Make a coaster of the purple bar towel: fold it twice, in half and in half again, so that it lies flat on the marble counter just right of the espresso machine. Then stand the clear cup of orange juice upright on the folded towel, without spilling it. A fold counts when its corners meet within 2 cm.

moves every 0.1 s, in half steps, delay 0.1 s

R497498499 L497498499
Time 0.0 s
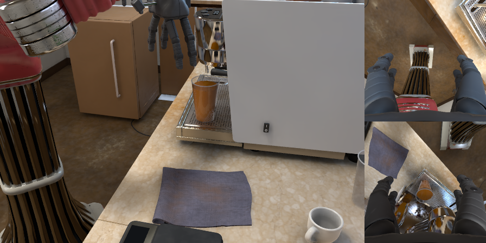C530 R493569454500600500450500586126t518426647i518574647m482574647r482426647e441534396 L460561559500600500550500414126t518574647i518426647m482426647r482574647e400516613

R499502492500496500500
R502508480500490500500
R505516465500482500500
R505524452500476500500
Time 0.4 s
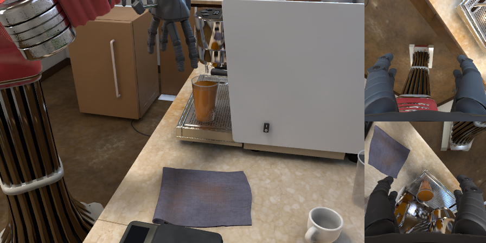C530 R493570452500600500446500584126t518426647i518574647m482574647r482426647e440535395 L460561559500600500550500414126t518574647i518426647m482426647r482574647e400516613

R508530441500470500500
R508532434500466500500e472542478
R509534432500464500500e470536480
R508536430499462498500e469534483
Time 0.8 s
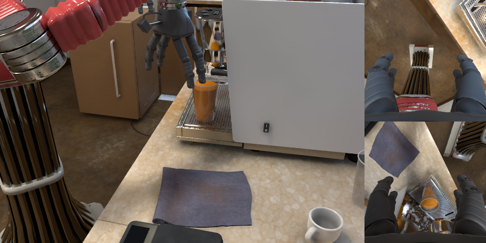C530 R495577440500600501429499570126t518426647i518574647m482574647r482426647e435544392 L460561559500600500550500414126t518574647i518426647m482426647r482574647e400515613

R510538434499462498500e469526483
R513536437499462498500
R514540434498464501500
R518546429498464501500
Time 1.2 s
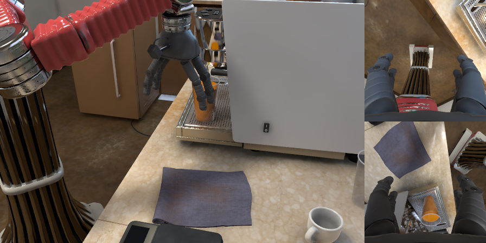C530 R498585426500600501413500549126t518426647i518574647m482574647r482426647e429549388 L460561559500600500550500414126t518574647i518426647m482426647r482574647e400516613

R524556425500464500500
R525560424499462498500
R525558430499466498500e493512498
R525554437499468498500e498510501
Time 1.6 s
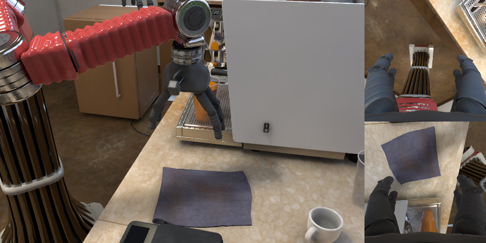C530 R503597410500600500403500524126t518426647i518574647m482574647r482426647e426551387 L460561559500600500550500414126t518574647i518426647m482426647r482574647e400516613

R522544451499474498500 L500496500
R515532463497480499500
R510518478499488498500
R503506491
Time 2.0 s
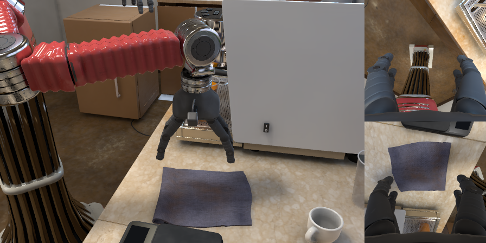C530 R507606401500600500400500508126t518426647i518574647m482574647r482426647e426552387 L460561559500600500550500414126t518574647i518426647m482426647r482574647e400515613

R499500498500500500500
hold
hold
R499506503t500504500i500496500m500496500r500504500
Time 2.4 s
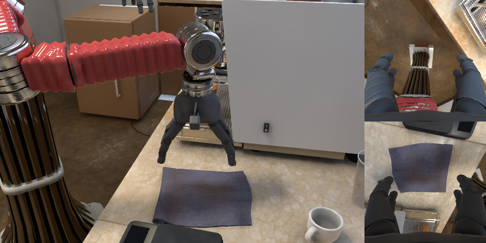C530 R507607400500600500400500507126t518426647i518574647m482574647r482426647e426552387 L460561559500600500550500414126t518574647i518426647m482426647r482574647e400515613

R498522507t500507500i500493500m500493500r500507500
R499544509t500510500i500491500m500491500r500509500
R499558511t500510500i500490500m500490500r500510500e504490501
R499564509t500508500i500490500m500490500r500510500e509482501
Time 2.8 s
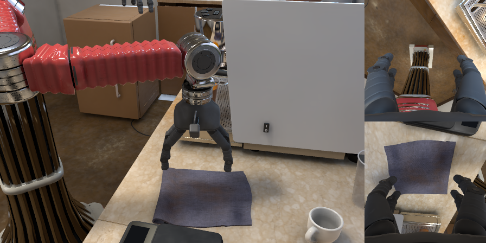C530 R507612402500600500400500507116t518434647i518566647m482566647r482434647e427552387 L460561559500600500550500414126t518574647i518426647m482426647r482574647e400515613

R498564507t500506500i500490500m500490500r500510500e507480502
R499554503t500505500i500489500m500489500r500511500e509484503
R498538501t500506500i500491500m500491500r500509500e512490504
R498520501t500507500i500496500m500496500r500504500
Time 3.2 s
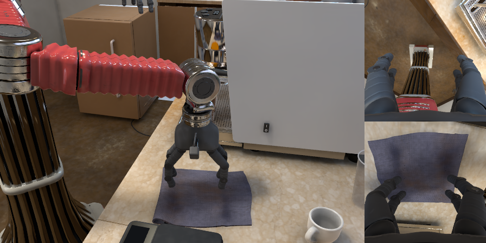C530 R507626403500600500400500507091t518444647i518552647m482552647r482448647e429548388 L460561559500600500550500414126t518574647i518426647m482426647r482574647e400516612

R500506500t500503500
Rt500504500i500487499m500487499r500513499
Rt500498500i500499500m500499500r500501500
R497498499t500501500
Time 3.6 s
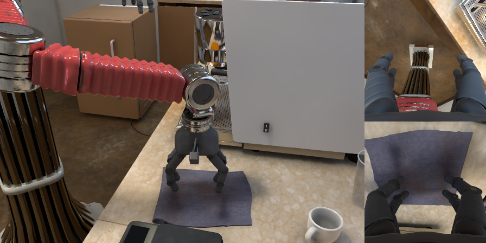C530 R507628403500600500400500507077t518450647i518543647m482543647r482457647e429547388 L460561559500600500550500414126t518574647i518426647m482426647r482574647e400515612

Rt500504500i500499500m500499500r500501500
Rt500503500i500502500m500502500r500498500
R497496499
hold
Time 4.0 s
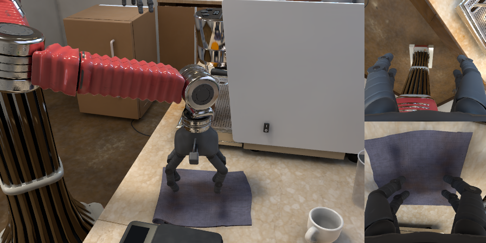C530 R507628403500600500400500507077t518452647i518546647m482546647r482454647e429547388 L460561559500600500550500414126t518574647i518426647m482426647r482574647e400516612

hold
R498496501
hold
hold
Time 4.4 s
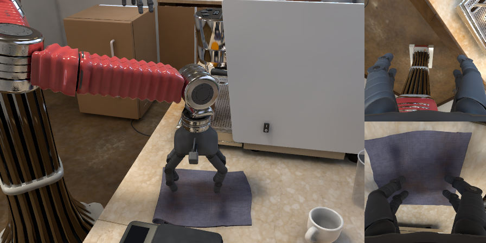C530 R507628403500600500400500507079t518452647i518547647m482547647r482453647e429547388 L460561559500600500550500414126t518574647i518426647m482426647r482574647e400516612

R499502498
R499506498
R498508501
R498508501
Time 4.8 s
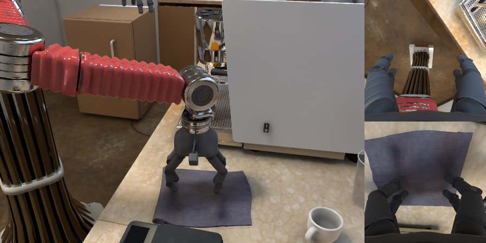C530 R507629403500600500400500507079t518452647i518547647m482547647r482453647e429547388 L460561559500600500550500414126t518574647i518426647m482426647r482574647e400516612

R498508501
R499506498
R499506498
R499508498
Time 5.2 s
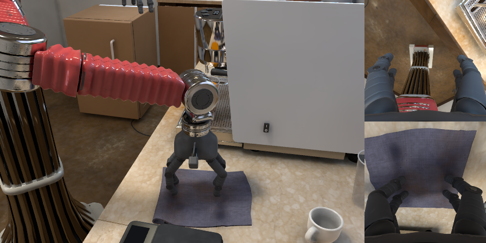C530 R507630403500600500400500507079t518452647i518547647m482547647r482453647e430547388 L460561559500600500550500414126t518574647i518426647m482426647r482574647e400516612

R498508501
R498506501
R498506501
R499508498
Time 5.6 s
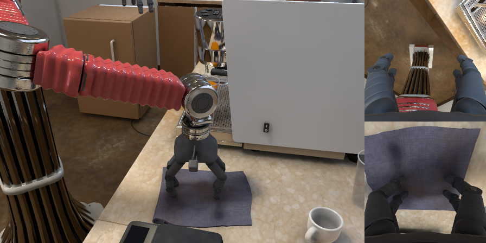C530 R507633403500600500400500507079t518452647i518547647m482547647r482453647e430547389 L460561559500600500550500414126t518574647i518426647m482426647r482574647e400516612

R499508498
R497498499
hold
R500498500
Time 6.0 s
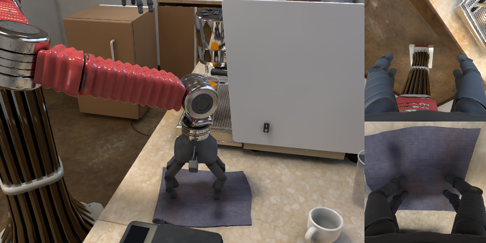C530 R507633403500600500400500507080t518452647i518548647m482548647r482452647e431547389 L460561559500600500550500414126t518574647i518426647m482426647r482574647e400516613

hold
hold
hold
R499500498
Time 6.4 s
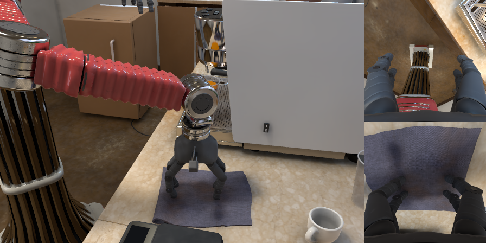C530 R507633403500600500400500507080t518452647i518548647m482548647r482452647e431547389 L460561559500600500550500414126t518574647i518426647m482426647r482574647e400516613

R499502498
R499504498
Ri500499500
R497506499
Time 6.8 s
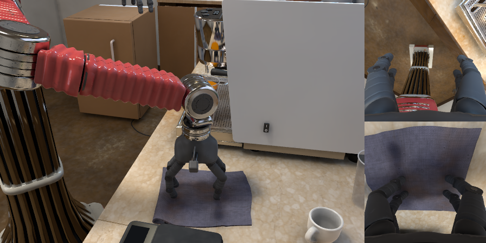C530 R507633403500600500400500507080t518452647i518549647m482548647r482453647e431547389 L460561559500600500550500414126t518574647i518426647m482426647r482574647e400515612

hold
Ri500499500r500499500
hold
hold
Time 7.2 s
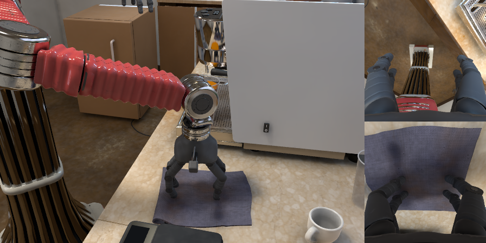C530 R507633403500600500400500507080t518452647i518548646m482548647r482452647e431547389 L460561559500600500550500414126t518574647i518426647m482426647r482574647e400516613

Rt500503500i500496500m500497500r500503500
Rt500504500i500495500m500495500r500505500
Ri500494500
Rt500503499i500494500m500495500r500505500
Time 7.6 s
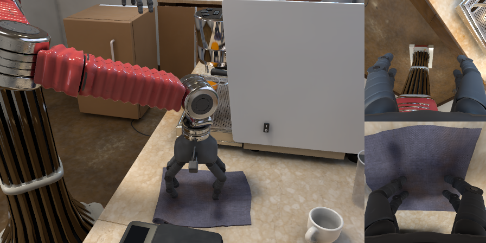C530 R507633403500600500400500507075t518455647i518546646m482546647r482454646e431547389 L460561559500600500550500414126t518574647i518426647m482426647r482574647e400516613

R499506498i500494500m500495500r500505500
Rt500503500i500495501m500495500r500505500
Rt500505500i500494500m500495500r500505500
Rt500505500m500495500r500505500
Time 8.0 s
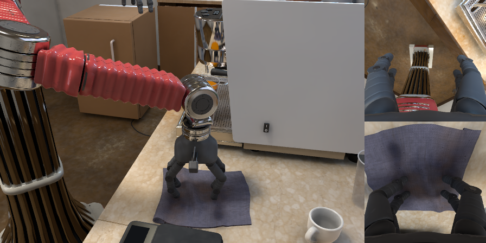C530 R507633403500600500400500507069t518458646i518542646m482543646r482457646e431547389 L460561559500600500550500414126t518574647i518426647m482426647r482574647e400516613

Rt500505500m500495500r500505500
Rt500505501i500495501m500495501r500505501
Rt500505500i500495501m500495501r500505501
Rt500505500i500495501m500495501r500505501
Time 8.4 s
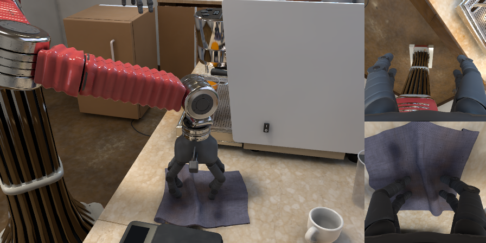C530 R507633403500600500400500507057t518464647i518538646m482538646r482462646e431547389 L460561559500600500550500414126t518574647i518426647m482426647r482574647e400516613

Rt500505499i500495500m500495500r500505500
Rt500505500i500495500m500495500r500505500
Rt500505500i500495500m500495500r500505500
Rt500504500i500495500m500495500r500505500
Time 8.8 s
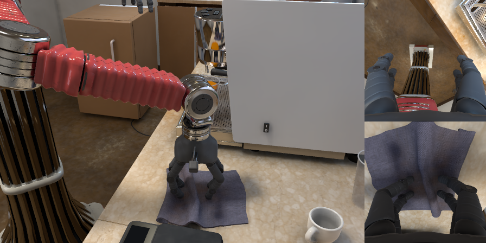C530 R507633403500600500400500507048t518470646i518534646m482535647r482466646e431547389 L460561559500600500550500414126t518574647i518426647m482426647r482574647e400516613

Rt500505500m500495500r500505500
Rt500505500i500496500m500495500r500505500
Rt500505500i500496500m500495500r500505500
Rt500505500m500495500r500505500
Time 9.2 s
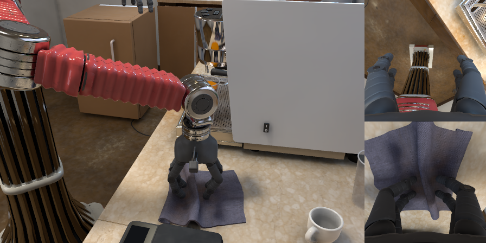C530 R507633403500600500400500507037t518477646i518529646m482529646r482472646e431547389 L460561559500600500550500414126t518574647i518426647m482426647r482574647e400516613

Rt500505500i500496500m500496500r500505500
Rt500504500m500496500r500504500
Rt500504500i500496500m500496500r500504500
Rt500504501i500497501m500496501r500504501
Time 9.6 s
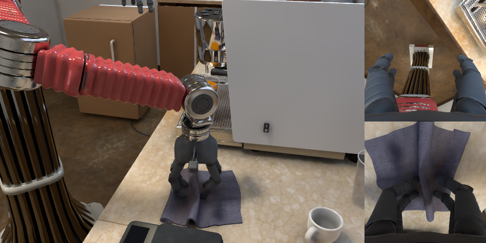C530 R507633403500600500400500507027t518482646i518526646m482525646r482477646e431547389 L460561559500600500550500414126t518574647i518426647m482426647r482574647e400516612

Rt500504501i500497501m500496501r500504501
Rt500504500i500497500m500496500r500504500
R497508499t500506500i500496500m500495500r500505500
Rt500505500i500496500m500495500r500505500
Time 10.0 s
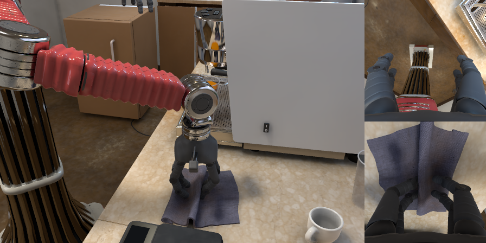C530 R507633403500600500400500507018t518488647i518522646m482520646r482482647e431547389 L460561559500600500550500414126t518574647i518426647m482426647r482574647e400516612

Rt500505500m500496500r500505500
R497506497t500505500i500496500m500496500r500505500
Rt500504500m500496500r500504500
Rt500504501i500497501m500496501r500504501
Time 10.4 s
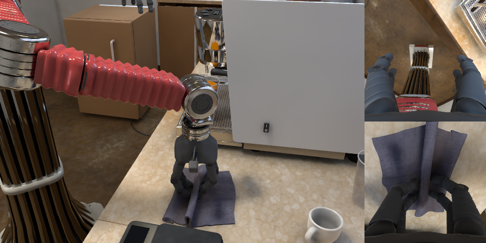C530 R507633403500600500400500507006t518495646i518518646m482515646r482488646e431547389 L460561559500600500550500414126t518574647i518426647m482426647r482574647e400516613

R497506499t500504501i500497501m500496501r500504501
Ri500497500m500496500r500504500
Ri500496500m500495500r500505500
Ri500495500m500495500r500505500
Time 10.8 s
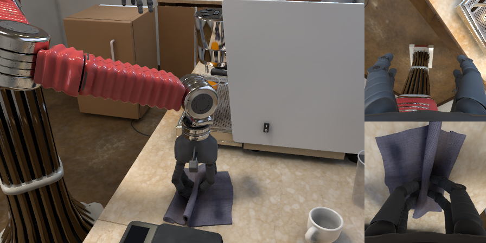C530 R507633403500600500400500507000t518499647i518516647m482510647r482493647e431547389 L460561559500600500550500414126t518574647i518426647m482426647r482574647e400516613

Rm500495500r500506500
Ri500499499m500494499r500502499
R497508499t500511494i500485494m500485493r500516492
R497506499t500520487i500471485m500471483r500529482
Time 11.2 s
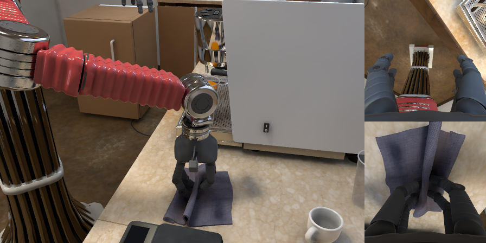C530 R507633403500600500400500507000t518499648i518515647m482509648r482493648e431547389 L460561559500600500550500414126t518574647i518426647m482426647r482574647e400516613

Rt500527481i500461476m500462473r500539472
Rt500526482m500462474
R497506499r500538473
Ri500462477
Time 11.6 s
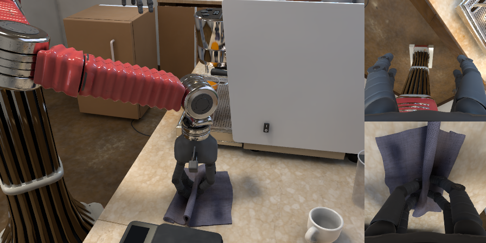C530 R507633403500600500400500507000t518500646i518515646m482509647r482494647e431547389 L460561559500600500550500414126t518574647i518426647m482426647r482574647e400516613

hold
hold
hold
R493492498498500494500
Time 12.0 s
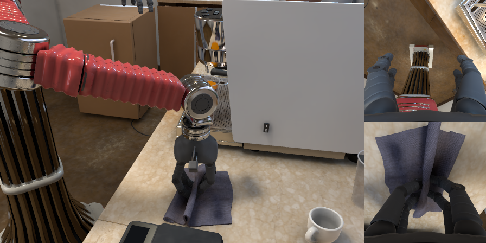C530 R507633403500600500400500507000t518500646i518515646m482509647r482493647e431547389 L460561559500600500550500414126t518574647i518426647m482426647r482574647e400516613

R487478498498500488500
R479464501497500480500
R472456503498500473500
R467458502496500470500
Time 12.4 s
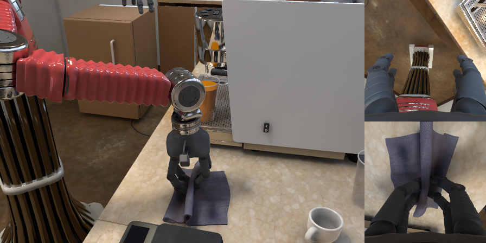C530 R504628403510599499401510507000t518500646i518515646m482508647r482493647e423549385 L460561559500600500550500414126t518574647i518426647m482426647r482574647e400516612

R465466501497500465500e401530474
R463476502497500465500e401530480
R460482505497502465500e401530487
R457490504497500465500
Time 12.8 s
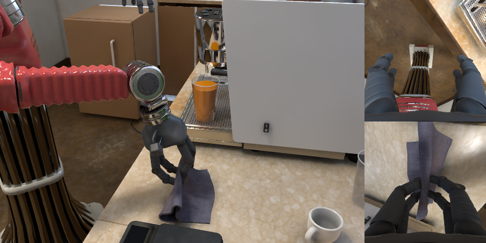C530 R498622404534594496406534506000t518500647i518515646m482508647r482494647e403554380 L460561559500600500550500414126t518574647i518426647m482426647r482574647e400516612

R455500504497500465500
R451512504497500472500
R447520507499500479500
R447530507500500487500
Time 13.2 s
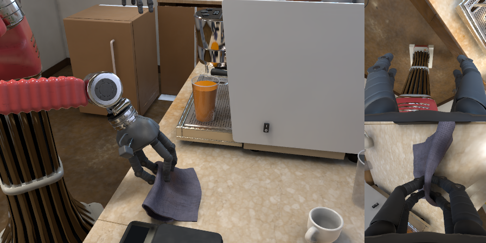C530 R490622405552585494415553505000t518500647i518515646m482508647r482494647e384560379 L460561559500600500550500414126t518574647i518426647m482426647r482574647e400515612

R449534506499500492500e447500507
R457534504e463488502
R467530502e478482499
R481518500e491488499
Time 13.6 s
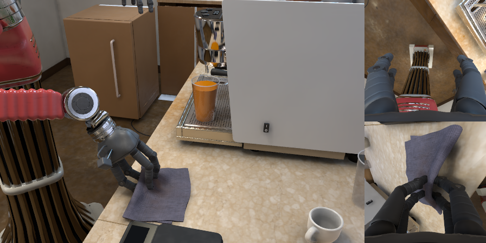C530 R480629406558581494419559505000t518500647i518515646m482508647r482494647e372560381 L460561559500600500550500414126t518574647i518426647m482426647r482574647e400516612

hold
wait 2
R500498500
hold
hold
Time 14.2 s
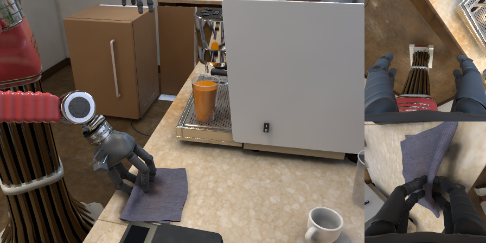C530 R478631406558581494419558505000t518500647i518515646m482508647r482494647e371559380 L460561559500600500550500414126t518574647i518426647m482426647r482574647e400516613

R502498499
hold
hold
hold
R496494501t500519489i500468484m500469482r500531481
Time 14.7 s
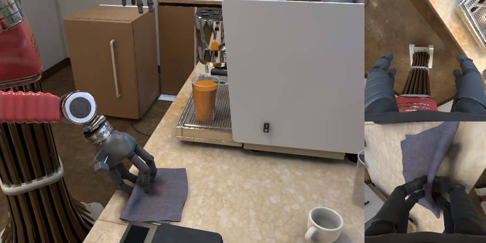C530 R479631406558581494419558505000t518500647i518515646m482508647r482494647e371559380 L460561559500600500550500414126t518574647i518426647m482426647r482574647e400516613

R492492501t500484505i500500502m500503502r500496502
R490492501t500443506i500544505m500549505r500449505
R490494501t500432501i500560500m500561500r500437501
R490494501t500452496i500557496m500560495r500442495e496490499
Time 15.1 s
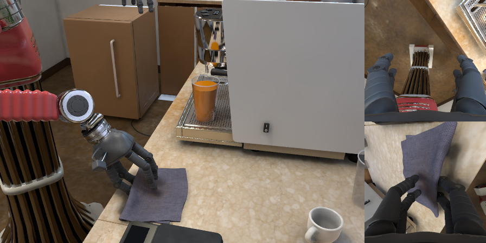C530 R478629406559580494420559505045t518463655i518525651m482523652r482468654e370559381 L460561559500600500550500414126t518574647i518426647m482426647r482574647e400516613

R483508499t500474493i500557489m500559488r500471493e497482497
R480516496t500489496i500557484m500559483e495484497
R478520497i500559479m500561479e499484498
R475524496i500559474m500560474
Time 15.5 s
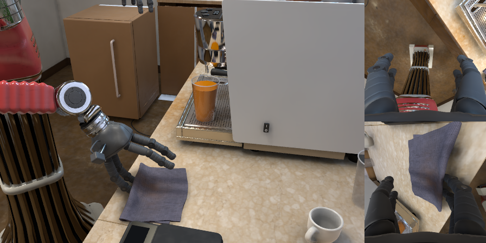C530 R478625407560580494420560504105t518425647i518547653m482547652r482427647e370555380 L460561559500600500550500414126t518574647i518426647m482426647r482574647e400515613

R475526494i500559471m500559472
R470518493i500556469m500556470
R468508492t500501500i500550470m500552470
R470494493499500504500
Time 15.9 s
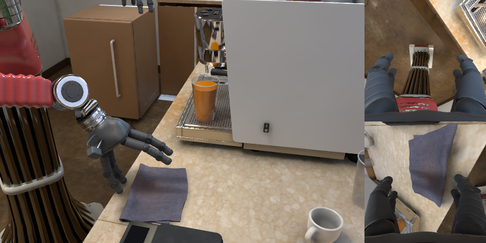C530 R476623408559581494420559504126t518425647i518569649m482567649r482426647e369551380 L460561559500600500550500414126t518574647i518426647m482426647r482574647e400516613

R484472495499494503500i500516488m500496503
R494460500495486510500i500481514m500472520
R501470502494480519500i500476517m500469520
R508480499494476525500i500481511m500482509
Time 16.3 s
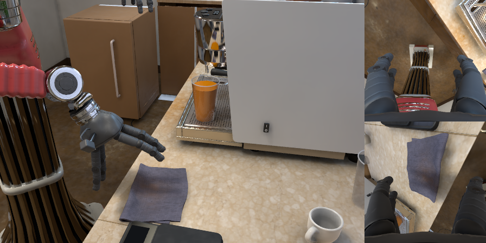C530 R471619407553585495415553498126t518426646i518590639m482586642r482426647e368544380 L460561559500600500550500414126t518574647i518426647m482426647r482574647e400516612

R511482496492476528500i500490504m500492502
R510482499492476528500i500496500
R511482501494478525500
R513484500494478525500
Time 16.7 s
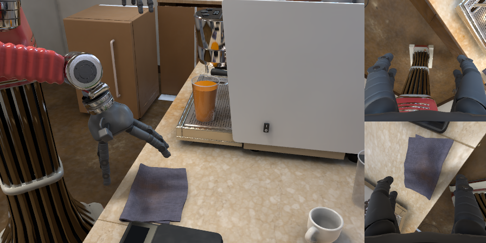C530 R473616407538593498409537483126t518426647i518573649m482574647r482426647e379534378 L460561559500600500550500414126t518574647i518426647m482426647r482574647e400515612

R514484497494476525500
R515484499493474523500
R515486499494472519500e542504501
R512488498496468512500
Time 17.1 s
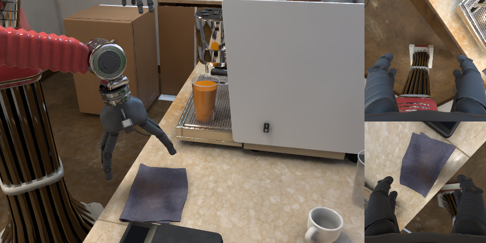C530 R476613407520598499409518464126t518426647i518574647m482574646r482426647e390531378 L460561559500600500550500414126t518574647i518426647m482426647r482574647e400516613

R509490497496466508500
R510492499497466505500
R510492499497464505500
R512492498497464505500
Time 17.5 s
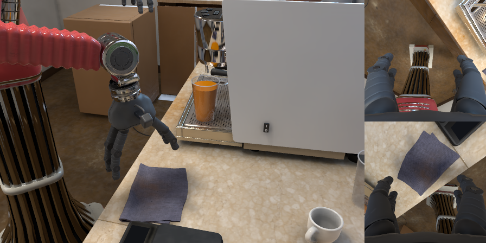C530 R478611406514599501419512442126t518426647i518574647m482574646r482426647e395531378 L460561559500600500550500414126t518574647i518426647m482426647r482574647e400516612

R512492498497466505500
R512492498497466505500
R512492498497464505500e517510501
R512492498496464506500
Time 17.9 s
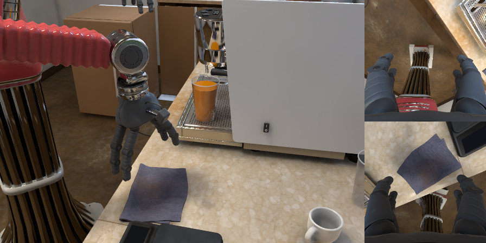C530 R480610406510599502433508426126t518426647i518574647m482574646r482426647e399531379 L460561559500600500550500414126t518574647i518426647m482426647r482574647e400516612

R514492497497466505500
R513494500497466505500
R513494500497464505500
R512492498497464505500
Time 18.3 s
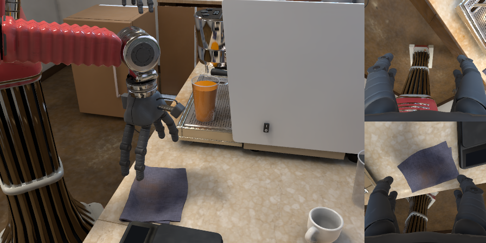C530 R483609406505600502457504410126t518426647i518574647m482574646r482426647e403533379 L460561559500600500550500414126t518574647i518426647m482426647r482574647e400516613

R514492497497466505500
R510492499497468505500
R508494499497472505500
R508494499499478503500
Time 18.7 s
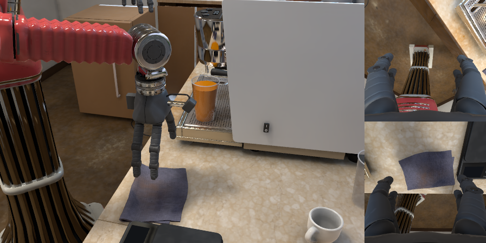C530 R485608406501600501480501402126t518426647i518574647m482574646r482426647e408533380 L460561559500600500550500414126t518574647i518426647m482426647r482574647e400516613

R506494498499484503500
R502496499498490501500
hold
hold
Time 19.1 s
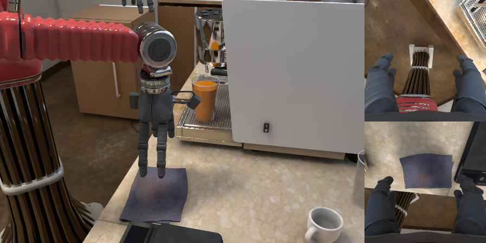C530 R487607405500600500490500401126t518426647i518574647m482574646r482426647e410533381 L460561559500600500550500414126t518574647i518426647m482426647r482574647e400516613

hold
R512510492501502496500t500504500i500496500m500496500r500503500
R528522482499504490500t500507500i500493500m500493500r500507500e509510501
R542532473497506484500t500509500i500491500m500490500r500510500e509512501
R547538472497506480500t500510500i500490500m500490500r500510500
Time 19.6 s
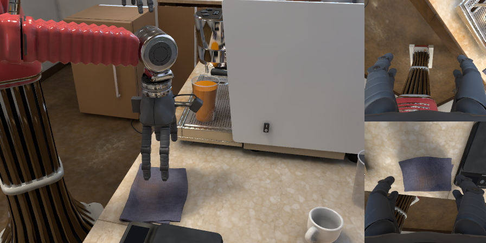C530 R489610404503600499489500401123t518430647i518569647m482570647r482430647e411534381 L460561559500600500550500414126t518574647i518426647m482426647r482574647e400515613

R546546472497506478500t500509500i500490500m500490500r500510500
R542550475497506478500t500507500i500489500m500490500r500510500
R533558479497504484500t500505500i500489500m500489500r500510500
R522560484499502492500t500506500i500496500m500495500r500509500
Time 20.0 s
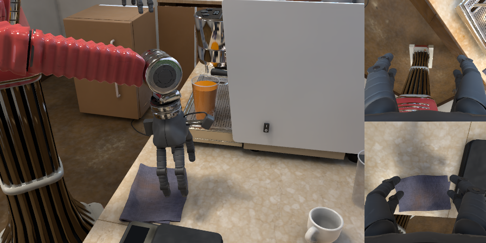C530 R498618399515599497485499401101t518441647i518558647m482558647r482441647e413536381 L460561559500600500550500414126t518574647i518426647m482426647r482574647e400516613

R510554492t500506500i500496500m500495500r500504500
R503538497t500505500i500499500m500499500r500499500
R498518501i500487500m500487500r500510500
R498504501t500498500i500499500m500499500r500500499
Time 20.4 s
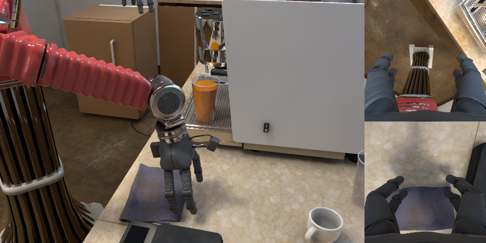C530 R503630396520598497483500401086t518448647i518551647m482550647r482450647e418537383 L460561559500600500550500414126t518574647i518426647m482426647r482574647e400515613

Rt500501500i500500499m500501500r500501500
Rt500503500i500504500m500504500r500497500
Ri500501500
R501496497
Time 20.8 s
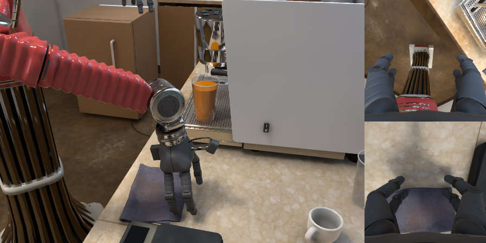C530 R503631397520598496483500401081t518450647i518547647m482547647r482452647e418537383 L460561559500600500550500414126t518574647i518426647m482426647r482574647e400515613

R505496496
hold
hold
R499498498
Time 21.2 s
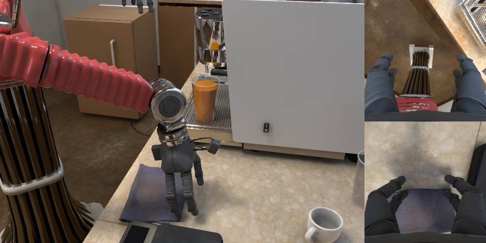C530 R503631396520598496483500401080t518452647i518548647m482548647r482452647e419538383 L460561559500600500550500414126t518574647i518426647m482426647r482574647e400516613

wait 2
R498500501
R498502501
R498504501
hold
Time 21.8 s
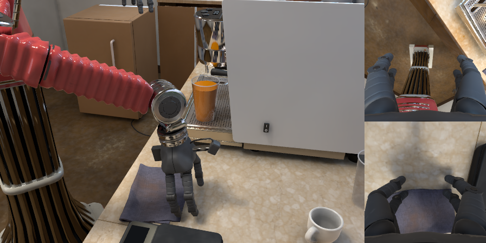C530 R503632396520598496483500401080t518452647i518548647m482548647r482452647e419538383 L460561559500600500550500414126t518574647i518426647m482426647r482574647e400516613

R499504498
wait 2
R497502499
R494502496500504500500
R494502494500506500500r500501500
R491504492500506500500
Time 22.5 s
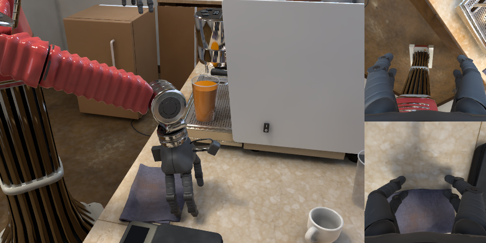C530 R503632396520598497483500402080t518452647i518548647m482548647r482451647e419538383 L460561559500600500550500414126t518574647i518426647m482426647r482574647e400516613

R491502491500506500500
R489502491498506501500
R491504491500506500500m500501500
R491502492500506500500r500502500
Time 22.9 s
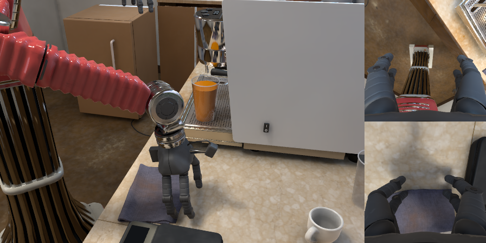C530 R502632395520598495479500402080t518452647i518548647m482548647r482451647e418537383 L460561559500600500550500414126t518574647i518426647m482426647r482574647e400516613

R491502492500506500500
hold
hold
Rm500501500r500502500
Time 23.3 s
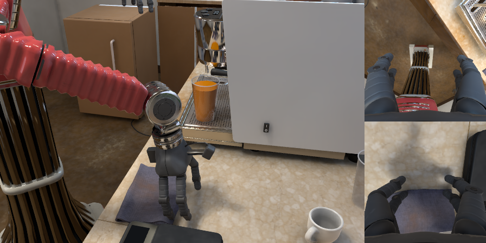C530 R501632394520598495475500403080t518452647i518548647m482548646r482452646e417537383 L460561559500600500550500414126t518574647i518426647m482426647r482574647e400516613

hold
R497494499
R496478499
R489462506501500502500
R480448515501498508500r500499500
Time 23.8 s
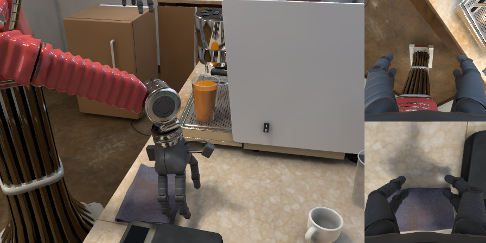C530 R500630394520598495475500403080t518452647i518548647m482548646r482453646e416536382 L460561559500600500550500414126t518574647i518426647m482426647r482574647e400516613

R467446521502494512500
R461450528503492516500
R455454530504494518500
R456458532504494518500
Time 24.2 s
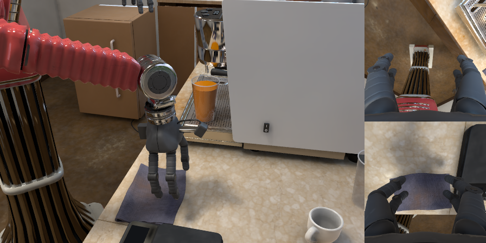C530 R493620399511599497479499402080t518452647i518548647m482548646r482452646e412534381 L460561559500600500550500414126t518574647i518426647m482426647r482574647e400515612

R460462526505494515500e486500496
R471470520504496513500
R481480513503498509500
R489490506
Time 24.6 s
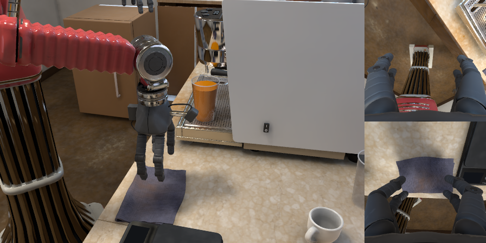C530 R486613404501600500482500402080t518452647i518548647m482548646r482452646e409533380 L460561559500600500550500414126t518574647i518426647m482426647r482574647e400515612

hold
hold
hold
R496512501
R492528503
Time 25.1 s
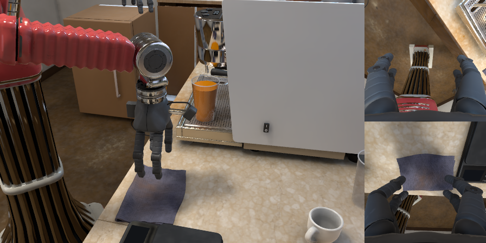C530 R485612404500600500482500402080t518452647i518548647m482548646r482452646e409533380 L460561559500600500550500414126t518574647i518426647m482426647r482574647e400515613

R491546503
R491554503500502500500
R494558502
R496552499
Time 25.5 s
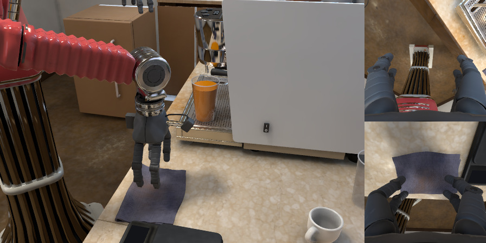C530 R483621405500600500482500402080t518452647i518548647m482548646r482452646e410533381 L460561559500600500550500414126t518574647i518426647m482426647r482574647e400515613

R497542499
R497528499
hold
R499502498
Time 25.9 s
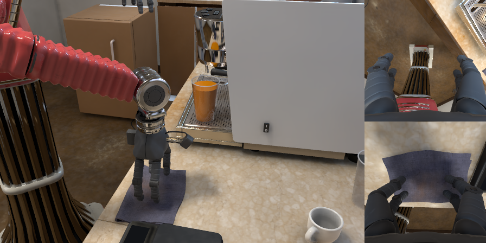C530 R483630405500600500482500402080t518452647i518548647m482548646r482452646e413534382 L460561559500600500550500414126t518574647i518426647m482426647r482574647e400515613

R500498500
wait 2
R497500499
R497504499
R500508500
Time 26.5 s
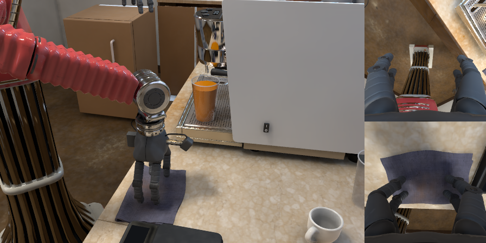C530 R483631405500600500482500402080t518452647i518548647m482548646r482452646e414534382 L460561559500600500550500414126t518574647i518426647m482426647r482574647e400515613

R500508500
R500508500
R500506500
R498498501
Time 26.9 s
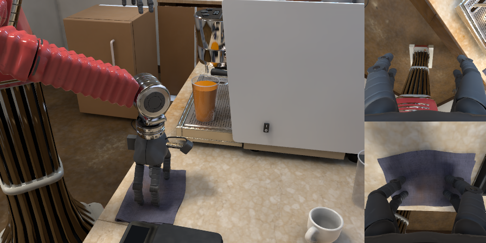C530 R483633405500600500482500402079t518452647i518548647m482548646r482452646e415534382 L460561559500600500550500414126t518574647i518426647m482426647r482574647e400515613

Rm500499500
hold
hold
hold
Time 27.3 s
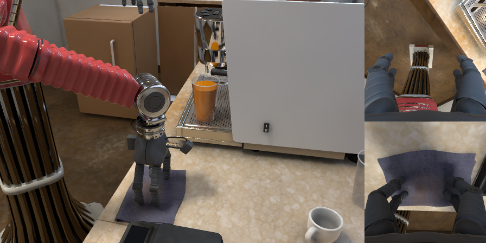C530 R483633405500600500482500402079t518452647i518548647m482548646r482452646e415534382 L460561559500600500550500414126t518574647i518426647m482426647r482574647e400515613

hold
hold
R500500500
R500502500r500500501
R500504500
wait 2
Ri500499500m500498500r500501500
R499506498t500504500i500495500m500495500r500504500
Rr500505500
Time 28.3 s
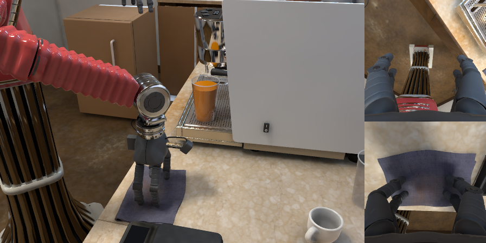C530 R483633405500600500482500402079t518452647i518548646m482548646r482453647e415534382 L460561559500600500550500414126t518574647i518426647m482426647r482574647e400515613

Ri500495500m500494500r500505500
Rt500503499i500495500m500494500r500505500
Ri500495500r500505500
Rt500504500i500494501m500495501r500506501
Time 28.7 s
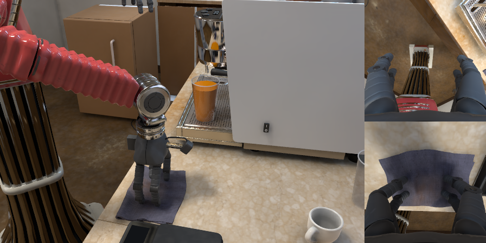C530 R483633405500600500482500402071t518457646i518544646m482543646r482456646e415534382 L460561559500600500550500414126t518574647i518426647m482426647r482574647e400515613

Rt500505501m500495501
Rt500505500i500495500m500495500r500505500
Rt500505500i500495500m500495500r500505500
Rt500505500i500495500m500495500r500505500
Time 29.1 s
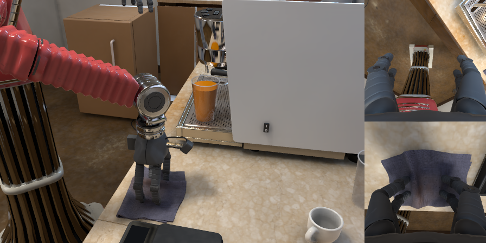C530 R483633405500600500482500402061t518462647i518540646m482539646r482459646e415534382 L460561559500600500550500414126t518574647i518426647m482426647r482574647e400515613

Rt500505500i500495500m500495500r500505500
Rt500505500i500495500m500495500r500505500
Rt500505500i500495500m500495500r500505500
Rt500505500i500495500m500495500r500505500
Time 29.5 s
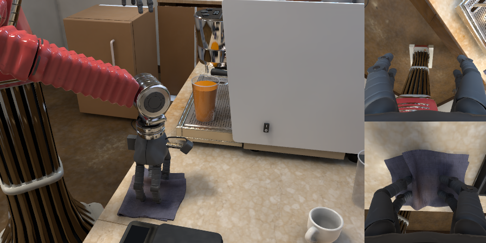C530 R483633405500600500482500402051t518468647i518535646m482535646r482464646e415534382 L460561559500600500550500414126t518574647i518426647m482426647r482574647e400515613

Rt500505500r500505501
Rt500505500i500495501m500496501r500504501
Rt500505500m500496500r500504500
Rt500505500i500495500m500496500r500505500
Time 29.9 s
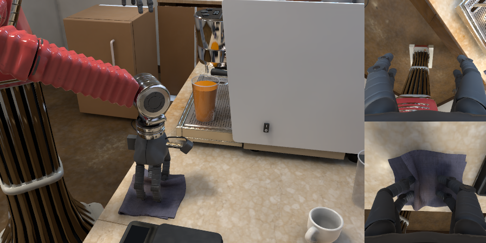C530 R483633405500600500482500402041t518474647i518531647m482531646r482468646e415534382 L460561559500600500550500414126t518574647i518426647m482426647r482574647e400515613

Rt500505500i500495500m500495500r500505500
Rt500505500i500495500r500504500
Rt500505500i500495500m500496500r500504500
Rt500505500i500495500m500496500r500504500
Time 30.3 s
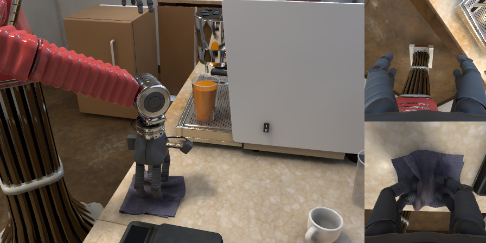C530 R483633405500600500482500402030t518480647i518526646m482526646r482473646e415534382 L460561559500600500550500414126t518574647i518426647m482426647r482574647e400515613

Rt500505500i500495500m500496500r500504500
Rt500505500i500496500m500496500r500504500
Rt500505500i500496500m500496500r500504500
R497506499t500505500i500496500m500496500r500504500
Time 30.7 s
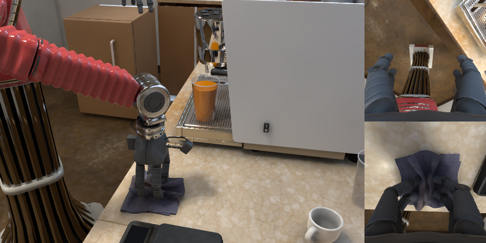C530 R483633405500600500482500402020t518485647i518522646m482522646r482477646e415534382 L460561559500600500550500414126t518574647i518426647m482426647r482574647e400515613

Rt500505500i500496500
Rt500504501i500496501m500497501r500503501
Rt500504501i500496501m500497501r500503501
R497508499t500505500i500495500m500496500r500504500
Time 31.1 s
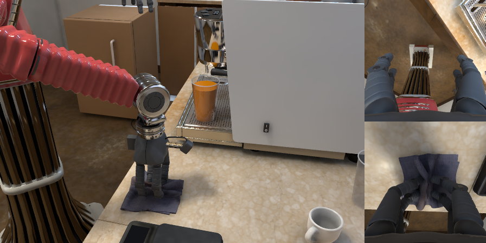C530 R483633405500600500482500402012t518490647i518518646m482519646r482481646e415534382 L460561559500600500550500414126t518574647i518426647m482426647r482574647e400515613

R497508499t500506500i500494500m500495500r500505500
Rt500506500i500494500m500495500r500505500
R497506499t500500499i500499499m500495500r500504500
Ri500499499m500495500r500505500
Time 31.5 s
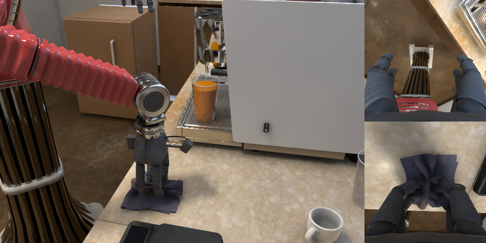C530 R483632405501600500482500402005t518495648i518516648m482514647r482486647e415534382 L460561559500600500550500414126t518574647i518426647m482426647r482574647e400515613

Rm500495500r500505500
Rm500495500r500505500
Rm500495500r500505500
Rm500499500r500505500
Rt500503499i500495499m500494498r500505498
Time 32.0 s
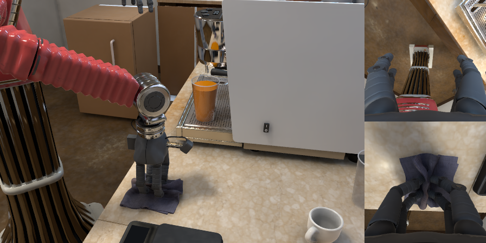C530 R483633405500600500482500402006t518494646i518516647m482510647r482489647e415534382 L460561559500600500550500414126t518574647i518426647m482426647r482574647e400515613

Rt500513494i500480492m500480490r500520490
Rt500522487i500468482m500467480r500532480
Rt500524484i500464477m500463475r500536475
Ri500465478m500463476r500536476
Rr500535477
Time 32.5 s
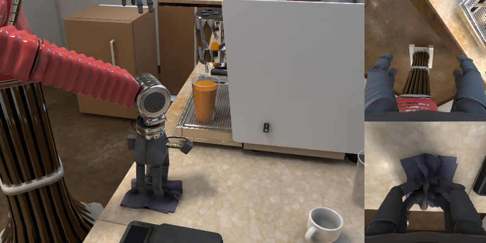C530 R483633405500600500482500402001t518496645i518513646m482509646r482492646e415534382 L460561559500600500550500414126t518574647i518426647m482426647r482574647e400515613

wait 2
Rt500520488i500468482m500467480r500531480
Rt500493504i500494500m500495500r500504500
Rt500452507i500538506m500541507r500458507
Rt500434502i500555502m500559502r500440502
R497510499t500437497i500561496m500567495r500433495
Rt500456486i500549486m500557485r500445485
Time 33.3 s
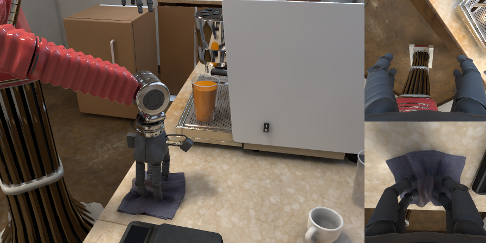C530 R483631405500600500481500402069t518456653i518541653m482534653r482464653e414534382 L460561559500600500550500414126t518574647i518426647m482426647r482574647e400515613

Rt500486494i500517494m500541483r500463484
Ri500499500m500523488r500477487
Ri500492504m500494503r500502501
Rt500504502i500492504m500483509r500516509
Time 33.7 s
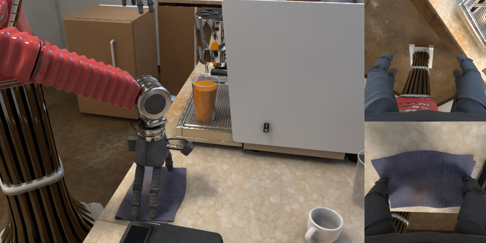C530 R483634405500600500482500402126t518419643i518581643m482593637r482407637e415535382 L460561559500600500550500414126t518574647i518426647m482426647r482574647e400515613

R499502498t500504501i500493503m500483508r500518509
R500504500t500504502i500492503m500490504r500512506
R498504501t500505502i500492503m500495502r500506503
Ri500492503r500506503
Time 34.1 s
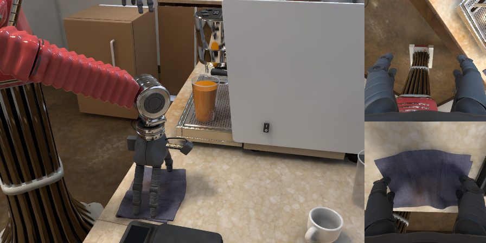C530 R483633405500600499482500402126t518422644i518577645m482577645r482422645e415534382 L460561559500600500550500414126t518574647i518426647m482426647r482574647e400515613

R497506499t500504502m500497502
Rt500504502i500492503m500497502r500506502
Rt500504502m500496502r500507502
Rt500504502i500492503
Rt500504502
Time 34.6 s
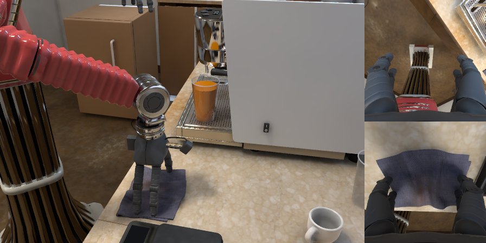C530 R483633405500600500482500402126t518425646i518575646m482575646r482425646e415534382 L460561559500600500550500414126t518574647i518426647m482426647r482574647e400515613

Rt500504502m500496501r500505502
Rr500504502
R499506498
Rt500505501m500497501
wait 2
Rm500498501
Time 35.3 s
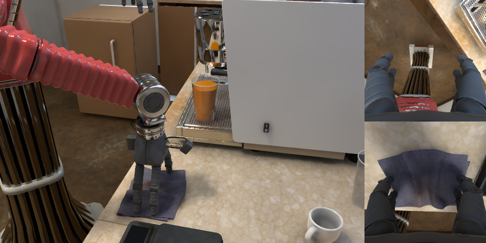C530 R483633405500600500481500402126t518427647i518573647m482573647r482427647e415534382 L460561559500600500550500414126t518574647i518426647m482426647r482574647e400515613

Rt500502501r500503501
Rt500501501i500495502
Rm500499501
R497500499r500502501
R498486501t500501500
R500468500t499500500
R504450499t500499500i500501500m500501500r500499500
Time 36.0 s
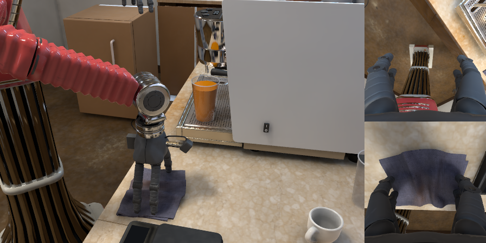C530 R483631405500600500482500402125t518428647i518569648m482572648r482428648e414534382 L460561559500600500550500414126t518574647i518426647m482426647r482574647e400515613

R503444497t500498499i500504498m500501499r500498499
R503450497i500505498m500501499r500498499
R504464499500498500500m500501499
R502480499
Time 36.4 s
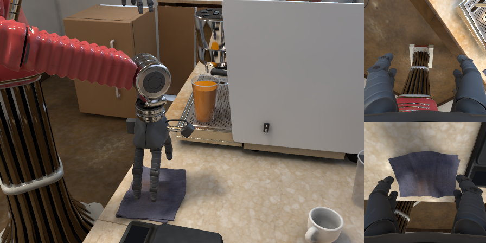C530 R484622404500600500482500402126t518427647i518572647m482573647r482427647e411532381 L460561559500600500550500414126t518574647i518426647m482426647r482574647e400515612

hold
hold
R499510504t500502500i500499500m500499500r500501500
R499522509500502500500t500505500i500496500m500496500r500504500
R498536507t500508500i500492500m500492500r500507500
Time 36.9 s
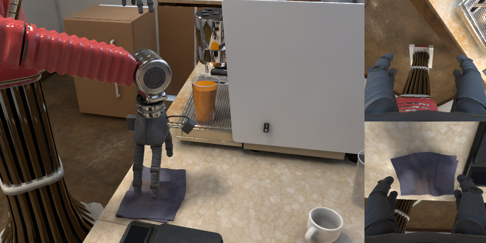C530 R484621405500600500482500402126t518427647i518574647m482574647r482427647e411532381 L460561559500600500550500414126t518574647i518426647m482426647r482574647e400515613

R499542503t500510500i500490500m500490500r500509500
R498536501t500510500i500490500m500490500r500510500
R497528499t500507500i500490500m500490500r500510500
R499514498500500500500t500505500i500490500m500490500r500510500
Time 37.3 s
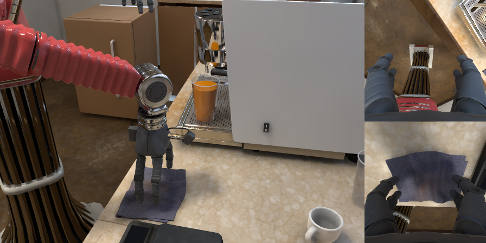C530 R484629406500600500482500402107t518439647i518562647m482562647r482437647e414533382 L460561559500600500550500414126t518574647i518426647m482426647r482574647e400515613

Rt500505500i500489500m500489500r500511500
Rt500506500i500489500m500489500r500511500
Rt500507500i500489500m500489500r500511500
Rt500507500i500489500m500489500r500511500
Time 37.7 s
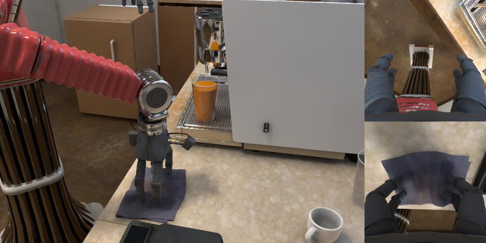C530 R484631406500600500482500402087t518446647i518549647m482549647r482451647e415533382 L460561559500600500550500414126t518574647i518426647m482426647r482574647e400515613

Rt500508500i500489500m500489500r500511500
Rt500508500i500495500m500495500r500505500
Rt500508500i500495500m500495500r500505500
Rt500508500
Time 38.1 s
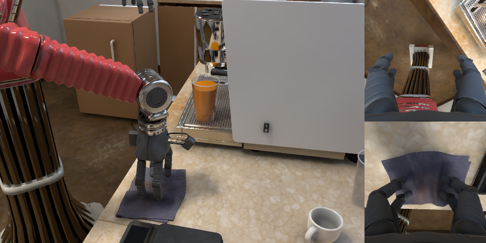C530 R484631406500600500482500402067t518455647i518538647m482538647r482462647e415533382 L460561559500600500550500414126t518574647i518426647m482426647r482574647e400515613

Rt500505500
Rt500505500
Ri500493499m500493499r500507499
Rt500501500i500499500m500499500r500501500
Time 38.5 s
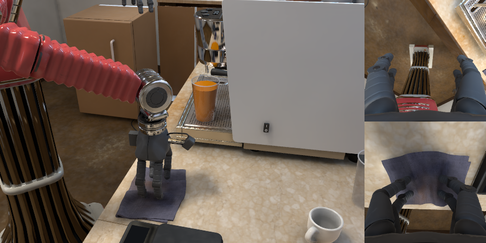C530 R484631406500600500482500402054t518464647i518535647m482535647r482465647e415533382 L460561559500600500550500414126t518574647i518426647m482426647r482574647e400515613

Rt500501500i500501500
Rr500498500
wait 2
R498500501
R498504501
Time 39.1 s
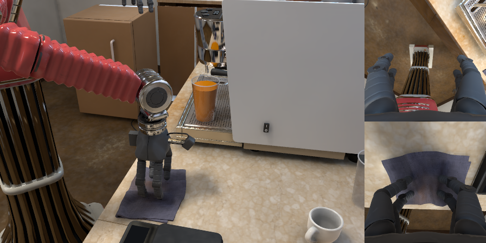C530 R484631406500600500482500402051t518466647i518534647m482533647r482466647e415533382 L460561559500600500550500414126t518574647i518426647m482426647r482574647e400515613

R500506500
R500508500
R500508500
R497508499e497508499
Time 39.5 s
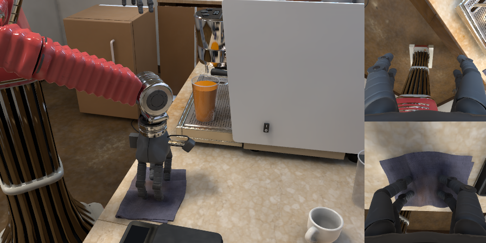C530 R484633406500600500482500402051t518466647i518534647m482533647r482467647e416534382 L460561559500600500550500414126t518574647i518426647m482426647r482574647e400515613

R498498501e500500500
Rt500499500m500501500r500499500
R499498498
R499498498
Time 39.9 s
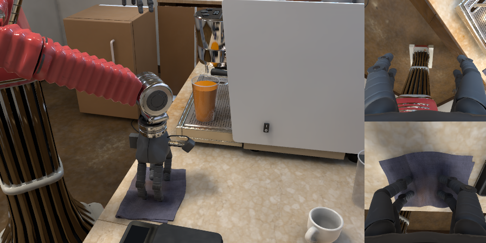C530 R484633406499600500482500402052t518466647i518534647m482534647r482466646e416534382 L460561559500600500550500414126t518574647i518426647m482426647r482574647e400515613

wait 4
R499502498
R499504498
R498504501
hold
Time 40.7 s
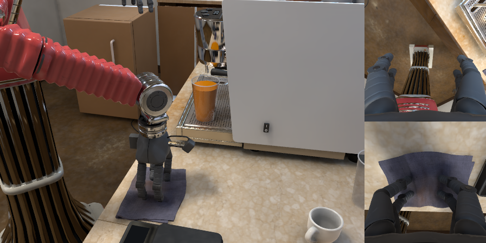C530 R484633406500600500482500402052t518466647i518534647m482534647r482466646e416534383 L460561559500600500550500414126t518574647i518426647m482426647r482574647e400515613

Rt500501500
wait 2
Rt500503500i500497500m500497500r500503501
R499506498t500505500i500495500m500495500r500505500
Rt500505500
Rt500505500i500495500m500495500r500505500
R497506499t500505500i500495500m500495500r500504500
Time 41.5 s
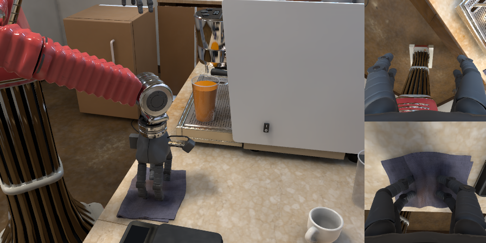C530 R484633406500600500482500402044t518471647i518531646m482531646r482470646e416534383 L460561559500600500550500414126t518574647i518426647m482426647r482574647e400515613

Rt500505500i500495500m500495500r500504500
Rt500505500i500495500m500495500r500504500
Rt500505500i500495500m500495500r500504500
Rt500505500i500495500m500495500r500504500
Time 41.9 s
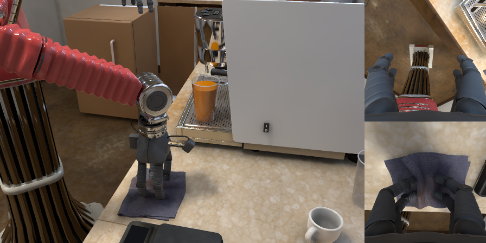C530 R484633406500600500482500402033t518477647i518526646m482526646r482474646e416534383 L460561559500600500550500414126t518574647i518426647m482426647r482574647e400515613

Rt500505500i500496500m500496500r500504500
Rt500505500i500496500m500496500r500504500
R497506499t500505500i500496500m500496500r500504500
Rt500505500i500496500m500496500
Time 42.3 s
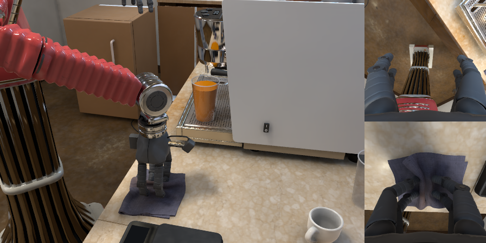C530 R484633406500600500482500402022t518483646i518521646m482521646r482479646e416534383 L460561559500600500550500414126t518574647i518426647m482426647r482574647e400515613

Rt500504500i500496500m500496500r500503500
Rt500504501i500496501m500496501r500503501
Rt500504501r500503501
R497508499t500504500i500496500m500496500r500504500
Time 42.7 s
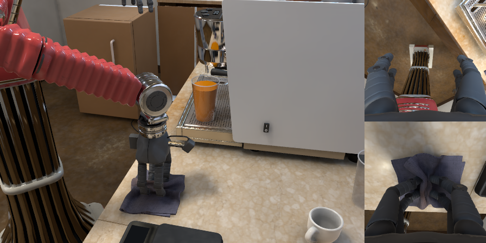C530 R484633406500600500482500402012t518488647i518517646m482517646r482482646e416534383 L460561559500600500550500414126t518574647i518426647m482426647r482574647e400515613

R497508499t500506500i500495500m500495500r500505500
R497506499t500505500i500495500m500495500
Rt500505500i500495500m500496500r500504500
Rt500501500i500494500m500495500r500505500
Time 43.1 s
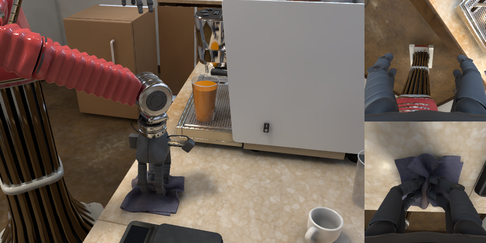C530 R484633406500600500482500402004t518493647i518514647m482513647r482486646e416534383 L460561559500600500550500414126t518574647i518426647m482426647r482574647e400515613

Ri500499499m500495500r500505500
Rt500500499i500499499m500495500r500505500
Rm500494499r500506499
Rm500497500r500506500
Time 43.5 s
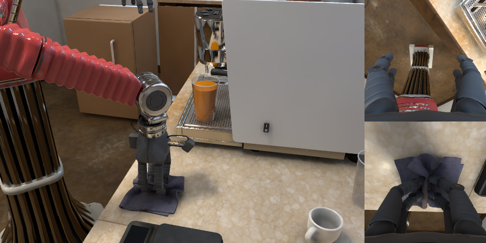C530 R484633406500600500482500402004t518493647i518513647m482509647r482490647e416534382 L460561559500600500550500414126t518574647i518426647m482426647r482574647e400515613

Rt500504498i500495498m500494497r500506497
Rt500514493i500480491m500479489r500520490
Rt500523487i500468482m500467479r500532480
Rt500526484i500465477m500463475r500536475
Ri500465478r500536476
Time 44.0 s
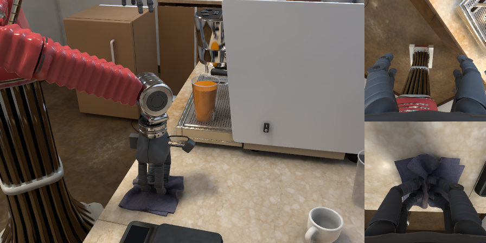C530 R484633406500600500482500402000t518494646i518511646m482508646r482491646e416534383 L460561559500600500550500414126t518574647i518426647m482426647r482574647e400515613

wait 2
Rt500520489i500470483m500468481r500531482
Rt500490504i500500502m500499501r500500501
Rt500449506i500544506m500546506r500454506
Rt500438502i500562501m500561501r500440501
Rt500438495i500566493m500568493r500433493
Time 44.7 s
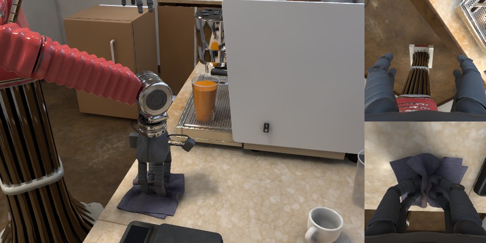C530 R484632406500600500482500402017t518484650i518517649m482514649r482485649e416534382 L460561559500600500550500414126t518574647i518426647m482426647r482574647e400515613

Rt501462488i500549485m500555484r500447484
Rt500488495i500517493m500544482r500455482
Rt500501500i500497501m500525486r500474486
Rt500506503i500490505m500496503r500505503
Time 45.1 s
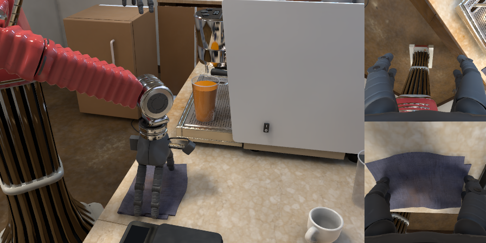C530 R484634406499600500482500402126t518420643i518585642m482588640r482413640e417534383 L461561559500600500550500414126t518574647i518426647m482426647r482574647e400515613

Rt500506503i500492504m500482510r500518510
Rt500505503m500480511r500519511
Rt500506503i500496502
Rt500506502i500496501r500505502
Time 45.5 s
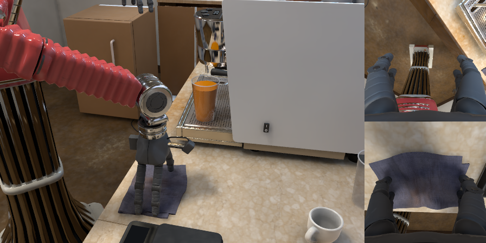C530 R484633406500600500482500402126t518424646i518577646m482578645r482422645e416534383 L460561559500600500550500414126t518574647i518426647m482426647r482574647e400515613

R499504498i500496501m500495501r500505501
Rm500496501r500504501
R499506498m500496501
Ri500498501m500497502r500503502
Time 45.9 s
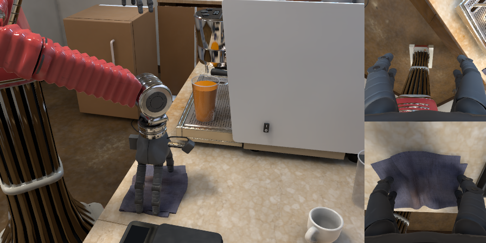C530 R484633406500600500482500402126t518427647i518574646m482575646r482425646e416534383 L460561559500600500550500414126t518574647i518426647m482426647r482574647e400515613

Rm500496502
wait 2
Rt501502501r500504501
Rm500496502
hold
Ri500499501
Rt500501501
hold
Rt500501500
Ri500499500m500495502
hold
Rt500501500m500495501
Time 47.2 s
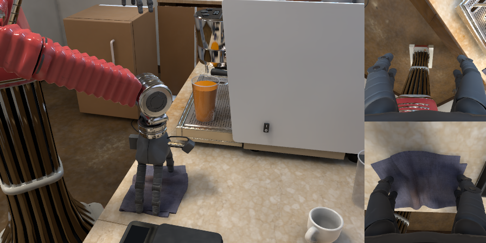C530 R484633406500600500482500402126t519427647i518573647m482574647r482426646e416534383 L460561559500600500550500414126t518574647i518426647m482426647r482574647e400515613

Rr500503502
R499498498
R502482499t500501501i500500499
R509466497499502496500i500500499
R520450491499502490500t500499500i500501500m500501500r500501500
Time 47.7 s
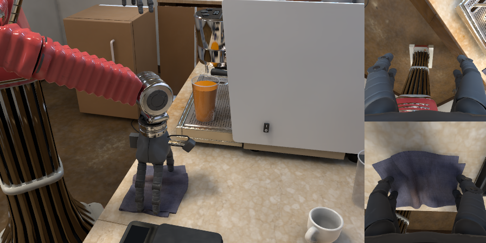C530 R484631406500600500482500402126t519427647i518573647m482570647r482428648e416534382 L460561559500600500550500414126t518574647i518426647m482426647r482574647e400515613

R526448489497502486500m500503499r500498499
R528456489497502486500m500504499
R520472491497502491500
R511486494498502494500
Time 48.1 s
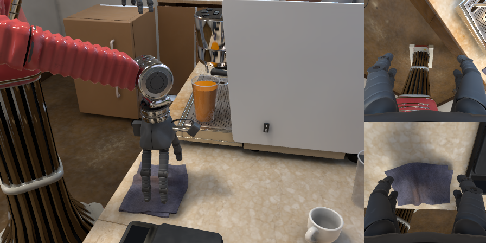C530 R490622403508600498480500402126t519426647i518574647m482573647r482427647e413532382 L460561559500600500550500414126t518574647i518426647m482426647r482574647e400515613

hold
hold
hold
R508502497499502498500t500503500i500497500m500496500r500502499
R520504496499504496500t500507500i500494500m500493500r500506499
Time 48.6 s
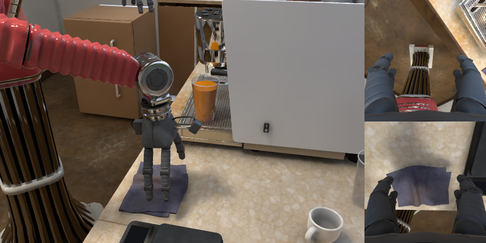C530 R491621403510599498479500402126t519426647i518574647m482574646r482427647e412531382 L460561559500600500550500414126t518574647i518426647m482426647r482574647e400515613

R526506496498506494500t500509500i500491500m500491500r500509500
R526506496499506492500t500510500i500490500m500490500r500510500
R523504494499506492500t500509500i500490500m500490500r500510500
R523504494498506494500t500507500i500490500m500490500r500510500
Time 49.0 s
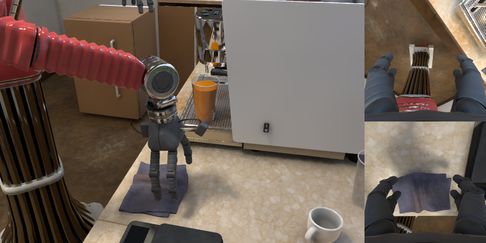C530 R496623402514599496476500403111t519437647i518564647m482564647r482436647e415532382 L460561559500600500550500414126t518574647i518426647m482426647r482574647e400515613

R524508496497508492500t500505500i500490500m500489500r500510500
R523510494497508492500t500505500i500490500m500489500r500511500
R520514496498506494500t500506500i500490500m500489500r500511500
R514518497t500507500i500490500m500489500r500511500
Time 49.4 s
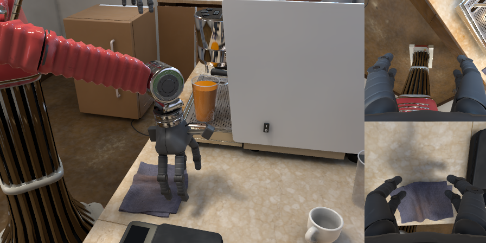C530 R500624401518598494471500404092t519444647i518553647m482552647r482447647e418534383 L460561559500600500550500414126t518574647i518426647m482426647r482574647e400515613

R508522497t500508500i500489500m500489500r500511500
R503522497t500508500i500489500m500488500r500511500
Rt500508500i500489500m500488500r500512500
R500504500t500508500i500489500m500490500r500510500
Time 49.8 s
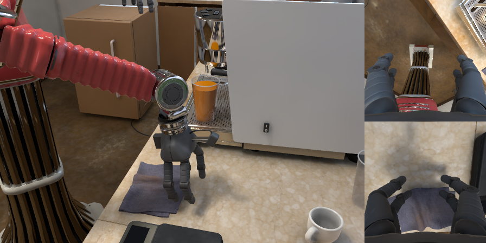C530 R503629401519598494470500405068t519455647i518538647m482537647r482463647e421535384 L460561559500600500550500414126t518574647i518426647m482426647r482574647e400515613

Rt500509500i500494500m500495500r500505500
Rt500510500i500495500m500497500r500504500
R497496499
Rt500506500
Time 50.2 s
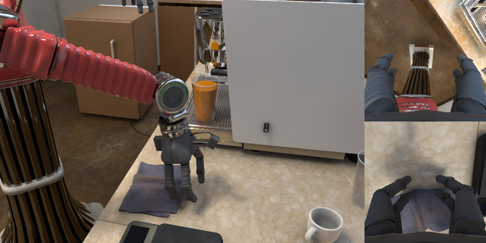C530 R503630401519598493470500405047t518466647i518529647m482528647r482471647e421535384 L460561559500600500550500414126t518574647i518426647m482426647r482574647e400515613

Rt500503499i500496499m500496499r500503499
Rt500503500i500500499m500499500r500500499
R500498500t500502500
Rr500499500
Rm500501500
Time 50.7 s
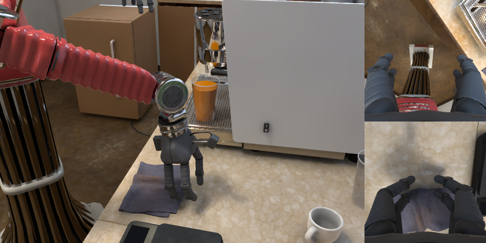C530 R503630401519598494470500405038t518472647i518526646m482526646r482474646e421535384 L460561559500600500550500414126t518574647i518426647m482426647r482574647e400515613

R499504498
R500510500
R500510500
R500504500
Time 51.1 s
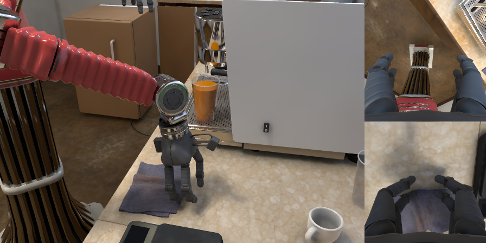C530 R503631401519598494470500405038t518473647i518527646m482527647r482473646e422536384 L460561559500600500550500414126t518574647i518426647m482426647r482574647e400515613

R499502498
R497504499
hold
hold
Rr500500501
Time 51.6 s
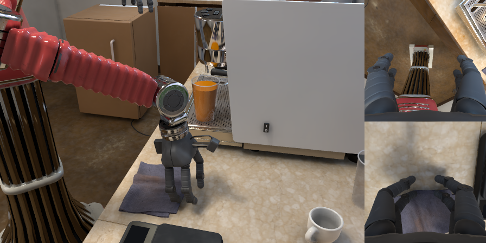C530 R503632401519598494470500405038t518473647i518527646m482527646r482473646e422536385 L460561559500600500550500414126t518574647i518426647m482426647r482574647e400515613

R497502497500502500500
R494502494
R492504490499504498500
R490504489500504500500
R490504489500504500500m500501501
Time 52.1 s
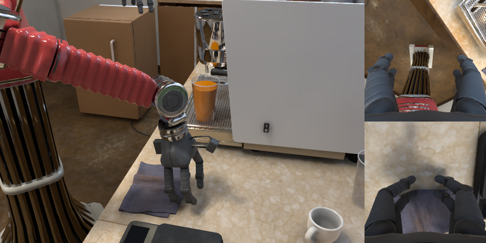C530 R503632400520598494468500405038t518473647i518527646m482527646r482472647e421535384 L460561559500600500550500414126t518574647i518426647m482426647r482574647e400515613

R492504488
R492504488498502501500
R492504488498504501500r500503500
R490504489498504501500m500503501
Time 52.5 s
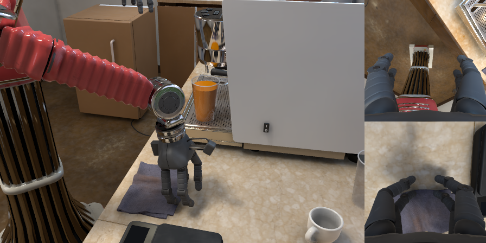C530 R502632398520598494466501406038t518473647i518527646m482525646r482471647e420535384 L460561559500600500550500414126t518574647i518426647m482426647r482574647e400515613

R490504489
R493504492498502501500m500503501r500503500
Rm500504501
Rr500503500
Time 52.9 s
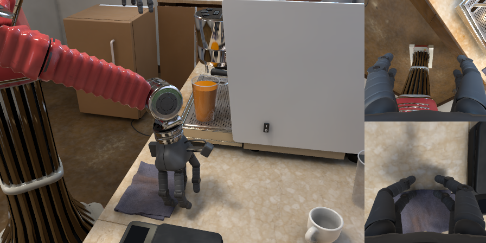C530 R500632397519598493464500407038t518473647i518527646m482526647r482472647e419534384 L460561559500600500550500414126t518574647i518426647m482426647r482574647e400515613

Rr500503500
R497500497t500499499i500501500m500505500r500502499
R493484498t500495499i500504500m500509500r500498499
R489466504500498500500t500493500i500506500m500512500r500494500
R475456515503492508500m500506500r500493500
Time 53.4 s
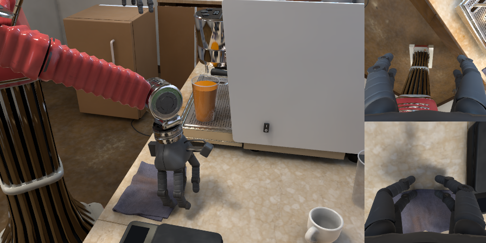C530 R500631397519598492463500407041t518471646i518529646m482530647r482473646e419534383 L460561559500600500550500414126t518574647i518426647m482426647r482574647e400515613

R461460523505484515500m500501500
R451464529505480522500i500502500m500498500
R448468534505480522500
R453474530504484520500m500498500
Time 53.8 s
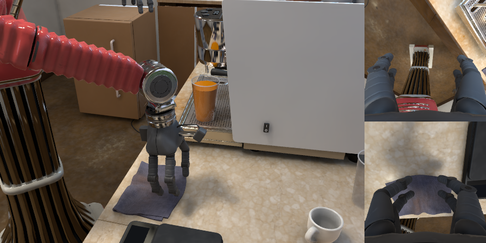C530 R493623401511599496472499404051t518466647i518533646m482536647r482467646e415531382 L460561559500600500550500414126t518574647i518426647m482426647r482574647e400515613

R461478523505486515500
R479488513503492509500
R493494504
hold
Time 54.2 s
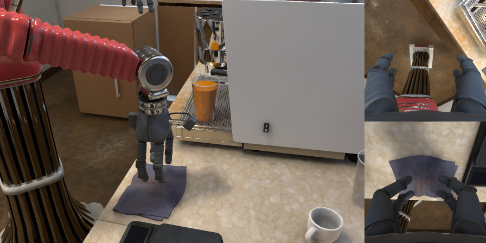C530 R485619406500600499482499402052t518466647i518534646m482534647r482466646e413529382 L460561559500600500550500414126t518574647i518426647m482426647r482574647e400515613

hold
R514502497501502496500t500502500i500499500m500498500r500501500e502510499
R528508497499504490500t500505500i500495500m500494500r500505500
R540512495497506486500t500509500i500492500m500491500r500508500
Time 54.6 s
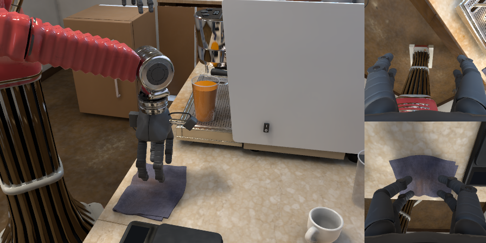C530 R486619406501600499481500402051t518466647i518534646m482534647r482466646e413530382 L460561559500600500550500414126t518574647i518426647m482426647r482574647e400515613

R545514496495506485500t500505500i500489500m500493500r500510500
R547514495496508482500t500505500i500495500m500494500r500505500
R545514496497506484500t500504500i500496500m500495500r500504500
R540518493497506484500t500506499i500494499m500492498r500506499
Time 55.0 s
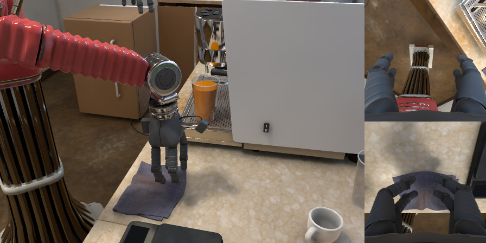C530 R495623405511599497477500403034t518474647i518524646m482525647r482475646e417532383 L460561559500600500550500414126t518574647i518426647m482426647r482574647e400515613

R534526495496506487500t500501500i500499500m500498500r500501500
R522528497t500502499i500498499m500497499r500502499
R510526499499500496500t500500501i500501501m500502501r500499501
R502516499
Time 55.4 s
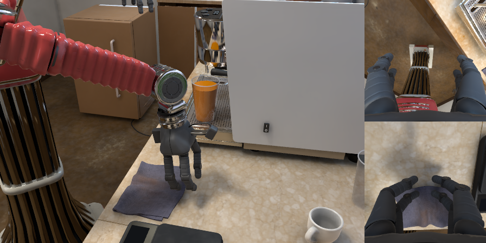C530 R503628404519598494473499404027t518478646i518521646m482520646r482479646e421535384 L460561559500600500550500414126t518574647i518426647m482426647r482574647e400515613

hold
Rm500501500
hold
hold
R499504498
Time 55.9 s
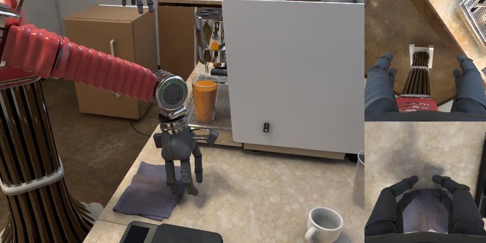C530 R503630404520598494474500404028t519478647i518522647m482522647r482478647e422535385 L460561559500600500550500414126t518574647i518426647m482426647r482574647e400515613

R499508498
R500510500
R498506501
R498504501
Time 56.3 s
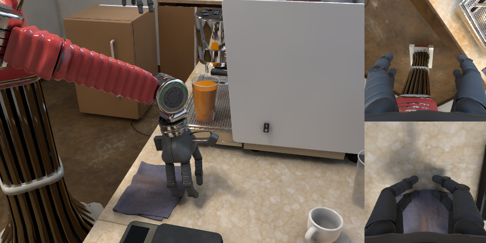C530 R503632404520598494473500404028t519478647i518522647m482522647r482478647e422535385 L460561559500600500550500414126t518574647i518426647m482426647r482574647e400515613

Rt500500499
R498504501
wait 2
R497504499
R497504497500502500500
R496504493
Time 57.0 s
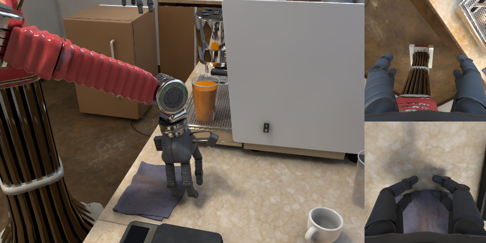C530 R503632404520598494473500404028t518478646i518522647m482522646r482478646e423535385 L460561559500600500550500414126t518574647i518426647m482426647r482574647e400515613

R494504489500504500500
R496504487
R495504485498504501500m500501501
R496504487r500502500
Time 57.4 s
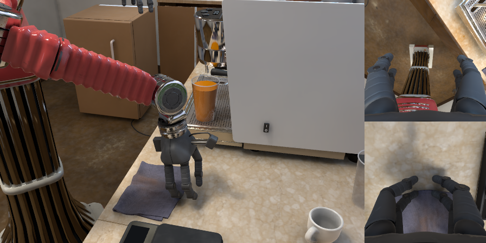C530 R503632403520598494471500404028t518478646i518522647m482521646r482476647e422535385 L460561559500600500550500414126t518574647i518426647m482426647r482574647e400515613

R495504491
R496504493m500502501r500503500
hold
Rm500503501
Rr500503500
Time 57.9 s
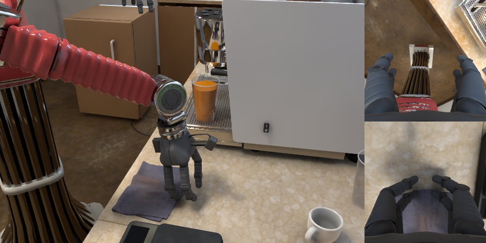C530 R503632402520598494470500405028t518478646i518522647m482521646r482476647e422535385 L460561559500600500550500414126t518574647i518426647m482426647r482574647e400515613

R495494497t500496500i500503500m500507501r500499500
R491476499t500492501i500507500m500512501r500495500
R480460503501500504500t500490500i500510500m500515500r500490500
R461456509504498513500t500490500i500511500r500488500
R446460514506496519500t500493500m500505499
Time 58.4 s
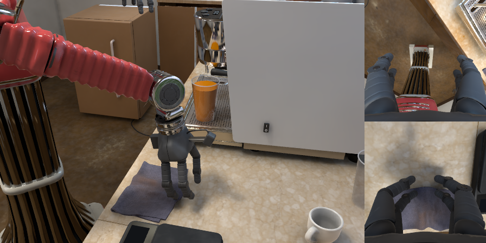C530 R501628402519598494470499405041t518471647i518528647m482531647r482473647e419533384 L460561559500600500550500414126t518574647i518426647m482426647r482574647e400515612

R440466516507494521500
R439470514507496521500
R449476513506496517500
R465484509504498511500
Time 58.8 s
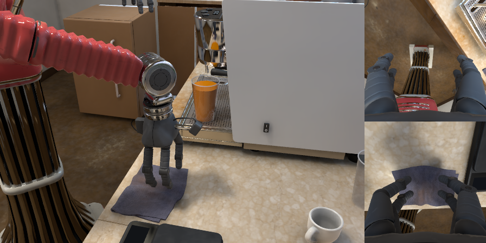C530 R489621405505600498473500404055t518464647i518535647m482536647r482464647e414530382 L460561559500600500550500414126t518574647i518426647m482426647r482574647e400515612

R484492503
R496496499
hold
hold
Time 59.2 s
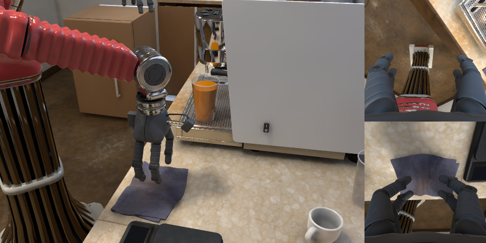C530 R484619406500600500474500403055t518464647i518536647m482536646r482464647e412528382 L460561559500600500550500414126t518574647i518426647m482426647r482574647e400515612

R503506501500504500500
R504518501500506500500
R504536501
R502548499500502500500
R500544500
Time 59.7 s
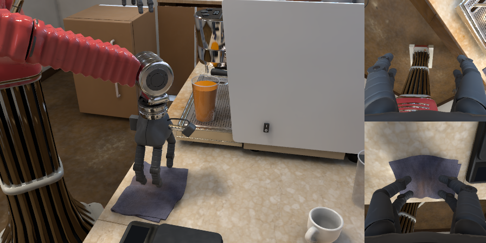C530 R485623406500600500471500404055t518464647i518536647m482536646r482464647e414529382 L460561559500600500550500414126t518574647i518426647m482426647r482574647e400515613

R497532499
R498514501
hold
hold
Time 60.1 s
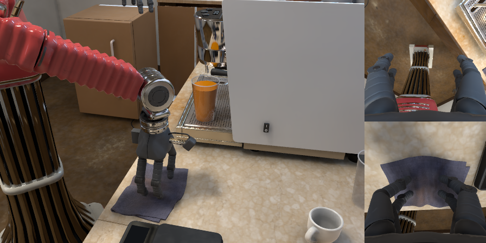C530 R485631406500600500471500404055t518464647i518536647m482536646r482464647e417531383 L460561559500600500550500414126t518574647i518426647m482426647r482574647e400515613

R500498500
R500502500
R500506500
R497508499
R497508499
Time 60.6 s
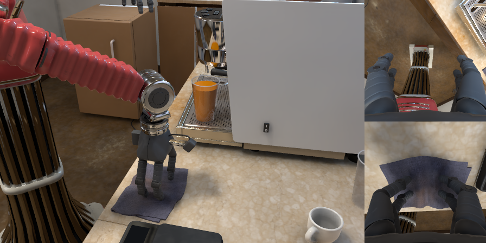C530 R485632406500600500471500404055t518464647i518536647m482536646r482464647e418531383 L460561559500600500550500414126t518574647i518426647m482426647r482574647e400515613

R499506498
R500506500
R498498501
hold
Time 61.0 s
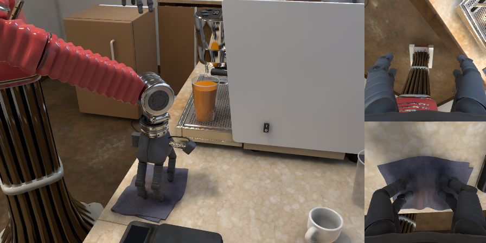C530 R485633406500600500471500404055t518464647i518536647m482536646r482464646e418532384 L460561559500600500550500414126t518574647i518426647m482426647r482574647e400515613

R499498498
hold
hold
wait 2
R500502500
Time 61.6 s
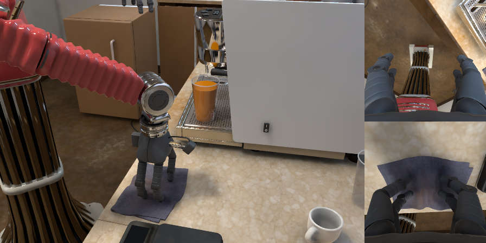C530 R485633406500600500471500404055t518464647i518536647m482536646r482464647e418531383 L460561559500600500550500414126t518574647i518426647m482426647r482574647e400515613

R500504500
R500506500
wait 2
Rt500503500i500498500m500498500r500502500
Rt500505500i500495500m500495500r500505500
R499506498t500505500
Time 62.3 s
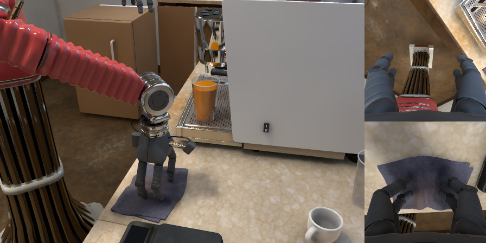C530 R485633406500600500471500404055t518465647i518536647m482536646r482464646e418532384 L460561559500600500550500414126t518574647i518426647m482426647r482574647e400515613

Rt500505500i500495500m500495500r500505500
Rt500505500i500495500m500495500r500504500
Rt500505499i500495500r500504500
Rt500506499i500495500m500496500r500504500
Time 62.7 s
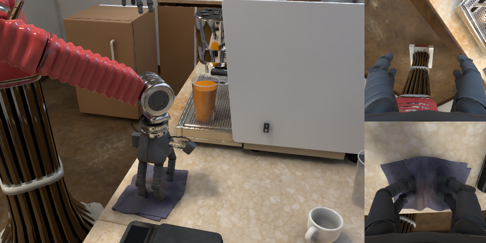C530 R485633406500600500471500404044t519471647i518531646m482531646r482469646e418531384 L460561559500600500550500414126t518574647i518426647m482426647r482574647e400515613

Rt500505500i500495500m500496500r500504500
Rm500496500r500504500
Rt500504501i500496501m500496501r500504501
R498506501t500504500i500496500m500496500
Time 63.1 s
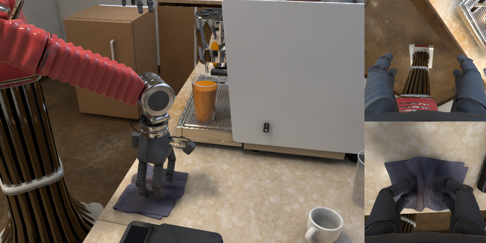C530 R485633406500600500471500404033t518477646i518526646m482527646r482473646e418532384 L460561559500600500550500414126t518574647i518426647m482426647r482574647e400515613

Rt500505500i500495500m500496500r500504500
Rt500505500i500495500m500495500r500505500
Rt500505500i500495500
Rt500505500i500496500m500496500r500504500
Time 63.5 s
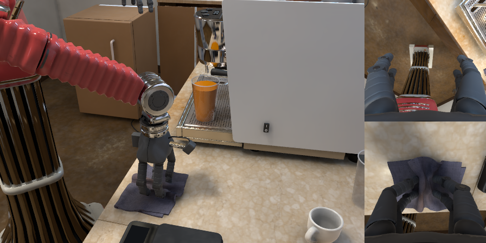C530 R485633406500600500471500404023t519482647i518521646m482523646r482477646e418531384 L460561559500600500550500414126t518574647i518426647m482426647r482574647e400515613

Rt500505500i500496500m500496500r500504500
Rt500504500i500496500
Rt500504501i500496501m500496501r500504501
Rt500504501i500496501
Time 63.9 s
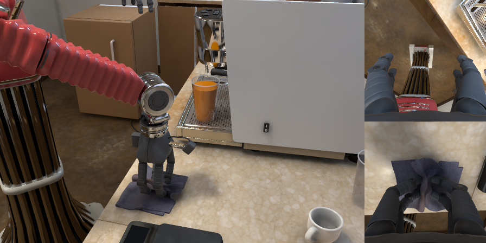C530 R485633406501600500471500404012t519488646i518517646m482519646r482482646e418531384 L460561559500600500550500414126t518574647i518426647m482426647r482574647e400515613

R499508498t500505500i500496500m500496500r500504500
R499508498t500506500i500494500m500495500r500505500
Rt500506500i500494500m500495500r500505500
Rt500501500m500496500r500504500
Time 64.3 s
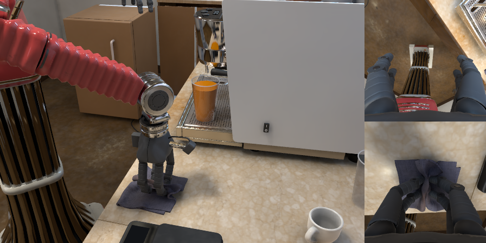C530 R485633406501600500471500404004t518493647i518514647m482515646r482486646e418531384 L460561559500600500550500414126t518574647i518426647m482426647r482574647e400515613

R497508499t500500499i500499499m500495500r500505500
R497506499m500495500r500505500
R498506501m500495500r500505500
Rm500495500r500505500
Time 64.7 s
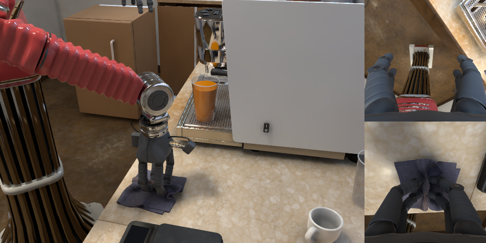C530 R485633406501600500471500404004t518493647i518513647m482510647r482491647e418531383 L460561559500600500550500414126t518574647i518426647m482426647r482574647e400515613

Rt500502499i500497499m500497499r500503499
Rt500513494i500482492m500482491r500518491
Rt500522488i500469483m500469481r500531481
Rt500526483i500463476m500462474r500537474
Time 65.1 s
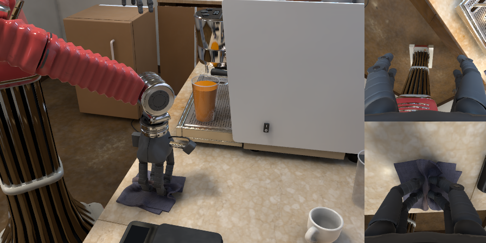C530 R485633406500600500471500404002t518494647i518512646m482510647r482492647e418531384 L460561559500600500550500414126t518574647i518426647m482426647r482574647e400515613

Ri500463477m500463475
R499506498t500525484r500537475
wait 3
R497508497t500514493i500474487m500474486r500526486
R496508495t500476507i500512505m500513505r500486505
Rt500445505i500551504m500552504r500444504
R498508494t500438502i500563500m500565500r500437500
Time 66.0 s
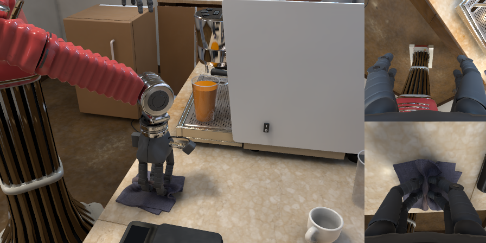C530 R485632406501600500471500404010t518489649i518515648m482512648r482489648e418531384 L460561559500600500550500414126t518574647i518426647m482426647r482574647e400515613

R496516495t500439490i500562490m500566490r500433490
R498520494t500471491i500539486m500550483r500446483
Rt500492497i500509496m500539482r500462482
R497502497t500504502i500494503m500514492r500481488
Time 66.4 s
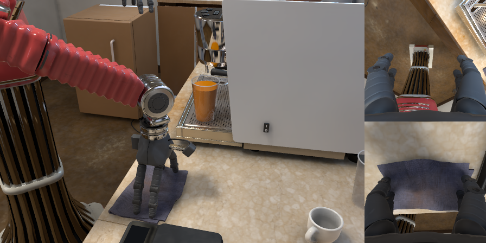C530 R485634405500600500471500404126t518419644i518584642m482585641r482414641e418531383 L461561559500600500550500414126t518574647i518426647m482426647r482574647e400516613

R495500497t500507503i500490505m500491505r500506503
R498502494t500507503i500492504m500482510r500518511
R498502494t500506502i500493503m500484509r500520511
R498502494t500506502i500492503m500491504
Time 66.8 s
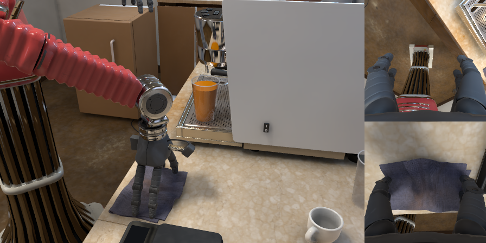C530 R485633404501600500471500404126t518423646i518578645m482581644r482417642e418531383 L460561559500600500550500414126t518574647i518426647m482426647r482574647e400515612

R496504495t500506501i500493502m500494502
R496504495i500493502m500495502r500504502
Rt500503501m500495502r500504502
R497504497r500505502
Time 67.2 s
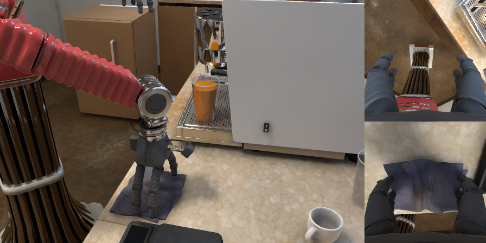C530 R484633404501600500471500404126t518428646i518574646m482576646r482423646e417531383 L460561559500600500550500414126t518574647i518426647m482426647r482574647e400515613

R496506495t500501501
R496506495t500501501r500505502
R496502495t500500501i500497501m500497501r500505501
R497488497i500498501m500497501
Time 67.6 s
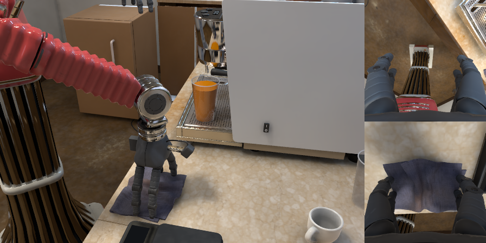C530 R484633403501600500471500404126t518427647i518572647m482574647r482425646e417531383 L460561559500600500550500414126t518574647i518426647m482426647r482574647e400515613

R496470499i500499501r500504501
R492448507t500500499i500502500m500500501r500501500
R485438513t500499499i500503499m500502499r500498499
R484442516t500498499i500503499m500502499r500497499
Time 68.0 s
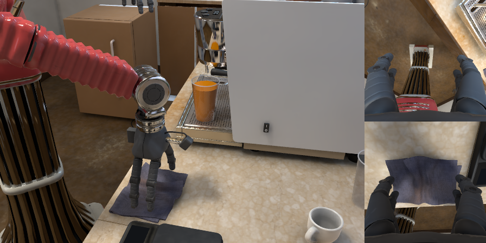C530 R483626404500600500471500404126t518428647i518572648m482572648r482429647e414529383 L460561559500600500550500414126t518574647i518426647m482426647r482574647e400515612

R487456511
R492474507
Rr500499500
hold
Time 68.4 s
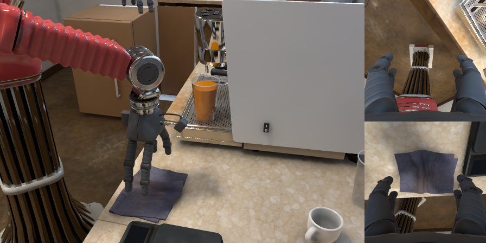C530 R481619405501600500471500404126t518426646i518574647m482573647r482427646e410525382 L460561559500600500550500414126t518574647i518426647m482426647r482574647e400515612

hold
R509506497501504502500t500504500i500497500m500497500r500505500
R520516496500508500500t500508500i500493500m500493500r500508500
R518532496t500510500i500491500m500491500r500510500
R506542498t500510500i500490500m500490500r500510500
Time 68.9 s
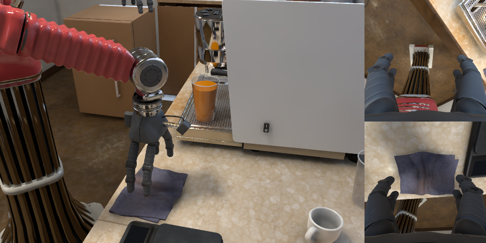C530 R483620405500600500469500405123t518430647i518570647m482570647r482431647e412526382 L460561559500600500550500414126t518574647i518426647m482426647r482574647e400515613

R500538500t500508500i500490500m500490500r500510500
R498528501500500500500t500507500i500490500m500489500r500511500
R497514499t500505500i500490500m500489500r500511500
R499504498t500506500i500490500m500489500r500511500e499508498
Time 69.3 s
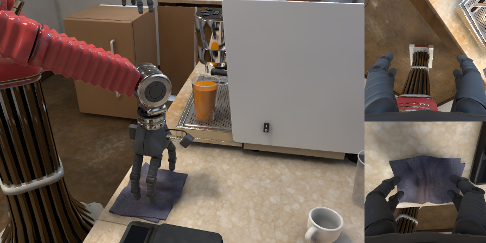C530 R484628405500600500468500405099t518442647i518557647m482557647r482444647e416529383 L460561559500600500550500414126t518574647i518426647m482426647r482574647e400515613

Rt500506500i500490500m500489500r500511500
Rt500507500i500490500m500489500r500511500
Rt500508500i500489500m500489500r500511500
Rt500509500i500489500m500489500r500512500
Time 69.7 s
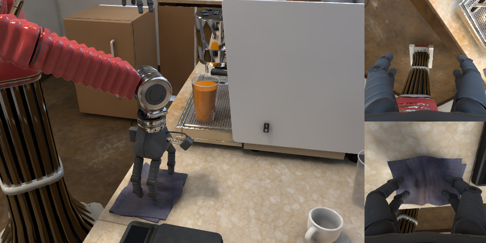C530 R484629405500600500468500405079t518450647i518545647m482543647r482457647e416530383 L460561559500600500550500414126t518574647i518426647m482426647r482574647e400515613

Rt500509500i500489500m500488500r500512500
Rt500508500i500489500m500488500r500512500
Rt500509500i500488500m500494500r500505500
Rt500510500i500494500m500495500r500505500
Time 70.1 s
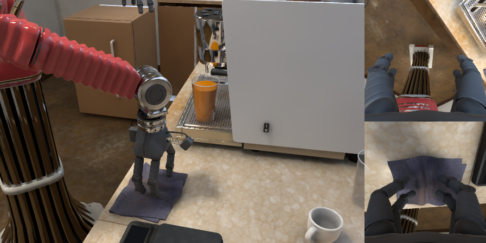C530 R484629405500600500468500405055t518461647i518532647m482529647r482471647e416530383 L460561559500600500550500414126t518574647i518426647m482426647r482574647e400515613

Rt500510500i500495500m500496500r500503500
Rt500504500i500498500m500498500r500501500
Rt500506498i500489497m500489497r500510497
Rt500502500i500499500m500499500r500501500
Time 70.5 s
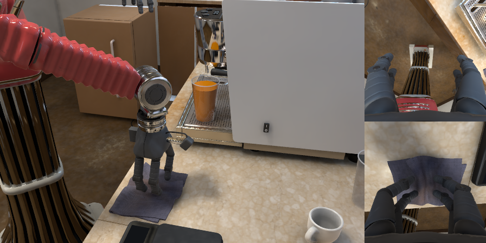C530 R484629405500600500468500405036t518472647i518524647m482524647r482476647e416530383 L460561559500600500550500414126t518574647i518426647m482426647r482574647e400515613

Rt500504500i500501500m500501500
Rt500505499i500494498m500494498r500506498
Rt500502500i500502500m500502500r500498500
hold
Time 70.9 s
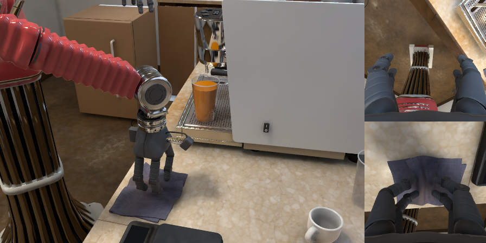C530 R484629405500600500468500405029t518476646i518521647m482522646r482478646e416530383 L460561559500600500550500414126t518574647i518426647m482426647r482574647e400515613

hold
Rr500498501
R498502501
R498506501
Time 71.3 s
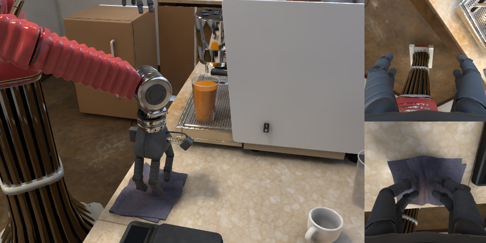C530 R484629405500600500468500405030t518477646i518523646m482523646r482477646e416530383 L460561559500600500550500414126t518574647i518426647m482426647r482574647e400515613

R500508500
R499508498
R497508499
R498508501
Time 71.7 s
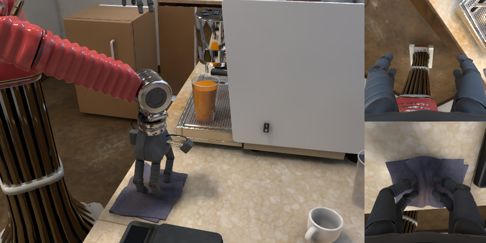C530 R484631405500600500468500405030t518477646i518523646m482523646r482477647e416530383 L460561559500600500550500414126t518574647i518426647m482426647r482574647e400515613

R500508500
R500508500
R500506500
R499498498
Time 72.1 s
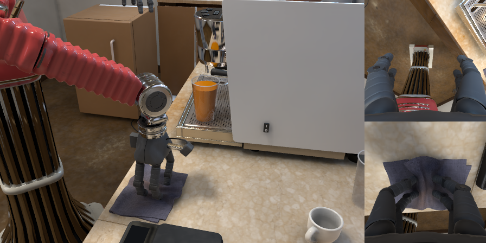C530 R484633405500600500468500405030t518477646i518523646m482523646r482477646e417531383 L460561559500600500550500414126t518574647i518426647m482426647r482574647e400515613

R499498498
hold
R498498501
hold
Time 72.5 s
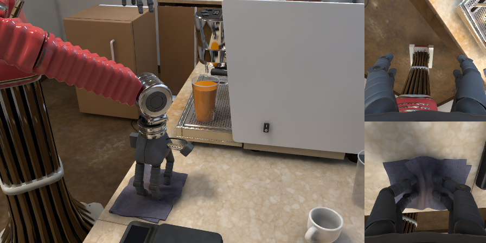C530 R484633405500600500468500405030t518477646i518523646m482523646r482477646e417531383 L460561559500600500550500414126t518574647i518426647m482426647r482574647e400515613

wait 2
R500500500
R500504500
hold
R498506501
hold
Rm500500501r500499501
R499506498
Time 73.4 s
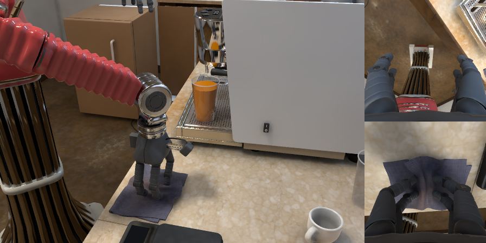C530 R484633405500600500468500405030t518477646i518523646m482523646r482478646e417531383 L460561559500600500550500414126t518574647i518426647m482426647r482574647e400515613

Ri500500501
Rt500501501i500499501m500499501r500500501
Rt500504500i500496500m500496500r500504500
Rt500505500i500495500m500495500r500505500
Rt500505500i500495500m500495500r500505500
Rt500505500i500495500m500495500r500505500
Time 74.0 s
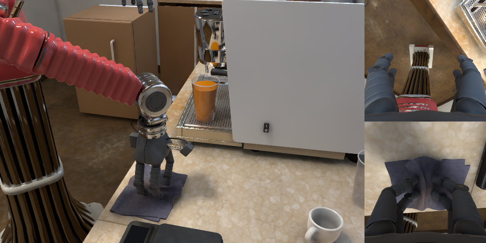C530 R484633405500600500468500405022t518481646i518519646m482519646r482481646e418531383 L460561559500600500550500414126t518574647i518426647m482426647r482574647e400515613

Rt500505500i500495500m500495500r500504500
Rt500505500i500495500m500496500r500504500
Rt500504500i500496500m500496500r500504500
Rt500504500i500496500m500496500r500504500
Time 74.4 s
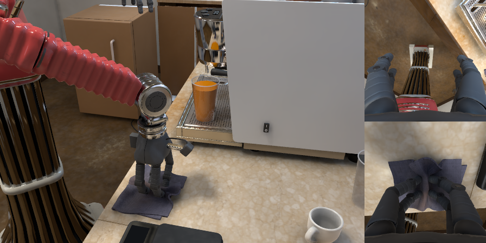C530 R484633405500600500468500405011t518487646i518514646m482514646r482485646e418531383 L460561559500600500550500414126t518574647i518426647m482426647r482574647e400515613

Rt500504500i500496500m500496500r500504500
Rt500505500i500496500m500496500r500504500
Rt500505500i500495500m500496500r500504500
R497506499t500505500i500495500m500496500r500504500
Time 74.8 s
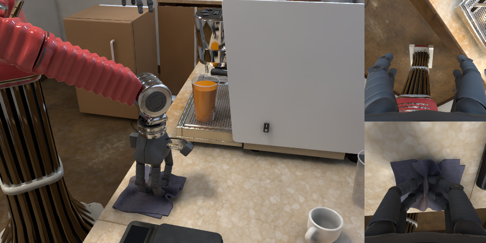C530 R484633405500600500468500405003t518491647i518511647m482510646r482489646e417531383 L460561559500600500550500414126t518574647i518426647m482426647r482574647e400515613

Rt500500499i500495500m500495500r500505500
Rt500500499i500499499m500495500r500505500
Rm500494499r500503499
Rt500506498i500492497m500492497r500508497
Rt500516492i500477489m500479488r500522488
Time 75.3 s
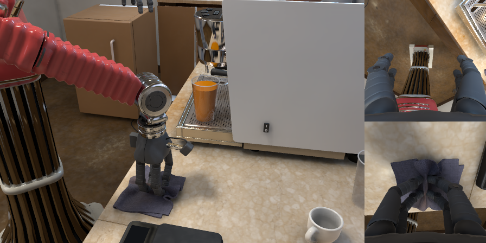C530 R484633405500600500468500405003t518491647i518510647m482509647r482490647e417530383 L460561559500600500550500414126t518574647i518426647m482426647r482574647e400515613

R498506501t500524486i500466479m500467478r500534478
Rt500527484i500463475m500464475r500537475
hold
hold
R497506499
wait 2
R499494498
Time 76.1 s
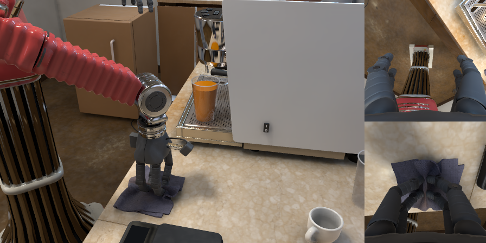C530 R484633405500600500468500405001t518492646i518509646m482507646r482491646e417531383 L460561559500600500550500414126t518574647i518426647m482426647r482574647e400515613

R497482499
R499468498
R498458501
R500458500
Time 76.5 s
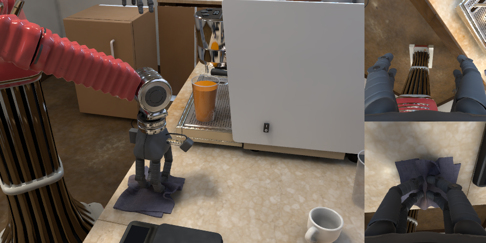C530 R484629405500600500468500405001t518492646i518509646m482507646r482491646e416529383 L460561559500600500550500414126t518574647i518426647m482426647r482574647e400515613

R499466498
R499480498
hold
hold
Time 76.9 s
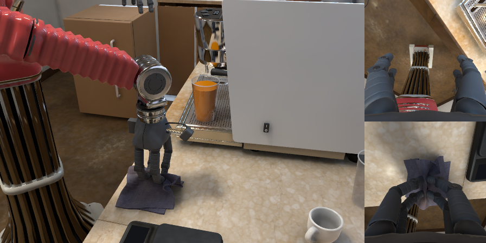C530 R484623405500600500468500405001t518492646i518509646m482507646r482491646e414528383 L460561559500600500550500414126t518574647i518426647m482426647r482574647e400515613

hold
R500510500
R500524500
R498534501
R498536501
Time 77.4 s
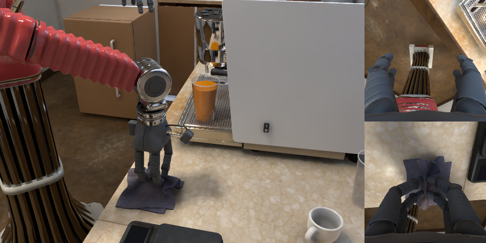C530 R484626405500600500468500405001t518492646i518509646m482507646r482491646e415528383 L460561559500600500550500414126t518574647i518426647m482426647r482574647e400515613

R499532498
R499524498
R498514501
hold
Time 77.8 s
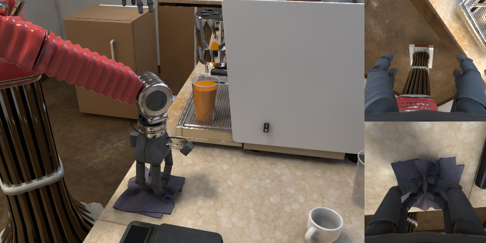C530 R484633405500600500468500405001t518492646i518509646m482507646r482491646e418530384 L460561559500600500550500414126t518574647i518426647m482426647r482574647e400515613

hold
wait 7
R499504503t500521488i500468481m500470481r500532481
R499504504t500492503i500499501m500500501r500501501
R500504506t500451506i500545506m500547506r500455506
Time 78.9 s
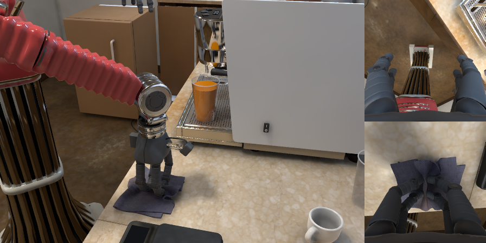C530 R484633405500600499468500405001t518492646i518509646m482507646r482491646e418530384 L460561559500600500550500414126t518574647i518426647m482426647r482574647e400515613

R500504506t500440501i500561501m500566500r500439501
R500510506t500438494i500567493m500569493r500432494
R502516506t500463488i500552484m500557484r500441484
R501516504t500489496i500520493m500558480r500440480
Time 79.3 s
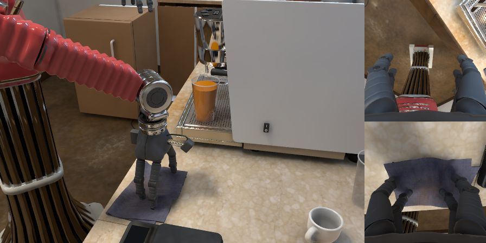C530 R484631407500600500468500405112t518434649i518562650m482540653r482461653e418530384 L460561559500600500550500414126t518574647i518426647m482426647r482574647e400515613

R502506506t500502501i500498501m500520490r500467481
R500496506t500506503i500490505m500494503r500499499
R500496506t500506503i500492504m500484509r500517510
R502498506t500505502i500496502m500485508r500521512
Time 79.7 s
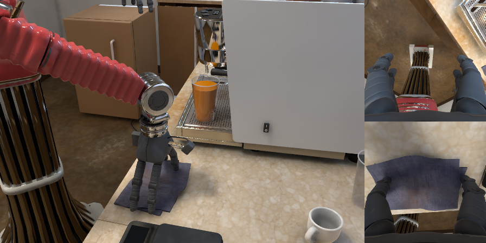C530 R485633408500600500468500405126t518423645i518577645m482586640r482407636e419531384 L460561559500600500550500414126t518574647i518426647m482426647r482574647e400515613

R502500506r500515508
R500500506t501504501i500497501m500495502
R501500504t501504501i500497501
R501502504i500497501m500497501r500502501
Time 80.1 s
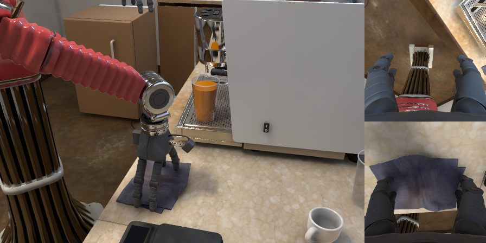C530 R485633409500600500468500405126t519427647i518575646m482576646r482425646e419531384 L460561559500600500550500414126t518574647i518426647m482426647r482574647e400515613

R502502506t500501501
R502502506m500497501r500502500
R502502506r500502500
R502502506t500500501
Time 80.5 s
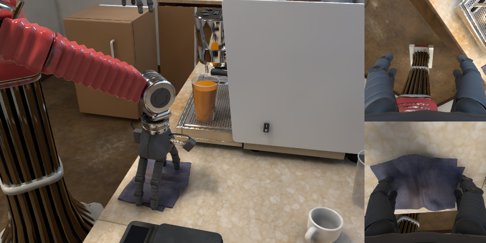C530 R485633410500600500468500405126t519428647i518574647m482574646r482426647e420531384 L460561559500600500550500414126t518574647i518426647m482426647r482574647e400515613

R502502506t500499500
R500502506
R500502506
R500500506r500499501
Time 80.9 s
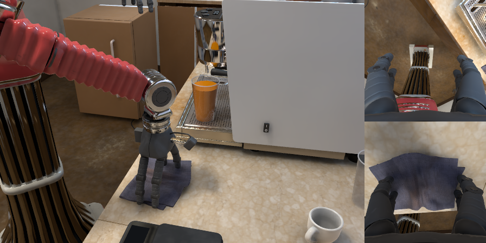C530 R486633411500600500468500405126t519426647i518574647m482574646r482427646e420532384 L460561559500600500550500414126t518574647i518426647m482426647r482574647e400515613

R501498504m500499501
R501496504i500499501
R501490504t500500499i500500501r500501500
R501478502i500501500
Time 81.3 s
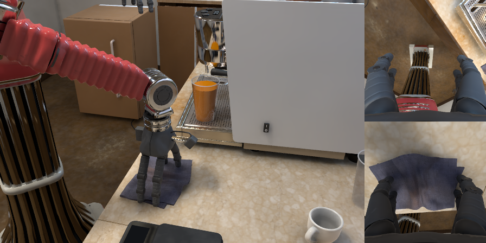C530 R486633412500600500468500405126t519426647i518573647m482573647r482426647e421532385 L460561559500600500550500414126t518574647i518426647m482426647r482574647e400515613

R499464498m500501500
R495450491500498500500
R491442486500496500500m500501499
R491446484501496502500
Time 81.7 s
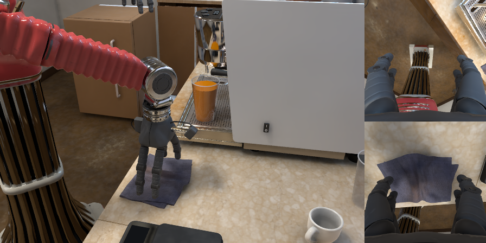C530 R486625412500600500469500405126t519426646i518574647m482574647r482426647e419530384 L460561559500600500550500414126t518574647i518426647m482426647r482574647e400515613

R491458486501496502500
R495478491
R497490497
hold
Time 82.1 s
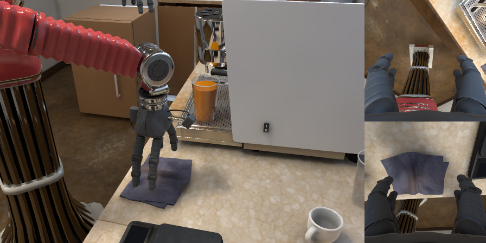C530 R485618409499600500471500404126t519426646i518574647m482574646r482426647e414527383 L460561559500600500550500414126t518574647i518426647m482426647r482574647e400515613

hold
R494500513t500503501i500498500m500498501r500501500
R485502526t500506501i500495500m500494501r500505500
R479512539t500509500i500492499m500491500r500508499e502508499
R479524539t500510499i500491499m500489499r500510499
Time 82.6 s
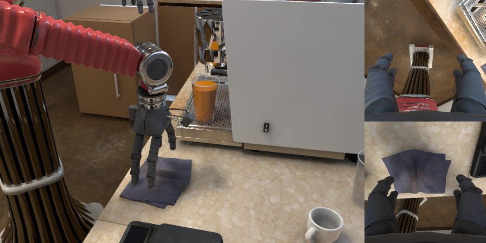C530 R483619412499600500471500404126t519429647i518571647m482572647r482429647e414527383 L460561559500600500550500414126t518574647i518426647m482426647r482574647e400515613

R485538530t500509499i500490499m500490499r500510499
R489544516t500507500i500490500m500490500r500510500
R494538508t500505500i500495500m500495500r500505500
R496526501t500505500i500495500m500495500r500506500
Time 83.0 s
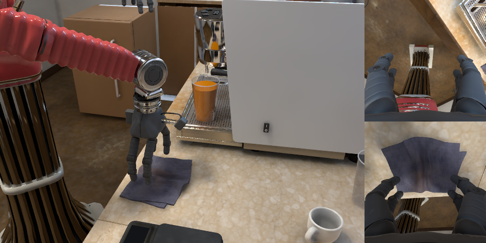C530 R480625418499600500471500404103t519441646i518560646m482559647r482440646e417529383 L460561559500600500550500414126t518574647i518426647m482426647r482574647e400515613

R499512498t500500501i500495501m500496501r500505501
R499504498t500507501i500480500m500481500r500520500
Rt500499500i500498500m500498500r500502500
Rt500501499
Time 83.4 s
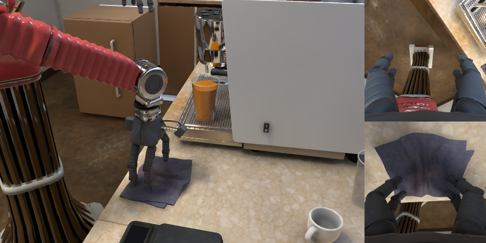C530 R480630418499600500471500404087t519446647i518549647m482549647r482451647e418530384 L460561559500600500550500414126t518574647i518426647m482426647r482574647e400515613

Rt500500499r500492500
Rt500502500
hold
hold
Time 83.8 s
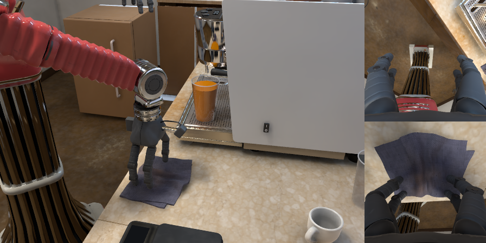C530 R480630418499600500471500404088t519447646i518551647m482551647r482449647e418530384 L460561559500600500550500414126t518574647i518426647m482426647r482574647e400515613

hold
R498498501
R498502501
R498506501
R499508498
R499508498
R500508500
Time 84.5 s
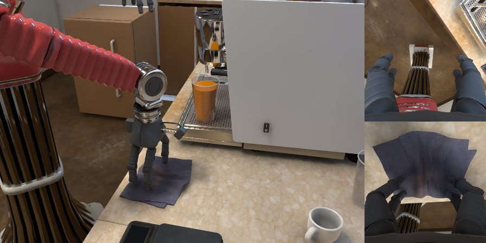C530 R480631418499600500471500404088t519448647i518552647m482552647r482448647e419530384 L460561559500600500550500414126t518574647i518426647m482426647r482574647e400515613

R500508500
R500508500
hold
R497498499
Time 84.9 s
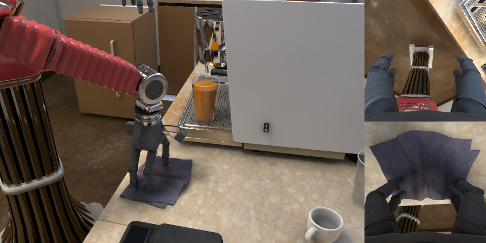C530 R480633418499600500471500404088t519448647i518552647m482552647r482448647e419531384 L460561559500600500550500414126t518574647i518426647m482426647r482574647e400515613

hold
hold
hold
R500498500
hold
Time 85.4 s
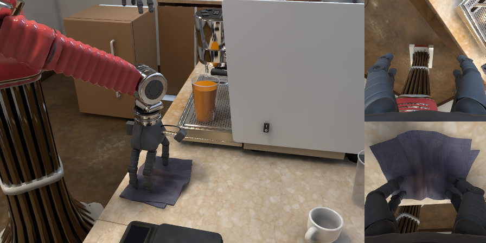C530 R480633418499600500471500404088t519448647i518552647m482552647r482448647e419530384 L460561559500600500550500414126t518574647i518426647m482426647r482574647e400515613

R500500500
R498506501
R497512499
R497514499i500499500
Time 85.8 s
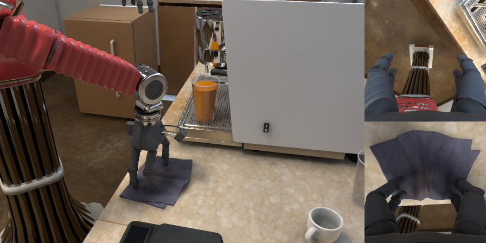C530 R480633418499600500471500404088t519448647i518553647m482552647r482448647e419531384 L460561559500600500550500414126t518574647i518426647m482426647r482574647e400515613

R497516499
R497518499
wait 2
Rt500497500i500501501m500503500r500496500
R497520497t500492499i500506501m500507500r500492500
Rt500488499i500511501m500512500r500487500
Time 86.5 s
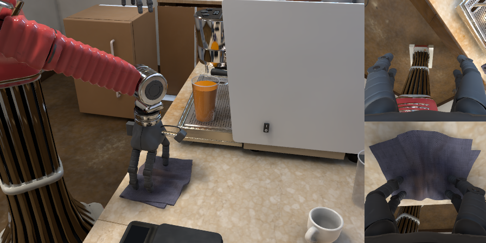C530 R480633418499600500471500404090t519447647i518553646m482553646r482447646e420531384 L460561559500600500550500414126t518574647i518426647m482426647r482574647e400515613

R496518495t500485499i500516500m500516500r500483500
R496520493t500485499i500518499m500517499r500482499
R496520493t500484497i500519497m500518497r500480497
R496520493t499493500i500520496m500514497r500480496
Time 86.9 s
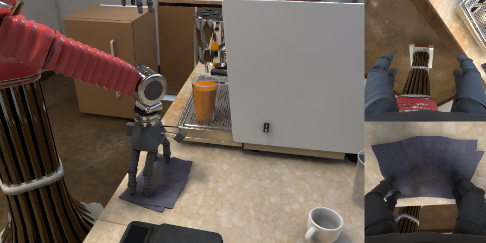C530 R480633418500600500471500404121t519428645i518565647m482572646r482434647e419530384 L460561559500600500550500414126t518574647i518426647m482426647r482574647e400515613

Rt500499501i500520494m500502500r500482494
R496522493t500503502m500494502
R496518493t500503501r500490495
R495520491t500502501
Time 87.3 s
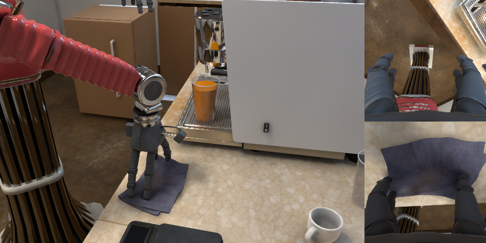C530 R480633417500600499471499404126t518424646i518575648m482576646r482424646e419530384 L460561559500600500550500414126t518574647i518426647m482426647r482574647e400515613

R495518491t500502501i500510494m500498501r500493497
R494520489i500509493r500496498
Rt500503501r500499499
R493518492t501504502i500505494r500502501
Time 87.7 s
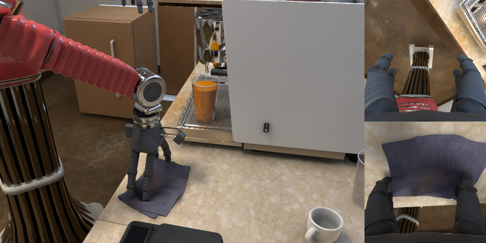C530 R480634417500600499471499404126t518423645i518579645m482576646r482417643e419530384 L460561559500600500550500414126t518574647i518426647m482426647r482574647e400515613

Rt501506503i500502496m500496502r500504502
Rt501507503i500494503r500507503
Rt500508503i500492505m500494503r500508504
Rt500509503i500493505m500493503r500509504
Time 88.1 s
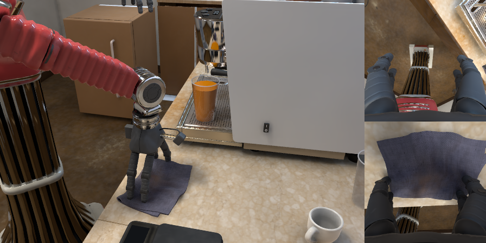C530 R480634416500600500471500404126t519422645i518580643m482578645r482418644e419530384 L460561559500600500550500414126t518574647i518426647m482426647r482574647e400515613

R496516493t500509503i500495503m500492504r500510504
Rt500509503i500494503m500491504r500511504
Rt500508503i500494503m500491504r500511504
Ri500494503m500490504r500510504
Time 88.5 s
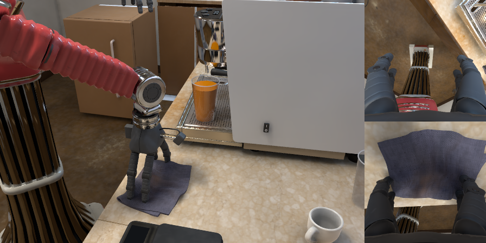C530 R480633416500600500471500404126t519427646i518577645m482577646r482423645e419530384 L460561559500600500550500414126t518574647i518426647m482426647r482574647e400515613

Ri500493504r500510504
Ri500492503m500490504r500510504
R496512495i500492503m500490504r500510504
R496500495t500505502i500492503m500490504r500510504
R503482491500500500500t500504502i500492503m500490503
R513466483499500496500t500501501
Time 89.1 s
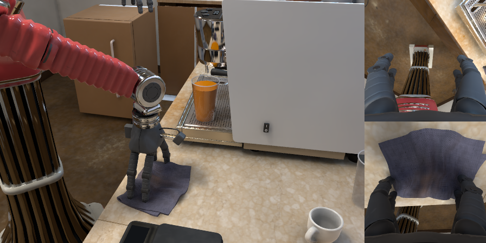C530 R479633416500600500471500404126t519430648i518573647m482573648r482427647e418530384 L460561559500600500550500414126t518574647i518426647m482426647r482574647e400515613

R523454475498502494500t500497499i500501499m500500499r500501500
R530452471497502492500t500495498i500504498m500507498r500495498
R532458468497502492500i500505498m500508497r500493497
R525468475498502494500t500497499
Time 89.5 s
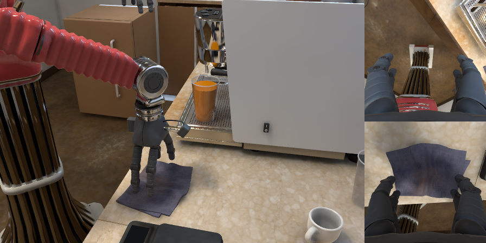C530 R483626412502600499470500405124t519430648i518570648m482567649r482432649e416527383 L460561559500600500550500414126t518574647i518426647m482426647r482574647e400515613

R516480484499502496500
hold
R499496498
hold
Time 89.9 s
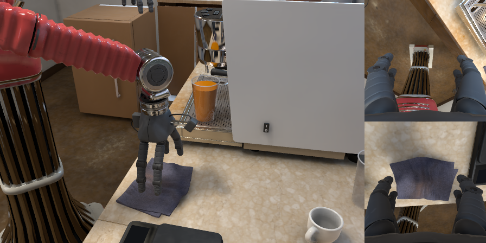C530 R488621408506600498469500405126t519426647i518573647m482574646r482426646e415527383 L460561559500600500550500414126t518574647i518426647m482426647r482574647e400515613

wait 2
R504500492499502498500t500503500i500498500m500497500r500503500
R508500485499502496500t500506500i500495500m500494500r500506500
R508502480499504496500t500509500i500492500m500491500r500509500
R508502479499504496500t500510500i500490500m500490500r500510500
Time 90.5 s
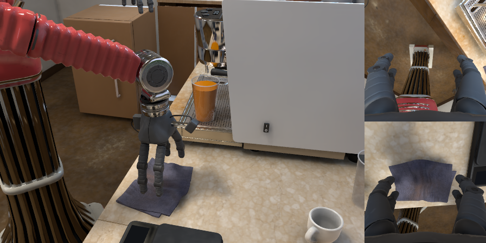C530 R489621406508600497468500405123t519431647i518569647m482569647r482431647e415527383 L460561559500600500550500414126t518574647i518426647m482426647r482574647e400515613

R508502479499504496500t500509500i500490500m500490500r500510500
R508500480498504494500t500507500i500490500m500490500r500510500
R510500480498504494500t500505500i500490500m500489500r500511500
R510500480498504494500t500505500i500490500m500489500r500511500
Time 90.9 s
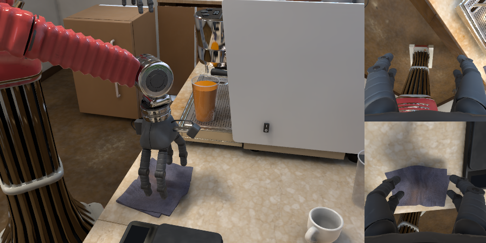C530 R491622402510599496465500406098t519442647i518557647m482556647r482444647e414526383 L460561559500600500550500414126t518574647i518426647m482426647r482574647e400515613

R508502480499504496500t500506500i500490500m500489500r500511500
R508502480499504496500t500508500i500489500m500489500r500511500
R508502480499504496500t500508500i500489500m500489500r500511500e499510498
R508500480498504494500t500508500i500489500m500488500r500512500
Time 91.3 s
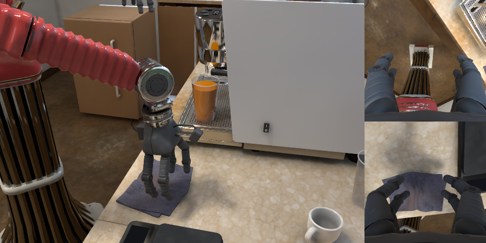C530 R493622398513599495463500407081t519449647i518546647m482544647r482456647e414526383 L460561559500600500550500414126t518574647i518426647m482426647r482574647e400515613

R508500480498504494500t500508500i500489500m500488500r500512500
R508502479496506495500t500509500i500489500m500488500r500512500
R508504480496506495500t500509500i500489500m500488500r500512500
R509506482498506494500t500509500i500488500m500489500r500511500
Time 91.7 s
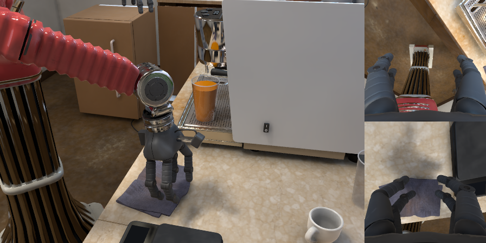C530 R495623393516598492459500409053t519461647i518531647m482528647r482472647e414527383 L460561559500600500550500414126t518574647i518426647m482426647r482574647e400515613

R508508485499504496500t500510500i500488500m500489500r500511500
R506512485t500511500i500494500m500494500r500506500
R504516488499502498500t500511499i500494499m500495499r500505499
R502518493t500511500i500496500m500498500r500503500
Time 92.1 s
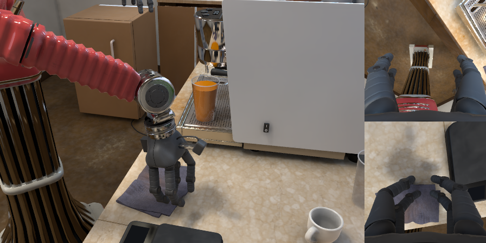C530 R497625390518598491457500410031t519472647i518519647m482517647r482482647e415528383 L460561559500600500550500414126t518574647i518426647m482426647r482574647e400515613

R501518496t500506500i500496500r500502500
R501516497t500505500i500498500m500499500
R499510498t500503498i500495498m500495498r500504498
Rt500503500i500500499m500499500r500500499
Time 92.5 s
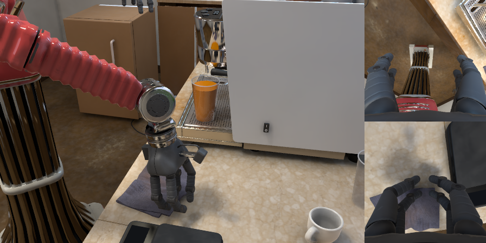C530 R497630389519598491456500410016t519483647i518515647m482515647r482485647e417529383 L460561559500600500550500414126t518574647i518426647m482426647r482574647e400515613

Rt500501500m500501500r500499500
Ri500502501
hold
R501504497
R503508497
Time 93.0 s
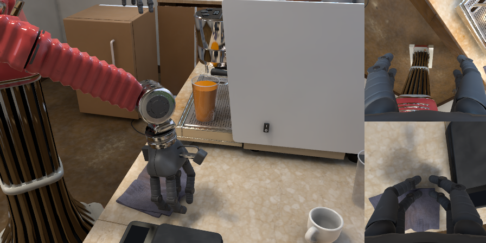C530 R497630389519598491456500410014t519485647i518515647m482515646r482485646e417529383 L460561559500600500550500414126t518574647i518426647m482426647r482574647e400515613

R501508497
R499504498
R499502498
R500502500
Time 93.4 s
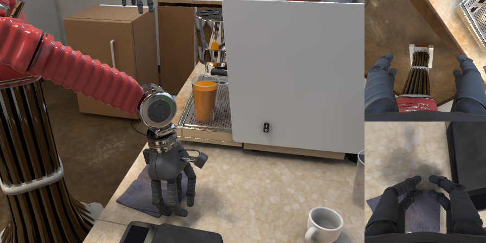C530 R498632389519598491456500410014t519485647i518515647m482515646r482485646e418530384 L460561559500600500550500414126t518574647i518426647m482426647r482574647e400515613

hold
Rm500500501r500500501
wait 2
R497502497r500499501
R496502493500502500500
R493502492500504500500
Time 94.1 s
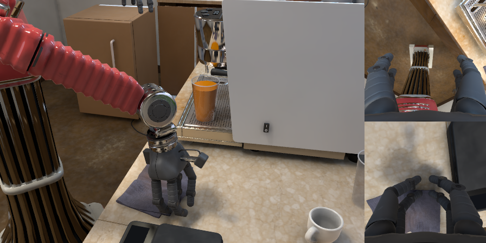C530 R498632389519598491456500410014t519485646i518515647m482515647r482486647e418530384 L460561559500600500550500414126t518574647i518426647m482426647r482574647e400515613

R492502490500506500500m500502501
R491502491
R491502491500504500500
R491502491500504500500r500499500
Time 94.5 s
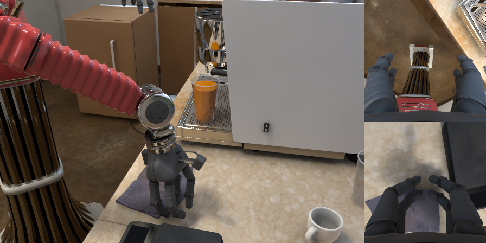C530 R497632388519598491454501411014t519485646i518515647m482514647r482485647e417529383 L460561559500600500550500414126t518574647i518426647m482426647r482574647e400515613

R492502490498506501500
R493502492m500503501
R494502496500502500500
R497502497
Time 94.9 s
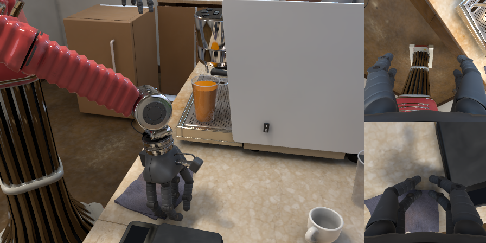C530 R495632386518598490451500413014t519485646i518515647m482514647r482485647e417529383 L460561559500600500550500414126t518574647i518426647m482426647r482574647e400515613

hold
hold
R500502500t500503500i500496500m500497500r500503500
R501502502t500505500i500494500m500495500r500505500
R501502504r500505500
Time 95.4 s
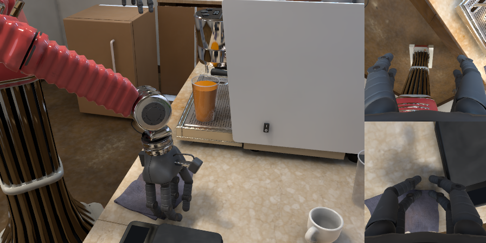C530 R495632386518598490451500413013t519486646i518515647m482514647r482485647e416529383 L460561559500600500550500414126t518574647i518426647m482426647r482574647e400515613

R501502504t500505500i500494500m500495500r500505500
R501502504t500505500i500494500m500496500r500505500
Rt500505500i500494500m500495500r500505500
Rt500505500i500494500m500494500r500505500
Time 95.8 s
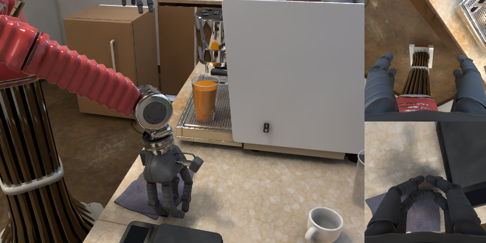C530 R496632387518598490450500413000t519492647i518508647m482510647r482490647e417529383 L460561559500600500550500414126t518574647i518426647m482426647r482574647e400515613

Rt500505500i500493499m500499500r500506500
Rt500506499m500499499r500507499
Rt500509496i500486494m500487495r500512495
Rt500518490i500473484m500473486r500524486
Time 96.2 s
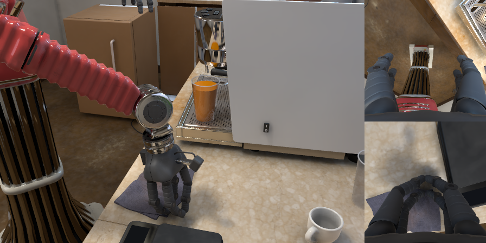C530 R496631387518598490450500413000t519494648i518506649m482510648r482492648e417529383 L460561559500600500550500414126t518574647i518426647m482426647r482574647e400515613

Rt500526483i500461473m500463477r500533477
R498494501t500528481i500459469m500462473r500536474
R497484503t500527482m500463474
R497476503i500459470r500535475
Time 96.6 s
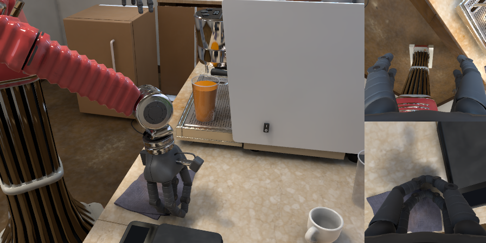C530 R496632387518598490450500413000t519497647i518506648m482505646r482496646e417529383 L460561559500600500550500414126t518574647i518426647m482426647r482574647e400515613

R497470503t500526483
R499478503
hold
R500498500
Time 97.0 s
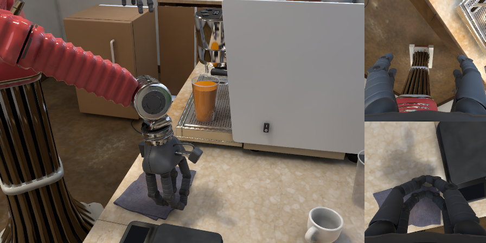C530 R495627388518598490450500413000t519497646i518506648m482505646r482496646e415527383 L460561559500600500550500414126t518574647i518426647m482426647r482574647e400515613

Rt500509495i500484491m500486493r500513493
Rt500505497i500489494m500491496r500508496
Rt500503497i500493495m500494497r500504497
Rt500501498i500496497m500497498r500502498
Rt500502498i500495497m500496498r500504498
R499494503t500501499i500497498m500498499r500502499
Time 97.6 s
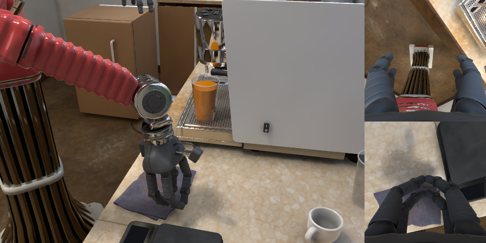C530 R495627388518598490451500413000t519494646i518506647m482506646r482493646e415527383 L460561559500600500550500414126t518574647i518426647m482426647r482574647e400515613

R497486511501498502500t500484505i500515505m500516505r500484505
R495478523502494506500t500455507i500548506m500549506r500451506
R494474532503492508500t500441501i500564500m500563500r500436500
R493472536505494509500t500451495i500552494m500552495r500449495
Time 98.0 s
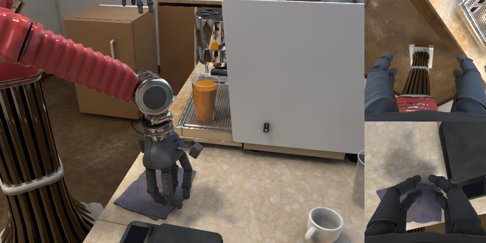C530 R495625390517598491452500412033t519474652i518524653m482524652r482475652e415527383 L460561559500600500550500414126t518574647i518426647m482426647r482574647e400515613

R490472535505496509500m500528493
R489474535504496507500t500489496i500510496
R485478537503496508500m500503499r500498499
R483480537503496508500r500500499
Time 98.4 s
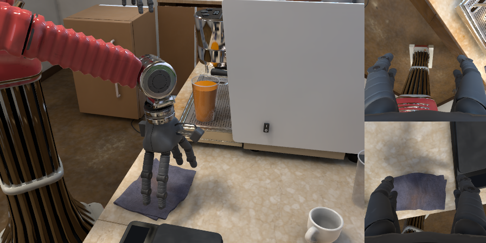C530 R493620397511599494456500410126t519426647i518574647m482574647r482425647e414526383 L460561559500600500550500414126t518574647i518426647m482426647r482574647e400515613

R486482534504496505500t499500500m500499500
R488486527504496505500
R492490515t500502501i500499500
hold
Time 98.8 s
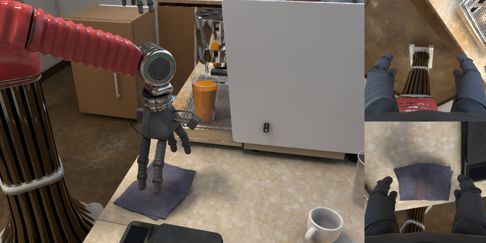C530 R490617404507600496458500409126t518425646i518575647m482574647r482426647e414525383 L460561559500600500550500414126t518574647i518426647m482426647r482574647e400515613

hold
Rr500501500
R507502496499502498500t500504500i500496500m500496500r500504500
R516506491498502494500t500507500i500493500m500493500r500508500
R520510489498502494500t500509500i500491500m500490500r500509500
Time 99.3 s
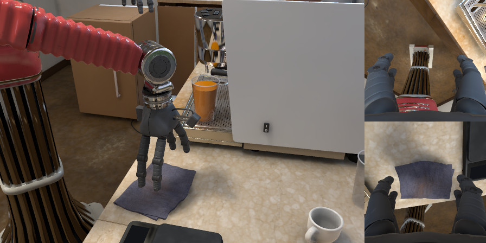C530 R490616405507600497458500409126t518428647i518572647m482573647r482427647e415525383 L460561559500600500550500414126t518574647i518426647m482426647r482574647e400515613

R520510489496502495500t500510500i500490500m500490500r500510500
R520510489496502493500t500508500i500490500m500490500r500510500
R520508489497502492500t500506499i500490499m500490499r500511499
R519508487498502494500t500505500i500490500m500489500r500511500
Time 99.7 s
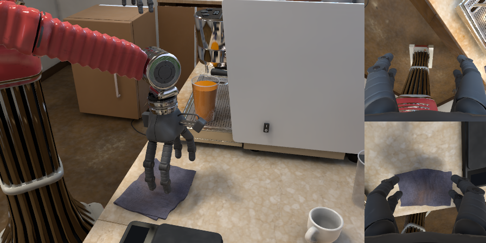C530 R495619403511599494457500410104t518440647i518560647m482560647r482440647e417527384 L460561559500600500550500414126t518574647i518426647m482426647r482574647e400515613

R520508489498502494500t500506500i500490500m500489500r500511500
R518510490496502493500t500507500i500489500m500489500r500511500
R518512490496504493500t500508500i500489500m500489500r500511500
R516514491496502493500t500508500i500489500m500489500r500511500
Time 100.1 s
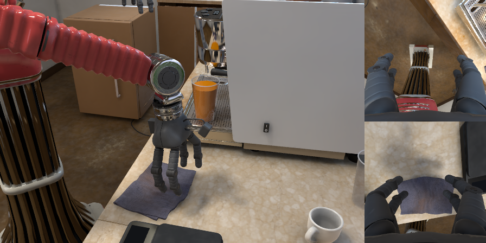C530 R499621401515599492455500411083t518448647i518547647m482547647r482454646e419528384 L460561559500600500550500414126t518574647i518426647m482426647r482574647e400515613

R514516491498502494500t500508500i500489500m500489500r500511500
R510520492t500508500i500489500m500489500r500512500
R507522496t500508500i500489500m500489500r500510500
R505522496t500509500i500495500m500495500r500505500
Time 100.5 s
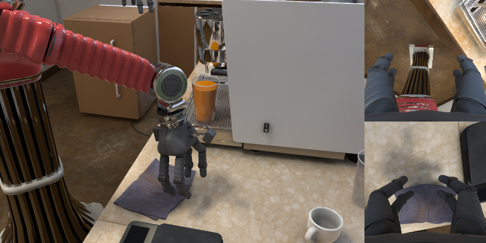C530 R502625399518598490454500411060t518458647i518534647m482533647r482467647e421530385 L460561559500600500550500414126t518574647i518426647m482426647r482574647e400515613

R501520497t500510500i500495500m500496500r500504500
R499512498t500511500r500502500
Rt500506498i500488497m500489497r500511497
Rt500501500i500499500m500499500r500501500
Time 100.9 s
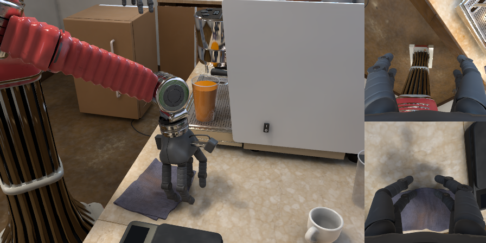C530 R503630398518598490454500411040t518470647i518527647m482527647r482473647e423531385 L460561559500600500550500414126t518574647i518426647m482426647r482574647e400515613

Rt500501500i500501500m500501500r500499500
R500498500i500505501m500504501r500496502
R500506500r500498501
R502512499t500501500
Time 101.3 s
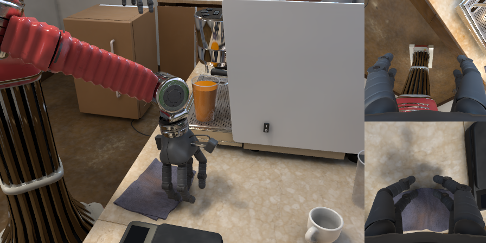C530 R503630398519598490454500411035t518473647i518525646m482525646r482475646e423531385 L460561559500600500550500414126t518574647i518426647m482426647r482574647e400515613

R499512498
R499506498
R499502498
R499502498r500499500
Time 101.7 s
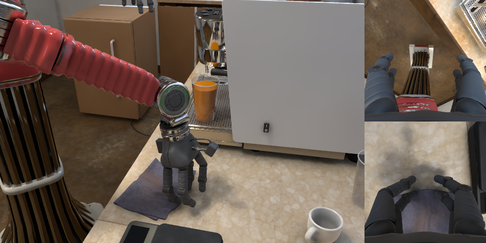C530 R504632398519598490454500411036t518474646i518526647m482525646r482475647e424532386 L460561559500600500550500414126t518574647i518426647m482426647r482574647e400515613

Rm500501500
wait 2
R497502499
R494502500m500502501
R492502501500502500500
R489502499498504501500
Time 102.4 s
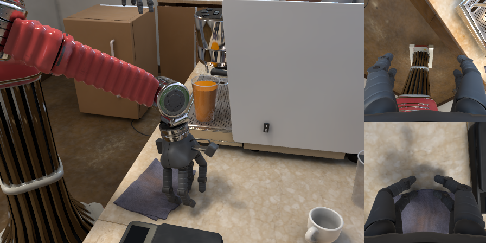C530 R503632398519598491454500411036t518474646i518526647m482525646r482474646e424532386 L460561559500600500550500414126t518574647i518426647m482426647r482574647e400515613

R489502499
R490502501500502500500m500502501
R492502501
R491502499500502500500
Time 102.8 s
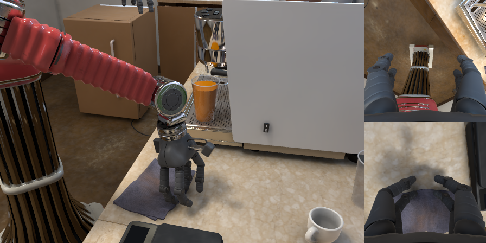C530 R502632398518598490452500412036t518474646i518526647m482526646r482474646e423532386 L460561559500600500550500414126t518574647i518426647m482426647r482574647e400515613

R492502501500502500500
R494502500m500502501
hold
hold
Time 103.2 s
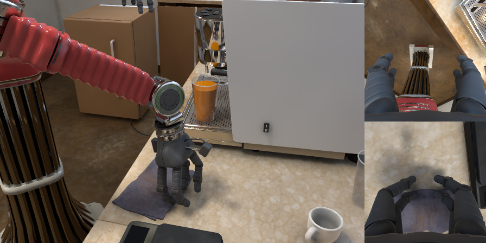C530 R501632398518598490451500413036t518474646i518526647m482526647r482474646e422531385 L460561559500600500550500414126t518574647i518426647m482426647r482574647e400515613

R500502500
R503502497
R505502496m500503501
R509502495
R509502495r500500501
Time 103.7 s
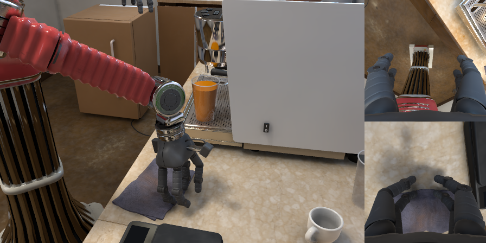C530 R501632398518598490451500413036t518474646i518526647m482526647r482474646e423531385 L460561559500600500550500414126t518574647i518426647m482426647r482574647e400515613

R511502494
R507502496
hold
hold
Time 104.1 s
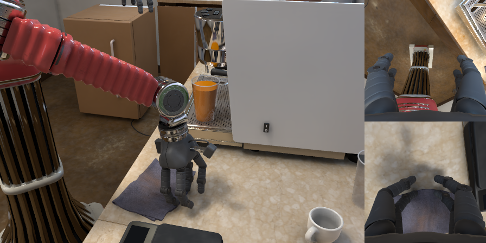C530 R503632397518598490451500413036t518474646i518526647m482527647r482475647e424532386 L460561559500600500550500414126t518574647i518426647m482426647r482574647e400515613

R501502497t500501500i500498500m500499500r500502500
Rt500505500i500495500m500495500r500506500
hold
Rt500505500i500495500m500495500r500505500
Rt500505500i500495500m500495500r500505500
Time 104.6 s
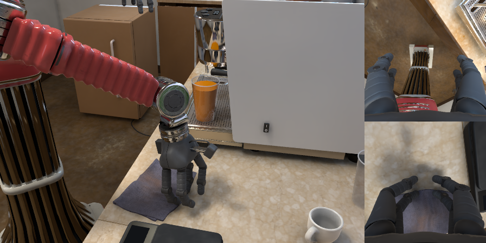C530 R503632397518598490451500413028t518478646i518522647m482524647r482478647e424532386 L460561559500600500550500414126t518574647i518426647m482426647r482574647e400515613

Rt500505500i500495500m500495500r500505500
Rt500505500i500495500m500495500r500505500
Rt500505500i500495500m500495500r500505500
Rt500505500i500495500m500495500r500505500
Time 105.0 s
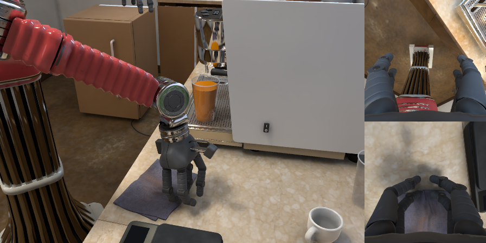C530 R503632397518598490451500413016t518484646i518517647m482518646r482483647e424532386 L460561559500600500550500414126t518574647i518426647m482426647r482574647e400515613

Rt500505500i500495500m500496500r500505500
Rt500505500i500495500m500496500r500505500
Rt500505500i500495500m500496500r500505500
Rt500505500i500495500m500496500r500505500
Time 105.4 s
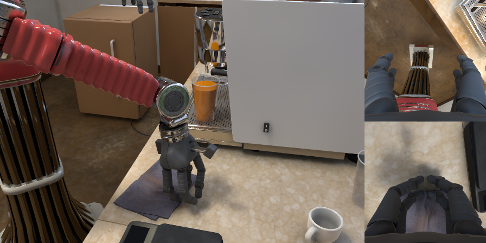C530 R503632397518598490451500413003t518491646i518510647m482512646r482489646e424532386 L460561559500600500550500414126t518574647i518426647m482426647r482574647e400515613

R499502498t500505500i500495500m500496500r500504500
Rt500505500i500494499m500496500r500504500
R499504498t500506499i500493499m500496500r500504500
Rt500505499i500492499m500496500r500505500
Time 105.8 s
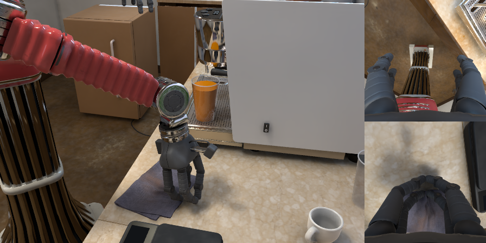C530 R503632397518598490451500413000t518495648i518508648m482509646r482492647e424532386 L460561559500600500550500414126t518574647i518426647m482426647r482574647e400515613

Rm500498500r500503500
Rt500510495i500486493m500490495r500511495
Rt500519490i500473484m500476488r500524487
Rt500528483i500462474m500465478r500535477
Rt500529481i500460471m500462475r500538474
hold
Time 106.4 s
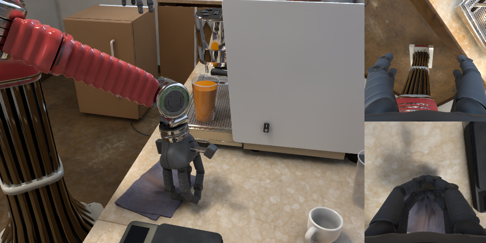C530 R503632397518598490451500413000t518497647i518506648m482508646r482493647e424532386 L460561559500600500550500414126t518574647i518426647m482426647r482574647e400515613

R497494499
R497480499m500463475
R496466501
R493456504
R491458505
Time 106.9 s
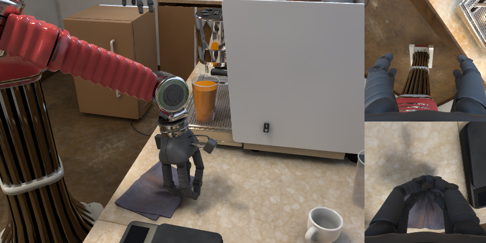C530 R503628397518598490451500413000t518497647i518506648m482508646r482493647e422531385 L460561559500600500550500414126t518574647i518426647m482426647r482574647e400515613

R492462503
R494478502
R496488501
hold
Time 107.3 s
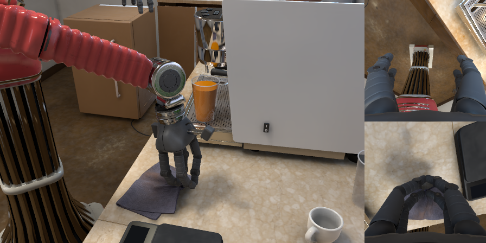C530 R501622398518598490451500413000t518497647i518506648m482508646r482493647e419528384 L460561559500600500550500414126t518574647i518426647m482426647r482574647e400515613

hold
hold
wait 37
R499498498504500507500
R499498498509500516500
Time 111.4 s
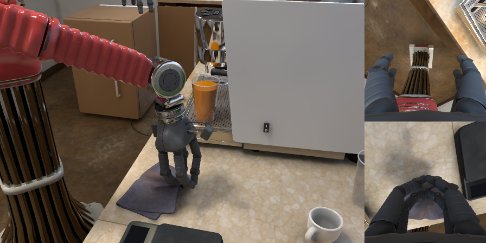C530 R501622398518598490451500413000t518497647i518506648m482508646r482493647e419528384 L460561559500600500550500414126t518574647i518426647m482426647r482574647e400515613

R502498499511500522500
R500500500512500523500
R500498500512502523500
R500498500514502523500
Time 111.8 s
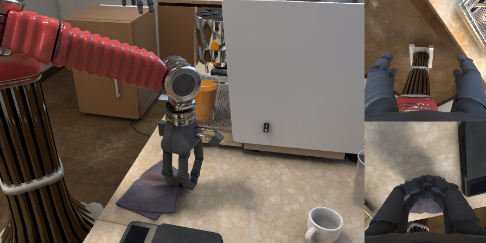C530 R501622398503600498451500413000t518497647i518506648m482508646r482493647e424531386 L460561559500600500550500414126t518574647i518426647m482426647r482574647e400515613

R500498500514500523500
R500498500514500523500
R500500500512500523500
R499500498512500523500
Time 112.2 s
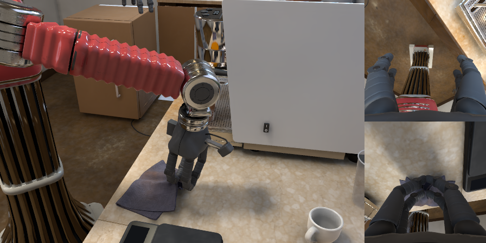C530 R501622399486599508450500413000t518497647i518506648m482508646r482493647e430537388 L460561559500600500550500414126t518574647i518426647m482426647r482574647e400515613

R499500498512500523500
R499500498514500523500
R500500500511500522500
R500500500511500522500
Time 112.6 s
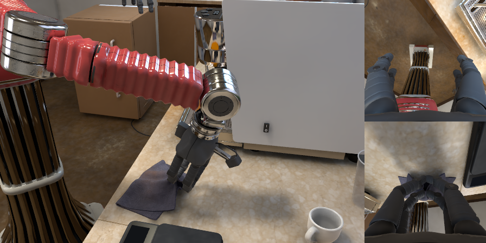C530 R500622398471594517451500413000t518497647i518506648m482508646r482493647e438544393 L460561559500600500550500414126t518574647i518426647m482426647r482574647e400515613

R500500500511500522500
R497500499511500520500
R498498501506500513500
hold
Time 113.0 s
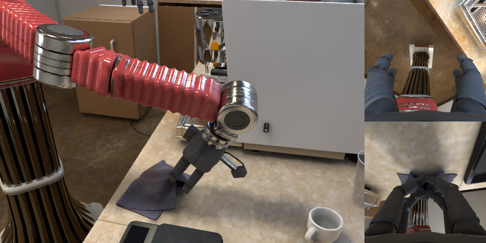C530 R500623399458587524450500413000t518497647i518506648m482508646r482493647e446551400 L460561559500600500550500414126t518574647i518426647m482426647r482574647e400515613

hold
hold
R499498498
hold
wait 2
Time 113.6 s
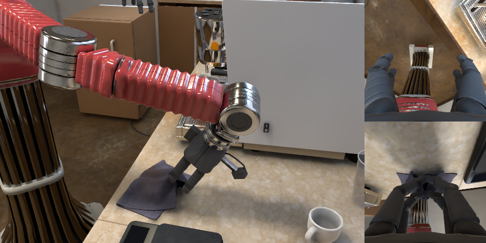C530 R500623399457587524450499413000t518497647i518506648m482508646r482493647e447552402 L460561559500600500550500414126t518574647i518426647m482426647r482574647e400515613

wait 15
R494484502495498491500
R489468506492496482500
R485456505488496477500
R484456508488496477500
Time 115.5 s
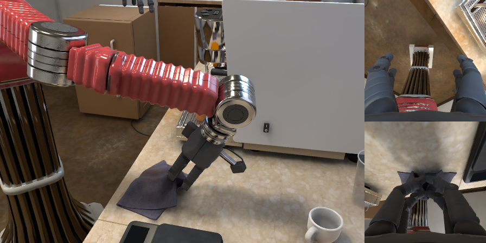C530 R500620399462590521452500412000t518497647i518506648m482508646r482493647e442548397 L461561559500600500550500414126t518574647i518426647m482426647r482574647e400515613

R486456509488496477500
R486458509488496477500
R484458508487496475500
R484460508490498476500e446462476
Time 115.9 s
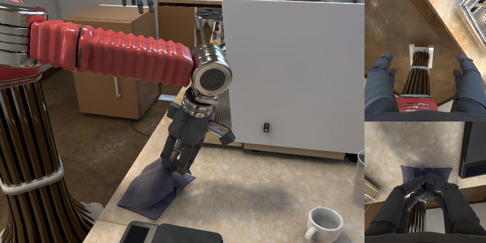C530 R497612401477597511454499411000t518497647i518506648m482508646r482493647e430536389 L461561559500600500550500414126t518574647i518426647m482426647r482574647e400515613

R484462508490498476500e444468478
R486464509489498474500
R484466509488496477500
R484464509488496477500
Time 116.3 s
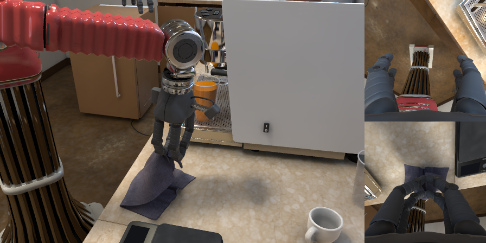C530 R495605402492600503456500410000t518497647i518506648m482508646r482493647e419529384 L460561559500600500550500414126t518574647i518426647m482426647r482574647e400515613

R485466507491498478500
R487470506491498480500
R491482503
R496492501499500496500
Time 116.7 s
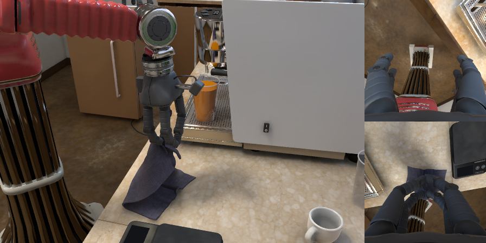C530 R492599404509599495457500409000t518497647i518506648m482508646r482493647e409523382 L460561559500600500550500414126t518574647i518426647m482426647r482574647e400515612

hold
hold
hold
hold
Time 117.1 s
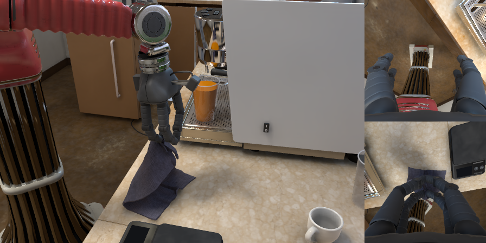C530 R492597404513599494458500409000t518497647i518506648m482508646r482493647e408522382 L460561559500600500550500414126t518574647i518426647m482426647r482574647e400515613

hold
hold
hold
hold
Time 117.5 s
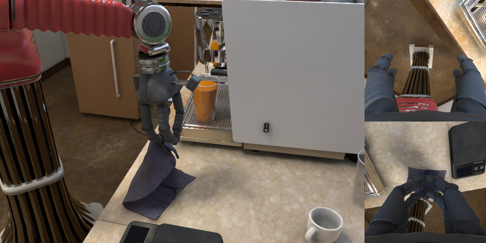C530 R492597404513599494458500409000t518497647i518506648m482508646r482493647e408522382 L460561559500600500550500414126t518574647i518426647m482426647r482574647e400515613

hold
hold
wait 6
R503482501499496496500
R506464504496492493500
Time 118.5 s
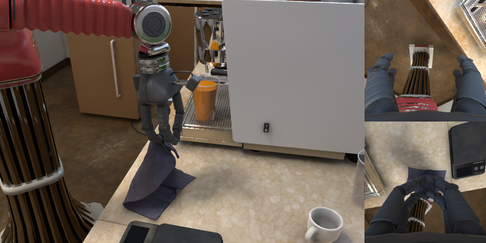C530 R492597404513599494458500409000t518497647i518506648m482508646r482493647e408522382 L460561559500600500550500414126t518574647i518426647m482426647r482574647e400515613

R509454508495490491500
R509452509497490491500
R511452509497490491500
R513452506496490489500
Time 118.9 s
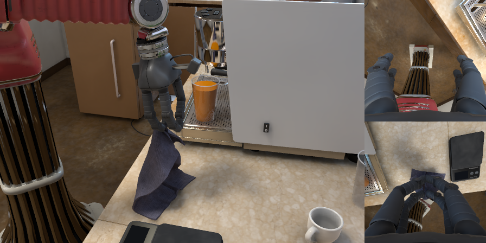C530 R494589405519598492464500407000t518497647i518506648m482508646r482493647e406521382 L460561559500600500550500414126t518574647i518426647m482426647r482574647e400515613

R511456507497490491500
R509460508497492492500
R506476504498494494500e499506498
hold
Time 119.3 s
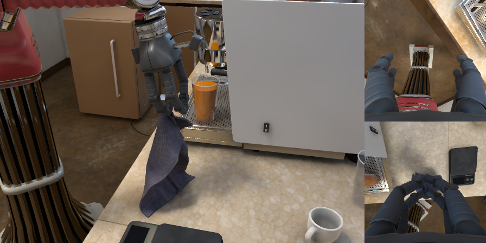C530 R497581407526596492470500405000t518497647i518506648m482508646r482493647e405520382 L460561559500600500550500414126t518574647i518426647m482426647r482574647e400515613

R500498500
hold
hold
hold
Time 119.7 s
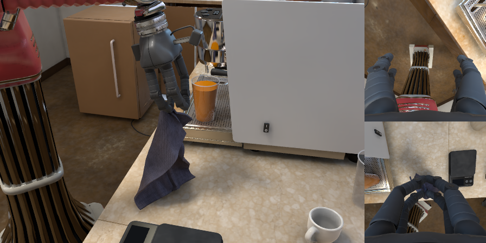C530 R497580407527596491471500404000t518497647i518506648m482508646r482493647e405521381 L460561559500600500550500414126t518574647i518426647m482426647r482574647e400515613

hold
hold
hold
hold
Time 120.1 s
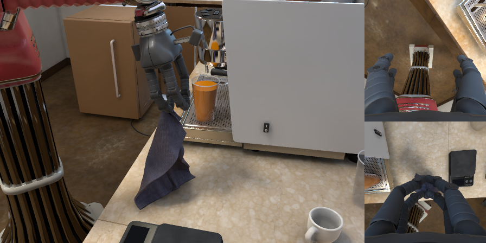C530 R497580407527596491471500404000t518497647i518506648m482508646r482493647e405521382 L460561559500600500550500414126t518574647i518426647m482426647r482574647e400515613

hold
hold
hold
hold
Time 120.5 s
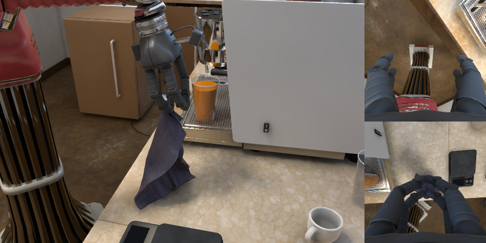C530 R497580407527596491471500404000t518497647i518506648m482508646r482493647e405521382 L460561559500600500550500414126t518574647i518426647m482426647r482574647e400515613

hold
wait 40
R499490503500492500500
R498482507500482500500
R497478509500478500500
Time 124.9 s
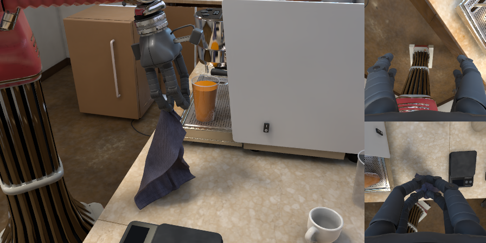C530 R497579408527596492475499403000t518497647i518506648m482508646r482493647e405521381 L460561559500600500550500414126t518574647i518426647m482426647r482574647e400515613

R497482509500478500500
R497488509500476500500
R496492508501476502500
R498494507500476500500
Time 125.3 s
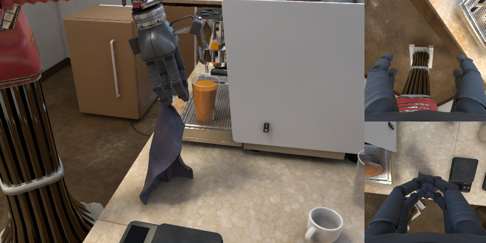C530 R497576410528596497491499400000t518497647i518506648m482508646r482493647e404521381 L460561559500600500550500414126t518574647i518426647m482426647r482574647e400515613

R498494507500478500500
R496494508500478500500
R496494508500476500500
R498496507500476500500
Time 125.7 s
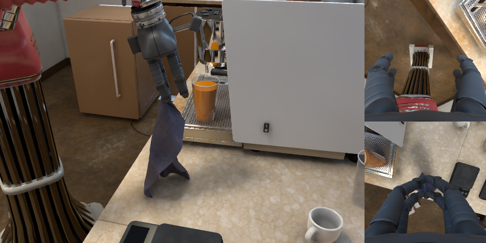C530 R496575411528596501505499400000t518497647i518506648m482508646r482493647e403522381 L460561559500600500550500414126t518574647i518426647m482426647r482574647e400515613

R497496505500480500500
R499498503500488500500
R498498501
hold
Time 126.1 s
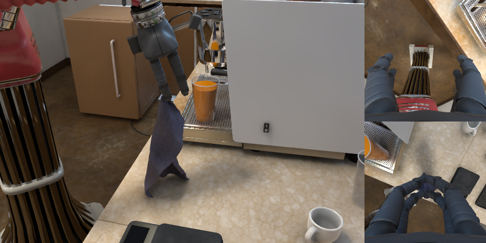C530 R496575412527596505519499402000t518497647i518506648m482508646r482493647e403522381 L460561559500600500550500414126t518574647i518426647m482426647r482574647e400515613

hold
hold
hold
hold
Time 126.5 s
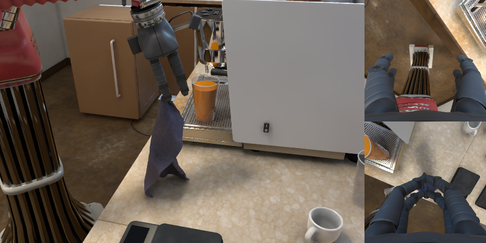C530 R496575413527596505519499402000t518497647i518506648m482508646r482493647e403522381 L460561559500600500550500414126t518574647i518426647m482426647r482574647e400515613

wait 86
R502496499
R515494495501506502500
R532490489501512504500
R548488486499516504500
R556488484499518504500
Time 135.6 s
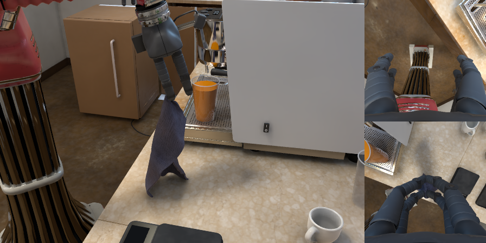C530 R499574412526596504515500401000t518497647i518506648m482508646r482493647e407523381 L460561559500600500550500414126t518574647i518426647m482426647r482574647e400515613

R556492484499516504500
R556494484499516504500
R555496482497514505500
R555498482497514505500
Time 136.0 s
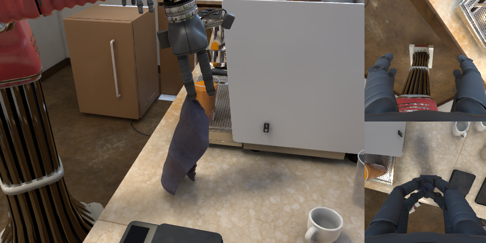C530 R511573408523597501504500400000t518497647i518506648m482508646r482493647e419527385 L460561559500600500550500414126t518574647i518426647m482426647r482574647e400515613

R556500484499514504500
R550504486500514506500
R521516493
R488528502499504503500
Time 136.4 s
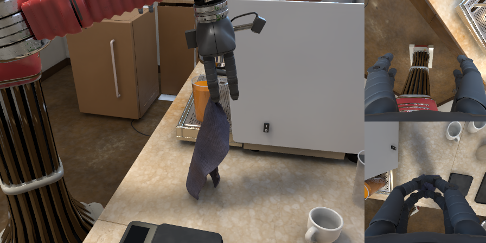C530 R522573405518598499494500400000t518497647i518506648m482508646r482493647e433535390 L460561559500600500550500414126t518574647i518426647m482426647r482574647e400515613

R460528507
R449526511
R446524514e448470477
R447522513
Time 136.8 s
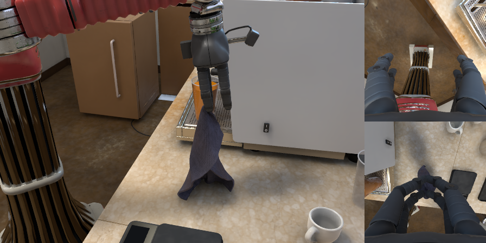C530 R517580406517598498492499400000t518497647i518506648m482508646r482493647e428531388 L460561559500600500550500414126t518574647i518426647m482426647r482574647e400515613

R446522514502500499500
R445520512
R449518513
R459514509
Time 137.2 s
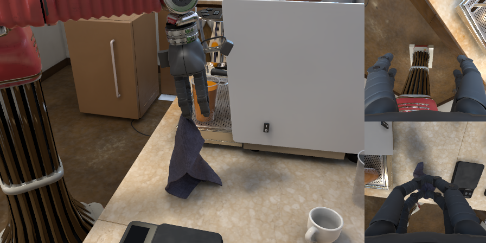C530 R506585409518598498492499400000t518497647i518506648m482508646r482493647e418526384 L460561559500600500550500414126t518574647i518426647m482426647r482574647e400515613

R477508506
hold
hold
hold
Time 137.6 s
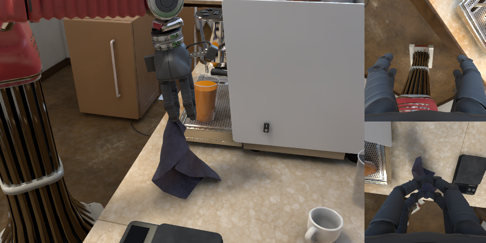C530 R501587410518598498492499400000t518497647i518506648m482508646r482493647e413523383 L460561559500600500550500414126t518574647i518426647m482426647r482574647e400515613

hold
hold
hold
hold
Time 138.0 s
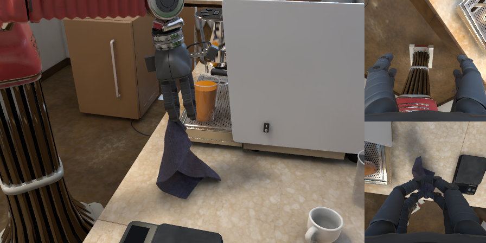C530 R501587410518598498492500400000t518497647i518506648m482508646r482493647e413523383 L460561559500600500550500414126t518574647i518426647m482426647r482574647e400515613

hold
hold
hold
hold
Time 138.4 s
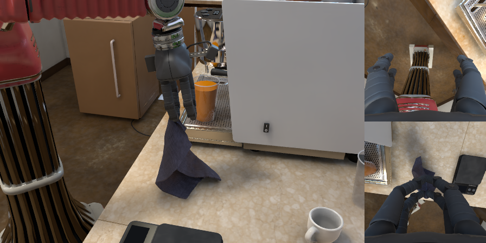C530 R501587410518598498492500400000t518497647i518506648m482508646r482493647e413523383 L460561559500600500550500414126t518574647i518426647m482426647r482574647e400515613

hold
hold
hold
hold
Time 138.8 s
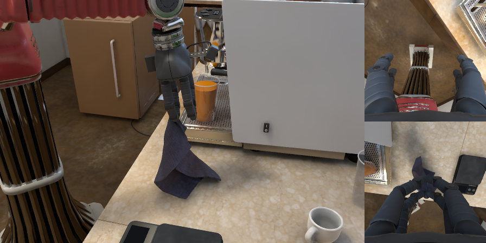C530 R501587410518598498492500400000t518497647i518506648m482508646r482493647e413523383 L460561559500600500550500414126t518574647i518426647m482426647r482574647e400515613

hold
hold
hold
hold
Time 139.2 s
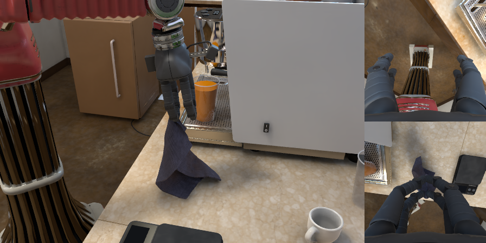C530 R501587410518598498492500400000t518497647i518506648m482508646r482493647e413523383 L460561559500600500550500414126t518574647i518426647m482426647r482574647e400515613

hold
hold
hold
hold
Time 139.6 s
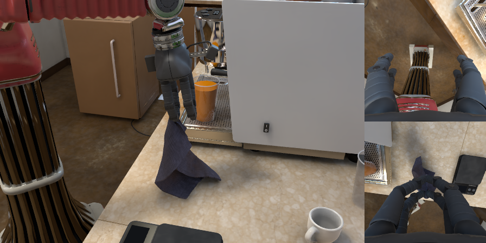C530 R501587410518598498492500400000t518497647i518506648m482508646r482493647e413523383 L460561559500600500550500414126t518574647i518426647m482426647r482574647e400515613

hold
hold
hold
hold
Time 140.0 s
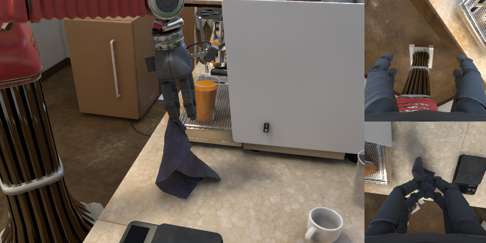C530 R501587410518598498492500400000t518497647i518506648m482508646r482493647e413523383 L460561559500600500550500414126t518574647i518426647m482426647r482574647e400515613

hold
hold
hold
hold
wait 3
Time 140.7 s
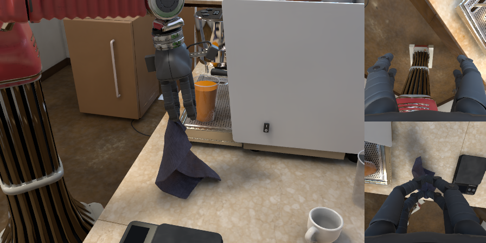C530 R501587410518598498492500400000t518497647i518506648m482508646r482493647e413523383 L460561559500600500550500414126t518574647i518426647m482426647r482574647e400515613

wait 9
R484504501
R468510504500502500500
R456514506
R451516506500502500500
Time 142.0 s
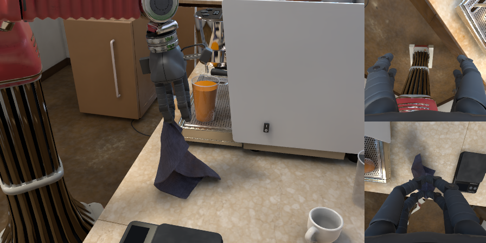C530 R498588411518598498491500400000t518497647i518506648m482508646r482493647e411522383 L460561559500600500550500414126t518574647i518426647m482426647r482574647e400515613

R451518506
R453518505500502500500
R454516507
R452516508
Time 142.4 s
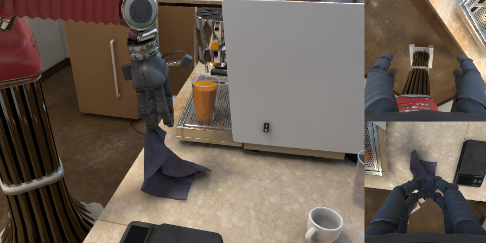C530 R487593412518598497490499401000t518497647i518506648m482508646r482493647e404518382 L460561559500600500550500414126t518574647i518426647m482426647r482574647e400515613

R454516507
R454518507500502500500
R453518505e466492499
R454518507e468496498
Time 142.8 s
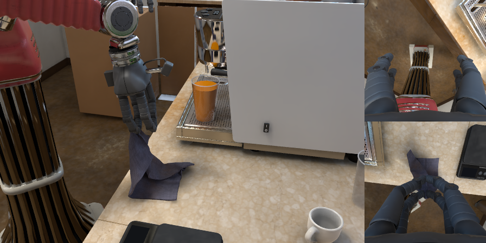C530 R478597414518598497489499401000t518497647i518506648m482508646r482493647e397515382 L460561559500600500550500414126t518574647i518426647m482426647r482574647e400515613

R454518507
R454518507501502502500
R458516506
R464512506
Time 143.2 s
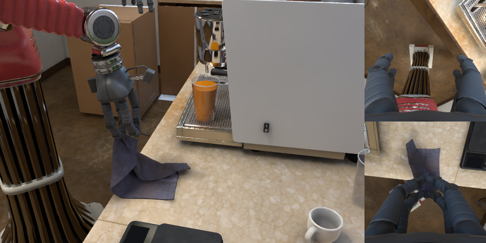C530 R469601415518598497488499401000t518497647i518506648m482508646r482493647e390514382 L460561559500600500550500414126t518574647i518426647m482426647r482574647e400515613

R476508504
hold
hold
hold
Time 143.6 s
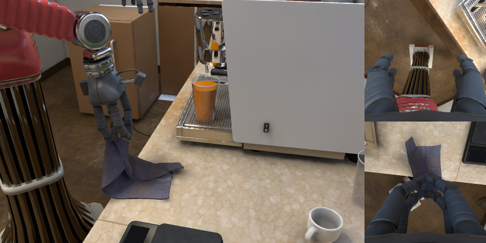C530 R465603416517598497488499401000t518497647i518506648m482508646r482493647e387512382 L460561559500600500550500414126t518574647i518426647m482426647r482574647e400515613

hold
hold
hold
hold
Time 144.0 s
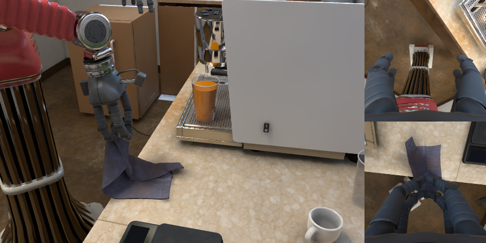C530 R465603416517598497488499401000t518497647i518506648m482508646r482493647e388513382 L460561559500600500550500414126t518574647i518426647m482426647r482574647e400515613

hold
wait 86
R508480497500508500500
R516462497500516500500
R524448496500520500500
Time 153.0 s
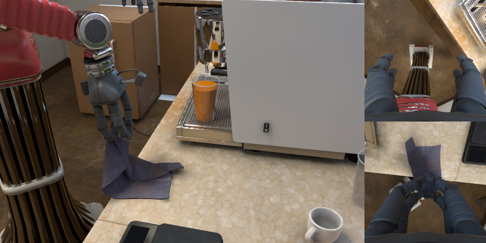C530 R465602416517598497488499401000t518497647i518506648m482508646r482493647e388512382 L460561559500600500550500414126t518574647i518426647m482426647r482574647e400515613

R524444496500522500500
R525442494502524499500
R523442494502524499500
R520448496499526498500
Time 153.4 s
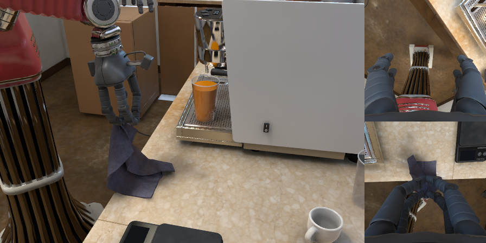C530 R470591415517598495471500404000t518497647i518506648m482508646r482493647e389511383 L460561559500600500550500414126t518574647i518426647m482426647r482574647e400515613

R514458497499528498500e513500502
R513462496500530500500
R513462496500532500500
R513462496500532500500r500537474
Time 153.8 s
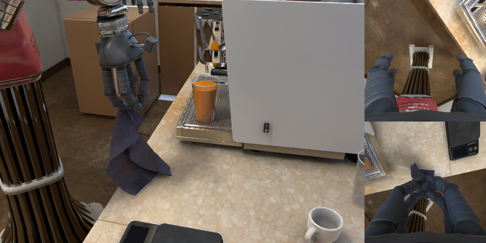C530 R474582414516598492453500412000t518497647i518506648m482508646r482493647e392510383 L460561559500600500550500414126t518574647i518426647m482426647r482574647e400515613

R511460496500530500500
R511460494500530500500
R511462494500530500500
R511466496500528500500
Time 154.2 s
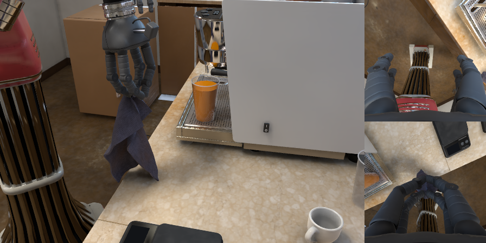C530 R476574413513598488435500424000t518497647i518506648m482508646r482493647e395508384 L460561559500600500550500414126t518574647i518426647m482426647r482574647e400515613

R509470497500522500500
R506480498500514500500
hold
hold
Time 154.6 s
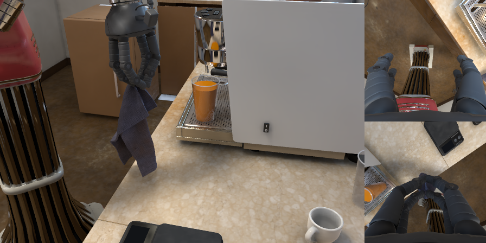C530 R479569412511598486424500435000t518497647i518506648m482508646r482493647e398507385 L460561559500600500550500414126t518574647i518426647m482426647r482574647e400515613

hold
hold
hold
hold
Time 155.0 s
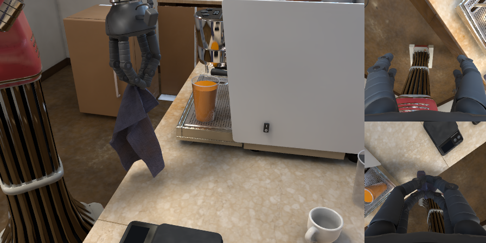C530 R479569412511598486423500436000t518497647i518506648m482508646r482493647e398507385 L460561559500600500550500414126t518574647i518426647m482426647r482574647e400515613

hold
hold
hold
hold
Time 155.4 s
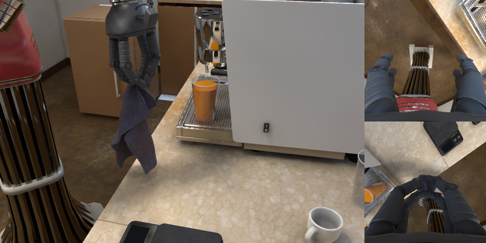C530 R479569412511598486423500436000t518497647i518506648m482508646r482493647e398507385 L460561559500600500550500414126t518574647i518426647m482426647r482574647e400515613

hold
hold
hold
hold
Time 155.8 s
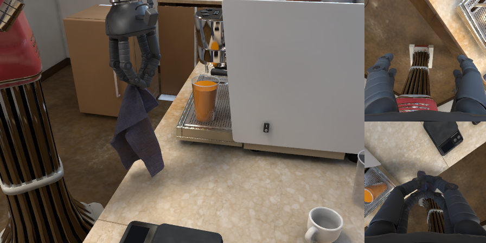C530 R479569412511598486423500436000t518497647i518506648m482508646r482493647e398507385 L460561559500600500550500414126t518574647i518426647m482426647r482574647e400515613

hold
hold
hold
hold
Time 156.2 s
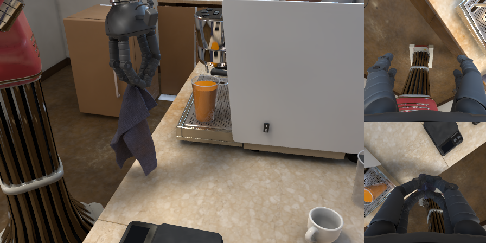C530 R479569412511598486423500436000t518497647i518506648m482508646r482493647e398507385 L460561559500600500550500414126t518574647i518426647m482426647r482574647e400515613

hold
hold
hold
hold
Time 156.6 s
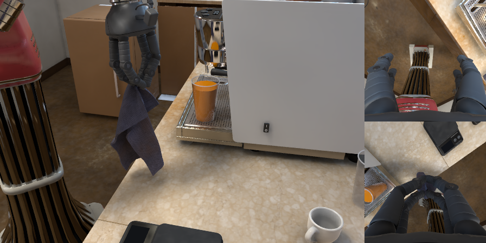C530 R479569412511598486423500436000t518497647i518506648m482508646r482493647e398507385 L460561559500600500550500414126t518574647i518426647m482426647r482574647e400515613

hold
hold
hold
hold
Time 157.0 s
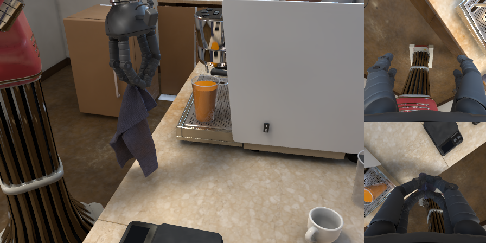C530 R479569412511598486423500436000t518497647i518506648m482508646r482493647e398507385 L460561559500600500550500414126t518574647i518426647m482426647r482574647e400515613

hold
hold
hold
hold
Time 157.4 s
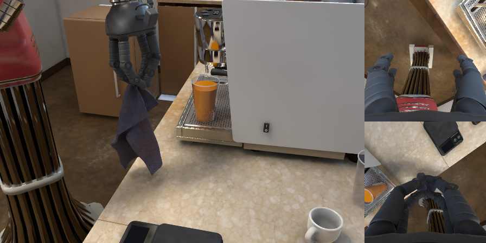C530 R479569412511598486423500436000t518497647i518506648m482508646r482493647e398507385 L460561559500600500550500414126t518574647i518426647m482426647r482574647e400515613

hold
hold
hold
hold
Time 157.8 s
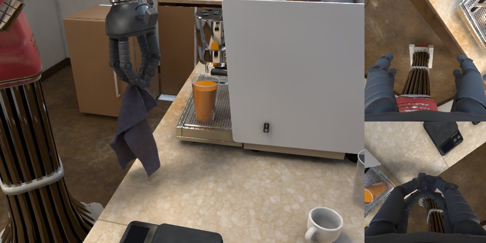C530 R479569412511598486423500436000t518497647i518506648m482508646r482493647e398507385 L460561559500600500550500414126t518574647i518426647m482426647r482574647e400515613

hold
hold
hold
hold
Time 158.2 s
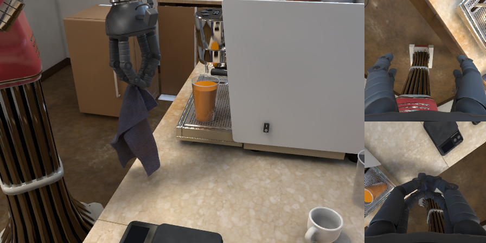C530 R479569412511598486423500436000t518497647i518506648m482508646r482493647e398507385 L460561559500600500550500414126t518574647i518426647m482426647r482574647e400515613

hold
hold
hold
hold
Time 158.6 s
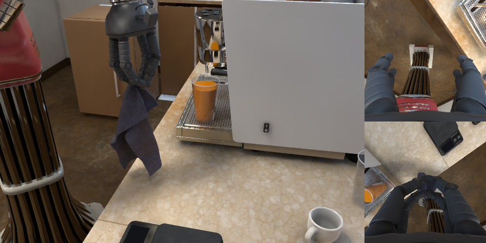C530 R479569412511598486423500436000t518497647i518506648m482508646r482493647e398507385 L460561559500600500550500414126t518574647i518426647m482426647r482574647e400515613

hold
hold
hold
hold
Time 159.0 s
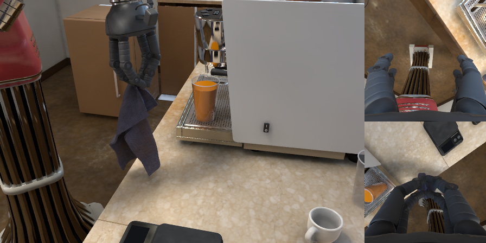C530 R479569412511598486423500436000t518497647i518506648m482508646r482493647e398507385 L460561559500600500550500414126t518574647i518426647m482426647r482574647e400515613

hold
hold
hold
hold
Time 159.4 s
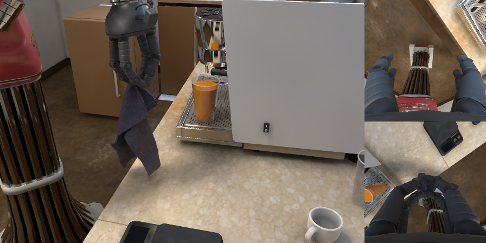C530 R479569412511598486423500436000t518497647i518506648m482508646r482493647e398507385 L460561559500600500550500414126t518574647i518426647m482426647r482574647e400515613

hold
hold
hold
hold
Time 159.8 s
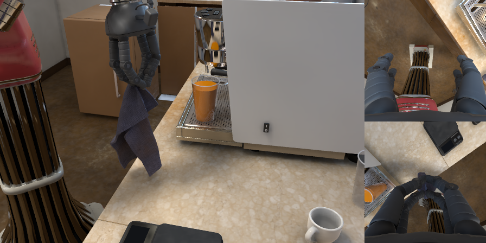C530 R479569412511598486423500436000t518497647i518506648m482508646r482493647e398507385 L460561559500600500550500414126t518574647i518426647m482426647r482574647e400515613

hold
hold
hold
hold
hold
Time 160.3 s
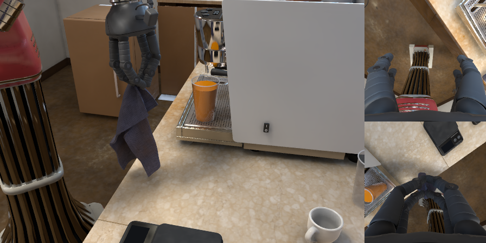C530 R479569412511598486423500436000t518497647i518506648m482508646r482493647e398507385 L460561559500600500550500414126t518574647i518426647m482426647r482574647e400515613

hold
hold
hold
hold
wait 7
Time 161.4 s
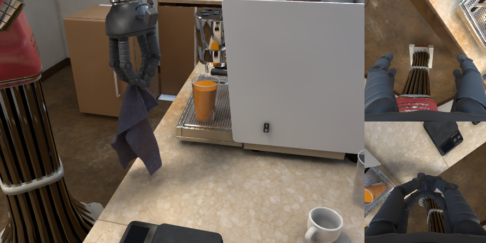C530 R479569412511598486423500436000t518497647i518506648m482508646r482493647e398507385 L460561559500600500550500414126t518574647i518426647m482426647r482574647e400515613

hold
hold
hold
hold
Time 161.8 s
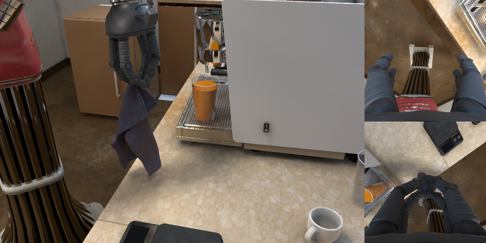C530 R479569412511598486423500436000t518497647i518506648m482508646r482493647e398507385 L460561559500600500550500414126t518574647i518426647m482426647r482574647e400515613

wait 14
R504498499500494500500
R509496497500488500500
R518496496498482501500
R522496495498478501500
R525496494498472501500
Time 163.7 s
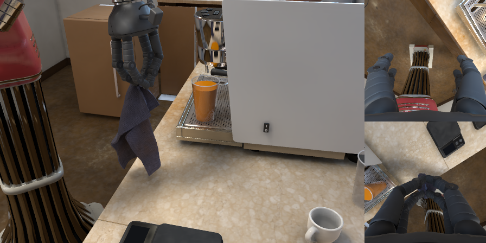C530 R481568412512598487428499430000t518497647i518506648m482508646r482493647e399508385 L460561559500600500550500414126t518574647i518426647m482426647r482574647e400515613

R527496493500468500500
R529496492500468500500
R529496492498468501500
R529494492498466501500
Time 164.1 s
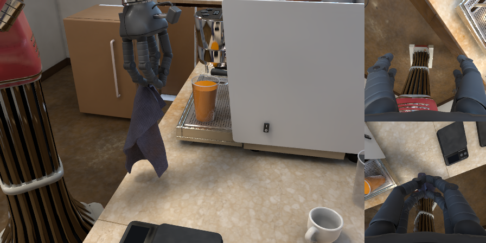C530 R486568411514598489445499417000t518497647i518506648m482508646r482493647e403510384 L460561559500600500550500414126t518574647i518426647m482426647r482574647e400515613

R530494494498466501500
R530494494498466501500
R529496492498468501500
R531496492500468500500
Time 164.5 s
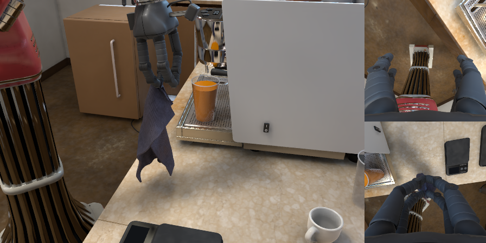C530 R493567409515598491466497406000t518497647i518506648m482508646r482493647e407513384 L460561559500600500550500414126t518574647i518426647m482426647r482574647e400515613

R531496492499466498500
R529496492497466499500
R530494494498466501500
R532496494498468501500e530526503
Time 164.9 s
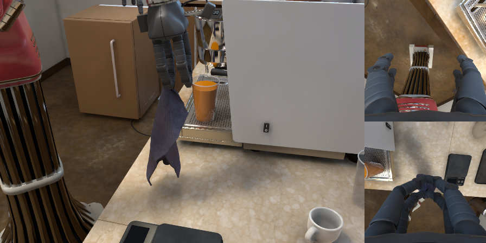C530 R499567408517598494489496401000t518497647i518506648m482507646r482493647e412516385 L460561559500600500550500414126t518574647i518426647m482426647r482574647e400515613

R531498492498468501500
R529498492498468501500
R527496493496468499500
R529496492494468500500
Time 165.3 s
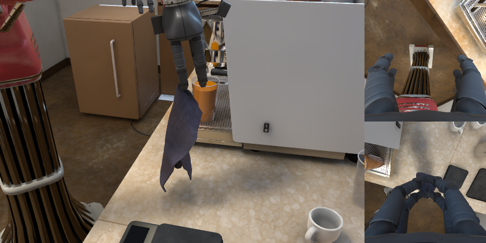C530 R505567407517598497510495401000t518497647i518506648m482507646r482493647e418521385 L460561559500600500550500414126t518574647i518426647m482426647r482574647e400515613

R531498492491468499500
R531500492491468499500
R532498494491466499500
R529498492492468501500
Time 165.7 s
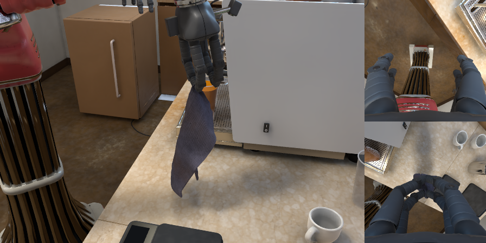C530 R512567405518598496535490407000t518497647i518506648m482507646r482493647e423525387 L460561559500600500550500414126t518574647i518426647m482426647r482574647e400515613

R529500492494468500500
R529500492493468498500
R529498492491468499500
R529498492491468499500
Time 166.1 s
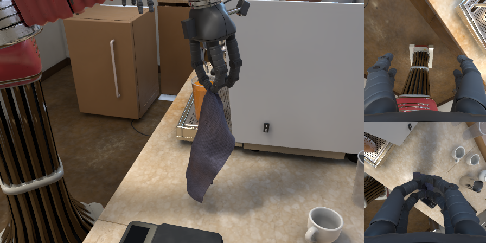C530 R519567404519598496555486418000t518497647i518506648m482507646r482493647e430530389 L460561559500600500550500414126t518574647i518426647m482426647r482574647e400515613

R529498492491468499500
R531500492491468499500
R529500492491470499500
R529500492491470499500
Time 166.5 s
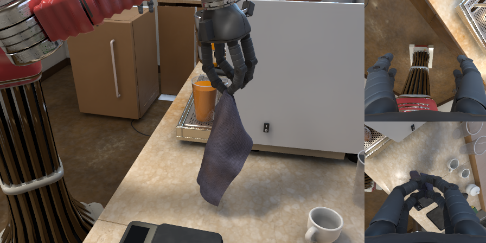C530 R524567402521598495571481432000t518497647i518506648m482507646r482493647e437537392 L460561559500600500550500414126t518574647i518426647m482426647r482574647e400515613

R527498493491470499500
R526498496491472499500
R522498495493476498500
R517498494496480499500
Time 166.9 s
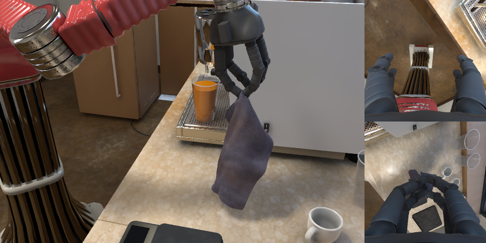C530 R530568401522597494584478450000t518497647i518506648m482507646r482493647e443544397 L460561559500600500550500414126t518574647i518426647m482426647r482574647e400515613

R511498496496486499500
R506498498
R502498499498498501500
hold
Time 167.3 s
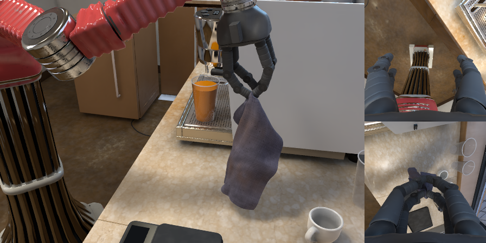C530 R534568400524597493589476461000t518497647i518506648m482507646r482493647e446546400 L460561559500600500550500414126t518574647i518426647m482426647r482574647e400515613

hold
R497496499
hold
hold
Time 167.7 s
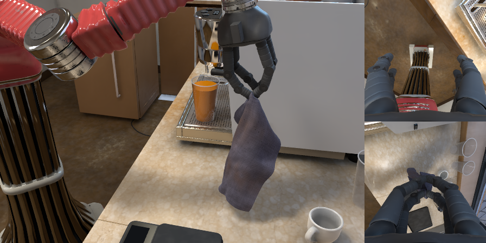C530 R534568400523597493589476462000t518497647i518506648m482507646r482493647e447546400 L460561559500600500550500414126t518574647i518426647m482426647r482574647e400515613

hold
hold
hold
hold
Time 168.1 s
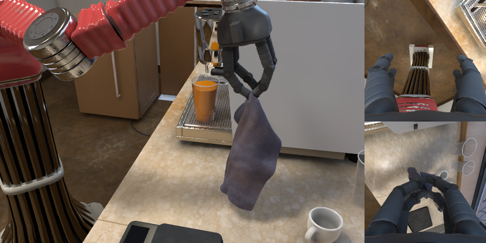C530 R534568400523597493589476462000t518497647i518506648m482507646r482493647e447546400 L460561559500600500550500414126t518574647i518426647m482426647r482574647e400515613

hold
hold
hold
hold
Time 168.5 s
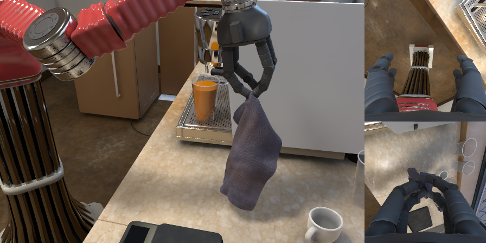C530 R534568400523597493589476462000t518497647i518506648m482507646r482493647e447546400 L460561559500600500550500414126t518574647i518426647m482426647r482574647e400515613

hold
hold
hold
hold
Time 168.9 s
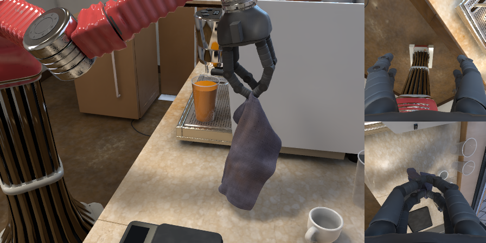C530 R534568400523597493589476462000t518497647i518506648m482507646r482493647e447546400 L460561559500600500550500414126t518574647i518426647m482426647r482574647e400515613

hold
hold
hold
hold
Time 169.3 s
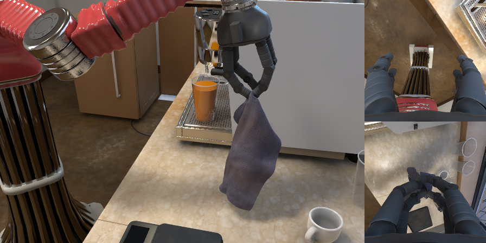C530 R534568400523597493589476462000t518497647i518506648m482507646r482493647e447546400 L460561559500600500550500414126t518574647i518426647m482426647r482574647e400515613

hold
hold
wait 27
R494504500
R486514503501502497500
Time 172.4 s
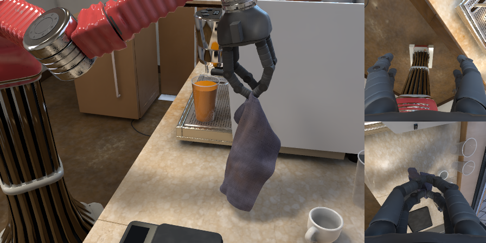C530 R534568400523597493589476462000t518497647i518506648m482507646r482493647e447546400 L460561559500600500550500414126t518574647i518426647m482426647r482574647e400515613

R477524506
R470528510502504499500
R466530513
R465532514502506499500
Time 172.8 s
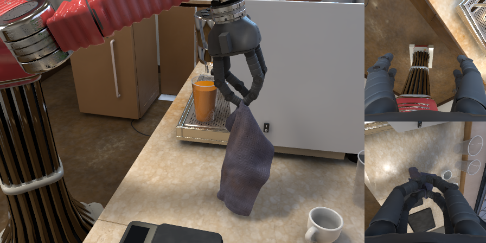C530 R529574402524597493588475460000t518497647i518506648m482507646r482493647e439540394 L460561559500600500550500414126t518574647i518426647m482426647r482574647e400515613

R462530513502506499500
R458528512504506501500
R458528512504506501500
R458528514502506499500
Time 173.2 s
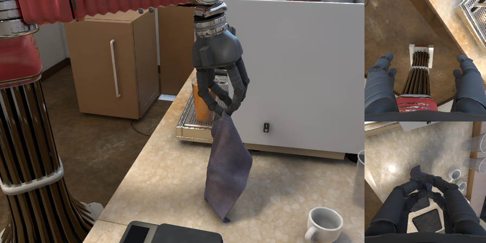C530 R522581405524597493586476456000t518497647i518506648m482507646r482493647e429527389 L460561559500600500550500414126t518574647i518426647m482426647r482574647e400515613

R460528513502504499500
R460528513502506499500
R460528513502508499500
R458528514502508499500
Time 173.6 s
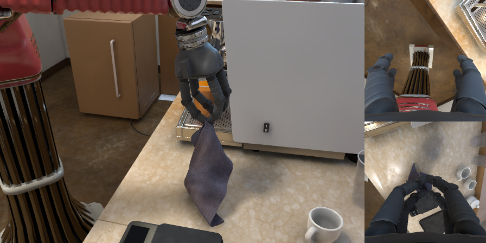C530 R515586407524597493585476452000t518497647i518506648m482507646r482493647e422520387 L460561559500600500550500414126t518574647i518426647m482426647r482574647e400515613

R458528514504510499500
R460528513504514499500
R460530513504514499500
R460530513503514497500
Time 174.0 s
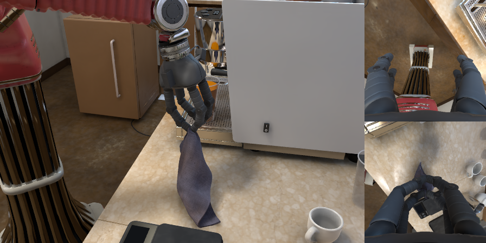C530 R506593411525597493579476444000t518497647i518506648m482507646r482493647e417515387 L460561559500600500550500414126t518574647i518426647m482426647r482574647e400515613

R461530515503514497500
R461528515503514497500
R463528514503514497500
R464526512503514497500
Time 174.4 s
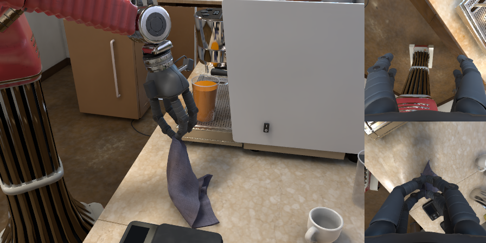C530 R498600414526596492573475436000t518497647i518506648m482507646r482493647e414512387 L460561559500600500550500414126t518574647i518426647m482426647r482574647e400515613

R470522510504512499500e488500496
R475516508504508499500
R489506504502504499500
hold
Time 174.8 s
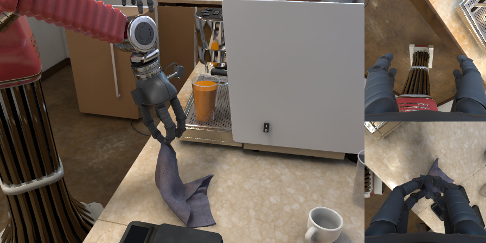C530 R492605416527596493568476431000t518497647i518506648m482507646r482493647e411511386 L460561559500600500550500414126t518574647i518426647m482426647r482574647e400515613

R500498500
hold
hold
hold
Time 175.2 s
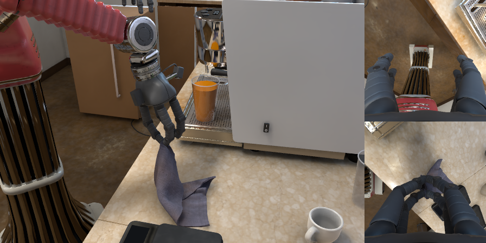C530 R492605416527596492568476430000t518497647i518506648m482507646r482493647e411511386 L460561559500600500550500414126t518574647i518426647m482426647r482574647e400515613

hold
hold
hold
hold
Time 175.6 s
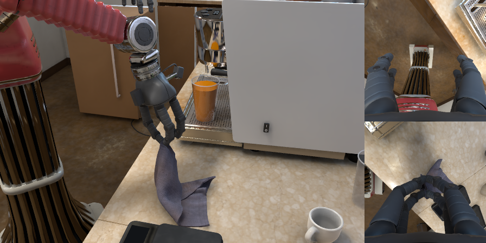C530 R492605416527596492568476430000t518497647i518506648m482507646r482493647e411511386 L460561559500600500550500414126t518574647i518426647m482426647r482574647e400515613

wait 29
R494488500501502502500
R488478502
R480466504503504503500
R475460506504504505500
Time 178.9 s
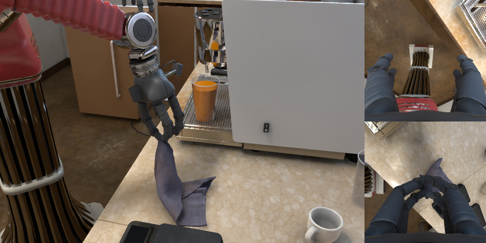C530 R491602416526596493567477430000t518497647i518506648m482507646r482493647e410510386 L460561559500600500550500414126t518574647i518426647m482426647r482574647e400515613

R475454506503506508500
R475454506503506508500
R473452507504506507500
R473452507504506505500
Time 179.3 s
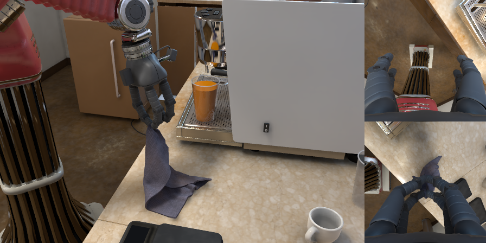C530 R486593418521598494565481427000t518497647i518506648m482507646r482493647e405506387 L460561559500600500550500414126t518574647i518426647m482426647r482574647e400515613

R474452504502506506500
R476450504502508506500
R478450505504510505500
R482448504504510505500
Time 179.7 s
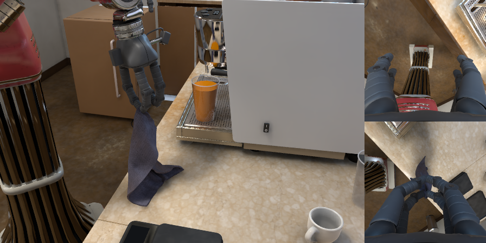C530 R480584419517598495562485423000t518497647i518506648m482507646r482493647e400503387 L460561559500600500550500414126t518574647i518426647m482426647r482574647e400515613

R486446503503512503500
R491448499503512503500
R509460495503512503500
R528474491503510501500
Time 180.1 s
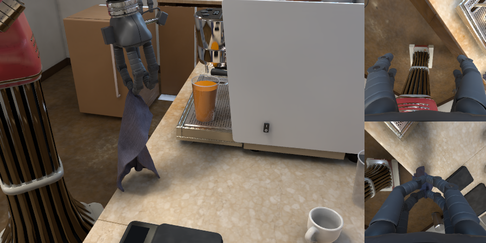C530 R478575419515599495557488419000t518497647i518506648m482507646r482493647e396500388 L460561559500600500550500414126t518574647i518426647m482426647r482574647e400515613

R542492488
R548502486501504502500
R548506486
R547508484500504500500
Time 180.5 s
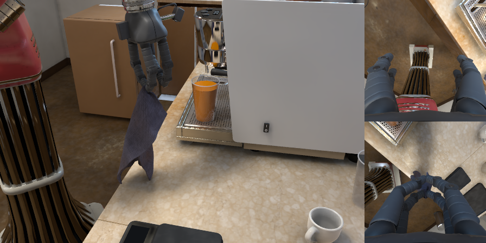C530 R486572417513599496553489416000t518497647i518506648m482507646r482493647e402501389 L460561559500600500550500414126t518574647i518426647m482426647r482574647e400515613

R547510484499504498500
R547512484501504497500
R546516485501506497500
R546518485502508499500
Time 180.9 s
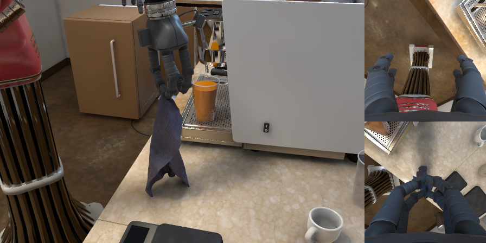C530 R497575414514599496550490414000t518497647i518506648m482507646r482493647e411505389 L460561559500600500550500414126t518574647i518426647m482426647r482574647e400515613

R544520486502510499500
R544520486504510499500
R544520486503510497500
R544520486501510497500
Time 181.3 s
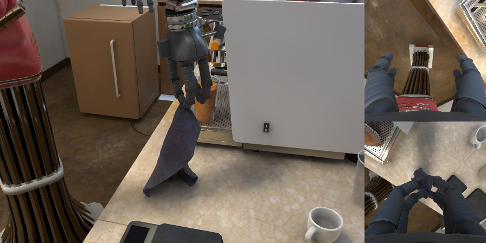C530 R505579411513599497545492411000t518497647i518506648m482507646r482493647e419511389 L460561559500600500550500414126t518574647i518426647m482426647r482574647e400515613

R544520486502510499500
R544522486502510499500
R543524484504512499500
R541526484504514499500
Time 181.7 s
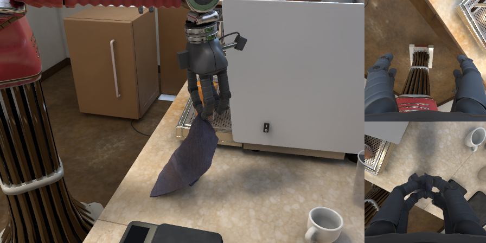C530 R516585408514599498537493407000t518497647i518506648m482507646r482493647e427519390 L460561559500600500550500414126t518574647i518426647m482426647r482574647e400515613

R539526485504516499500
R537530486504518499500
R535530486504520499500
R535530486504520499500
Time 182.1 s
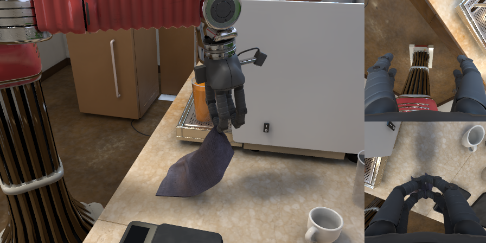C530 R523590405514599500528496404000t518497647i518506648m482507646r482493647e434530392 L460561559500600500550500414126t518574647i518426647m482426647r482574647e400515613

R535532484504520499500
R533530485504518499500
R528524489502516499500
R521516493500512500500
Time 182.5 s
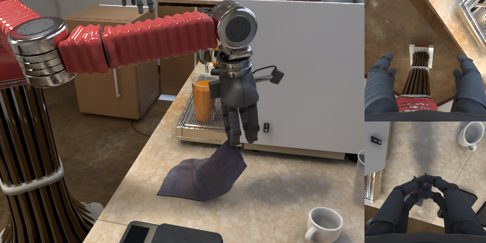C530 R530597402514599501514499401000t518497647i518506648m482507646r482493647e441548395 L460561559500600500550500414126t518574647i518426647m482426647r482574647e400515613

R509508497
hold
R499496498499500498500
hold
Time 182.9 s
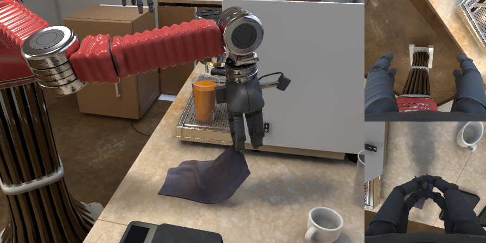C530 R533600401514599501509499400000t518497647i518506648m482507646r482493647e444553399 L460561559500600500550500414126t518574647i518426647m482426647r482574647e400515613

hold
hold
hold
R497496499
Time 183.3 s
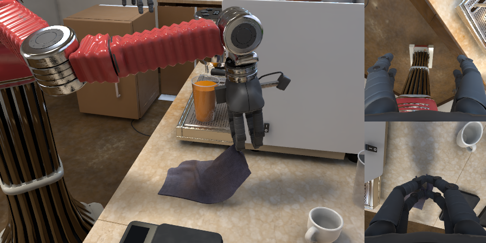C530 R533599401514599501509499400000t518497647i518506648m482507646r482493647e444553398 L460561559500600500550500414126t518574647i518426647m482426647r482574647e400515613

hold
R497496499
hold
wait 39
R504488499499496498500
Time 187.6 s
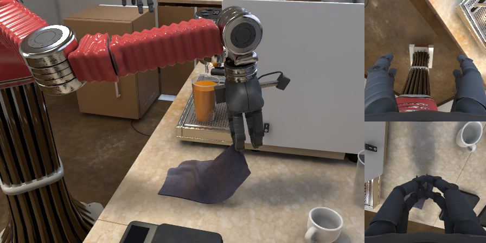C530 R533599401514599501509499400000t518497647i518506648m482507646r482493647e443552398 L460561559500600500550500414126t518574647i518426647m482426647r482574647e400515613

R508476497497494497500
R513464496494490496500
R517458494492486494500
R519452494491484492500
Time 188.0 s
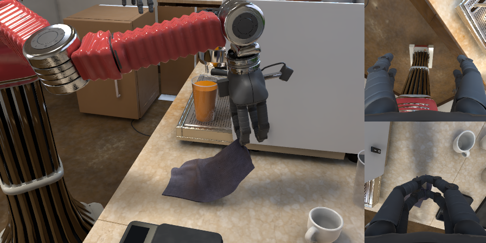C530 R535595400516599499513497401000t518497647i518506648m482507646r482493647e445553399 L460561559500600500550500414126t518574647i518426647m482426647r482574647e400515613

R520448496489482491500
R517446494489482491500
R518448496489480493500
R513448496492478494500
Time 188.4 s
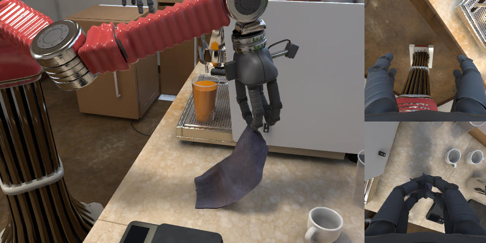C530 R540584399523597494526488404000t518497647i518506648m482507646r482493647e448552402 L460561559500600500550500414126t518574647i518426647m482426647r482574647e400515613

R510450499492474494500
R506450498490474495500
R501450497491474497500
R500458500491474497500
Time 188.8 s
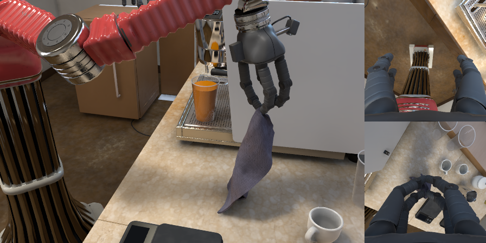C530 R542576399527596492540481410000t518497647i518506648m482507646r482493646e450550404 L460561559500600500550500414126t518574647i518426647m482426647r482574647e400515613

R496470499492476496500
R482494504495482497500
R466516507496490499500
R459530509
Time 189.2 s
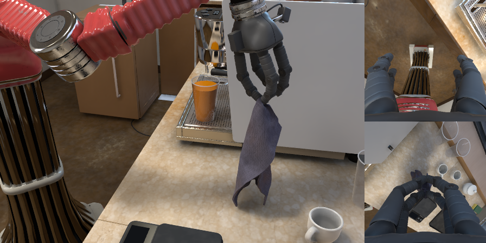C530 R540571399530595492555476420000t518497647i518506648m482507646r482494646e448548402 L460561559500600500550500414126t518574647i518426647m482426647r482574647e400515613

R460534511500498500500
R460534513502502499500
R458534514504506499500
R458534512506508500500
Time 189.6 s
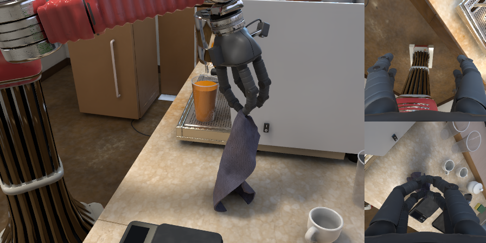C530 R532578402530595490554474420000t518497647i518506648m482507646r482494646e436536392 L460561559500600500550500414126t518574647i518426647m482426647r482574647e400515613

R457534510506508500500
R459534509504508501500
R459534509504508499500
R461532509506510498500
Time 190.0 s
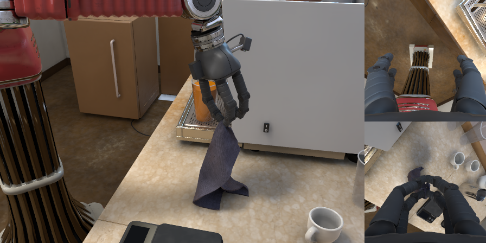C530 R524585404530595491550477417000t518497647i518506648m482507646r482494646e427523389 L460561559500600500550500414126t518574647i518426647m482426647r482574647e400515613

R460532507508514497500
R462530506511518496500
R464528506515520495500
R464526506518520492500
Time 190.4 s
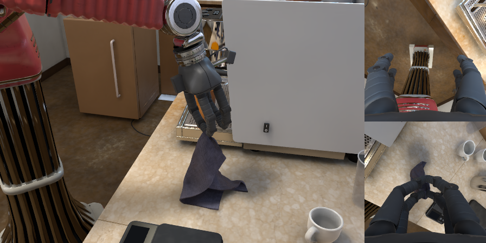C530 R516593406532595494540481410000t518497647i518506648m482507646r482493646e421517388 L460561559500600500550500414126t518574647i518426647m482426647r482574647e400515613

R464528506516520492500
R464528506516522492500
R466528505517522494500
R466528505517522494500
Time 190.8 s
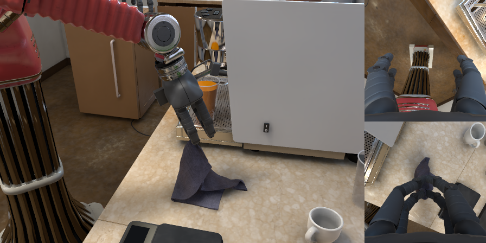C530 R509599408537593500525490404000t518497647i518506648m482507646r482493646e415513387 L460561559500600500550500414126t518574647i518426647m482426647r482574647e400515613

R468528504516520492500
R466530505511520488500
R462532506506522485500
R461534509501520483500
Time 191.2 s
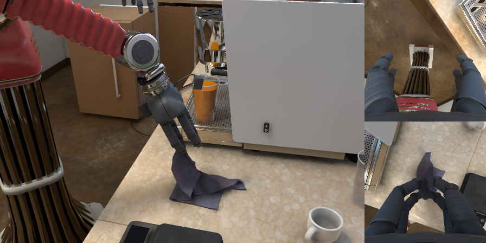C530 R502606409543590503509499400000t518497647i518506648m482507646r482493646e410510386 L460561559500600500550500414126t518574647i518426647m482426647r482574647e400515613

R463534510501520483500e477514489
R465532509501520483500e470538478
R466530507501520483500e463554472
R472522505499516485500
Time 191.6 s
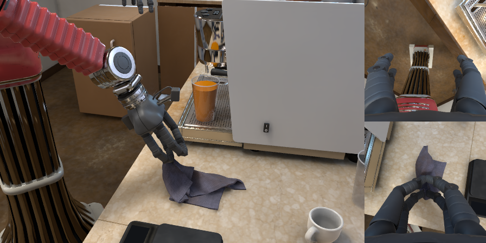C530 R496612410552585497497499400000t518497647i518506648m482507646r482493646e406512385 L460561559500600500550500414126t518574647i518426647m482426647r482574647e400516613

R481516506501512489500
R491508503
hold
hold
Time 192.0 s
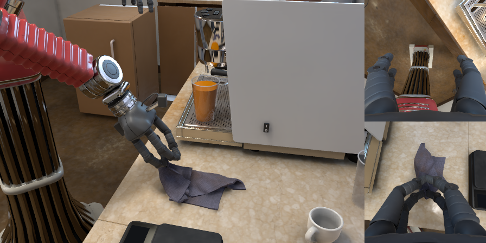C530 R492616411558581493488500401000t518497647i518506648m482507646r482493646e401519381 L460561559500600500550500414126t518574647i518426647m482426647r482574647e400515613

hold
hold
hold
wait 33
R490504501499502496500
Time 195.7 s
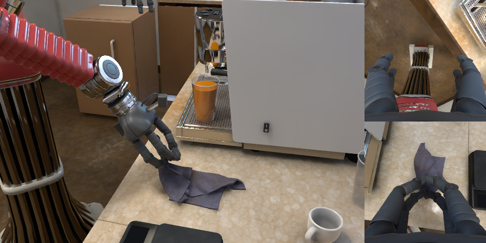C530 R492616411558581493488499401000t518497647i518506648m482507646r482493646e401519381 L460561559500600500550500414126t518574647i518426647m482426647r482574647e400515613

R480510504500504494500
R471514508500504494500
R465516508500506494500
R463518508497506492500
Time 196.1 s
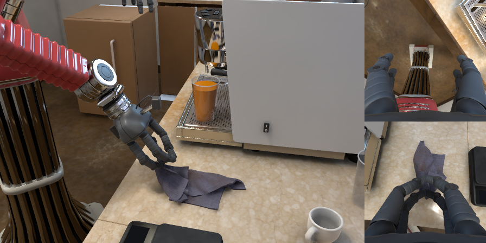C530 R489618412560579492487500401000t518497647i518506648m482507646r482493646e399521380 L460561559500600500550500414126t518574647i518426647m482426647r482574647e400515613

R463518508499506492500
R466514507499504492500e461544490
R472510503498504494500e443566487
R477510506498504494500e431590489
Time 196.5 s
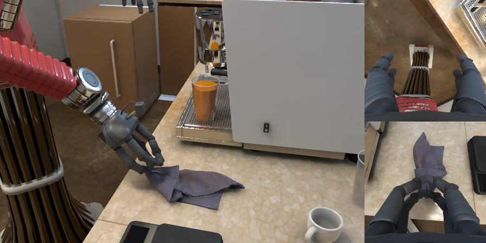C530 R481622413564576488482500402000t518497647i518506648m482507646r482493646e393527379 L460561559500600500550500414126t518574647i518426647m482426647r482574647e400515613

R476510504498504494500e421602497
R475510506e410614509 Le500500500
R473510507501504496500e406622523
R473510507500504494500e403630538
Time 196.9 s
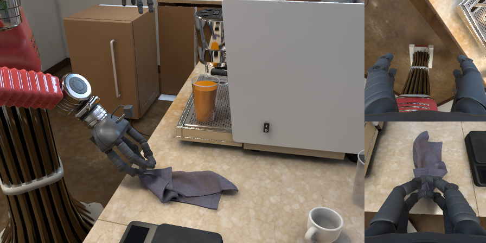C530 R477624414567573485480499402000t518497647i518506648m482507646r482493646e377547378 L460561559500600500550500414126t518574647i518426647m482426647r482574647e400515612

R477510506498504494500e414626552
R484506508e441592545
R494502506e473542521
hold
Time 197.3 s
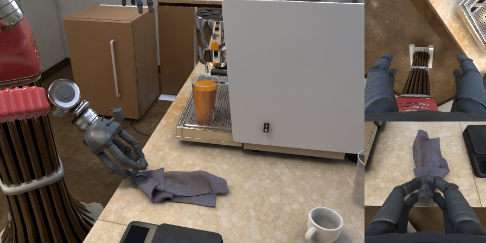C530 R472627416569570483477499403000t518497647i518506648m482507646r482493646e360571387 L460561559500600500550500414126t518574647i518426647m482426647r482574647e400515612

R502498499502500499500
hold
hold
hold
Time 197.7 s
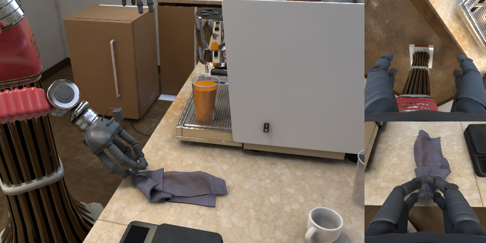C530 R472627416569570484478500403000t518497647i518506648m482507646r482493646e360572388 L460561559500600500550500414126t518574647i518426647m482426647r482574647e400515613

hold
hold
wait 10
R497498499
Rt500524485i500463475m500467480r500534478
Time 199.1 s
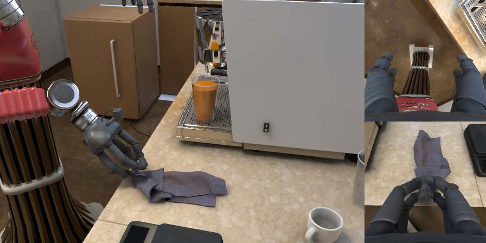C530 R472627416569570484478500403000t518497647i518506648m482507646r482493646e360572387 L460561559500600500550500414126t518574647i518426647m482426647r482574647e400515613

R498500501t500496502i500492497m500495500r500505499
R498500501t500453506i500542505m500543507r500457506e497508505
R497502499t500437502i500559501m500561501r500435500
R497502499t500444496i500562496m500561496r500438496
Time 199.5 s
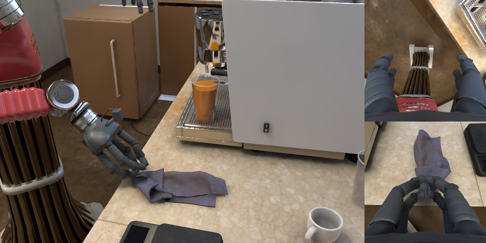C530 R472627416569570484478500403011t518484652i518511650m482514650r482486650e359573388 L460561559500600500550500414126t518574647i518426647m482426647r482574647e400515613

Rt500470493m500534493r500466493
R498500501i500517495r500488496
R496502501501500502500t500495498
hold
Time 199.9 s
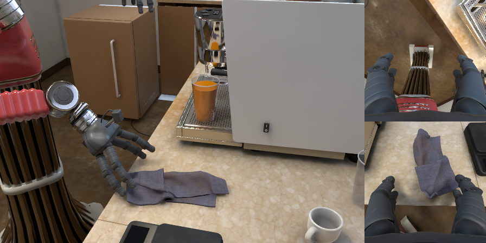C530 R472628416569570484478500403126t518427647i518572647m482573647r482427647e359573388 L460561559500600500550500414126t518574647i518426647m482426647r482574647e400515613

hold
R497494499t500501500
R494484502499500498500t500501500
R492470503e497474491
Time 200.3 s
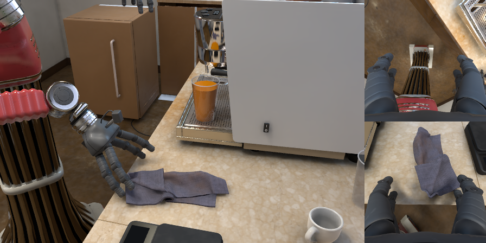C530 R471628416569571484478500403126t518426647i518574646m482574647r482426647e359573388 L460561559500600500550500414126t518574647i518426647m482426647r482574647e400515613

R494452500e511440475
R499442498501500502500e529414465
R511442496502500512500e551410462
R525446494504500520500e568424469
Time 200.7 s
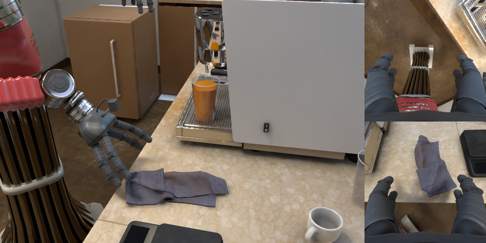C530 R470621416569571484477500403126t518426647i518574646m482574647r482426647e361562384 L460561559500600500550500414126t518574647i518426647m482426647r482574647e400515613

R539448489505500528500e582434473
R546452487506500532500e585446478
R550454486506500532500e588462486
R552452485508500531500e586476493
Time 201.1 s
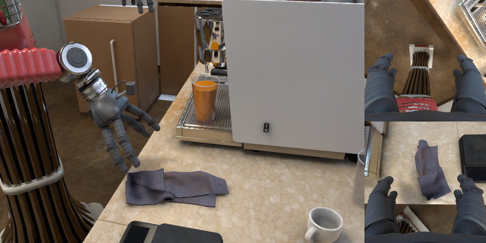C530 R477610414555582487478499403126t518426647i518574646m482574647r482426647e376548378 L460561559500600500550500414126t518574647i518426647m482426647r482574647e400515613

R548454486508500529500e581484496
R540460489506500525500
R531470492505500522500
R522478495503500514500
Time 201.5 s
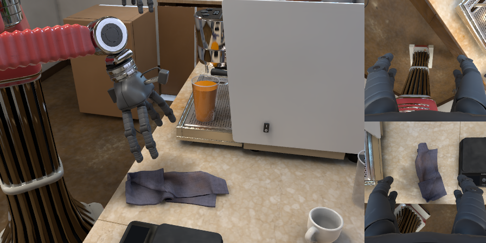C530 R485602412539592491478500402126t518426647i518574646m482574647r482426647e392544377 L460561559500600500550500414126t518574647i518426647m482426647r482574647e400515613

R509488497502500506500
hold
hold
hold
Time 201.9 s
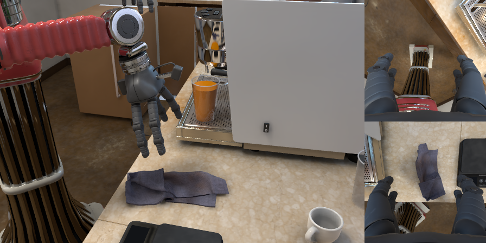C530 R489599411530595493478500402126t518426647i518574646m482574647r482426647e398543378 L460561559500600500550500414126t518574647i518426647m482426647r482574647e400515613

R500498500
hold
R500498500
hold
R500500500
hold
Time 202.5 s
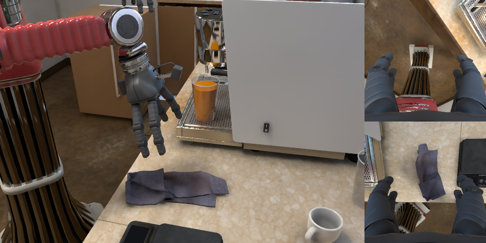C530 R489599411531595493478500402126t518426647i518574646m482574647r482426647e398543378 L460561559500600500550500414126t518574647i518426647m482426647r482574647e400515613

R499498498
Rt500501500i500499500m500499500r500501500
R499502503494506502500t500505500i500495500m500496500r500505500
R498512507488512502500t500508500i500492500m500492500r500508500
R497520509482518502500t500510500i500490500m500490500r500509500
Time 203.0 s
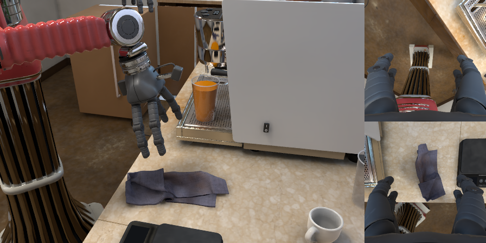C530 R489599411531595493478500403126t518427647i518573647m482573647r482427647e399543378 L460561559500600500550500414126t518574647i518426647m482426647r482574647e400515613

R497524509478522503500t500510500i500490500m500490500r500510500
R496524512476524504500t500508500i500490500m500490500r500510500
R496526514473524502500t500506500i500490500m500490500r500510500
R497526511473524502500t500505500i500489500m500489500r500511500
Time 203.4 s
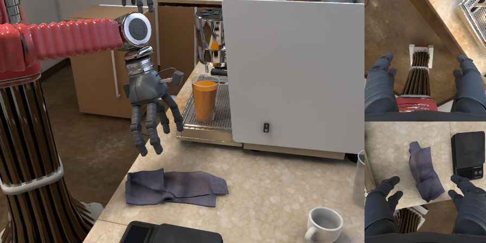C530 R488604413526593473463484408102t518441647i518559647m482559647r482441647e408541380 L460561559500600500550500414126t518574647i518426647m482426647r482574647e400515613

R497524509476524504500t500505500i500496500m500496500r500504500
R499524509476524504500t500507500i500496500m500496500r500504500
R498524507476522504500t500498500i500496500m500496500r500504500
R497536505482516502500t500506500i500482499m500482499r500518499
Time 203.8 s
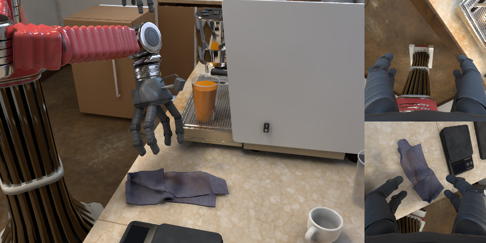C530 R488610414517587453449467421086t518448647i518551647m482551647r482449647e422541384 L460561559500600500550500414126t518574647i518426647m482426647r482574647e400515613

R495548504490510501500t500499500i500499500m500499500r500501500
R496550501t500503500
R497544499t500501500
R497526499
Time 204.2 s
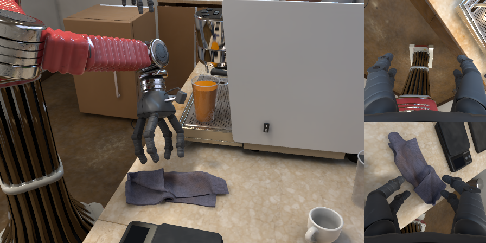C530 R487619415512582444443460428079t518450647i518545647m482545647r482455647e431542389 L460561559500600500550500414126t518574647i518426647m482426647r482574647e400515613

R498508501
hold
hold
hold
hold
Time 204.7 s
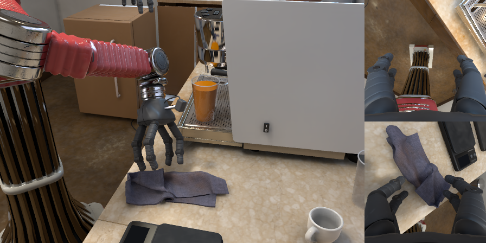C530 R487622415512582445443460428080t518451647i518548647m482548647r482452647e431543389 L460561559500600500550500414126t518574647i518426647m482426647r482574647e400515613

R494506496
R487514492
R482514485
R481510481e480502490
R482500477e475500487
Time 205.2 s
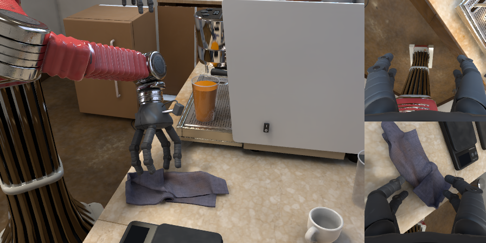C530 R485625414512582445443460428080t518451647i518548647m482548647r482452647e430542388 L460561559500600500550500414126t518574647i518426647m482426647r482574647e400515613

R484490476e472496484
R486480477e471494482
R484478478
R484478478
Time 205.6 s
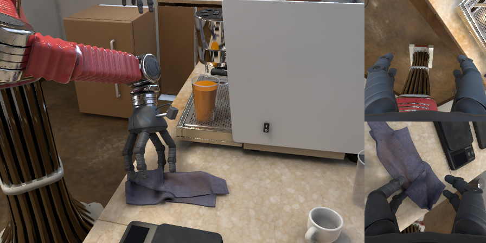C530 R482624410512583445443460428080t518451647i518548647m482548647r482452647e425542386 L460561559500600500550500414126t518574647i518426647m482426647r482574647e400515613

R484478478
R484480478
R484484476
R485488473
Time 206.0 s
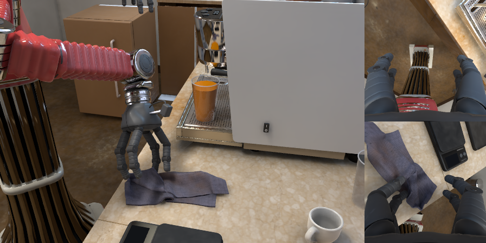C530 R479620405512583445443460428080t518451647i518548647m482548647r482452647e418540383 L460561559500600500550500414126t518574647i518426647m482426647r482574647e400515613

R485488473
R483490474
R482494472
R482496472
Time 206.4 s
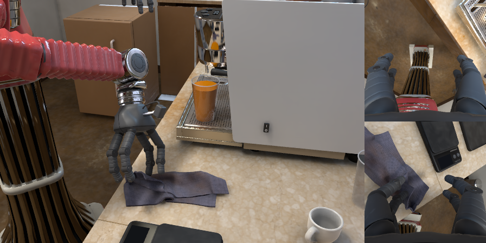C530 R476618399512583445443460428080t518451647i518548647m482548647r482452647e412539381 L460561559500600500550500414126t518574647i518426647m482426647r482574647e400515613

R482498472e468498492
R482500472
R484500472
R484500472
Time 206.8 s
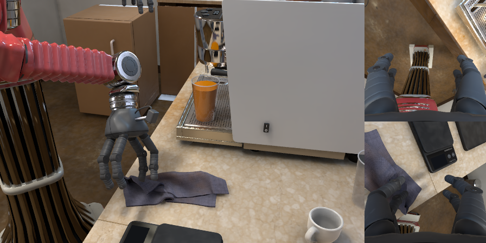C530 R472618394512583445443460428080t518451647i518548647m482548647r482452647e405538379 L460561559500600500550500414126t518574647i518426647m482426647r482574647e400515613

R484502472
R484504472
R484500472
R489484480506496500500
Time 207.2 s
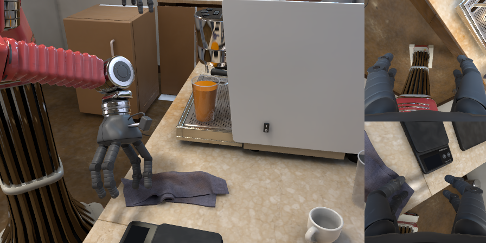C530 R469619388512582445443460428080t518451647i518548647m482548647r482452647e400536378 L460561559500600500550500414126t518574647i518426647m482426647r482574647e400515613

R496466489513494500500e452498495
R503448497519490500500e448500496
R512438504523486501500e455500498
R525444517525482498500e468500498
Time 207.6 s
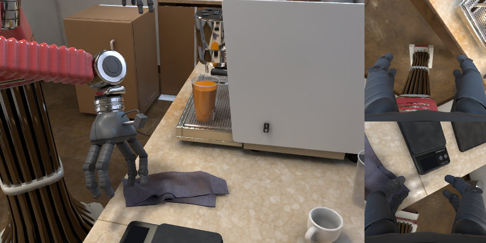C530 R469613385514586452446466423080t518451647i518548647m482548647r482452647e392535378 L460561559500600500550500414126t518574647i518426647m482426647r482574647e400515612

R537458530524478496500e489510499
R549468541523476494500
R557472546523476492500
R559474550523476492500
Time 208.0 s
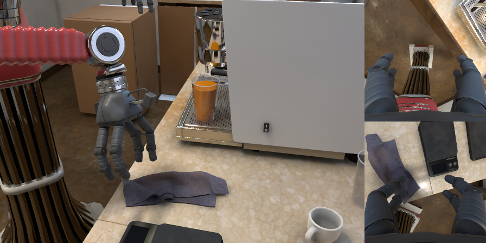C530 R474605390520592467456479413081t518451647i518548647m482548647r482452647e388536377 L460561559500600500550500414126t518574647i518426647m482426647r482574647e400515613

R554476548521478493500
R542480539517484494500e523514501
R532482527513488496500e517514501
R517490513
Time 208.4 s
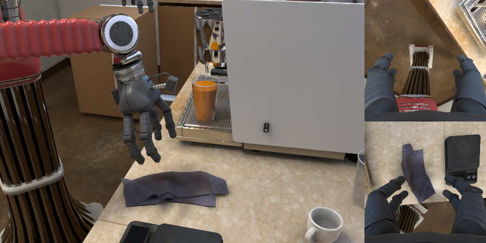C530 R487600401529595488471496404081t518451647i518548647m482548647r482452647e394538378 L460561559500600500550500414126t518574647i518426647m482426647r482574647e400515613

R506496504502496499500
hold
R497498499
hold
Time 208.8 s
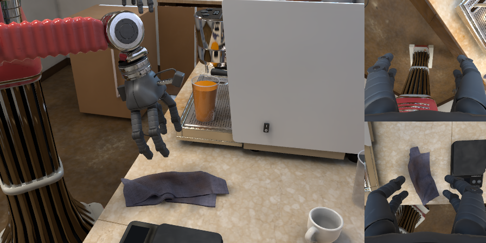C530 R490599403530595492475499403081t518451647i518548647m482548647r482452647e396539378 L460561559500600500550500414126t518574647i518426647m482426647r482574647e400515613

hold
R497498499
hold
hold
R498498501
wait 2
R516504497501494502500
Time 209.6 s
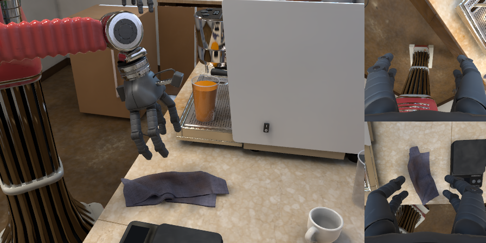C530 R489599403530595491475499403081t518451647i518548647m482548647r482452647e395539378 L460561559500600500550500414126t518574647i518426647m482426647r482574647e400515612

R534514495501484504500
R553524495500476506500
R563528494500470506500
R568530494500466506500
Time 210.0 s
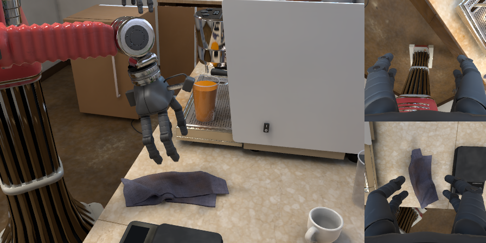C530 R495602403528596495484499401081t518451647i518548647m482548647r482452647e402539378 L460561559500600500550500414126t518574647i518426647m482426647r482574647e400515613

R568532494500466506500
R565538499500466506500
R561542505500466506500
R554546510498466507500
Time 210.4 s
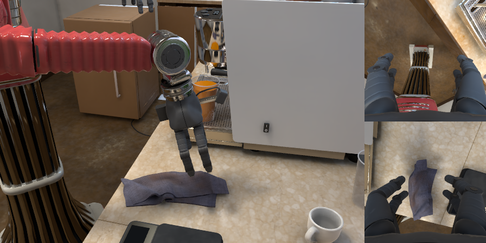C530 R509609402524597501508499400081t518451647i518548647m482548647r482452647e416540382 L460561559500600500550500414126t518574647i518426647m482426647r482574647e400515613

R546544512498468507500
R535538511497474505500
R526528508499480504500
R512512504499490503500
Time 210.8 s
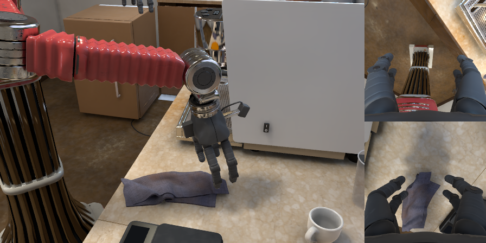C530 R519619405518598505530500405081t518451647i518548647m482548647r482452647e430542388 L460561559500600500550500414126t518574647i518426647m482426647r482574647e400515613

R503502501
hold
hold
R504500507501498497500t500504500i500497500m500497500r500503500
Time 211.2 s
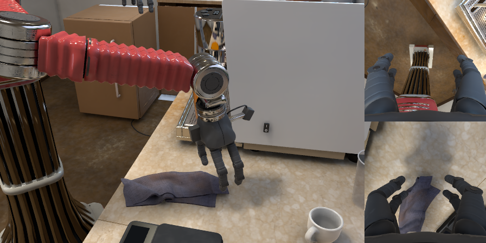C530 R521621405516599505534499406081t518451647i518548647m482548647r482452647e432543390 L460561559500600500550500414126t518574647i518426647m482426647r482574647e400515613

R511502513501494497500t500508500i500493500m500494500r500506500
R515504518501492497500t500510500i500490500m500491500r500509500
R512506517501492496500t500510500i500489500m500489500r500511500
R511510515501494496500t500509500i500489500m500489500r500512500
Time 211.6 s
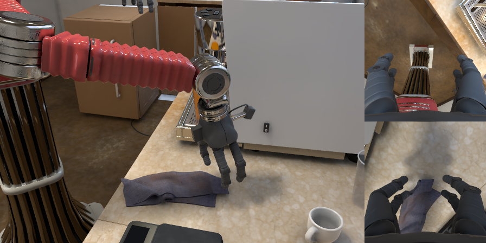C530 R523622407518598507537500407067t518459647i518542647m482543647r482457647e434543391 L460561559500600500550500414126t518574647i518426647m482426647r482574647e400515612

R508514512501494497500t500510500i500489500m500488500r500512500
R504516507t500510500i500488500m500488500r500512500
R501516504t500511500i500488500m500488500r500511500
R501510502t500511500i500488500m500488500r500511500
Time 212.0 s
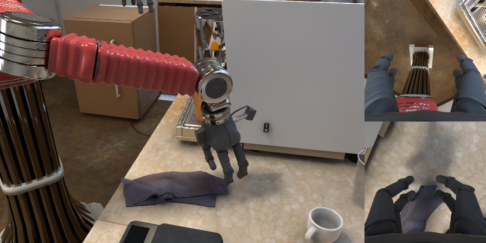C530 R525625410519598508541499409041t518471647i518529647m482529647r482471647e436544392 L460561559500600500550500414126t518574647i518426647m482426647r482574647e400515612

Rt500506500i500495500m500494500r500506500
Rm500498499
Rt500506498i500492497m500492497r500508497
Rt500503500i500497500m500497500r500503500
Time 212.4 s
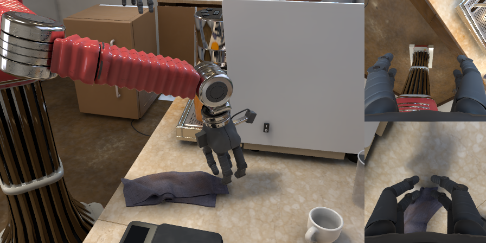C530 R525626410519598508541500409022t518481647i518519647m482519647r482481647e437544392 L460561559500600500550500414126t518574647i518426647m482426647r482574647e400515612

Rt500503499i500496499m500496499r500504499
Rt500499500i500501501m500502501r500499501
Rt500499500
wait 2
R497504499r500499500
R497510499
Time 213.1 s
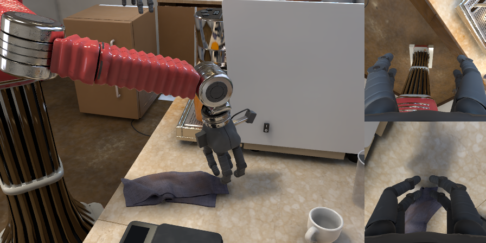C530 R525626410519598508541499409016t518484646i518516646m482517646r482484647e437544392 L460561559500600500550500414126t518574647i518426647m482426647r482574647e400515612

R499512498
R499510496
R496510493
R496508493
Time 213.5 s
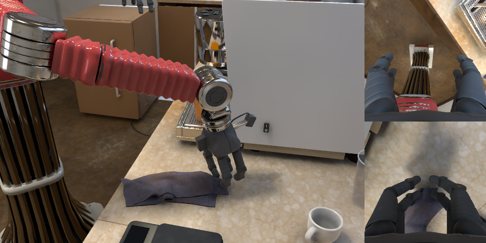C530 R525629410519598508541499409016t518484646i518516646m482517646r482483647e437544393 L460561559500600500550500414126t518574647i518426647m482426647r482574647e400515612

R498504494
hold
hold
hold
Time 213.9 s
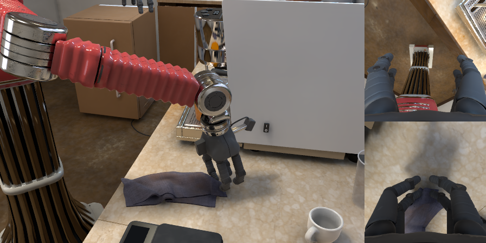C530 R525630409519598508541499409016t518484646i518516646m482517646r482483647e437544393 L460561559500600500550500414126t518574647i518426647m482426647r482574647e400515612

hold
R497500499
R498504501
R498506501
R500504500
R499504498
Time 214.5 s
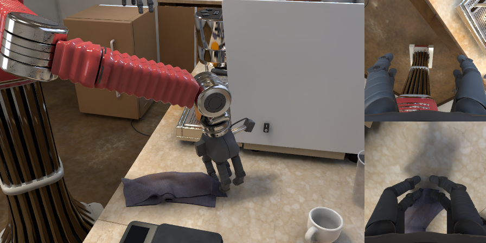C530 R525631409519598508541499409016t518484646i518516646m482517646r482483647e437545393 L460561559500600500550500414126t518574647i518426647m482426647r482574647e400515612

R497504499
R500498500
R499498498
hold
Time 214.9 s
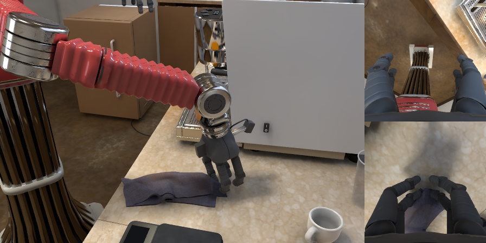C530 R525632409519598508541500409016t518484646i518516646m482517646r482484646e438545393 L460561559500600500550500414126t518574647i518426647m482426647r482574647e400515612

R497498499
hold
hold
Rr500499501
R497500499
R497502499
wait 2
R500502500500506500500t500496500i500504500m500504500r500494501
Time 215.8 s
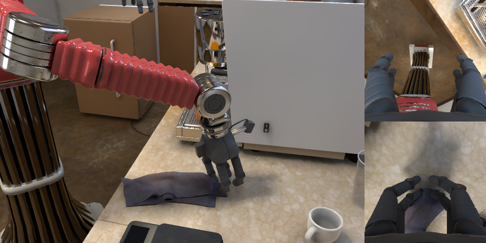C530 R525632409519598508541500409016t518484646i518516646m482517646r482484646e437545393 L460561559500600500550500414126t518574647i518426647m482426647r482574647e400515612

R499502503502510499500t500493500i500508500m500509500r500490501
R499502504502510499500t500490500i500511500m500514500r500484501
R498502507500510500500t500489500i500512500m500517500r500480500
R498502507500512500500t500489500i500512500m500519500r500478500
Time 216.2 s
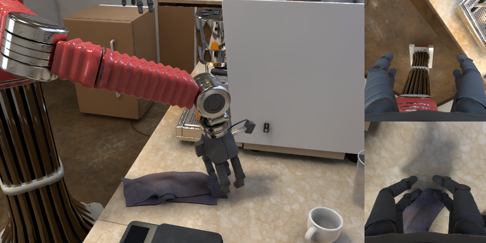C530 R525632409519598508535500407034t518475646i518525647m482526646r482476646e437545393 L460561559500600500550500414126t518574647i518426647m482426647r482574647e400515612

R500502506500512500500t500489500i500511500m500519499r500477499
R499502504499512498500t500489500i500511500m500519499r500478498
R500502506499512498500t500489500i500511500m500519498r500480498
R500500506500512500500t500489500i500512500m500518498r500481498
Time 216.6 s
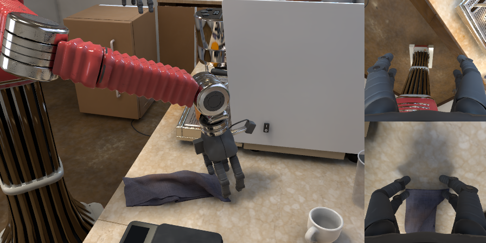C530 R525632411520598506528500404062t518461646i518538647m482546645r482453645e437545393 L460561559500600500550500414126t518574647i518426647m482426647r482574647e400515612

R500498506500512500500t500489500i500512500m500518498r500486499
R502498506500512500500t500489500i500512500m500512499r500496501
R501498504500510500500t500490500i500511500m500501502r500501502
R499498504500506500500t500489500i500511500m500498503r500501502
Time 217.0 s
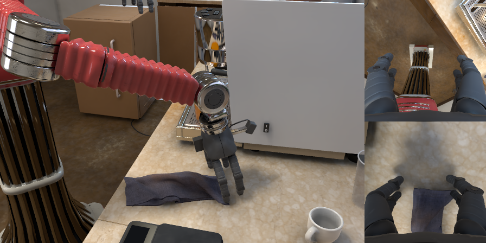C530 R525632412520598504519500402090t518446647i518553647m482566644r482437645e438545393 L460561559500600500550500414126t518574647i518426647m482426647r482574647e400515612

R497496505t500490500i500511500m500501503r500496502
R498492507t500489500i500511499m500505501r500491501
R497484505t500491500i500511499m500509500r500487500
R497466503t500492500i500509500m500508500r500492500
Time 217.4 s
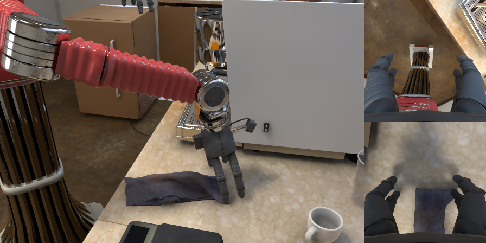C530 R525632413520598503518500402118t518432647i518567647m482568646r482431647e438545393 L460561559500600500550500414126t518574647i518426647m482426647r482574647e400515612

R494448500m500504500r500498500
R487434498501502497500
R473428496501506497500
R456432494501508496500
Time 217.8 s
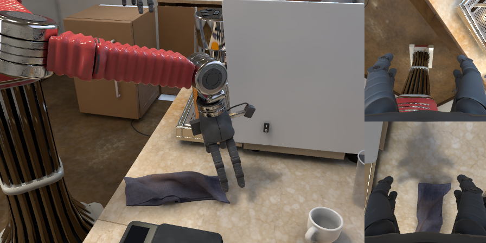C530 R523621413522598504517500401126t518426647i518574647m482574646r482426647e435543391 L460561559500600500550500414126t518574647i518426647m482426647r482574647e400515612

R441438492500512494500
R432444491501514491500e420488463
R432444491502514493500e417494466
R436448492502512493500
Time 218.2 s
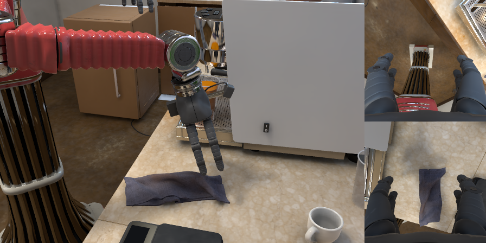C530 R511609412527596502508499400126t518426647i518574647m482574646r482426646e421540384 L460561559500600500550500414126t518574647i518426647m482426647r482574647e400516612

R441454492501510496500
R451462493501508496500
R465470495501506497500
R480484498501504497500
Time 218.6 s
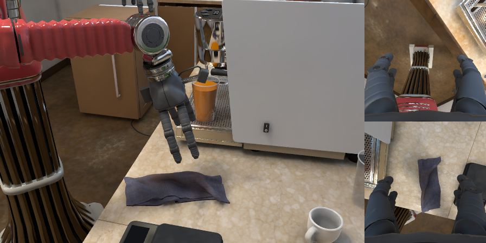C530 R500600410531595500501500400126t518426647i518574647m482574646r482426646e407539380 L460561559500600500550500414126t518574647i518426647m482426647r482574647e400515612

hold
hold
R499498498
R499498498501500502500
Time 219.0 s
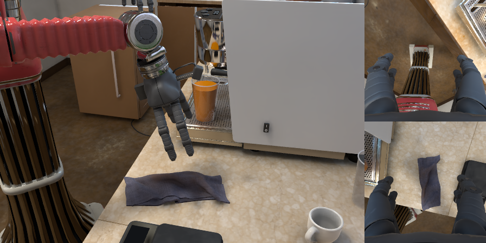C530 R499599410532595500500500400126t518426647i518574647m482574646r482426646e404538379 L460561559500600500550500414126t518574647i518426647m482426647r482574647e400515612

R501498496501506504500
R503502495503512508500
R505504490504520511500
R506504487505526515500
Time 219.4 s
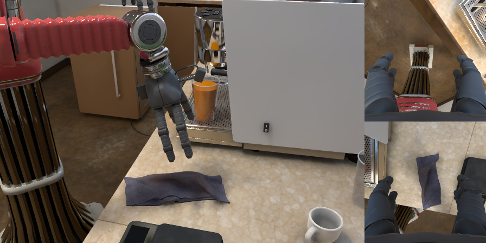C530 R499600409528596500494501400126t518426647i518574647m482574646r482426646e406538379 L460561559500600500550500414126t518574647i518426647m482426647r482574647e400515612

R506506485508530516500
R506506487508530516500
R506508485506530519500
R506508485506530519500
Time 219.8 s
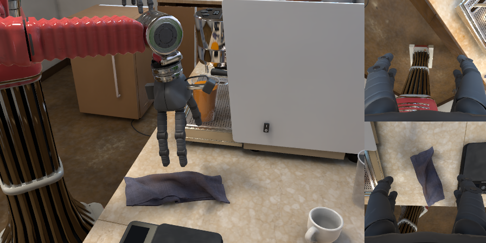C530 R500601406516599500473504404126t518426647i518574647m482574646r482426646e412538381 L460561559500600500550500414126t518574647i518426647m482426647r482574647e400515613

R506508485506530519500
R506508485508530516500
R506508485508530516500
R506510485506530517500
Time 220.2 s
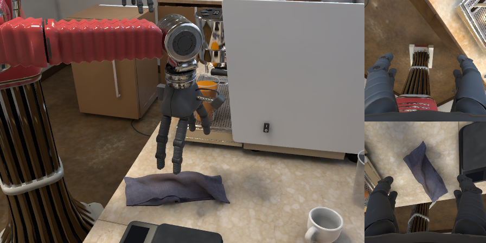C530 R501604404503600503453504412126t518426647i518574647m482574646r482426646e419539383 L460561559500600500550500414126t518574647i518426647m482426647r482574647e400515613

R506510487506530519500
R506510487508530516500
R506510485509532514500
R503512484510532511500
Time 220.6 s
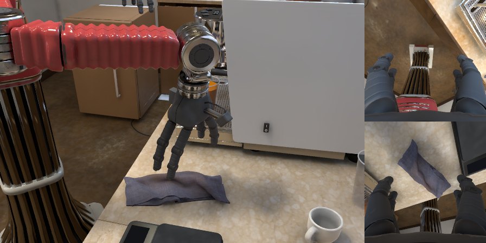C530 R503606401492599509434502425126t518426647i518574647m482574646r482426646e425540386 L460561559500600500550500414126t518574647i518426647m482426647r482574647e400515613

R503514484509532509500
R503514484511534507500
R504514486512534504500
R504514486512534504500
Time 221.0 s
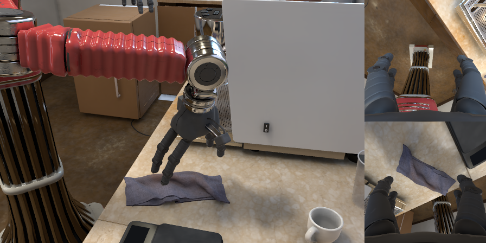C530 R503609398489598519418502442126t518426647i518574647m482574646r482426646e428540387 L460561559500600500550500414126t518574647i518426647m482426647r482574647e400515613

R504516486512532504500
R504516486512534504500
R504516486510534505500
R502516487511532507500
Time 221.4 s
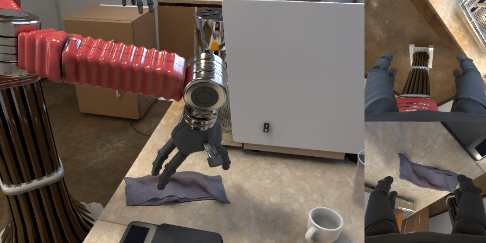C530 R505613396492595530407503464126t518426647i518574647m482574646r482426646e429541388 L460561559500600500550500414126t518574647i518426647m482426647r482574647e400515613

R503516489512530504500
R503516489512530504500
R501512491508524504500
R500508494505518503500
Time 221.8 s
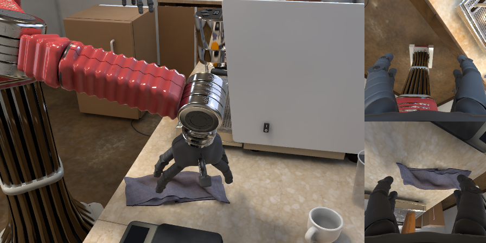C530 R505617394495592539401501485126t518426647i518574647m482574646r482426646e430542389 L460561559500600500550500414126t518574647i518426647m482426647r482574647e400515613

R499504496503510501500
hold
hold
hold
R491500499491498499500t500504500i500496500m500496500r500504500
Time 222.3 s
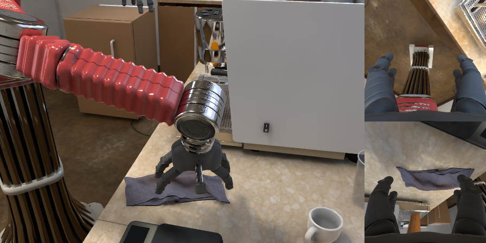C530 R505618393497591540400500491126t518426647i518574647m482574646r482426646e431542389 L460561559500600500550500414126t518574647i518426647m482426647r482574647e400515612

R484502495480496498500t500507500i500493500m500492500r500507500e472496484
R477504493472494497500t500509500i500491500m500490500r500510500e461496479
R477506493469494496500t500510500i500490500m500490500r500510500
R477508495469494496500t500509500i500490500m500490500r500510500
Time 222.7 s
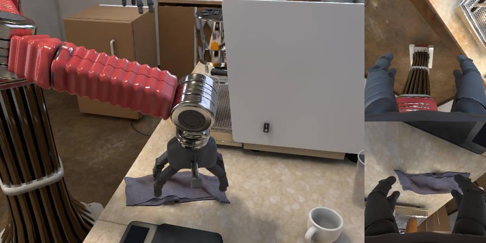C530 R503619392497596529401500489117t518433647i518567647m482566647r482434647e426541386 L460561559500600500550500414126t518574647i518426647m482426647r482574647e400516612

R477510495467494496500t500507500i500490500m500490500r500510500
R478512499467494496500t500505500i500490500m500489500r500511500
R478516503467494496500t500506500i500490500m500489500r500511500
R477518508468496494500t500506500i500490500m500489500r500511500
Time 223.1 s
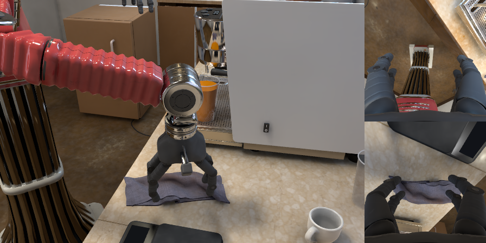C530 R499621391499600509401500485096t518443647i518556647m482555647r482445647e420539384 L460561559500600500550500414126t518574647i518426647m482426647r482574647e400515612

R478520509468496494500t500507500i500490500m500489500r500511500
R484516509473496496500t500508500i500489500m500488500r500511500
R488514508480496496500t500509500i500489500m500488500r500512500
R493508504489498497500t500509500i500489500m500488500r500512500
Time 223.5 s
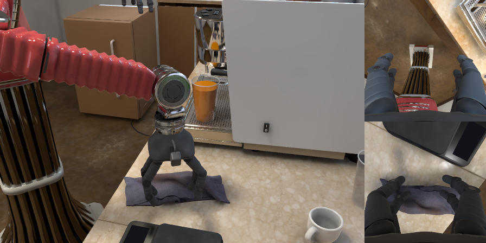C530 R495625392503599487402500482076t518451647i518543647m482541647r482459647e418537383 L460561559500600500550500414126t518574647i518426647m482426647r482574647e400515612

Rt500508500i500489500m500495500r500506500
Rt500509500i500494500m500495500r500505500
Rt500510500i500495500r500504500
Rt500503500i500498500m500499500r500501500
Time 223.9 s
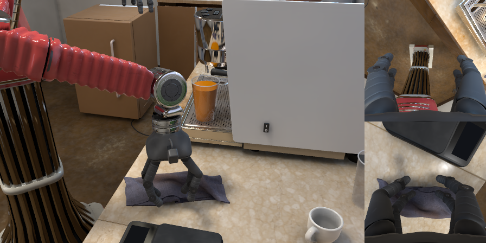C530 R494627392504598479402500481052t518462647i518530647m482530647r482470647e419537383 L460561559500600500550500414126t518574647i518426647m482426647r482574647e400515612

Rt500509498i500485496m500486497r500515497
Rt500503500i500499500m500499500r500501500
Rt500504499i500497499m500497499r500503499
Rt500501500i500506501m500505501r500494501
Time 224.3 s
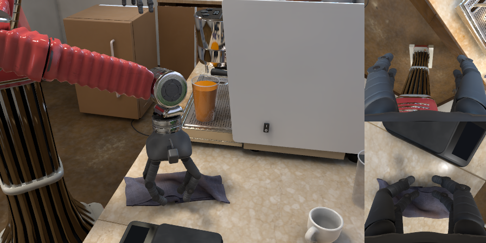C530 R494627392504598480402500481032t518473646i518521646m482521645r482479646e419537383 L460561559500600500550500414126t518574647i518426647m482426647r482574647e400515612

Rt500501500
hold
Rr500499500
R499500498500502500500
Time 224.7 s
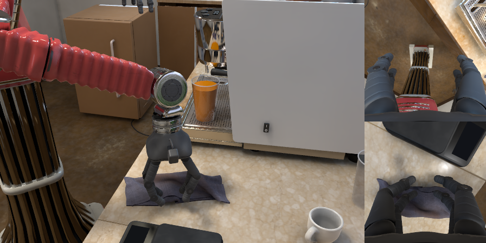C530 R494627392504598480402500481036t518474646i518526646m482526646r482474647e419537383 L460561559500600500550500414126t518574647i518426647m482426647r482574647e400515612

R499504496500506500500
R498508494500508500500
R499510496500508500500
R499510496
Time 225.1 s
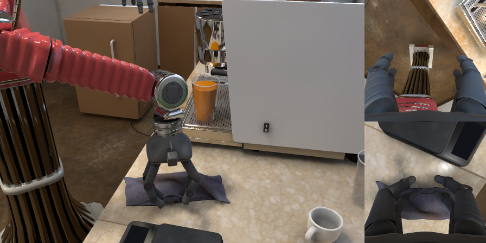C530 R494628391503598480401500485037t518474646i518526646m482526646r482474646e419537383 L460561559500600500550500414126t518574647i518426647m482426647r482574647e400515612

R499510498
R497508499
hold
hold
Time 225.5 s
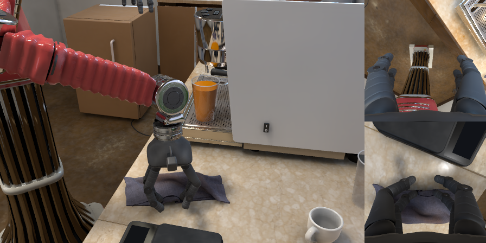C530 R494631391503598479401500486037t518474646i518526646m482526646r482474646e420537384 L460561559500600500550500414126t518574647i518426647m482426647r482574647e400515612

hold
R500498500
R500502500
R500504500
R500506500
R500504500
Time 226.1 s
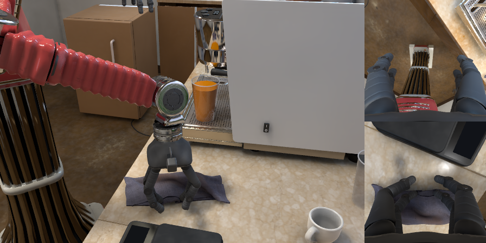C530 R494631391503598479401500486037t518474646i518526646m482526646r482474646e421538384 L460561559500600500550500414126t518574647i518426647m482426647r482574647e400515612

R497504499
R497498499
hold
R500498500r500499501
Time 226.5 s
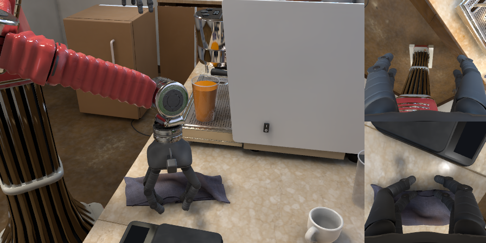C530 R494632391503598480401500486037t518474646i518526646m482526646r482474646e421538384 L460561559500600500550500414126t518574647i518426647m482426647r482574647e400515612

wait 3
R499502498
hold
R497502499
hold
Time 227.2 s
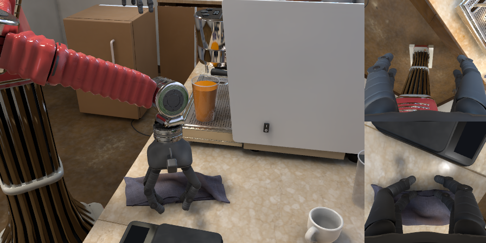C530 R494632391503598480401501486037t518474646i518526646m482526646r482474647e421538384 L460561559500600500550500414126t518574647i518426647m482426647r482574647e400515612

Rr500499500
hold
Rt500498500i500502500m500503501r500497500
R502502499t500494500i500506500m500507501r500493500
R504502501500498500500t500491500i500509500m500512501r500488500
R507502502500496500500t500490500i500511500m500518500r500484500
R507502502t500490500i500511500m500522500r500482499
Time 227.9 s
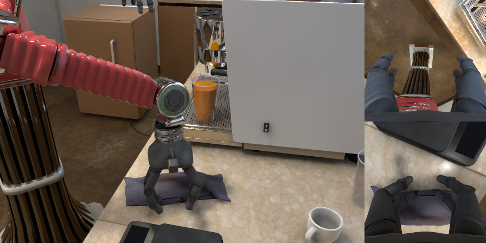C530 R494632392503598480401500485051t518466646i518533647m482531646r482466646e421538384 L460561559500600500550500414126t518574647i518426647m482426647r482574647e400515612

R506502500498498501500t500489500i500511500m500524499r500482499
R506502500498498501500t500489500i500511500m500525498r500479498
R504502501500498500500t500489500i500512500m500523497r500487499
R507500502500496500500t500489500i500512500m500520497r500486499
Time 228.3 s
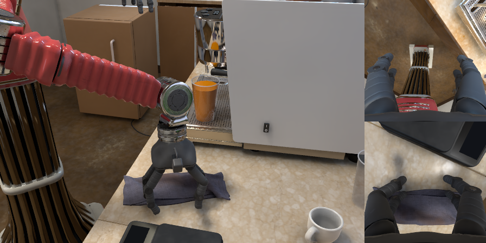C530 R496632392503598479401500483078t518452647i518547647m482557645r482446645e423538385 L460561559500600500550500414126t518574647i518426647m482426647r482574647e400515612

R507500502t500489500i500512500m500505501r500487500
R507498502500498500500t500488500i500511500r500486499
R506498500500498500500t500489500i500511500m500498503r500487499
R507498502t500490500i500511500m500503502r500489499
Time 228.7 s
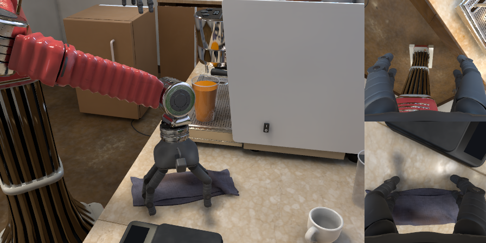C530 R497632392504598480402500482104t518440647i518560647m482568645r482432645e424539385 L460561559500600500550500414126t518574647i518426647m482426647r482574647e400515612

R507492502t500493500i500511499m500508501r500496501
R505482503t500494500r500502502
R503464501i500503500
R501448502m500499500
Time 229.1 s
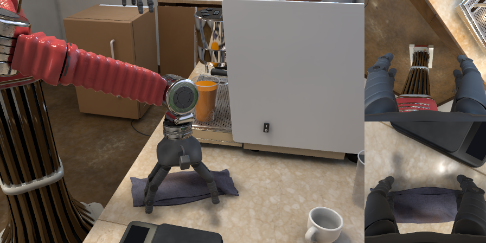C530 R499630393503598480402499481126t518427647i518574646m482576646r482424645e424539386 L460561559500600500550500414126t518574647i518426647m482426647r482574647e400515612

R500436506506500500500r500502501
R499430515513502502500
R499434523520504504500
R501440529525504504500
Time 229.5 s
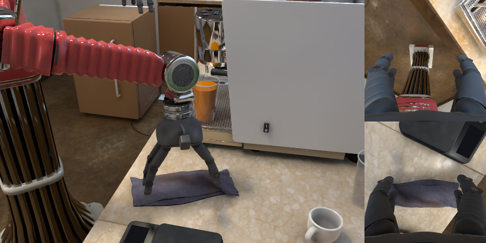C530 R499618395503599485402500482126t518426647i518574647m482574646r482426646e421537384 L460561559500600500550500414126t518574647i518426647m482426647r482574647e400515612

R502454527522504503500
R500468519516502503500
R499480511509502503500
R499492504504500501500
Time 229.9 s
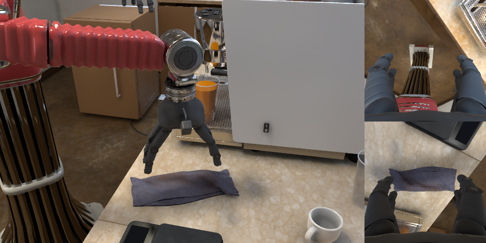C530 R499609400500600499401500484126t518426647i518574647m482574646r482426647e420537384 L460561559500600500550500414126t518574647i518426647m482426647r482574647e400515612

hold
hold
R489508491496506499500t500502500i500498500m500497500r500502500
R480520484492512501500t500505500i500495500m500494500r500505500e485502494
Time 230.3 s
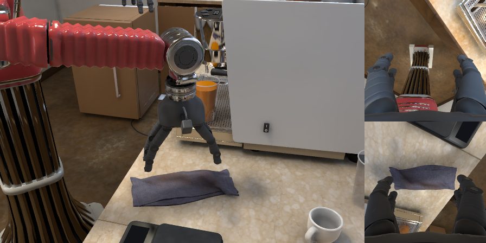C530 R499609401500600500401500484126t518426647i518574647m482574646r482426647e420537384 L460561559500600500550500414126t518574647i518426647m482426647r482574647e400515612

R474528479489516499500t500508500i500492500m500491500r500508500
R474528479489516499500t500510500i500491500m500490500r500510500
R472530478487516500500t500510500i500490500m500490500r500510500
R472530480487516500500t500507500i500490500m500490500r500510500
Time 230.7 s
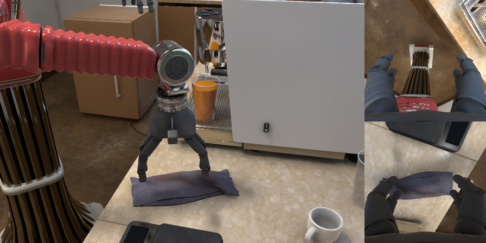C530 R494615396500600492400499495110t518437647i518563647m482563647r482437647e417536383 L460561559500600500550500414126t518574647i518426647m482426647r482574647e400515612

R475532481487516500500t500505500i500489500m500490500r500511500
R480532484489514499500t500505500i500489500m500489500r500511500
R487522492493508498500t500506500i500489500m500489500r500511500
R495508497497504499500t500507500i500489500m500489500r500511500
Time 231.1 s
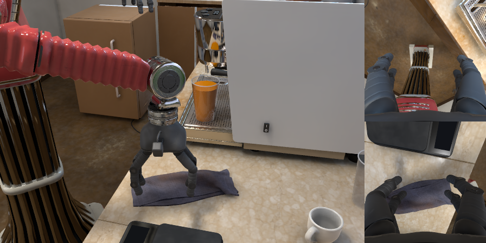C530 R490622393499599484400500505089t518445647i518550647m482550647r482450647e416535382 L460561559500600500550500414126t518574647i518426647m482426647r482574647e400515613

Rt500508500i500489500m500489500r500511500
Rt500508500i500489500m500488500r500512500
Rt500509500i500489500m500488500r500512500
Rt500509500i500495500m500495500r500505500
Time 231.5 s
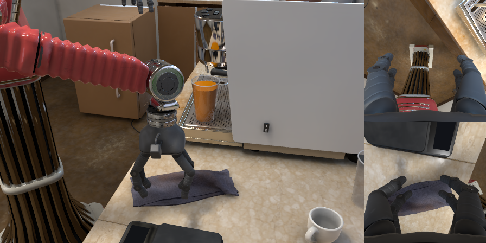C530 R489623393499599484400500507066t518455647i518537647m482536647r482464647e416535382 L460561559500600500550500414126t518574647i518426647m482426647r482574647e400515613

Rt500509500i500495500m500496500r500505500
Rt500509500
Rt500505500r500502500
Rt500501500i500498500r500502500
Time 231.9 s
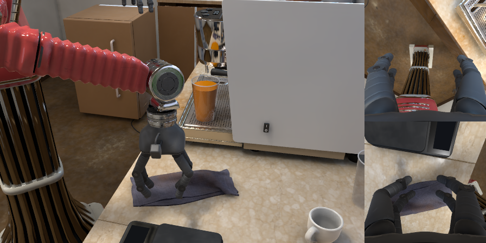C530 R489623393499599484400500507049t518467647i518531647m482531647r482470647e416535382 L460561559500600500550500414126t518574647i518426647m482426647r482574647e400515613

Rt500504499i500492499m500493499r500507499
Rt500502500i500499500m500499500r500500499
R496506499498500501500t500502500i500501500r500498500
R491522497496504501500
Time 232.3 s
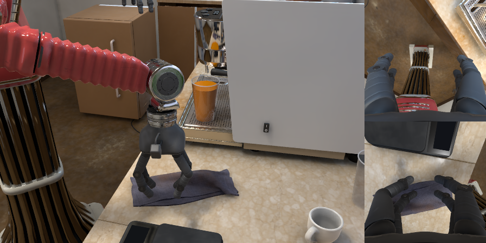C530 R489623393499599484400500507042t518469647i518527647m482528646r482472646e416535382 L460561559500600500550500414126t518574647i518426647m482426647r482574647e400515613

R489534497494508500500
R491532497494508500500m500501500
R494524500496506499500
hold
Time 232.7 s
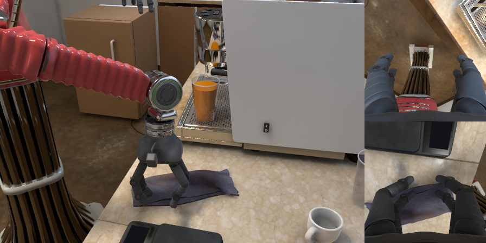C530 R488629392498598480401500511044t518470647i518529647m482529647r482470647e418536383 L460561559500600500550500414126t518574647i518426647m482426647r482574647e400515613

hold
hold
R499498498
R499502498
R500504500
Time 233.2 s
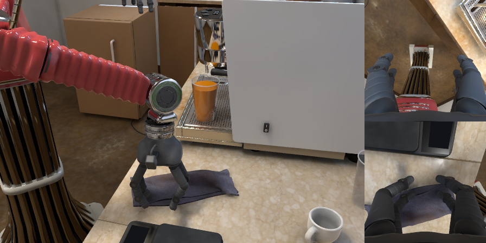C530 R487630392498598479401500512044t518470647i518529647m482530647r482470647e418536383 L460561559500600500550500414126t518574647i518426647m482426647r482574647e400515613

R498506501
R498506501
R497506499
R500504500
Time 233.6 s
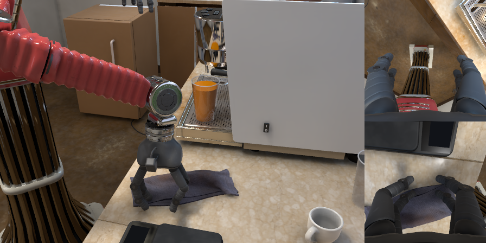C530 R487632392498598479401500512044t518470647i518529647m482530646r482470647e419536383 L460561559500600500550500414126t518574647i518426647m482426647r482574647e400515613

R500498500
hold
hold
hold
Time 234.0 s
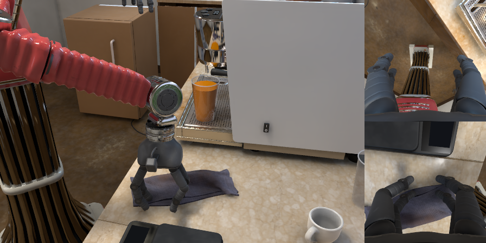C530 R487632392498598480401500512044t518470647i518529647m482530646r482470647e419536383 L460561559500600500550500414126t518574647i518426647m482426647r482574647e400515613

hold
Rm500501501
hold
R499500498
R499502498
hold
hold
R500498500
hold
hold
Rm500501500
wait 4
Rt500499500i500502500m500502500r500499500
Rt500496500i500505500m500506500r500495500
Rt500494500i500507500m500510500r500493500
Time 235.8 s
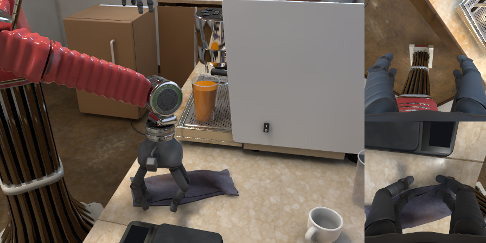C530 R488632392498598479401500512044t518470647i518530647m482530647r482470647e419536383 L460561559500600500550500414126t518574647i518426647m482426647r482574647e400515613

Rt500495500m500510500
hold
Rm500505500
Rm500502500
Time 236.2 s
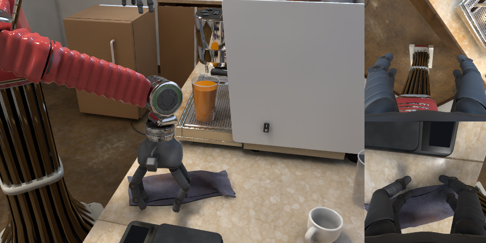C530 R488632392498598479401500512056t518464647i518536647m482539646r482464647e419536383 L460561559500600500550500414126t518574647i518426647m482426647r482574647e400515613

hold
R500496500m500499500
R497490499
R497484499m500498500
R497470499m500497500
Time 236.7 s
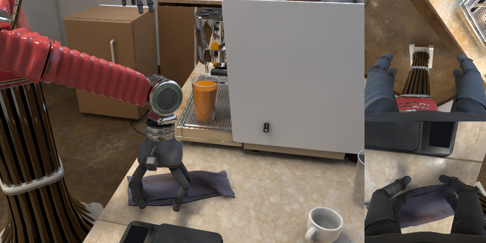C530 R487631392498598479401500512057t518464647i518536647m482540646r482463647e419536383 L460561559500600500550500414126t518574647i518426647m482426647r482574647e400515613

R501456502
R506448506503496501500
R515444514507490502500
R523448520513484500500m500499500
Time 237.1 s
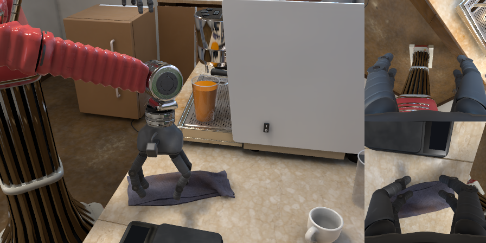C530 R488622393498598481400500510057t518464647i518536647m482538646r482463647e416535383 L460561559500600500550500414126t518574647i518426647m482426647r482574647e400515612

R529454524517478501500
R530460528519474500500
R533462529519474500500
R528466527517478501500
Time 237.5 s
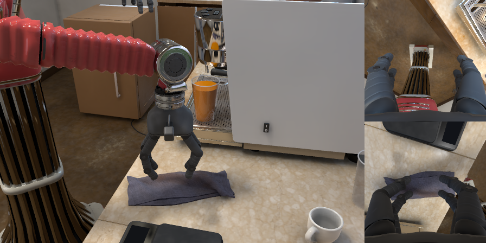C530 R494613399500600492400499494057t518463647i518536647m482537646r482463647e417535383 L460561559500600500550500414126t518574647i518426647m482426647r482574647e400515612

R521474520513484500500
R511484509506492500500
hold
hold
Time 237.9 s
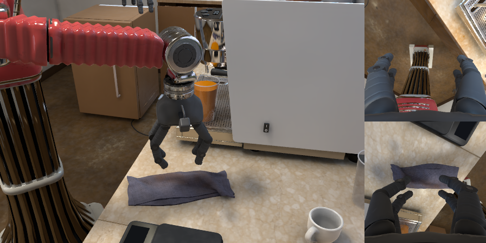C530 R498609402500600500401500484057t518463647i518536647m482537646r482463647e420536384 L460561559500600500550500414126t518574647i518426647m482426647r482574647e400515613

R498498501500500500500
R497500499t500502500i500498500m500499500r500501500
R489508493497506499500t500504500i500496500m500495500r500505500
R480518485494512500500t500504500i500496500
R472524480489516499500t500506499i500492499m500492499r500508499e485500494
R472526478487518500500t500501500i500499500m500499500r500501500
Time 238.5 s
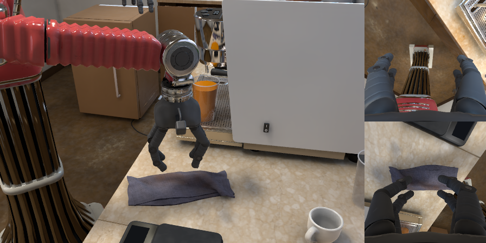C530 R497611401500600498401500488051t518467647i518534647m482534647r482466647e419535383 L460561559500600500550500414126t518574647i518426647m482426647r482574647e400515613

R472528478487518500500m500500501
R472530478487518500500i500502500
R474532479487518500500r500499500
R475536483488520502500
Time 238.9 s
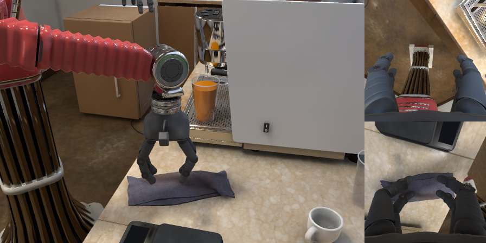C530 R491617396499599489400499501048t518468647i518532647m482532647r482468647e416535382 L460561559500600500550500414126t518574647i518426647m482426647r482574647e400515612

R479538488491516503500m500500499
R485540492493514504500
R488538496494510506500
R493530498496508506500
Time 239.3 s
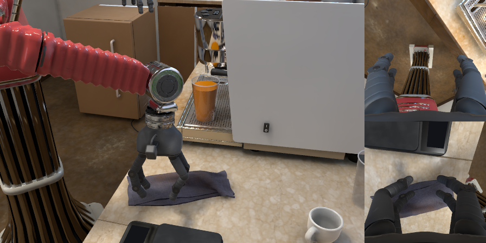C530 R487625393495598482401498513048t518468647i518532646m482532646r482468647e417535383 L460561559500600500550500414126t518574647i518426647m482426647r482574647e400515612

R496516499
R498504501498502501500
hold
R500496500500500500500
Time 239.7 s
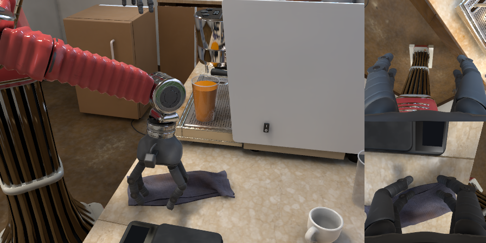C530 R486630393492598480402495517048t518468647i518532646m482532646r482468647e420536384 L460561559500600500550500414126t518574647i518426647m482426647r482574647e400515612

hold
hold
R498498501
R498500501
R498504501
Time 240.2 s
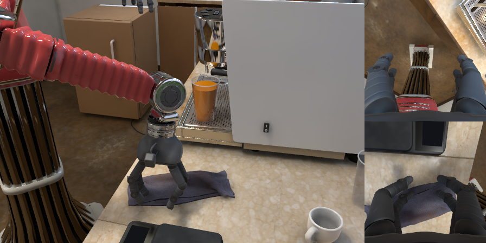C530 R486630393492598480402495517048t518468647i518532646m482532646r482468647e420536384 L460561559500600500550500414126t518574647i518426647m482426647r482574647e400515612

R499504498
R499504498
R500504500
R498506501
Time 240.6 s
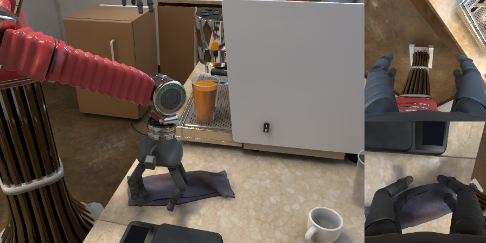C530 R486631393492598480402495517048t518468647i518532646m482532646r482468647e420536384 L460561559500600500550500414126t518574647i518426647m482426647r482574647e400515612

R497506499
R500498500
R497496499
Rr500500501
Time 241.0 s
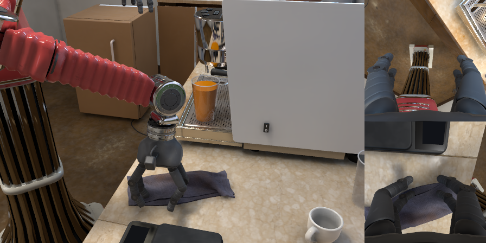C530 R486631393492598480402496517048t518468647i518532646m482532646r482468646e421536384 L460561559500600500550500414126t518574647i518426647m482426647r482574647e400515612

R497498499
hold
hold
R497502499
R497504499
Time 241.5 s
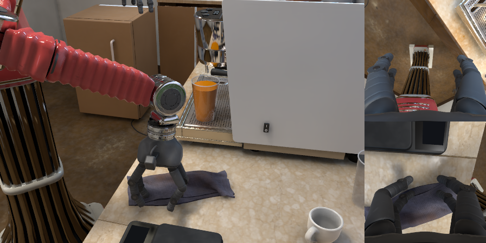C530 R486631393492598480402495517048t518468647i518532646m482532646r482468647e421536384 L460561559500600500550500414126t518574647i518426647m482426647r482574647e400515612

hold
hold
R497504499
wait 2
R498504501500500500500
R498506501499500498500
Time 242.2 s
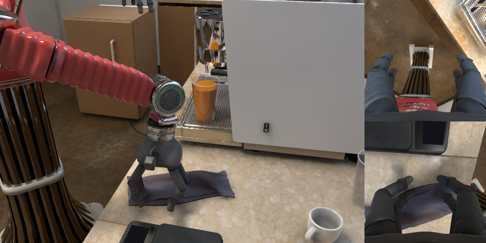C530 R486632393493598480402496517048t518468647i518532646m482532646r482468646e420536384 L460561559500600500550500414126t518574647i518426647m482426647r482574647e400515612

R498506501499500498500
hold
hold
R500498500500500500500
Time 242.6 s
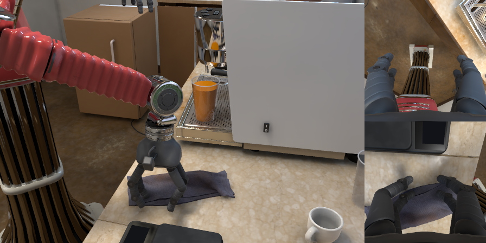C530 R486632393495598480402498517048t518468647i518532646m482532646r482469646e420535384 L460561559500600500550500414126t518574647i518426647m482426647r482574647e400515612

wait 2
Rr500499500
hold
Rt500498500i500502500m500502500r500496500
Rt500494500i500506500m500506500r500492500
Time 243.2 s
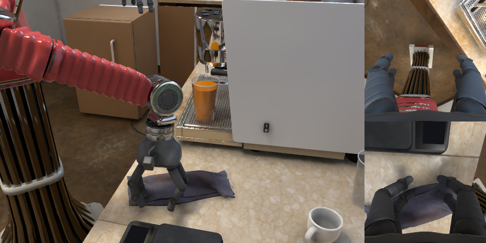C530 R486632393495598480402498517048t518468647i518532646m482532646r482468647e420535384 L460561559500600500550500414126t518574647i518426647m482426647r482574647e400515612

Rt500491500i500509500m500509500r500487500
Rt500490500i500511500m500511500r500484500
Rt500489500i500511500m500511500r500481499
Rt500489500i500511500m500511500r500480498
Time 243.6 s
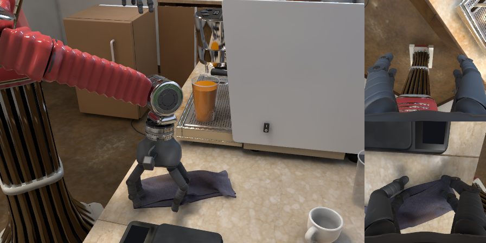C530 R486632393495598480401498517065t518459647i518540647m482540646r482458646e420535384 L460561559500600500550500414126t518574647i518426647m482426647r482574647e400515612

R499500498t500489500i500512500m500512500r500481498
Rt500489500i500512500m500512500r500483498
Rt500489500i500512500m500513500r500494501
Rt500489500i500511500m500516500r500496501
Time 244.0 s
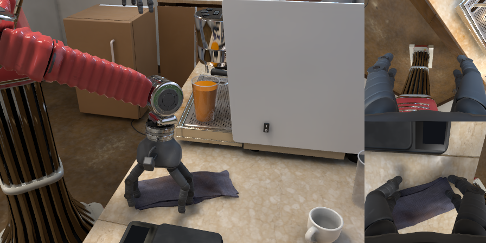C530 R486632393495598480402498517098t518443647i518557647m482556647r482433645e420535384 L460561559500600500550500414126t518574647i518426647m482426647r482574647e400515612

Rt500490500i500511500m500517499r500495501
Rt500491500i500511500r500494501
Rt500492500i500508500m500505500r500494501
hold
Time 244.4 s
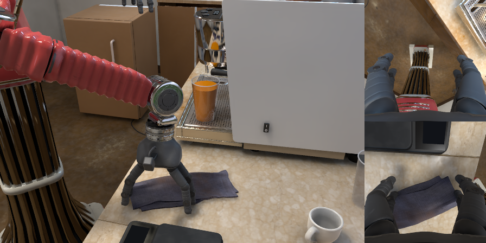C530 R486632393495598480402498517126t518429647i518572647m482574646r482426646e420535384 L460561559500600500550500414126t518574647i518426647m482426647r482574647e400515612

Ri500501500
hold
R498494501
R497486499r500501500
R497476499
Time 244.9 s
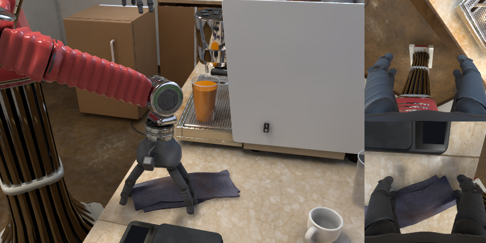C530 R486632393495598480401498517126t518426647i518574647m482575646r482424647e420535384 L460561559500600500550500414126t518574647i518426647m482426647r482574647e400515612

R498462501501500502500r500501500
R501452504501498502500r500501500
R509448509504492501500
R518448517510486499500
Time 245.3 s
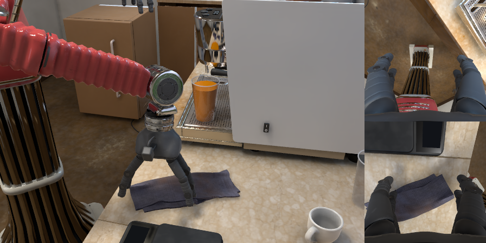C530 R486625393494598480401498517126t518426647i518574647m482575646r482426647e418534383 L460561559500600500550500414126t518574647i518426647m482426647r482574647e400515612

R527450525516478497500
R532456527518474498500
R533460529518472498500
R533464529518474498500
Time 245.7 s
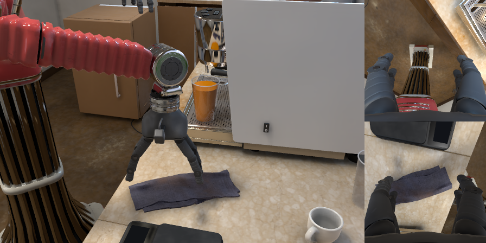C530 R491615398498599489400498503126t518426647i518574647m482575646r482426647e417534383 L460561559500600500550500414126t518574647i518426647m482426647r482574647e400515612

R527468525516478497500
R520478516510484499500
R509486508
R503494501502498499500
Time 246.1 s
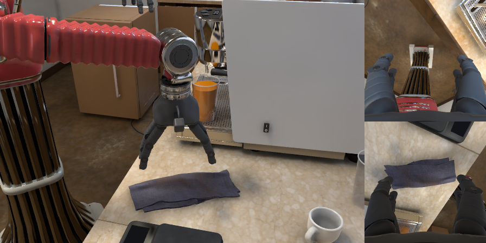C530 R497610403500600499401500487126t518426647i518574647m482575646r482426647e419535384 L460561559500600500550500414126t518574647i518426647m482426647r482574647e400515612

hold
hold
hold
hold
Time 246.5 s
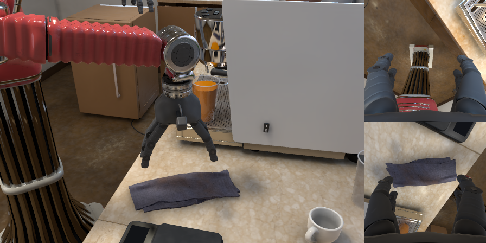C530 R498609404500600500401500486126t518426647i518574647m482575646r482426647e419535384 L460561559500600500550500414126t518574647i518426647m482426647r482574647e400515612

R498498501
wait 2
R508508491496496499500t500501500m500499500r500501500
R515518482493492498500t500505500i500496500m500495500r500504500
R520526479491490499500t500508500i500493500m500492500r500507500
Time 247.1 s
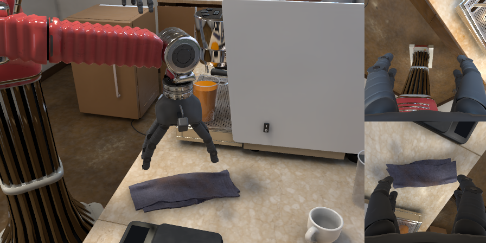C530 R498610403500600498401500484126t518427647i518574647m482574647r482427647e420535384 L460561559500600500550500414126t518574647i518426647m482426647r482574647e400515612

R522528478489488497500t500509500i500490500m500491500r500509500
R523528475489488497500t500509499i500490499m500490499r500510499
R522528476489488497500t500508499i500490499m500490499r500510499
R520528479488488496500t500506500i500490500m500490500r500510500
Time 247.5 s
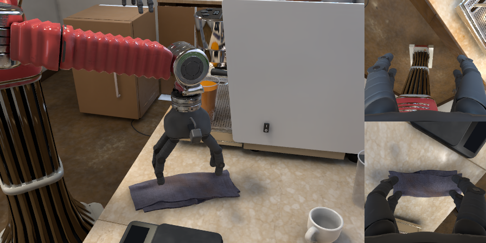C530 R503616399502600492403500477109t518437647i518562647m482563647r482437647e424537385 L460561559500600500550500414126t518574647i518426647m482426647r482574647e400515613

R519532481486488496500t500506500i500490500m500490500r500510500
R516534486488490496500t500506500i500489500m500489500r500511500
R513538489492492496500t500507500i500489500m500488500r500511500
R508534493495494497500t500508500i500489500m500489500r500511500
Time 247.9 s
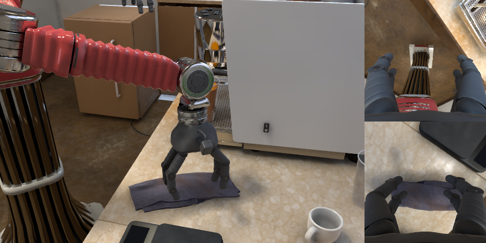C530 R507624394505598483405500469085t518447647i518548647m482548646r482452647e428538387 L460561559500600500550500414126t518574647i518426647m482426647r482574647e400515613

R504526494495496497500t500508500i500488500m500489500r500511500
R501512497t500508500i500488500m500489500r500512500
Rt500508500i500495500m500495500r500506500
Rt500509500i500495500m500495500r500505500
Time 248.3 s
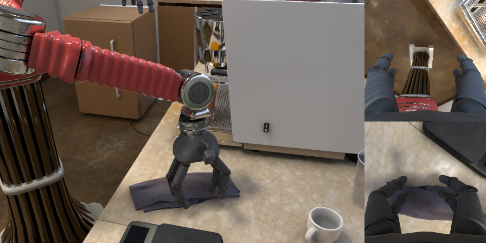C530 R508629393507598481406500467061t518457647i518534647m482535646r482465647e430540388 L460561559500600500550500414126t518574647i518426647m482426647r482574647e400515613

Rt500509500i500496500m500496500r500504500
Rt500505500
Rt500505500
Ri500496499m500496499r500504499
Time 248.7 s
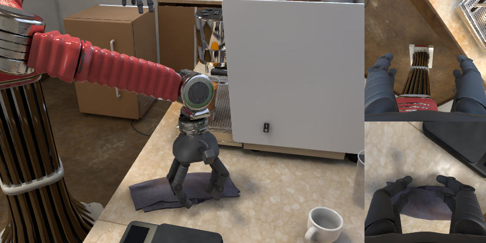C530 R508629393507598481406500467048t518466647i518531647m482531646r482469647e430540388 L460561559500600500550500414126t518574647i518426647m482426647r482574647e400515612

Rt500507499i500489498m500490498r500511498
Rt500501500i500499500m500500501r500501500
R500498500i500504501m500503501r500496501
Rt500499500i500506501r500494501
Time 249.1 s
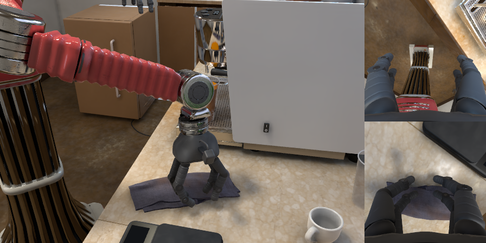C530 R508628393507598481406500467038t518471646i518525646m482527646r482475646e430540388 L460561559500600500550500414126t518574647i518426647m482426647r482574647e400515612

hold
hold
R499502498499498498500
R499506496499496498500
R499508496499494498500
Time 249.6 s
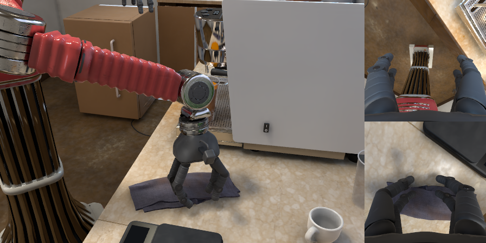C530 R509629393507598481406500466043t518470646i518530647m482530647r482470647e430540388 L460561559500600500550500414126t518574647i518426647m482426647r482574647e400515612

R499506496502494499500
hold
hold
hold
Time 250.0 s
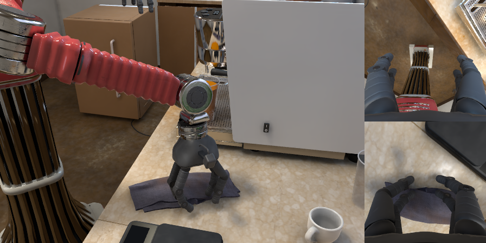C530 R509630393509598482407501463043t518470646i518530647m482530647r482470647e430540388 L460561559500600500550500414126t518574647i518426647m482426647r482574647e400515612

R500500500
R500502500
R497504499
R497504499
R497504499
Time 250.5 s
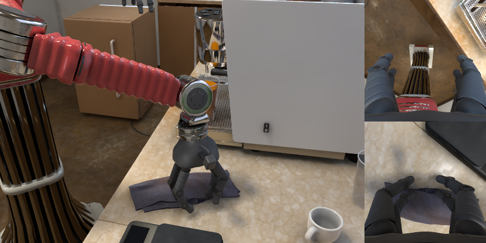C530 R509631393509598482407501463043t518470646i518530647m482530647r482470647e430540388 L460561559500600500550500414126t518574647i518426647m482426647r482574647e400515612

R500506500
R500508500
R500498500
hold
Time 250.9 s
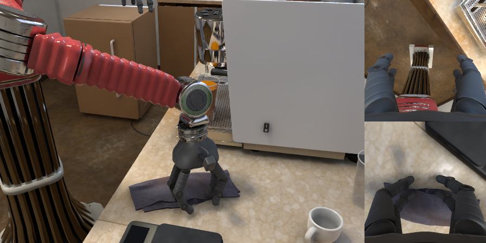C530 R509632393509598482407502463043t518470646i518530647m482530646r482470646e430540388 L460561559500600500550500414126t518574647i518426647m482426647r482574647e400515612

hold
R497498499
R497498499
hold
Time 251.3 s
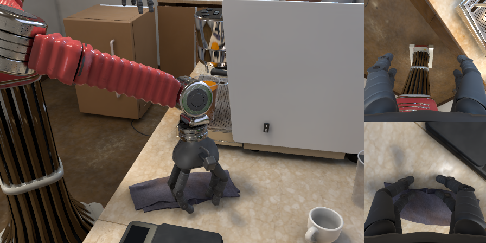C530 R509632393509598482407501463043t518470646i518530647m482530646r482470646e430540388 L460561559500600500550500414126t518574647i518426647m482426647r482574647e400516613

R500500500
R500504500
hold
R497504499
hold
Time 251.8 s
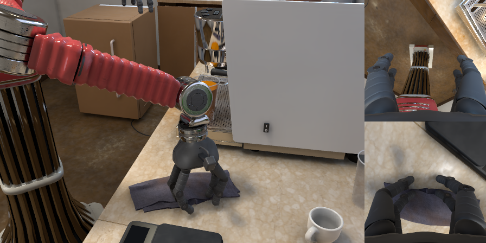C530 R509632393509598482407501463043t518470646i518530647m482530646r482470646e430540388 L460561559500600500550500414126t518574647i518426647m482426647r482574647e400515612

hold
R495504497t500496500i500504500m500504501r500495501
R491504497t500492500i500507500m500509501r500491501
R488504496t500490500i500510500m500514500r500486500
R490502495t500489500i500511500m500519500r500482500
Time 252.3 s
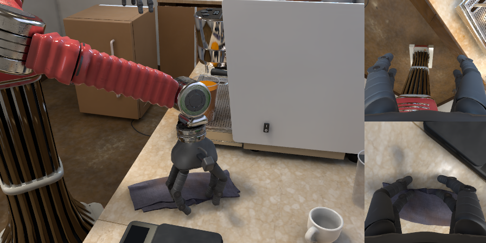C530 R508632392509598482407502463053t518465646i518534647m482533646r482466647e430540388 L460561559500600500550500414126t518574647i518426647m482426647r482574647e400515612

R490494495t500489500i500512500m500522499r500480499
R490482495t500489500i500512500m500524498r500479498
R493468498t500489500i500512500m500519498r500482498
R494456502t500489500i500511500m500507500r500493500
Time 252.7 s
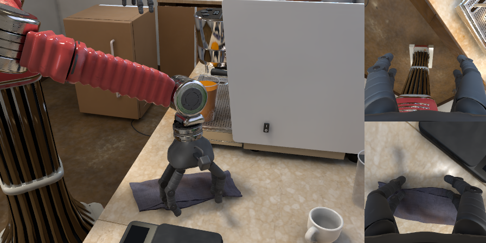C530 R506630392509598482407501463082t518451646i518549647m482558645r482443646e428538387 L460561559500600500550500414126t518574647i518426647m482426647r482574647e400516612

R492448509502502499500t500489500i500511500m500502501r500497501
R489444516505506503500t500490500i500511499m500503501r500497501
R482446527512512504500t500491500i500511500m500506501r500494501
R477450533517518507500t500489500i500511500m500509501r500492501
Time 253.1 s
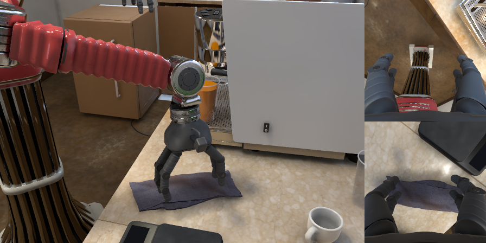C530 R504620394507598484406501465110t518437647i518563647m482564646r482435646e424536386 L460561559500600500550500414126t518574647i518426647m482426647r482574647e400515612

R473456534519520506500t500491500i500509500m500508501r500492501
R473460534519518506500r500495500
R478466528515516506500i500502500
R483474525512512504500
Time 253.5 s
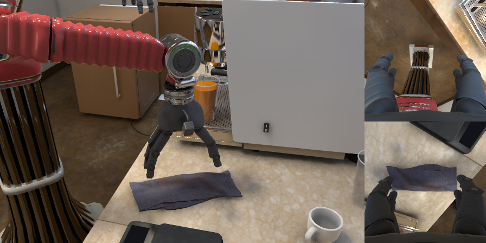C530 R499611402502600496402501478126t518426647i518574646m482574647r482426647e421534384 L460561559500600500550500414126t518574647i518426647m482426647r482574647e400515612

R492486513
hold
hold
R504514501500498500500t500502500i500498500m500498500r500502500
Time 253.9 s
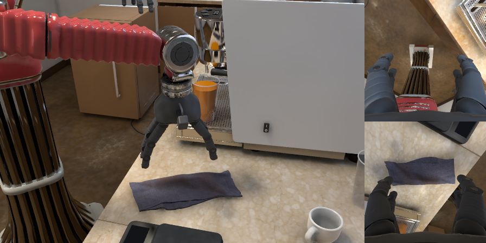C530 R497609404501600499402500482126t518426647i518574647m482574647r482426647e419533384 L460561559500600500550500414126t518574647i518426647m482426647r482574647e400515612

R509532501500494500500t500506500i500495500m500495500r500505500
R511544503500492500500t500509500i500492500m500492500r500508500
R514544504500494500500t500510500i500490500m500491500r500510500
R514542504500494500500t500509500i500490500m500490499r500510500
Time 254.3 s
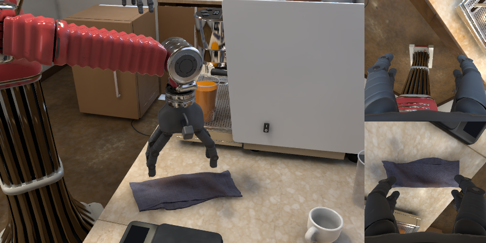C530 R499615404500600500402500479120t518432647i518568647m482568647r482431647e422534385 L460561559500600500550500414126t518574647i518426647m482426647r482574647e400515613

R511536503500494500500t500507500i500490500m500490499r500510500
R507522502t500505500i500490500m500490500r500510500
Rt500505500i500489500m500490500r500511500
Rt500506500i500489500m500489500r500511500
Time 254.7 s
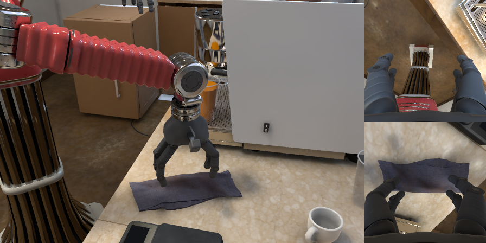C530 R502623405500600500403500476094t518444647i518554647m482554647r482446647e426537386 L460561559500600500550500414126t518574647i518426647m482426647r482574647e400515613

Rt500507500i500489500m500489500r500511500
Rt500508500i500489500m500489500r500511500
Rt500508500i500489500m500489500r500511500
Rt500508500i500495500m500495500r500505500
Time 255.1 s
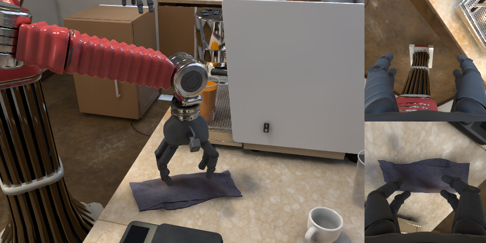C530 R502622405500600500403500476071t518453647i518540647m482541647r482459647e426537386 L460561559500600500550500414126t518574647i518426647m482426647r482574647e400515613

Rt500508500i500495500m500495500r500505500
Rt500509500
Rt500505500
Rt500501500
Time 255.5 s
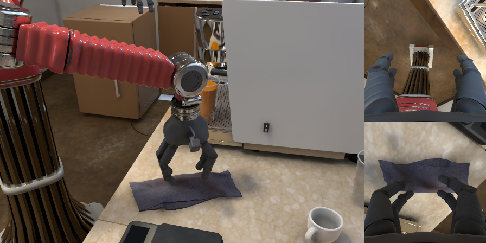C530 R502622405500600500403500476055t518463647i518535647m482535647r482465647e426537386 L460561559500600500550500414126t518574647i518426647m482426647r482574647e400515612

R497500499t500504499i500493499m500493499r500507499
R497514499t500502500i500500499m500499500r500501500
R497530499i500501500m500501500r500499500
R497538499500502500500
R497536499
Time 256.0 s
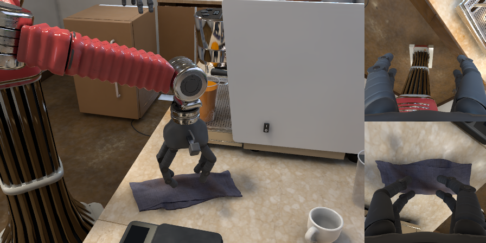C530 R501624405500600500403500476049t518466647i518532646m482532646r482468647e427537387 L460561559500600500550500414126t518574647i518426647m482426647r482574647e400515612

R498522501i500501500
R498508501
hold
hold
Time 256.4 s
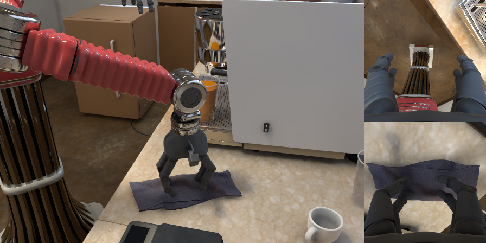C530 R501631405500600500403500476052t518466647i518534647m482534647r482467647e428538387 L460561559500600500550500414126t518574647i518426647m482426647r482574647e400515612

hold
R499498498
R499502498
R500506500
R498508501
R498508501
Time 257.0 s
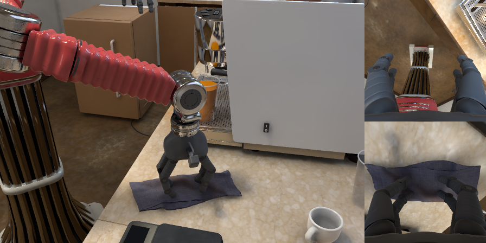C530 R501632405500600500403500477052t518466647i518534647m482534647r482466647e429538388 L460561559500600500550500414126t518574647i518426647m482426647r482574647e400515612

R497506499
R497498499
hold
R500498500
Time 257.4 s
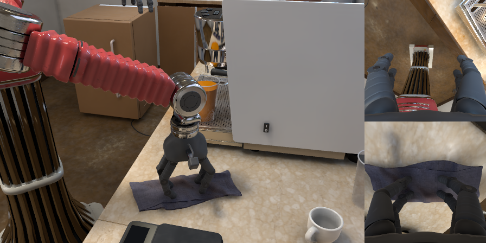C530 R501633405500600500403500477052t518466647i518534646m482533646r482466647e429539388 L460561559500600500550500414126t518574647i518426647m482426647r482574647e400515612

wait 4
R500500500m500501500r500499500
R500504500
R499506498
R499508498
hold
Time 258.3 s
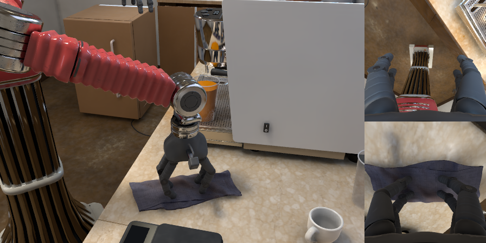C530 R501633405500600500403500477052t518466647i518534646m482534646r482466646e429539388 L460561559500600500550500414126t518574647i518426647m482426647r482574647e400515612

hold
Rt500504500i500497501m500497501r500503501
Rt500505500i500495501m500496501r500505501
Rt500505499i500495500m500495500
Rt500506500i500495500m500495500r500505500
R498506501t500505500i500495500m500495500r500505500
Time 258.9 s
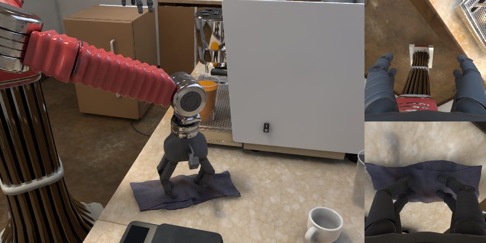C530 R501633405500600500403500477045t518470647i518531647m482532647r482469647e429539388 L460561559500600500550500414126t518574647i518426647m482426647r482574647e400515613

R497506499t500505500i500495500m500495500r500505500
Rt500505500i500495500m500495500r500505500
Rt500505500i500495500m500495500r500505500
R499508498t500505500i500496500m500496500r500505500
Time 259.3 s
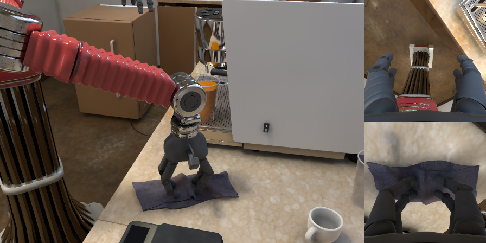C530 R501633405500600500403500477033t518477647i518526646m482527646r482474647e429539388 L460561559500600500550500414126t518574647i518426647m482426647r482574647e400516613

Rt500505500i500496500m500496500r500505500
Rt500505500i500496500m500496500r500505500
Rt500505500i500496500m500496500r500504500
R498506501t500505500i500496500r500504500
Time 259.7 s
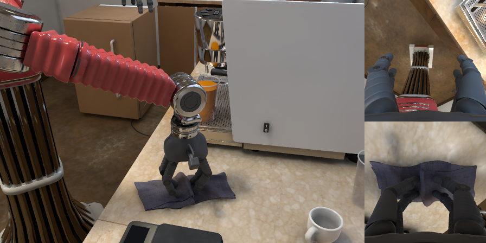C530 R501633405500600500403500477022t518483647i518522646m482522646r482479646e429539388 L460561559500600500550500414126t518574647i518426647m482426647r482574647e400515612

Rt500505500i500497501m500497501r500504501
Rt500504500i500497501m500497501
R497508499t500504501i500496501m500497501r500504501
Rt500504500i500496500m500496500r500505500
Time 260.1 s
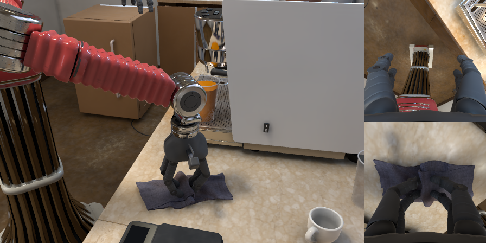C530 R501633405501600500403500477012t518489646i518518646m482518646r482484646e429539388 L460561559500600500550500414126t518574647i518426647m482426647r482574647e400515612

R499508498t500505500i500495500m500496500r500505500
Rt500506500i500495500m500496500r500505500
Rm500496500r500504500
Rt500501499i500498500m500496500r500505500
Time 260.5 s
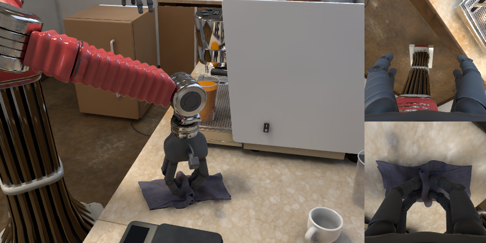C530 R501633405501600499403500477004t518494647i518514647m482514646r482490646e429539388 L460561559500600500550500414126t518574647i518426647m482426647r482574647e400515612

R497508499t500500499i500499499m500496500r500505500
Rm500496500r500505500
R497506499m500495500r500505500
Rt500504498i500495498m500495498r500505497
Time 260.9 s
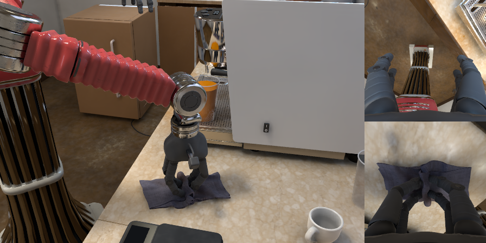C530 R501633405501600499403500477004t518494647i518514646m482511647r482493647e429539388 L460561559500600500550500414126t518574647i518426647m482426647r482574647e400515612

R497508499t500514493i500480491m500480490r500520489
Rt500522487i500468482m500468480r500532479
Rt500525484i500464478m500463476r500537474
Rm500464477r500536475
hold
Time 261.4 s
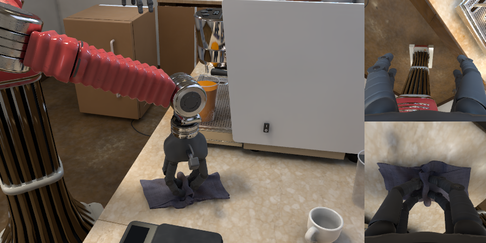C530 R501633405500600500403500477001t518496646i518512646m482510646r482494646e429539388 L460561559500600500550500414126t518574647i518426647m482426647r482574647e400515612

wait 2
R497496499
R497482499
R500468500
R500456500
R500454500
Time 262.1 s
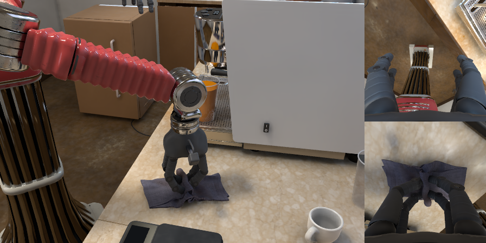C530 R501629405500600500403500476000t518496646i518512646m482510646r482494646e428538387 L460561559500600500550500414126t518574647i518426647m482426647r482574647e400515612

R499462498
R500476500
R498490501
hold
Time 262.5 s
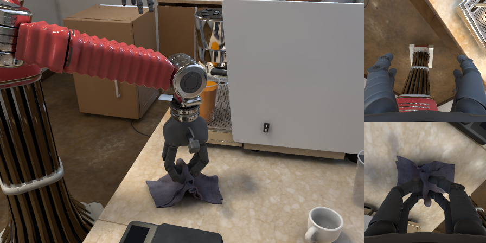C530 R501623405500600500403500476000t518496646i518512646m482510646r482494646e426536386 L460561559500600500550500414126t518574647i518426647m482426647r482574647e400515612

hold
R499480498
R500460500
R500444500
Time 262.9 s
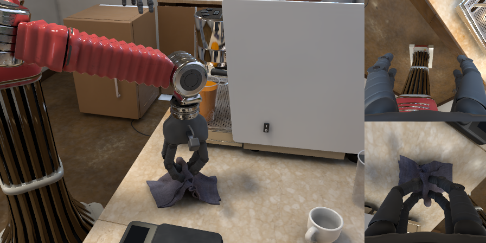C530 R501622405500600499403500476000t518496646i518512646m482510646r482494646e426536386 L460561559500600500550500414126t518574647i518426647m482426647r482574647e400515612

R498440501
R497444499
R500452500
R500470500
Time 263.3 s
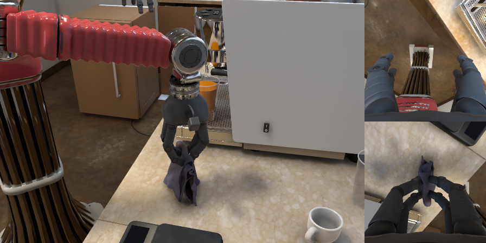C530 R501609405500600499403500477000t518496646i518512646m482510646r482494646e423534385 L460561559500600500550500414126t518574647i518426647m482426647r482574647e400515612

hold
hold
hold
hold
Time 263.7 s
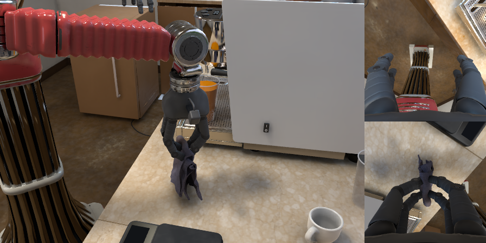C530 R501607405500600500403500477000t518496646i518512646m482510646r482494646e423533385 L460561559500600500550500414126t518574647i518426647m482426647r482574647e400515612

hold
hold
hold
hold
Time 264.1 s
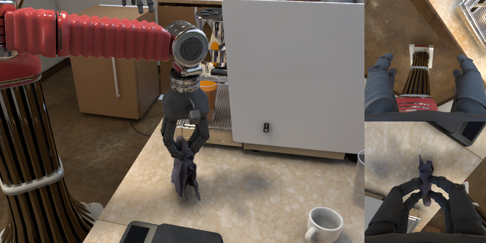C530 R501607405500600500403500476000t518496646i518512646m482510646r482494646e423533385 L460561559500600500550500414126t518574647i518426647m482426647r482574647e400515612

hold
hold
hold
hold
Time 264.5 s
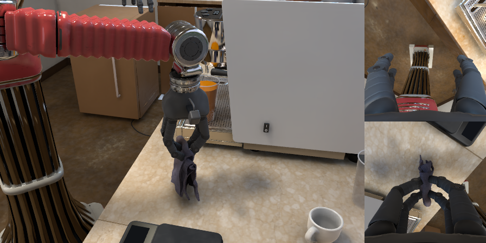C530 R501607405500600500403500476000t518496646i518512646m482510646r482494646e423533385 L460561559500600500550500414126t518574647i518426647m482426647r482574647e400515612

hold
hold
hold
hold
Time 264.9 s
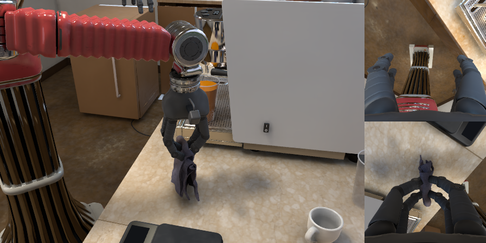C530 R501607405500600500403500476000t518496646i518512646m482510646r482494646e423533385 L460561559500600500550500414126t518574647i518426647m482426647r482574647e400515612

hold
hold
hold
R508498499501506496500
R521500499499516492500
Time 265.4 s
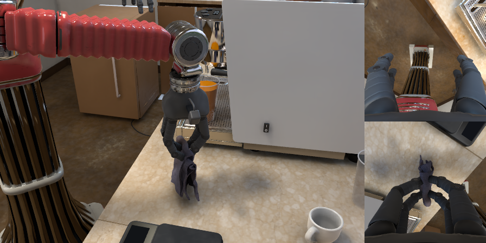C530 R501607405500600500403500476000t518496646i518512646m482510646r482494646e423533385 L460561559500600500550500414126t518574647i518426647m482426647r482574647e400515612

R534500499500524487500
R540500501501528483500
R544500500500530481500
R542502499500530481500
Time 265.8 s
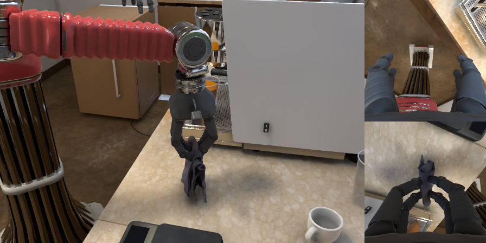C530 R507607405507600499401507488000t518496646i518512646m482510646r482494646e424534386 L460561559500600500550500414126t518574647i518426647m482426647r482574647e400515612

R542502499500530481500
R542502501500530481500
R537502503500528481500
R522504503497526480500
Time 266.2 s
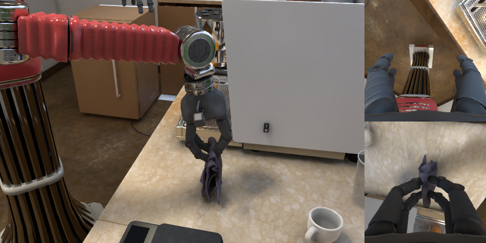C530 R517608405521598496403521512000t518496646i518512645m482510646r482494646e427536387 L460561559500600500550500414126t518574647i518426647m482426647r482574647e400515612

R489512506496516480500e473490488
R458520512496506480500e453482480
R442528515496502482500
R440532516497500486500
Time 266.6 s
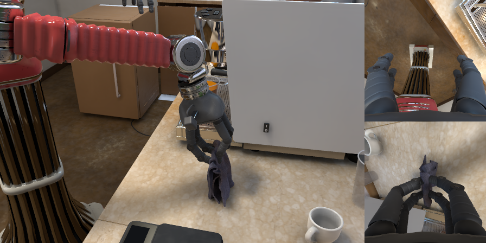C530 R517611406533594490409535523000t518496646i518512645m482510646r482494646e423534385 L460561559500600500550500414126t518574647i518426647m482426647r482574647e400516612

R444538514499500490500
R447540513499500492500
R447542511497500492500
R447542511497500492500
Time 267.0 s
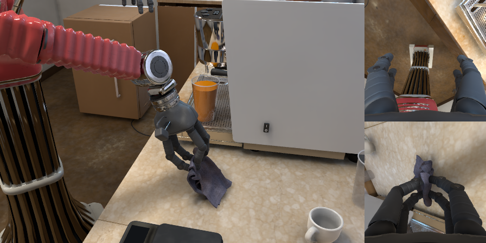C530 R506619410541590489412543523000t518496646i518512645m482510646r482494646e415530383 L460561559500600500550500414126t518574647i518426647m482426647r482574647e400515613

R449542513499500492500
R451542512499500492500
R459536509498500494500
R466528507499500496500
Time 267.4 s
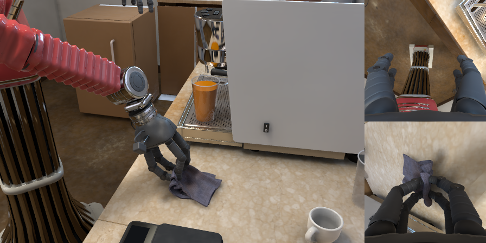C530 R496628412547588488415548522000t518496646i518512645m482510646r482494646e412529382 L460561559500600500550500414126t518574647i518426647m482426647r482574647e400515613

R480514504
hold
hold
hold
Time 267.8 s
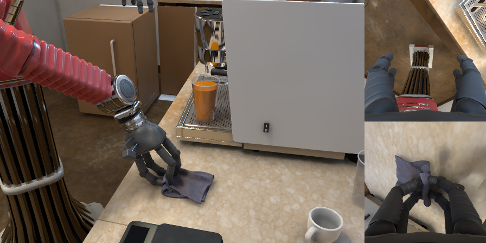C530 R491632413548587487416550522000t518496646i518512645m482510646r482494646e412529382 L460561559500600500550500414126t518574647i518426647m482426647r482574647e400515613

hold
R496496499t500518490i500471485m500471484r500529482
R492494501t500485506i500503504m500504503r500495503
R490494501t500446506i500543506m500548506r500449506
R491494503t501439502i500558502m500559501r500435501
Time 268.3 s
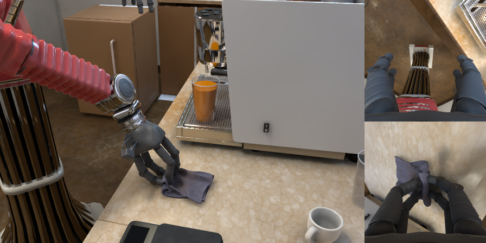C530 R491631413548587487416550522008t518488650i518512648m482512648r482492648e411529382 L460561559500600500550500414126t518574647i518426647m482426647r482574647e400515613

R489496504t501451494i500559496m500561495r500443495
R482508504t500476493i500562488m500565487
R482516502i500562482m500564481r500489496
R477520501i500562478m500563477
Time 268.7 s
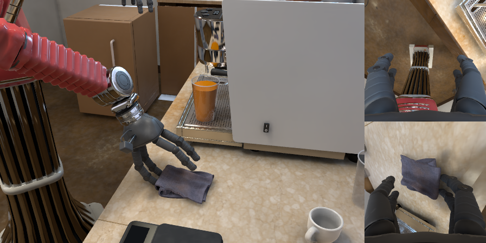C530 R491627414550586487417551521100t518427647i518544652m482543652r482428647e409528381 L460561559500600500550500414126t518574647i518426647m482426647r482574647e400515613

R475524502i500559475m500561473
R473526502i500554473m500556471
R473522502i500548472m500548471
R475510500i500543471
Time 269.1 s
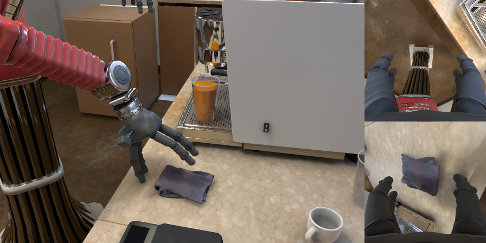C530 R489624415547587488415549521126t518426646i518570650m482583642r482426647e407526381 L460561559500600500550500414126t518574647i518426647m482426647r482574647e400515613

R485488499499500498500t500501500m500498501
R497468499500498500500i500523480m500473519
R508456499502494512500i500490507m500470520
R512468498504492524500i500473519m500479512
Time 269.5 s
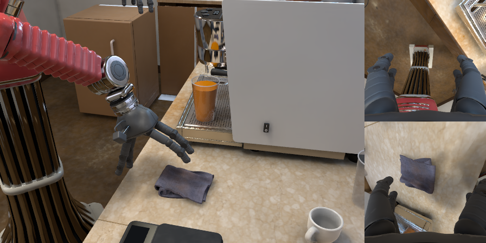C530 R486621415544589488413546521126t518426646i518606626m482590638r482426647e405524381 L460561559500600500550500414126t518574647i518426647m482426647r482574647e400515612

R518476496506490530500i500472517m500489505
R520480497506490532500i500482509m500495502
R522478497507490534500
R525478498506490532500
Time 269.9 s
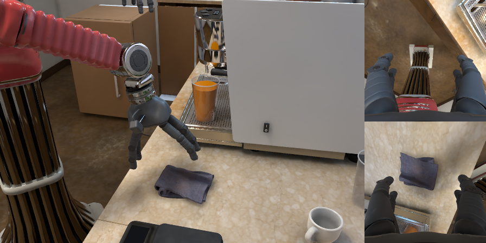C530 R489617414525597494405525516126t518427646i518575647m482575646r482426647e410522382 L460561559500600500550500414126t518574647i518426647m482426647r482574647e400515613

R524480496506490530500
R522484497504490526500
R516486497503492520500
R512490498503496514500
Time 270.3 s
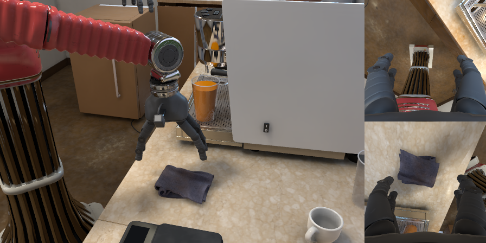C530 R494613414505600499401505509126t518427646i518574647m482574646r482426647e418527384 L460561559500600500550500414126t518574647i518426647m482426647r482574647e400515613

R506494498501498508500
hold
R497498499500500500500
hold
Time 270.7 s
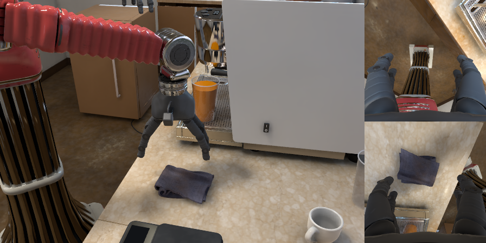C530 R495613414499600499400499508126t518427646i518574647m482574646r482426647e422530385 L460561559500600500550500414126t518574647i518426647m482426647r482574647e400515613

hold
R506500498499490498500t500502500i500498500m500498500r500502500
R511504496497478499500t500505500i500495500m500494500r500505500
R516508497497468499500t500508500i500492500m500491500r500508500
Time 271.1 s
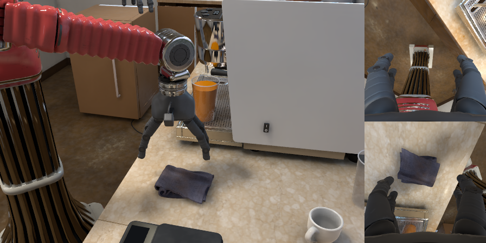C530 R495613413500600499400500504126t518428646i518573647m482573647r482428647e422530385 L460561559500600500550500414126t518574647i518426647m482426647r482574647e400515613

R518510496497464497500t500510500i500490500m500490500r500510500
R517510494497462497500t500510500i500490500m500490500r500510500
R517510494497464497500t500507500i500490500m500495500r500510500
R517510494497462497500t500505500i500496500m500495500r500504500
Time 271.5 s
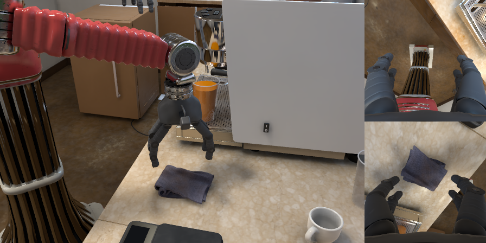C530 R499615413502600497402501478104t518441647i518560647m482560647r482440647e424531386 L460561559500600500550500414126t518574647i518426647m482426647r482574647e400515613

R518510496497464497500t500504500i500496500m500496500r500504500
R519508494497462497500t500501501i500490501m500488501r500510501
R519508494497464497500t500496500i500500499m500499500r500501500
R517508494497464497500t500499500i500501500m500501500r500499500
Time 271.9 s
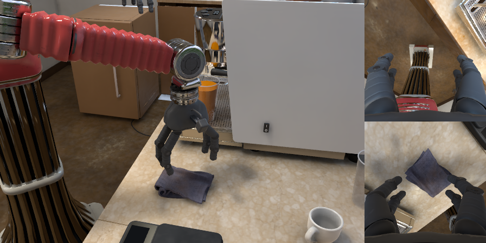C530 R503618411505600496412502453092t518444647i518552647m482552647r482448647e427533387 L460561559500600500550500414126t518574647i518426647m482426647r482574647e400515613

R518510496497464497500t500504500i500496500m500496500r500504500
R517510494497462497500t500503500i500501500m500501500r500499500
R517510494497462497500
R517510494497462497500r500496499
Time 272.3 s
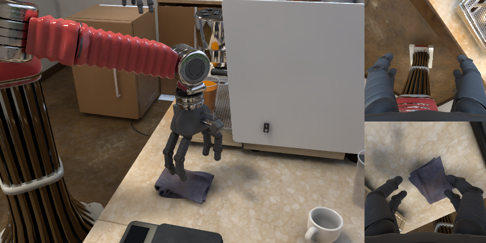C530 R507620411508600496427503431091t518445647i518553647m482552647r482448647e429535388 L460561559500600500550500414126t518574647i518426647m482426647r482574647e400515613

R517508494497464497500
R517508494497464497500
R519508494497464497500
R518510496497462497500
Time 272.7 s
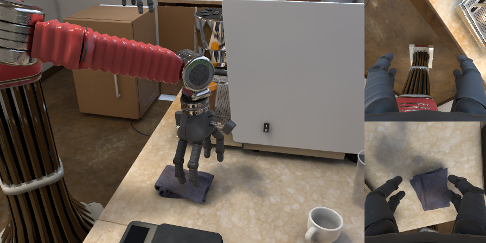C530 R511623409511599496448502414093t518445647i518555647m482555647r482445646e430536389 L460561559500600500550500414126t518574647i518426647m482426647r482574647e400515613

R518510496497464497500
R515508495497468499500
R513504494497474499500
R508502497499484498500
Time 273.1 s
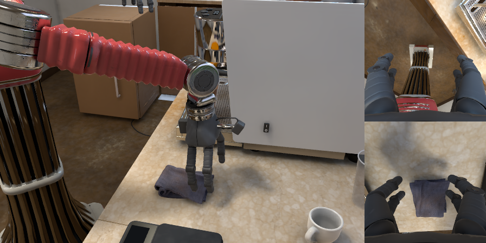C530 R515625409513599497470501405094t518445647i518555647m482555647r482445646e432538390 L460561559500600500550500414126t518574647i518426647m482426647r482574647e400515613

R502500499
R497498499500500500500
hold
R497498499
R499506496
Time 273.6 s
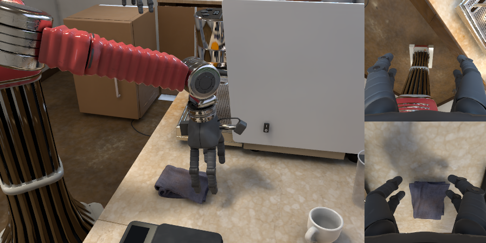C530 R516625408513599497475501403094t518445647i518555647m482555647r482445646e433539390 L460561559500600500550500414126t518574647i518426647m482426647r482574647e400515613

R497516492
R496522495
R497522499
R498512501
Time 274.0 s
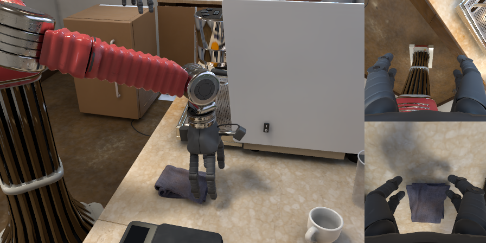C530 R515628407513599497475501403094t518445647i518555647m482555647r482445646e433539390 L460561559500600500550500414126t518574647i518426647m482426647r482574647e400515613

hold
hold
R499498498
R499500498
R500504500
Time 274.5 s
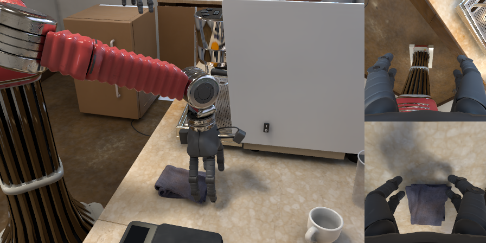C530 R515630407513599497475501403094t518445647i518555647m482555647r482445646e434540391 L460561559500600500550500414126t518574647i518426647m482426647r482574647e400515613

R500504500
R498504501
R497504499
hold
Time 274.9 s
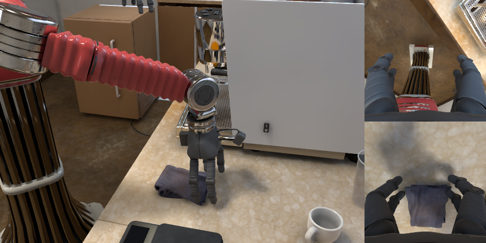C530 R515632408513599497475501403094t518445647i518555647m482555647r482445646e434540391 L460561559500600500550500414126t518574647i518426647m482426647r482574647e400515613

R499502498
R500502500
hold
R500498500
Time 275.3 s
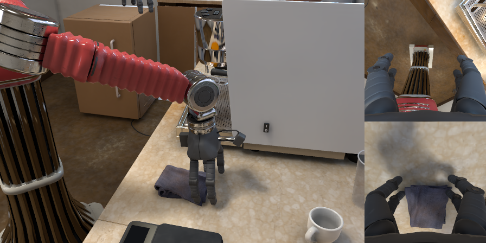C530 R515632407513599497475500403094t518445647i518555647m482555647r482445646e434541391 L460561559500600500550500414126t518574647i518426647m482426647r482574647e400515613

hold
hold
R497498499m500500499
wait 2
R499498504t500504499i500498499m500497500r500504500
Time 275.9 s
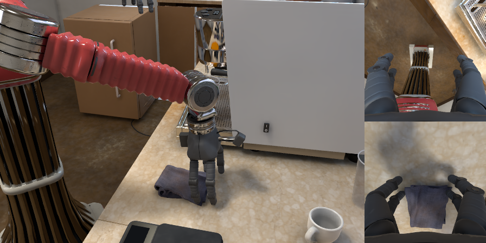C530 R515632407513599497475501403093t518445647i518555647m482555646r482445646e434541391 L460561559500600500550500414126t518574647i518426647m482426647r482574647e400515613

R500494506t500505500i500496500m500493501r500506501
R501482508t500504500i500496500r500506500
R503466508t500502500i500495500m500494500r500505500
R502446506i500495500m500495500r500504500
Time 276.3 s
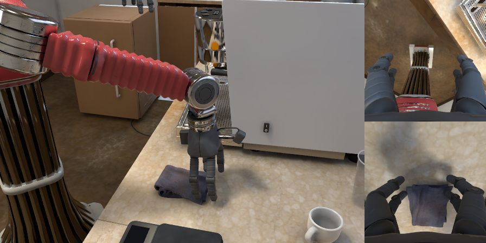C530 R516630409513599497475501403085t518450647i518551647m482549647r482450647e434541391 L460561559500600500550500414126t518574647i518426647m482426647r482574647e400515613

R499440503t500502500i500495500m500495500r500505500
R498454501t500503500i500495500m500495500r500505500
Rt500504500i500495500m500495500r500505500
Rt500504500i500495500m500495500r500505500
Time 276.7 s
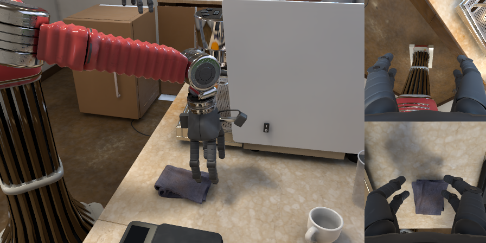C530 R516621409514599497475501403078t518452647i518546647m482544647r482455647e432538390 L460561559500600500550500414126t518574647i518426647m482426647r482574647e400515613

Rt500503500i500495500m500495500r500505500
Rt500504500i500495500m500495500r500505500
Rt500505500i500495500m500495500r500505500
Rt500505500i500495500m500495500r500505500
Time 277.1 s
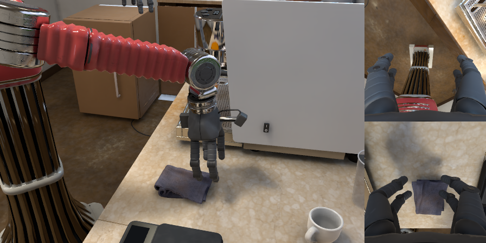C530 R516621409513599497475501403066t518457647i518539647m482538647r482461647e432538390 L460561559500600500550500414126t518574647i518426647m482426647r482574647e400515613

Rt500505500i500495500m500495500r500505500
Rt500505500i500495500m500495500r500505500
Rt500505500i500495500m500495500r500505500
Rt500505500i500495500m500495500r500505500
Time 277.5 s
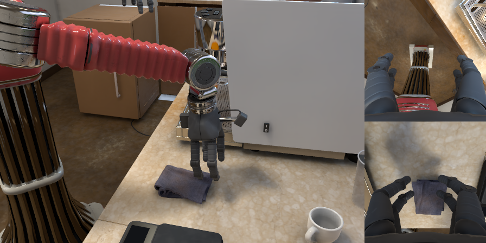C530 R516621409513599497475501403054t518464647i518534647m482532647r482467647e432538390 L460561559500600500550500414126t518574647i518426647m482426647r482574647e400515613

Rt500505500i500495500m500495500r500505500
Rt500505500i500495500m500495500r500505500
Rt500505500i500495500m500495500r500505500
Rt500505500i500495500m500495500r500505500
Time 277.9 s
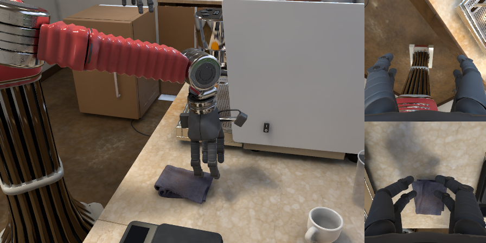C530 R516621409513599497475501403043t518469647i518529647m482527647r482472647e432538390 L460561559500600500550500414126t518574647i518426647m482426647r482574647e400515613

Rt500505500i500495500m500495500r500505500
Rt500505500i500495500m500495500r500505500
Rt500505500i500495500m500495500r500505500
Rt500505500i500495500m500495500r500505500
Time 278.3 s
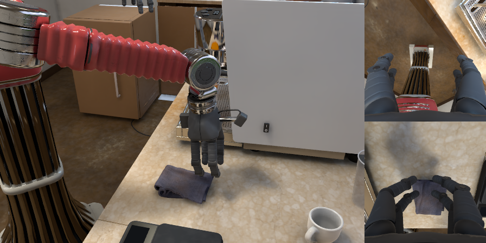C530 R516621409513599497475501403029t518477647i518522647m482520647r482479647e432538390 L460561559500600500550500414126t518574647i518426647m482426647r482574647e400515613

Rt500505500i500495500m500495500r500505500
Rt500505500i500495500m500495500r500505500
Rt500505500i500495500m500495500r500505500
Rt500505500i500495500m500495500r500505500
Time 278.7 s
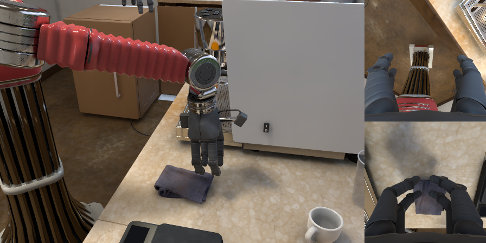C530 R516621409513599497475501403017t518483647i518516647m482514647r482485647e432538390 L460561559500600500550500414126t518574647i518426647m482426647r482574647e400515613

Rt500505500i500495500m500495500r500505500
Rt500505500i500495500m500495500r500505500
Rt500505500i500495500m500495500r500506500
Rt500501500i500501500m500501500r500500499
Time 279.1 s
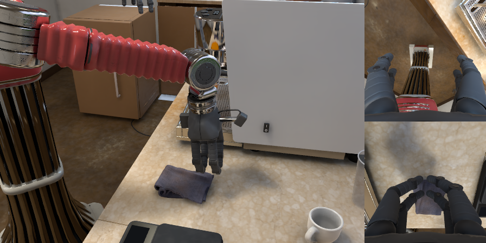C530 R516621409513599497475501403005t518490647i518510647m482509647r482491647e432538390 L460561559500600500550500414126t518574647i518426647m482426647r482574647e400515613

R501498502496500499500t500495500i500505500m500507500r500494500
R503498508492500501500t500491500i500509500m500511500r500490500
R504500511487500504500t500489500i500511500m500512500r500488500
R506500513485500505500t500489500i500511500m500512500r500488500
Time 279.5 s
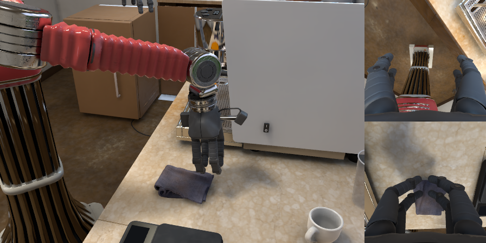C530 R516621410513599493475497403015t518484647i518515647m482515647r482485647e433539390 L460561559500600500550500414126t518574647i518426647m482426647r482574647e400515613

R506500513484500503500t500489500i500511500m500511500r500488500
R506500513484500503500i500508500m500508500
R504500511484502503500
R504500511484502503500
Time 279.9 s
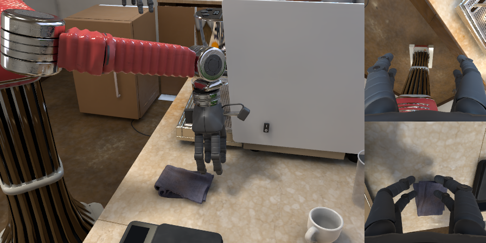C530 R517622413510598482475485404039t518472647i518527647m482527647r482473647e437543393 L460561559500600500550500414126t518574647i518426647m482426647r482574647e400515613

R506500511486500503500
R504504507491500503500
R501504504494500502500
hold
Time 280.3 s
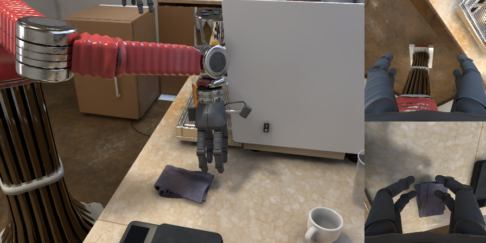C530 R519623414508596474475477406041t518471647i518528647m482528647r482471647e441547396 L460561559500600500550500414126t518574647i518426647m482426647r482574647e400515613

hold
R498508501
R498518501
R497524499
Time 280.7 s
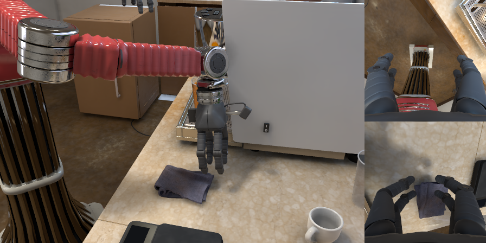C530 R518624414508596473475476406041t518471647i518529647m482528647r482471647e442547396 L460561559500600500550500414126t518574647i518426647m482426647r482574647e400515613

R499522498
R500522500
R498520501
R497512499
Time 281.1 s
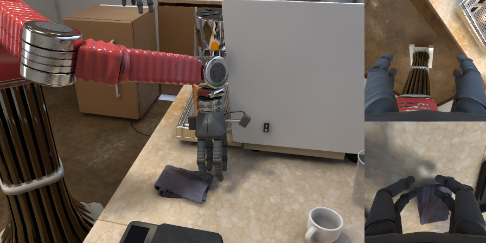C530 R519629414508596473475476406041t518471647i518529647m482528647r482471647e442549397 L460561559500600500550500414126t518574647i518426647m482426647r482574647e400515613

hold
hold
R499498503t500502500i500498500m500498500r500502500
R501498504t500505500i500494500m500494500r500505500
R501498504t500509500r500508500
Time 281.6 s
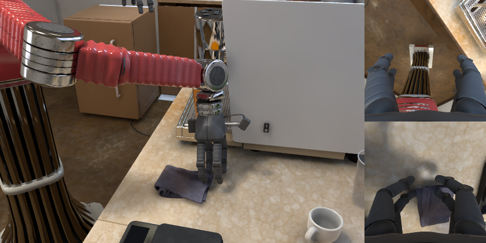C530 R518631414508596473475476406041t518471647i518528647m482528647r482472647e443549397 L460561559500600500550500414126t518574647i518426647m482426647r482574647e400515613

R501498504t500505500i500494500m500494500r500505500
R499498504t500505500i500494500m500494500r500505500
R499498504t500503499i500496499m500496499r500503499
Rt500509497i500488496m500488496r500512496
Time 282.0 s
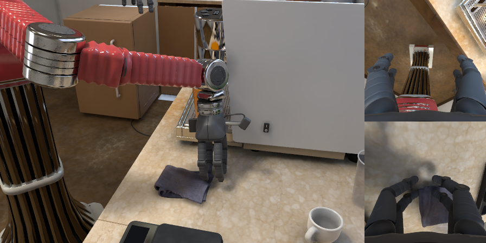C530 R519631415508596473475476406025t518479647i518521647m482521647r482479647e443550398 L460561559500600500550500414126t518574647i518426647m482426647r482574647e400515613

Rt500501500i500499500m500498500r500502500
Rt500502500i500495499m500495499r500504499
Rt500497502i500504502m500504502r500497502
Rt500498501
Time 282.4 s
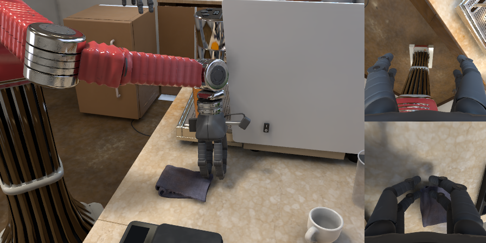C530 R519631416508596473475476406014t518484646i518515645m482514645r482485645e443550398 L460561559500600500550500414126t518574647i518426647m482426647r482574647e400515613

R498498501
R499498504
R500500506r500499500
R503500508
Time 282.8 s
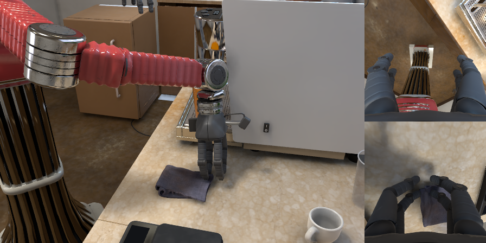C530 R519631416508596473475476406019t518482647i518518647m482518647r482483646e443550398 L460561559500600500550500414126t518574647i518426647m482426647r482574647e400515613

R502498506
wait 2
R498498501
hold
R498496501
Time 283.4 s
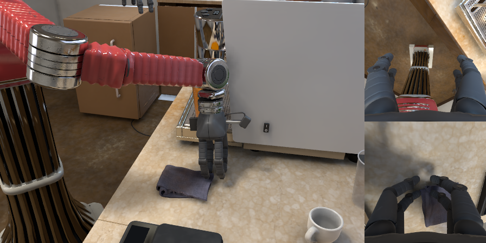C530 R519631418508596473475476406020t518482647i518518647m482518647r482482646e444551399 L460561559500600500550500414126t518574647i518426647m482426647r482574647e400515613

R498488501
R499476503
R499466503
R501464502
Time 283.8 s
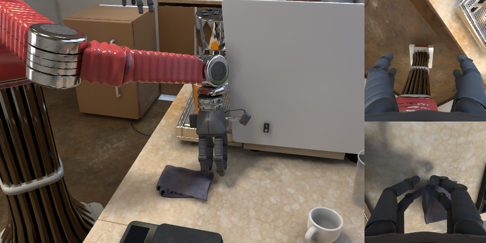C530 R519628418508596473475476406020t518482647i518518647m482518647r482482646e444550398 L460561559500600500550500414126t518574647i518426647m482426647r482574647e400515613

R500474500
hold
hold
R488488489508496499500
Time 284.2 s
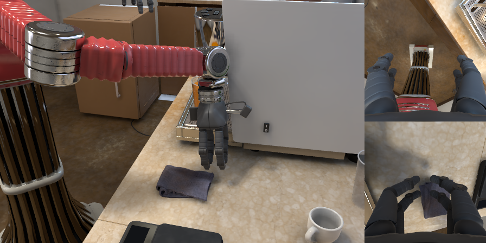C530 R519625418508596473475476406020t518482647i518518647m482518647r482482646e443549398 L460561559500600500550500414126t518574647i518426647m482426647r482574647e400515613

R477474480518494496500t500496500i500504500m500504500r500496500
R469464470523492494500t500493500i500508500m500508500r500493500
R466462467525490494500t500490500i500510500m500510500r500490500
R469466470523490494500t500489500i500511500m500511500r500489500
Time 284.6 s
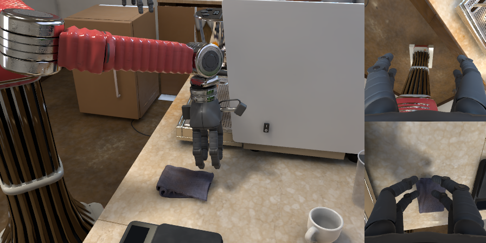C530 R515620414511598485479488403030t518477647i518523647m482523647r482477646e437542393 L460561559500600500550500414126t518574647i518426647m482426647r482574647e400515613

R475468475520494496500t500489500i500511500m500511500r500488500
R485480486512496498500t500489500i500512500m500512500r500488500
R494490494t500489500i500512500m500512500r500488500
Rt500489500i500512500m500512500r500488500
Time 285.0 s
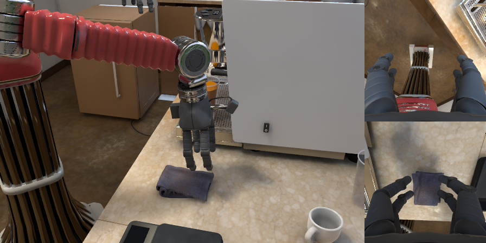C530 R511615411514599497483500401058t518463647i518537647m482536647r482463647e428533388 L460561559500600500550500414126t518574647i518426647m482426647r482574647e400515613

Rt500489500i500512500m500512500r500488500
Rt500489500i500511500m500511500r500489500
Rt500489500i500511500m500511500r500489500
Rt500490500i500511500m500511500r500489500
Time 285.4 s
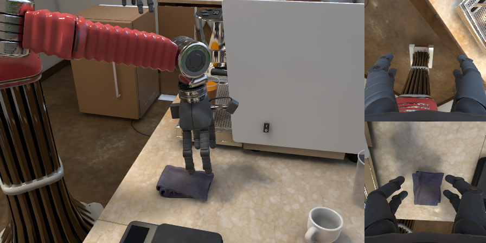C530 R511615411514599497483500401086t518448647i518551647m482551647r482449647e428533388 L460561559500600500550500414126t518574647i518426647m482426647r482574647e400515613

Rt500490500i500511500m500512500r500489500
Rt500489500i500511500m500511500r500489500
Rt500490499i500511499m500511499r500489499
Rt500491500i500511499m500510499r500489499
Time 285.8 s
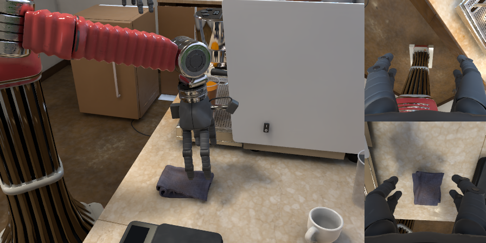C530 R511615411514599497483500401115t518434647i518565647m482565647r482435647e428533388 L460561559500600500550500414126t518574647i518426647m482426647r482574647e400515613

Rr500493500
Rt500496500
Rm500501500
Rt500503500i500498500m500498500r500502500
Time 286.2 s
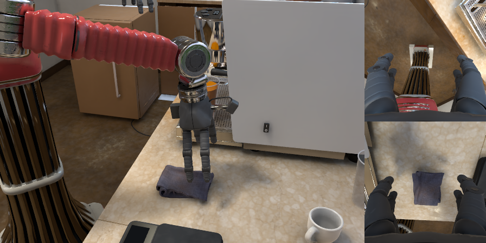C530 R511615411514599497483500401126t518426647i518574646m482574646r482426647e428533388 L460561559500600500550500414126t518574647i518426647m482426647r482574647e400515613

R496500499500508500500t500508500i500494500m500494500r500505500
R495500497499516498500t500510500i500492500m500491500r500508500
R492500496497524497500t500510500i500490500m500490500r500509500
R490502495495530497500t500508500i500490500m500490500r500510500
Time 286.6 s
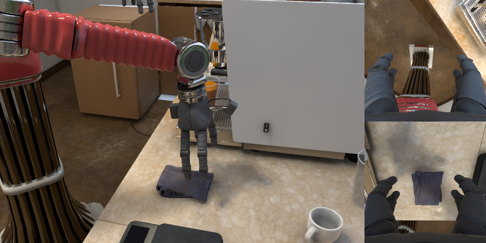C530 R511616410515599496476499403115t518435647i518567647m482566647r482433647e428533388 L460561559500600500550500414126t518574647i518426647m482426647r482574647e400515613

R491502497495536497500t500506500i500490500m500490500r500510500
R492502494494536496500t500505500i500490500m500490500r500510500
R491502497494536496500t500505500i500489500m500489500r500511500
R490502495494534496500t500506500i500489500m500489500r500511500
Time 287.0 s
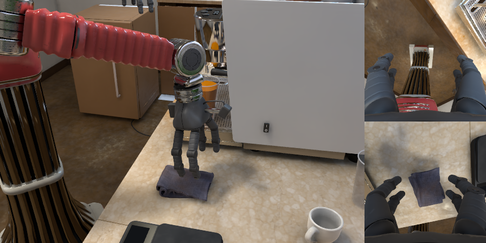C530 R509617409515598488453497412093t518444647i518554647m482553647r482446647e428532388 L460561559500600500550500414126t518574647i518426647m482426647r482574647e400515613

R491502497495534497500t500507500i500495500m500495500r500510500
R492504496495536497500t500507500i500495500m500495500r500504500
R492504496495536497500t500508500i500495500m500496500r500504500
R492502496494534496500t500499500i500495500m500495500r500504500
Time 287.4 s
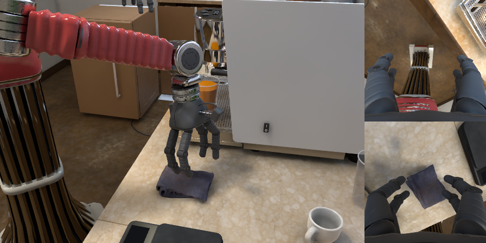C530 R507618408513597481432495427076t518453647i518545647m482545647r482456647e428533388 L460561559500600500550500414126t518574647i518426647m482426647r482574647e400515613

R492502496494534496500t500507499i500483498m500482498r500518497
R494502496494536496500t500499500i500499500m500499500r500501500
R495502497495536497500t500503499r500496500
R495504497495534497500t500501500m500508501
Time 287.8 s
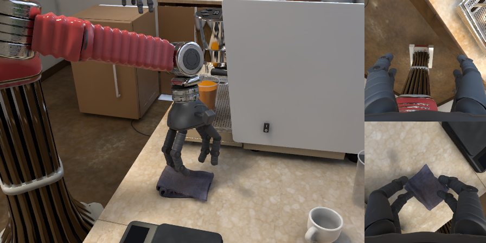C530 R506618407511596474416495446064t518456647i518537646m482536646r482464646e430534389 L460561559500600500550500414126t518574647i518426647m482426647r482574647e400515613

R492510496495530497500
R489516493495526497500
R490524495497516499500i500501500
R494528496
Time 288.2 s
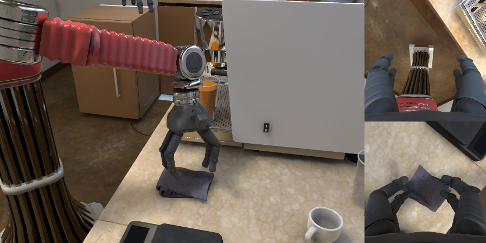C530 R504621407506595469407495465067t518458647i518541647m482542647r482459646e432536390 L460561559500600500550500414126t518574647i518426647m482426647r482574647e400515613

R497520497
hold
hold
R498496501
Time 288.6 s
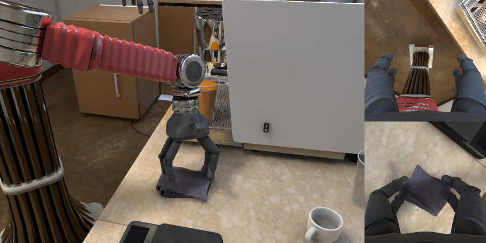C530 R504625406506595469406495466068t518458647i518542647m482542647r482458646e433537390 L460561559500600500550500414126t518574647i518426647m482426647r482574647e400515613

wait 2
R500498500
R500504500
R499508498
R497510499
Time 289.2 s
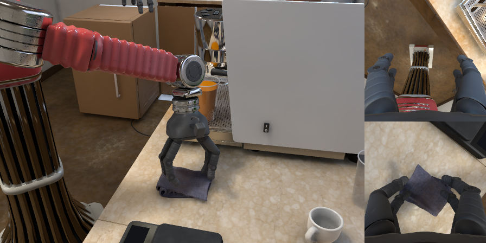C530 R504626406506595469406495465068t518458647i518542647m482542647r482458646e433538390 L460561559500600500550500414126t518574647i518426647m482426647r482574647e400515613

R498510501
R498510501
R498510501
R499508498
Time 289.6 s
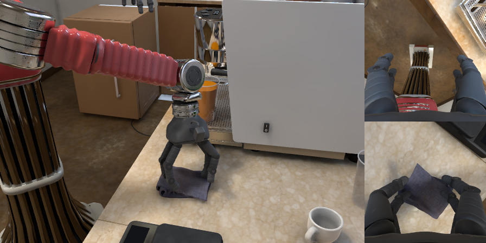C530 R504628406506595469406495465068t518458647i518542647m482542647r482458646e433538390 L460561559500600500550500414126t518574647i518426647m482426647r482574647e400515613

R499506498
R500506500
R498504501
R500502500
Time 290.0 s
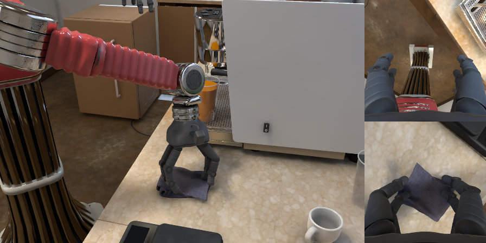C530 R504630406506595469406495465068t518458647i518542647m482542647r482458646e434539391 L460561559500600500550500414126t518574647i518426647m482426647r482574647e400515613

R499502498
hold
R497502499
R500498500r500499501
hold
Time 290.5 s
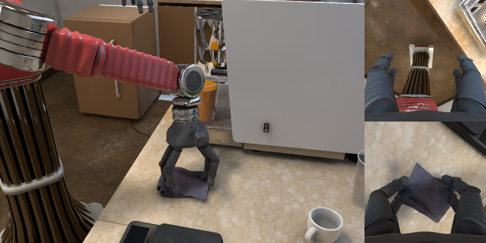C530 R504631406506595469406495465068t518458647i518542647m482542647r482459646e434539391 L460561559500600500550500414126t518574647i518426647m482426647r482574647e400515613

Rr500499501
hold
Rr500498500
hold
R496500499500504500500t500497500i500503500m500503500r500495500
R492500501500510500500t500494500i500507500m500507500r500490500
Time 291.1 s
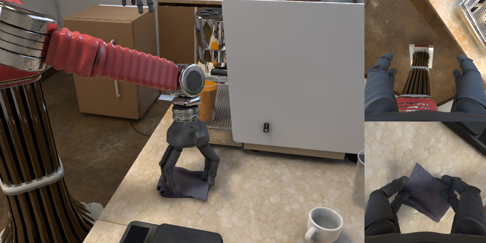C530 R504630406506595469406495465068t518458647i518542647m482542647r482459647e434539391 L460561559500600500550500414126t518574647i518426647m482426647r482574647e400515613

R488498502499512498500t500494500m500507500r500489500
R488498502499514498500t500496500r500490500
R490500501500512500500
R494500500500510500500r500496499
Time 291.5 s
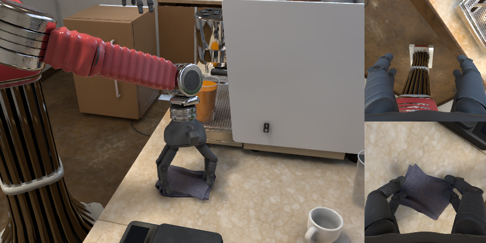C530 R502630407505595469404496474080t518452647i518548647m482548647r482449647e434539390 L460561559500600500550500414126t518574647i518426647m482426647r482574647e400515613

R496498501
R497498499500502500500r500499500
Rr500501500
Rr500502500
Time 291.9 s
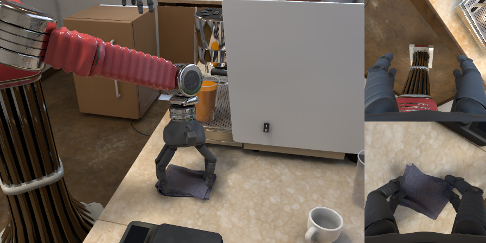C530 R502631407504595469403496477081t518451647i518548647m482549647r482446646e434539390 L460561559500600500550500414126t518574647i518426647m482426647r482574647e400515613

R498498501r500503500
Rt500496500i500504500m500504500r500499500
R496500499i500505500m500505500r500497501
R493500498
R491498497
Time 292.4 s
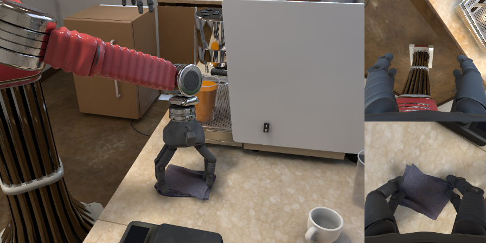C530 R501631407504595469403496477088t518448647i518552647m482552647r482446647e434539390 L460561559500600500550500414126t518574647i518426647m482426647r482574647e400515613

Rt500499500
Rr500501500
hold
Rr500502500
Rr500503500
R498492501
R498480501r500503500
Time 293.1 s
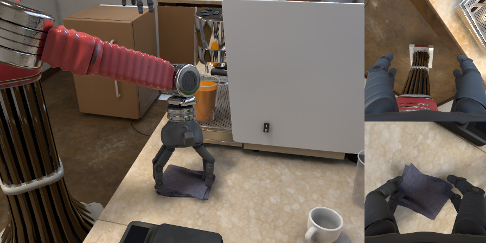C530 R500631407504595469403497477090t518447647i518553647m482553647r482445647e433538390 L460561559500600500550500414126t518574647i518426647m482426647r482574647e400515613

R498468501500498500500
R499460503500490500500r500501500
R497462505502482499500r500499500
R497472505504474501500
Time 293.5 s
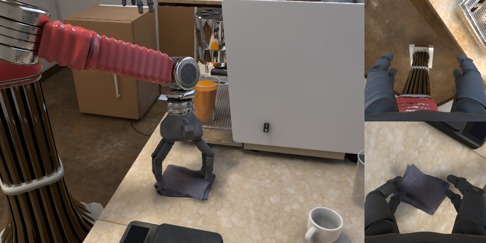C530 R500627407504595469403496476090t518447647i518553647m482553647r482447647e431536389 L460561559500600500550500414126t518574647i518426647m482426647r482574647e400515613

R497478505504470501500
R496480508504468499500
R496480508504468499500
R496480508504466499500
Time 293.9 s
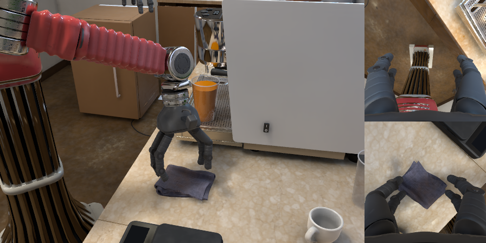C530 R500621408509596472409497458090t518447647i518553647m482553647r482447647e428531388 L460561559500600500550500414126t518574647i518426647m482426647r482574647e400515613

R496480508504466501500
R496480508503468501500
R496482506502472499500
R497486505502476499500
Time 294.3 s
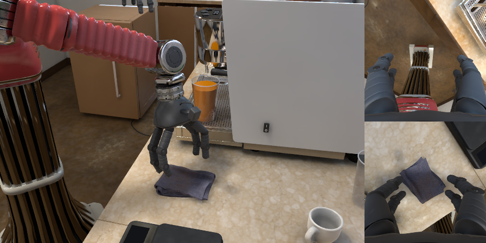C530 R500618410516596478422499438090t518447647i518553647m482553647r482447647e424527387 L460561559500600500550500414126t518574647i518426647m482426647r482574647e400515613

R497490503502484499500
R498494501502492499500
hold
hold
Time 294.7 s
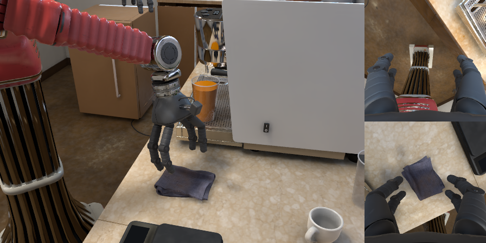C530 R499615411519596482432500427090t518447647i518553647m482553647r482447647e422524386 L460561559500600500550500414126t518574647i518426647m482426647r482574647e400515613

hold
R499494504499496496500t500498500i500502500m500502500r500498500
R497488509497488492500
R497482516496482489500i500502500
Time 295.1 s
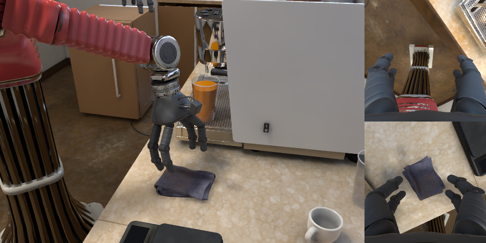C530 R499615412521596482433501425092t518446647i518554647m482554647r482446647e422524386 L460561559500600500550500414126t518574647i518426647m482426647r482574647e400515613

R496478520495478485500
R497474522492472482500
R495472523491470480500e473482494
R495472523493470479500
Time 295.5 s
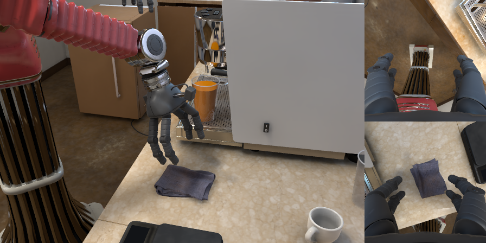C530 R499611416535592482448503415094t518445647i518555647m482555647r482445647e418520386 L460561559500600500550500414126t518574647i518426647m482426647r482574647e400515613

R496474525494470481500
R497478522494470481500
R497480524493470479500
R496480525493470479500
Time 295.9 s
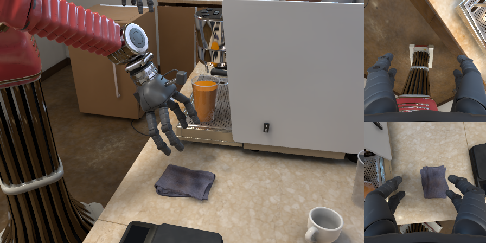C530 R499606421551585487468505405094t518445647i518555647m482555647r482445647e413517385 L460561559500600500550500414126t518574647i518426647m482426647r482574647e400515613

R495482523491470480500
R497486522491470480500
R497488522493470479500
R497490522495470478500
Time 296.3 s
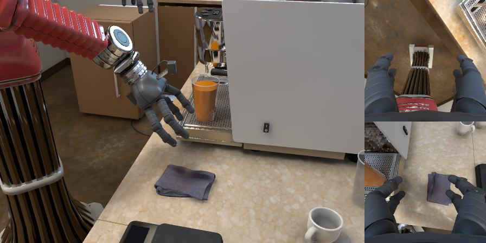C530 R499603426565576495489502401094t518445647i518555647m482555647r482445647e408515384 L460561559500600500550500414126t518574647i518426647m482426647r482574647e400515613

R497492522499470479500
R498492520503472478500e463530485
R498494520507472477500e451550478
R497496516508478480500e446566476
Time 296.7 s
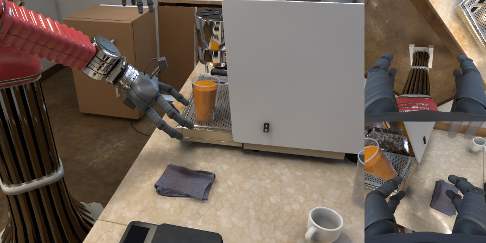C530 R499601431575565509510502401094t518445647i518555647m482555647r482445647e402517382 L460561559500600500550500414126t518574647i518426647m482426647r482574647e400515613

R496498514509480482500e447576480
R498498513508482485500e451576485
R499500515507478483500e453580490
R499500517510476480500e452584495
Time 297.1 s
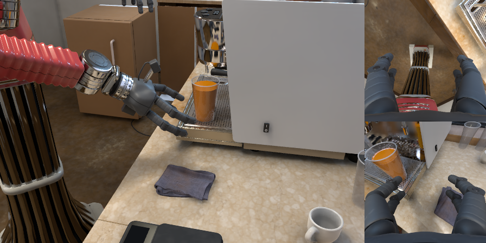C530 R499601435580554524525505403094t518445647i518555647m482555647r482445647e391532378 L460561559500600500550500414126t518574647i518426647m482426647r482574647e400515613

R497500518511474477500e460578499
R498502520511472475500e470570504 Le502502499
R499502522511472475500
R500504519511472475500
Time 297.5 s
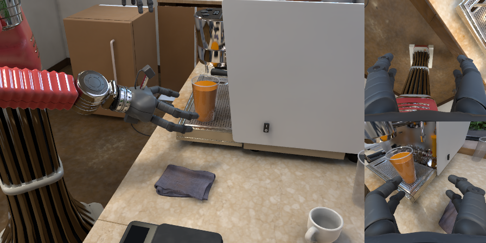C530 R499601439582539543544506410094t518445647i518555647m482555647r482445647e383548378 L460561559500600500550500414126t518574647i518426647m482426647r482574647e400516613

R500506519509472476500
R500506519510472478500e512534504
R500506519510474478500e520522502
R499506517508478480500e528512501
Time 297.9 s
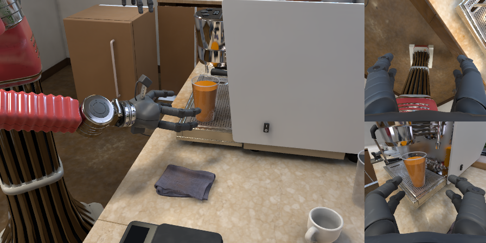C530 R499602444576522561562504421094t518445647i518555647m482555647r482445647e383557379 L460561559500600500550500414126t518574647i518426647m482426647r482574647e400516613

R500504513508482485500e525506500
R499502509505488490500e523502501
R499500504502492493500
hold
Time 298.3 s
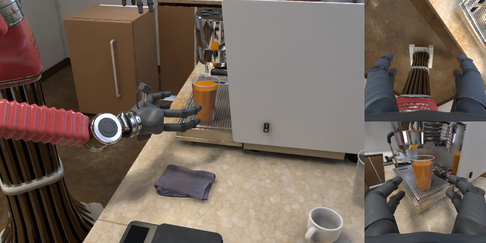C530 R498603447571511570570500429094t518445647i518555647m482555647r482445647e388559379 L460561559500600500550500414126t518574647i518426647m482426647r482574647e400516613

R500498500500500500500
hold
hold
R510502511
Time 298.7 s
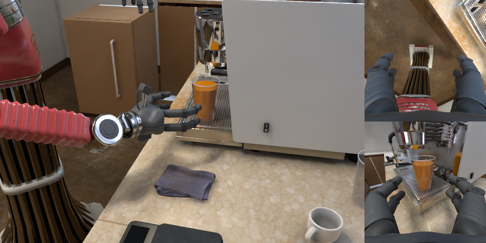C530 R498603447570511570571500429094t518445647i518555647m482555647r482445647e389559379 L460561559500600500550500414126t518574647i518426647m482426647r482574647e400516613

R521506525e532504502
R531508536e550504504
R535510543e559506508
R541508547e564506510
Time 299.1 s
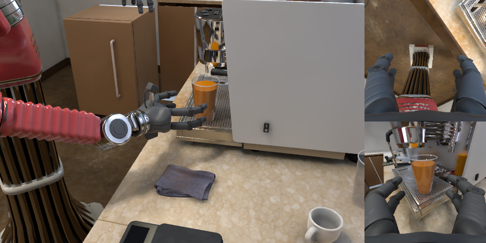C530 R503605452570511570571500429094t518445647i518555647m482555647r482445647e395559379 L460561559500600500550500414126t518574647i518426647m482426647r482574647e400516613

R541508547500500500500e570502513
R542506543e582474513
R539506540e592452516
R532504532e580454518
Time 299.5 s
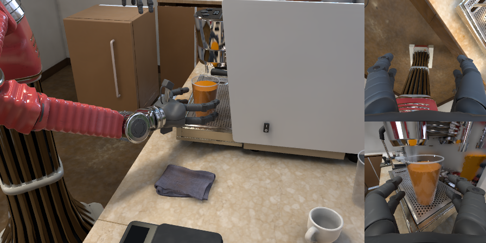C530 R512607462570510571571500430094t518445647i518555647m482555647r482445647e409558382 L460561559500600500550500414126t518574647i518426647m482426647r482574647e400516613

R522502522e554474516
R509500509e524492509
Re508500504
hold
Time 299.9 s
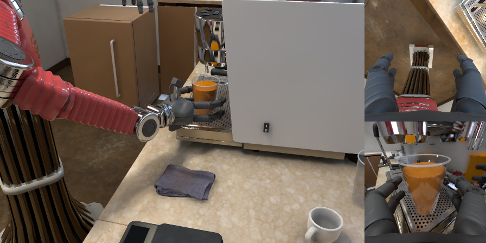C530 R516608466570511570571500429094t518445647i518555647m482555647r482445647e422552385 L460561559500600500550500414126t518574647i518426647m482426647r482574647e400516613

hold
Rt500503500i500498500m500499500r500502500
Rt500506500i500495500m500496500r500505500
hold
Ri500495500m500496500r500505500
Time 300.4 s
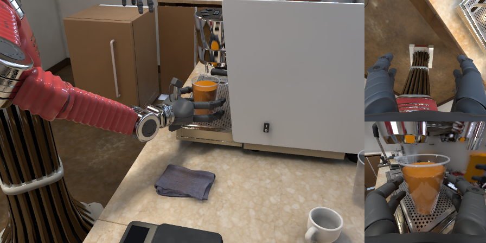C530 R516608466570511570571500429087t518449647i518552647m482553647r482448647e421552385 L460561559500600500550500414126t518574647i518426647m482426647r482574647e400516613

Ri500495500m500496500r500505500
Rt500501500i500495500m500496500r500505500
Rt500502500i500495500m500496500r500505500
Rt500503500i500495500m500496500r500505500
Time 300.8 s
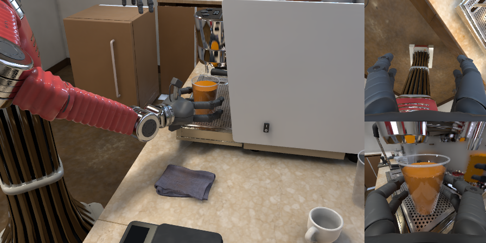C530 R516608466570511570571500429080t518451647i518547647m482549647r482453647e421552385 L460561559500600500550500414126t518574647i518426647m482426647r482574647e400516613

Rt500503500i500495500m500496500r500505500
Rt500503500i500495500m500495500r500505500
Rt500503500i500495500m500495500r500505500
Rt500504500i500495500m500495500r500505500
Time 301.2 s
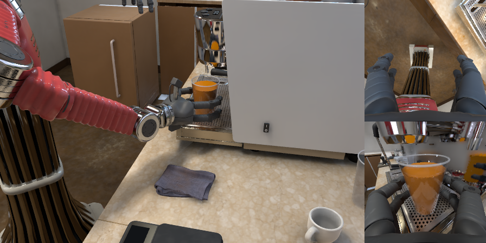C530 R516608466570511570571500429070t518455647i518541647m482543647r482459647e421552385 L460561559500600500550500414126t518574647i518426647m482426647r482574647e400516613

Rt500505500i500495500m500495500r500505500
Rt500505500i500495500m500495500r500505500
Rt500505500i500500501m500495500r500499500
Rt501500500i500501500m500495500r500499500
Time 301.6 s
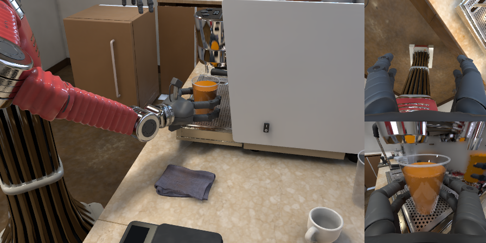C530 R516608466570511570571500429062t518460647i518538647m482538647r482463647e421552385 L460561559500600500550500414126t518574647i518426647m482426647r482574647e400516613

Rt500499500m500495500
Rm500495500
Rt500505499i500495499m500496499r500505499
Rt500509499i500490499m500492499r500511499
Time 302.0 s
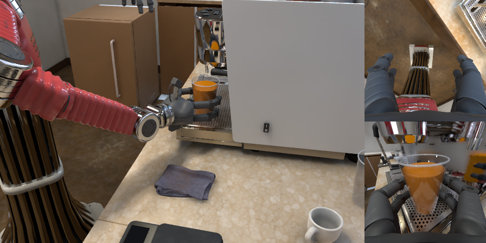C530 R516608466570511570571500429063t518459647i518538647m482534647r482462647e421552385 L460561559500600500550500414126t518574647i518426647m482426647r482574647e400516613

Rt500512498i500486497m500488497r500515497
Ri500486498m500487497r500514498
Rr500512498
Rt500509499
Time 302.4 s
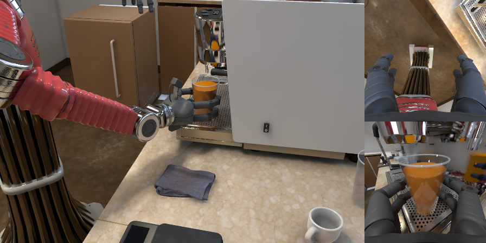C530 R516608466570511570571500429058t518463646i518536646m482533646r482465646e421552385 L460561559500600500550500414126t518574647i518426647m482426647r482574647e400516613

hold
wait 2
R500496500
R498494501
hold
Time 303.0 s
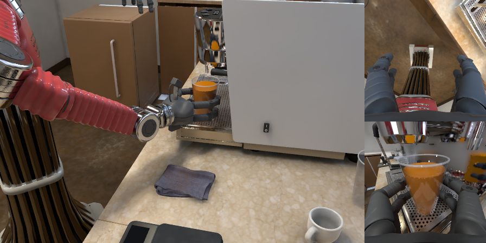C530 R516608466570511570571500429057t518463646i518536646m482533646r482465646e421552385 L460561559500600500550500414126t518574647i518426647m482426647r482574647e400516613

hold
Rt500511499i500485498m500485497r500514498
hold
R500496500
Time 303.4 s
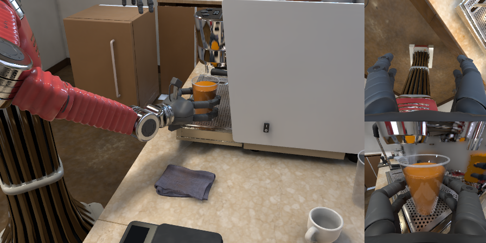C530 R516608466570511570571500429057t518463646i518536646m482533646r482465646e421552385 L460561559500600500550500414126t518574647i518426647m482426647r482574647e400516613

hold
hold
hold
hold
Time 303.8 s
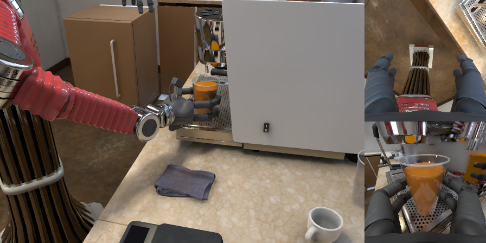C530 R516608466570511570571500429056t518464646i518536647m482533646r482466646e421552385 L460561559500600500550500414126t518574647i518426647m482426647r482574647e400516613

hold
hold
R497494499
R495486497
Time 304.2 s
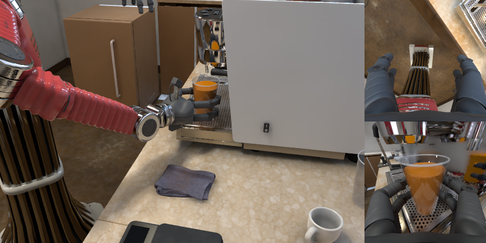C530 R516608466570511570571500429056t518464646i518536647m482533646r482466646e421552385 L460561559500600500550500414126t518574647i518426647m482426647r482574647e400516613

R492478494e485492492
R482478483e473490488
R467484469e463484485
R456488456e456476483
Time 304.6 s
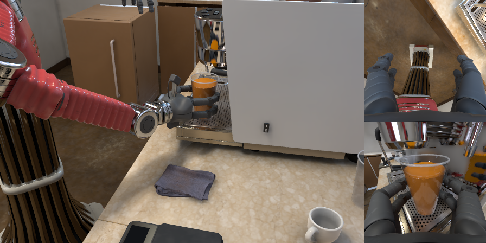C530 R514605465570511570571500429056t518464646i518536647m482533646r482466646e418551383 L460561559500600500550500414126t518574647i518426647m482426647r482574647e400516613

R447492448e454468483
R445492442e453466484
R446494440e449472485
R453496434
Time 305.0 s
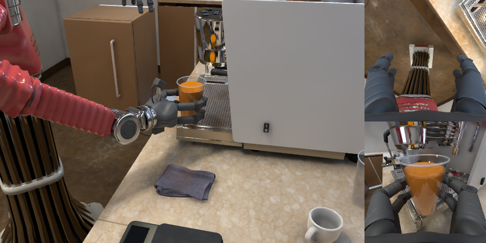C530 R505603454570511570571500429056t518464646i518536647m482533646r482466646e408545380 L460561559500600500550500414126t518574647i518426647m482426647r482574647e400516613

R466496429
R480500422
R495500422
R503500419
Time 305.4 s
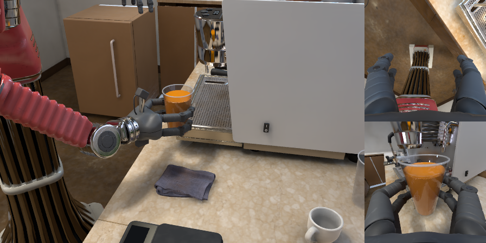C530 R497604440570511570571500429056t518464646i518536647m482533646r482466646e401540378 L460561559500600500550500414126t518574647i518426647m482426647r482574647e400516613

R505502418
R505502420e509500501
R505504420e509504501
R506518429e525506504
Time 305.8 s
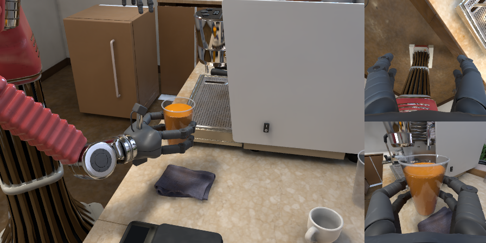C530 R498605423570511571571500430056t518464646i518536647m482533646r482466646e402537379 L460561559500600500550500414126t518574647i518426647m482426647r482574647e400516613

R505534437e547508510
R504544461e559508514
R501546478e560512516
R500536494e549516513
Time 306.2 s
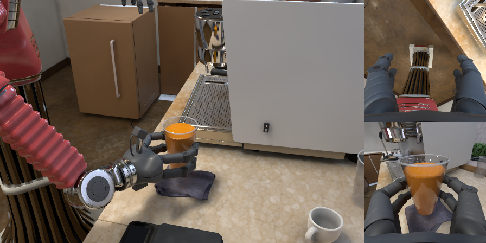C530 R499611411570511571571500430056t518464646i518536647m482533646r482466646e410539380 L460561559500600500550500414126t518574647i518426647m482426647r482574647e400516613

R499528498e535512511
R500512500
R498502501
hold
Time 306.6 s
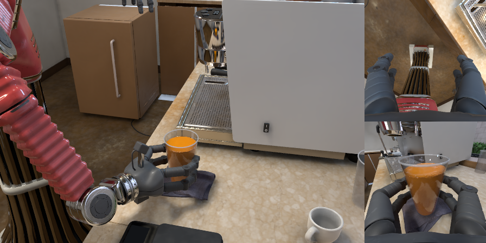C530 R499618410570510570571500429056t518464646i518536647m482533646r482466646e418541383 L460561559500600500550500414126t518574647i518426647m482426647r482574647e400516613

hold
hold
hold
hold
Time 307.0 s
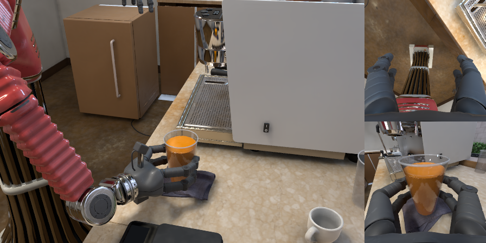C530 R499618410570511570571500429056t518464646i518536647m482533646r482466646e418541383 L460561559500600500550500414126t518574647i518426647m482426647r482574647e400516613

hold
hold
R500498500
R499502503
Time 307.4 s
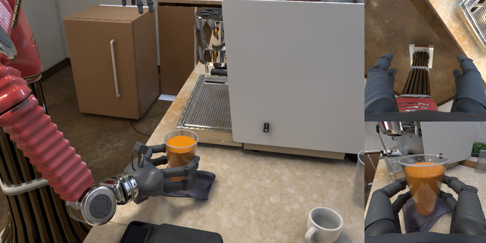C530 R499618410570511570571500429056t518464646i518536647m482533646r482466646e418541383 L460561559500600500550500414126t518574647i518426647m482426647r482574647e400516613

R499502504e515502506
R499502504e517498507
R499502503e517500507
R500502500e513500506
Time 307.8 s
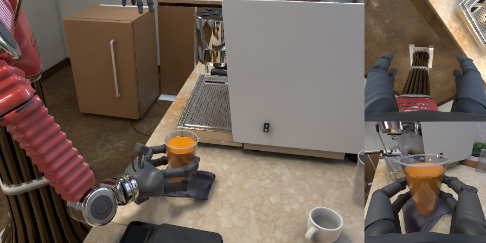C530 R499619410570511570571500429056t518464646i518536647m482533646r482466646e420541383 L460561559500600500550500414126t518574647i518426647m482426647r482574647e400516613

R499504498e512502504
R498504501e511502507
R498504501e513502506
R500504500e510504505
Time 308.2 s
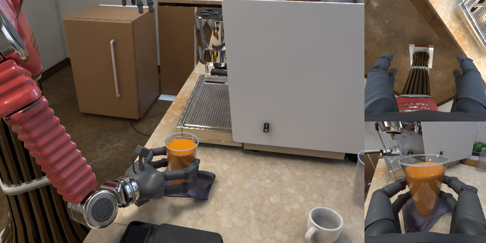C530 R499620411570510570571500429056t518464646i518536647m482533646r482466646e422541385 L460561559500600500550500414126t518574647i518426647m482426647r482574647e400516613

R499502498e508504506
R498502501e508504506
R498500501e505500503
Re503500501
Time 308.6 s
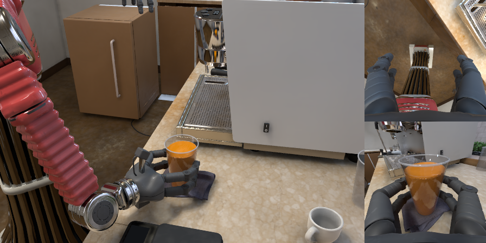C530 R500621410570511570571500429056t518464646i518536647m482533646r482466646e424542385 L460561559500600500550500414126t518574647i518426647m482426647r482574647e400516613

R497498499
hold
hold
hold
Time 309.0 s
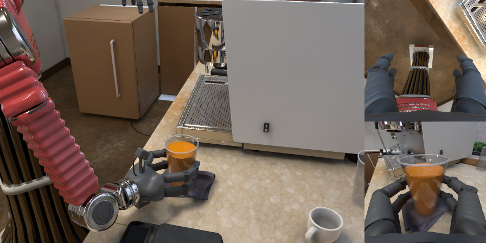C530 R500622411570510570571500429056t518464647i518536647m482533646r482466646e425542386 L460561559500600500550500414126t518574647i518426647m482426647r482574647e400516613

hold
hold
hold
hold
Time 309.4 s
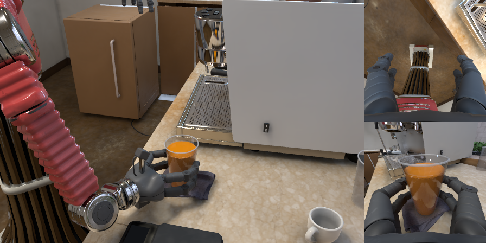C530 R500622411570511570571500429056t518464646i518536647m482533646r482466646e425542386 L460561559500600500550500414126t518574647i518426647m482426647r482574647e400516613

hold
hold
hold
hold
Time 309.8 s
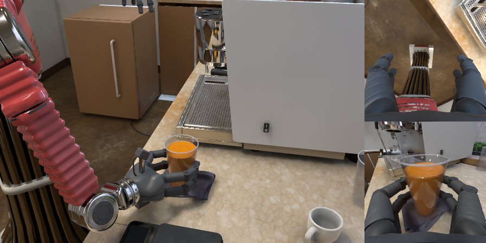C530 R500622411570511570571500429056t518464647i518536647m482533646r482466646e425542386 L460561559500600500550500414126t518574647i518426647m482426647r482574647e400516613

hold
hold
hold
R500500500
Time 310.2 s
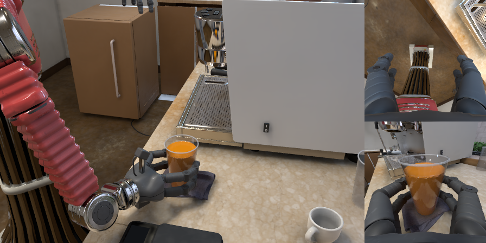C530 R500622411570511570571500429056t518464647i518536647m482533646r482466646e425542386 L460561559500600500550500414126t518574647i518426647m482426647r482574647e400516613

R500502500
R497502499e513502506 Le500502500
R497496499e500500500 Le500500500
hold
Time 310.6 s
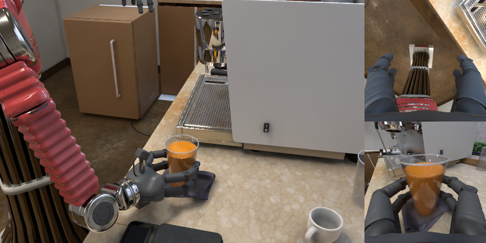C530 R500622410570510570571500429056t518464647i518536647m482533646r482466646e426542386 L460561559500600500550500414126t518574647i518426647m482426647r482574647e400516613

hold
hold
hold
hold
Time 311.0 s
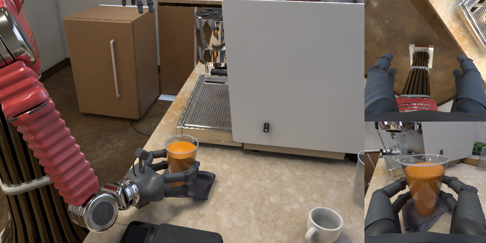C530 R499622410570510570571500429056t518464647i518536647m482533646r482466646e425542386 L460561559500600500550500414126t518574647i518426647m482426647r482574647e400515613

hold
hold
Rt500509499i500487498m500487498r500512498
Rt500495502i500502502m500503502r500497502
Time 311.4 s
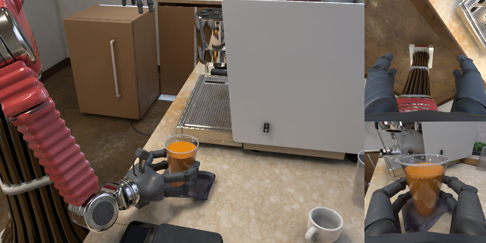C530 R500622411570510570571500429056t518464647i518536647m482533646r482466646e425542386 L460561559500600500550500414126t518574647i518426647m482426647r482574647e400515613

Rt500477502i500524502m500526502r500475502
Rt500468500i500530500m500533500r500466500
Rt500477499i500528498m500531498r500470498
R497498499t500487498
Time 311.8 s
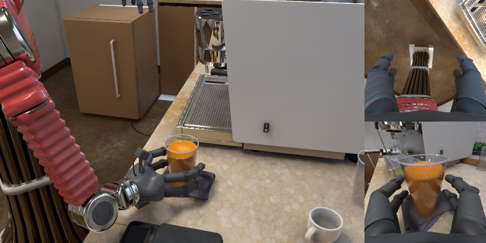C530 R499622410570510570571500429097t518442649i518555649m482554649r482445649e425542386 L460561559500600500550500414126t518574647i518426647m482426647r482574647e400515613

R491494492t500494499r500494499
R482488483t500496499
R472476473
R466464467501500502500t500501500e476468491
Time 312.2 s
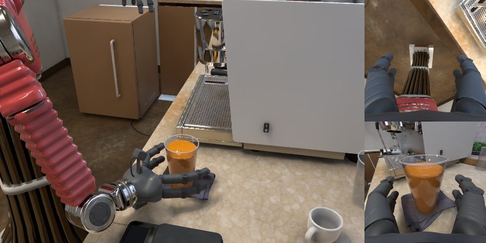C530 R498621409570511570571500429126t518428647i518570647m482570647r482429647e424541385 L460561559500600500550500414126t518574647i518426647m482426647r482574647e400515613

R465444463496504506500e448442483
R468428468491506509500
R476420478489508512500
R484424489489508512500
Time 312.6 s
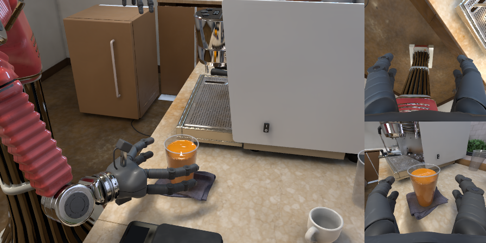C530 R491611402572515568569500427125t518429647i518570647m482571647r482429647e414530382 L460561559500600500550500414126t518574647i518426647m482426647r482574647e400516613

R491438492491508509500
R494454496492506507500
R497474497
R497490499
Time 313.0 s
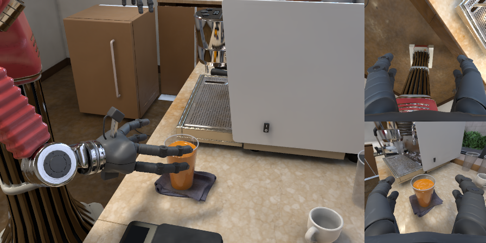C530 R489599400574525562565500424125t518429647i518570647m482571647r482429647e403516383 L460561559500600500550500414126t518574647i518426647m482426647r482574647e400515613

hold
hold
hold
hold
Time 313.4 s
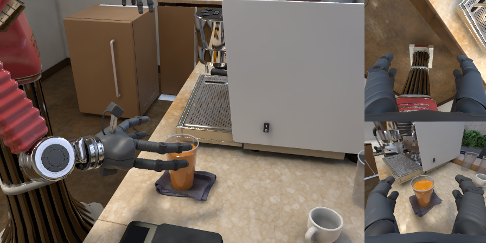C530 R489598400574526562564500424125t518429647i518570647m482571647r482429647e403515383 L460561559500600500550500414126t518574647i518426647m482426647r482574647e400515613

hold
hold
hold
hold
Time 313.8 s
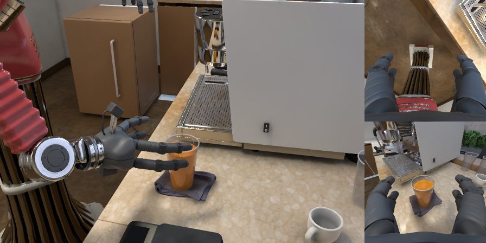C530 R489598400574526562564500424125t518429647i518570647m482571647r482429647e403515383 L460561559500600500550500414126t518574647i518426647m482426647r482574647e400515613

hold
hold
hold
hold
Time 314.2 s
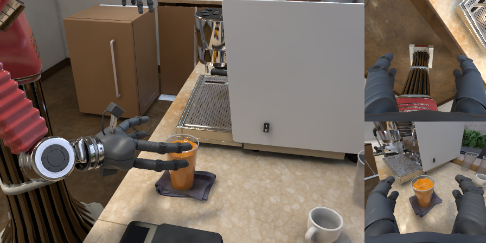C530 R489598400574526562564500424125t518429647i518570647m482571647r482429647e403515383 L460561559500600500550500414126t518574647i518426647m482426647r482574647e400515613

hold
hold
hold
hold
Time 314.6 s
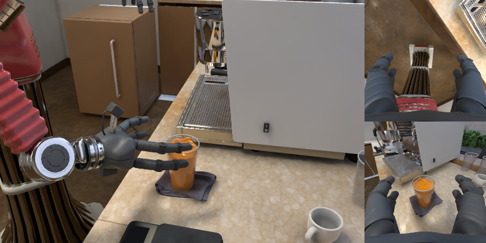C530 R489598400574526562564500424125t518429647i518570647m482571647r482429647e403515383 L460561559500600500550500414126t518574647i518426647m482426647r482574647e400515613

hold
hold
hold
hold
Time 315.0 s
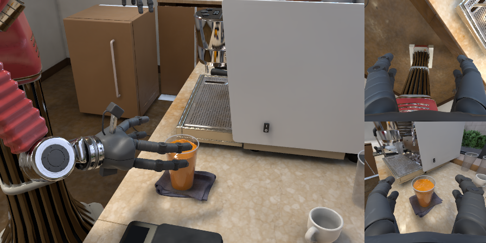C530 R489598400574526562564500424125t518429647i518570647m482571647r482429647e403515383 L460561559500600500550500414126t518574647i518426647m482426647r482574647e400515613

hold
hold
hold
hold
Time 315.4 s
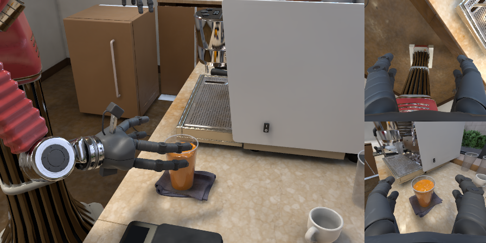C530 R489598400574526562564500424125t518429647i518570647m482571647r482429647e403515383 L460561559500600500550500414126t518574647i518426647m482426647r482574647e400515613

hold
hold
hold
hold
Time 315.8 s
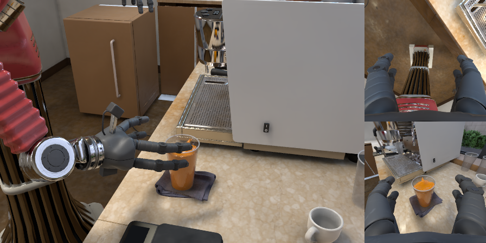C530 R489598400574526562564500424125t518429647i518570647m482571647r482429647e403515383 L460561559500600500550500414126t518574647i518426647m482426647r482574647e400515613

hold
hold
hold
hold
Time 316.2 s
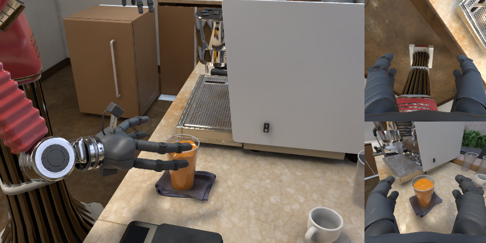C530 R489598400574526562564500424125t518429647i518570647m482571647r482429647e403515383 L460561559500600500550500414126t518574647i518426647m482426647r482574647e400515613

hold
hold
hold
hold
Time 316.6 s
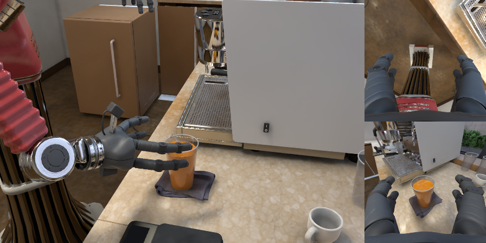C530 R489598400574526562564500424125t518429647i518570647m482571647r482429647e403515383 L460561559500600500550500414126t518574647i518426647m482426647r482574647e400515613

hold
hold
hold
hold
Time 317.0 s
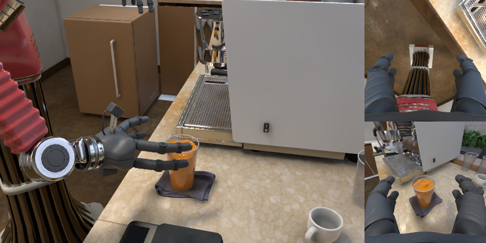C530 R489598400574526562564500424125t518429647i518570647m482571647r482429647e403515383 L460561559500600500550500414126t518574647i518426647m482426647r482574647e400515613

hold
hold
hold
hold
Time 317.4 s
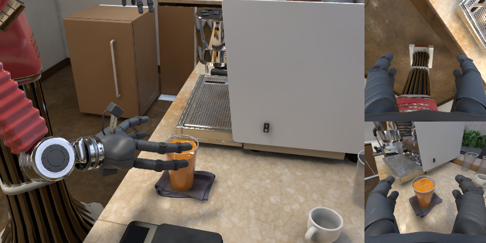C530 R489598400574526562564500424125t518429647i518570647m482571647r482429647e403515383 L460561559500600500550500414126t518574647i518426647m482426647r482574647e400515613

hold
hold
hold
hold
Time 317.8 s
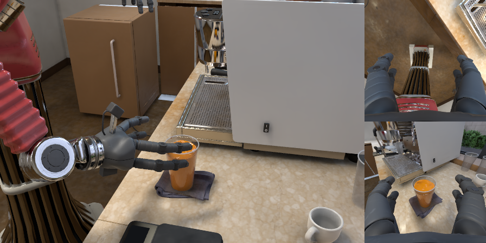C530 R489598400574526562564500424125t518429647i518570647m482571647r482429647e403515383 L460561559500600500550500414126t518574647i518426647m482426647r482574647e400515613

hold
hold
hold
hold
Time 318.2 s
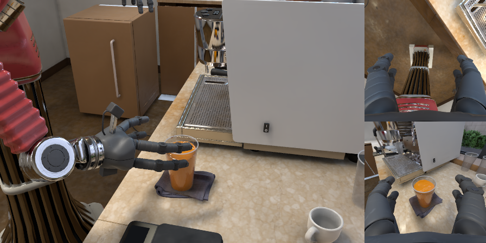C530 R489598400574526562564500424125t518429647i518570647m482571647r482429647e403515383 L460561559500600500550500414126t518574647i518426647m482426647r482574647e400515613

hold
hold
hold
hold
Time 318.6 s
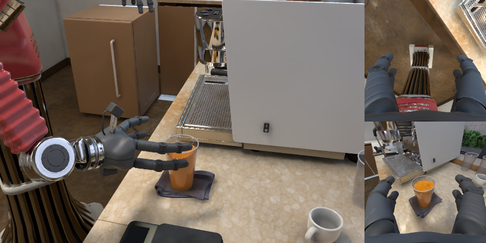C530 R489598400574526562564500424125t518429647i518570647m482571647r482429647e403515383 L460561559500600500550500414126t518574647i518426647m482426647r482574647e400515613

hold
hold
hold
hold
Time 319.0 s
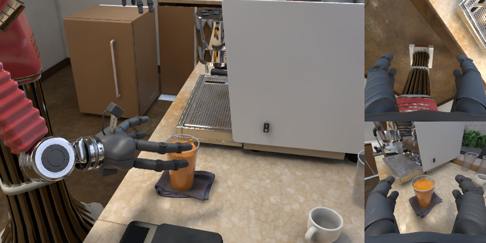C530 R489598400574526562564500424125t518429647i518570647m482571647r482429647e403515383 L460561559500600500550500414126t518574647i518426647m482426647r482574647e400515613

hold
hold
hold
hold
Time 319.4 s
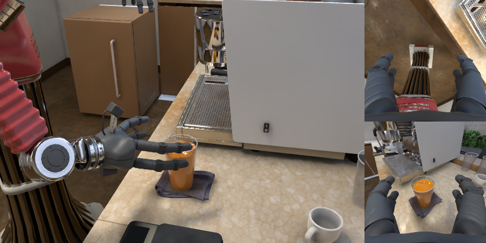C530 R489598400574526562564500424125t518429647i518570647m482571647r482429647e403515383 L460561559500600500550500414126t518574647i518426647m482426647r482574647e400515613

hold
hold
hold
hold
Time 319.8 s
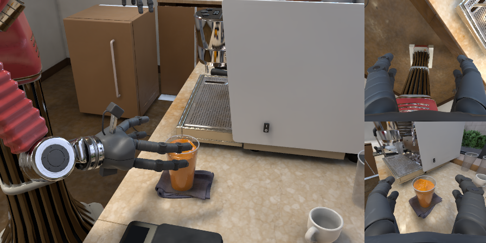C530 R489598400574526562564500424125t518429647i518570647m482571647r482429647e403515383 L460561559500600500550500414126t518574647i518426647m482426647r482574647e400515613

hold
hold
hold
hold
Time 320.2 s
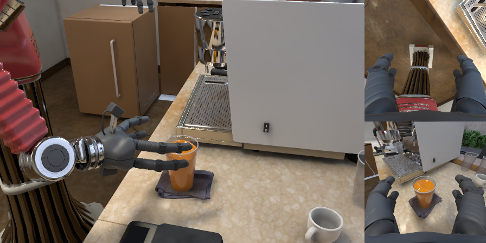C530 R489598400574526562564500424125t518429647i518570647m482571647r482429647e403515383 L460561559500600500550500414126t518574647i518426647m482426647r482574647e400515613

hold
hold
hold
hold
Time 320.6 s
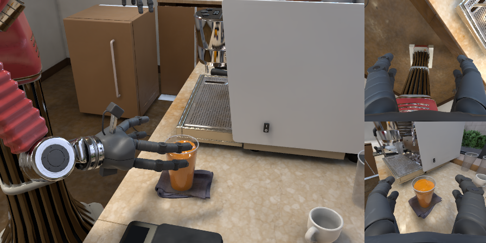C530 R489598400574526562564500424125t518429647i518570647m482571647r482429647e403515383 L460561559500600500550500414126t518574647i518426647m482426647r482574647e400515613

hold
hold
hold
hold
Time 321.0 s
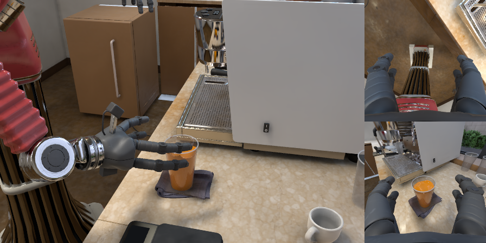C530 R489598400574526562564500424125t518429647i518570647m482571647r482429647e403515383 L460561559500600500550500414126t518574647i518426647m482426647r482574647e400515613

hold
R503528501505496496500t500501500i500499500m500499500r500501500
R506556506509492491500t500505500i500496500m500495500r500505500
R512580511513490487500t500508500i500492500m500492500r500508500
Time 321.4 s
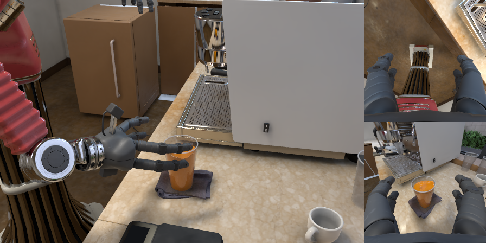C530 R489599400574525563565500424124t518430647i518570647m482570647r482429647e404517382 L460561559500600500550500414126t518574647i518426647m482426647r482574647e400515613

R518584515514490485500t500510500i500490500m500490500r500510500
R528574528511492488500t500509499i500490499m500490499r500510499
R538558538506496494500t500506499i500490499m500490499r500510499
R535538537501498497500t500505500i500490500m500490500r500510500
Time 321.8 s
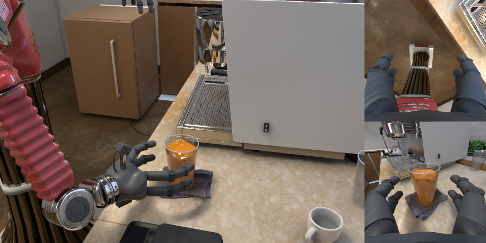C530 R493616404570512570571500429101t518441647i518559647m482559647r482441647e419536384 L460561559500600500550500414126t518574647i518426647m482426647r482574647e400515613

R529522530t500506500i500490500m500490500r500511500
R516508518t500507500i500489500m500489500r500511500
Rt500508500i500489500m500489500r500512500
Rt500508500i500495500m500495500r500505500
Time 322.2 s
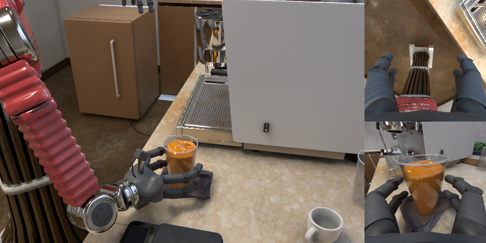C530 R499622410570510571571500430081t518449647i518546647m482546646r482454646e426542386 L460561559500600500550500414126t518574647i518426647m482426647r482574647e400515613

Rt500508500i500495500m500495500r500504500
Rt500508500r500502500
Rt500501500i500492499m500492499r500509499
Rt500504499i500486498m500486498r500515498
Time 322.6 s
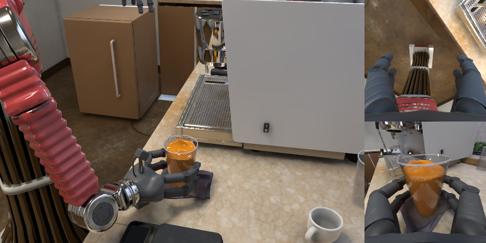C530 R499622410570511571571500430064t518459647i518539647m482539646r482461646e426542386 L460561559500600500550500414126t518574647i518426647m482426647r482574647e400515613

Rt500507499i500482497m500482497r500518497
Rt500509499i500483497r500517497
Rm500485497r500517497
Rt500509499i500484497r500517497
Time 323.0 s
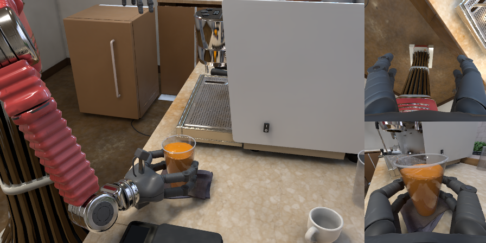C530 R499622410570511571571500430057t518460646i518533646m482532646r482466646e426542386 L460561559500600500550500414126t518574647i518426647m482426647r482574647e400515613

Rm500485497r500517497
hold
hold
hold
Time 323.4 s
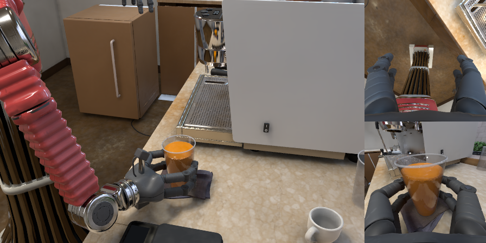C530 R499622410570511571571500430055t518461646i518532646m482532646r482466646e426542386 L460561559500600500550500414126t518574647i518426647m482426647r482574647e400515613

hold
hold
Rt500506499i500487498m500488498r500514498
Rt500505500i500490499m500491499r500512499
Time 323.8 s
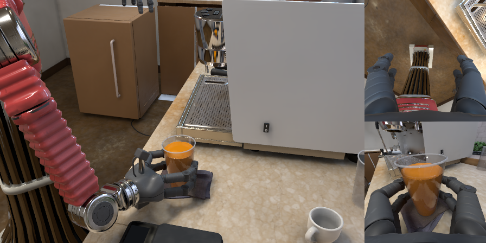C530 R499622410570511571571500430055t518461646i518532646m482532646r482466646e426542386 L460561559500600500550500414126t518574647i518426647m482426647r482574647e400515613

Rt500503500i500491499m500492499r500510499
Ri500492499m500493499r500509499
Rt500502500i500493499m500494499r500508499
Rt500502500i500495500m500495500r500506500
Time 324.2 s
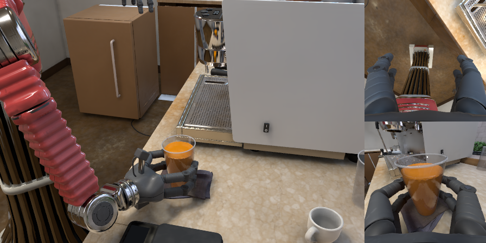C530 R499622410570511571571500430056t518461646i518533646m482532646r482466647e426542386 L460561559500600500550500414126t518574647i518426647m482426647r482574647e400515613

Rt500501500i500498500m500498500r500502500
Rt500500499i500500499m500500499r500500499
Rt500499500i500500499m500500499r500500499
Rm500501500r500499500
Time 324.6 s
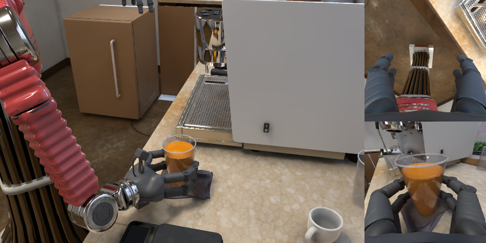C530 R499622410570511571571500430058t518460646i518535647m482534647r482465647e426542386 L460561559500600500550500414126t518574647i518426647m482426647r482574647e400515613

Rt500499500i500501500
Rt500497500i500502500m500503500r500497500
Rt500494500i500509500m500508500r500492500
Rt500492500i500513500m500511500r500490500
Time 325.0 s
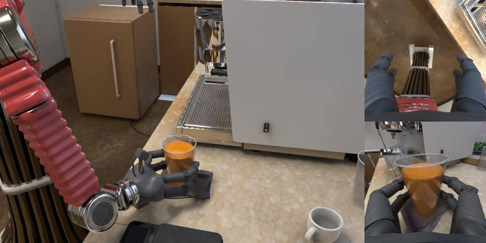C530 R499622410570511571571500430062t518458646i518536646m482535646r482463647e426542386 L460561559500600500550500414126t518574647i518426647m482426647r482574647e400515613

Rt500495500i500510500m500509500r500492500
Rt500499500i500504500
hold
hold
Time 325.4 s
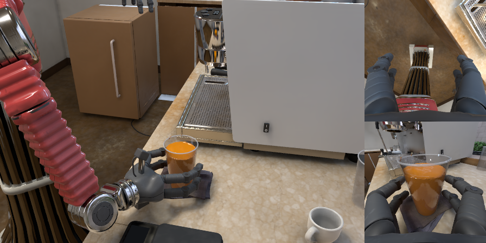C530 R499622410570511571571500430080t518451647i518548646m482546646r482454647e426542386 L460561559500600500550500414126t518574647i518426647m482426647r482574647e400515613

Rt500501500
hold
hold
hold
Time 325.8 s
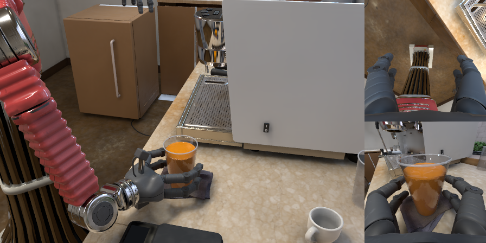C530 R499622410570511571571500430079t518453647i518547646m482546646r482453647e426542386 L460561559500600500550500414126t518574647i518426647m482426647r482574647e400515613

hold
hold
hold
hold
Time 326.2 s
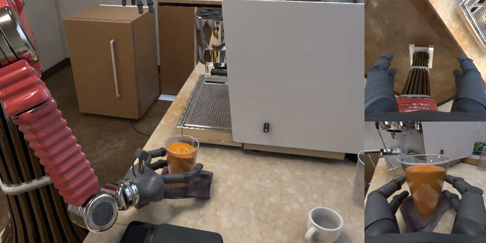C530 R499622410570511571571500430079t518453647i518547646m482546646r482453647e426542386 L460561559500600500550500414126t518574647i518426647m482426647r482574647e400515613

hold
hold
hold
hold
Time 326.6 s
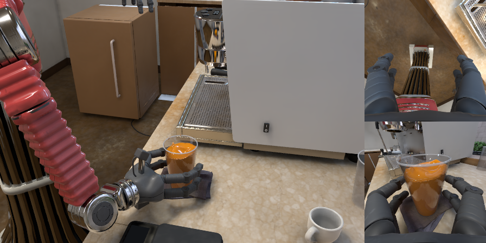C530 R499622410570511571571500430079t518453647i518547646m482546646r482453647e426542386 L460561559500600500550500414126t518574647i518426647m482426647r482574647e400515613

hold
hold
hold
hold
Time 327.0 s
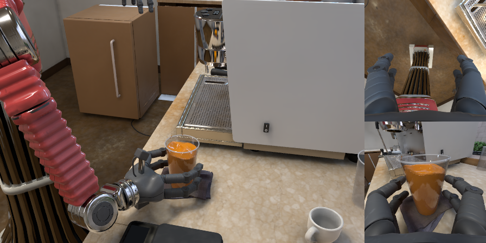C530 R499622410570511571571500430079t518453647i518547646m482546646r482453647e426542386 L460561559500600500550500414126t518574647i518426647m482426647r482574647e400515613

hold
hold
hold
hold
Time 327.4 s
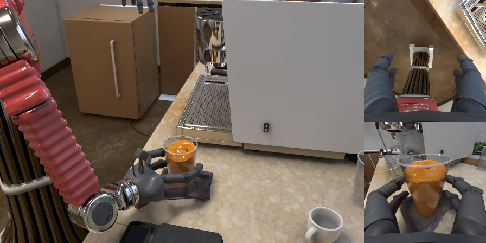C530 R499622410570511571571500430079t518453647i518547646m482546646r482453647e426542386 L460561559500600500550500414126t518574647i518426647m482426647r482574647e400515613

hold
hold
hold
hold
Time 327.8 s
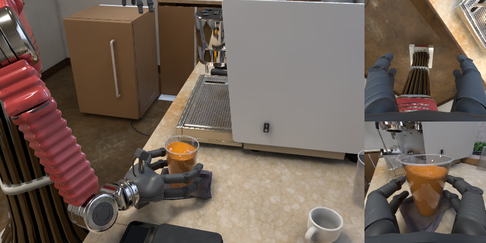C530 R499622410570511571571500430079t518453647i518547646m482546646r482453647e426542386 L460561559500600500550500414126t518574647i518426647m482426647r482574647e400515613

hold
hold
hold
hold
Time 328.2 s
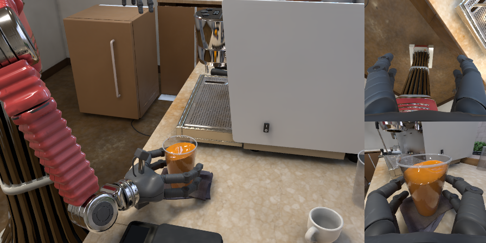C530 R499622410570511571571500430079t518453647i518547646m482546646r482453647e426542386 L460561559500600500550500414126t518574647i518426647m482426647r482574647e400515613

hold
hold
hold
hold
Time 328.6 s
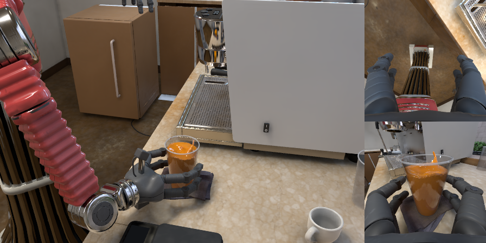C530 R499622410570511571571500430079t518453647i518547646m482546646r482453647e426542386 L460561559500600500550500414126t518574647i518426647m482426647r482574647e400515613

hold
hold
hold
hold
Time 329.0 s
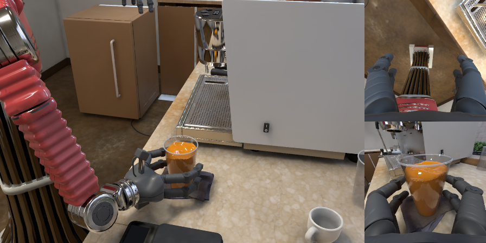C530 R499622410570511571571500430079t518453647i518547646m482546646r482453647e426542386 L460561559500600500550500414126t518574647i518426647m482426647r482574647e400515613

hold
hold
Rt500501500i500498500m500498500r500501500
Rt500505500i500495500m500495500r500505500
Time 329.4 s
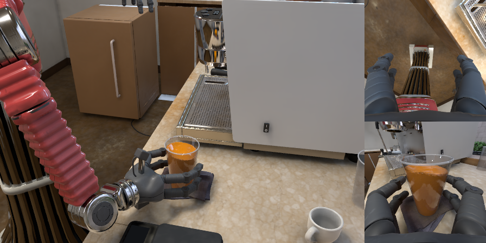C530 R499622410570511571571500430079t518453647i518547646m482546646r482453647e426542386 L460561559500600500550500414126t518574647i518426647m482426647r482574647e400515613

Ri500495500m500495500
Rt500504500i500495500m500495500r500505500
Rt500505500i500495500m500495500r500505500
Rt500505500i500495500m500495500r500505500
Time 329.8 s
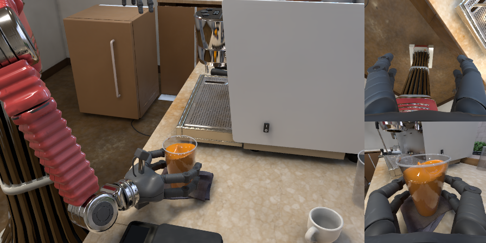C530 R499622410570511571571500430069t518457647i518543646m482542646r482458647e426542386 L460561559500600500550500414126t518574647i518426647m482426647r482574647e400515613

Rt500505500i500495500m500495500r500505500
Rt500505500i500495500m500495500r500505500
Rt500505500i500499500m500495500r500505500
Rt500499500m500500501r500505500
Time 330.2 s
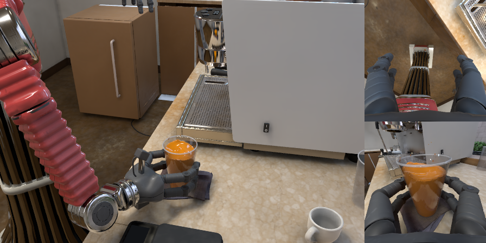C530 R499622410570511571571500430060t518462647i518538646m482537646r482463647e426542386 L460561559500600500550500414126t518574647i518426647m482426647r482574647e400515613

Rt500499500m500501500r500505500
Rr500501500
Rt500505500i500494500m500494499r500505499
Rt500509499i500489499m500488498r500510498
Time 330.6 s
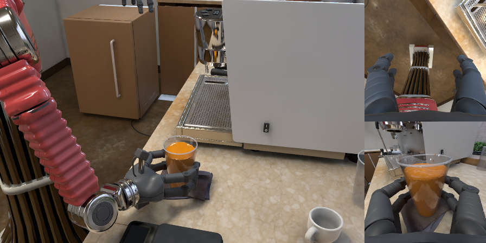C530 R499622410570511571571500430060t518462647i518539647m482537647r482467647e426542386 L460561559500600500550500414126t518574647i518426647m482426647r482574647e400515613

Rt500511498i500485498m500484497r500514497
Rt500511498i500485497m500484497r500515497
Ri500485497
hold
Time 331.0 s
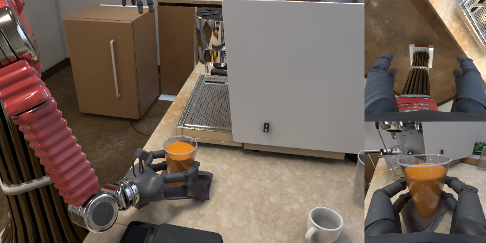C530 R499622410570511571571500430055t518465646i518536646m482534646r482469646e426542386 L460561559500600500550500414126t518574647i518426647m482426647r482574647e400515613

Rt500511498m500485497r500515497
hold
hold
hold
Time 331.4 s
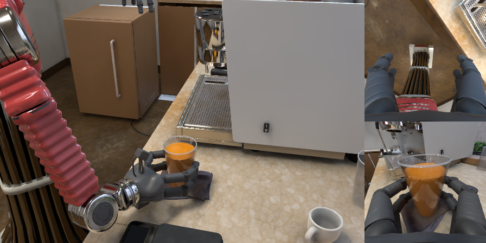C530 R499622410570511571571500430054t518466646i518536646m482534646r482469646e426542386 L460561559500600500550500414126t518574647i518426647m482426647r482574647e400515613

hold
hold
hold
hold
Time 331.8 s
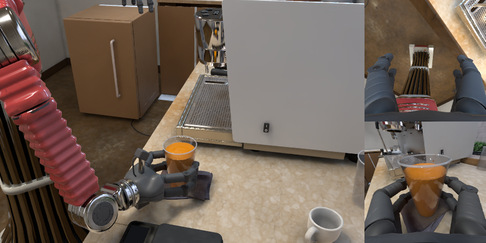C530 R499622410570511571571500430054t518466646i518536646m482534646r482469646e426542386 L460561559500600500550500414126t518574647i518426647m482426647r482574647e400515613

hold
R497492499
R497486499
R500480500
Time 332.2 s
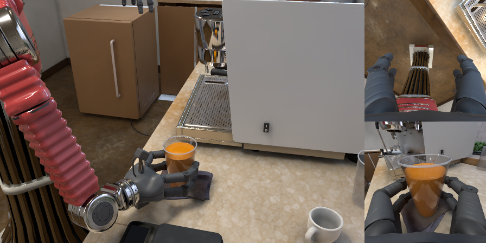C530 R499622410570511571571500430054t518466646i518536646m482534646r482469646e426541386 L460561559500600500550500414126t518574647i518426647m482426647r482574647e400515613

R503478501
R509482501
R513490502501500502500
R513500502
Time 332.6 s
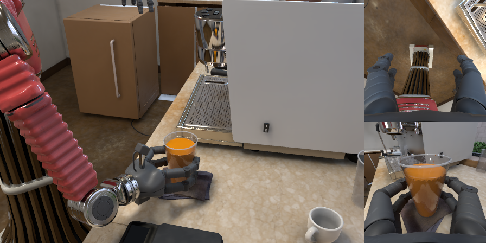C530 R500619410570511571571500430054t518466646i518536646m482534646r482469646e424539385 L460561559500600500550500414126t518574647i518426647m482426647r482574647e400515613

R511506501
R504508501
R500508500
hold
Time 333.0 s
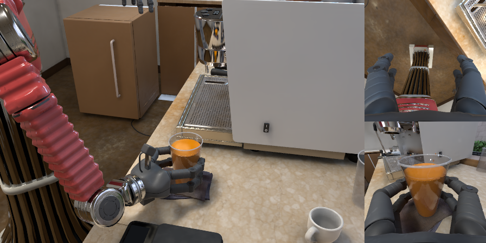C530 R502619411570511571571501430054t518466646i518536646m482534646r482469646e426541386 L460561559500600500550500414126t518574647i518426647m482426647r482574647e400515613

hold
hold
hold
R500498500
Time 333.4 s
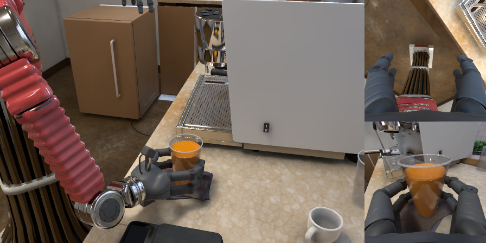C530 R502621411570511571571501430054t518466646i518536646m482534646r482469646e426541386 L460561559500600500550500414126t518574647i518426647m482426647r482574647e400515613

R500500500
R498500501
R498500501
R498500501
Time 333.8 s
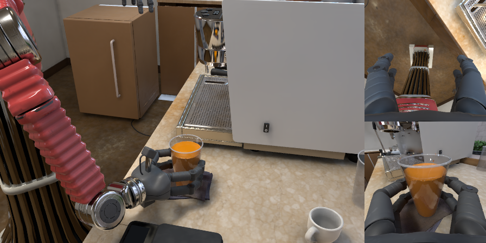C530 R503621411570511571571501430054t518466646i518536646m482534646r482469646e427542387 L460561559500600500550500414126t518574647i518426647m482426647r482574647e400515613

hold
R497498499
R497498499
hold
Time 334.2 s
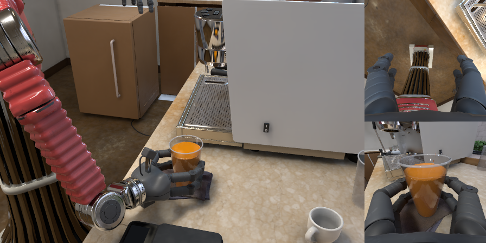C530 R502622411570511571571501430054t518466646i518536646m482534646r482469646e427542387 L460561559500600500550500414126t518574647i518426647m482426647r482574647e400515613

hold
hold
hold
hold
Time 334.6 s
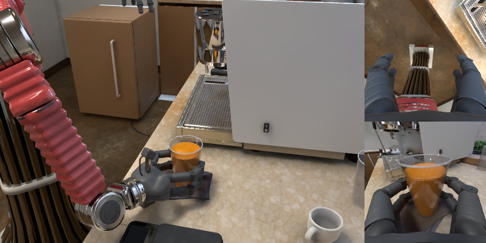C530 R502622411570511571571501430054t518466646i518536646m482534646r482469646e427542387 L460561559500600500550500414126t518574647i518426647m482426647r482574647e400515613

hold
hold
Rt500509498i500487498m500486497r500512497
R500498500t500507499i500490499m500490498r500509498
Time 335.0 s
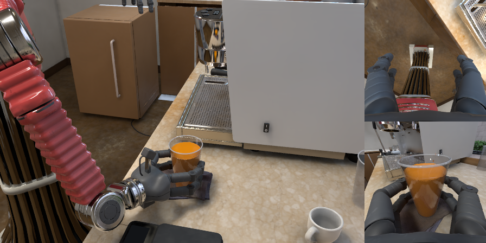C530 R502622411570511571571501430054t518466646i518536646m482534646r482469646e427542387 L460561559500600500550500414126t518574647i518426647m482426647r482574647e400515613

Rt500505499i500492499m500492499r500507499
R498500501t500504499i500494499m500493499r500506499
Ri500495499m500494499r500505499
Rt500504500i500496500m500495500r500504500
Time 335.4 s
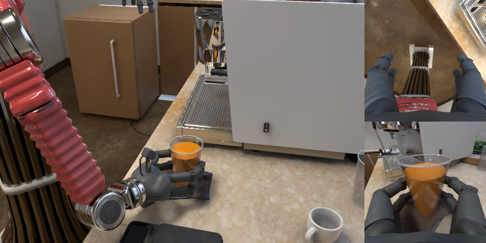C530 R502622411570511571571501430055t518465646i518536646m482534647r482469647e427542387 L460561559500600500550500414126t518574647i518426647m482426647r482574647e400515613

Rt500503500
R499498498i500496500m500495500r500503500
Rm500495499r500503499
Rt500503500
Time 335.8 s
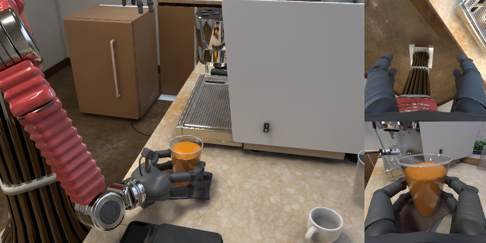C530 R502622411570511571571501430056t518465647i518538647m482535647r482468647e427542387 L460561559500600500550500414126t518574647i518426647m482426647r482574647e400515613

Rm500496499
Ri500496500
hold
hold
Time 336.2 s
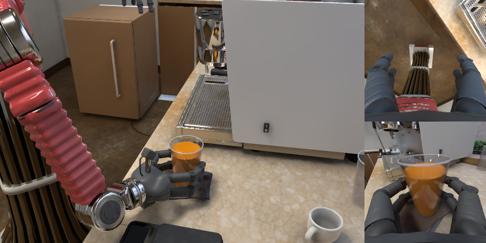C530 R502622411570511571571501430057t518464647i518537647m482535647r482468647e427542387 L460561559500600500550500414126t518574647i518426647m482426647r482574647e400515613

hold
hold
hold
hold
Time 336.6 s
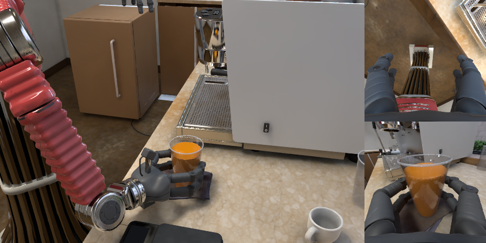C530 R502622411570511571571501430057t518465647i518538647m482535647r482468647e427542387 L460561559500600500550500414126t518574647i518426647m482426647r482574647e400515613

Rt500502500i500498500m500497500r500502500
Rt500501500i500499500m500499500r500501500
Rt500499500i500501500m500501500r500499500
hold
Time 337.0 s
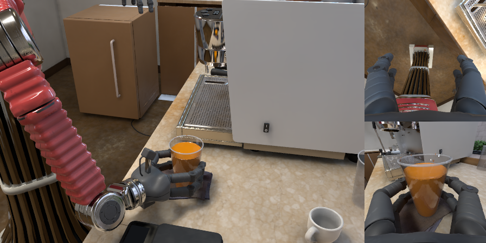C530 R502622411570511571571501430058t518464647i518538647m482536647r482468647e427542387 L460561559500600500550500414126t518574647i518426647m482426647r482574647e400515613

Rt500499500i500501500m500501500r500499500
Rt500498500i500501500m500501500r500498500
Rt500496500i500504500m500504500r500496500
Rt500493500i500507500m500507500r500490500
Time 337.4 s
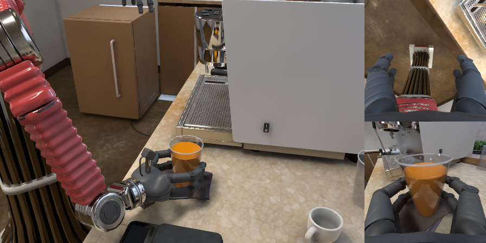C530 R502622411570511571571501430060t518463647i518539647m482537647r482466647e427542387 L460561559500600500550500414126t518574647i518426647m482426647r482574647e400515613

Rt500491500i500510500m500510500r500487500
Rt500490500i500511500m500511500r500487500
Rt500489500i500512500m500512500r500488500
Rt500489500i500511500m500511500r500488500
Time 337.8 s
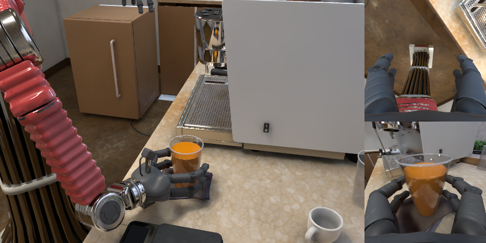C530 R502622411570511571571501430077t518454647i518547647m482545647r482456647e427542387 L460561559500600500550500414126t518574647i518426647m482426647r482574647e400515613

Rt500489499i500511499m500511499r500488499
Rt500488499i500511499m500511499r500489499
Rt500491500i500511500m500512500r500489500
Rt500492500i500510500m500510500r500490500
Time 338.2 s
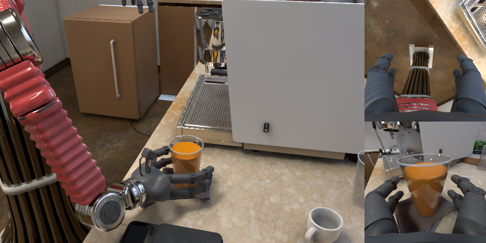C530 R502622411570511571571501430105t518440647i518561647m482559647r482441647e427542387 L460561559500600500550500414126t518574647i518426647m482426647r482574647e400515613

Rt500494500i500505500
Rt500497500i500501500
Ri500498500
hold
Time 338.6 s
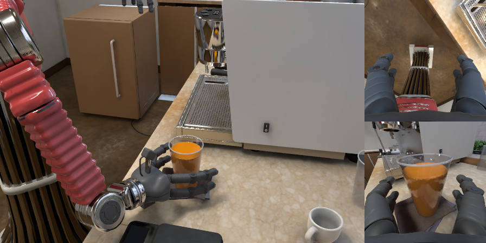C530 R502622411570511571571501430126t518429647i518572647m482571646r482429646e427542387 L460561559500600500550500414126t518574647i518426647m482426647r482574647e400515613

hold
hold
hold
hold
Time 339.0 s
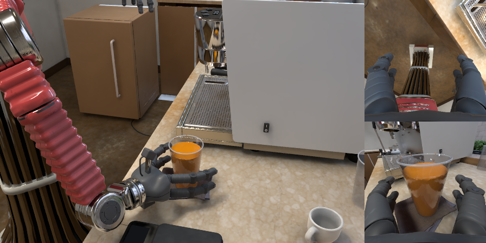C530 R502622411570511571571501430125t518429647i518570647m482571646r482429646e427542387 L460561559500600500550500414126t518574647i518426647m482426647r482574647e400515613

R495496497
R488492489
R479486480
R468474468
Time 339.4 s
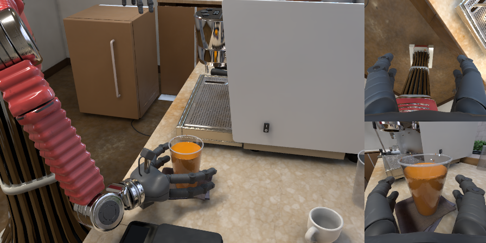C530 R502622410570511571571501430125t518429647i518570647m482571646r482429646e427542387 L460561559500600500550500414126t518574647i518426647m482426647r482574647e400515613

R463458464499502503500
R462438462494506506500
R464424468489508510500
R473420475489508510500
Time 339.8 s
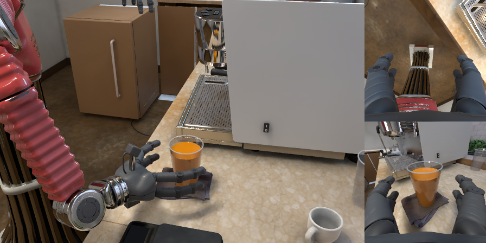C530 R496616404571513570570501429125t518429647i518570647m482571646r482429646e419534383 L460561559500600500550500414126t518574647i518426647m482426647r482574647e400515613

R480426484489508510500
R488442489492506509500
R491458492494504506500
R496478495
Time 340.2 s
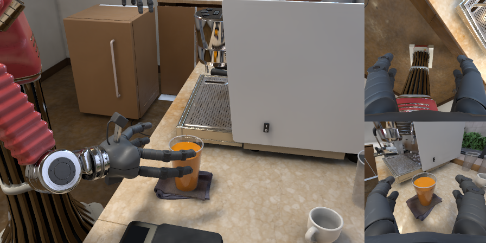C530 R491600399574524563565500424125t518429647i518570647m482571646r482429646e406517383 L460561559500600500550500414126t518574647i518426647m482426647r482574647e400515613

hold
hold
hold
hold
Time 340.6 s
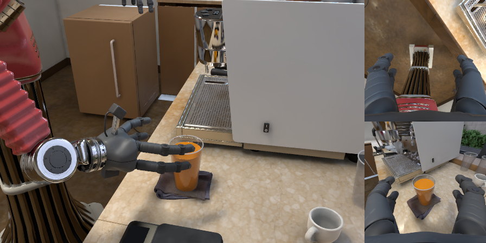C530 R490598398574526562565500424125t518429647i518570647m482571646r482429646e405515383 L460561559500600500550500414126t518574647i518426647m482426647r482574647e400515613

hold
hold
hold
hold
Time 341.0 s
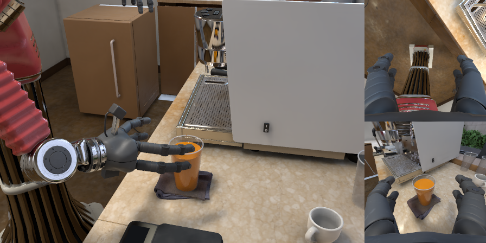C530 R490598398574526562565500424125t518429647i518570647m482571646r482429646e405515383 L460561559500600500550500414126t518574647i518426647m482426647r482574647e400515613

hold
hold
hold
hold
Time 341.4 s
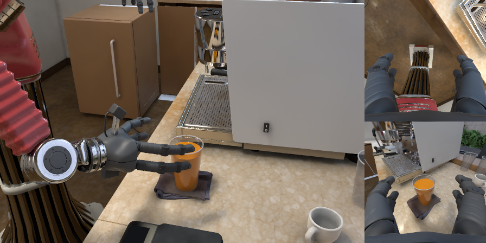C530 R490598398574526562565500424125t518429647i518570647m482571646r482429646e405515383 L460561559500600500550500414126t518574647i518426647m482426647r482574647e400515613

hold
hold
hold
hold
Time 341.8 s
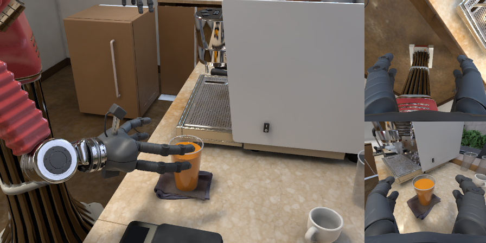C530 R490598398574526562565500424125t518429647i518570647m482571646r482429646e405515383 L460561559500600500550500414126t518574647i518426647m482426647r482574647e400515613

done
